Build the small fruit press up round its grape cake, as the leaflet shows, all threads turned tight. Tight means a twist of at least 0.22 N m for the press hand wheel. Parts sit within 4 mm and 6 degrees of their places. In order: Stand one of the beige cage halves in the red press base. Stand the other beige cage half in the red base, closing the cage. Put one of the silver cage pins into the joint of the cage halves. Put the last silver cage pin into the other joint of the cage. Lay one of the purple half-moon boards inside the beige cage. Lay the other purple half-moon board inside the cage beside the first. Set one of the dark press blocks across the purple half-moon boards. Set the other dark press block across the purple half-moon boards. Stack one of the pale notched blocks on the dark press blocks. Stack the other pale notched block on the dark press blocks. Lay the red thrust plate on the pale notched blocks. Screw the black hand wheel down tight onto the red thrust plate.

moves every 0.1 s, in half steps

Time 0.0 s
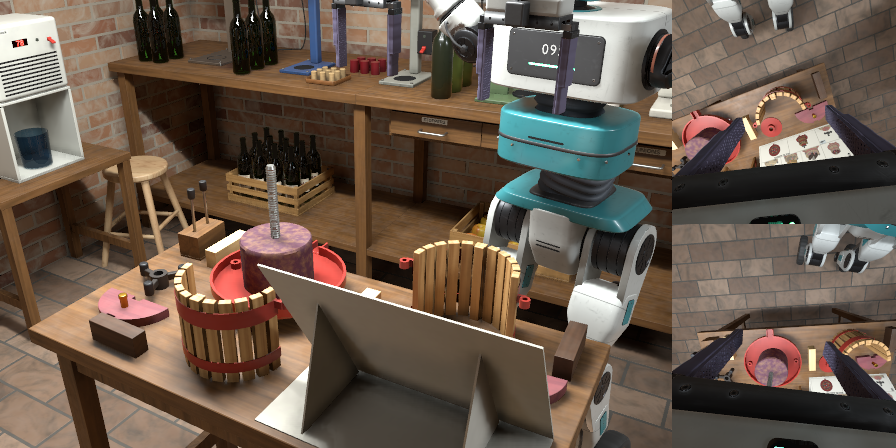C526 R513579593500600500572500431128e529519666 L573579521500600500573501431128e646526506

hold
hold
R496498500498504499500
R490496502496510500500
R484494506491516500500
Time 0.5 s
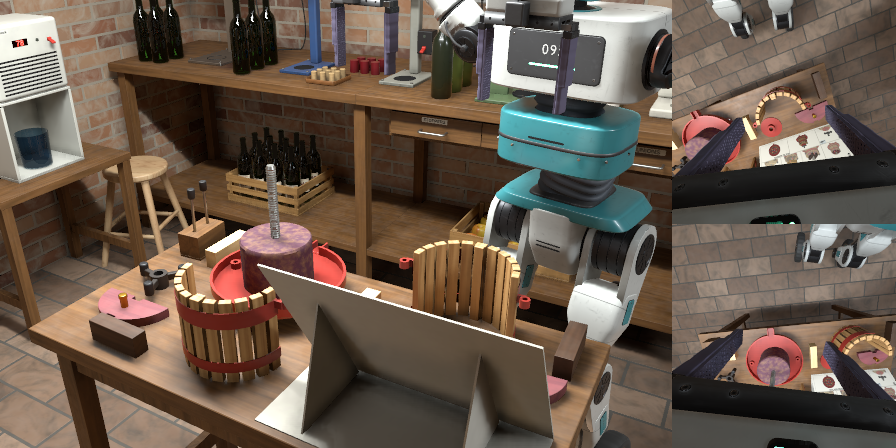C526 R512578594500600498569498427128e529519667 L573579521500600500573501431128e646526506

R477492507487520501500
R471490511485526500500
R466488513483532499500
R459488513480538496500
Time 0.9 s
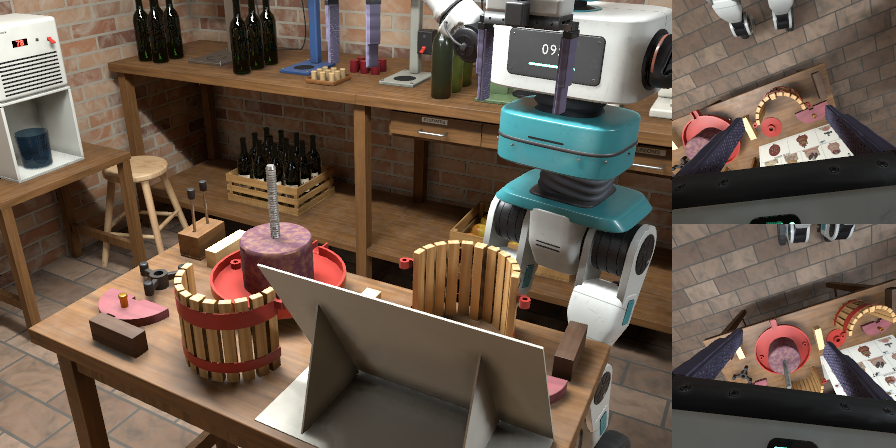C526 R505576596499599485551488415128e529523675 L574579521499600500573501431128e646526506

R454488515476542494500
R451488517473546492500
R450488519470550489500
R447492520467552485500
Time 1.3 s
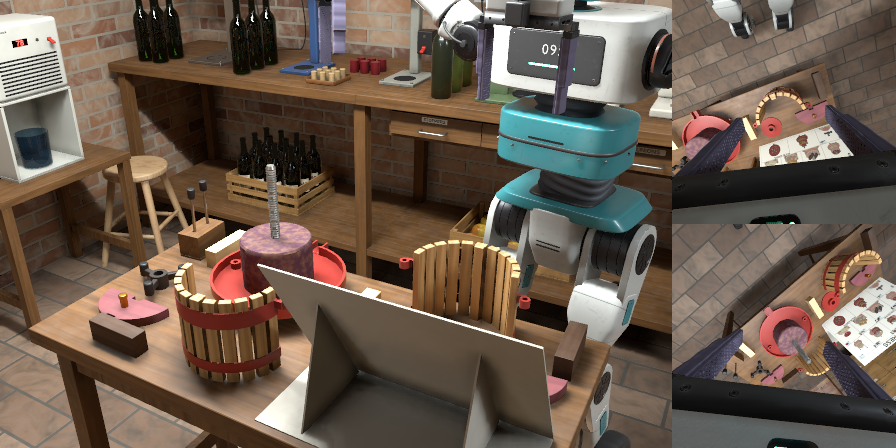C526 R494574600498594465516465408128e528531686 L574579521499600500573501431128e646526506

R444498517465554480500
R445502515465554476500
R444508512465554471500
R447516507465554465500
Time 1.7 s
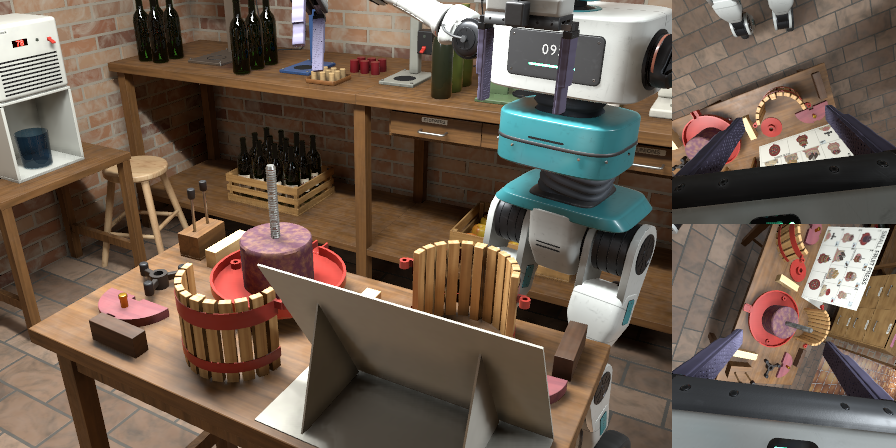C526 R482575603496581441470443423128e526548696 L574579521499600500573501431128e646526506

R448524499465550460500
R453530488465546456500e483598510
R460538471466540452500
R470542454470534449500e471600476
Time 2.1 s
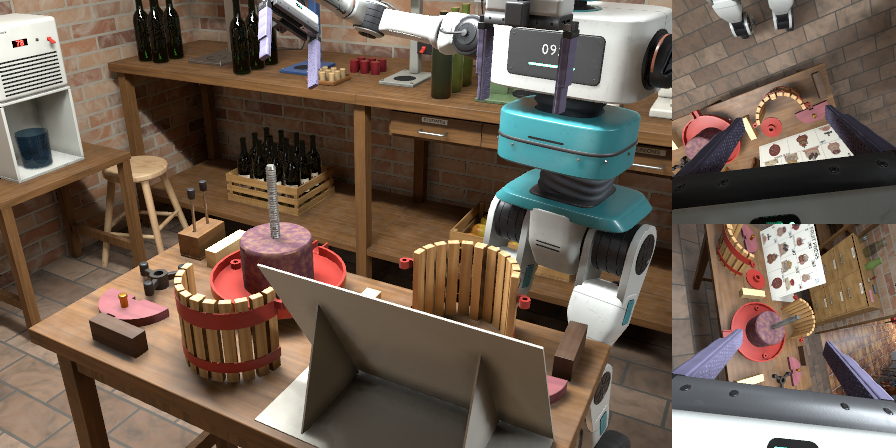C526 R472582599500564423429446455128e522569698 L574579521499600500573501431128e646526506

R479544434473528447500e470598460
R491540411477522444500e465588441
R507534390480516445500
R524528373486508448500
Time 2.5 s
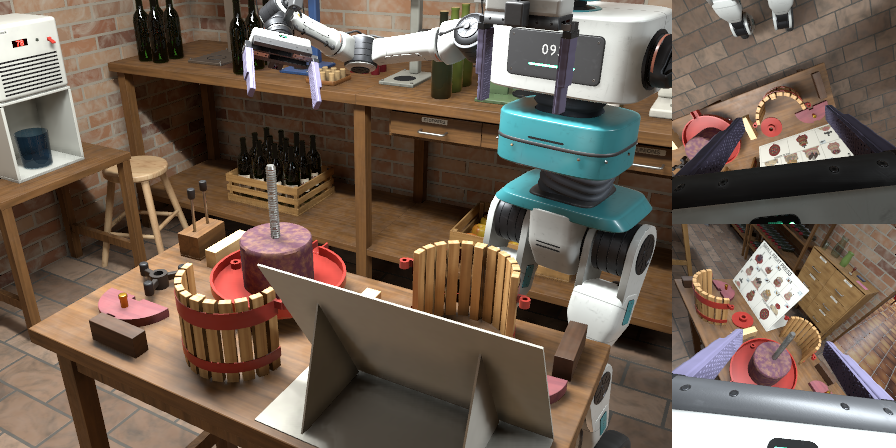C526 R472590578511548413407475474128e514589685 L573579521500600500573500431128e646526506

R543522359493500451500e464546399
R562520355503494460500e467528391
R576522363510486472500e472508391
R583530382518480484500e477492394
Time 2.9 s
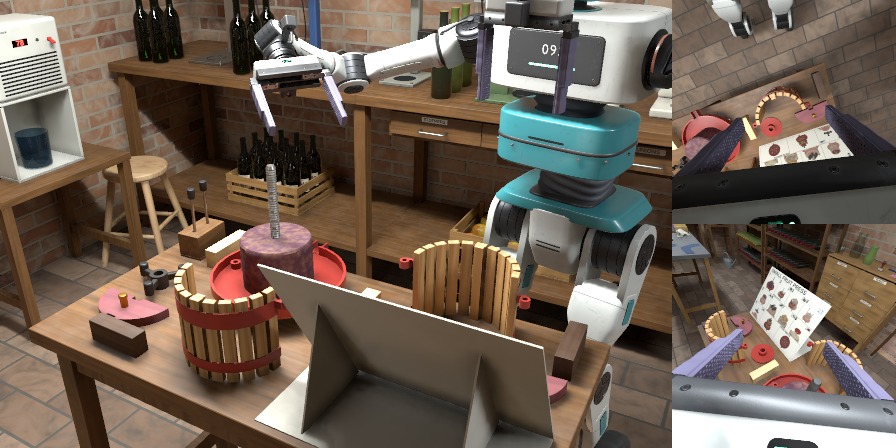C526 R487595547531546417406503466128e507596661 L573579521500600500573500431128e646526506

R582538405524476495500e482474402
R573542429528474506500e488462414
R560544452531474514500e492454420
R548544471531474518500e497452429
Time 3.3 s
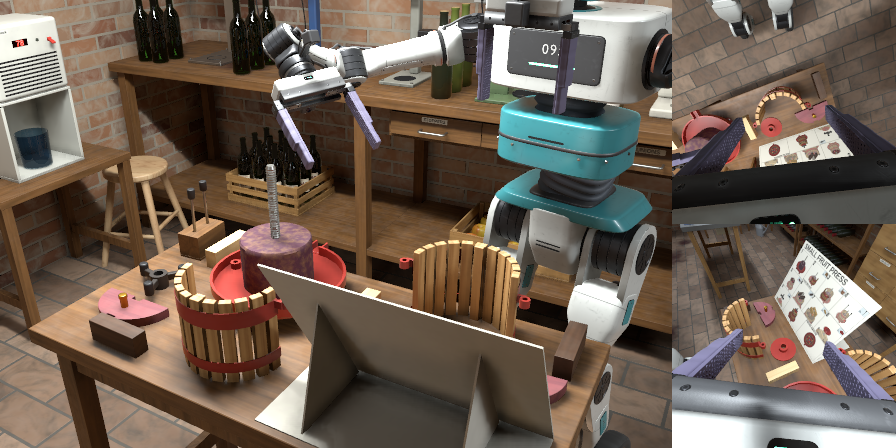C526 R502605533543565437414508450128e504588641 L574579521500600500573500431128e646526506

R536538483532476521500e501448433
R523530493531478523500e505442439
R513522501531482525500e507438449
R500514509530486526500e511438455
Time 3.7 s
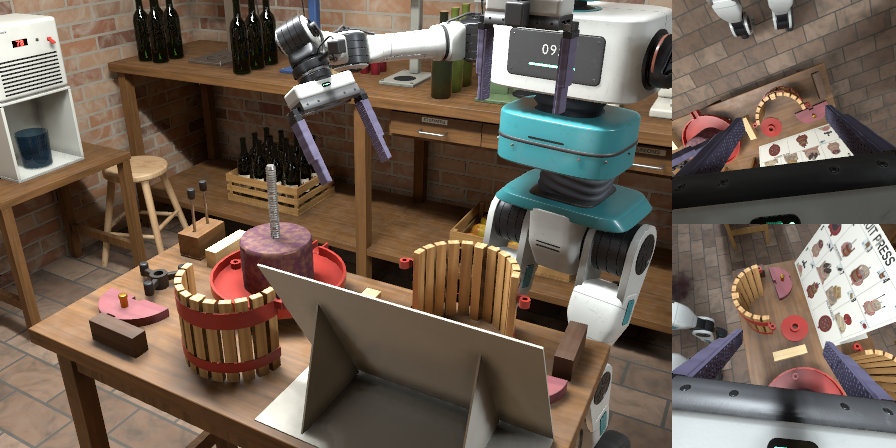C526 R506611532538584461422507438128e505576627 L573579521500600500573500431128e646526506

R490506513528488526500e514440454
R482498516526490525500e517444462
R477490518525492527500e520446470
R474484519524496526500e520448470
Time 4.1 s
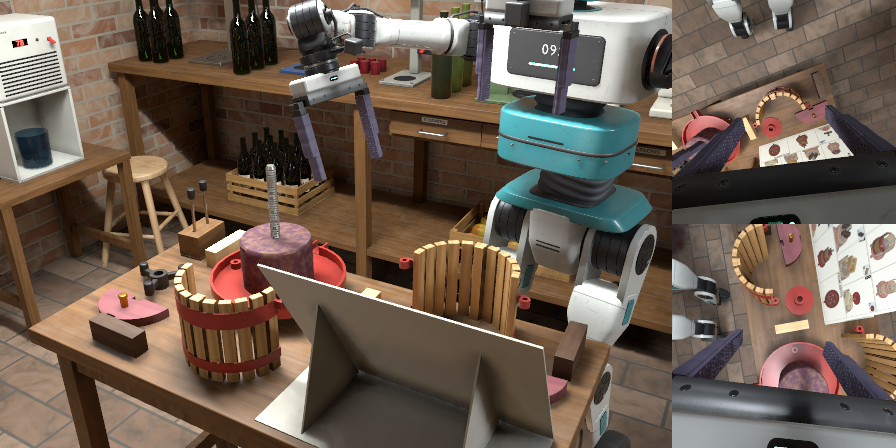C526 R502610535522596482425504434128e508563619 L573579521500600500573500431128e646526506

R473480521521498522500e519454476
R473478521517498521500e517458481
R475476517516500518500e519466482
R477476516513502515500e516470483
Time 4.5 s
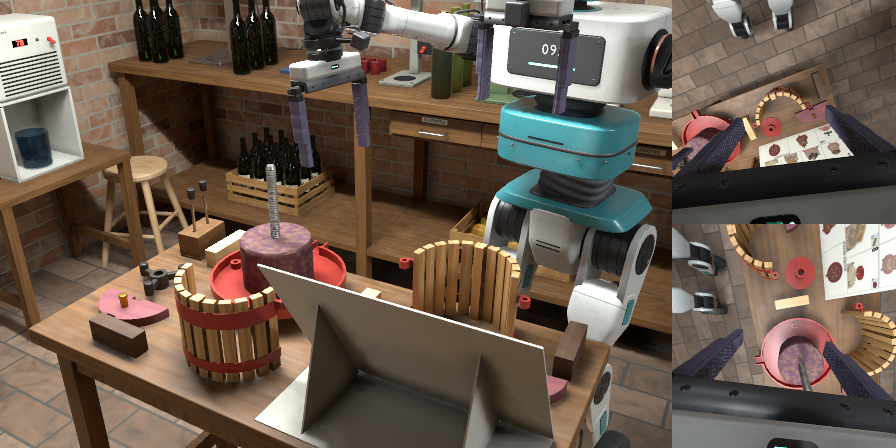C526 R496605539508600494425502434128e513554614 L573579521500600500573500431128e646526506

R483478514510500513500e512474492
R486484511508500512500e510480493
R490488509506500507500e508486492
R494492504503502503500
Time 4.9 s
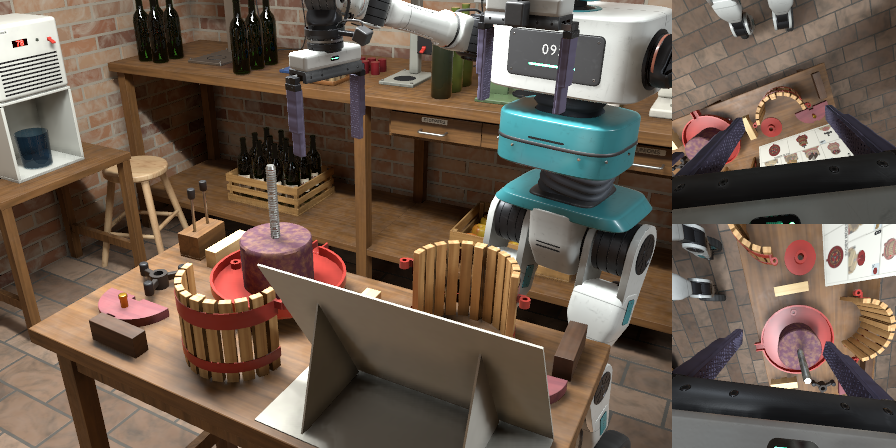C526 R493601542501600500424500435128e515550612 L574579521500600500573501431128e646526506

hold
hold
hold
R500500500 B501500497
B502500492
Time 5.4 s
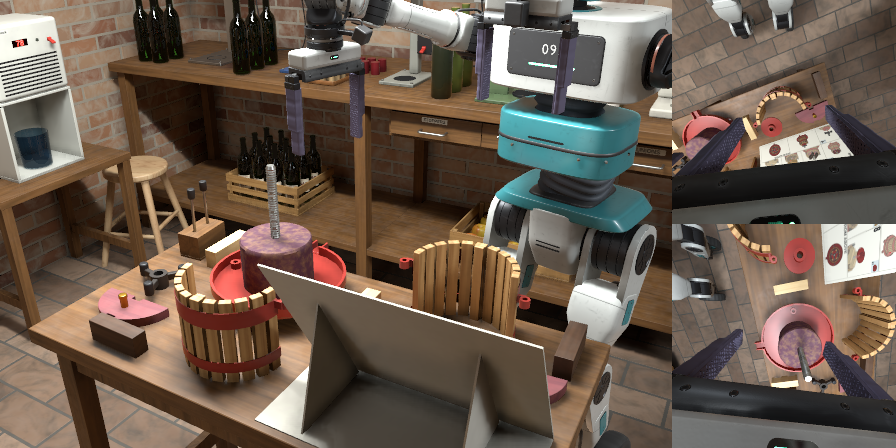C526 R493601542500600500424500435128e515549612 L573579521499600500572501431128e646526506

B503500486
B504500480
R499500502 B506500474
B507500468
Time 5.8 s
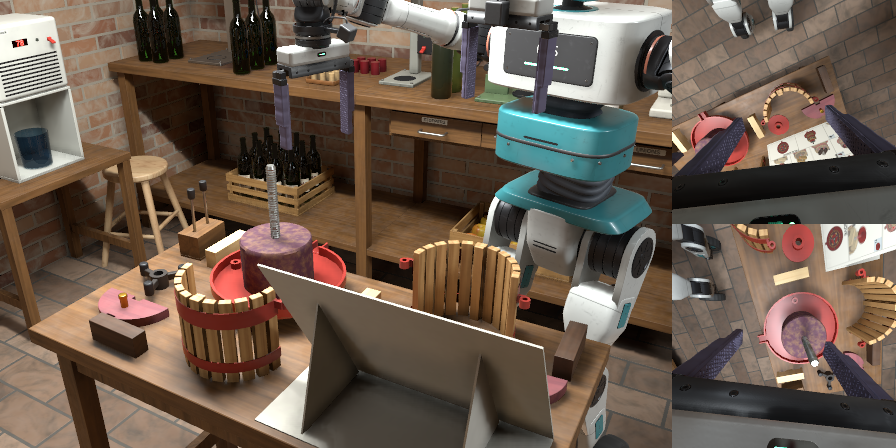C526 R487601551500600500419500441128e514549618 L565579524499600500567501426128e638526504

R497500501 L497500501 B508500462
B509499456
R499500502 B511499451
B512499447
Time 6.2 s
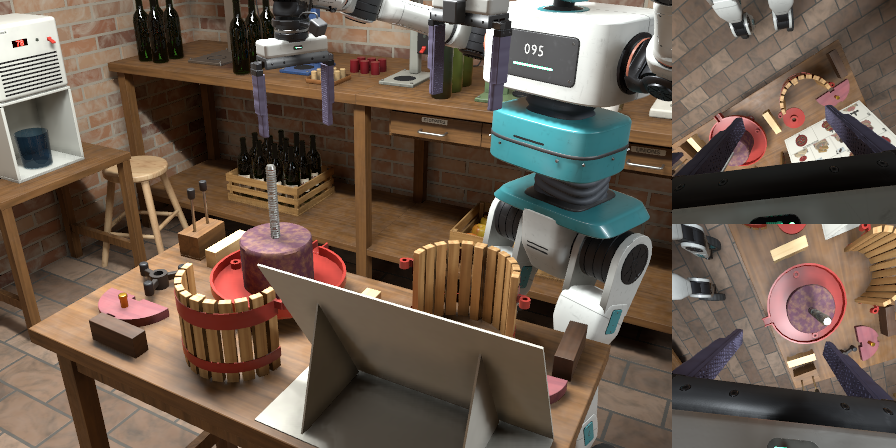C526 R476601569500600500412500453128e512549631 L550579531500600500556500417128e620526502

B513500443
B513500438
R499500502 B514499433
L499500502 B515499430
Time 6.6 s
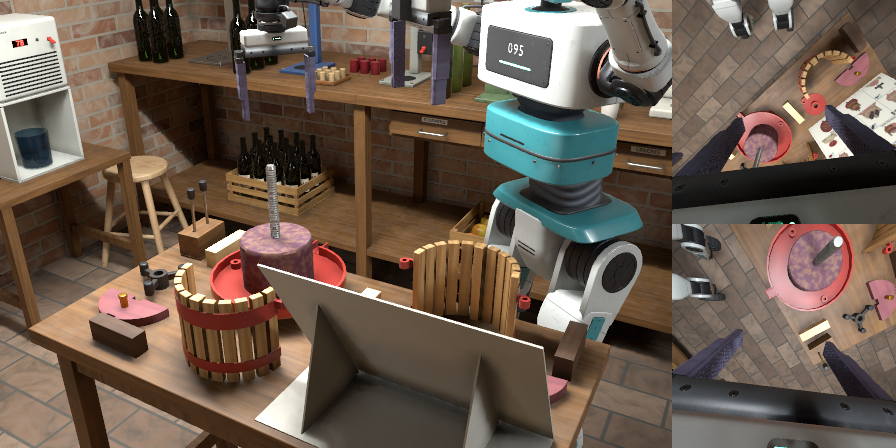C526 R465601596500600500404500471128e513549650 L531579545500600500539501408128e595526502

B516499427
B517499424
R502500501 B517498421
L499500502 B517498419
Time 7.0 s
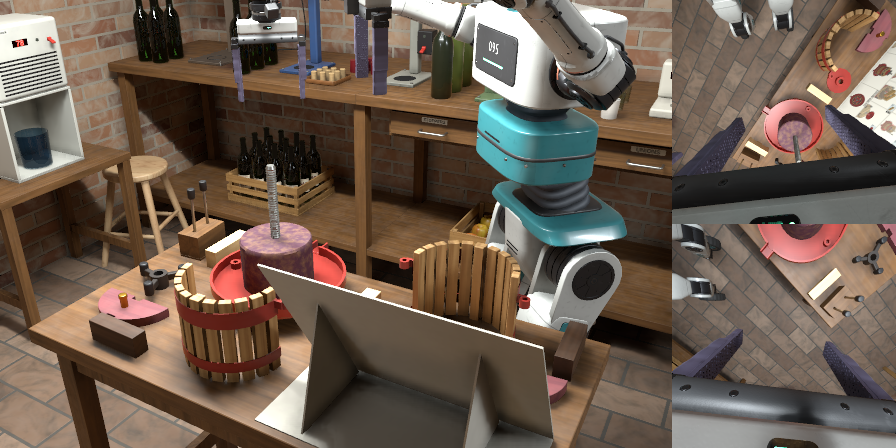C526 R460601631500600500400500494128e519549672 L511579566500600501517501401128e564526509

B518499418
B518499417
B518499416
B518498415
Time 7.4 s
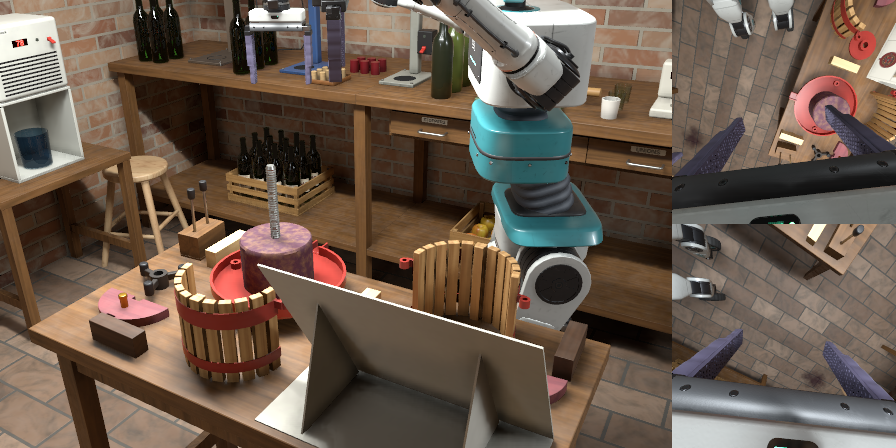C526 R464601669500600499402500519128e531549694 L497579593500600500491500400128e534526525

B519498416
B519499417
B518499417
B517499418
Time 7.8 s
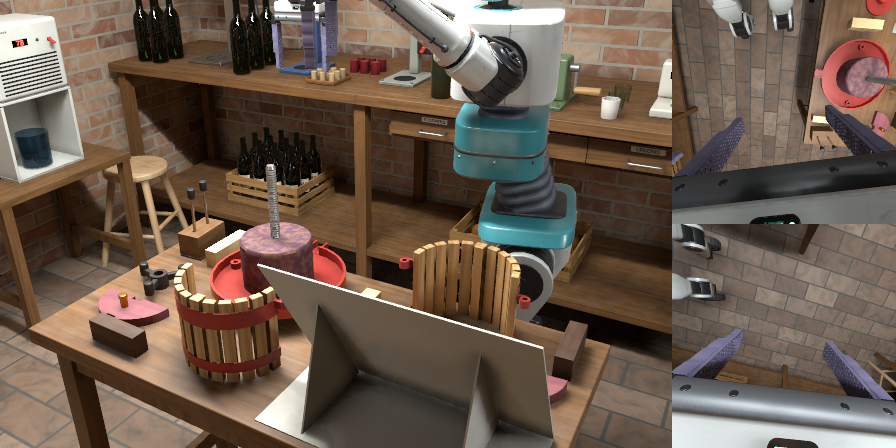C526 R477601705500600500410500544128e548549712 L489579623500600500466500406128e508526548

B517499421
B517499424
B516499426
B515499429
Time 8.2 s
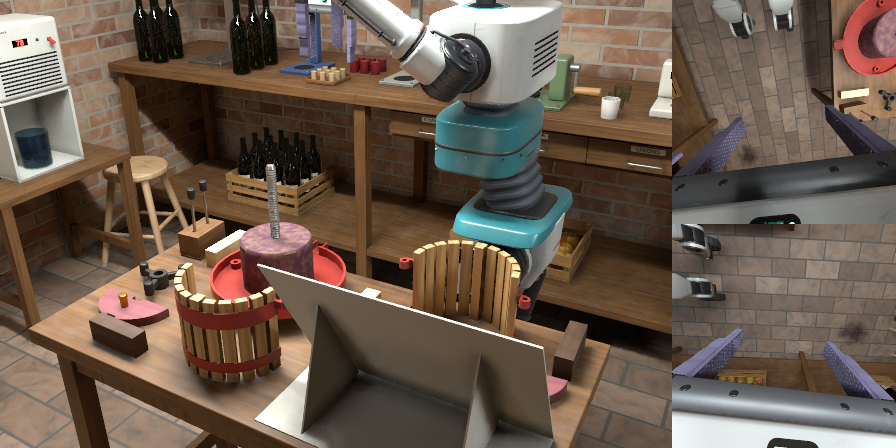C526 R497601734500600500423500563128e568549724 L490579651500600500445500416128e490526574

B515499433
B514499437
R498500499 B513499441
B512499445
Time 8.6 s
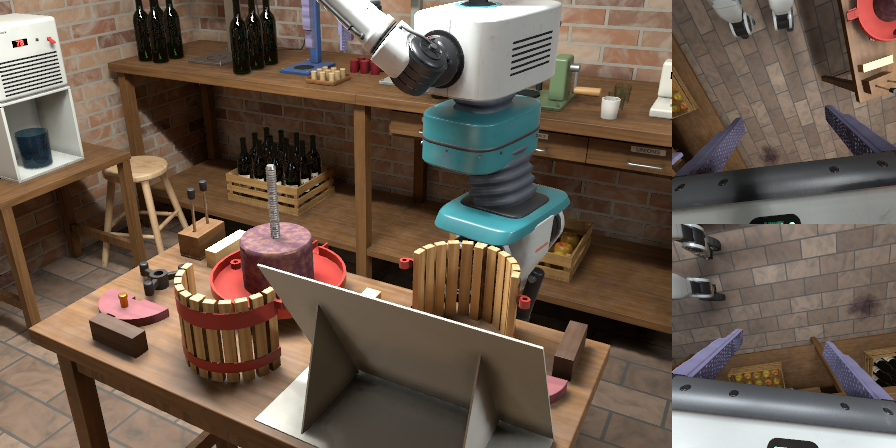C526 R517601754499600500436500577128e586549730 L495579674500600500430500428128e480526599

L501500498 B511499450
B509500455
R498500499 B508500461
B507500467
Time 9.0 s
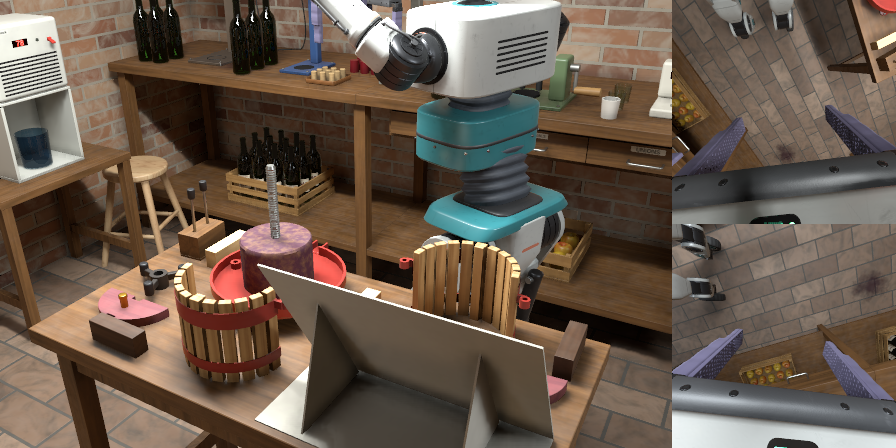C526 R534601765499600500447500585128e599549733 L501579688500600500421500438128e477526617

B506500472
L498500499 B505500478
R499500497 B504500484
B502500490
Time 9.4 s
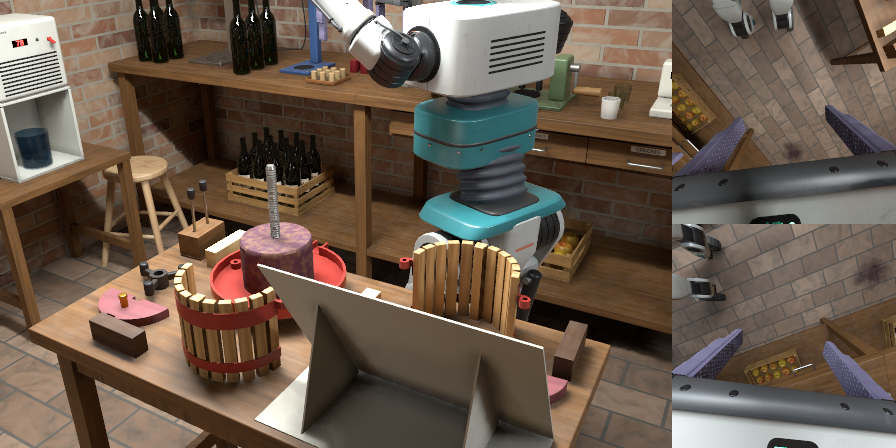C526 R542601769500600500452500588128e606549733 L504579695500600500418500443128e475526626

hold
B501500502
B502500508
L498500499 B503500513
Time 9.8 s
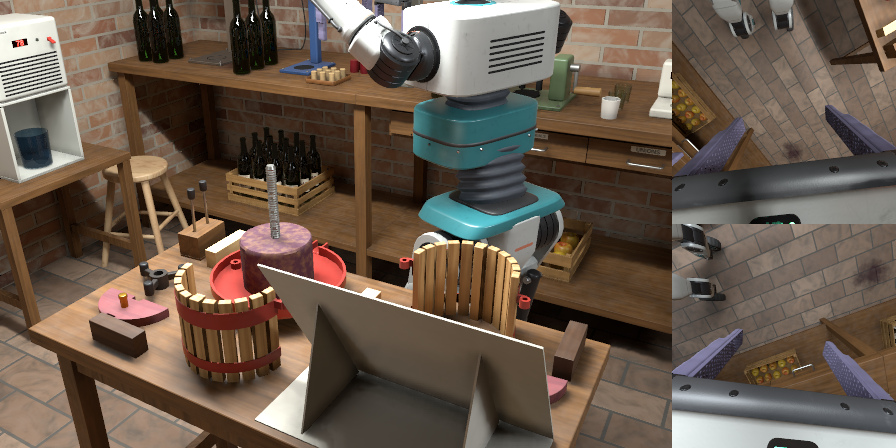C526 R540601769500600500451500587128e605549734 L503579694500600500418500442128e475526626

B503500518
B504500523
R498500499 B505500529
B507500534
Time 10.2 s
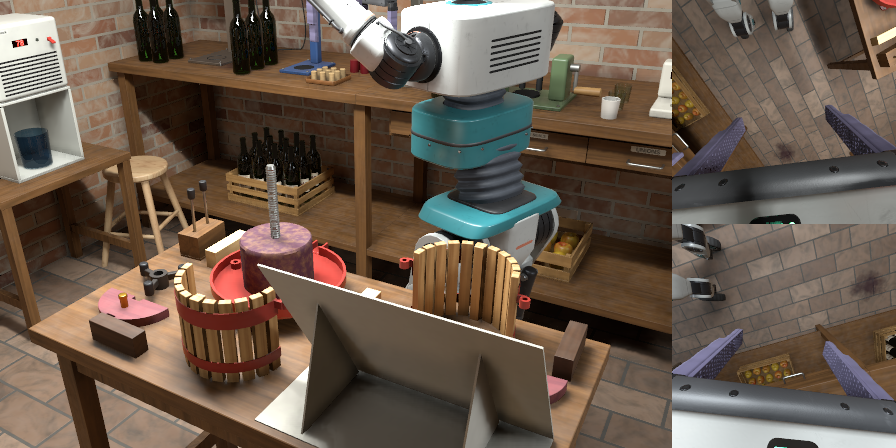C526 R527601766500600500444500583128e596549736 L496579689500600500423500436128e474526620

B508500538
R498500499 L498500499 B509500542
R498500499500498500500 B509501547
B510501552
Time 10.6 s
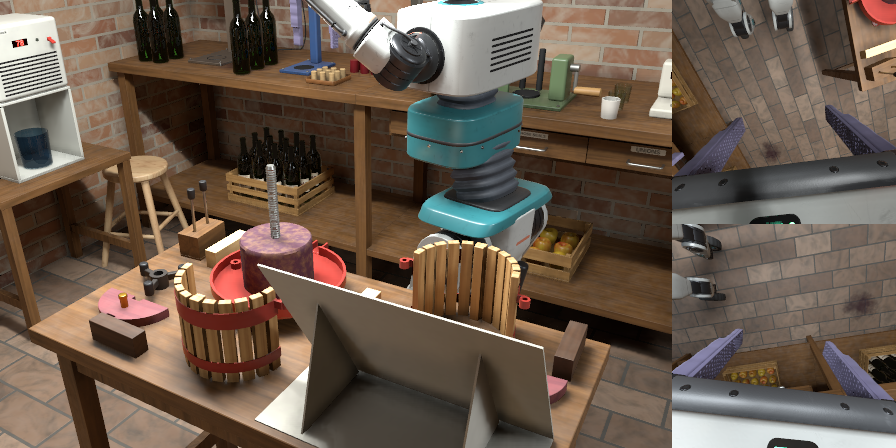C526 R505601761500600500433500574128e578549740 L485579680500600500432500426128e472526609

B511501556
B511500560
B512500563
B513501567
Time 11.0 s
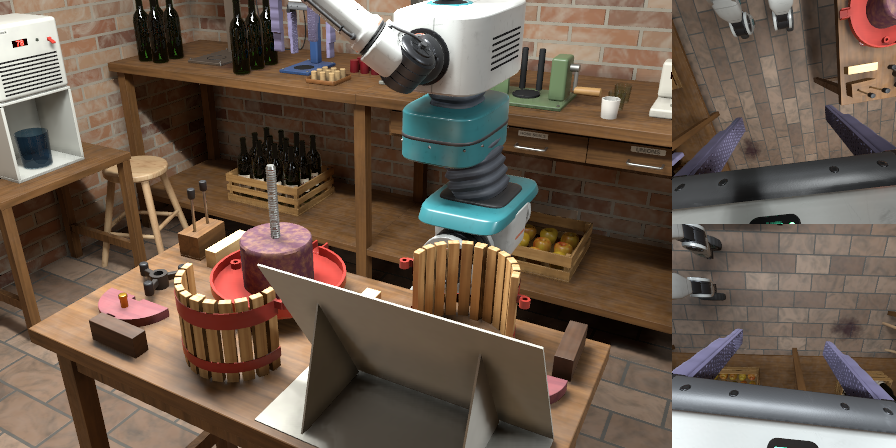C526 R476601747500600500420500560128e553549740 L472579664500600501447501415128e472526593

R498498499 B514501570
B514501573
B514501576
L501500498 B515501578
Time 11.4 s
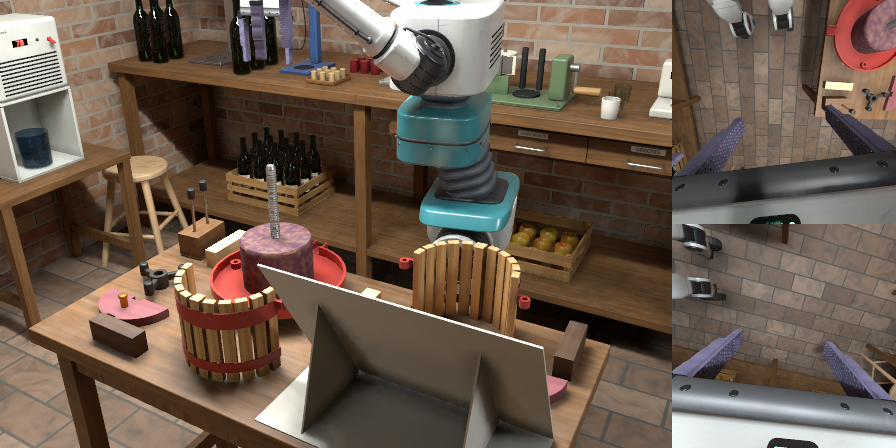C526 R446601724500600500409500541128e522549735 L460579643500600501468501405128e477526573

B516501580
B516501581
B516501583
R501500498 B516502584
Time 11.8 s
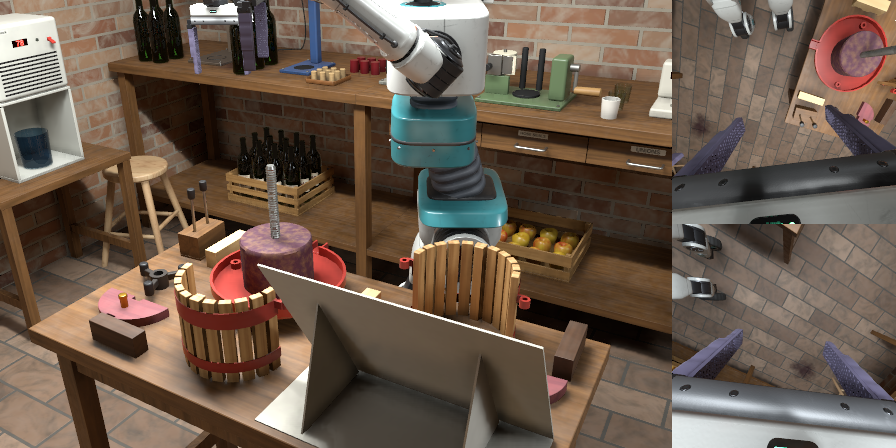C526 R419601692500600500401500517128e491549721 L454579616500600501493501400128e487526553

B516502585
B517501585
B517501585
B516501585
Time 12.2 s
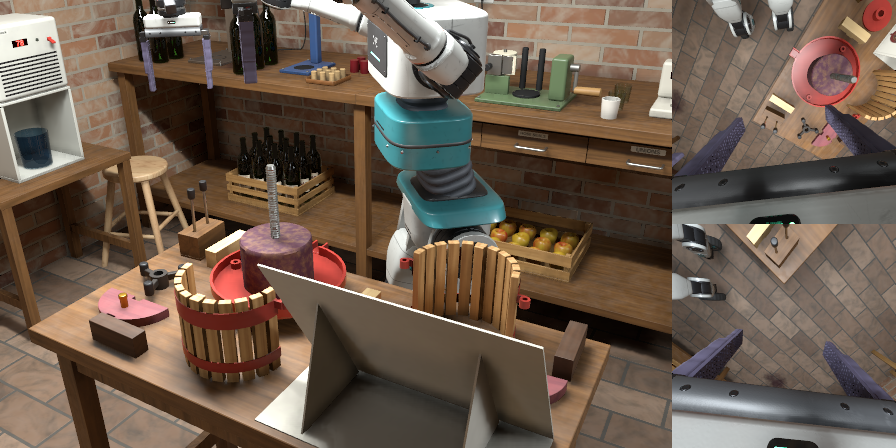C526 R400601652500600500400500491128e462549699 L453579588500600501519501402128e502526536

B516501585
B516501584
B516501582
B516501580
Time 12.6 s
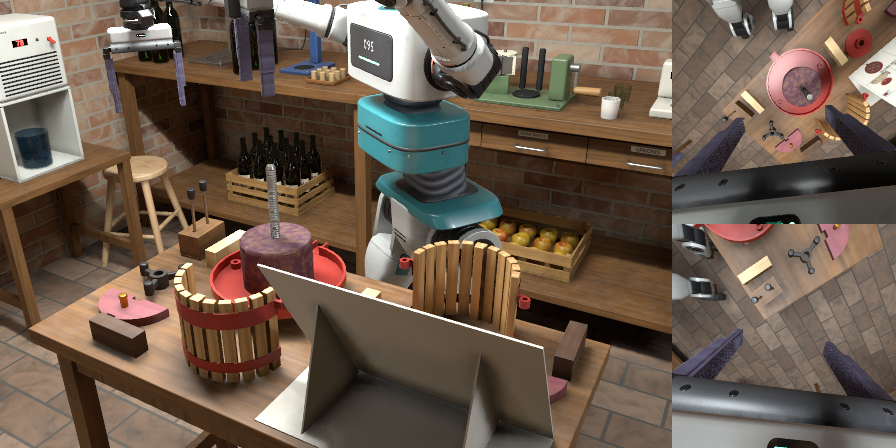C526 R393601609500600500406500466128e441549671 L461579561500600501543501410128e521526523

B516501579
B515502577
B514502574
B513501571
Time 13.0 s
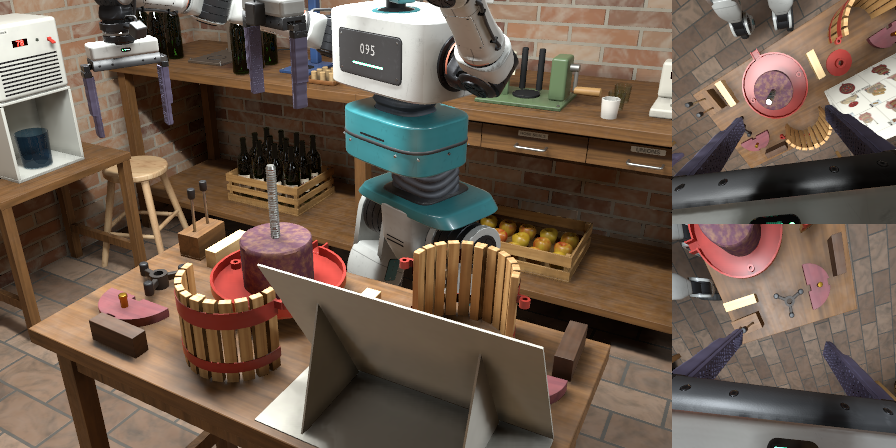C526 R396601570500600500417500445128e428549641 L473579539499600501563501422128e541526516

B513500568
R499500502 B513500565
B512501562
B511501558
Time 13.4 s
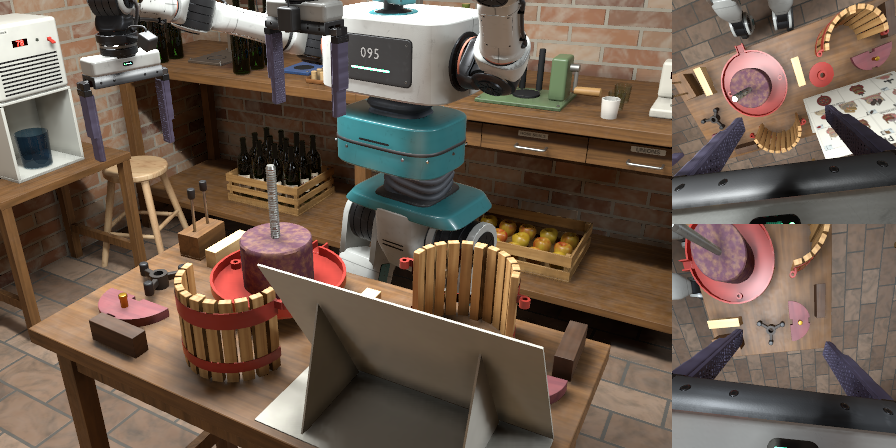C526 R406601539500600500429500430128e423549614 L487579523499600500577501436128e559526514

B510501554
R499498502 B510500549
L497500501 B509500545
R497500501 B508500540
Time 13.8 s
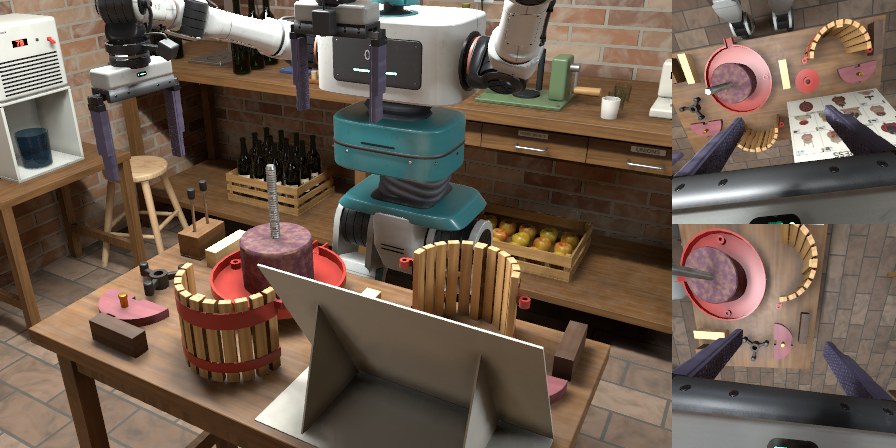C526 R417601517500600500440500420128e423549592 L499579513499600500585501448128e572526514

B507500535
B506500531
B505500526
R499500502 B504500520
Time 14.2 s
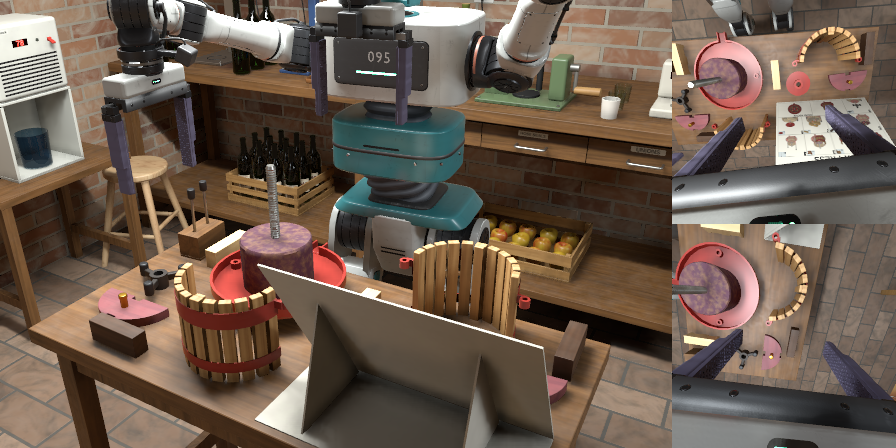C526 R425601504500600500448500415128e425549579 L508579508499600500590501456128e581526516

B503500515
R497500501 L497500501 B502500510
B501500505
R499500502
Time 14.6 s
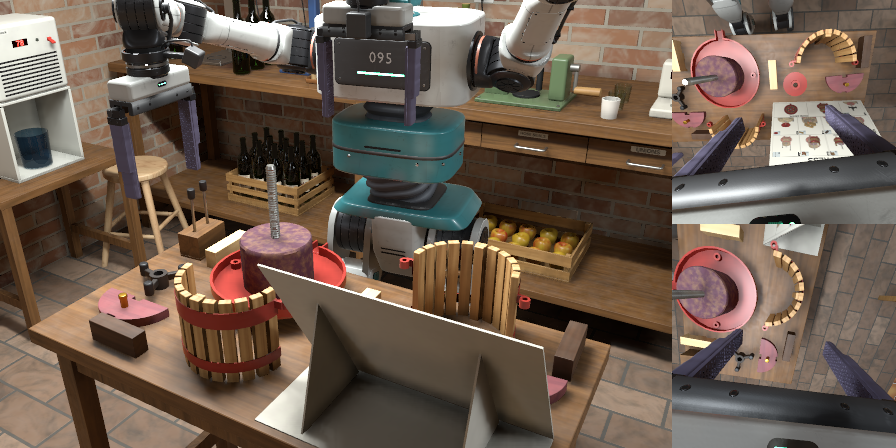C526 R427601501500600500450500414128e425549575 L510579507499600500591501458128e583526517

hold
hold
hold
R502510495500500500460 L505506502500496500460
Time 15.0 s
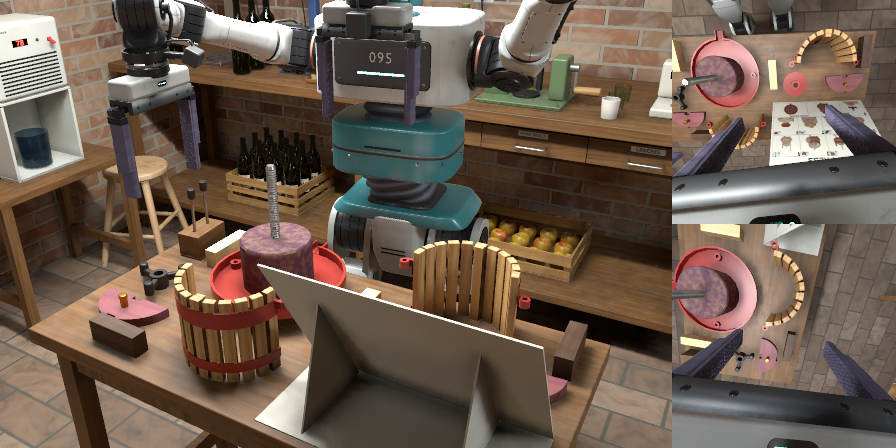C526 R427601501500600500450500414128e425549575 L510579507499600500591501459128e583526517

R507524490500500500460 L514514504500490500460
R513544482500500500460 L525528507500482500460
R518562473 L537542510500472500460
R524580467 L548556515500462500460
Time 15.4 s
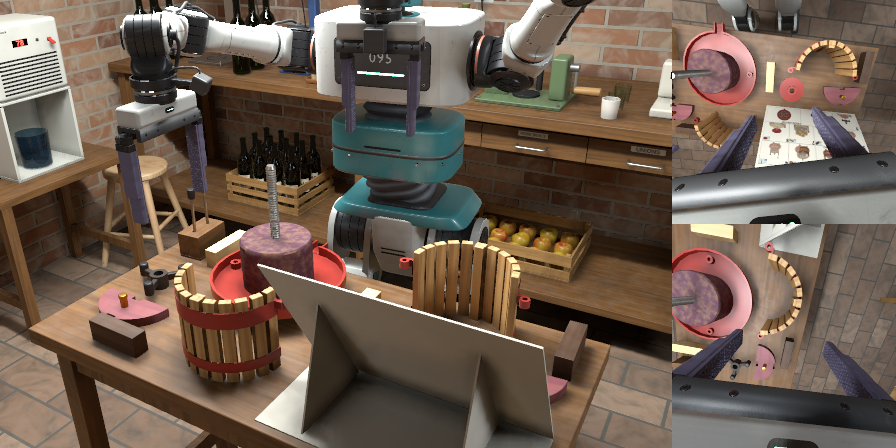C526 R430613497501600500450500414128e427554572 L516587509499600500597500475080e589527516

R524590460 L559566520500454500460
R526596457 L565572522500450500477e568512504
R527596459499502502460 L567574521502448501500e567512508
R524586467499502502460 L567574521502448501500
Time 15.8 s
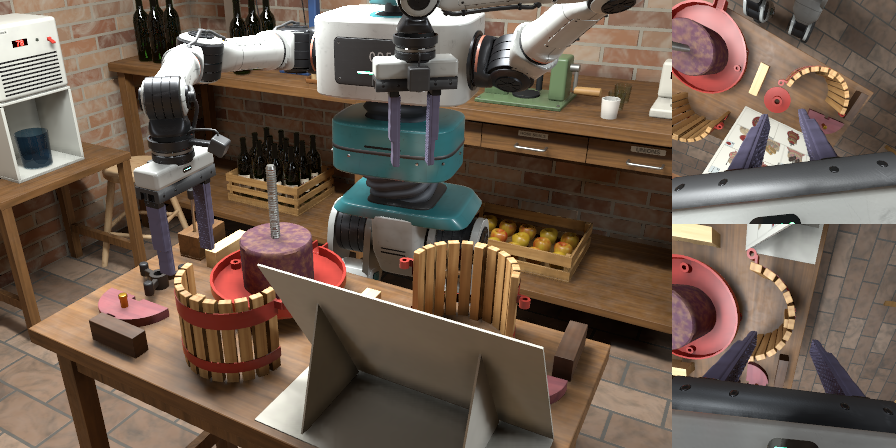C526 R436633488500600501449501414074e434564564 L530603514499600500599501513046e604530517

R517572471498500499461 L567574521501448498500
R511550481498500499500 L567576521501448498500
R505530489 L566576523500448500500
R502514496 L568576524500448500500
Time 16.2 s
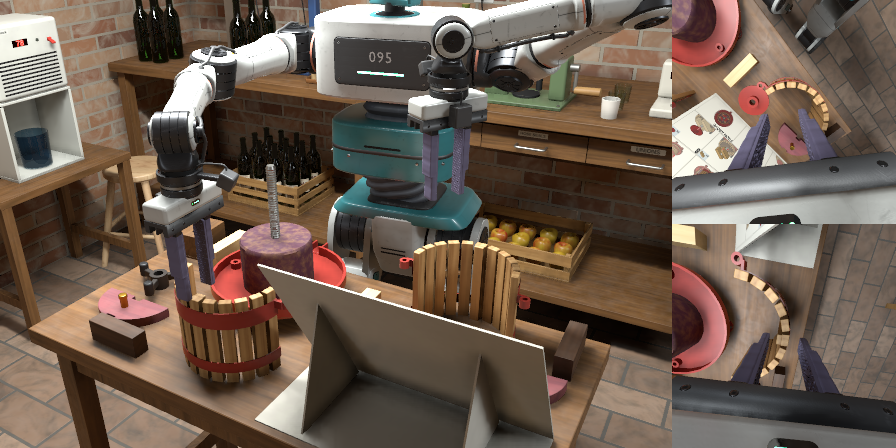C526 R438643485501600500449500414045e440571560 L545620519499600500587501550046e617537518

L566574523501448498500e557552505
R500500500 L563574521501450498500e560574503
L559572520500454500500e560584507
L550564516500462500500e550572511
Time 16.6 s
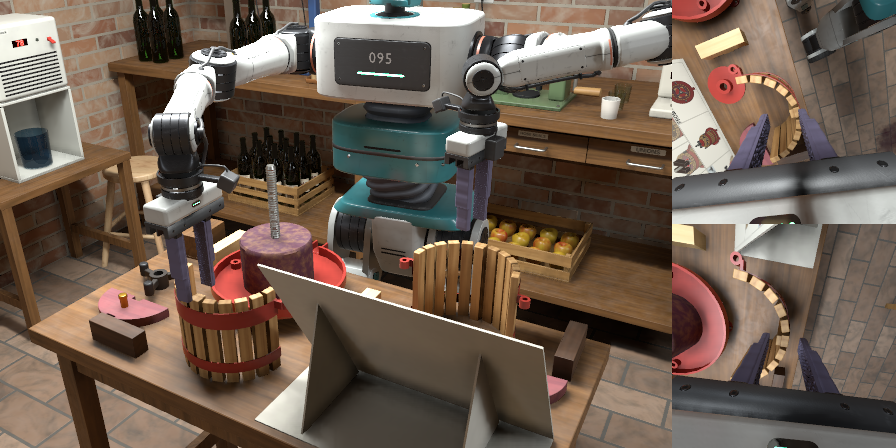C526 R438643485500600500449500414045e440572560 L558636524499600500563500577046e631552520

L538552513501470498500e539556511
L524536506501480498500e523538508
L513522501498490499500e511522505
L506512501498496499500e504510502
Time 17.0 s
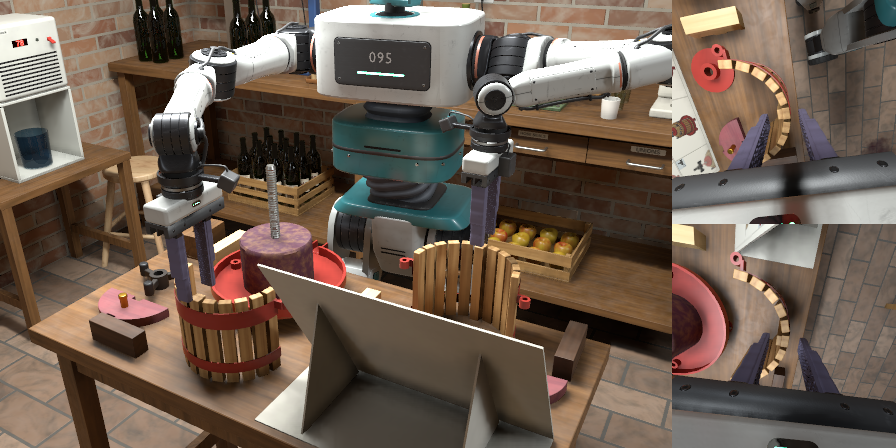C526 R438643485500600500449500414045e440572560 L563643525500600500553500585046e637561522

Le500504500
hold
hold
R499510502
R497522503
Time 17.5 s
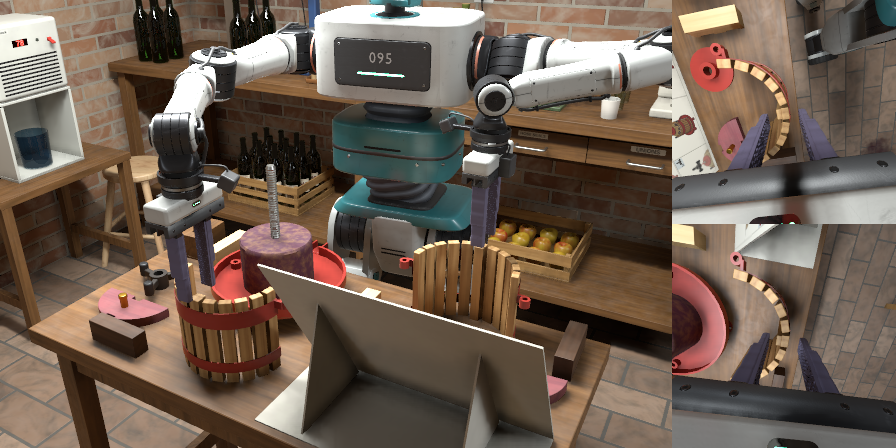C526 R438644485500600500449500414045e440572560 L563643525500600500552500585046e637561522

R497536501
R500544500499500502500
R500538500
R500528500
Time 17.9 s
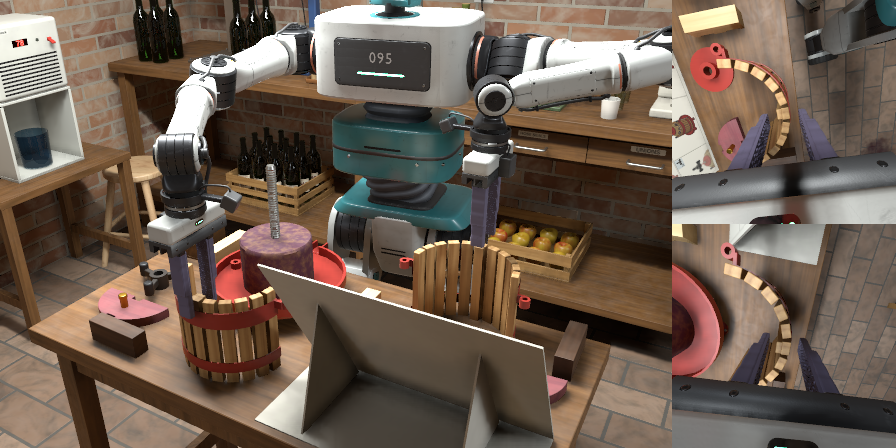C526 R438652485500600500449500414045e440576560 L563643525500600500552500585046e637561522

R500514500
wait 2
R500500500500500500460
R500500500500500500460
R500500500500500500460
hold
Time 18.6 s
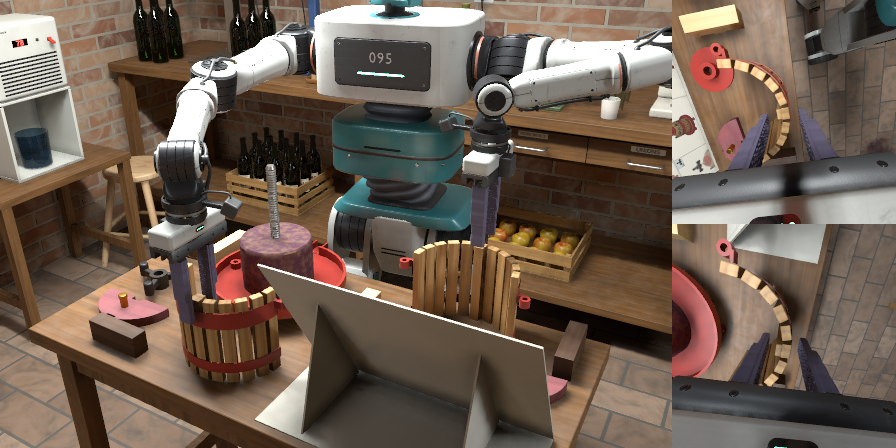C526 R438654485500600500449499414045e440577560 L563643525500600500552500585046e637561522

hold
R500500500500500500460
R500500500500500500477
hold
R500494500
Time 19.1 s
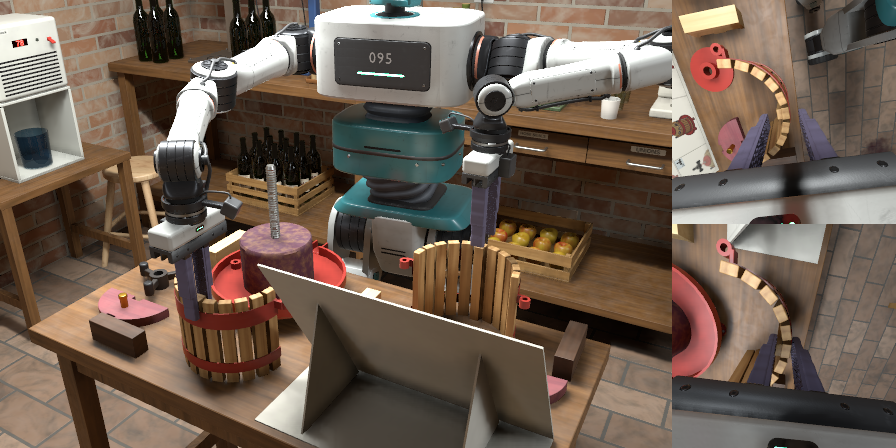C526 R438654485500600500449500414023e440577560 L563643525500600500552500585046e637561522

R500484500
R501462503
R503436508
R508418526501500498500
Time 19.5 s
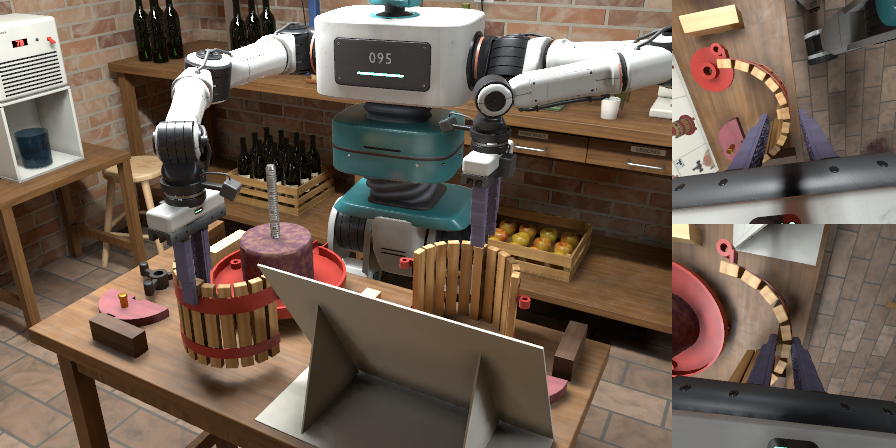C526 R438645486499600499449499414023e437573561 L563643525500600500552500585046e637561522

R517416549
R522430573
R527450593503502499500e429458567
R532472602e436466570
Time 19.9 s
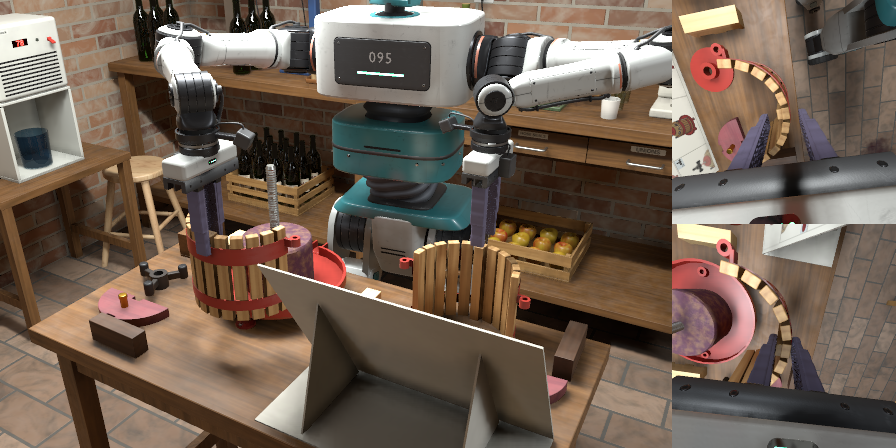C526 R443632503499600499448499414023e422562573 L563643525500600500552500585046e637561522

R533486604e446474568
R531502599
R525518581503502499500
R519528556
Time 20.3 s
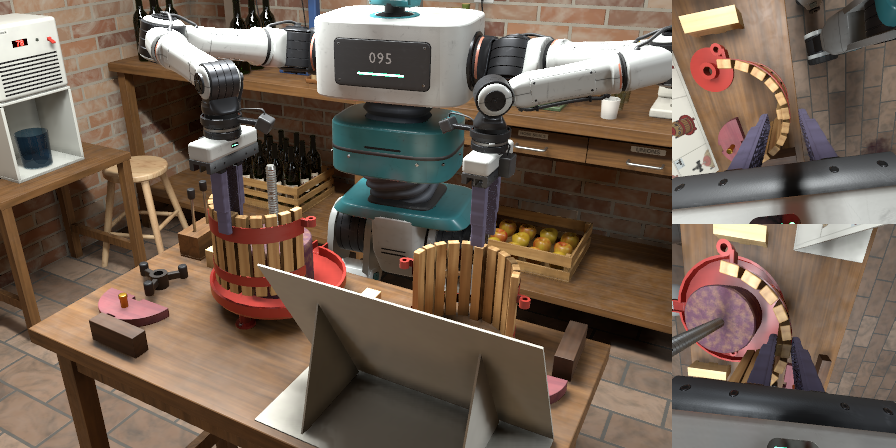C526 R449634522499600499447499415023e412559586 L563643525500600500552500585046e637561522

R509530528
R503520508 L500500500
hold
R502500501
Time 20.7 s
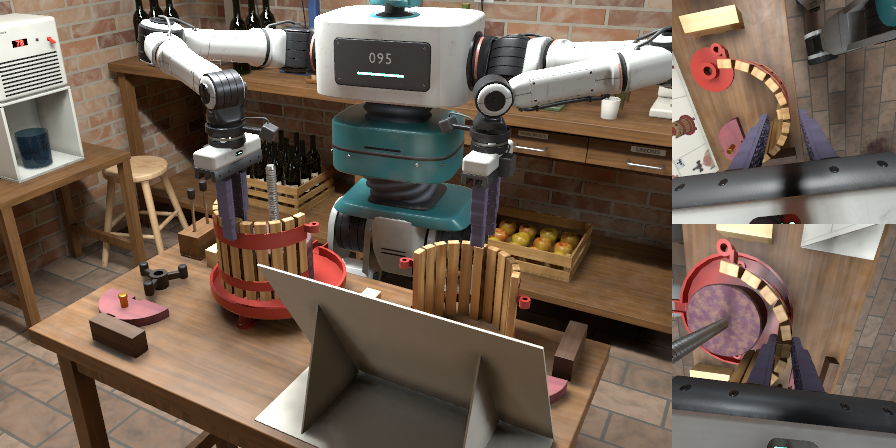C526 R450637524499600500447500415023e411561588 L563643525500600500552500585046e637561522

hold
hold
R501500503
R501506503503500499500
R501516503
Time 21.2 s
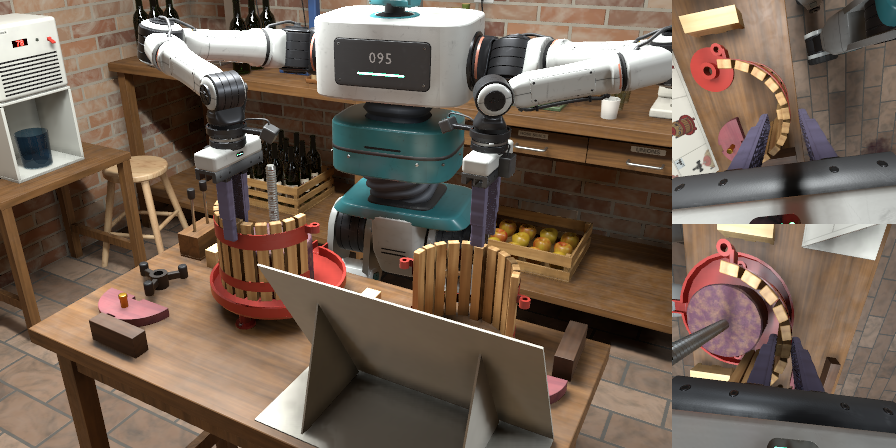C526 R450638525500600500447500415023e411561588 L563643525500600500552500585046e637561522

R500522500
R500524500
R502520501
R504510506
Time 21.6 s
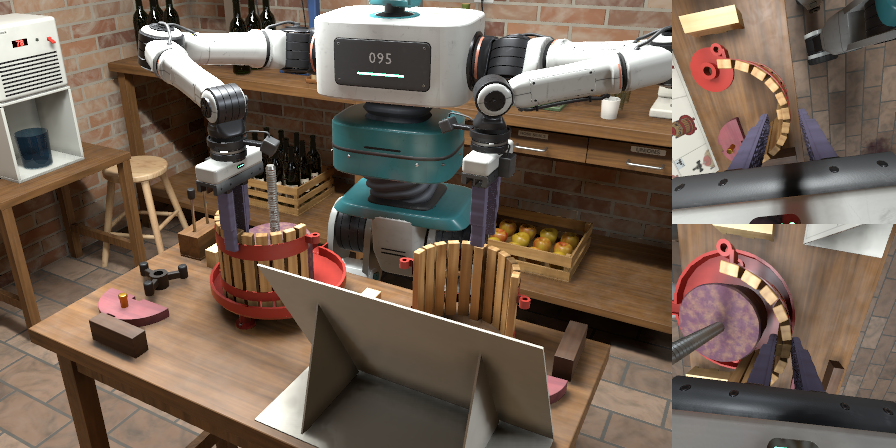C526 R450644525500600501447500415023e411564587 L563643525500600500552500585046e637561522

R506500511
R508498517
R512498518
R512498518
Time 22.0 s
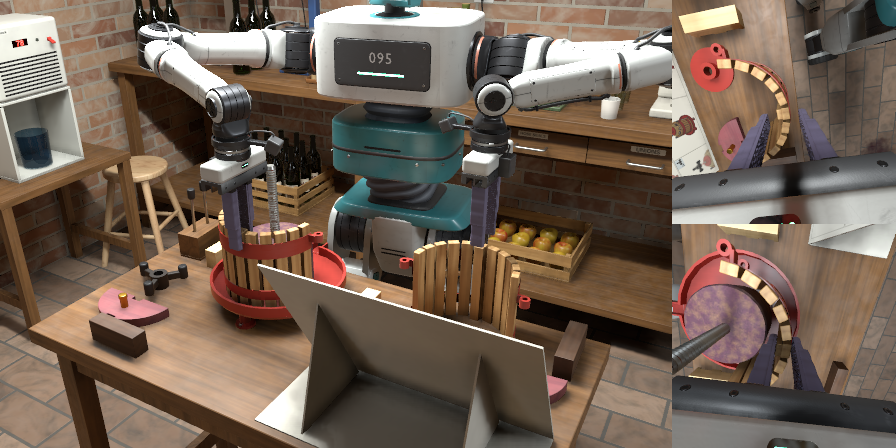C526 R452644527500600500447500415023e410564588 L563643525500600500552500585046e637561522

R512498518
R508498512
R504500506
R503500503
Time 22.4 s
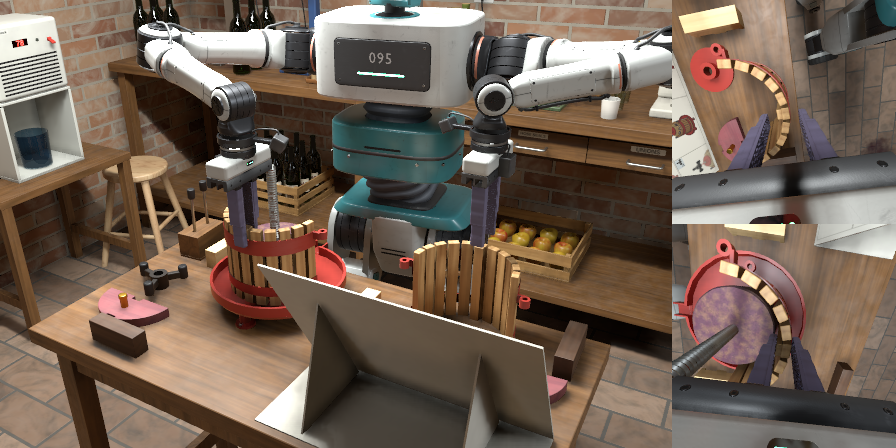C526 R453644530500600500447500415023e409564589 L563643525500600500552500585046e637561522

hold
hold
hold
L499510502
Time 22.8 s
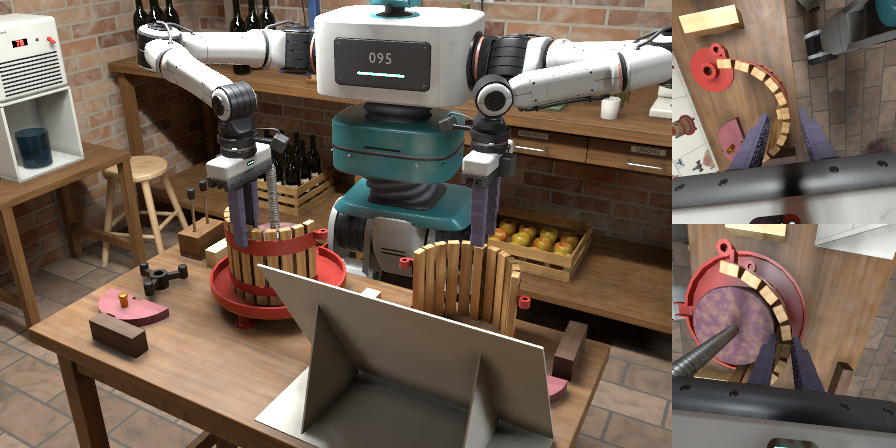C526 R453644530500600500447500415023e409564589 L563643525500600500552500585046e637561522

L499524502
L501536503
L501542503500502500500e495526491
L501538503
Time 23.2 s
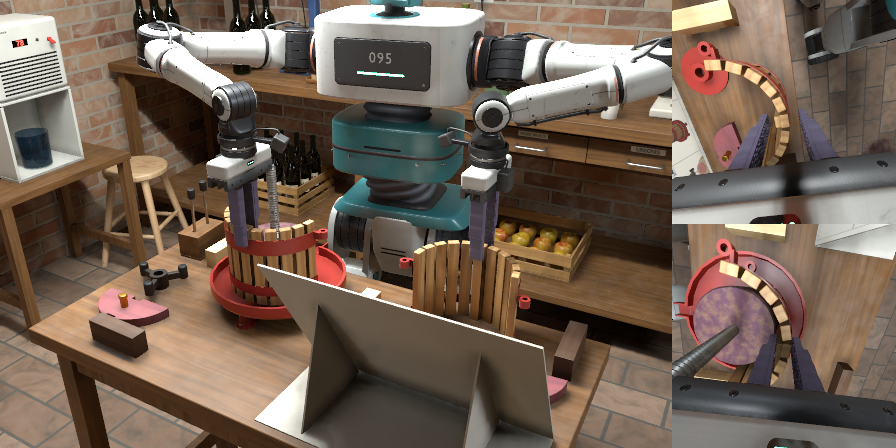C526 R453644530500600500447500415023e409564589 L563652526500600500553500585046e636565520

L500528500
L500514500
hold
hold
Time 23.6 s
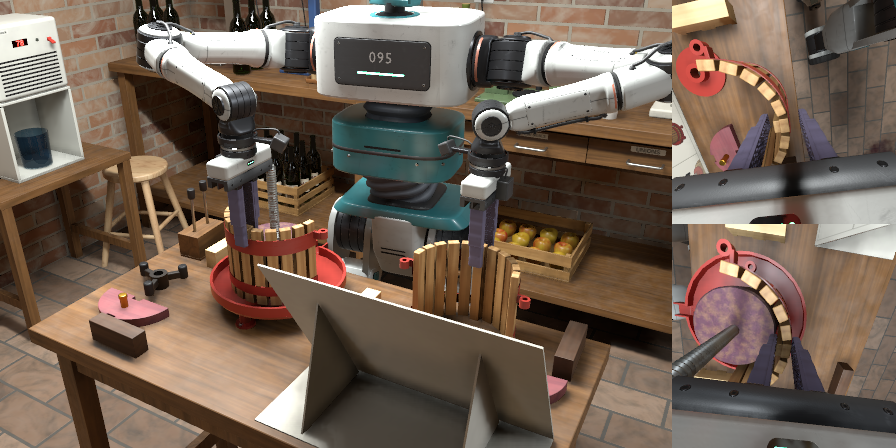C526 R454644530500600500447500415023e409564589 L563654526500600500553500585046e635566519

R500502500500500500515 L500500500500500500460
L500500500500500500460
L500500500500500500460
L500500500500500500460
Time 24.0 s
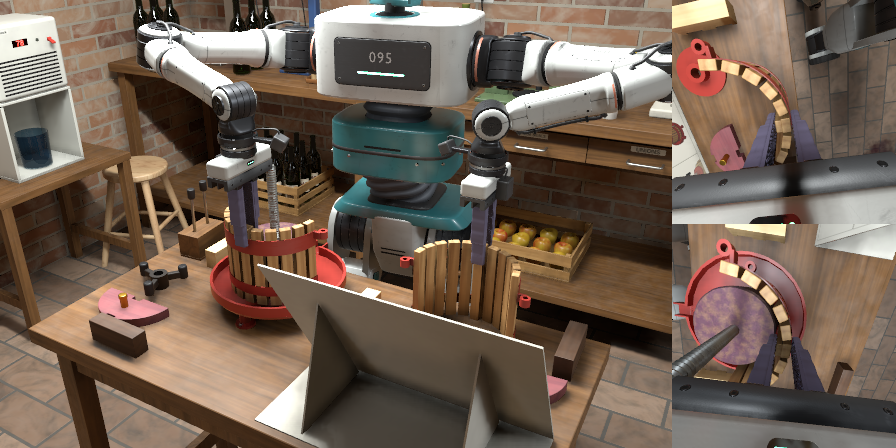C526 R454644530500600500447500415029e409564589 L563654525500600500553500585023e635566519

L500500500500500500477
hold
R500498500 L500498500
R500490500 L500490500
R500476500 L500476500
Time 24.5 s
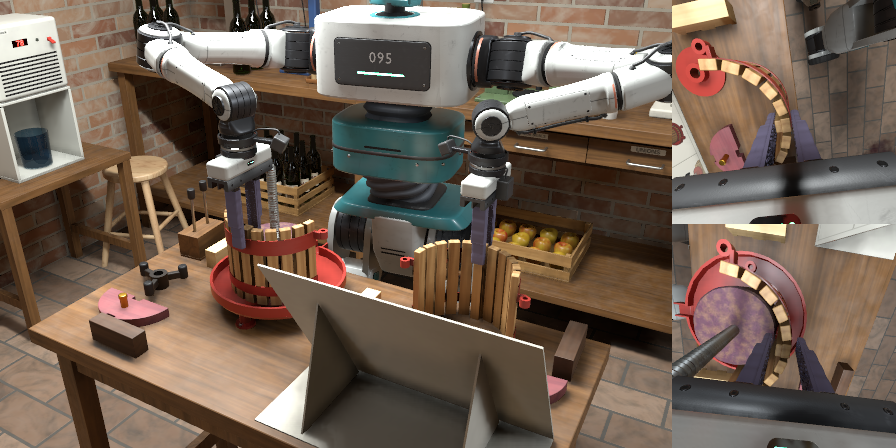C526 R454644530500600500447500415038e409564589 L563654525500600500553500585023e635566519

R499458502 L499452497
R498444505 L497428497
R489440515 L493410501500500500500
R474448530501498498500 L484404511
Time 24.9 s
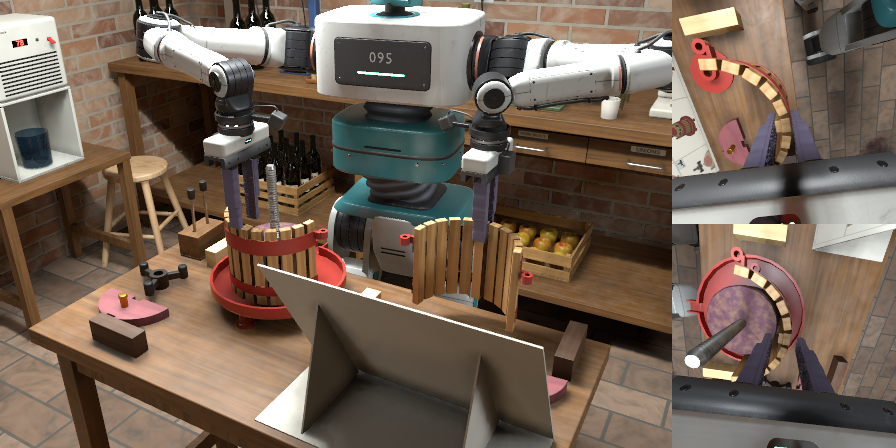C526 R453633532500600500447500415038e408559592 L563640525500600501553499585023e637562521

R455460552 L466410522e469446486
R442474571 L446422533497500501500e443432475
R435486576500498500500e469502594 L427442542e417428465
R434496580e474508598 L417458549e399430466
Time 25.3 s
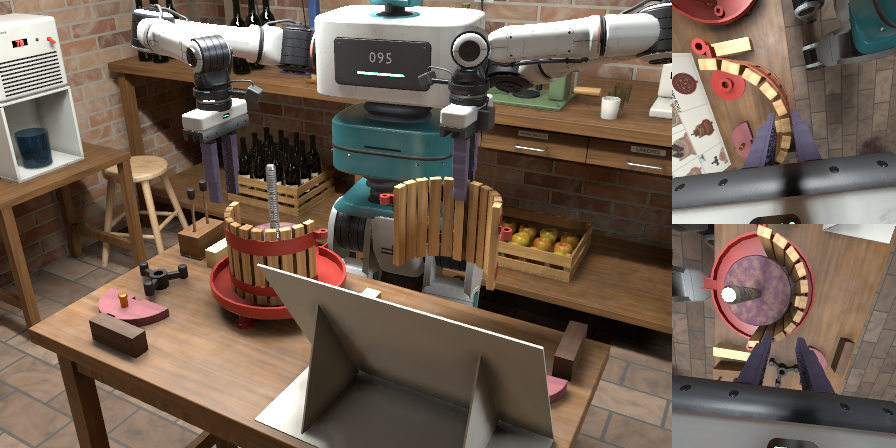C526 R441626545500600500449500414038e402558610 L552623532500600500553500585023e625549516

R439502582502498501500 L415468550e390436473
R442506586502498501500 L412470551e389442484
R448510588502498501500 L412470551e389448494
R455512592502498501500 L412470551e392454502
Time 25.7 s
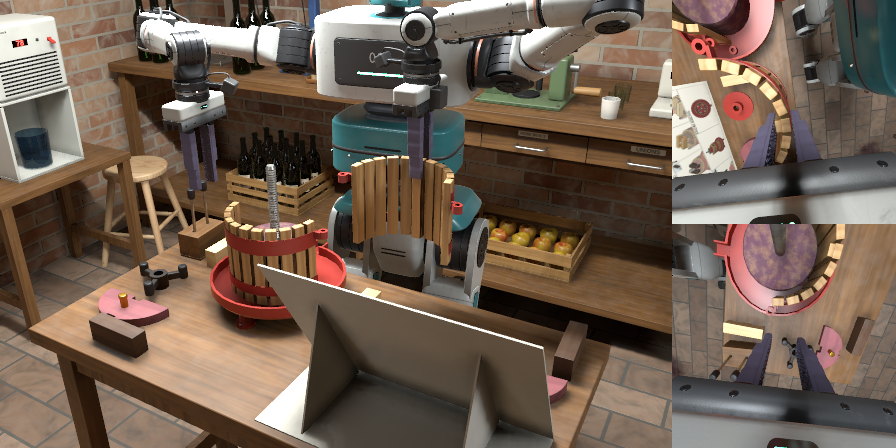C526 R428627564500600500450500413038e399564633 L533616543501600500553499585023e599535512

R462516595502498501500 L412470551e394460512
R468518597 L412468551e399466521
R476522599500498500500 L412468551e405470528
R480524599 L414470551e409476532
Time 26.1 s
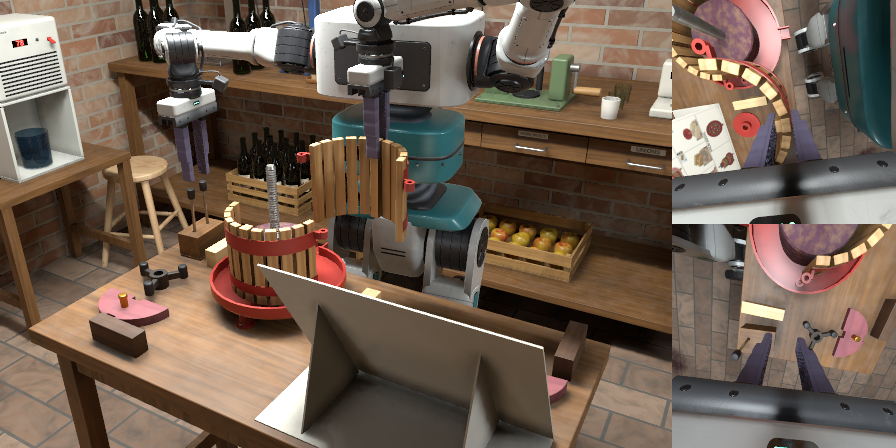C526 R421631585500600499451500413038e403574658 L514610554501600500553499585023e576528516

R485528598502498501500 L414470551e412480535
R486528595 L415468550e416484541
R488528582503498499500 L413472549e421488546
R490526568 L415478550e423494549
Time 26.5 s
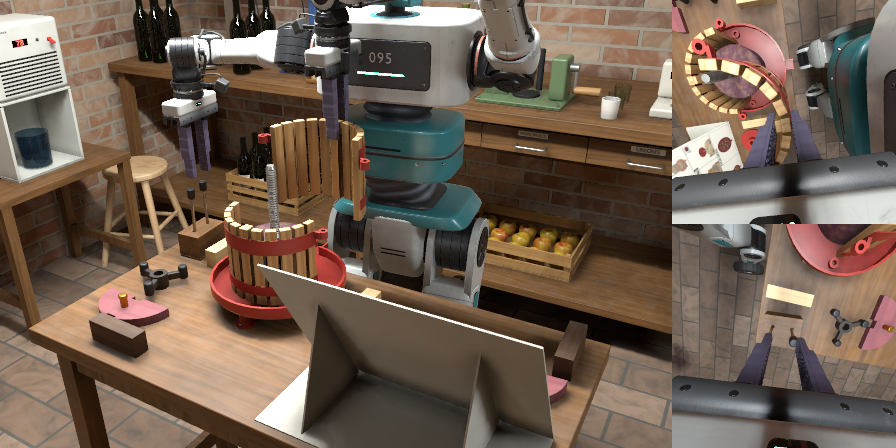C526 R418637605501600499453500412038e417584679 L495604566501600500553499585023e556524525

R493524545 L427498542e431502542
R497518523 L442522533e442512531
R499510508 L461554520e455520517
L478580510
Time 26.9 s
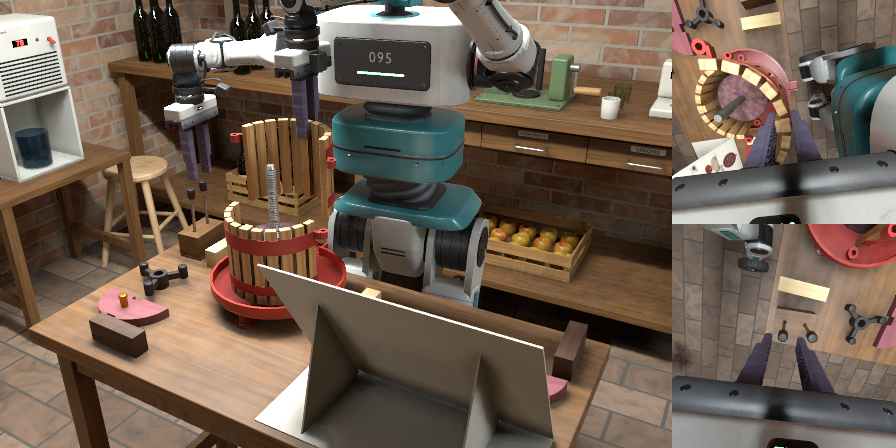C526 R417641612501600500453500412038e424586685 L482609573501600500553500585023e542527532

L493594506
L500598500
L501588498e473548486
L503572499e479548484
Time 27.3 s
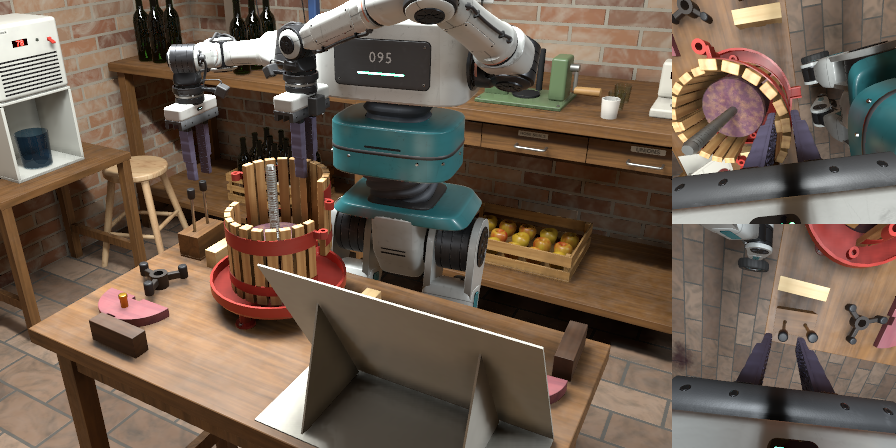C526 R417641612501600500453501412038e423586685 L480630574500600500553500585023e536536531

L502548501e485536489
L500526500e491526491
L500510500
hold
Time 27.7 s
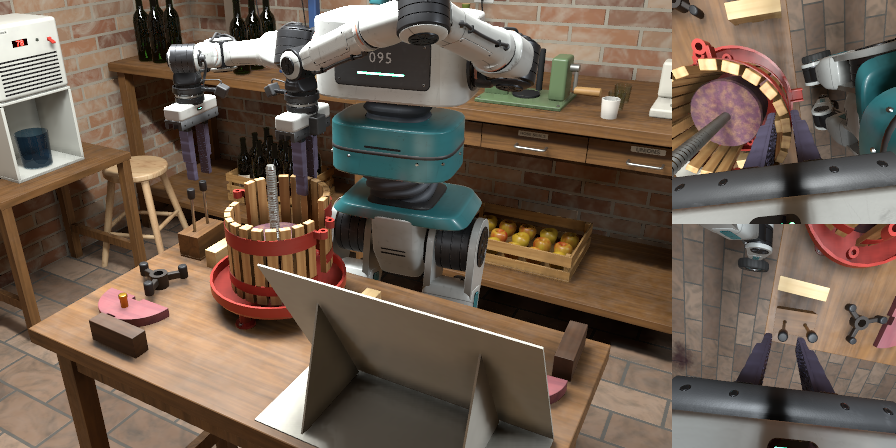C526 R417641612501600500453501412038e423586685 L480637574500600500553500585023e533542529

hold
L501502498499500502500
L502506496499498502500
L502514496
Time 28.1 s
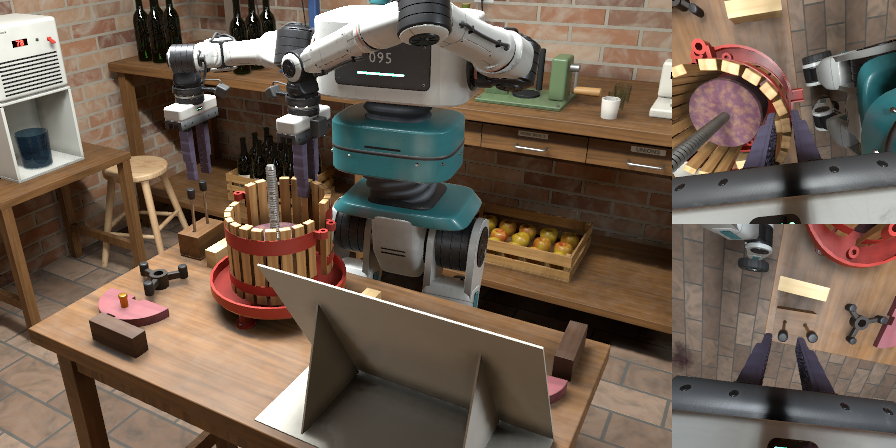C526 R417641612501600500453501412038e423586685 L481639574500600500552500585023e533543528

L498522499e493520495
L499524502e491532491
L498518499e496526489
L496508494
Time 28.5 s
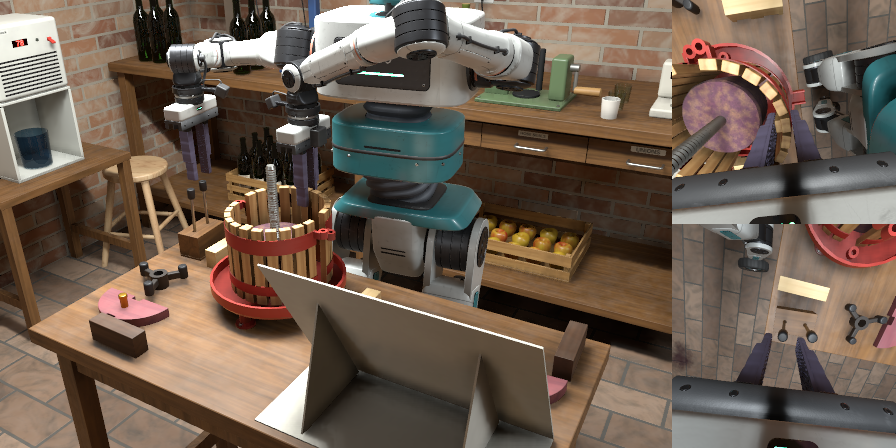C526 R417641612501600500453501412038e423586685 L480644573500600500552500585023e532548527

L494500489
L491498485
L490498483
L488498482
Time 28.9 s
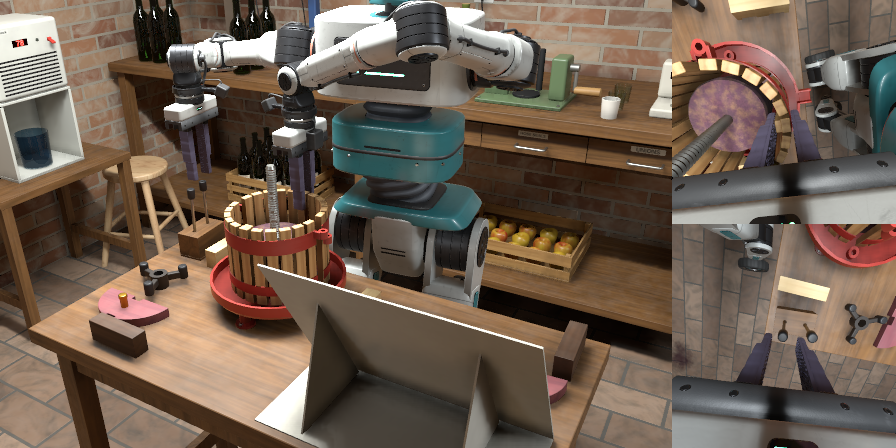C526 R417641612501600500453501412038e423586685 L478644570500600500552500585023e532549526

L489498484
L492498488
L494498493
hold
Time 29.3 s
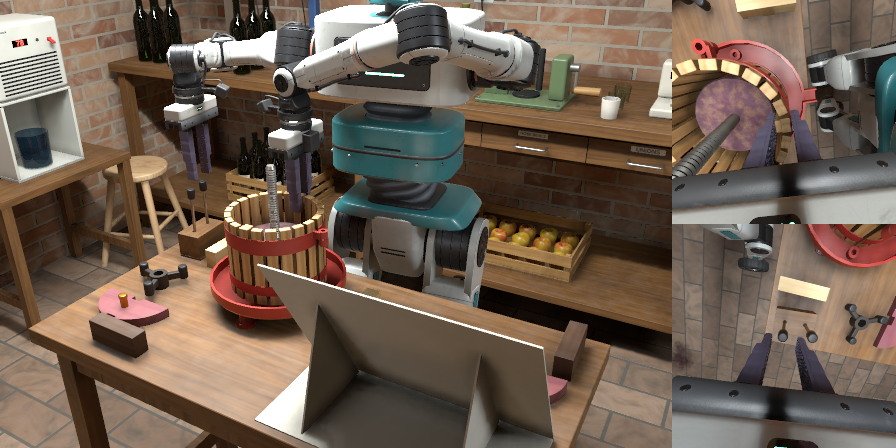C526 R417641612501600500453501412038e423586685 L477644568500600500552500585023e533550525

hold
R502506501499500502500
R502516501
R500526500 L500498500499500502500
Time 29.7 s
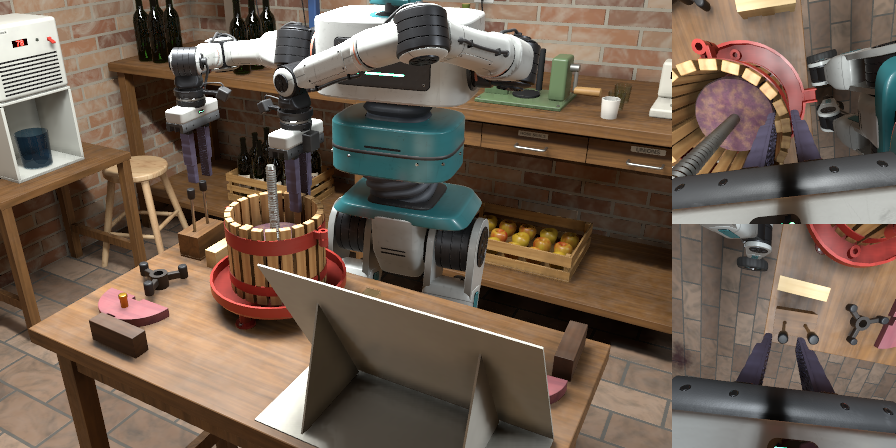C526 R417644612500600500453500412038e424586686 L477644568500600500552500585023e533550525

R500532500
R500530500
R500520500
R500510500
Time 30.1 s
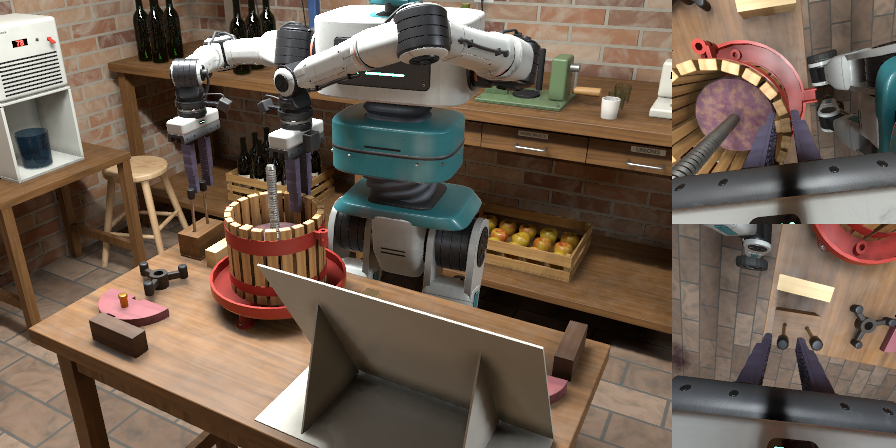C526 R417649612500600500453500412038e424585686 L477644568500600500552500585023e533550525

hold
hold
R500500500500500500462 L500502500500500500515
hold
hold
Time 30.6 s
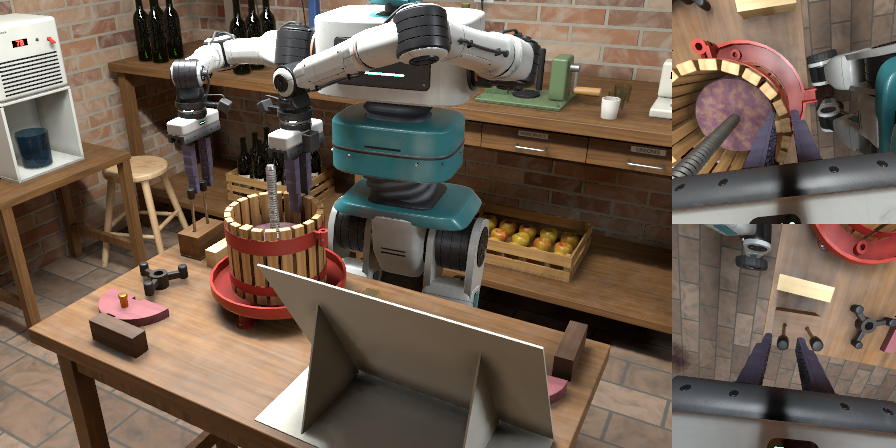C526 R417650612500600500453500412032e424585686 L477644568500600500552500585023e532550525

hold
hold
hold
R500498500 L500498500
R500488500 L500488500
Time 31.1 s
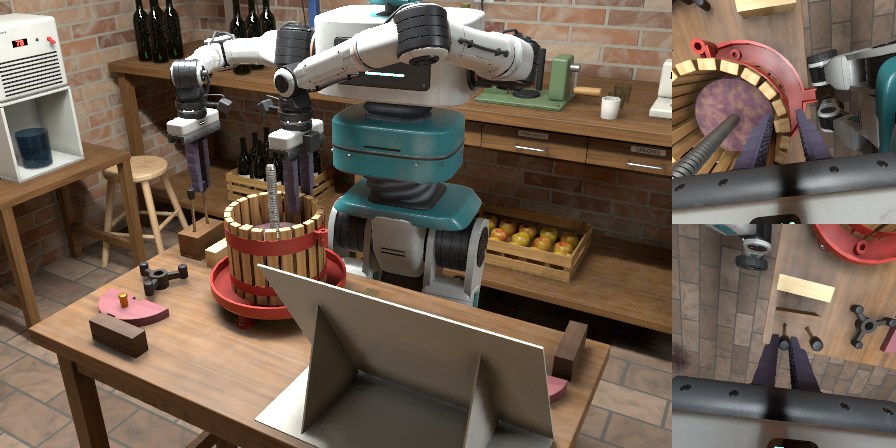C526 R417650612500600500453500412016e424585686 L477644568500600500552500585038e533550525

R500476500 L500476500
R500458500 L500456500
R500442500 L503440497500502500500
R502430501e488484492 L512434488500506500500
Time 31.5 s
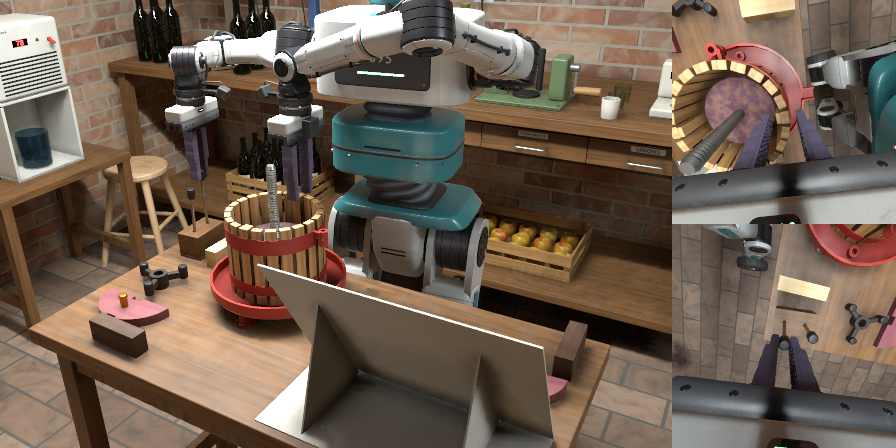C526 R417641612500600500453500412016e424585686 L477635568499600500553500585038e535546525

R502426501e485470489 L525440474500512500500
R500418500e483464490 L543458453500520500500
R503412497e479458484 L560478435500528500500
R517426486e472460474 L568500425501534498500
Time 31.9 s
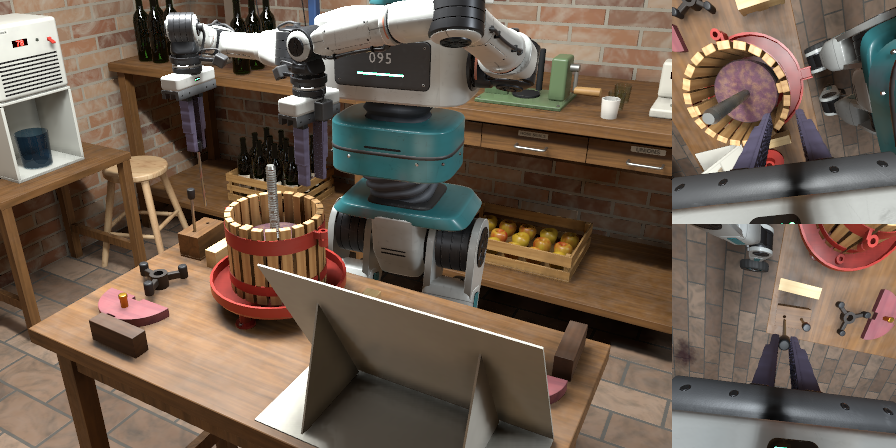C526 R417623612500600500453499412016e420578683 L486626558499600500565501576038e548542517

R534444473 L572514422501534498500
R552460457502502501500 L571526424501534498500
R569470443500504500500 L571530424498534499500
R576474437500504500500 L569532423498532499500
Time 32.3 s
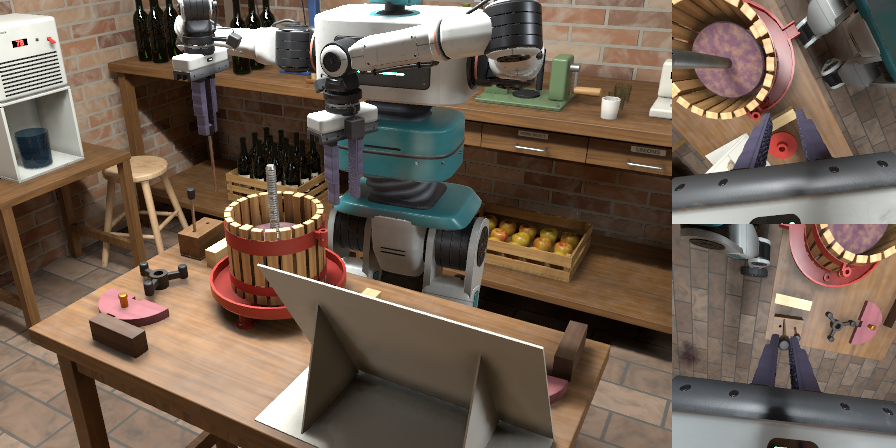C526 R428613603499600500452500413016e409573670 L502630541499600500582501557038e567547507

R573474434 L568532425501532498500
R551474424500502500500e450488362 L568534425501534498500
R528472412500504500500e464492364 L568534425498534499500
R514474405e481490376 L568532425498534499500
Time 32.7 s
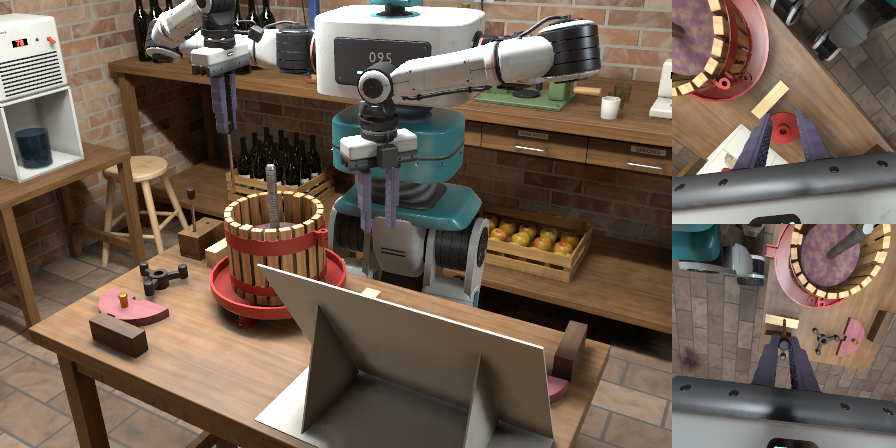C526 R439607586498600501450500414016e399570640 L517638525499600501594501535038e588555502

R505474404500504500500e496470395 L570532426500534500500
R503480414e504462423 L570534426501532498500e577522508
R501486428e506466446 L568532425498532499500
R499498453497502501500e506474472 L568530425498534499500
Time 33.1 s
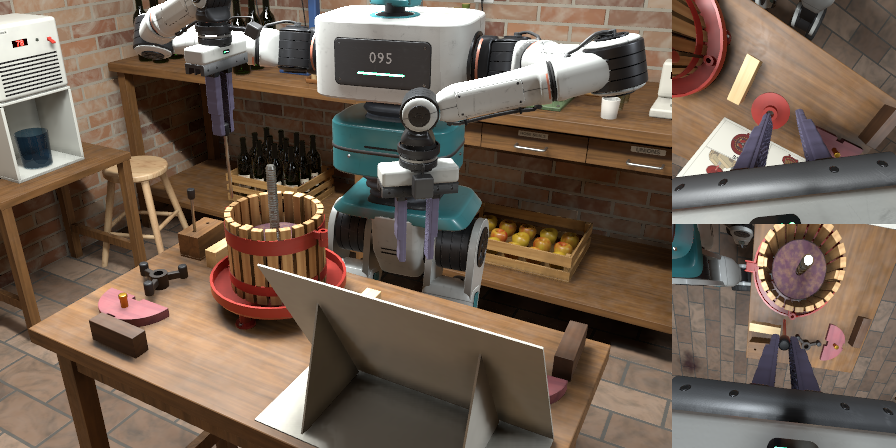C526 R441602568498600502448501415016e399563622 L532645508499600501599501511038e606560504

R500508476e504484491 L568532425498534499500
Re501498498 L568534425498534499500
R498502499 L568534425500534500500
L568536425500534500500
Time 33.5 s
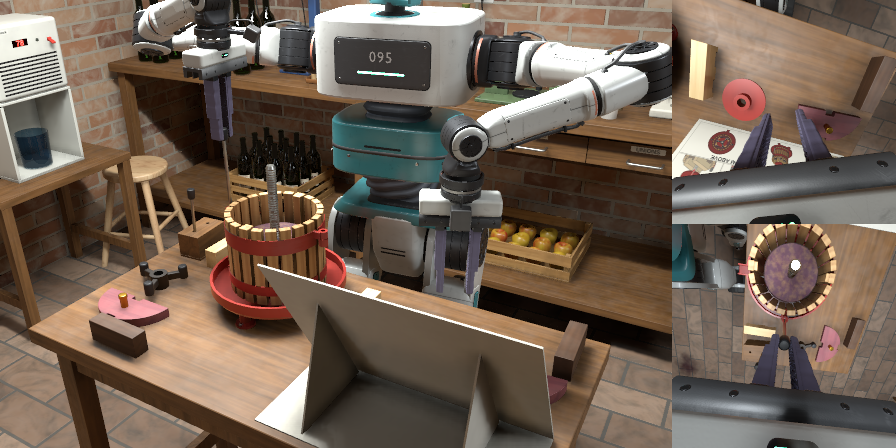C526 R440604565498600501447500415016e399561620 L547652492499600501599501485038e618565508

R500500500 L567538427498532499500
L566542431498532499500
L562548434498530499500
L550550446498526499500
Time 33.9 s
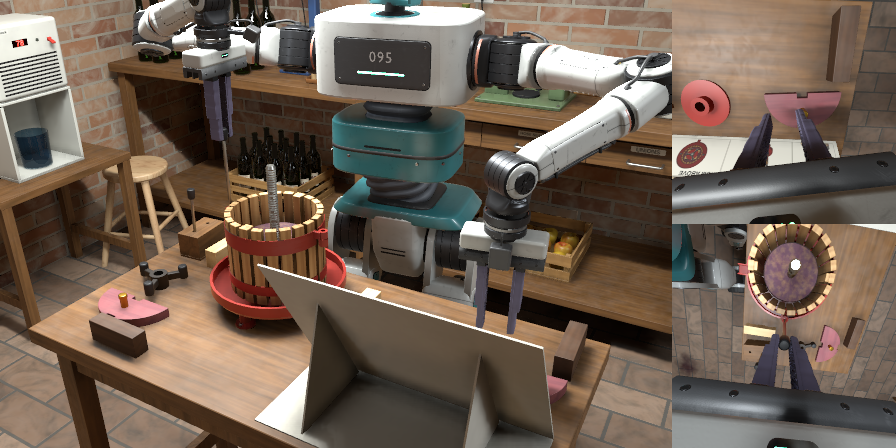C526 R441604565498600501447500415016e399561620 L562662477499600501593501462038e624570511

L536548459498520499500
L519538476
L509526489498504499500
L503514497
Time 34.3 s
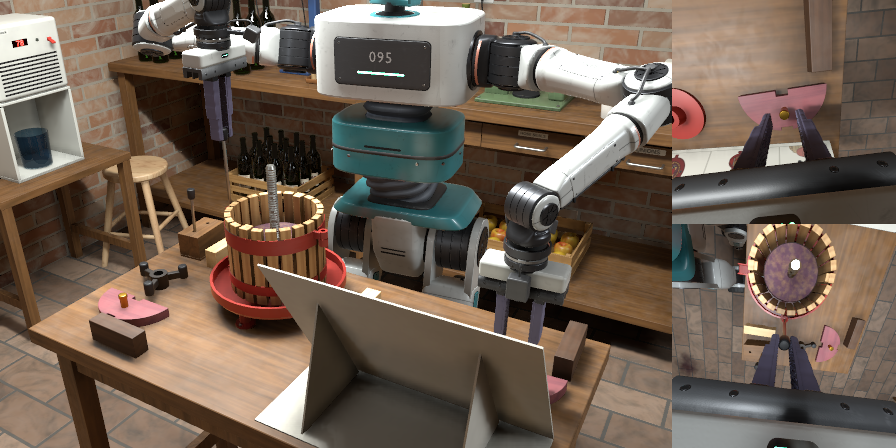C526 R440604565498600501447500415016e399561620 L568670471500600501589501454038e624574510

hold
L500500500500500500500
hold
hold
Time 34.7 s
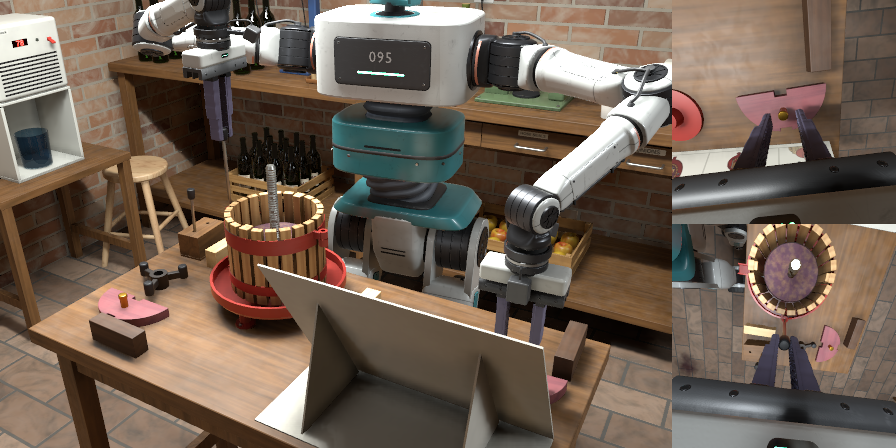C526 R440604565498600501447500415016e399561620 L568671471500600501588501453038e624574510

R498504499
R498508499
R500514500
R500518500
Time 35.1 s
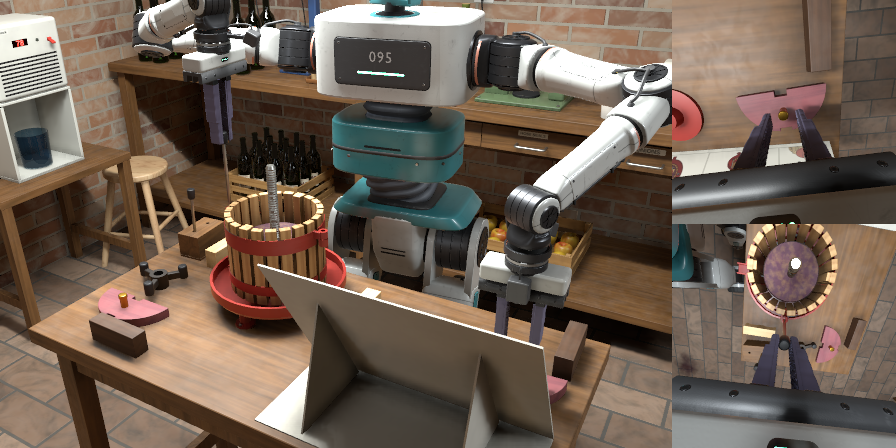C526 R440606565498600501447500415016e399562621 L568671471500600501588501453038e624574510

R500520500
R500520500
R500520500
R500524500
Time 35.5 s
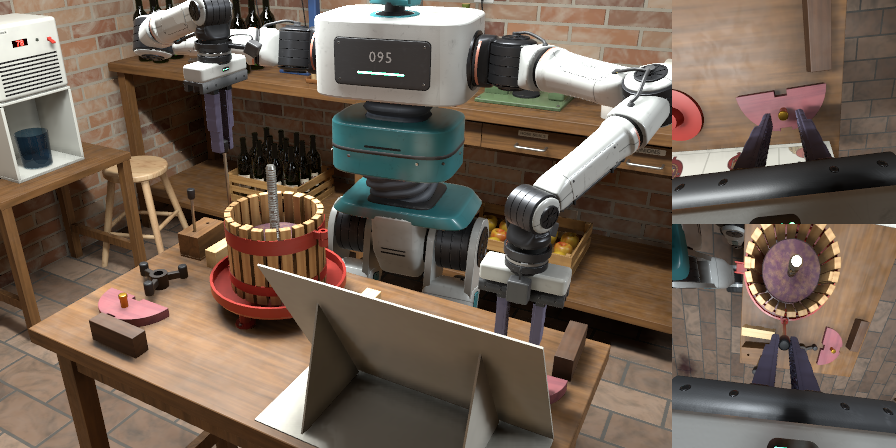C526 R440610564498600501447500415016e399564621 L568671471500600501588501453038e624574510

R500534500
R500544500
R500552500
R500556500
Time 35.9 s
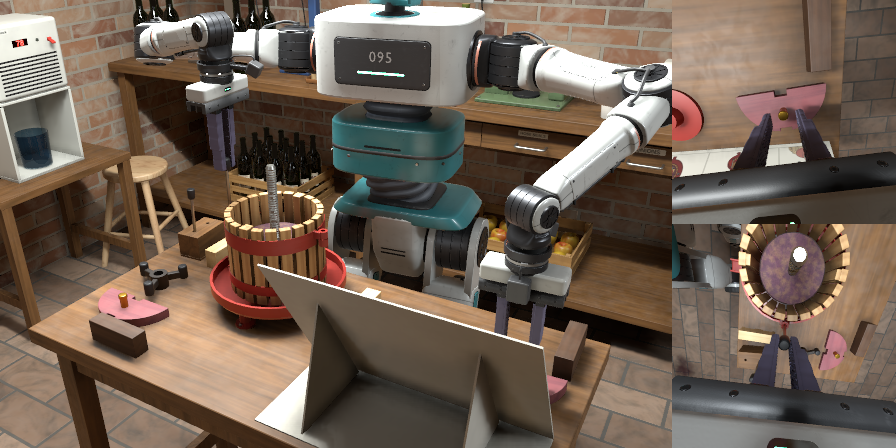C526 R440621564498600501447500415016e398568623 L568671471500600501588501453038e624574510

R500558500
R500558500
R500556500e499514506
R500552500e500510504
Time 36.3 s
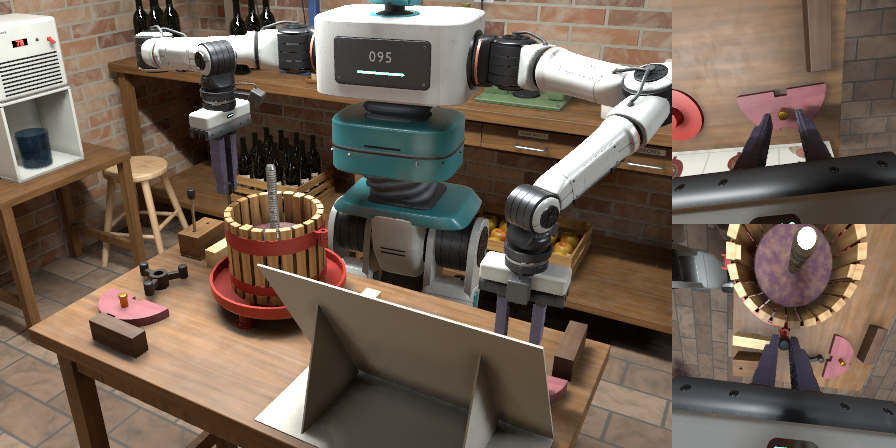C526 R440633564498600501447500415016e398572624 L568671471500600501588501453038e624574510

R500540500
R500526500
R500518500
R499516502
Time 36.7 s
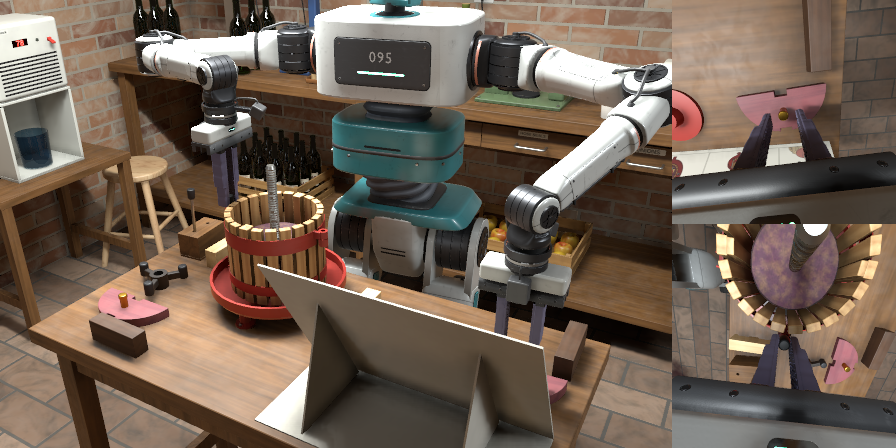C526 R440640565498600501447500415016e398574625 L568671471500600501588501453038e624574510

hold
R500502500
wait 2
R500500500502500501513
hold
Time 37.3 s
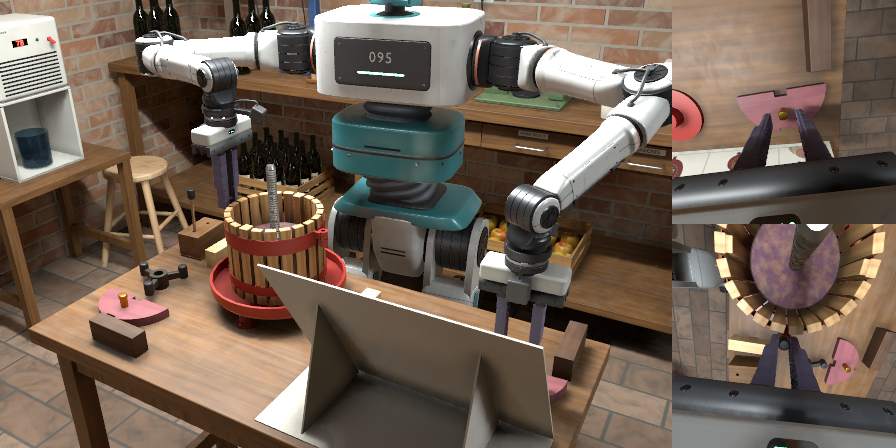C526 R440640565498600502447500415016e398574625 L568671471500600501588501453038e624574510

hold
hold
hold
hold
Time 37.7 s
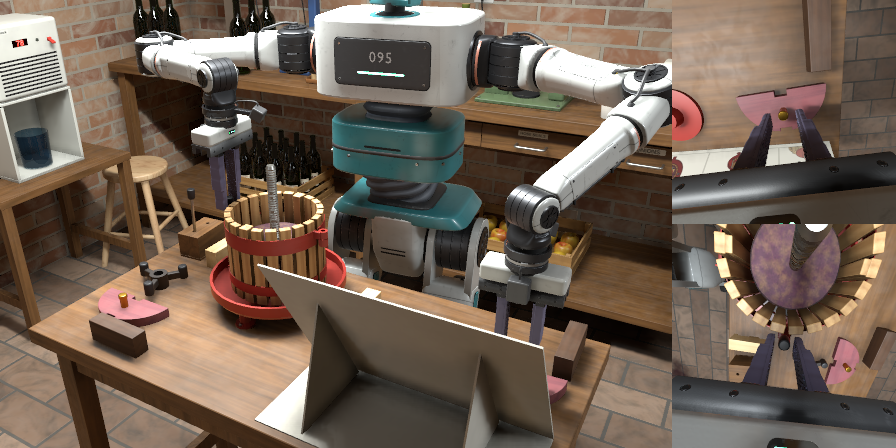C526 R440640565498600502447500415029e398574624 L568671471500600501588501453038e624574510

R500494500
R500484500
R500466500
R500446500
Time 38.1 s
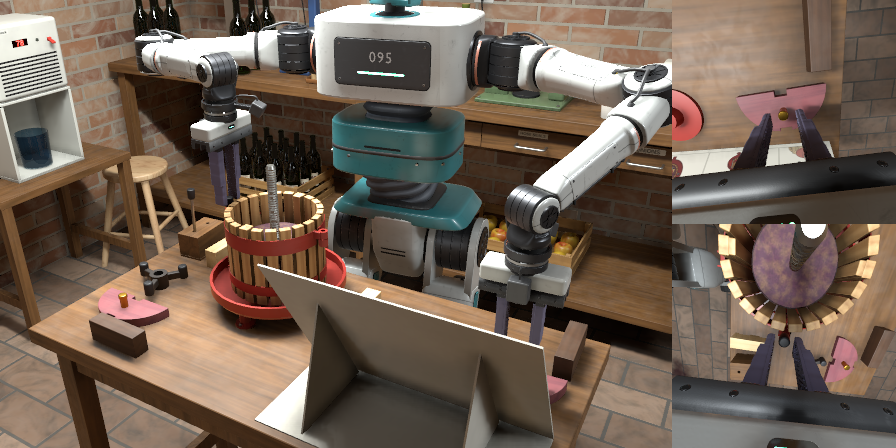C526 R440636565498600502447500415029e398573624 L568671471500600501588501453038e624574510

R496442505
R489454515500502500500
R475476533498506499500
R459502552500508500500
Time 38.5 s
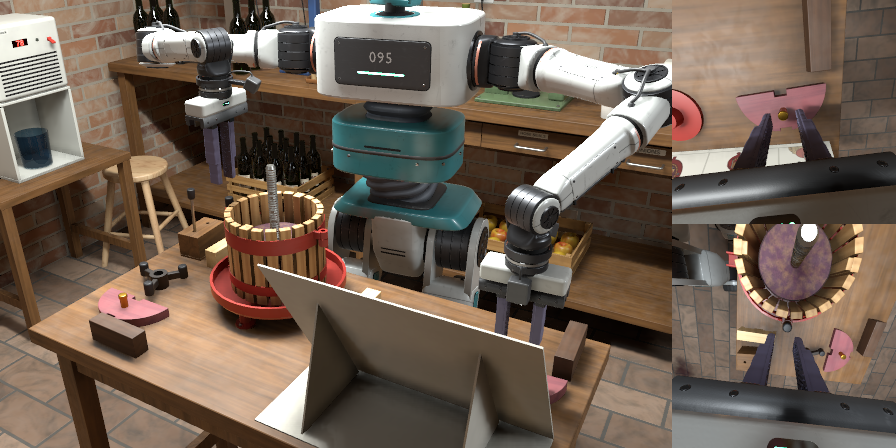C526 R437627568498600501446500416029e398571630 L568671470500600501588501453038e624574510

R449520565500510500500
R443530575500512500500
R438532580500514500509
R438532580499514497500
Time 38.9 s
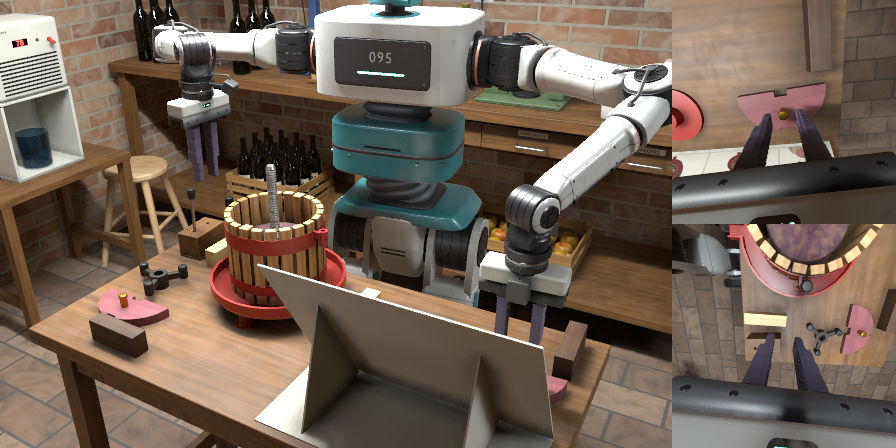C526 R425632584498600501438500421029e402573654 L568671471500600501588501453038e624574510

R443532575499512497500
R450532563500510500500e542504578
R464528546502508501500e531506549 Le497492497
R481524524
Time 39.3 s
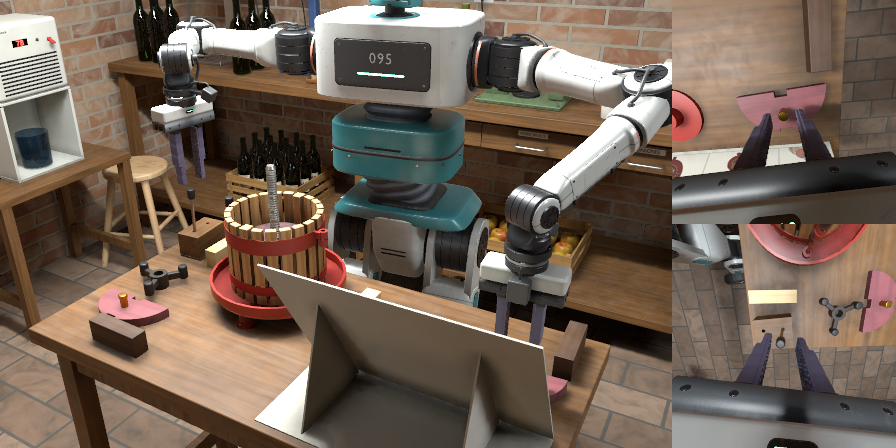C526 R414639598500600500432500426038e411574672 L568671471500600501588501453038e624574510

R491516509
R497508503
hold
hold
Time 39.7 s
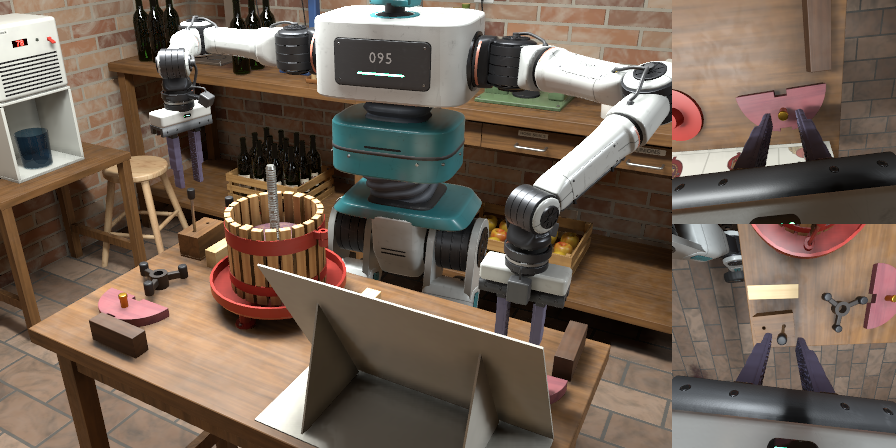C526 R413641599500600501432500427038e412574674 L568671471500600501588501453038e623573510

R502508501
R502516501498502499500
R500528500
R498534499
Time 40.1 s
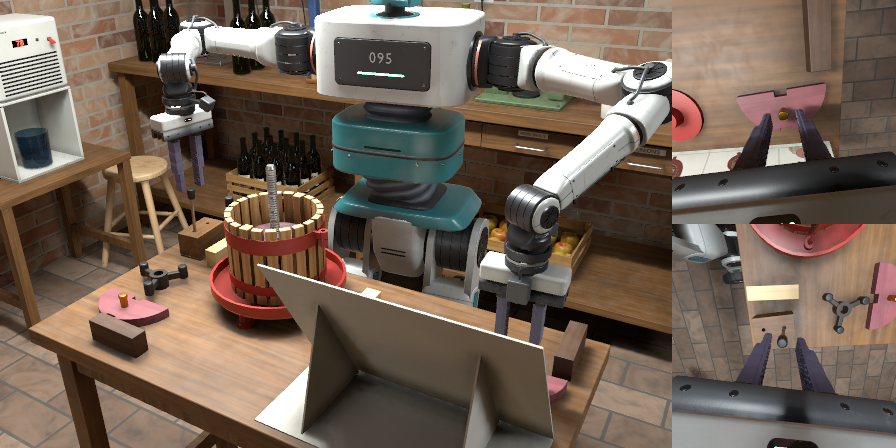C526 R413645599500600500431500427038e412574674 L568671471500600501588501453038e623573510

R500530500
R500520500
R500510500
hold
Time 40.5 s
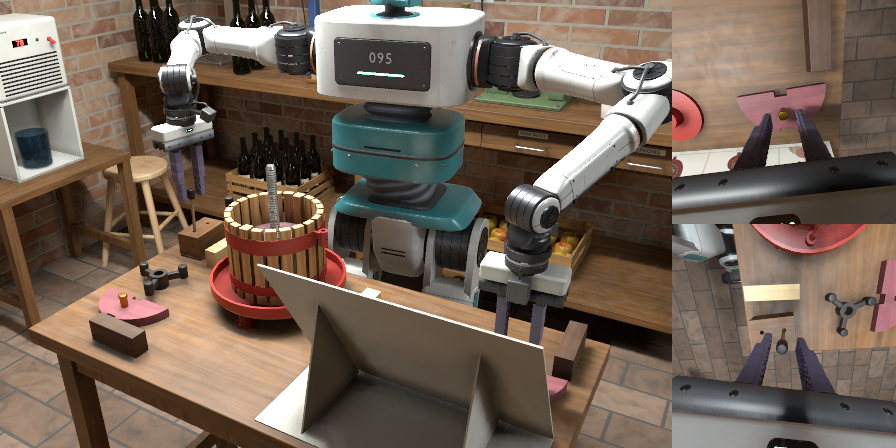C526 R413650599500600500431500427038e412573674 L568671471500600501588501453038e623573510

hold
R500500500500500500462
hold
hold
hold
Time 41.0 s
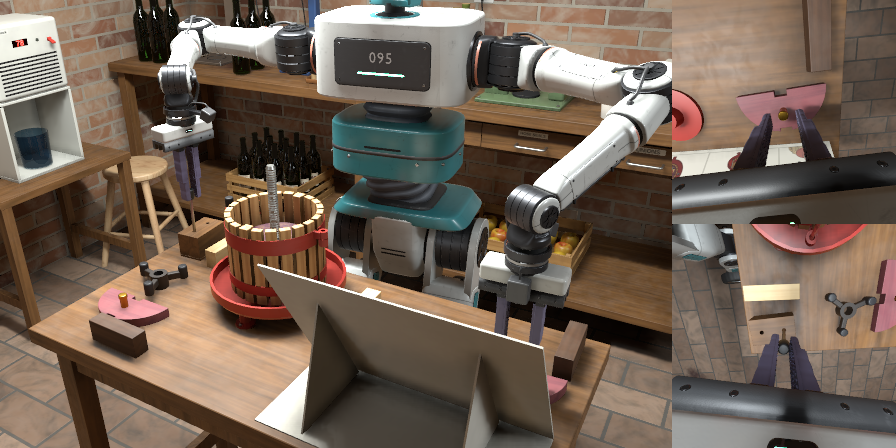C526 R413650599500600500431500427017e412573674 L568671471500600501588501453038e623573510

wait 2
R500498500
R500488500
R500474500
R502454501
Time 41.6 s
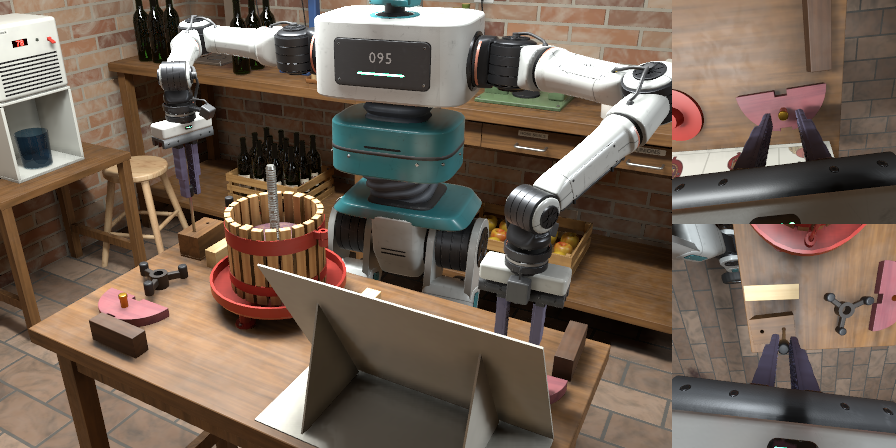C526 R413647599500600500431500427016e412573674 L568671471500600501588501453038e623573510

R501436498
R501424498
R500418500
R501410498e486506483
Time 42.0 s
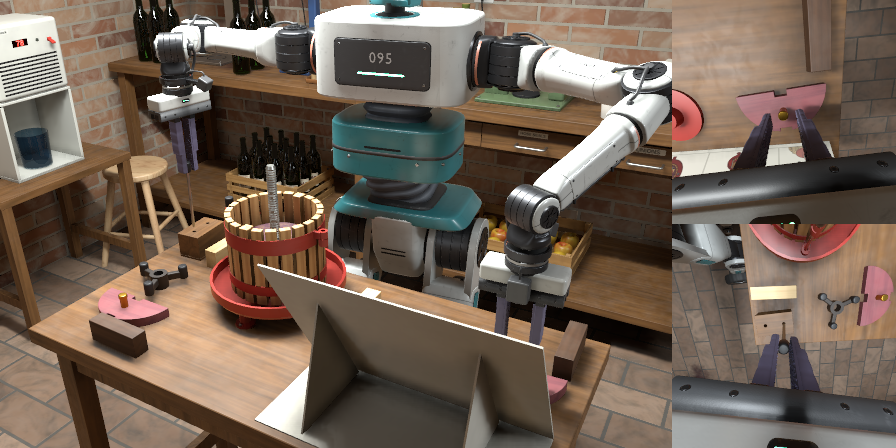C526 R413631599500600500431500427016e412573674 L568671471500600501588501453038e623573510

R503408488e477504468
R513420466500498500500e463496440
R521436442500496500500
R529446421500496500500
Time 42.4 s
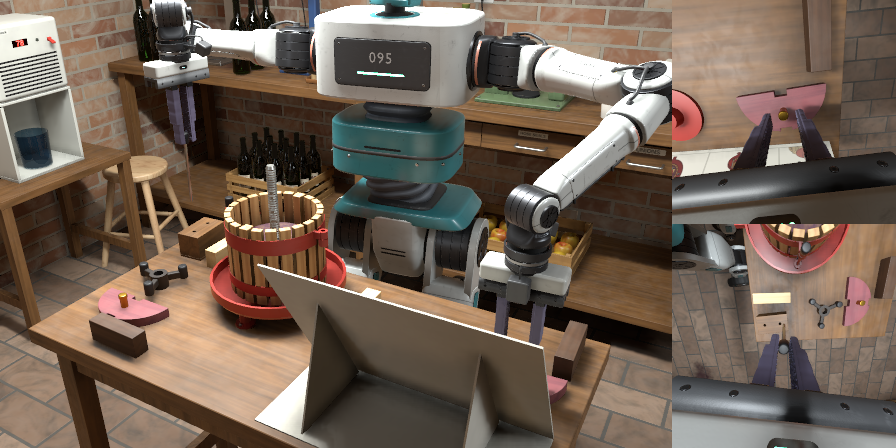C526 R416613592500600499432499426016e405573662 L568671471500600501588500453038e623573510

R533450410500496500500
R537450407500494500500
R537450407
R536450409498496499500e497458389
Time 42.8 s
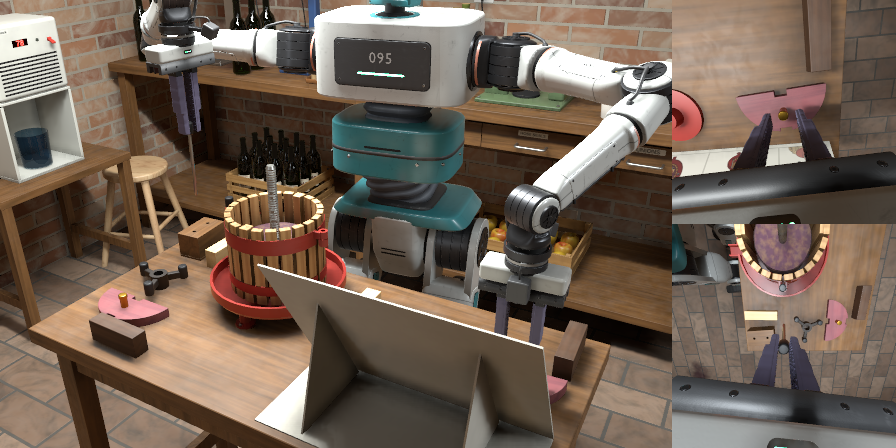C526 R424602572500600500435500424016e398567635 L568671471500600501588500453038e623573510

R534450408498494499500e508442403
R534450408498494499500e519426417
R538452410498494499500e529422425
R547460424497496501500e534426438
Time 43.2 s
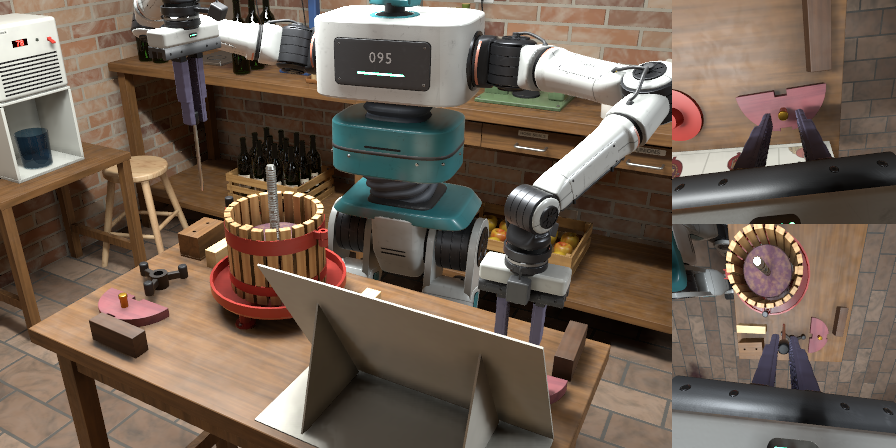C526 R432591552501600501438501421016e402552615 L568671471500600501588500453038e623573510

R559472441497496501500e534438447
R581486460497494501500e533456451
R600496472498494499500
R606502477498494499500
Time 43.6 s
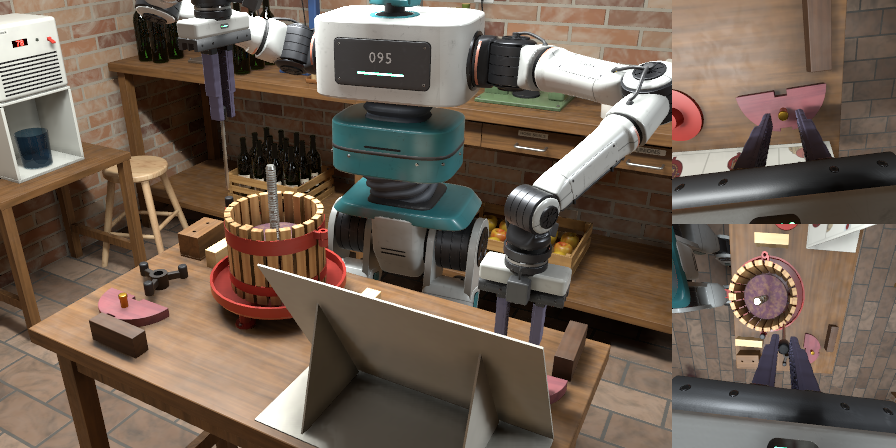C526 R449587542500600500441499419016e410541603 L568671471500600501588500453038e623573510

R608500478499494497500
R608500478501494498500
R606500477501496498500e555472441
R604500478499496497500
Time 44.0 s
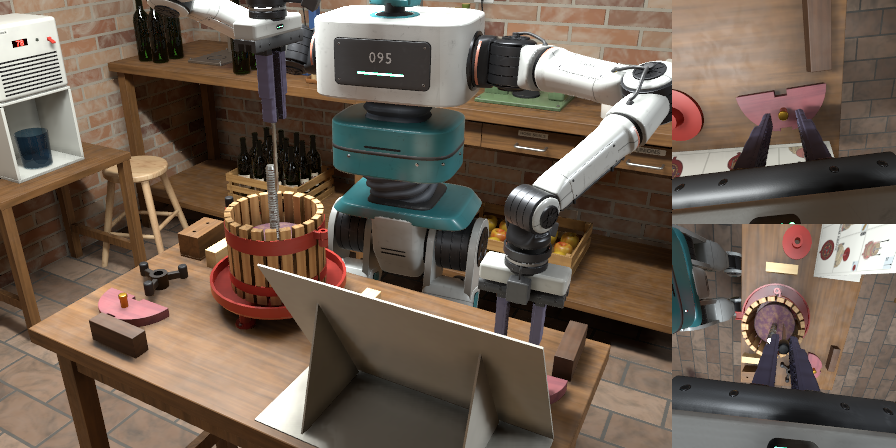C526 R473587537500600500444500417016e421536589 L568671471500600501588500453038e623573510

R597504479498494499500
R575520485
R551536490
R524556495499498497500
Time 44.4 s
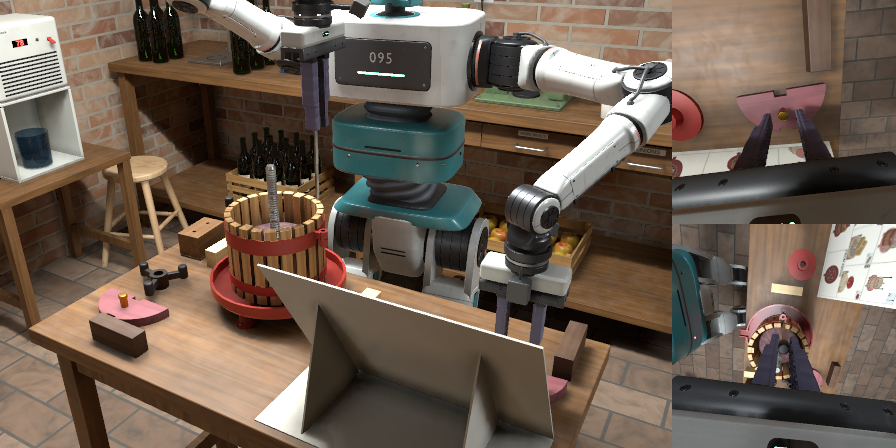C526 R490592534500600499447500415016e430534580 L568671471500600501588501453038e623573510

R505568498
R498556499
R500534500
R500514500 L500500500
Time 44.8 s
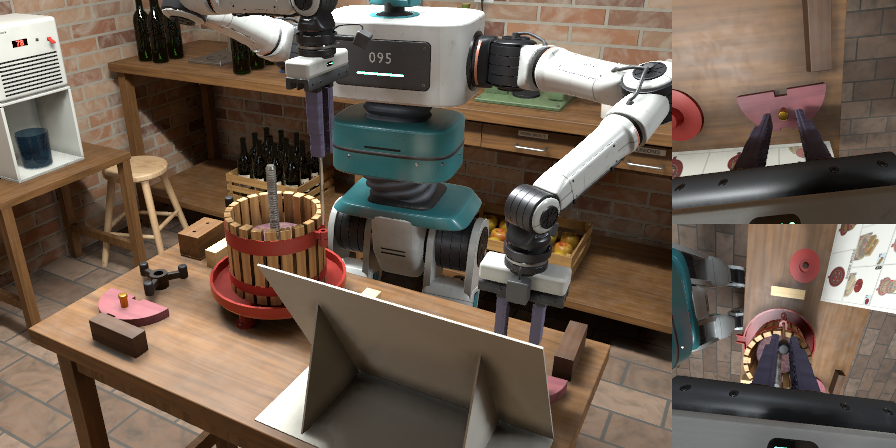C526 R490603534501600499447500415016e428539577 L568671471500600501588501453038e623573510

hold
hold
R497502501502500501500
R497506501
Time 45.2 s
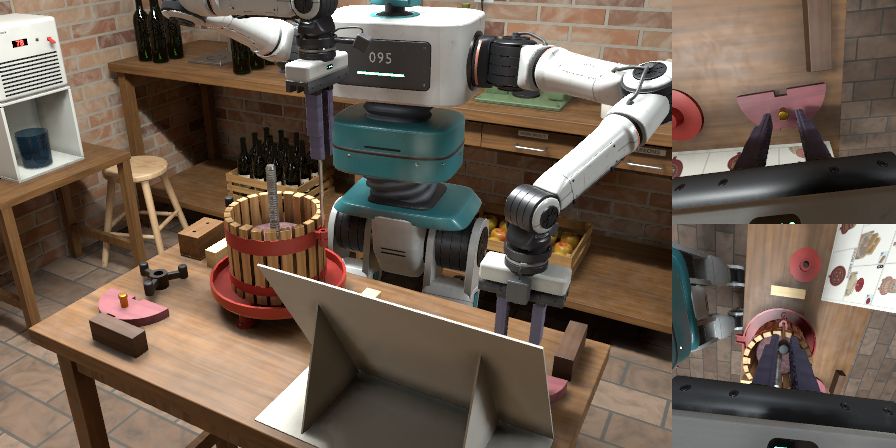C526 R490604534501600500447500415016e428540577 L568671471500600501588501453038e623573510

R498512499
R500516500
R500518500e497502501
R500518500e497502501
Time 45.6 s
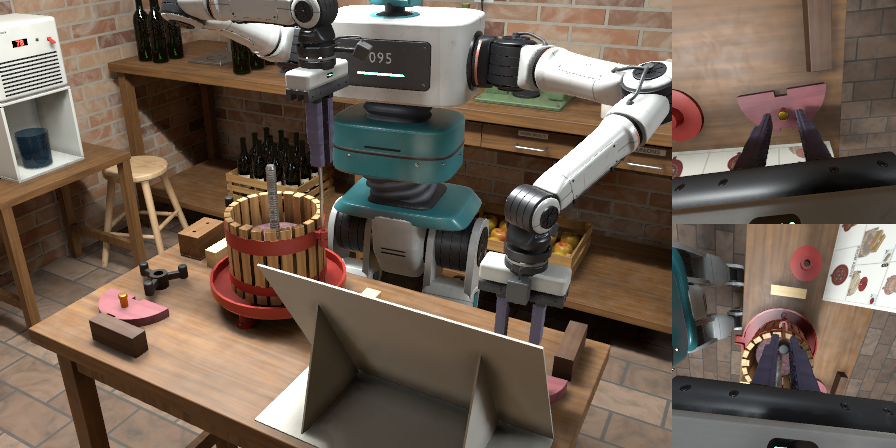C526 R490608534501600500447500415016e428541577 L568671471500600501588501453038e623573510

R500518500e498504499
R500520500
R500522500
R500528500
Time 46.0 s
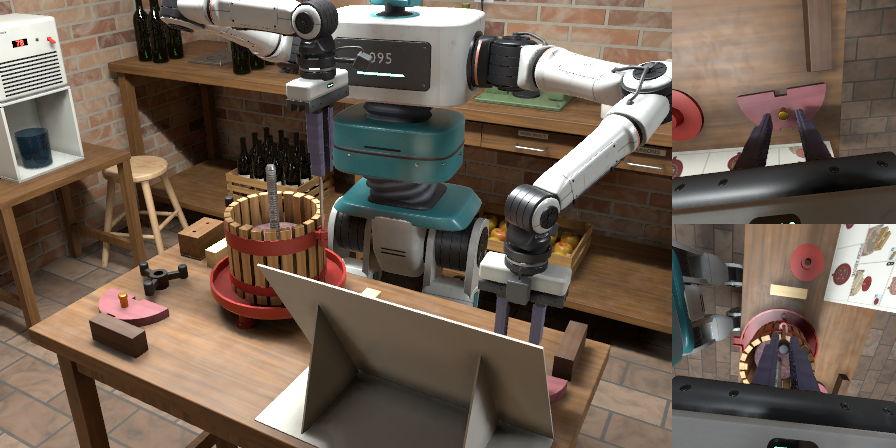C526 R490612534501600500447500415016e428542576 L568671471500600501588501453038e623573510

R500538500
R500548500
R500552500
R499554502
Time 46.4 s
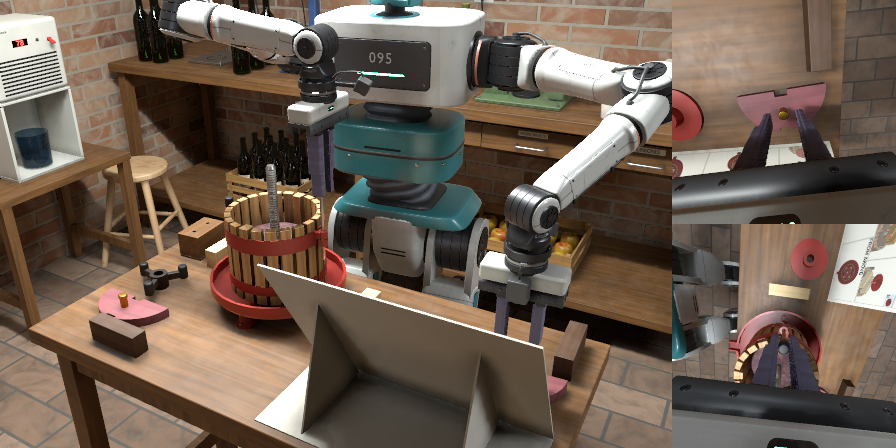C526 R490623534501600500447500415016e427547575 L568671471500600501588501453038e623573510

R500554500
R500554500
R500550500
R500544500
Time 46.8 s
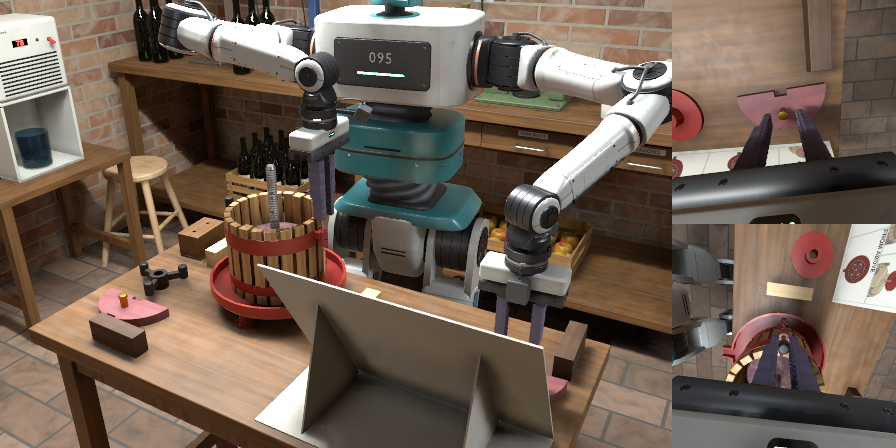C526 R490635534501600500447500415016e427552572 L568671471500600501588501453038e623573510

R500534500
R500524500
R500516500
R500512500
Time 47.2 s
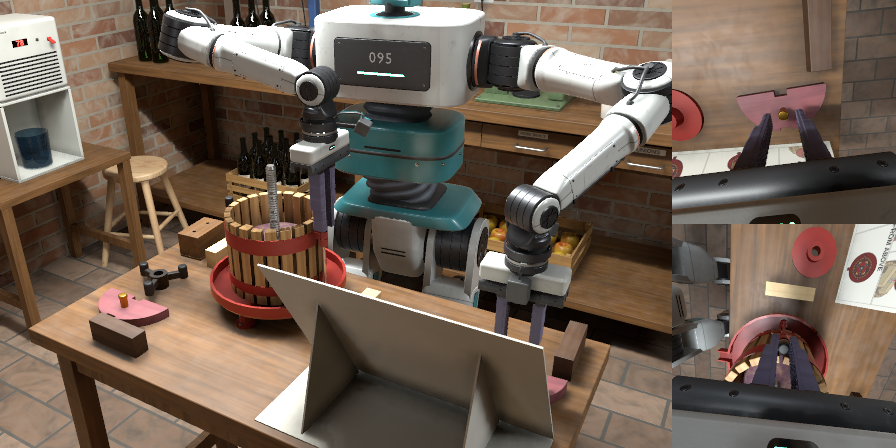C526 R490640534501600500447500415016e427556571 L568671471500600501588501453038e623573510

R500508500
Re502492501
hold
hold
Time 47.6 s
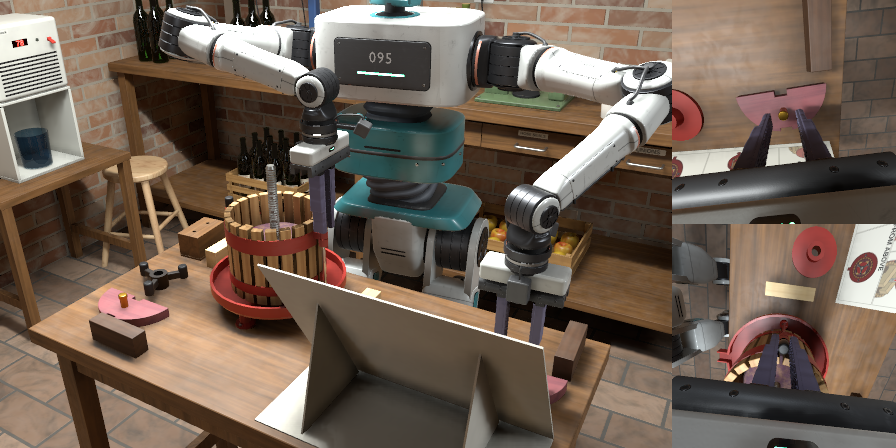C526 R490640534501600500447500415016e427555571 L568671471500600501588501453038e623573510

L498508499
L497518501
L497528501498500499500
L498534499
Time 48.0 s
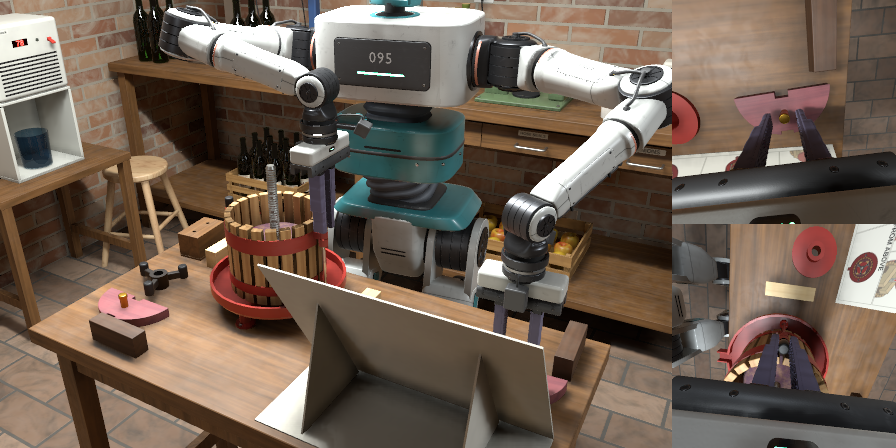C526 R490640534501600500447500415016e427555571 L567675471500600500588500453038e622574510

L501530498
R500502500500500500514 L500522500500500500462
L500510500
hold
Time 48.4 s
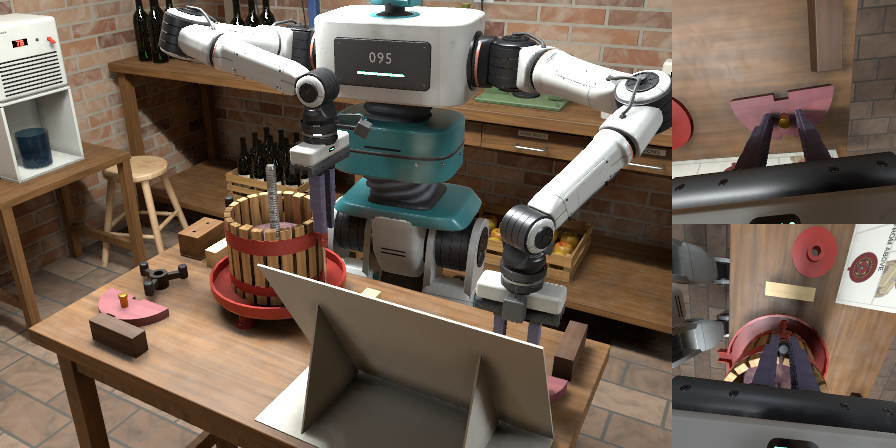C526 R490640534501600500447500415016e427555571 L567679471500600500588500453026e621576509

hold
hold
L500500500
R500498500 L500498500
R500488500 L500490500
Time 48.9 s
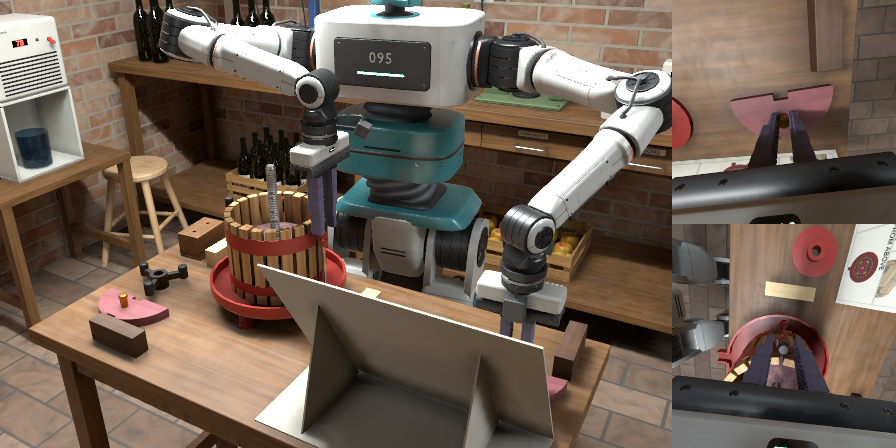C526 R490640534501600500447500415030e427555571 L567679471500600500588500453017e621576509

R500472500 L500476500
R500450500 L497452503500498500500
R500430500 L494430508500492500500
R496418498500502500500 L487412518500484500500
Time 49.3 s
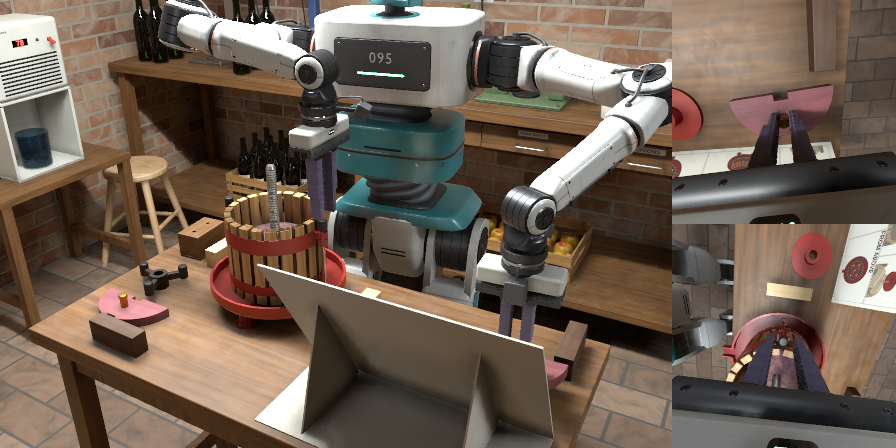C526 R490630534501600500447500415030e427550573 L567670471500600500590500456017e624573510

R488422497500504500500 L480406530500476500500
R469444495502514501500 L470408543502466501500
R446470489502524501500 L464416552503458499500e502462505
R420488482500534500500 L456424559501452498500
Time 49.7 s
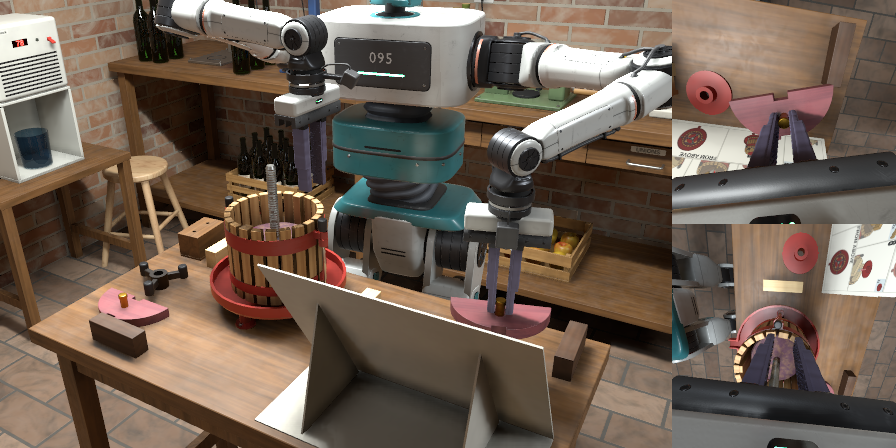C526 R483617532501600500439500421030e424546578 L561650480500600500598500479017e626566513

R402498479500542500500 L452432568501446498500
R394500477500546500500e462504542 L448440573502442501500
R400502480502544501500e470500537 L451450570502444501500
R438500488500528500500e484502521 L470470543502464501500e486498492
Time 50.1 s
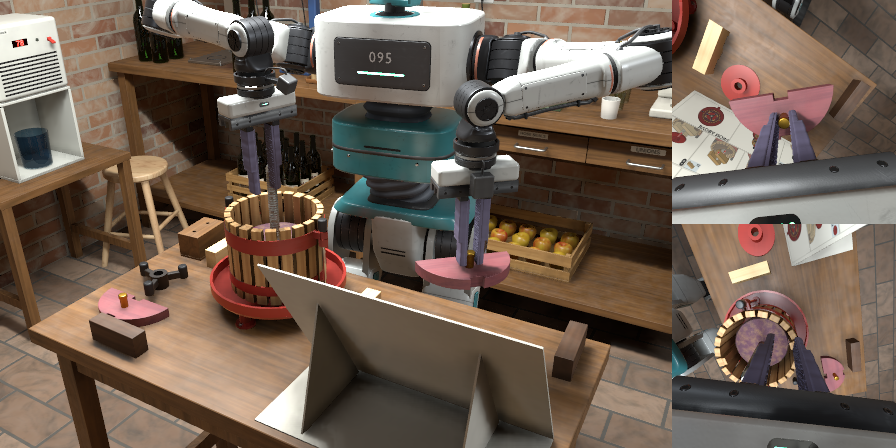C526 R462617527501600500416501445030e416547587 L550637495500600500598500520017e622559511

R478500495499510502500 L489490515e496524494
Le506536496
L501502498e502534496
R489500500500504500510 L494496508500492500500e502526496
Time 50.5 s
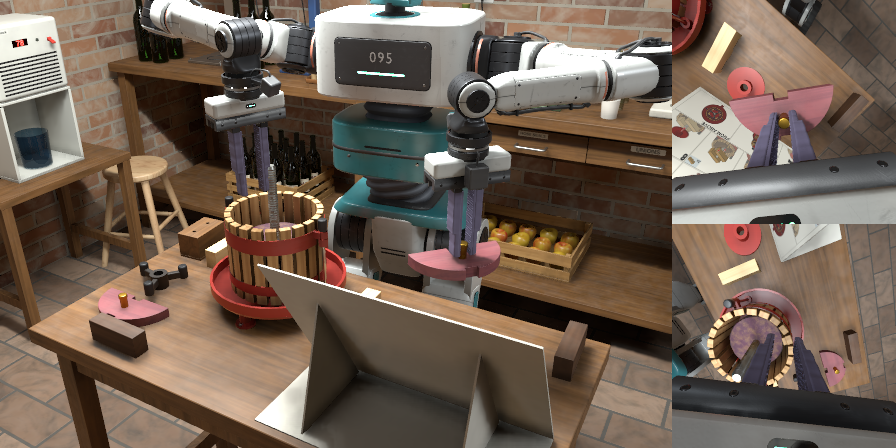C526 R459617527501600500414501449030e415547588 L549635497500600501597500526017e622565510

R449500491500522500500 L473478536498470499500e479504488
R412502481500538500500 L452460564498448499500
R398512483500544500500 L441456574500438500500
R401526491500542500500 L439460574502436501500
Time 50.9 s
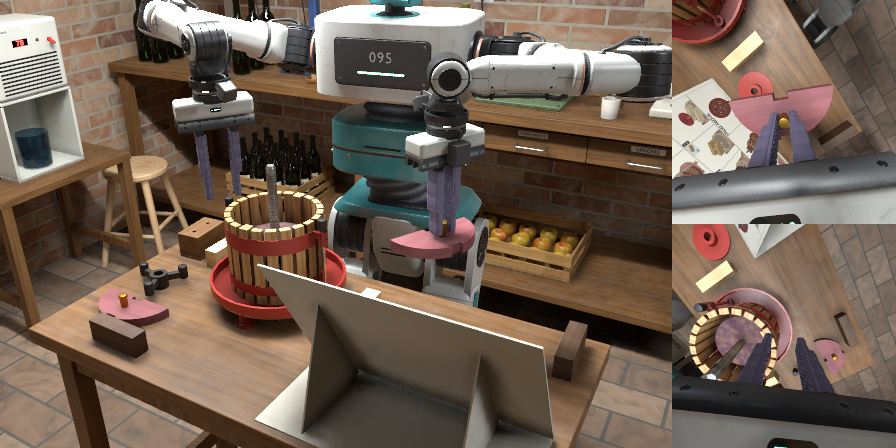C526 R443618524501600500404501471040e412549592 L540629509500600500583500556017e614563507

R412548505500540500500 L438464571502436501500
R419566514499536502500 L436468570500436500500
R421576520499534502500 L432474568499436502500e421458491
R423578521500534500500 L431478566501436503500e416460498
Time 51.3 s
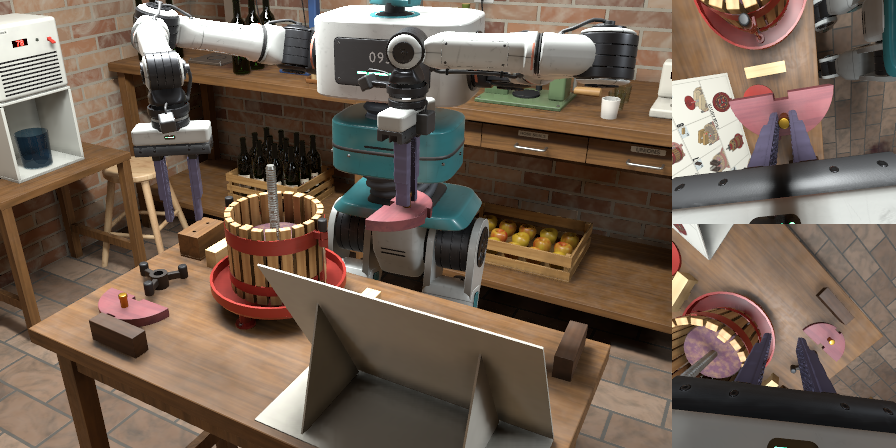C526 R425631526501600500400501499040e406556599 L525622524500600499548500588017e597555503

R423576521500534500500 L430482563502436501500e413462503
R423576521499534502500 L428484560502436501500
R423578521499534502500 L426488559499434502500
R423576521499534502500e491528516 L422492557499434502500
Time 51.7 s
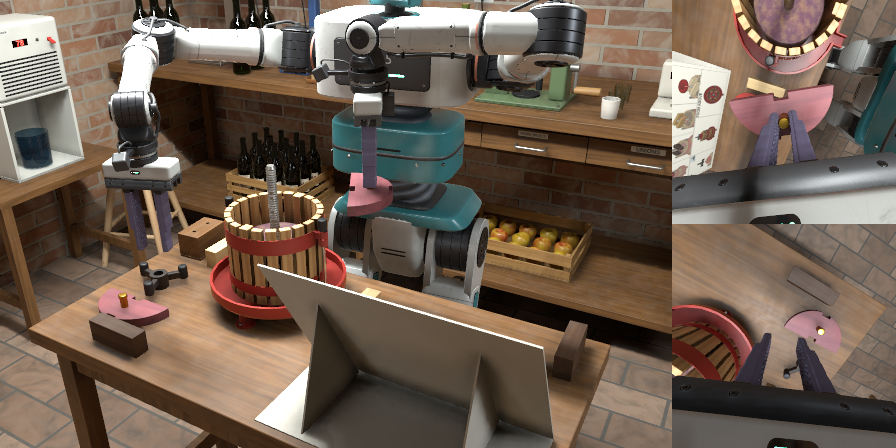C526 R408648530501600500403501525040e403564604 L510618537500600500501500600017e577547505

R425576521500534500500e494526508 L423496555499436502500
R426574520500532500500 L422500553499436502500
R435568517499528502500 L420502552499436502500
R450558513499522502500 L420506552502438501500
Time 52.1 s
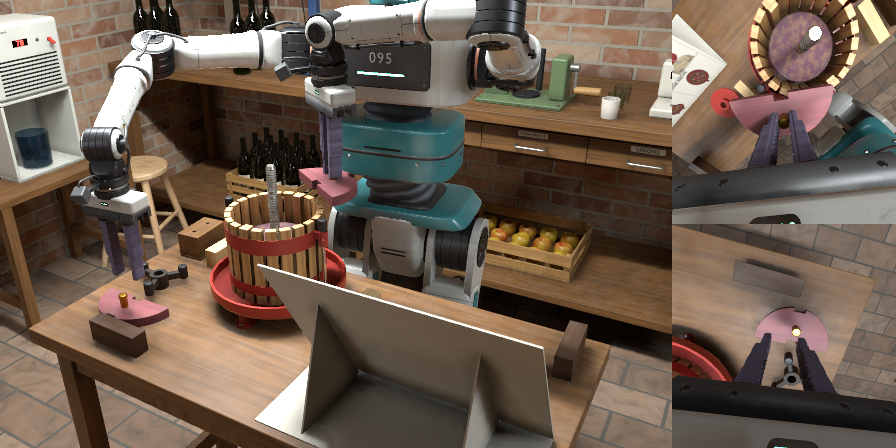C526 R392665535501600500412501547040e402571604 L492618549501600499454501589017e556542513

R473542508499512502500 L423510551501438503500
R488526501499506502500 L428516549499440502500
R496512500 L440524541499452502500
L454528530499464502500
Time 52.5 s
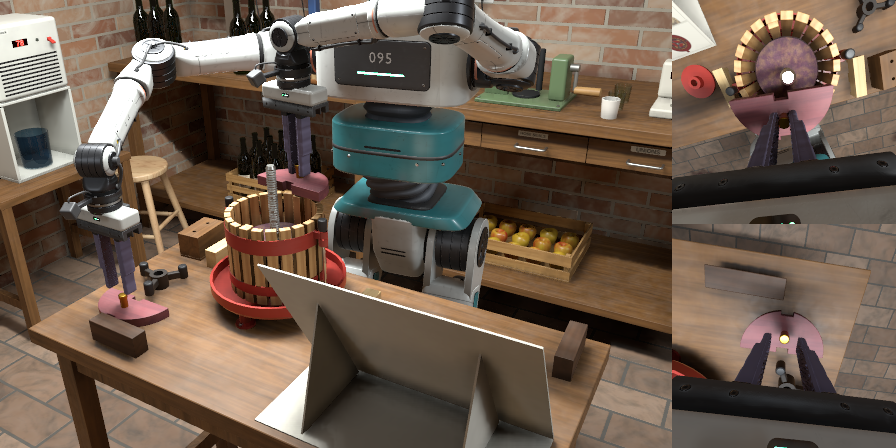C526 R388671536501600500415501553040e402574604 L477622560501600500421501561017e540541523

L474526515499478502500
L490522507
L497512501502498501500
hold
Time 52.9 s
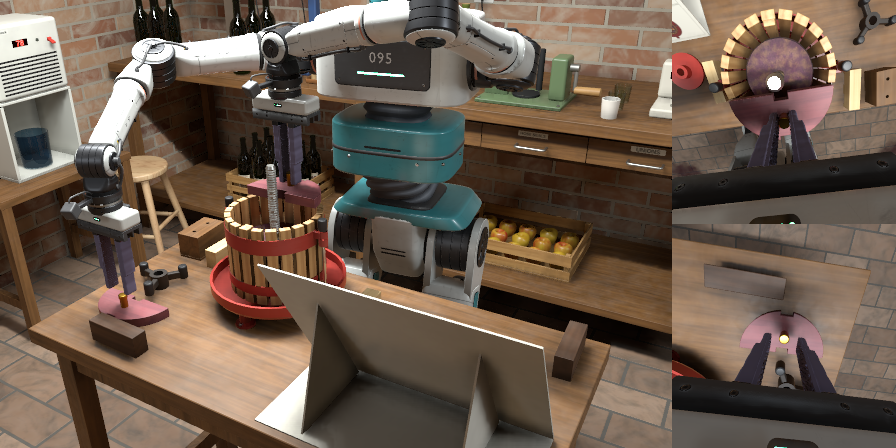C526 R388671536500600500415500553040e402574604 L473627562500600500415500553017e536543525

L500498500
hold
hold
hold
L499498497
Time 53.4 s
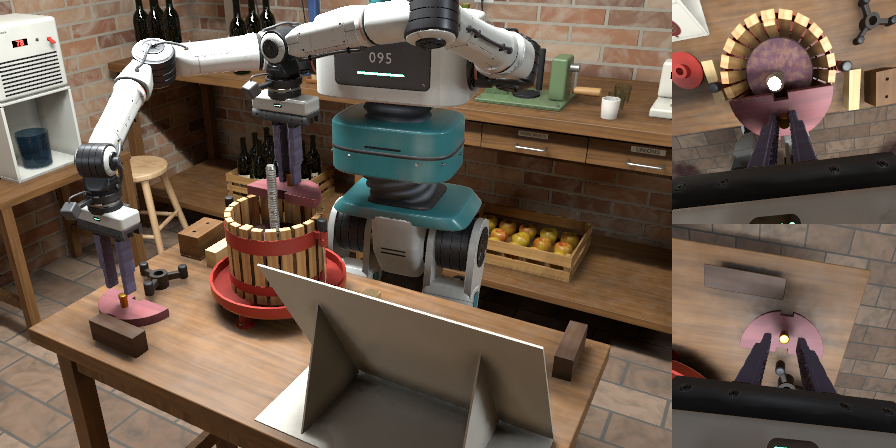C526 R388671536500600500415500553040e402574604 L473627562500600500415500553017e536543525

L497498492499500502500
L493500486
L490500483
L490500483
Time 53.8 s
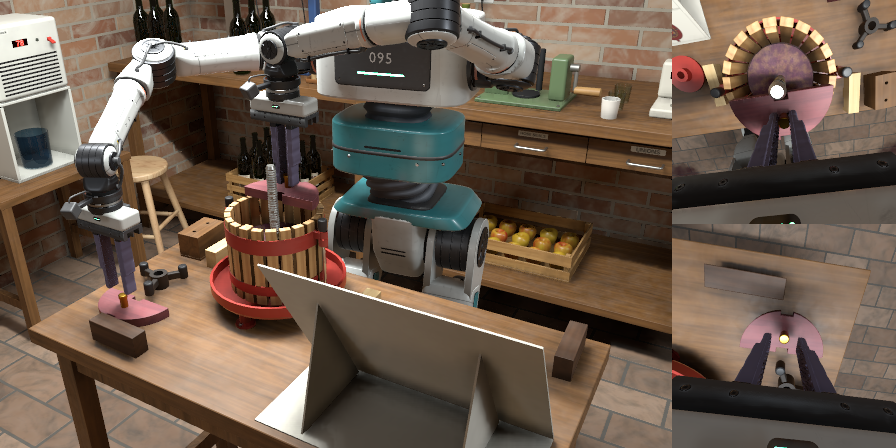C526 R388671536500600500415500553040e402574604 L472627559499600500415499553017e537544525

L490502487
L494508493
L499514497
L500518500
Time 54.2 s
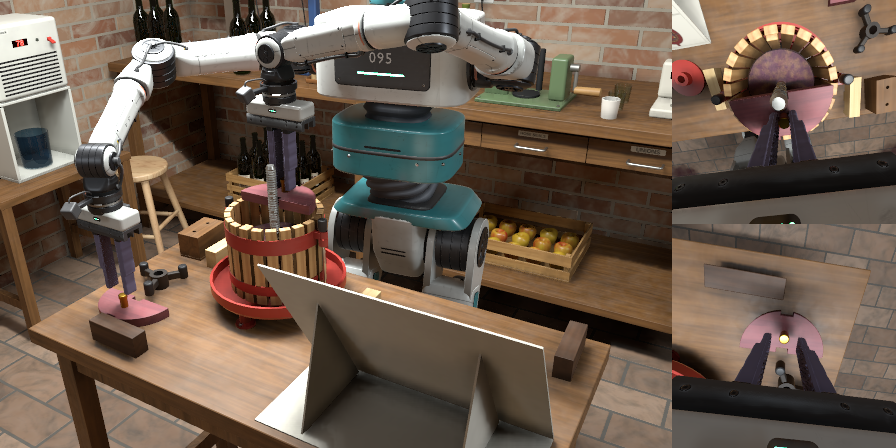C526 R388671536500600500415500553040e402574604 L470629557499600500415499553017e536545524

L500522500
L500530500
L500538500
L500542500
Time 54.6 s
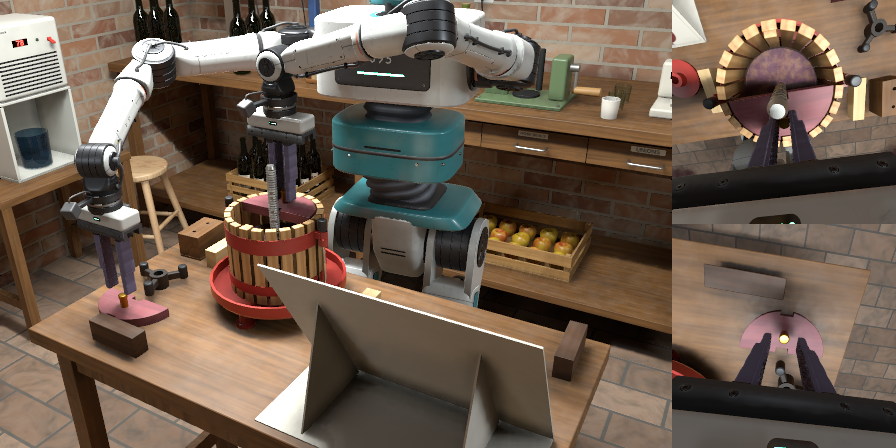C526 R388671536500600500415500553040e402574604 L470635557499600500415499553017e535548524

L502542501
L500532500
L500522500
L500516500
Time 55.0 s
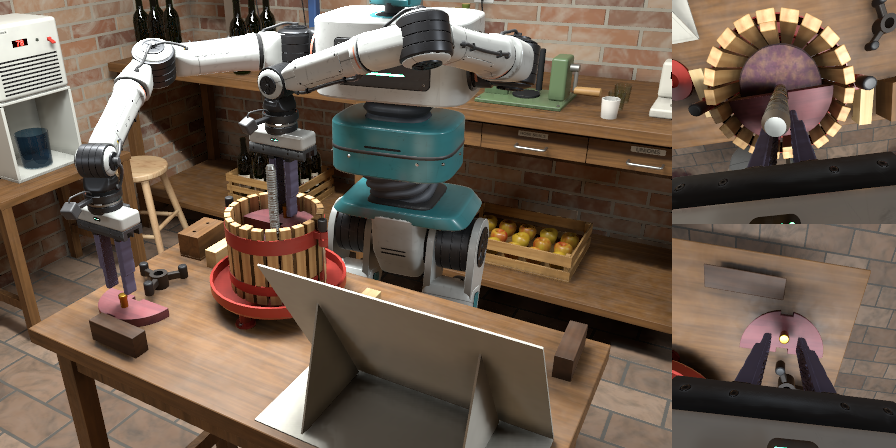C526 R388671536500600500415500553040e402574604 L470643558499600500415499553017e533552524

L500512500
hold
hold
R500508500
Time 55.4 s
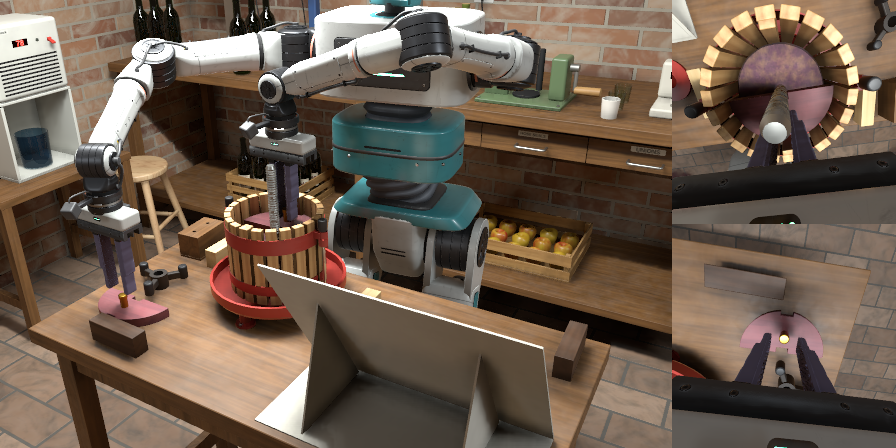C526 R388671536500600500415500553040e402574604 L470644557499600500415499553017e533552524

R500516500502498501500 L500500500
R500528500
R500534500
R500530500
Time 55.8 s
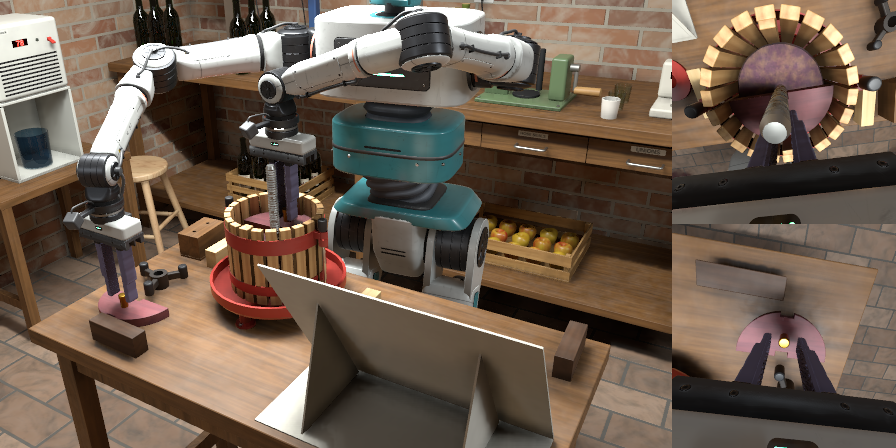C526 R388677536500600501415500552040e403577602 L470644557499600500415499553017e533552524

R500520500
R500510500
hold
hold
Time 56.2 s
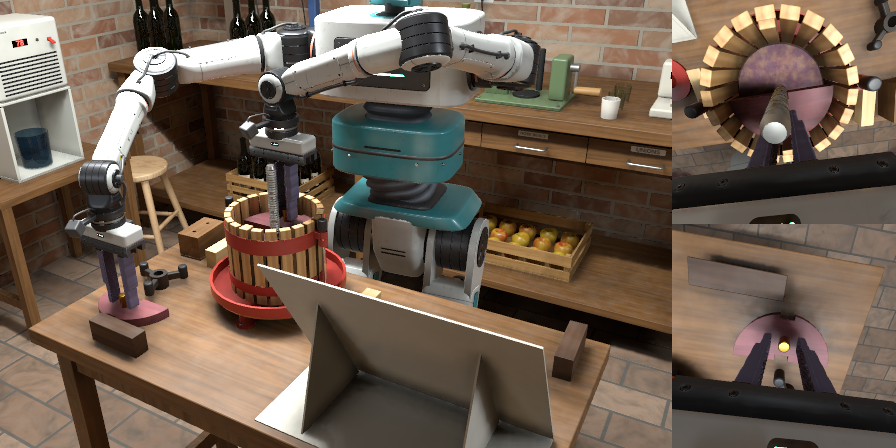C526 R388680536500600500415500552040e403579601 L470644557499600500415499553017e533552524

R500500500500500500460 L500502500502500501513
hold
L500502500500500500500
hold
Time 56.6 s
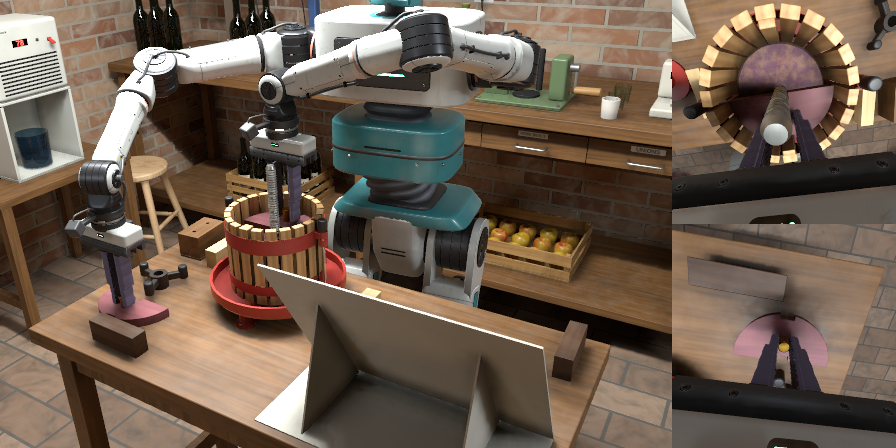C526 R388680536500600500415500552017e403579601 L470645558499600500415499553030e533553523

hold
hold
R500494500 L500494500
R500484500 L500484500
R505470498 L500466500
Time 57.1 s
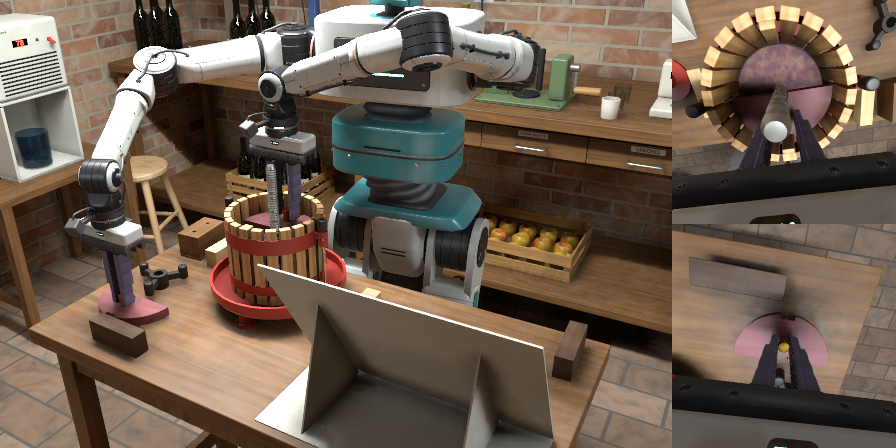C526 R388678536500600501415500552017e403578602 L470643558499600500415499553030e533552523

R513456495 L500444500
R526440492 L503424499
R539426487 L505410498
R547418484 L516414494
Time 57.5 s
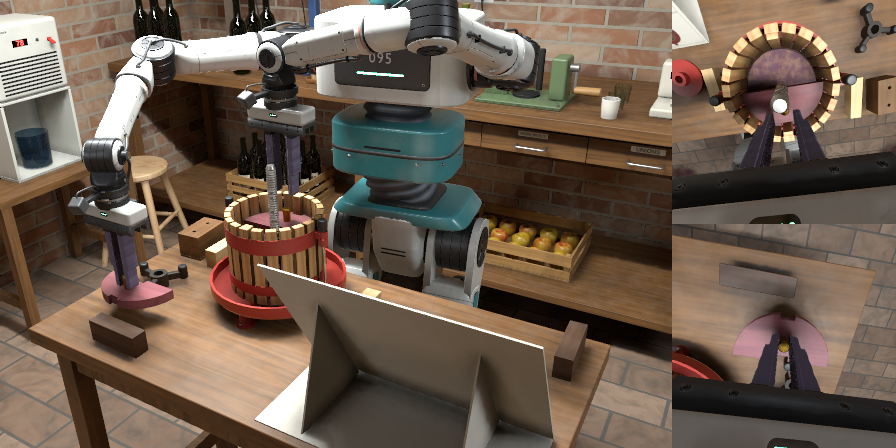C526 R393666534500600500415500552017e402572604 L471627557499600500415499553030e537545524

R549414483e503456497 L531434485
R552412481e506454496 L552466477
R555414480 L572498466
R556416481 L583520460
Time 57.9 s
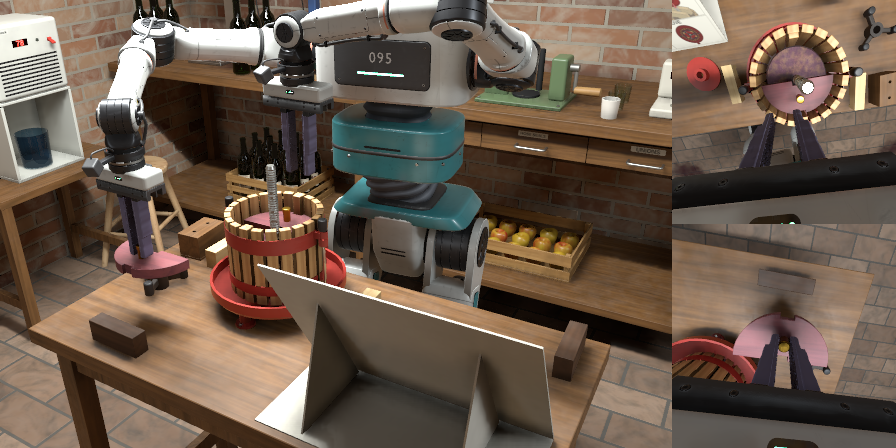C526 R404647530500600500415500552017e403563603 L481619552499600500415499553030e548539518

R558416482 L587532458e577500460
R561420486 L589538458501498498524
R566422490 L589538456
R574430496 L591538457
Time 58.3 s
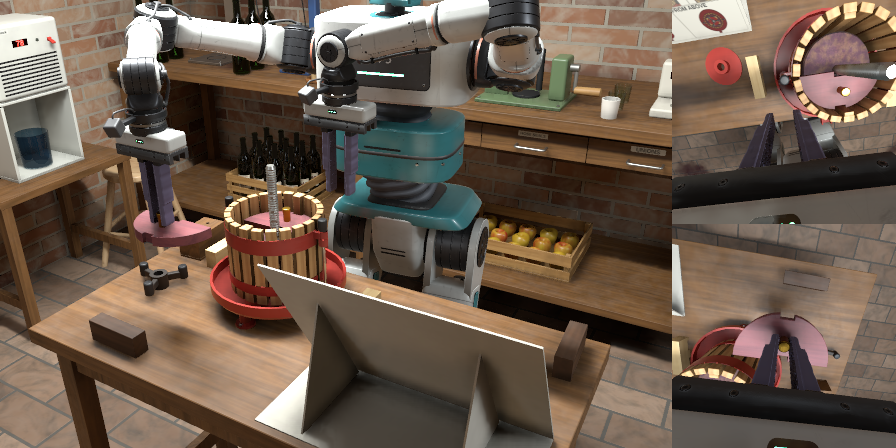C526 R418629527500600500415500552017e406555601 L501627543499600501415498552030e566541510

R581438501 L590536459
R585452509 L589536458
R592468519e514470493 L589536458
R595486527e514472493 L591538457
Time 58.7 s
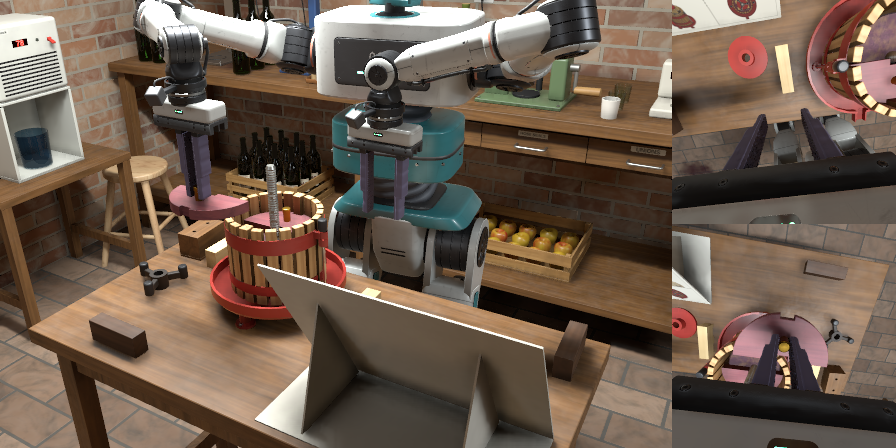C526 R437619529500600500415500552017e409548599 L520635534499600501415498552054e587546505

R595502531 L591538457
R583518530 L589536458
R564532524 L589536458499498497500e597528519
R542536514 L589538458e595528527
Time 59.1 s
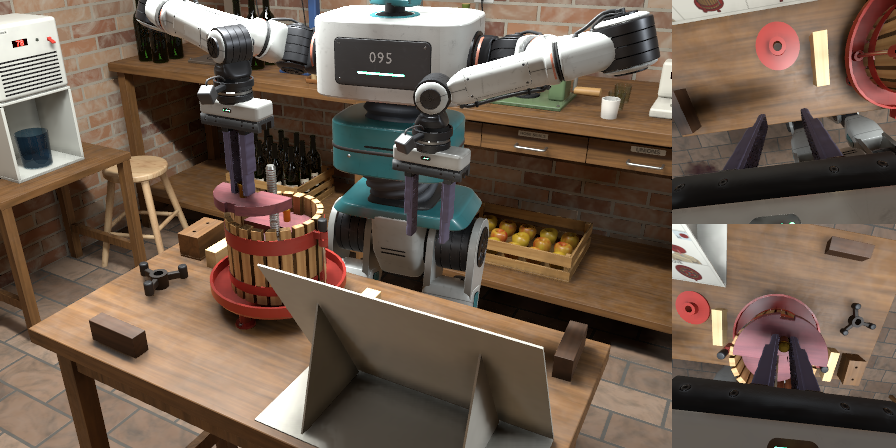C526 R455622535499600500415499552017e411546596 L540643525499600501414499552054e610553507

R519530506 L589536456e602536536
R505518502 L589536456
R502508501 L589536458e593556552
L589536458e590558559
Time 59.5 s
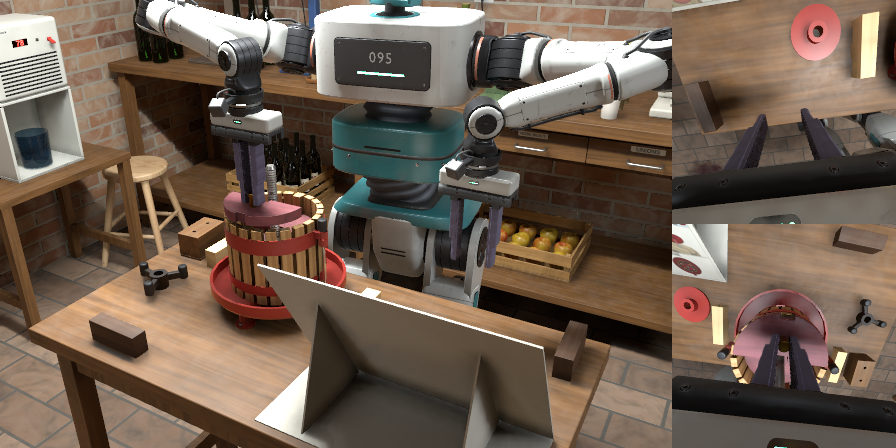C526 R457627536500600500415500552017e411547594 L560651516499600501414499551054e632563518

R500498500 L589538456e578554565
L589538456e567538567
L589536458501498498500
L589536456
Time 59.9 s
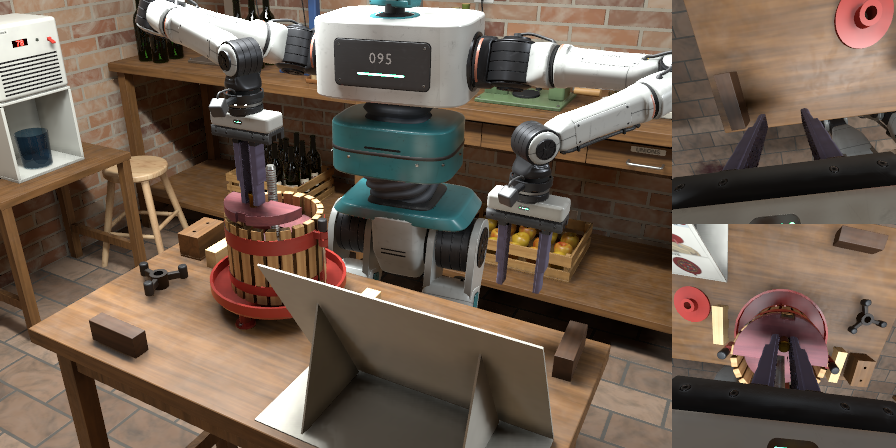C526 R457626536500600500415500552017e411547594 L579659506499600501414499551054e648572532

L589540458
L581538461498500499500
L569534467
L550530476
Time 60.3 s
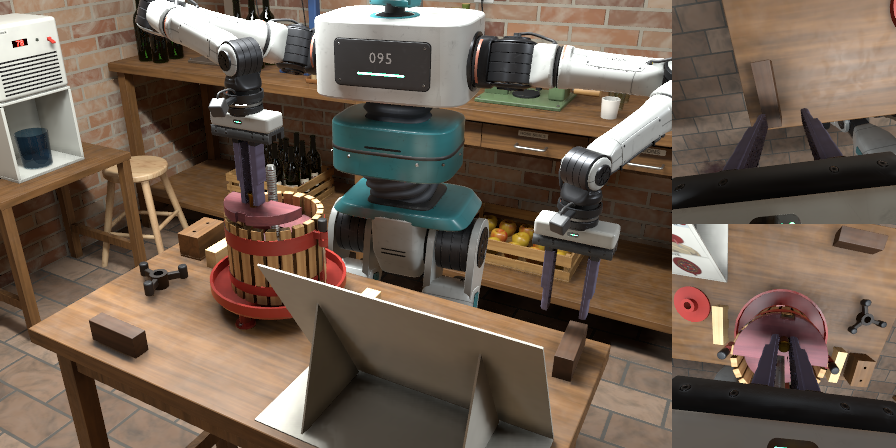C526 R457627536500600500415500552017e411547594 L597668498499600501414499551054e653577542

L528526486
L512516492
L503506497
hold
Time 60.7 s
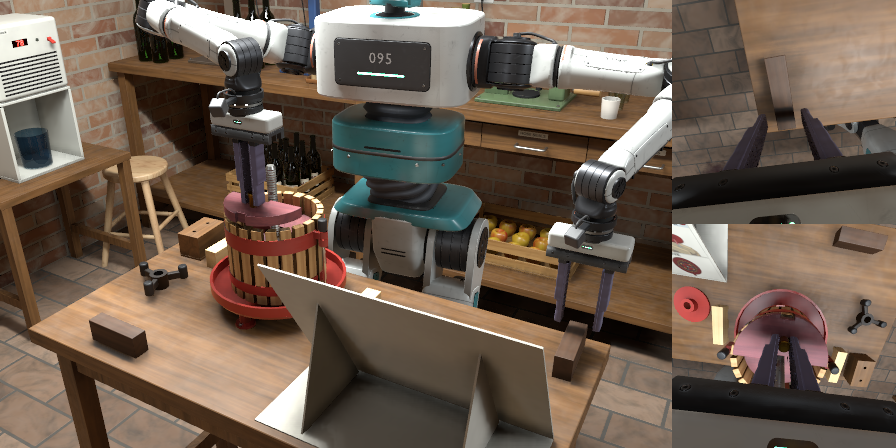C526 R457627536500600500415500552017e411547594 L601672496500600500414499551054e654577542

hold
R501500503
R504502506
R508502512
R511502516
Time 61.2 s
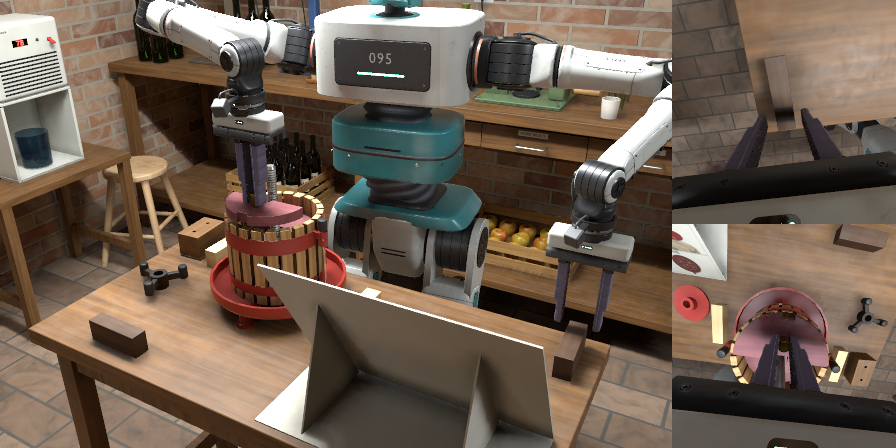C526 R458627538500600500415500552017e411547595 L601672496500600500414499551054e654577542

R511500516
R508500512
R504506506
R501514503
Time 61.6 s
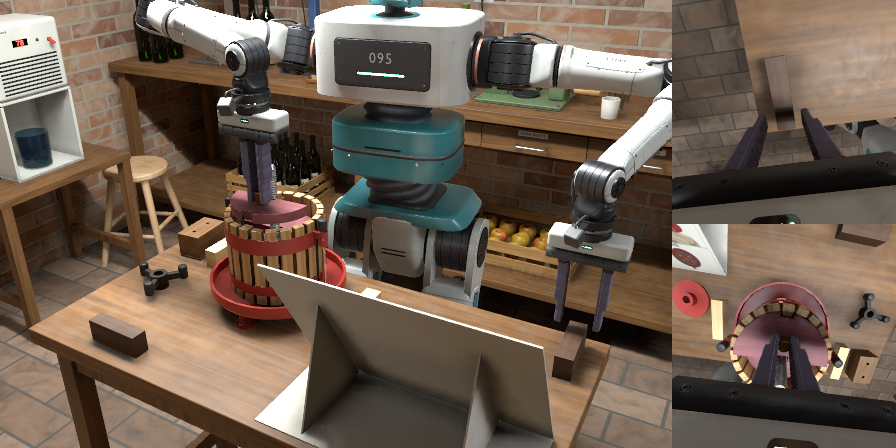C526 R460628540500600500415500552017e411547595 L601671496500600500414499551054e654577542

R499520502
R500524500
R500530500
R500536500
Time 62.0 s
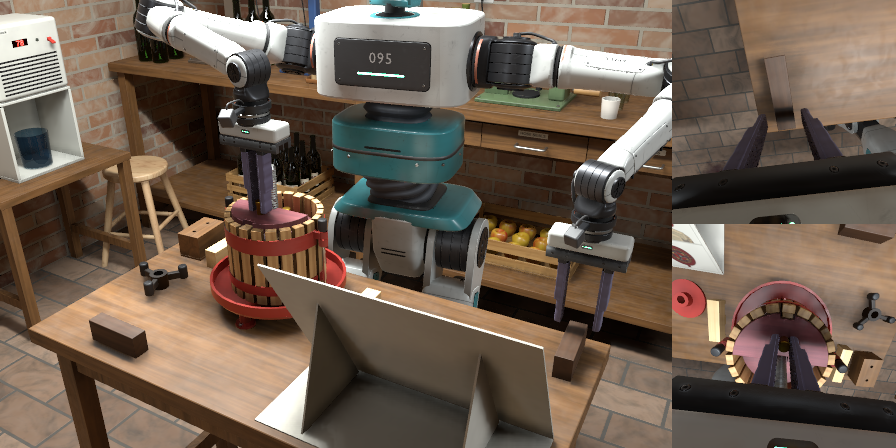C526 R460633540500600501415500552017e410550594 L601671496500600500414499551054e654577542

R500540500
R502542501
R500534500
R500524500
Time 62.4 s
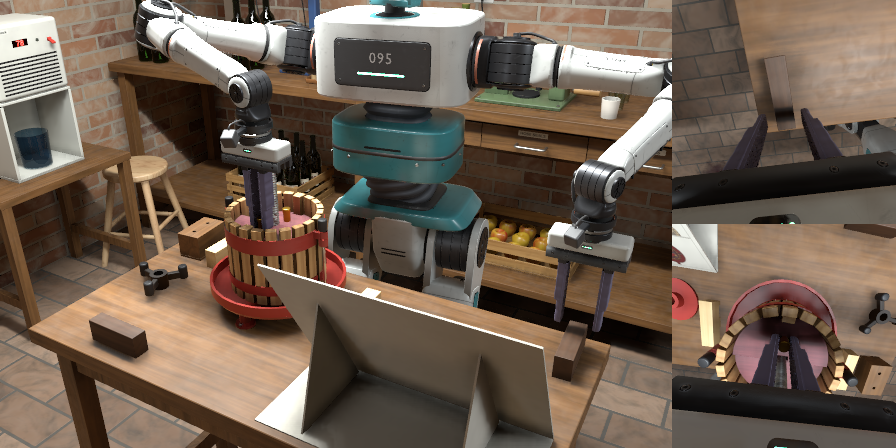C526 R460642540500600501415500552017e410554592 L601671496500600500414500551054e654577542

R500516500
R500510500
R500504500e500496500
Re503494497
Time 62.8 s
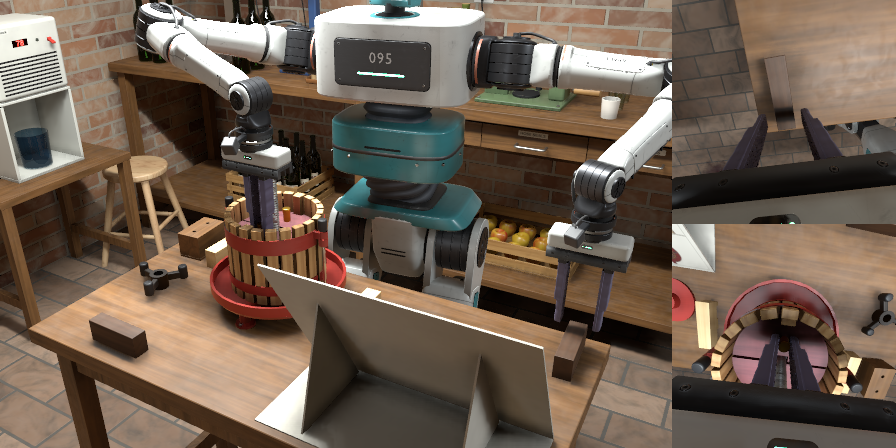C526 R460645540500600501415500552017e410555592 L601671496500600500414499550054e654577542

hold
hold
L500506500500498500500
L500514500
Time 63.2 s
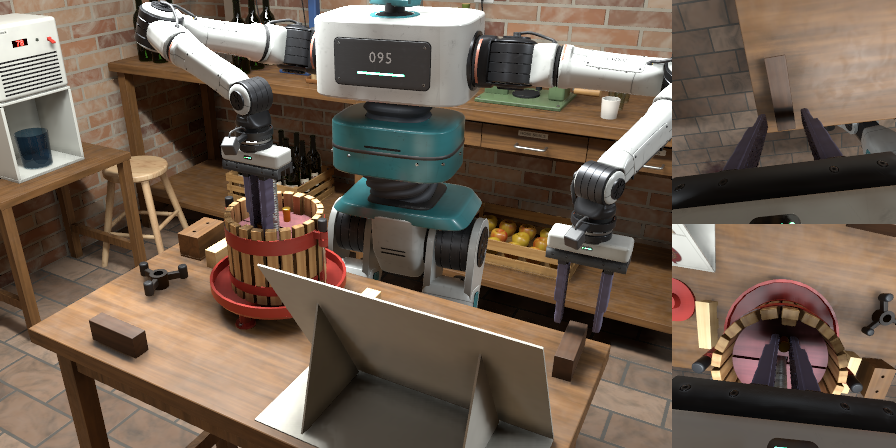C526 R460645540500600500415500552017e410554592 L601672496500600500413499550054e653576542

L500526500
L500532500498500499500
L499526502
R500502500500500500513 L499518502500500500460
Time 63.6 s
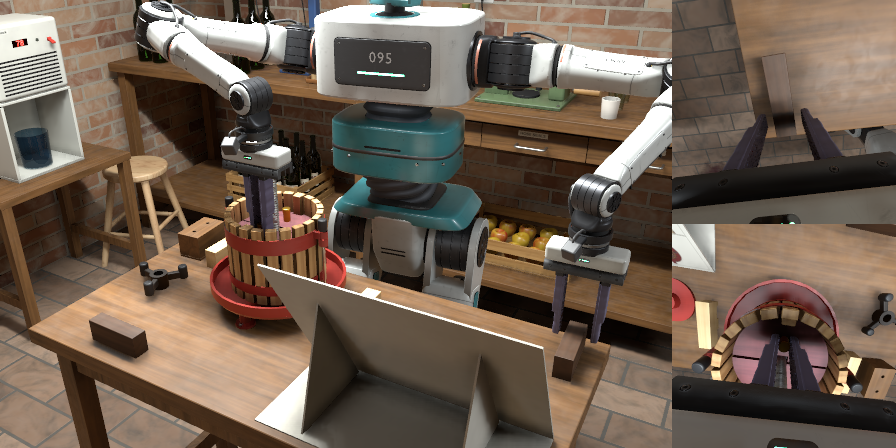C526 R460645540500600500415500552017e410554592 L601678496500600500413500550054e652576539

L500510500500500500460
L500502500500500500460
hold
hold
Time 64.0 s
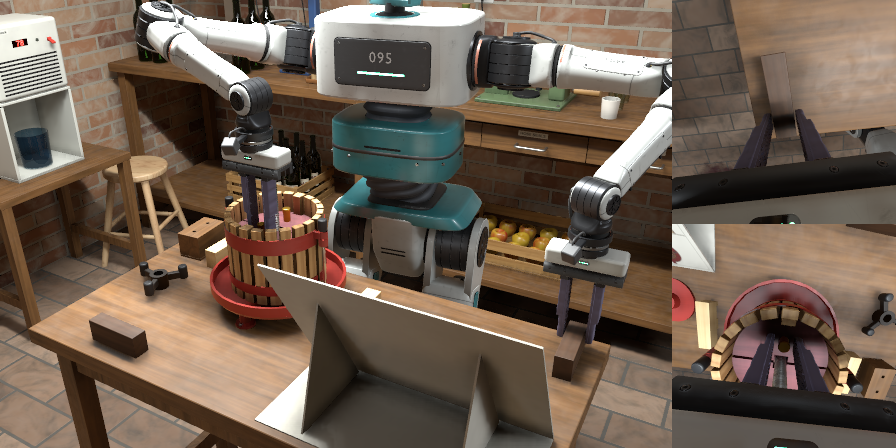C526 R460645540500600500415500552030e410554592 L601679496500600500413500550032e652576539

L501500498500500500463
hold
hold
R500498500 L498498499
R500488500 L498490499
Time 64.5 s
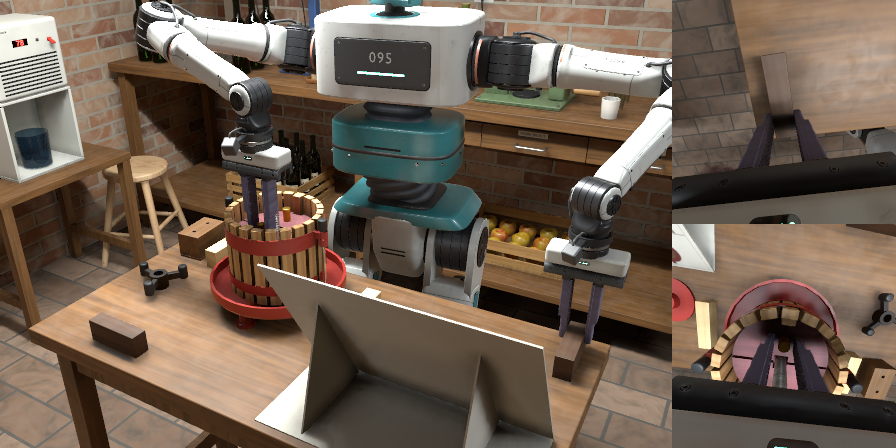C526 R460645540500600501415500552030e410554592 L601679496500600500413500550031e652576539

R500474500 L497480501
R500450500 L490470507
R500430496500498500500 L480462515
R497418481500492500500 L462450527
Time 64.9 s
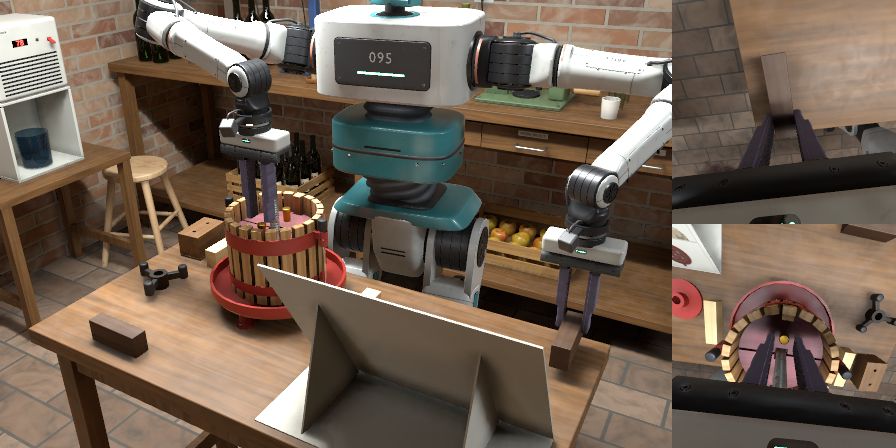C526 R460635540500600500414500552030e410550594 L599673498500600500413500550031e653576541

R493420466500486500500 L447442536
R489444447501478498500 L437438542
R482476433501470498500e522496466 L433438547
R465508432500460500500 L431438546
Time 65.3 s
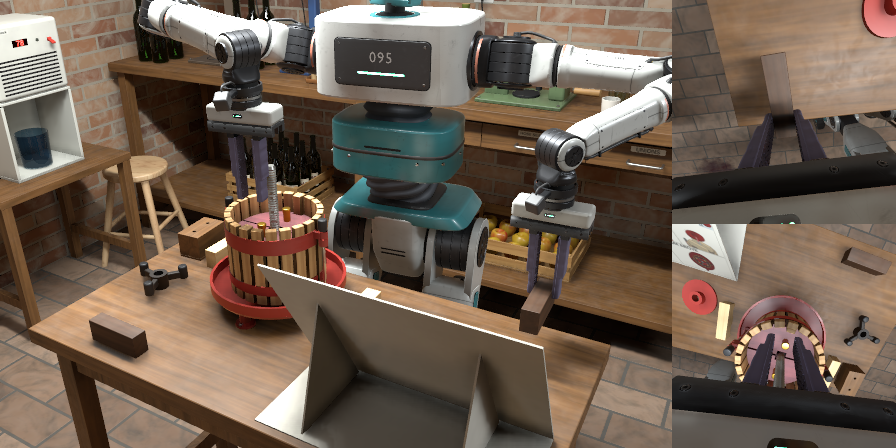C526 R457622529501600501407500537030e414547590 L586660507500600500413501550031e652575538

R447532437499450502500 L431438546
R431552448500446500500 L431438548500502500500
R420562458498444499524 L428438549
R414568466497444501500 L426440548
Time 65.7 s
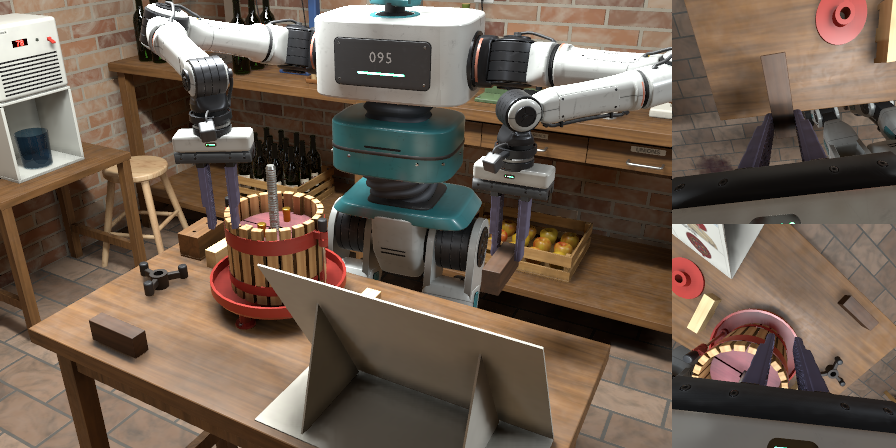C526 R443632517501600502400501499030e414555585 L571646517501600499414501550031e644570528

R414568473497444501500 L426442548
R417570476497446501500 L423446545
R416570478497446501500 L420450543
R415570480497446501500 L415456543
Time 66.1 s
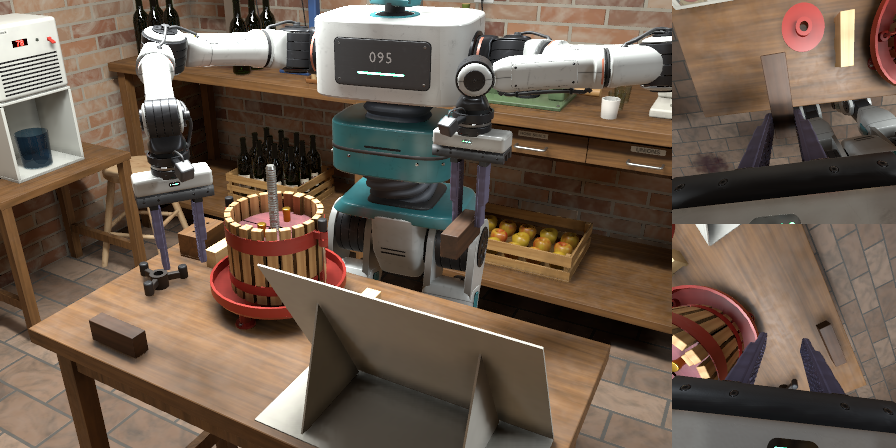C526 R425647512501600501409501459054e412566584 L554634527501600499414501551031e627560514

R417570481497448501500 L411460542501502503500
R419570480499450502500 L409464538
R423570481499450502500 L408470536
R435562484499456502500 L404478534
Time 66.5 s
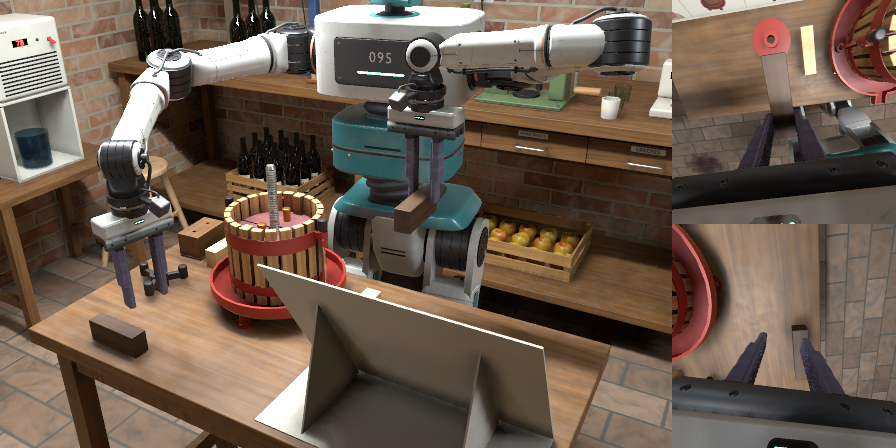C526 R407662508500600501431501428054e415577580 L534626536501600499414501551031e602551505

R447552485497466501500 L402482533
R467536490497478501500 L399488530e387478503
R483524495499488502500 L400494528e392484511
R493512497 L399498525e397492516
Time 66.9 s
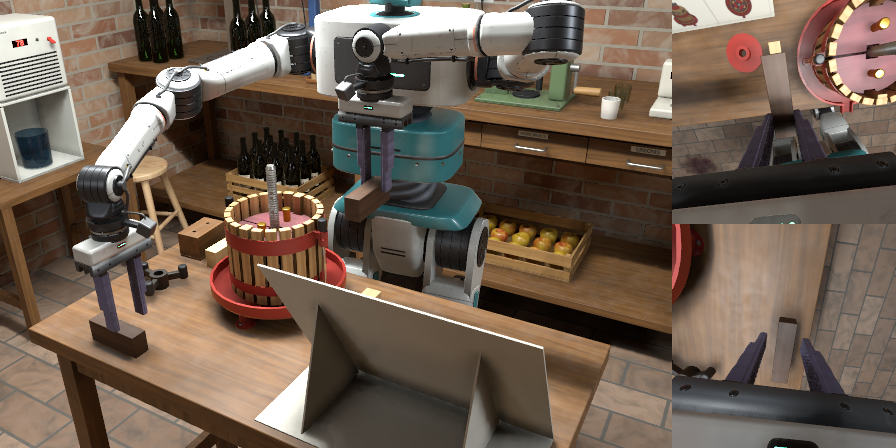C526 R399671506500600500445500416054e420584575 L512623542501600500414501551031e576547505

L398500523499502502500e401498522
R501500498500500500500 L398502523
L401504522
L410504519
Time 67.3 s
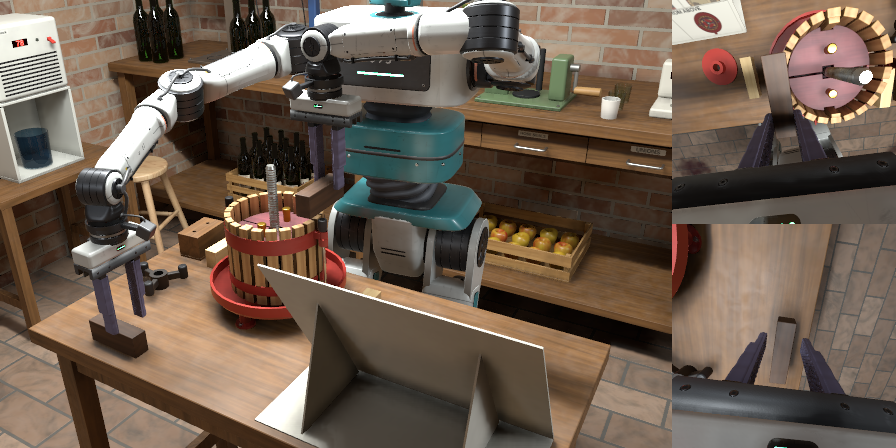C526 R399672506500600500446500416054e421585574 L490624548501600500415501552031e554547511

L427506516
L452508509
L473510501
L487506499
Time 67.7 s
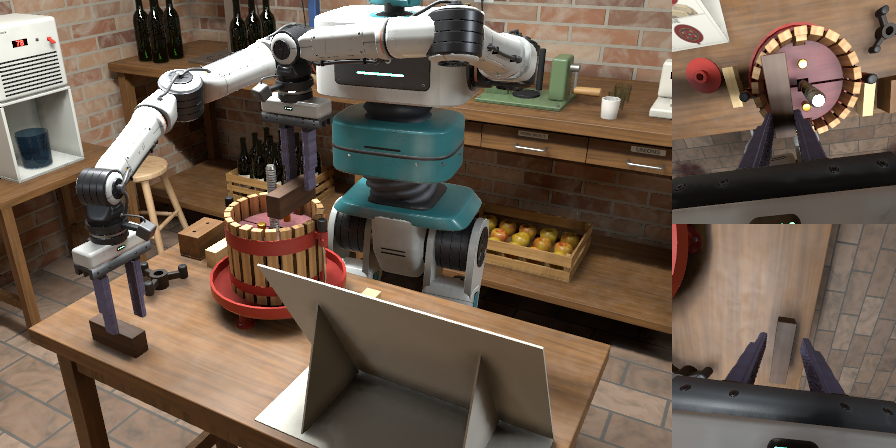C526 R399672506500600500446500416054e421585574 L479625550501600500415501552031e544549516

hold
hold
hold
hold
L500498500503502499500
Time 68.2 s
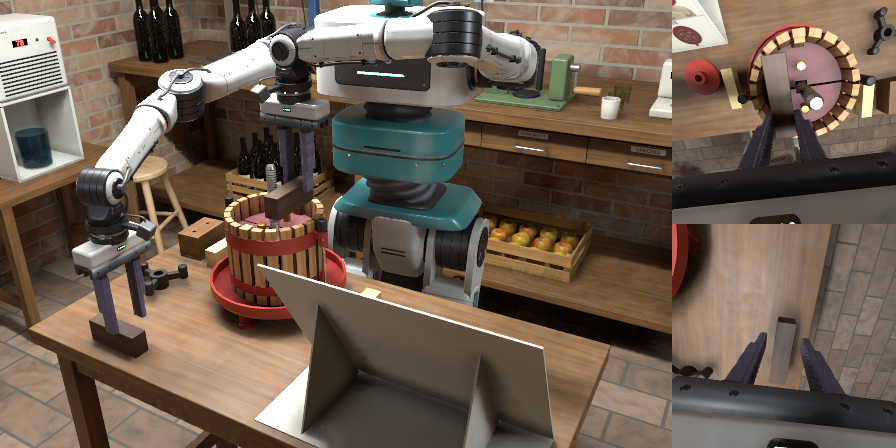C526 R399672506500600500446500416054e421585574 L478626550500600500415500552031e544550516

L499498502
L493504506503502499500
L488512508
L491520505
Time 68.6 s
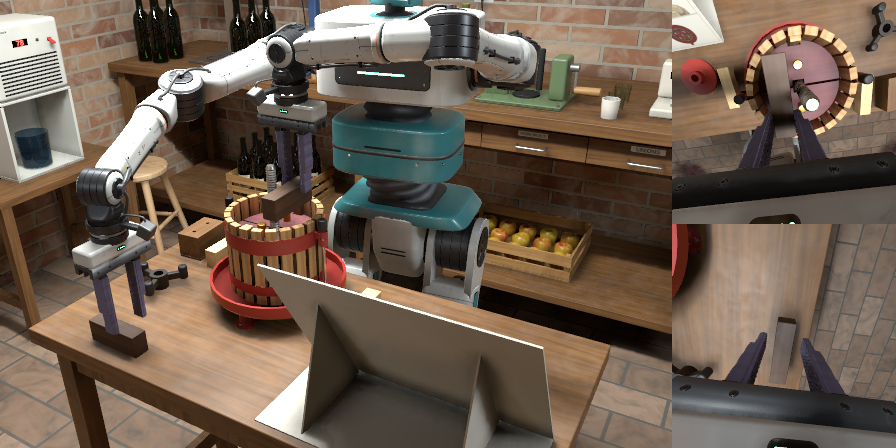C526 R399672506500600500446500416054e421585574 L477627551501600502415500553031e542551517

L497528503
L500534500
L500536500
L500532500
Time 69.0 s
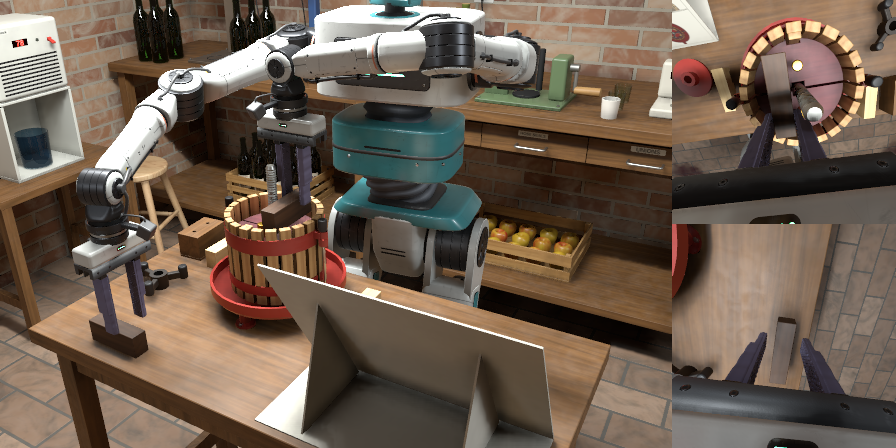C526 R399672506500600500446500416054e421585574 L476634552501600502415500553031e541554516

L500524500
L500518500
L500512500
hold
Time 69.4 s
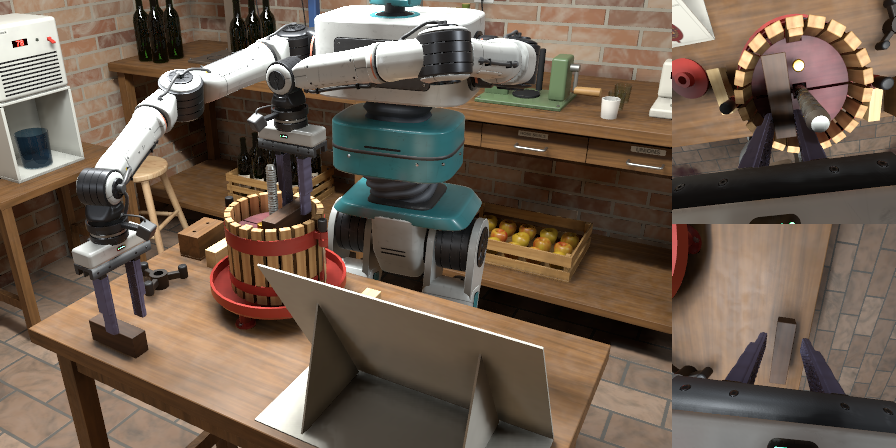C526 R399672506500600500446500416054e421585575 L476638552501600502415500553031e541557516

hold
hold
R500506500
R498514499
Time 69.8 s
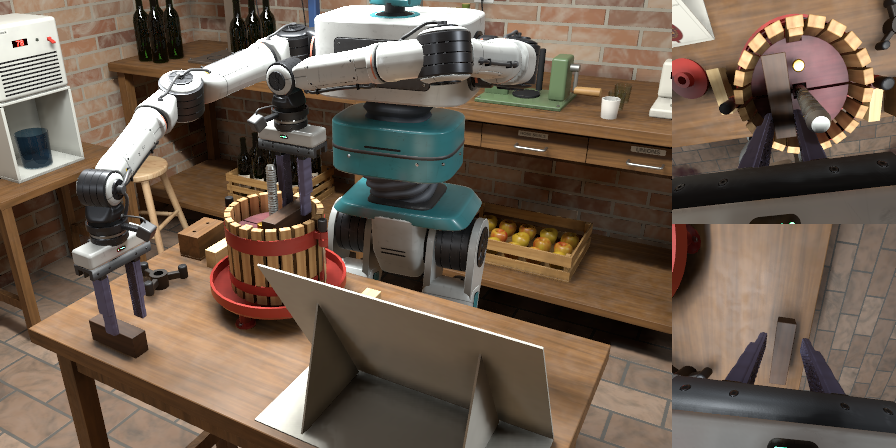C526 R399673506500600501446500416054e421585574 L476639552501600502415500553031e541557516

R498524499
R500530500
R500526500
R500518500498500499460 L500500500500500500510
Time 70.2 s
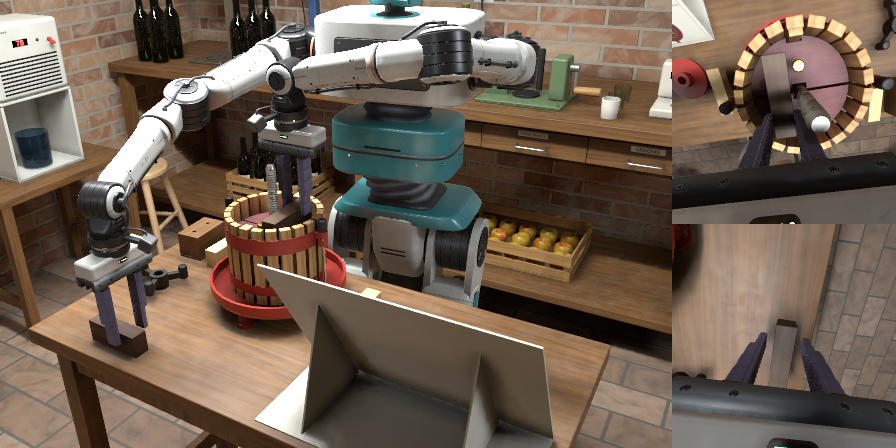C526 R399678506500600500446500416054e424589573 L476639552501600502415500553031e541557516

R500508500497500501460
R499502502499500502460
hold
R500500500501500498460
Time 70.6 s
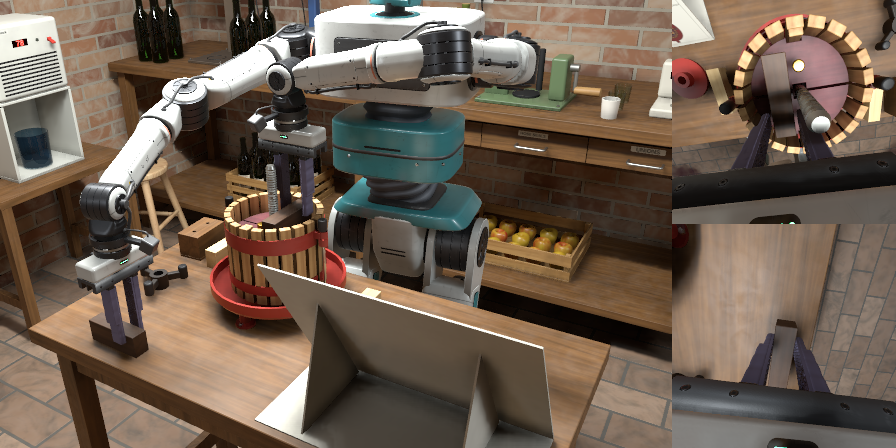C526 R399679506500600500446500416031e423589574 L476639552501600502415500553041e541557516

R501500498501500498490
R501500498500500500490 L500498500
R500490500500500500490 L500490500
R499476502 L500476500
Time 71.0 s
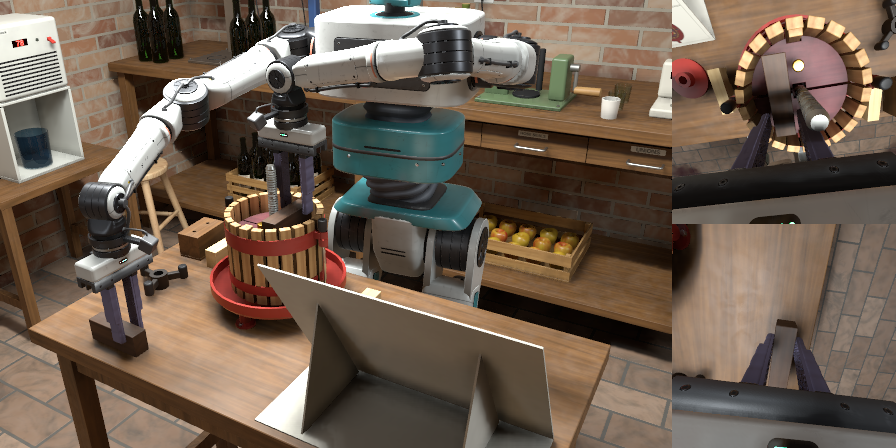C526 R399678506500600500446500416031e423589573 L476637552501600502415500553041e541556516

R499454502 L500454500
R502434501500502500500 L500436500
R504414506500506500500 L503426499
R508404512500510500500 L506430496497500501500
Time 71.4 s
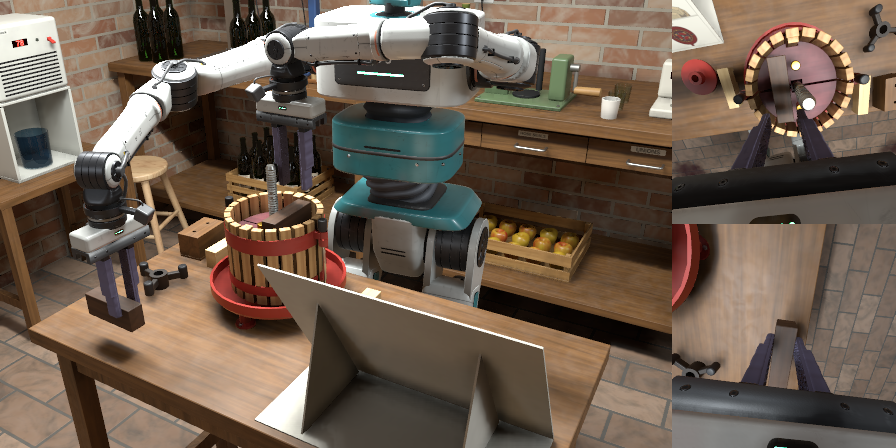C526 R399662506500600500443500418031e418580577 L476623551501600501415500553041e543550517

R513400521500514500500e468434538 L518454488494498504500e508480501
R519402530500520500500e471434542 L534484478489498506500e536476488
R525408542501528498500 L553510464484500511500e558474478
R532416551503536499500 L568528456479500513500
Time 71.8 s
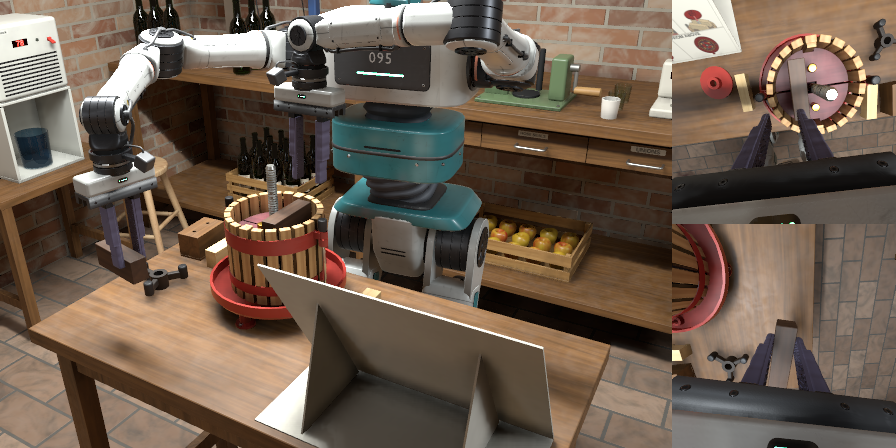C526 R404641514500600499429499429031e410566587 L485621545494599491415500553041e551544514

R539428561503544499500 L577538451476498514500
R544440568501550498500 L579538445474498515513
R552450571501556498500 L581538446474498515500
R561456571503560499500 L577538451476498514500
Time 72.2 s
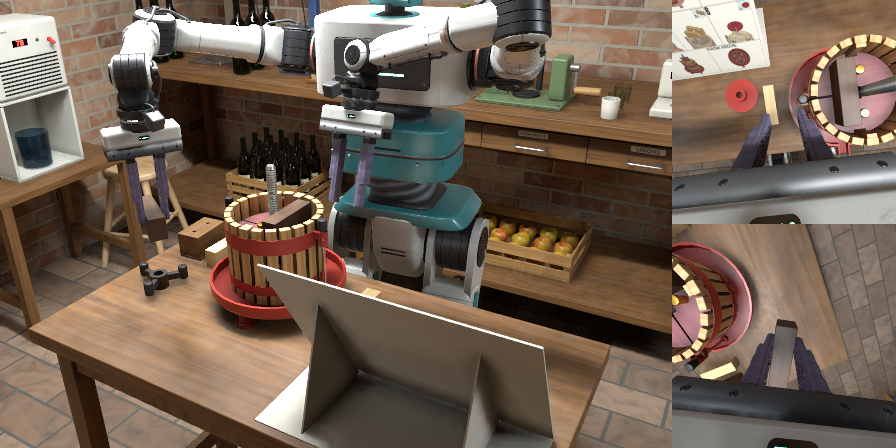C526 R414629529499600499408499462031e404558602 L503629534483595472414500551043e568542509

R569464566503562499500 L560548463483500510500
R575474557501562498500 L540560474489500506500
R581484549501562498500e499480522 L519580487493500501500
R587490541503562499500e504478506 L506596496497500501500
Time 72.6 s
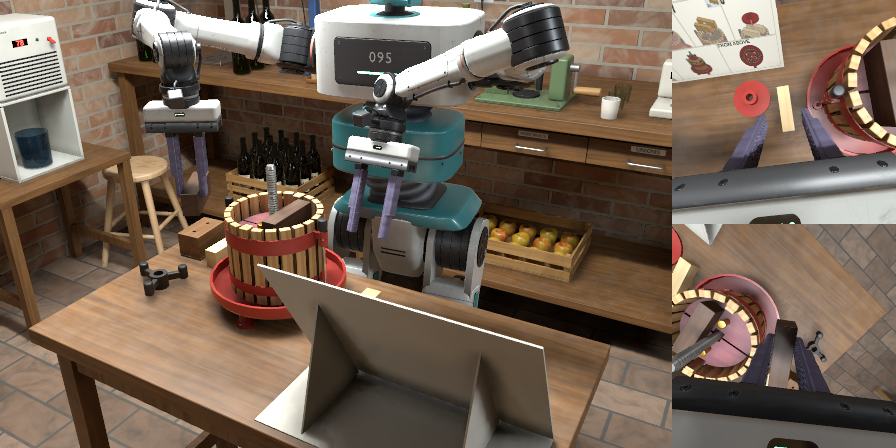C526 R431623541499600499400499508031e403554611 L510644529479591465414500551054e573549505

R590496533503560499500e508480492 L500602500e461566489
R588502528501556498500e510482487 L500602500e462570492
R573504524501546498500 L499592502e469568495
R557508519501536498500 L499576502e479560497
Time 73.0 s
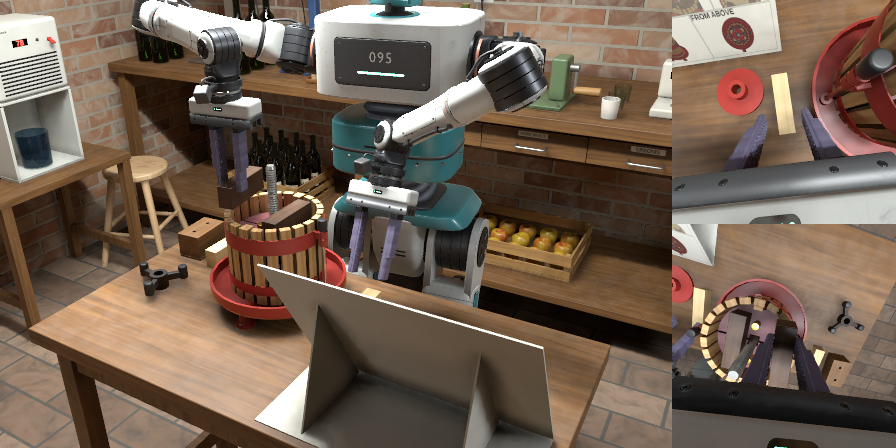C526 R448624547499600500410500544031e404550608 L510666529479591465414500551054e565564503

R538510513501526498500 L500552500e490540498
R521510507501514498500 L500530500e493526501
R508506501501506498500 L500514500e495512502
R502502501
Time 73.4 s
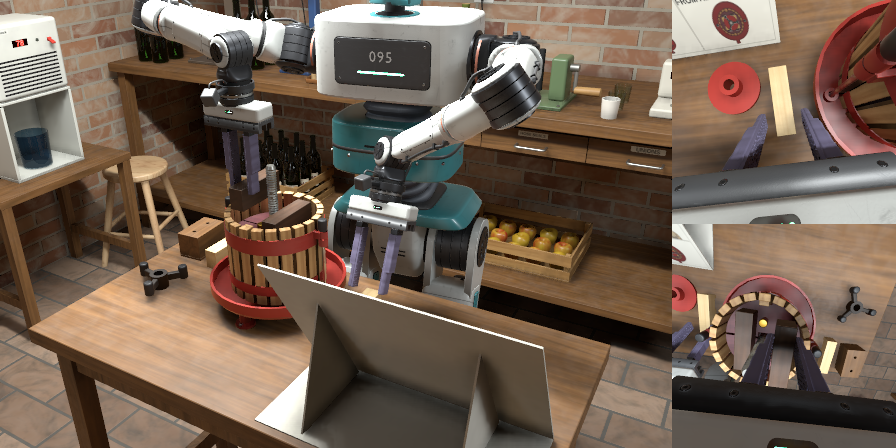C526 R452626548500600500415500553031e405549606 L510672530479591465414500551054e563570503

hold
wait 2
R502502496502500501500
R504504495503500503500
R510510493
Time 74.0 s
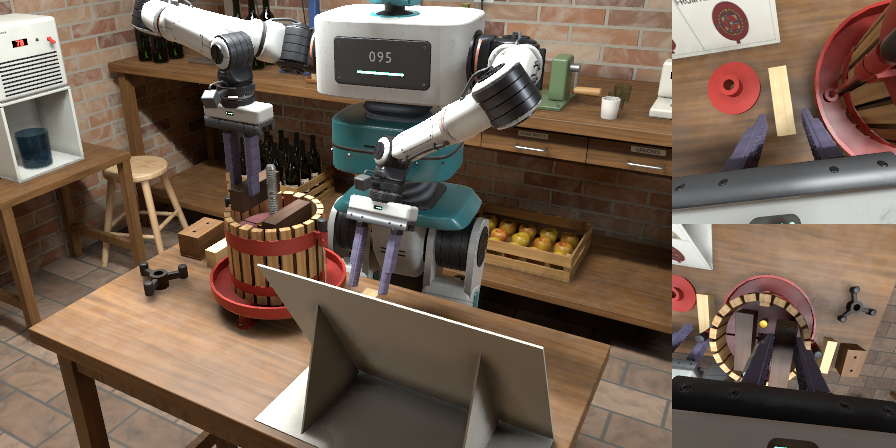C526 R452626548499600501415499553031e406549605 L510672529479591465414500551054e563570503

R512514492
R509522495
R503530497
R500534500
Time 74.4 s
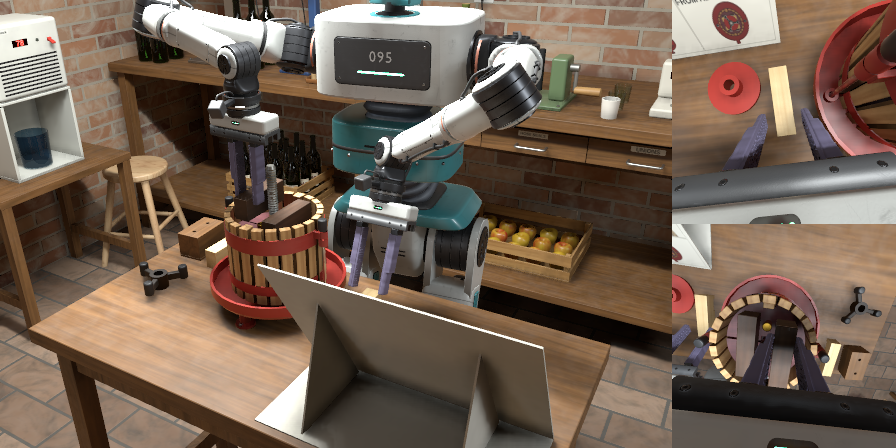C526 R454631546499600501415498553031e407550602 L510672529479591465414500551054e563570503

R502534501
R500530500
R499524502
R500516500
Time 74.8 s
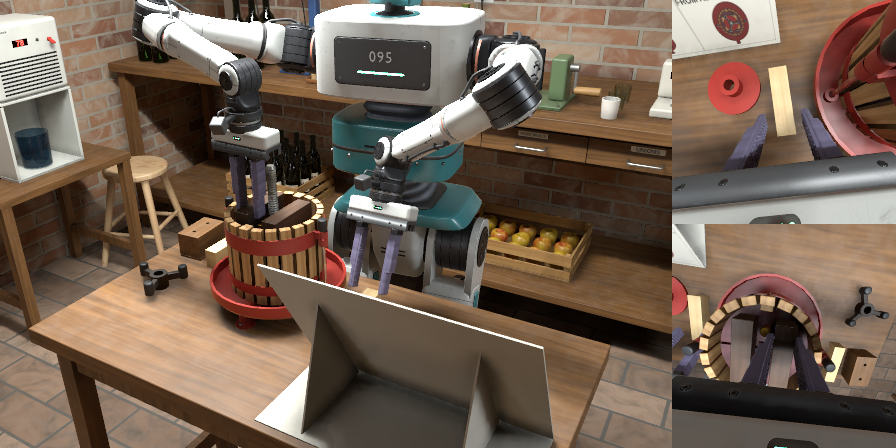C526 R454638547499600501415498553031e406553600 L510672529479591465414500551054e563570503

R500510500
hold
R500502500
hold
hold
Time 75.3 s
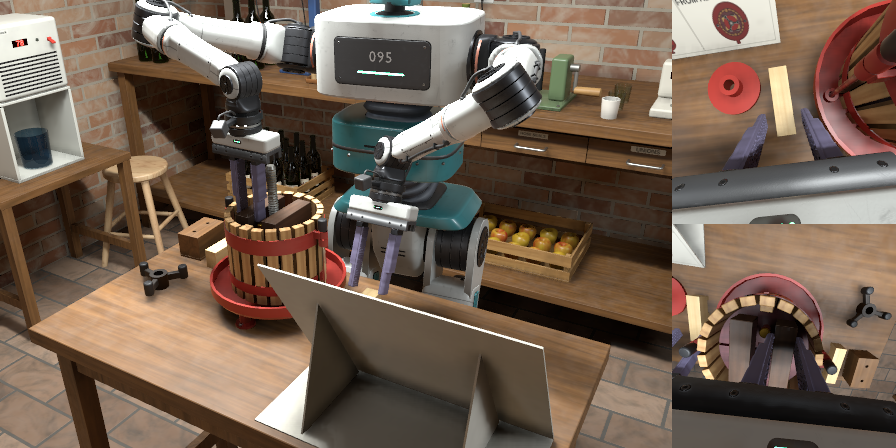C526 R454639547499600501415498553031e406554600 L510672529479591465414500551054e563570503

L500508500
L500518500
L500530500
L502538501
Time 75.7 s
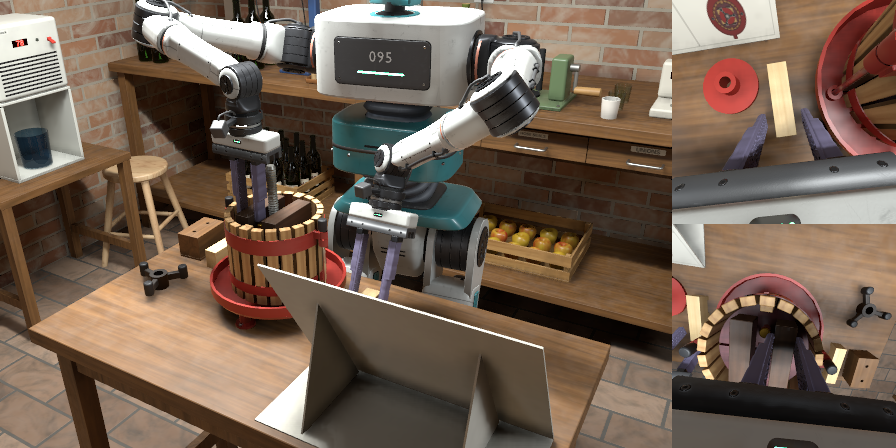C526 R454639547499600501415498553031e406554600 L510677529479591465414500551054e563573503

L500534500
R500502500500500500510 L500524500500500500460
L500512500500500500460
L500502500500500500460
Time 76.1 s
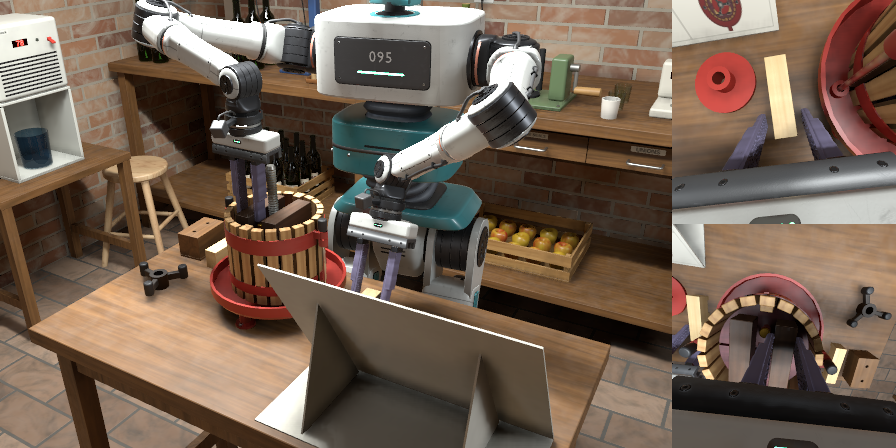C526 R454639547499600501415498553033e406554600 L510681529479591465414500551053e562578503

L500500500
R500502500 L500500500500500500460e492494503
L500500500500500500490e492494503
R500498500 L500498500500500500490e497496501
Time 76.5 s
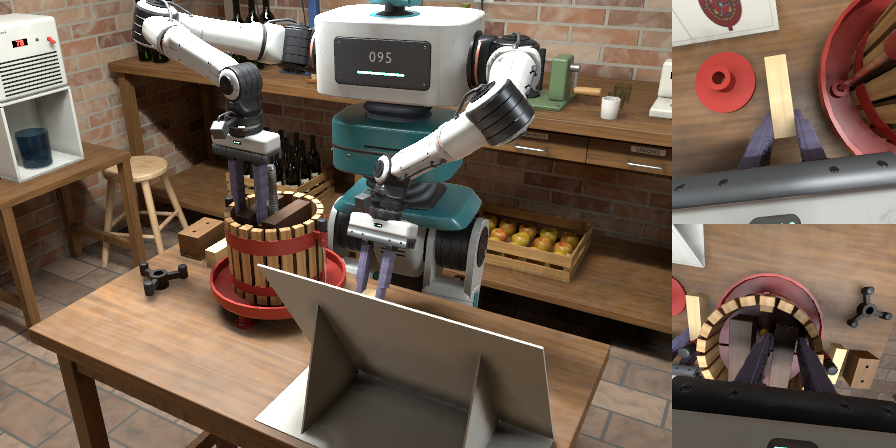C526 R454639547499600501415498553041e406554600 L510681529479591465414500551031e561577504

R500490500 L500490500500500500490e500492500
R500476500 L498476499e503484499
R500456500e500496504 L495456496499504497500e510464498
R500436500e506470511 L490436489501510498500e516442498
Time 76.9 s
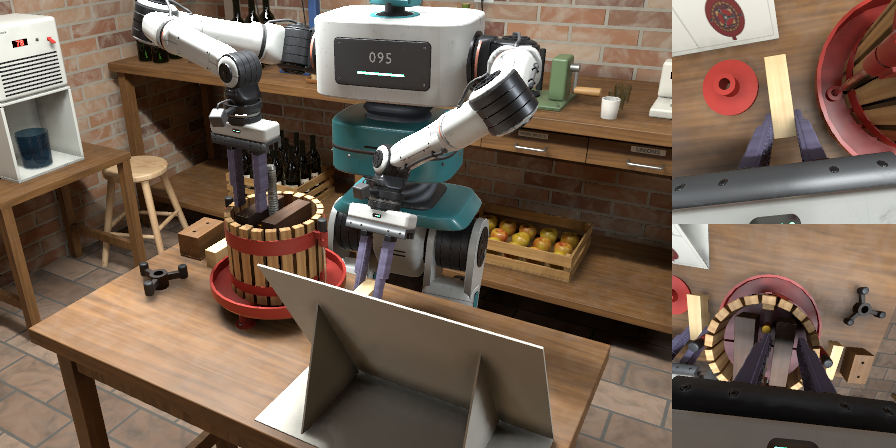C526 R454632547499600501415498553041e406553601 L509674529479592466415501553031e562573503

R497426503e508458517 L482422481502518496500e527420499
R493424506 L475412472503524493500e532412506
R476444514 L469410467504530491500e540412509
R456466524 L463412464505534493500e545424511
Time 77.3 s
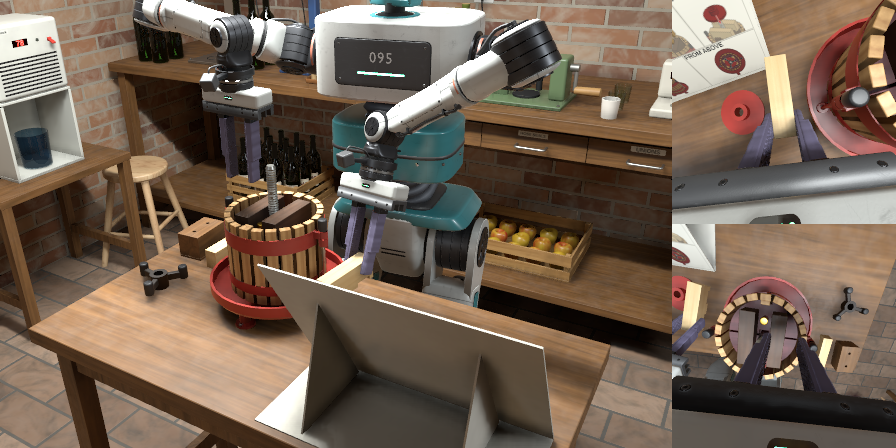C526 R450618549499600501415499553041e406546607 L504655522478594473427503569031e569554504

R435484537 L462412463504536495500e544436513
R422498547 L460412462504538495500e538450513
R423506551 L457412463504542495500
R433514553501500498500 L455414469503546497500
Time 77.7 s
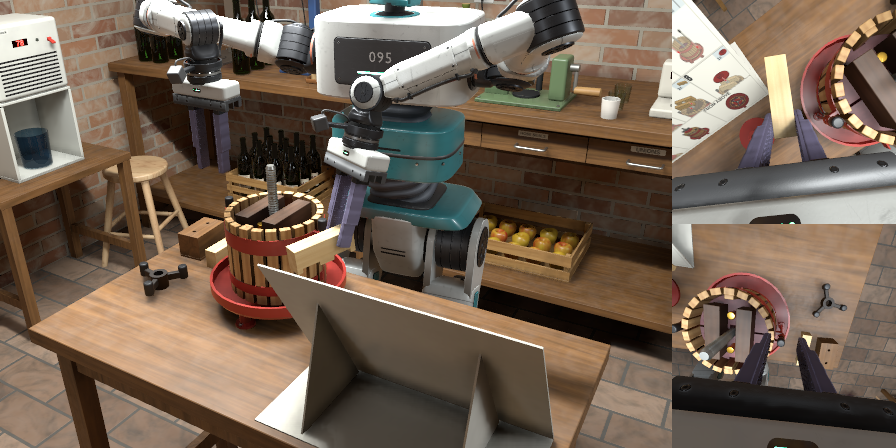C526 R434618559499600501415499553041e401552623 L495636514474595484451502587031e578543506

R454532560500502500500 L452420479503550497500
R475550570 L447424492503556499500
R489560574 L445438511504560502500
R493566576 L446454528503560503500
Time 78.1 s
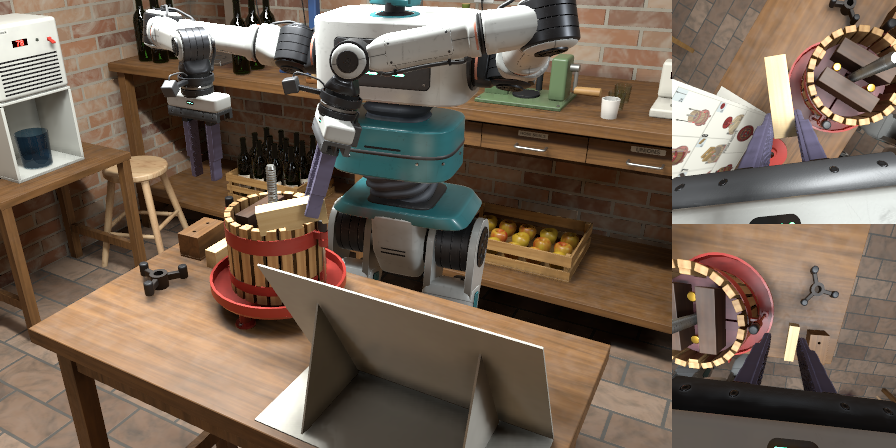C526 R429629574499600500416499554041e399563641 L483620514471596499491499600031e577544506

R493570576 L446474548504558506500
R493572569501502498500 L446488562502558510500
R496580549 L449502569501556512500
R499590526 L453512571501554512500
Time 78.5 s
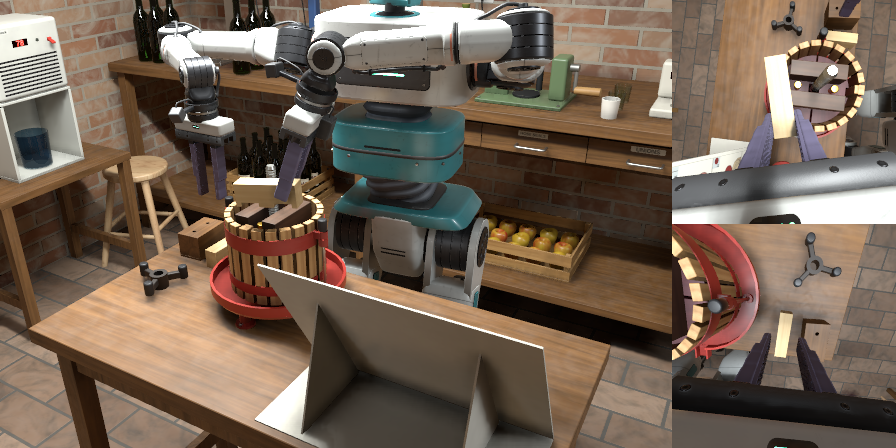C526 R428646587500600500416500554041e403574657 L472619528467593514534498594031e569550506

R500598511 L461524559501544512500
R499598502 L472534542502530510500
R498586499 L485532524501516507500
R500572500 L494524508501508503500e494510499
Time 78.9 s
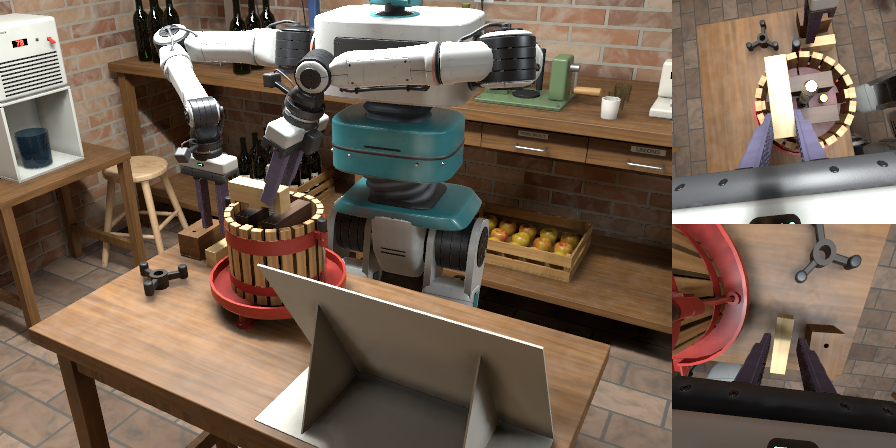C526 R428666588500600501416500554041e402575654 L466625536465591521552500585031e563557505

R500550500 L499512502
R500530500
R500514500
hold
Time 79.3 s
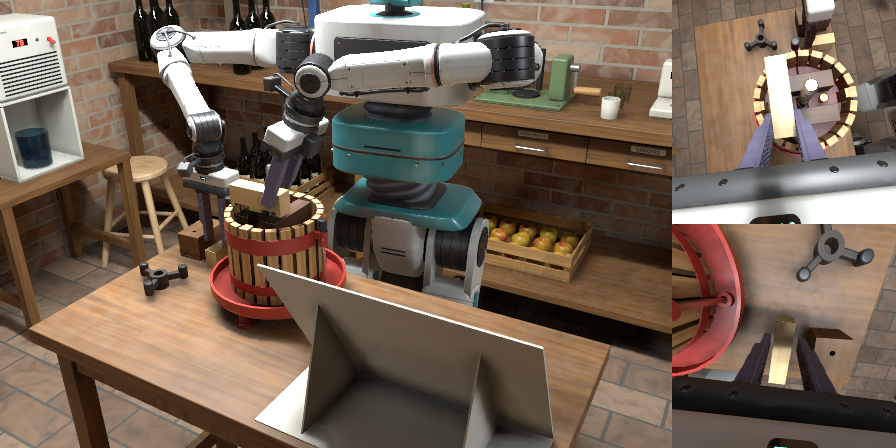C526 R428672588500600501416500554041e401575651 L466626536466591522553500585031e562557505

hold
L501502503499498502500
L502504505
L506506507
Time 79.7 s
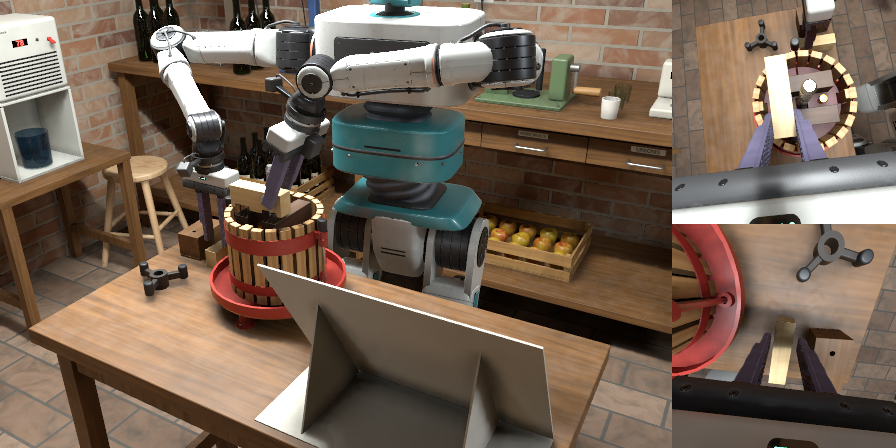C526 R428672588500600501416500554041e401575651 L467627537465591521552501585031e563557505

L508508508
L504510506
L501510503502500501500
L499512502
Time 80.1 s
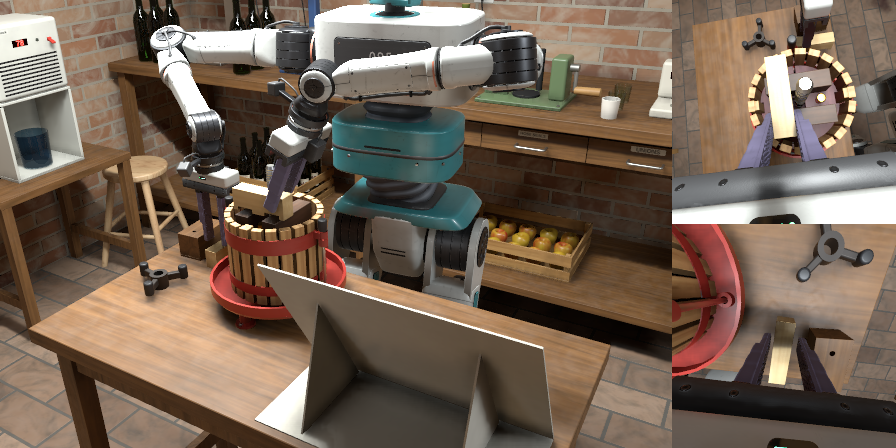C526 R428672588500600501416500554041e401575651 L467629538465591521552500585031e563557505

L500514500
L500512500
L500510500
L500506500
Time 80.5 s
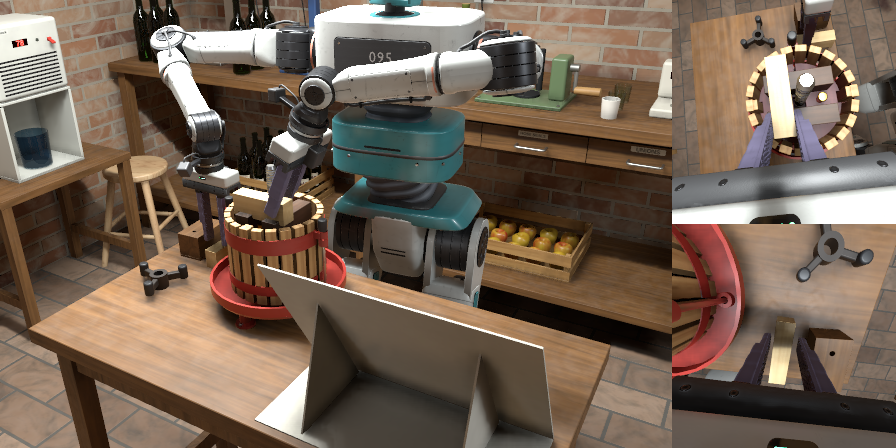C526 R428672588500600501416500554041e401575651 L467632538465591521552500585031e563559504

hold
hold
R500508500
R501518498
R500530500
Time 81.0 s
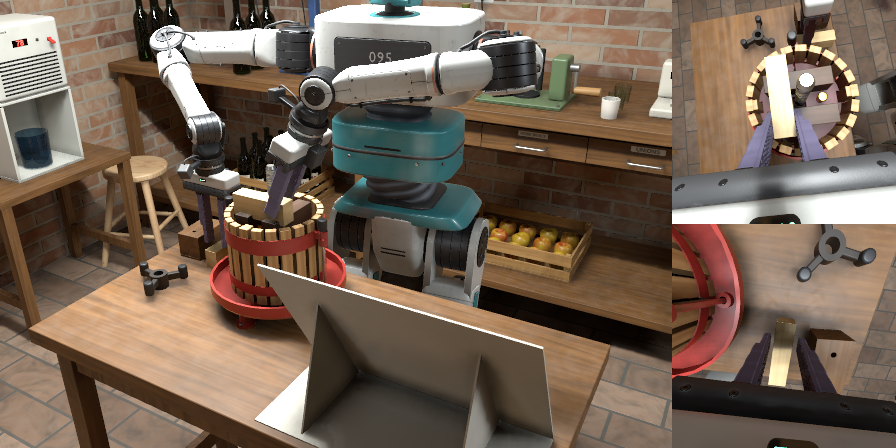C526 R428674588500600501416500554041e401576650 L467632538465591521552500585031e563559504

R500536500497500501500e500510491
R502530501e501512494
R500522500500500500460e499510493 L500502500500500500511
hold
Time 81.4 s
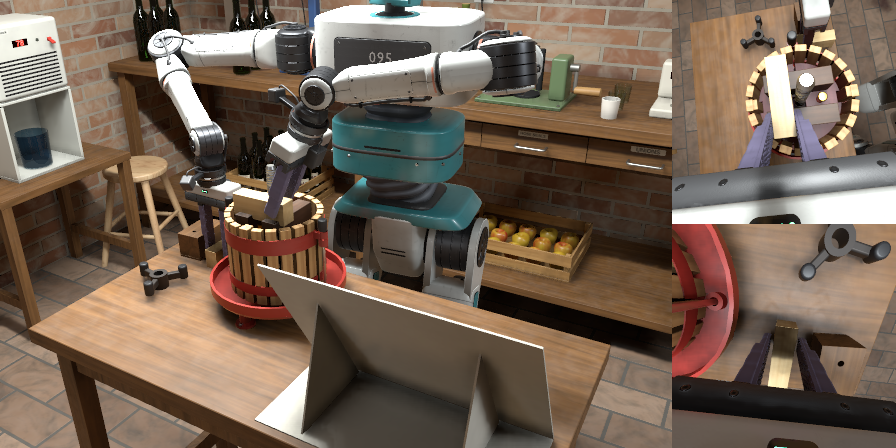C526 R428681588500600500416500554041e400578647 L467632538465591521552500585031e563559504

hold
R500500500
hold
hold
R502498501 L500498500
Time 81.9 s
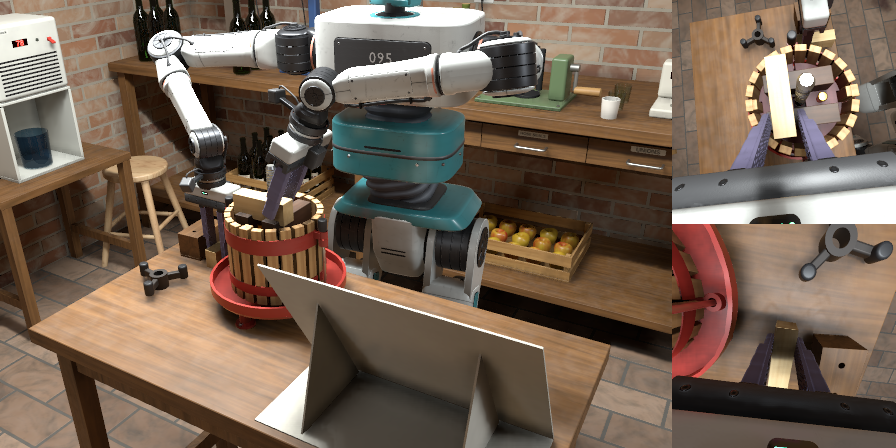C526 R428681587500600500416500554031e400578647 L467632538465591521552500585042e563559505

R500490500 L500488500
R500476500 L500474500
R500452500 L500452500
R500428500 L503434499
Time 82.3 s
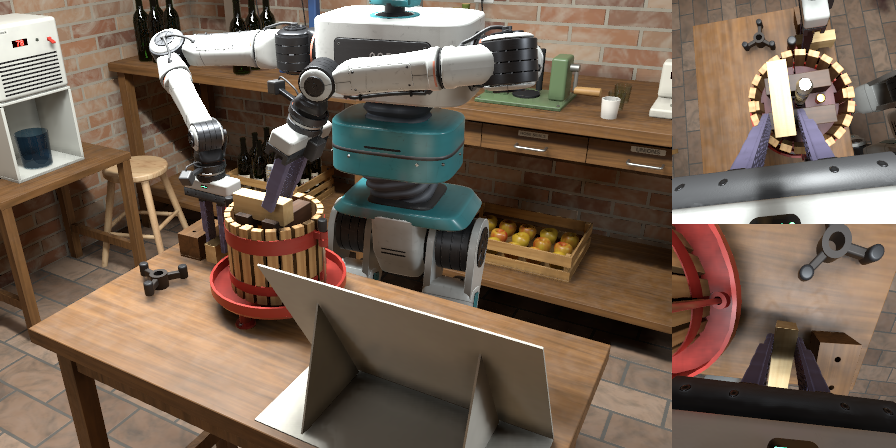C526 R428675587500600500416500554031e401577651 L467626538465591521552500585042e563557505

R500410500 L512432497499500497500
R500398500 L527442494497498497500
R500392500 L544472489494498493500
R503392499500498500500 L562508484494500489500
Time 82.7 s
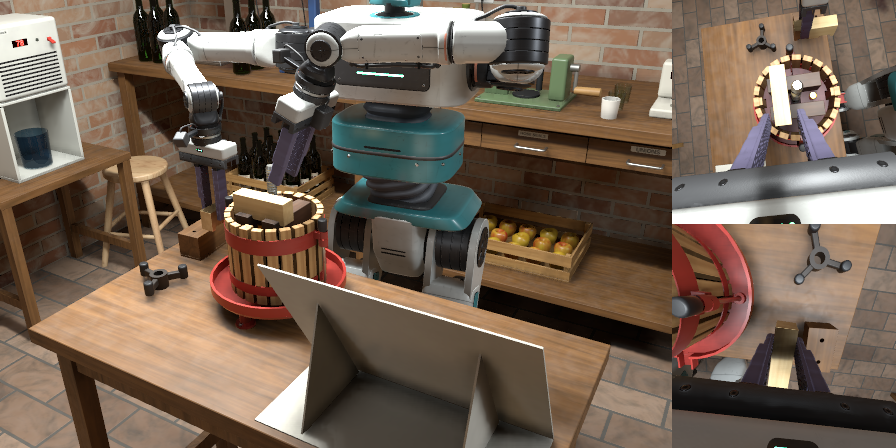C526 R428654587500600499416500554031e403575658 L473615537467592519551501586042e568550506

R507394494502492501500 L575540479495500487500e545496492
R516396488502484501500 L585560476493498486500
R535404476503470499500 L588568474491498485500
R550416465501454498500 L586570468491498485522
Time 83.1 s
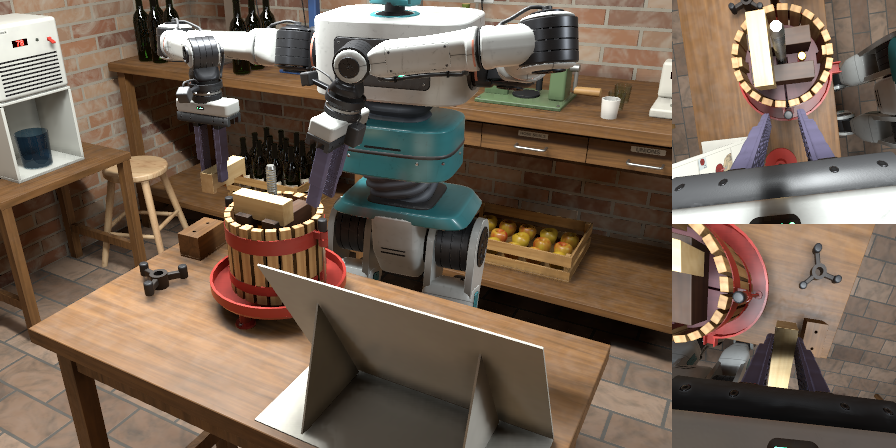C526 R432631585500600500410500543031e402572653 L491626532476596514551500586042e579551504

R561432457500444500500 L579570456491498485500
R567444453500438500500e488446405 L572570447491498485500
R569450452501436498500 L563568436491498485500
R569450452501438498500 L558568429491500485500
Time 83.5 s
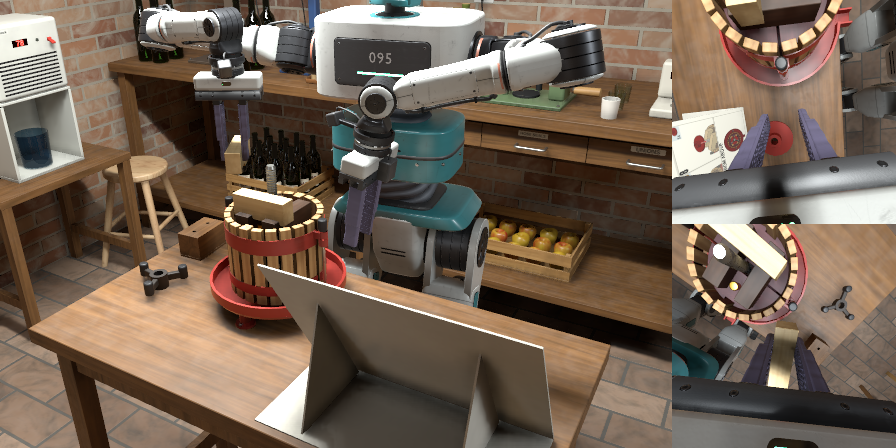C526 R446618575499600500400499498031e399561633 L507641520486599507549501587057e587556502

R569450454501438498500 L553568425491500485500e511522496
R567450453498436499500 L548570427493498486500e506522496
R568450451498436499500 L541580437492498488500e498528495
R569450454501438498500 L533588449493498490500
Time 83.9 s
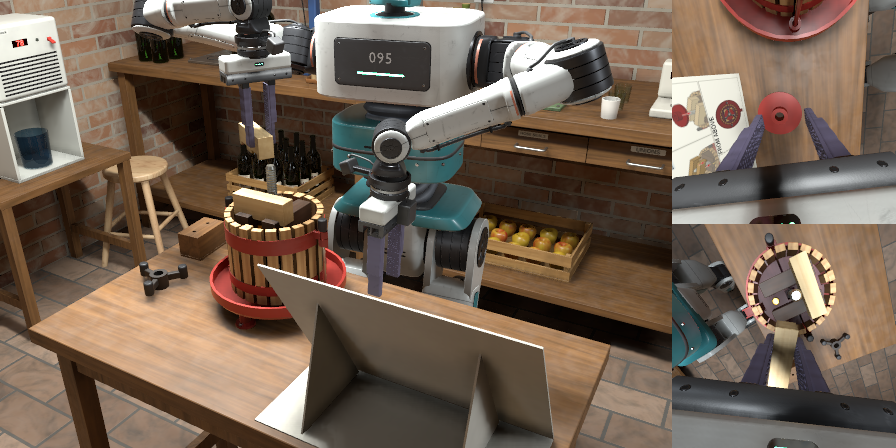C526 R461607565499600500412499452031e403550611 L518658505497600502549500587064e589562501

R566458455501440498500 L522586466496500494500
R560472459498444499500 L512576483497500497500
R550500467498454499500 L502554495
R537528475500466500500 L501532498
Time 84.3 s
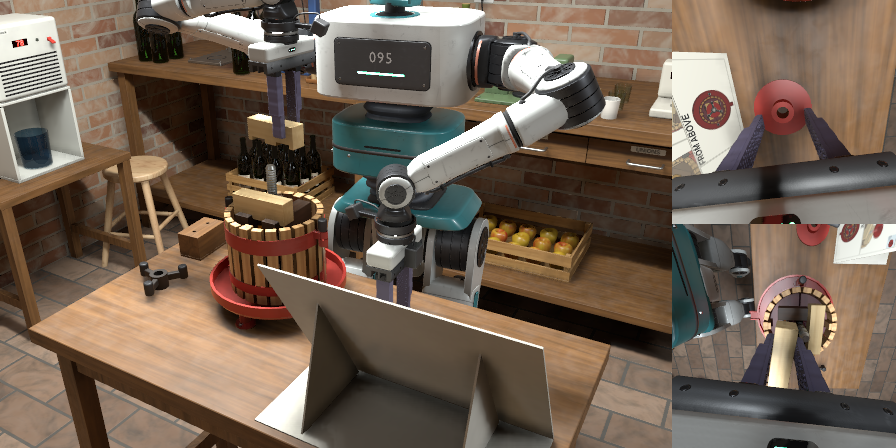C526 R474601556500600500440499420031e411546595 L521674500500600500548500588064e586571500

R520562485501480498500 L501516498
R508586492498492499500
R503590499498498499500e492536492
R502578501 L499498502
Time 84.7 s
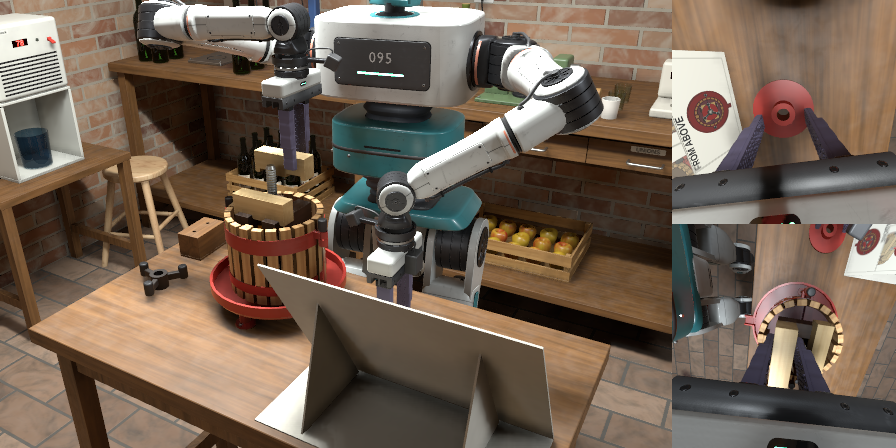C526 R477618554500600500448500415031e411553590 L521676500500600500548500588064e586572500

R500554500
R498532499
R500514500
hold
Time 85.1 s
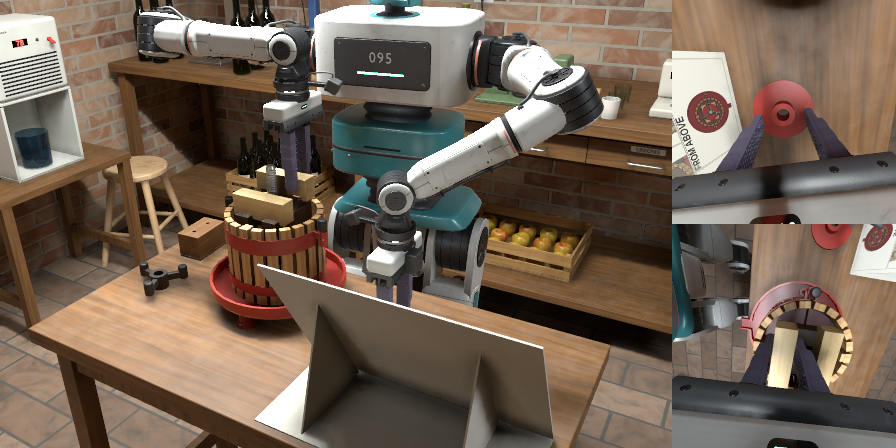C526 R477626554500600500447500415031e411558589 L521676500500600500548500588064e586572500

hold
hold
R496500498502500501500
R492504494504500502500
R491508490
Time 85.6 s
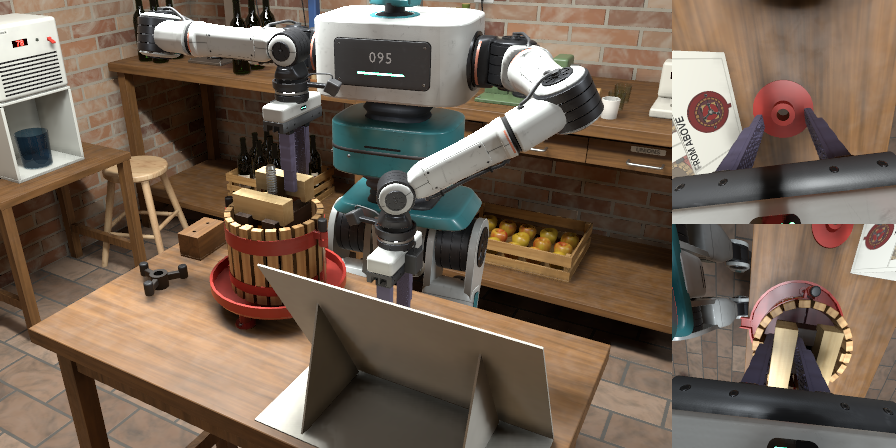C526 R477627554500600501448501415031e411558589 L521676500500600500548500588064e586572500

R492510488
R494510493
R499510497
R500510500
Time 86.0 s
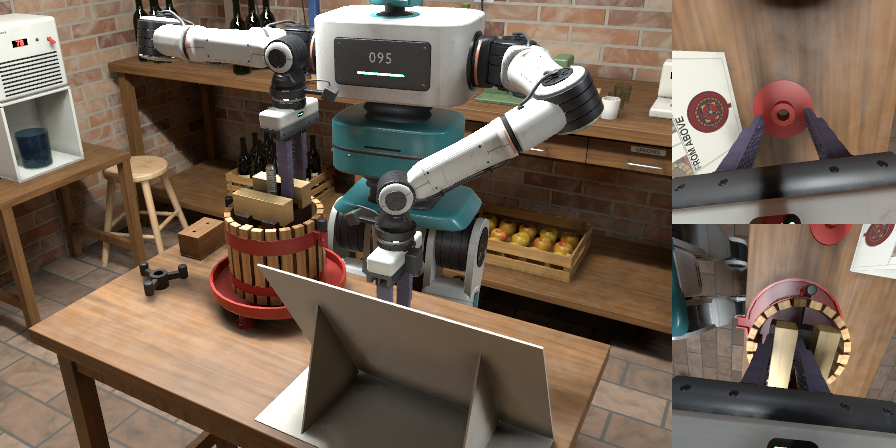C526 R475629552500600501447501415031e411559589 L521676500500600500548500588064e586572500

R500512500
R500512500
R499512502
hold
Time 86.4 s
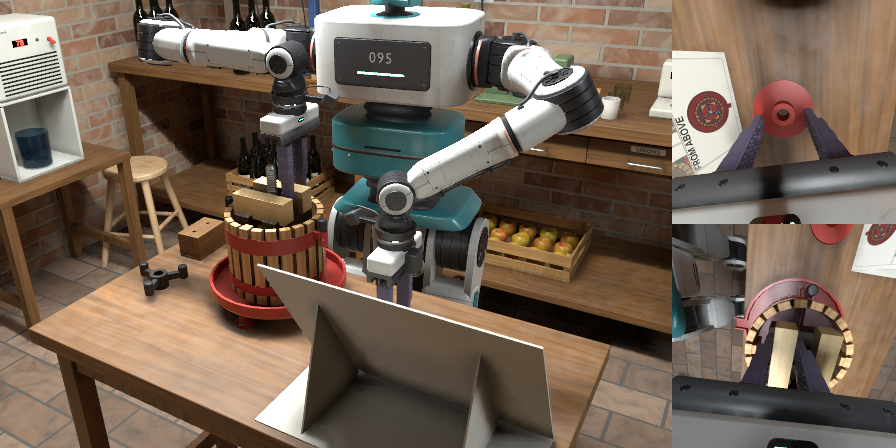C526 R476632552500600501447501415031e410561588 L521676500500600500548500588064e586572500

R500502500
hold
hold
L498508499
L498516499
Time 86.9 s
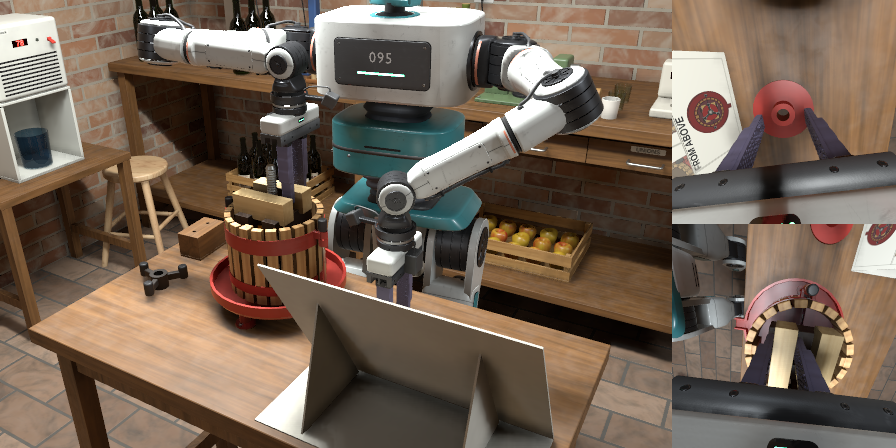C526 R476632552500600501447500415031e410561588 L521677500500600500548500588064e586572500

L498526499
L498532499
L500528500
L500518500
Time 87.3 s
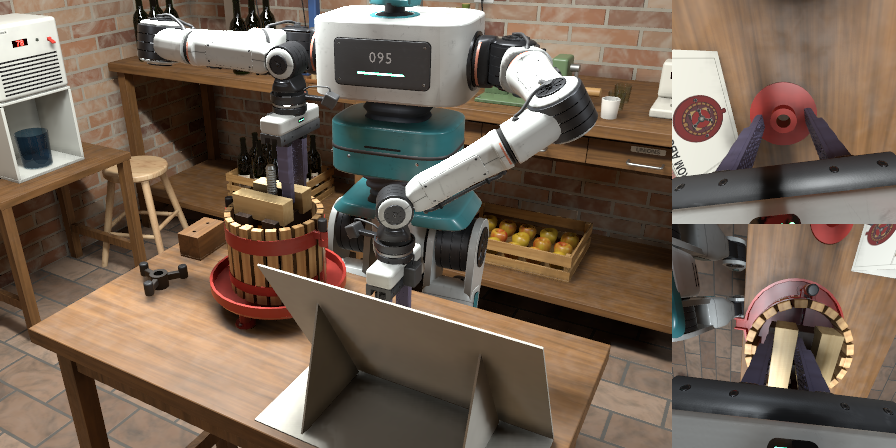C526 R476632552500600501447501415031e410561588 L521683500500600500548500588064e584576500

L500510500
L500504500
hold
R500502500500500500511 L500498500500500500460
L500500500500500500460
L500500500500500500460
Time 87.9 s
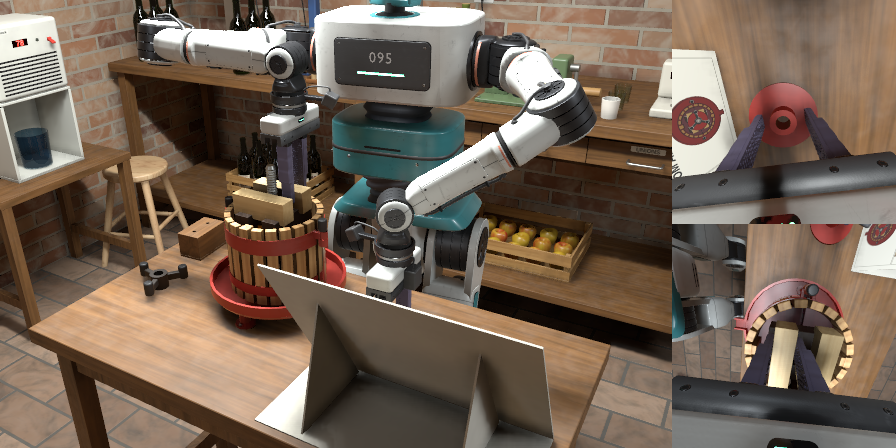C526 R476632552500600500447500415031e410561588 L521684500500600500548500588064e584577500

hold
L501500498500500500460
L500500500500500500460
hold
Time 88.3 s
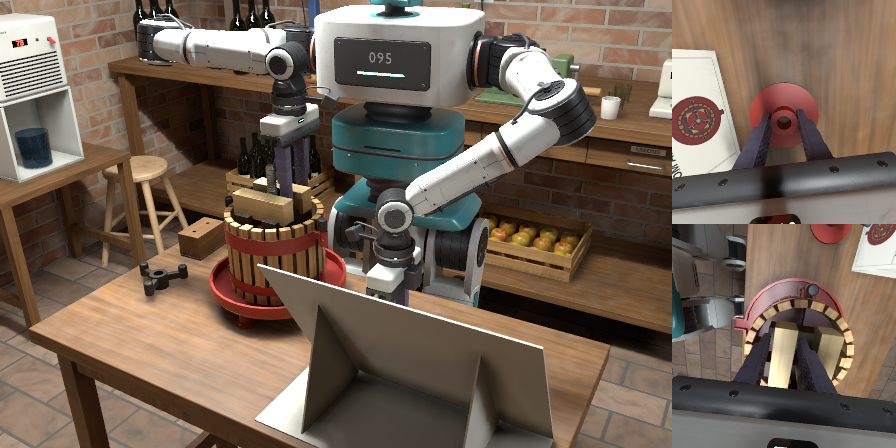C526 R476632552500600501447500415042e410561588 L521684500500600500548500588040e584577500

R500490500
R500476500
R500456500
R500436500 L500498500
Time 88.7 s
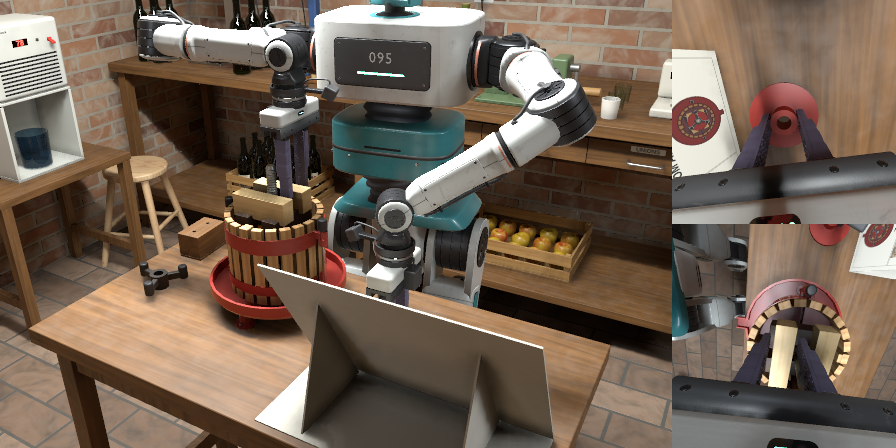C526 R476627552500600501447500415042e411558589 L521684500500600500548500587040e584577500

R500416500 L500490500
R500406500e511450509 L498478499
R497416501 L490456502
R490434502502498501500 L482440507
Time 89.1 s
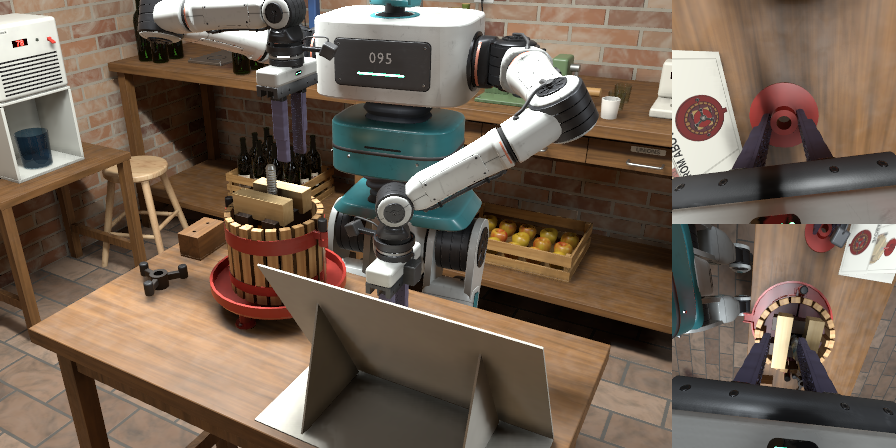C526 R475608552500600500447500415042e412549591 L520680500500600500548500588040e585574500

R474466504502496501500 L469420510e488456501
R456494505500494500500 L462410516e479448504
R438522507500492500500 L456404520
R422538509500488500500 L456406520
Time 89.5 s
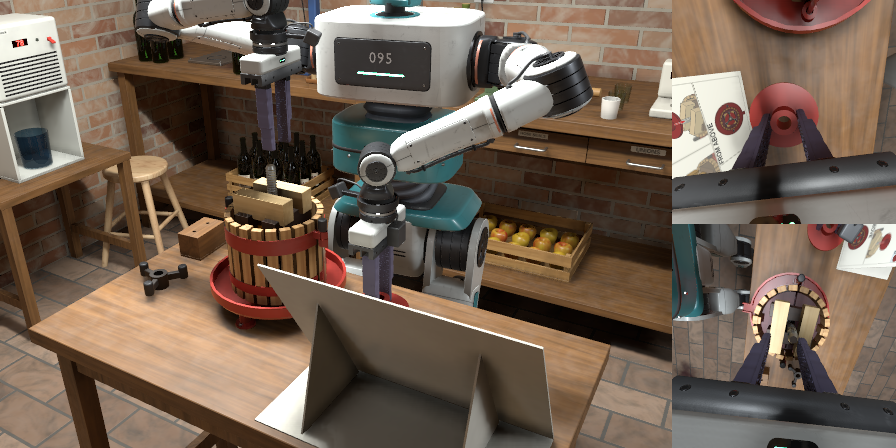C526 R466605553500600501451501413042e408551597 L512662504500600500548500587040e581565501

R413548509500486500500 L455404517
R409550508499488502540 L454406519
R406550509499488502540 L454406519
R406548509499486502540e479534567 L454406519
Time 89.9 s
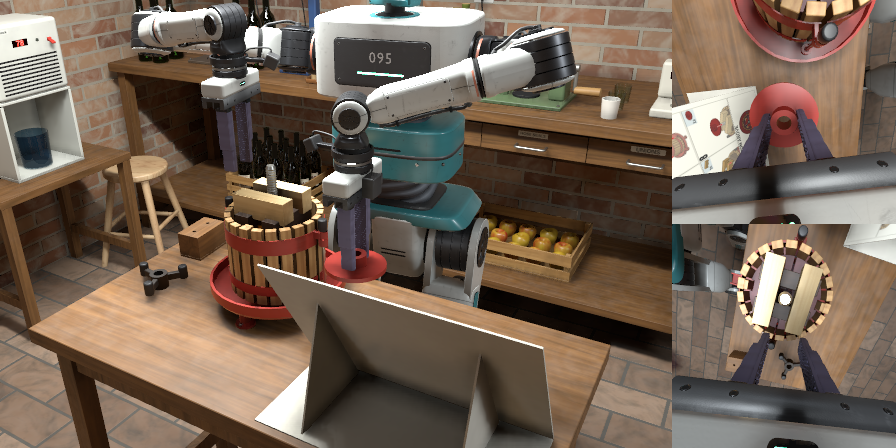C526 R447616554500600501460501408057e401561612 L503641508500600500548500587040e575556503

R406548509500486500540e485528563 L453408523
R406548509500488500524e490528557 L451410526
R406550509499488502500e493524556 L449414530
R407548507499486502500 L447416536
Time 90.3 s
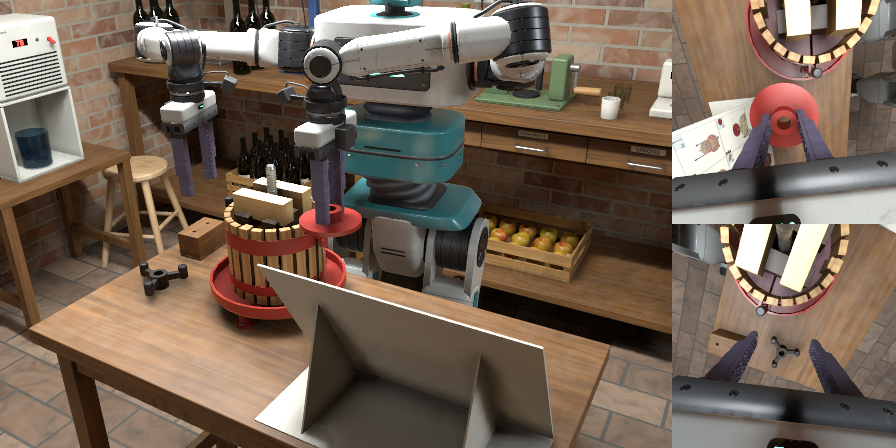C526 R426627556500600501469501405082e398567625 L492622513500600500548500587040e566547507

R407548507499486502500 L447422546
R408548510499486502500 L445430554e446464537
R413548509497488501500 L442446566e443468540
R421552506497490501500 L443462575e439478543
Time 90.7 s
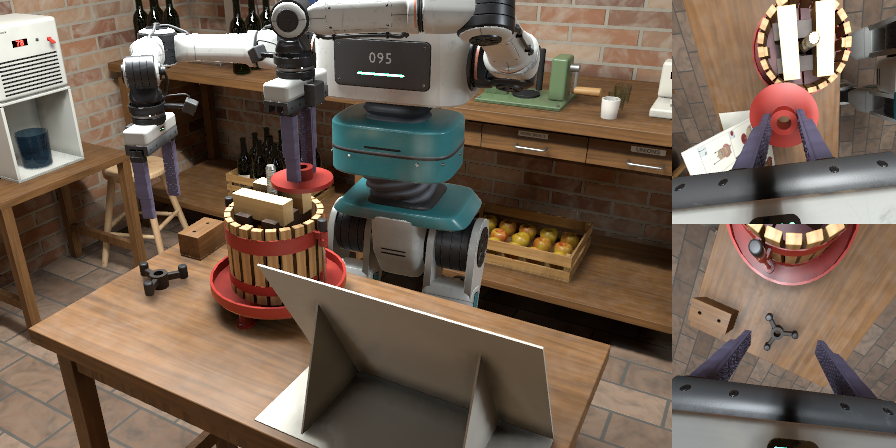C526 R406638558500600500479500402102e398571632 L480608525500600500548500587040e554540515

R446566504499492502500 L446480583e439486543
R472580503 L449494585e442494542
R488592501499498502500 L457500577e450498539
R498598499 L465504563e459500534
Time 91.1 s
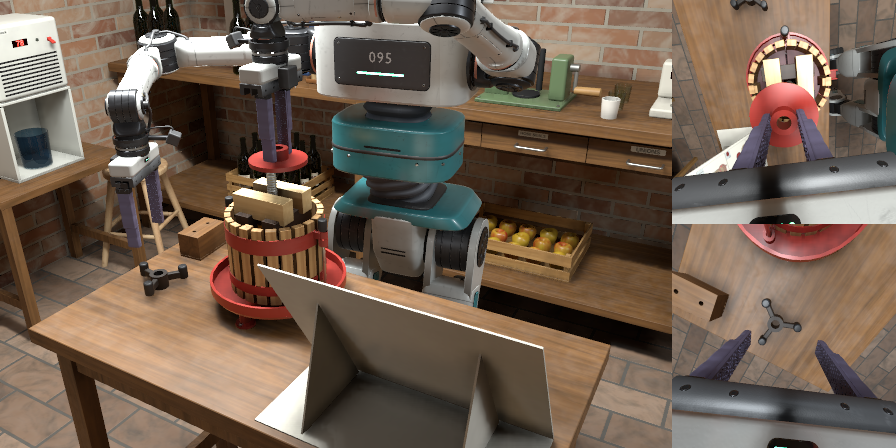C526 R398655559500600500483500401102e398575633 L468606543500600500549500587040e541538524

R501590498 L478506540
R500576500 L488508523
R502552501 L494504508
R502530501
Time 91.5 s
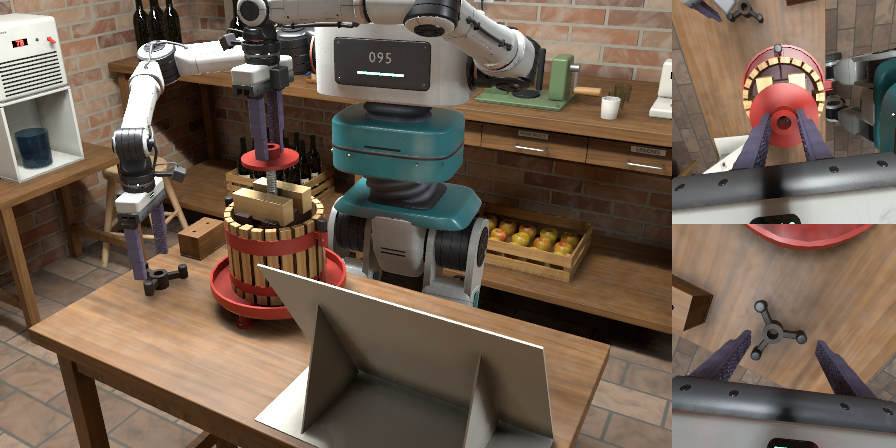C526 R398672558500600500483500401102e398580630 L465608549500600500548500587040e537539528

R500512500
R500504500
hold
hold
L503500499
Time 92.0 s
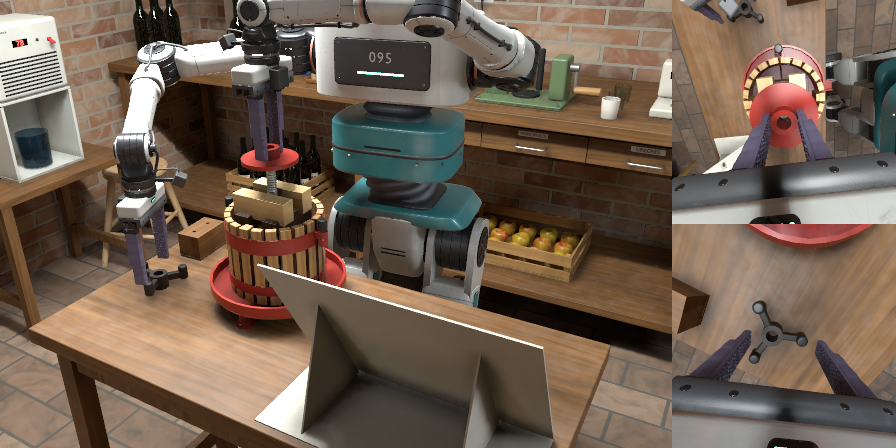C526 R398674558500600500483500401102e398580629 L465608549500600500548500587040e537539528

L503504499
L500510500
L500512500
L502512501
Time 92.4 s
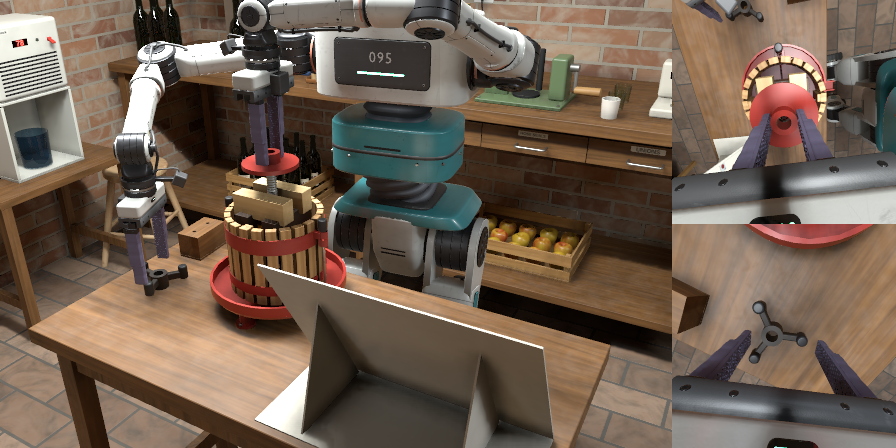C526 R398673558500600500483500401102e398580629 L465611549500600500548500587040e536540527

L500512500
L499518502
L501524503
L502528501
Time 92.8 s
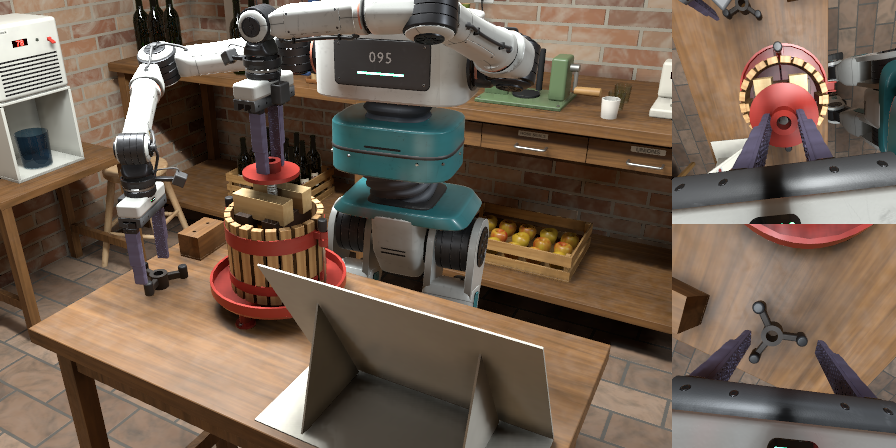C526 R398673558500600500483500401102e398580629 L465616549500600500549500587040e536542526

L500528500
L500524500
L500518500
L500512500
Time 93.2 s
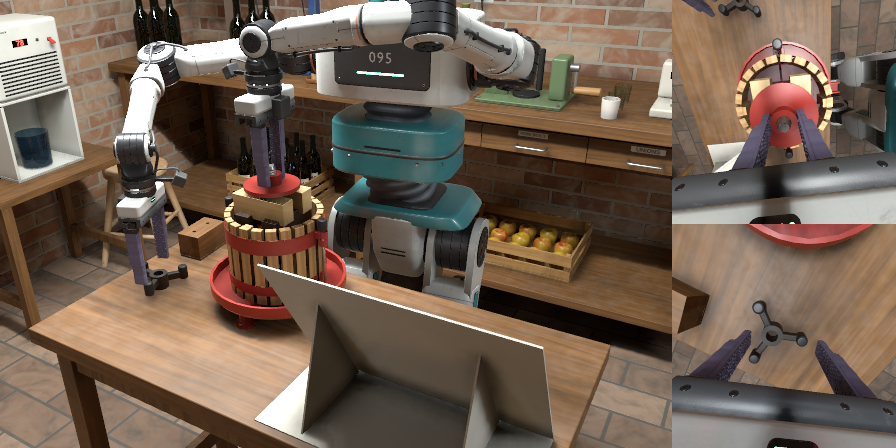C526 R398673558500600500483500401102e398580629 L465622549500600500548500587040e535545525

L502508501
hold
L500498500
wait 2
R501510498
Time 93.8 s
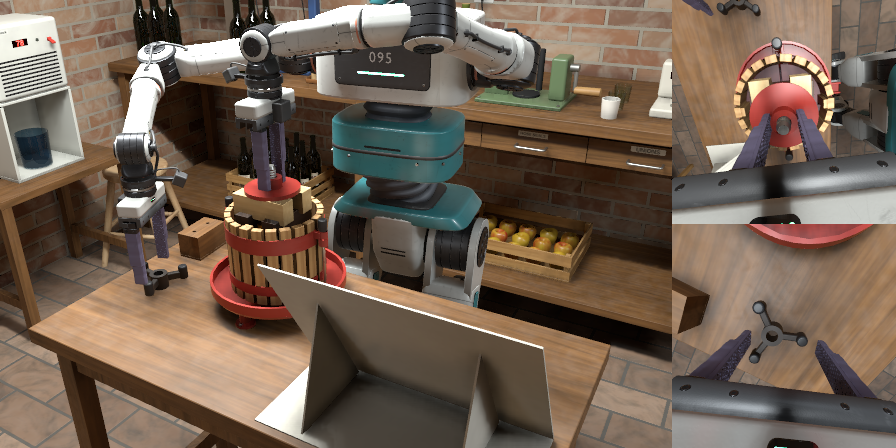C526 R398673558499600500483500401102e398580629 L465623549500600500548500587040e535545525

R503520499501500498500
R502532501
R500540500
R498536499
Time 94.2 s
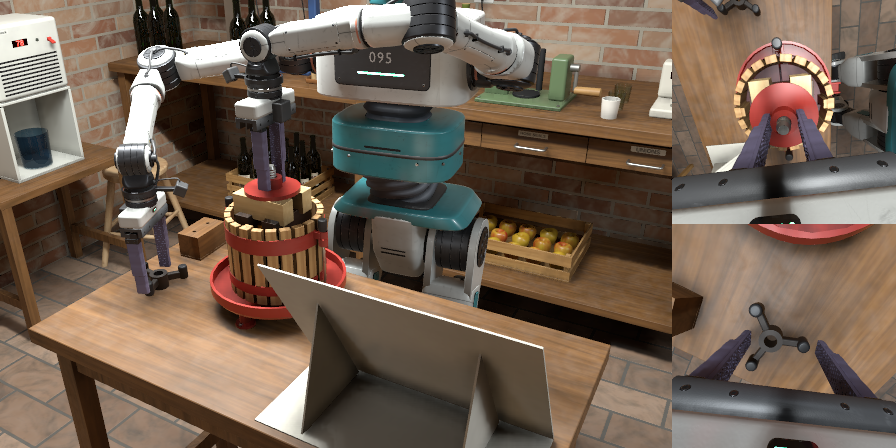C526 R398680558500600500483500401102e398583627 L465623549500600500548500587040e535545525

R500524500
R500512500
hold
hold
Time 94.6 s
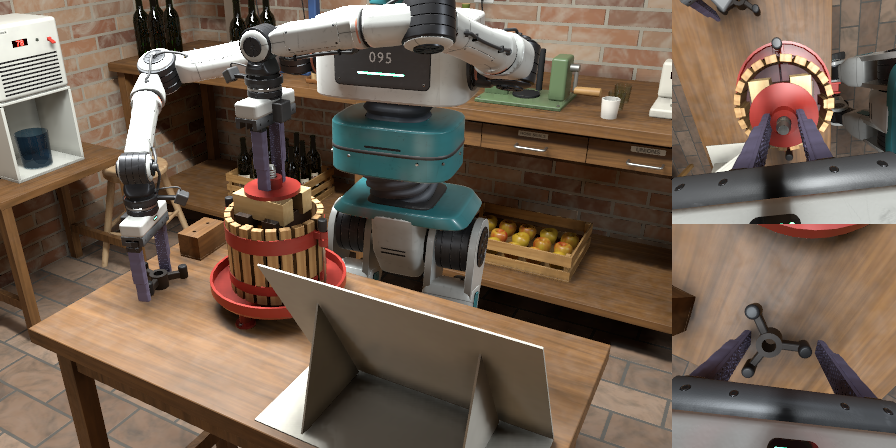C526 R398683558500600500483500401102e398584626 L465623549500600500548500587040e535545525

R500500500500500500460 L500502500500500500514
R500500500500500500460
R500500500500500500460
hold
hold
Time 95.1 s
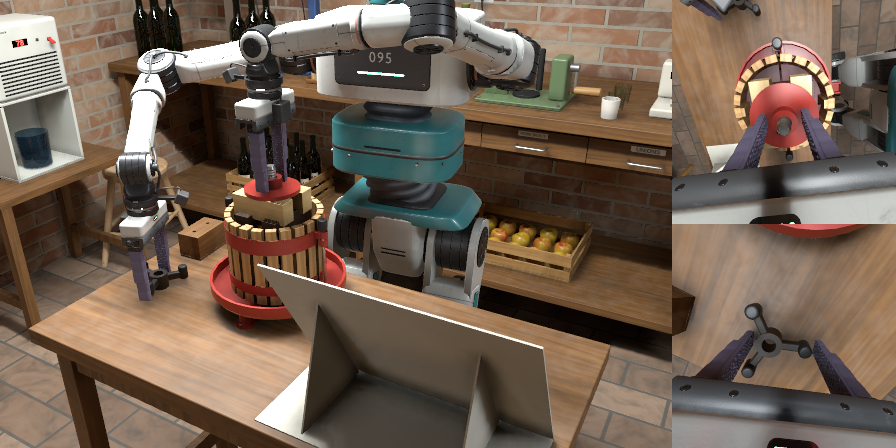C526 R398684558500600500483500401084e398584626 L465623549500600500548500587054e535545525

R502498501500500500460
R500498500500500500490 L500498500
R500488500500500500490 L500488500
R500474500500500500490 L500474500
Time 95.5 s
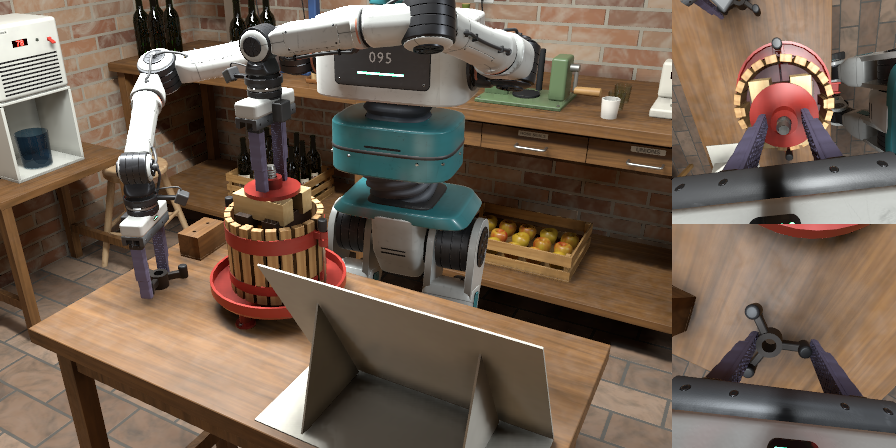C526 R398683558500600500483500401080e398584626 L465623549500600500548500587054e535545525

R500450500 L502454501
R500426500 L505438498
R503406499 L519446491
R508396497 L535466480
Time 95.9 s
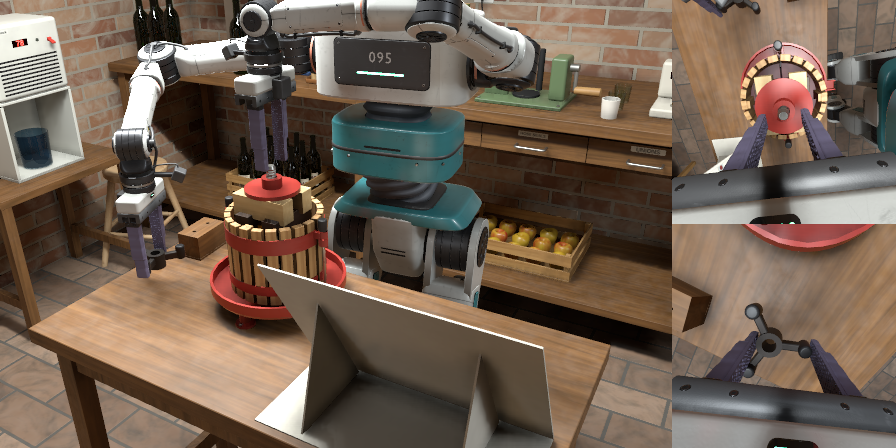C526 R398668558500600500483500401080e398579630 L467611548500600500548500587054e538540525

R515394496e498468510 L557490466
R522396495e498468504 L577510455e574488456
R534400493500498500500 L591520448
R546404490500496500500 L593520447
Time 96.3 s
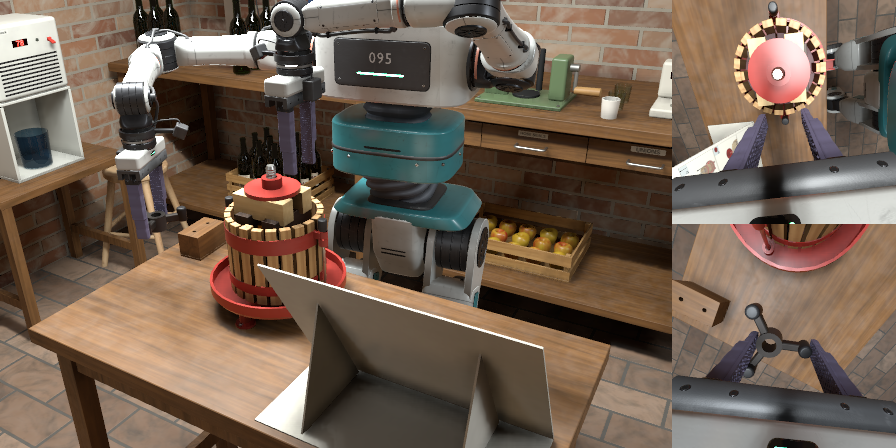C526 R403646557500600500484500401080e398573632 L482612539499600500548500587054e554538516

R558410487 L594520446
R566416485503496499500 L594520446
R575426483503494499500 L596522446
R582434482500494500500 L596522446
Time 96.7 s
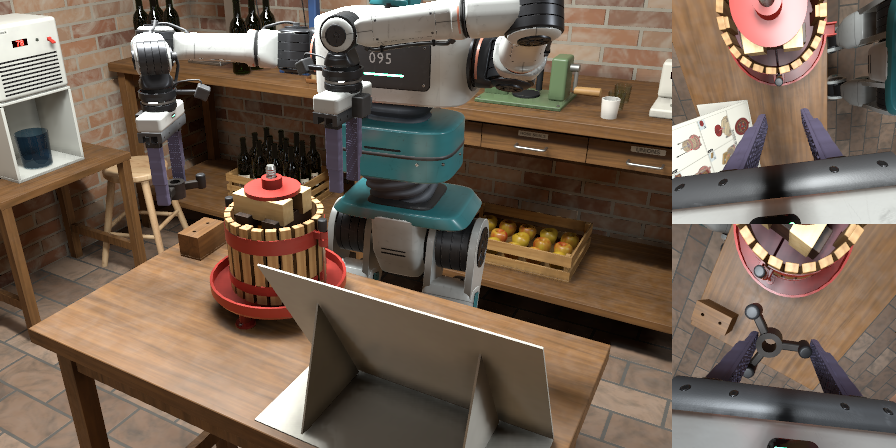C526 R417628554500600500487500401080e398569626 L503617527499600500548500587054e575541508

R588444480500494500500e507470450 L594520446e600514487
R592450480501494498500e510466443 L592520447
R597454479501494498500 L583518451
R597458479500494500500 L572516460
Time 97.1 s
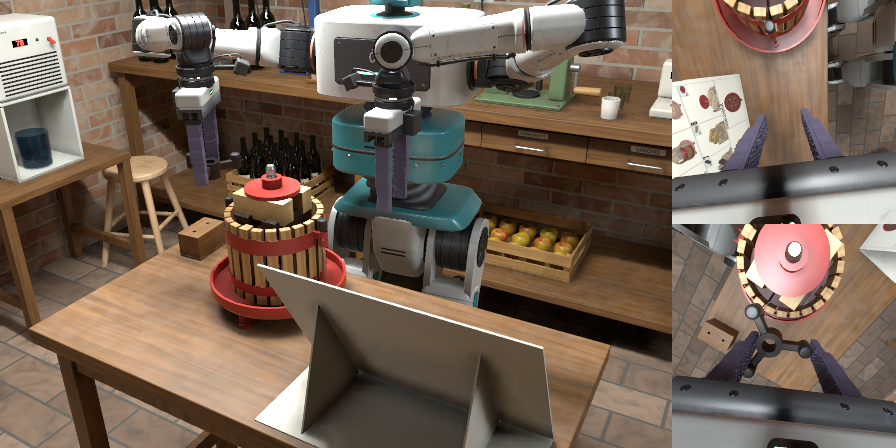C526 R437617550500600500491500400080e400562614 L523621516499600500549500587054e597545507

R597460479500494500500 L550510472
R595462479501494498500 L529506484
R585468481501496498500 L514502493
R571474483501496498500
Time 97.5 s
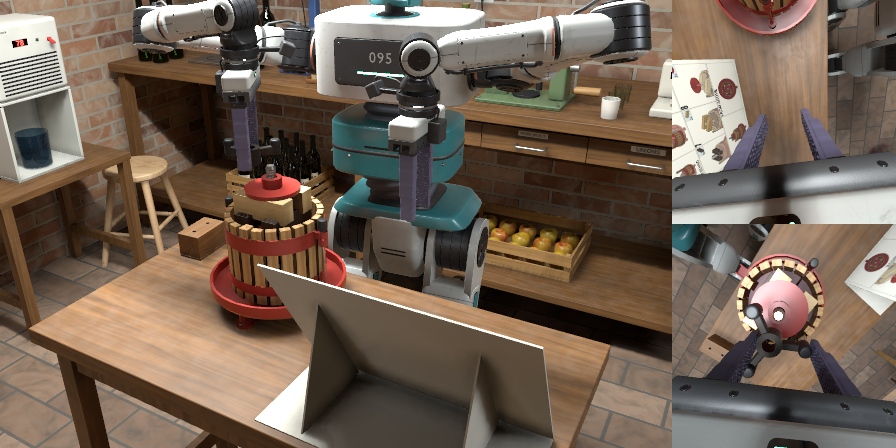C526 R458609545500600500495500400080e406556598 L530623512500600500549500587054e605548507

R549484489e522480466
R529494493500498500500e513486482
R514500498
hold
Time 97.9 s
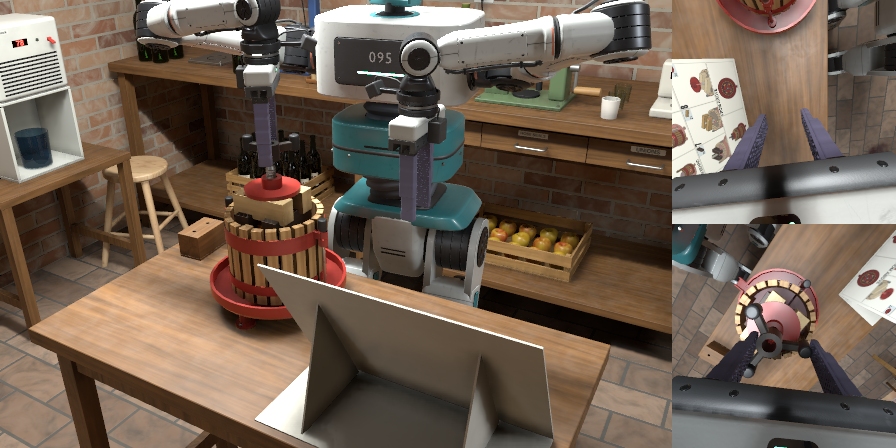C526 R465607544500600500497500400080e410553593 L530623512500600500549500587054e605548507

hold
hold
R497500501498500499500
R496502500
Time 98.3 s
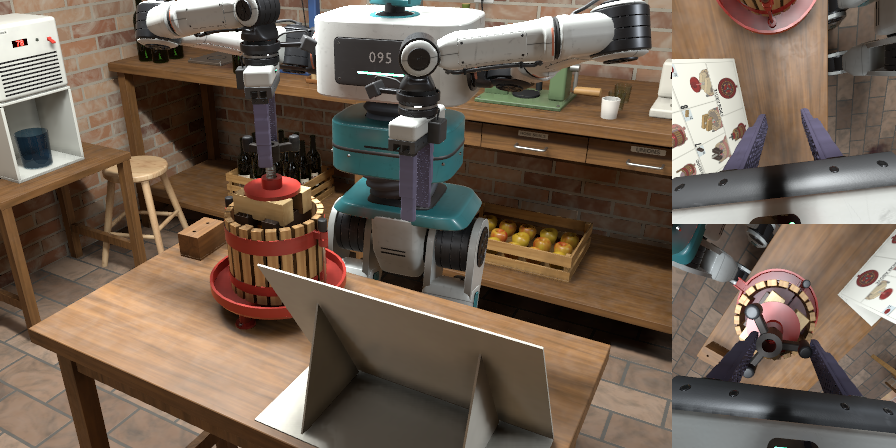C526 R465608544500600499497499400080e410553593 L530623512500600500548500587054e605548507

R497506501
R500508500
R500508500
R500508500
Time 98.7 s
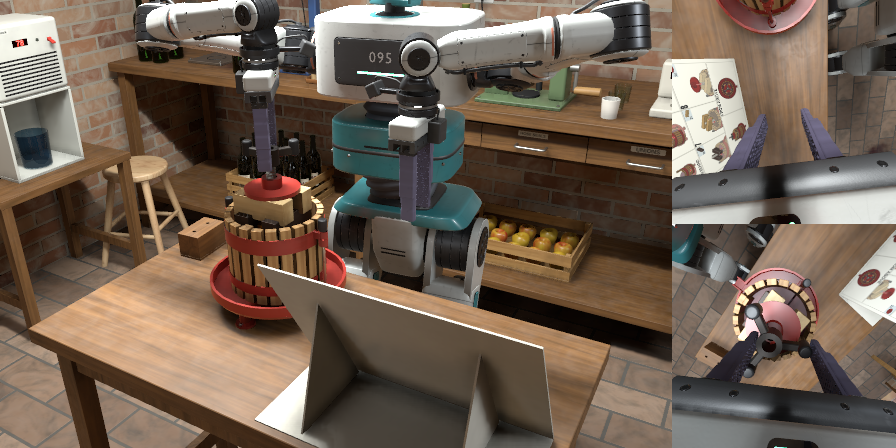C526 R465610544500600500497500400080e409554593 L530623512500600500548500587054e605548507

R500508500
R500506500
hold
hold
R500498500
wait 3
R500500500500500500540
R500500500500500500540
R500500500500500500540
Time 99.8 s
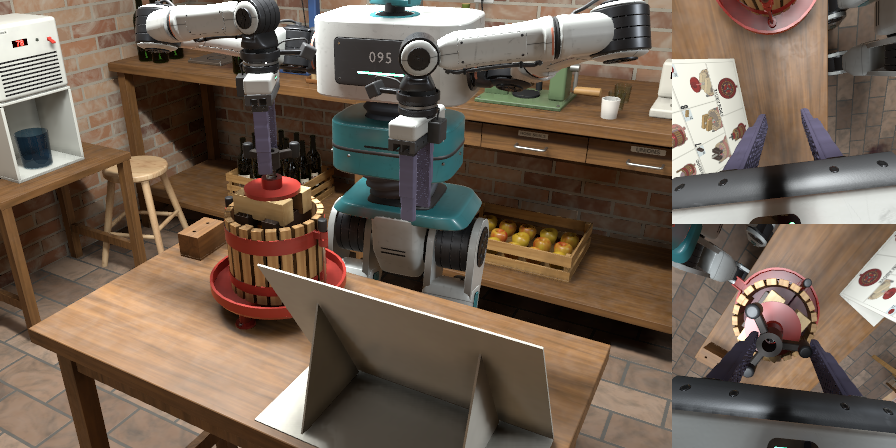C526 R465611544500600500497500400080e409555593 L530623512500600500548500587054e605548507

R500500500500500500540
R500500500500500500540
R500500500500500500531
hold
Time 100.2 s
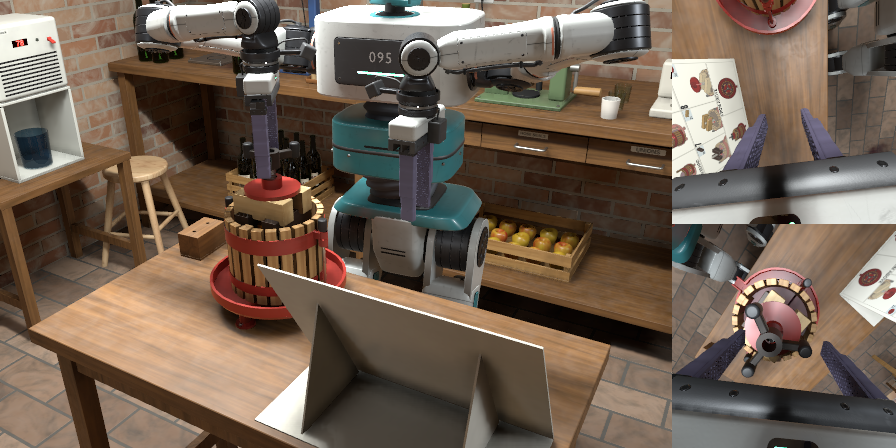C526 R465611544500600500497500400120e409555593 L530623512500600500548500587054e605548507

hold
hold
hold
R504500500
R515502500500498500500
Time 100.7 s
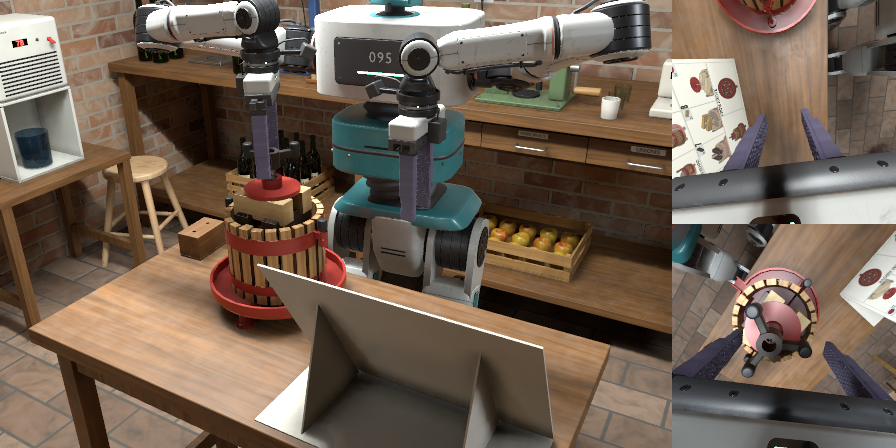C526 R465611544500600500497500400128e409555593 L530623512500600500548500587054e605548507

R532502492500496500500
R552502477500496500500
R558500458500494500500
R545502433501494498500
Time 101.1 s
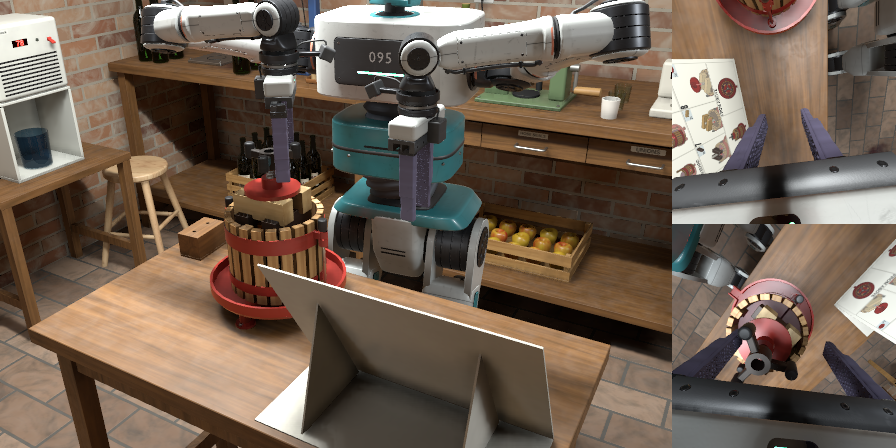C526 R475611539500600500500500400128e415554584 L530623512500600500548500587054e605548507

R519502417501494498500
R483502414498492499500
R451502428497492501500
R423502457497494501500
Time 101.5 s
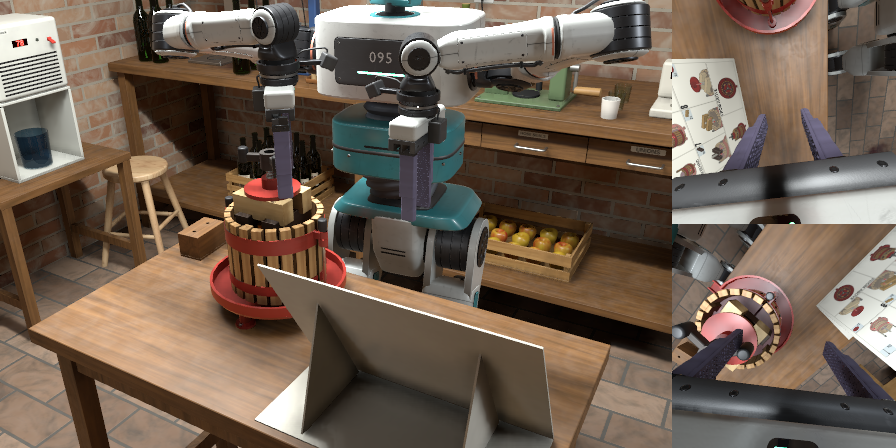C526 R472612522500600501506501400128e422556576 L530623512500600500548500587054e605548507

R413500488498494499500e466504537
R416502531500494500500
R437500562497492501500
R471502586500492500500
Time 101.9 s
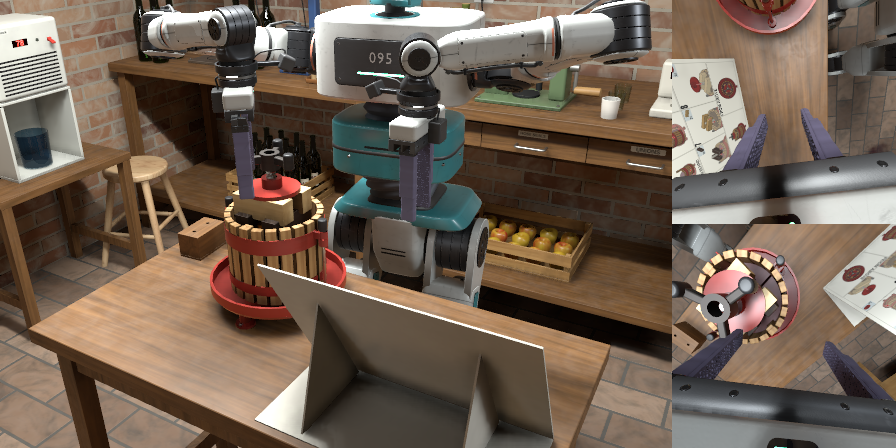C526 R456612526501600499511499401128e412557587 L530623512500600500548500587054e605548507

R506502590502494501500
R539502581502494501500
R565500560502492501500
R581502534504492502500e522482466
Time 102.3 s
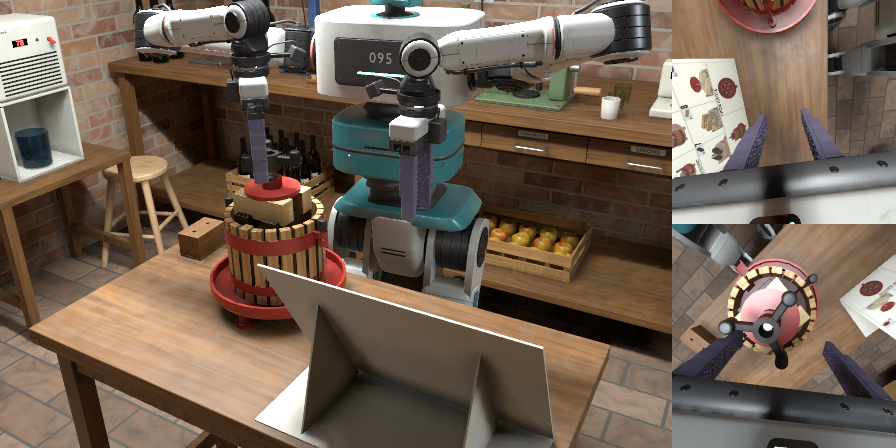C526 R463612543500600499516499401128e408557594 L530623512500600500548500587054e605548507

R590500500501492498500e541478442
R585502466501492498500
R565502437501494498500
R533502416501494498500
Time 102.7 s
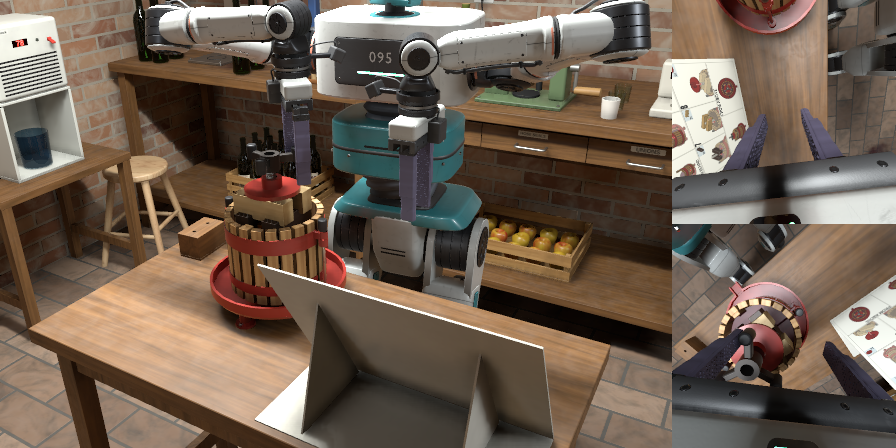C526 R480612537500600500521500402128e418554580 L530623512500600500548500587054e605548507

R498502411500494500500
R461502419498494499500
R433502444498492499500
R415500480498492499500
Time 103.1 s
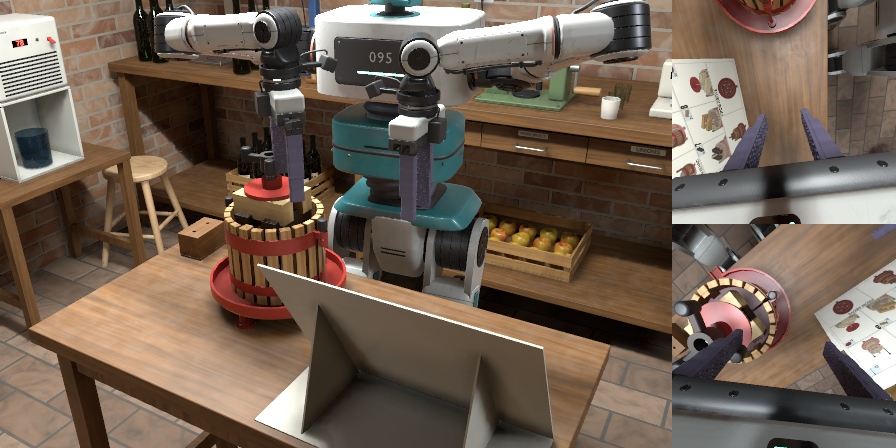C526 R473613521501600501527500404128e422556575 L530623512500600500548500587054e605548507

R413502518499494502500
R427500551497494501500
R455502576500492500500e449500571
R491502590500492500500
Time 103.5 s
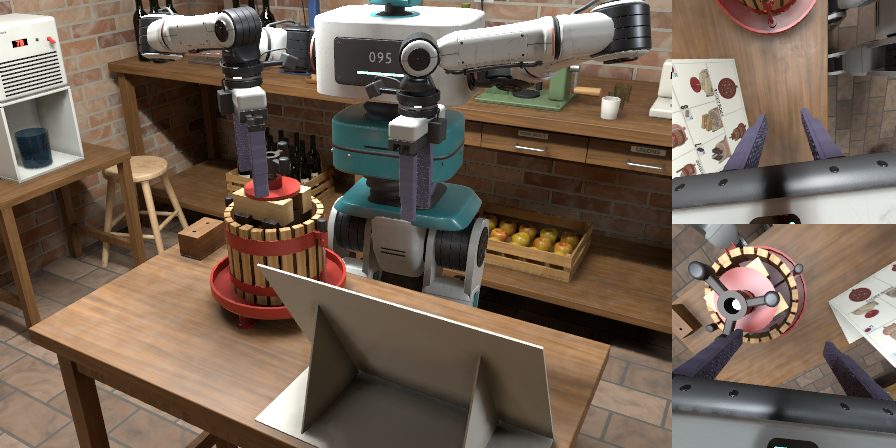C526 R459613530501600499531499405128e411558588 L530623512500600500548500587054e605548507

R525502586502492501500
R557502569502492501500
R573502548504494502500
R588500515502494501500
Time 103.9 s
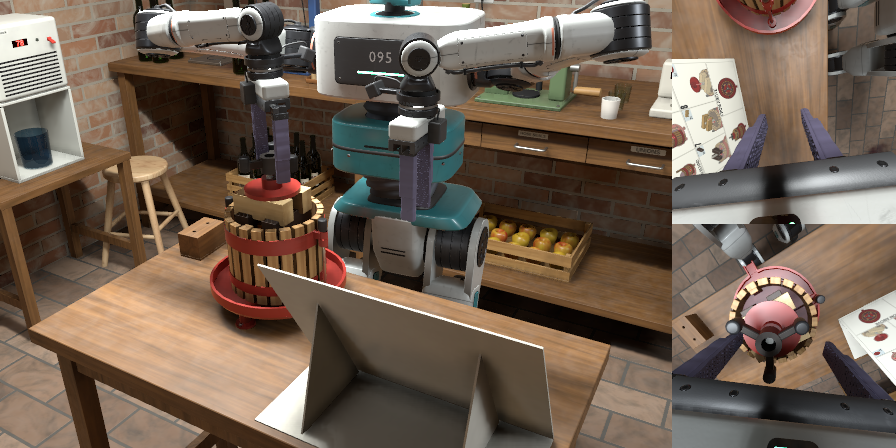C526 R469614545501600499536499407128e410557591 L530623512500600500548500587054e605548507

R589500482502492501500
R576500448501492498500e557486431
R547502424501494498500
R511502411498494499500
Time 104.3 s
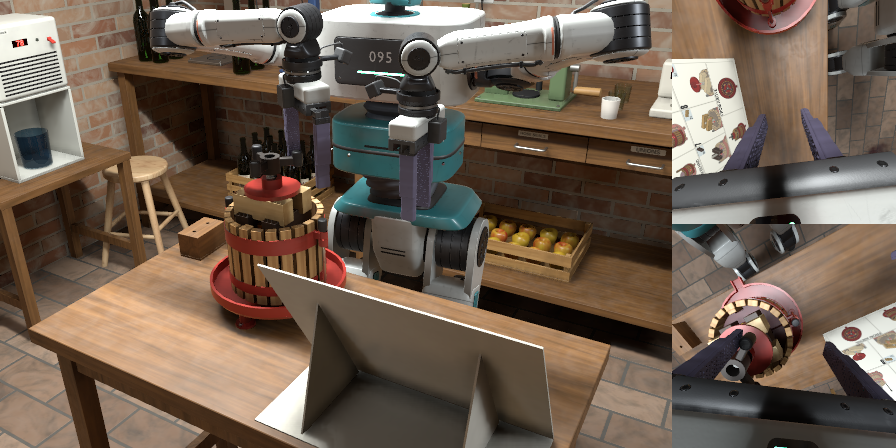C526 R484614536500600501541501409128e422554576 L530623512500600500548500587054e605548507

R476502415498492499500
R441502435498492499500
R420502464498494499500
R411502504498494499500
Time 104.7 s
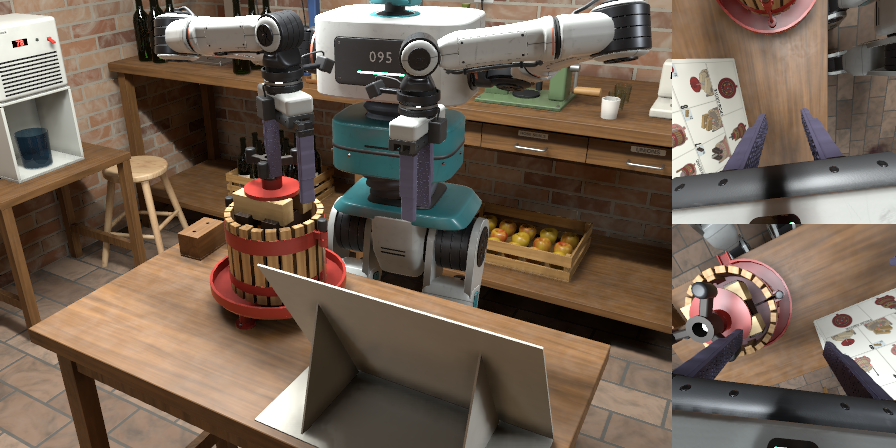C526 R474614522501600501546500411128e422557575 L530623512500600500548500587054e605548507

R419502539500492500500
R445502570499492502500
R477500586499494502500
R511500588502494501500e473494547
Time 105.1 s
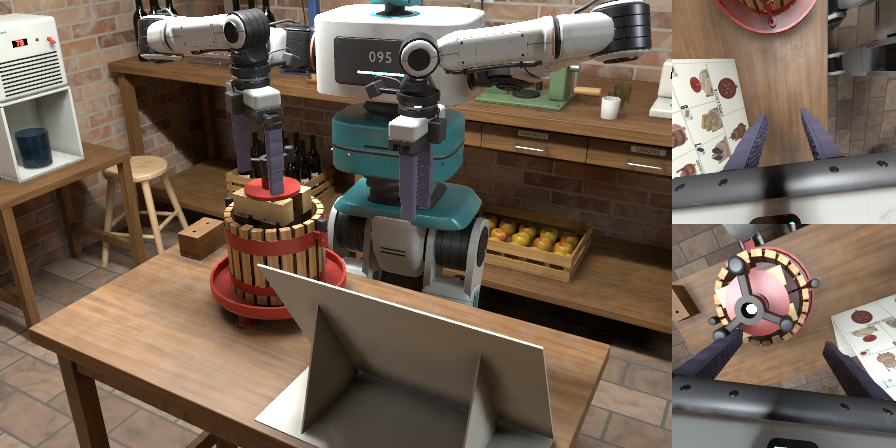C526 R462614535501600499551499414128e410559589 L530623512500600500548500587054e605548507

R544502579502492501500
R565502560504492502500
R583500530503494499500
R591502497503494499500
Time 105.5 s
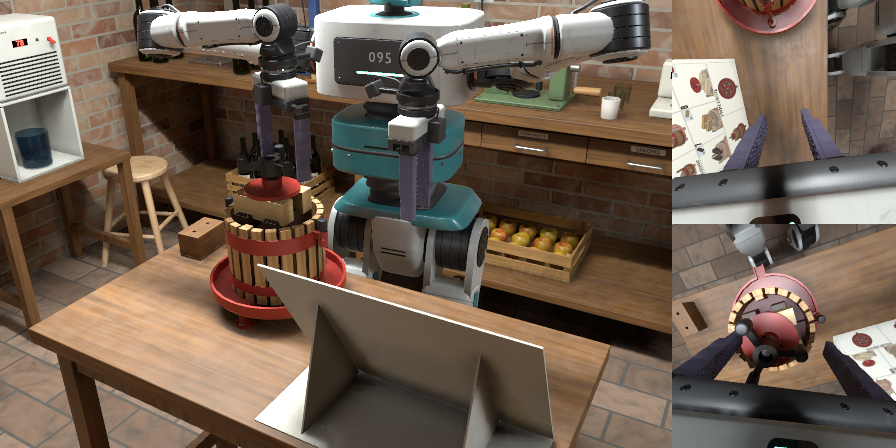C526 R475615547500600500555500416128e412557587 L530623512500600500549500587054e605548507

R582502462500492500500
R559502432500492500500
R527502416501494498500e544498454
R489502412499494497500
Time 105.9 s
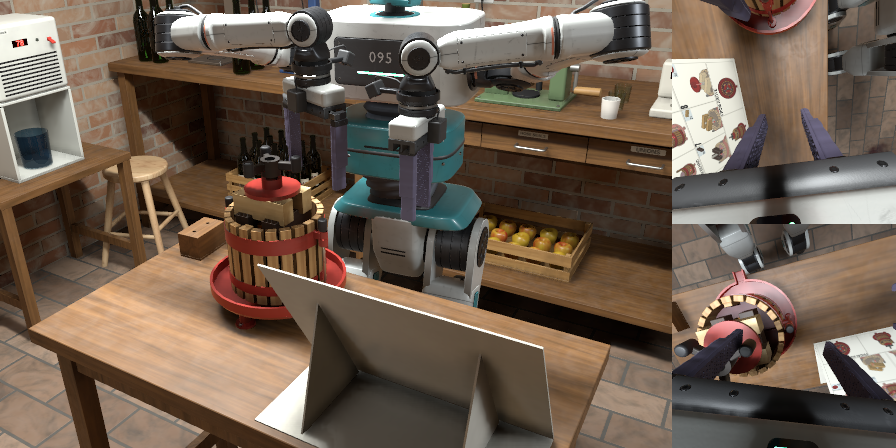C526 R487615534500600501559501419128e424555574 L530623512500600500548500587054e605548507

R454500425498492499500
R426502454497492501500
R413502490497492501500
R414502525498492499500
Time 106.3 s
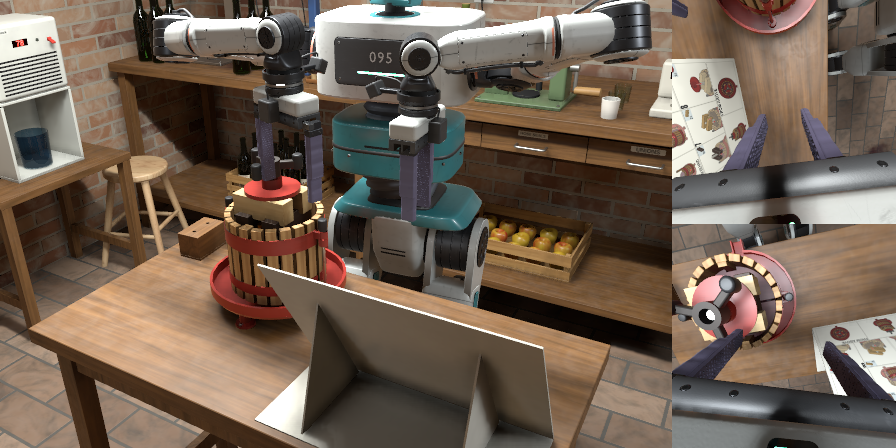C526 R474615524500600500564500423128e420558576 L530623512500600500548500587054e605548507

R433502558500494500500
R462502581500494500500
R495500590502494501500
R531500584502494501500e485490528
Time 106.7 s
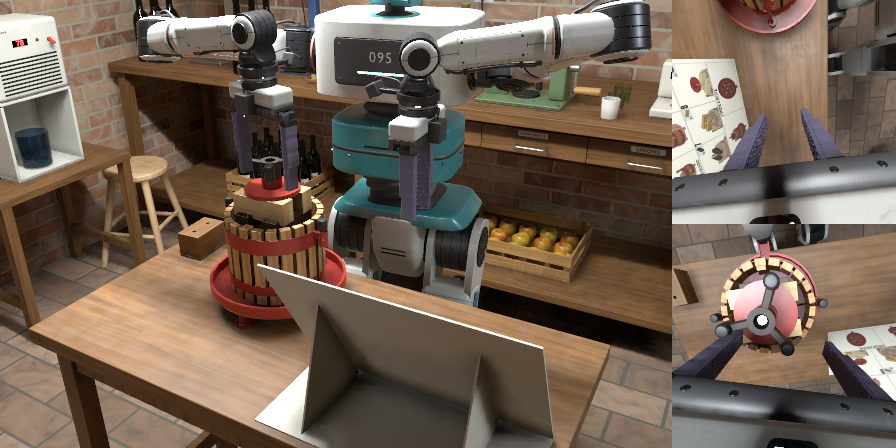C526 R466616539502600499567498426127e410560590 L530623512500600500548500587054e605548507

R553502567501492503500
R571502538502492501500
R570500514
R552500501503496499500
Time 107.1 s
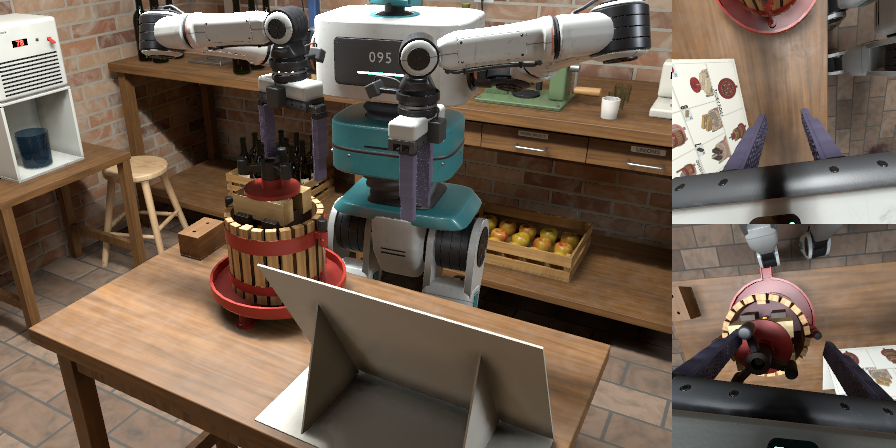C526 R478616549500600500571500429128e413557586 L530623512500600500548500587054e605548507

R530500496
R512500497
R505500498
hold
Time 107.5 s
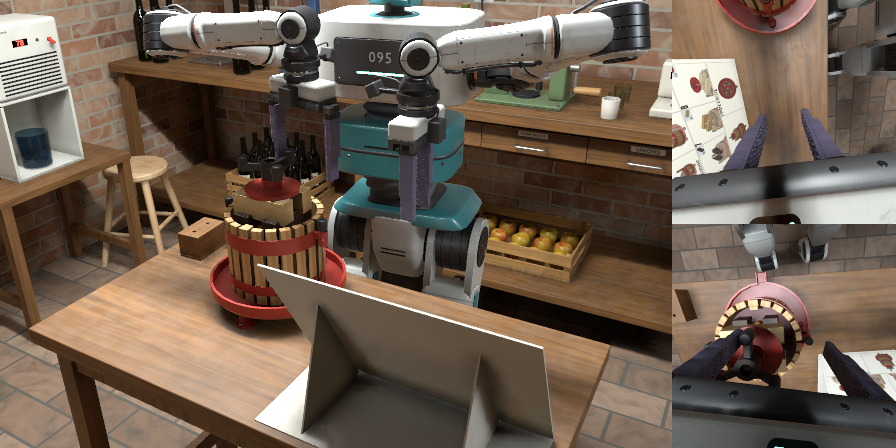C526 R482616548500600501572500431128e416556582 L530623512500600500548500587054e605548507

hold
hold
R503500497
R507500494498500499500
R510500493
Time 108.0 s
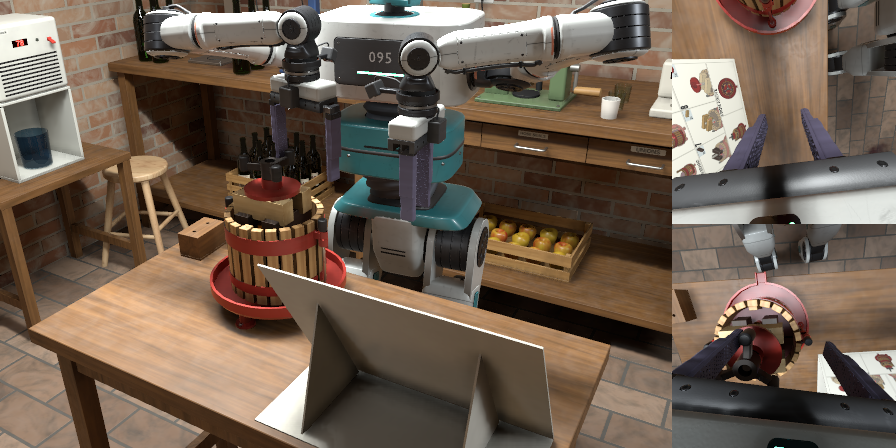C526 R483616548500600500572500431128e416556582 L530623512500600500548500587054e605548507

R510500493
R510500491
R512500492498502499500
R512500492
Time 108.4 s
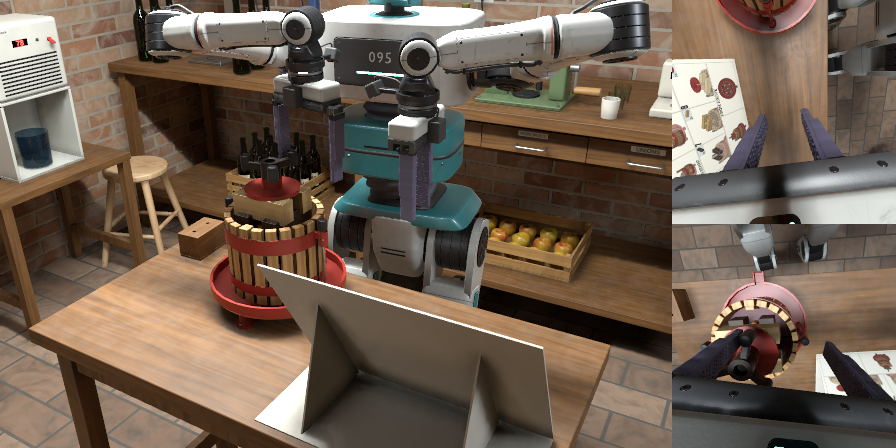C526 R484616547500600500572500431128e417556580 L530623512500600500548500587054e605548507

R513500490
R513500490
R514500489
R514500489
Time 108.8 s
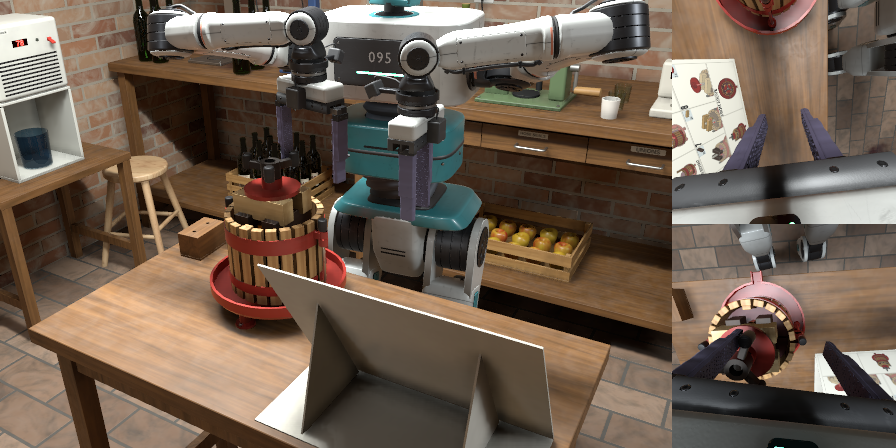C526 R485616546499600500572501431128e419556579 L530623512500600500548500587054e605548507

R515500487
R515500485
R503500499500500500500
R504500500499500497500
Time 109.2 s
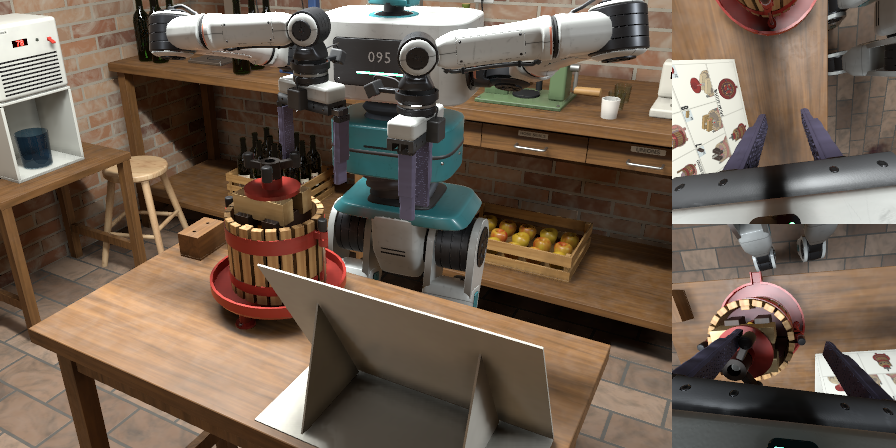C526 R486616546499600501572501430128e420556578 L530623512500600500549500587054e605548507

hold
hold
hold
hold
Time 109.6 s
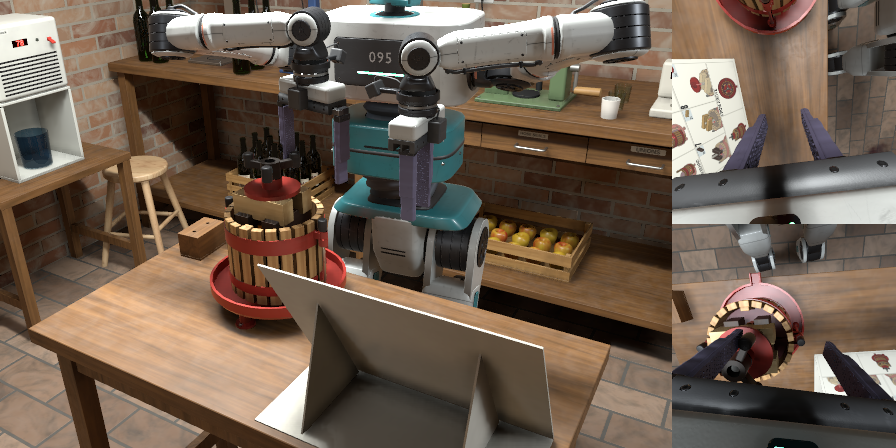C526 R486616546499600501572501430128e419556578 L530623512500600500548500587054e605548507

R502490501496500498500
R498478504
R497458503
R494444504
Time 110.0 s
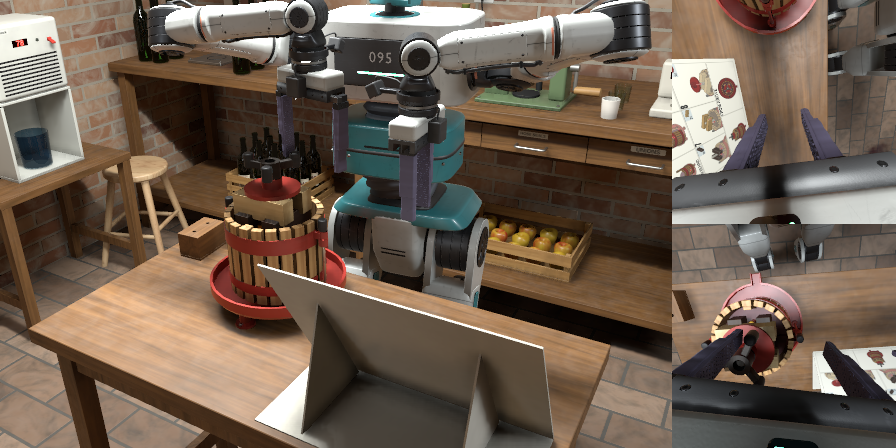C526 R486610546500600499572499430128e419554580 L530623512500600500548500587054e605548507

R486442507
R473452512
R451470522
R431488533
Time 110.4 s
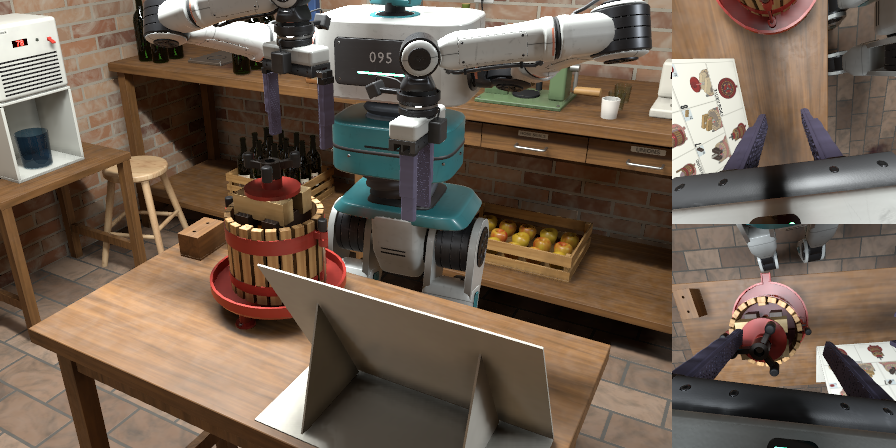C526 R478601550500600499572499430128e415551585 L530623512500600500548500587054e605548507

R417498540e449516576
R411502544e448522587
R408500545e455522592
R411500542e466508596
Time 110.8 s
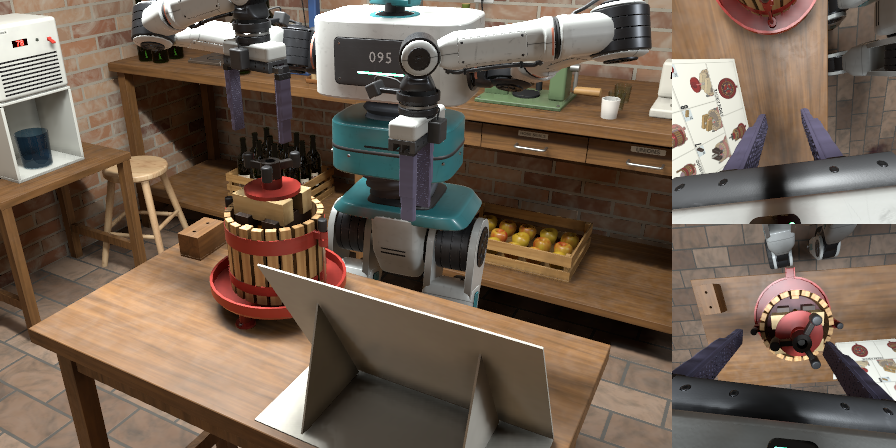C526 R458601559501600499572499430128e404555604 L530623512500600500548500587054e605548507

R422500538e476504588
R436500531
R456500520502500501500
R473500512
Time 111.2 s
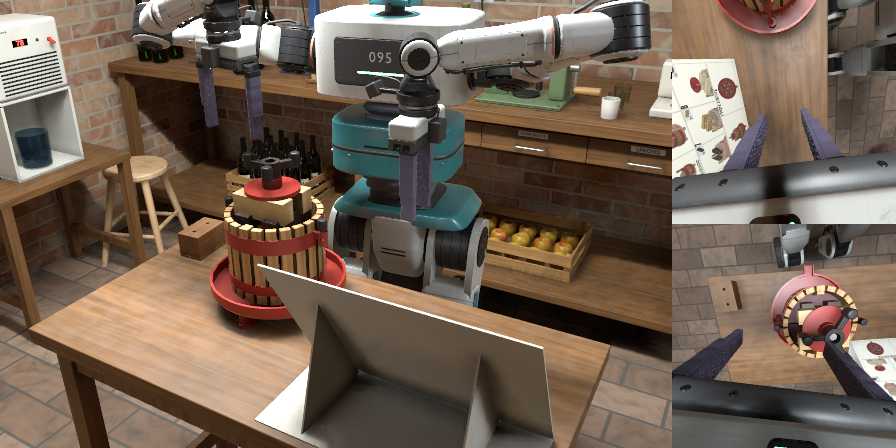C526 R446601565501600499572499430128e400558620 L530623512500600500548500587054e605548507

hold
R497500501
hold
hold
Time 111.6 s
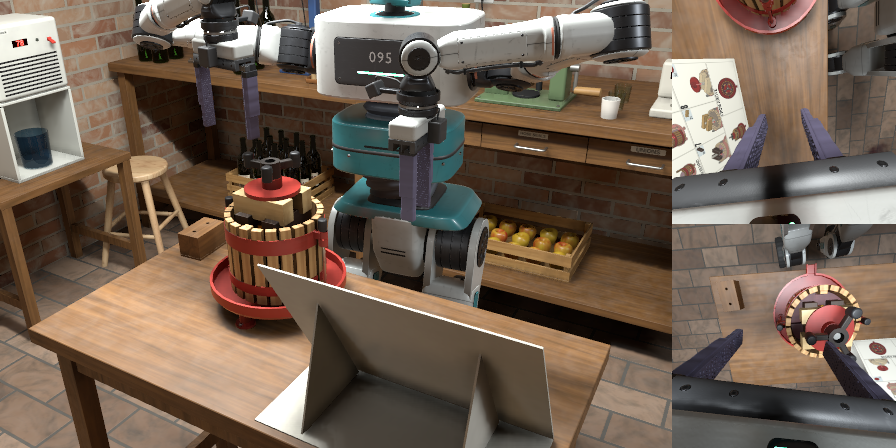C526 R445601566501600500572499430128e400558621 L530623512500600500548500587054e605548507

hold
hold
hold
hold
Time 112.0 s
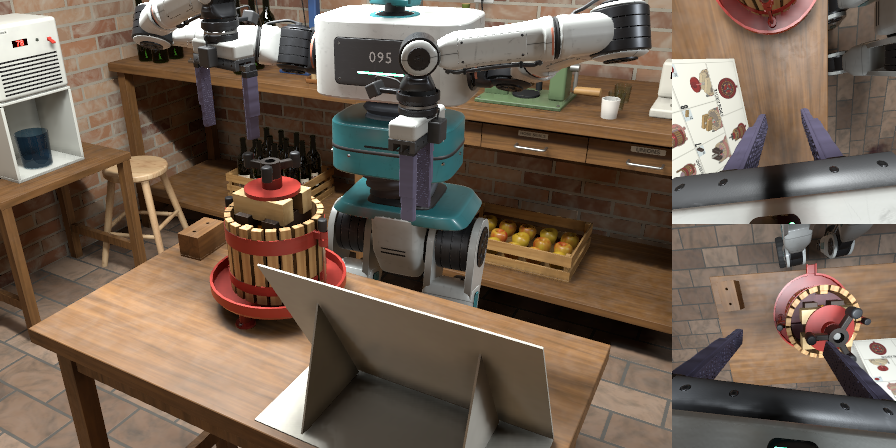C526 R445601566500600500572499430128e400558621 L530623512500600500548500587054e605548507

done
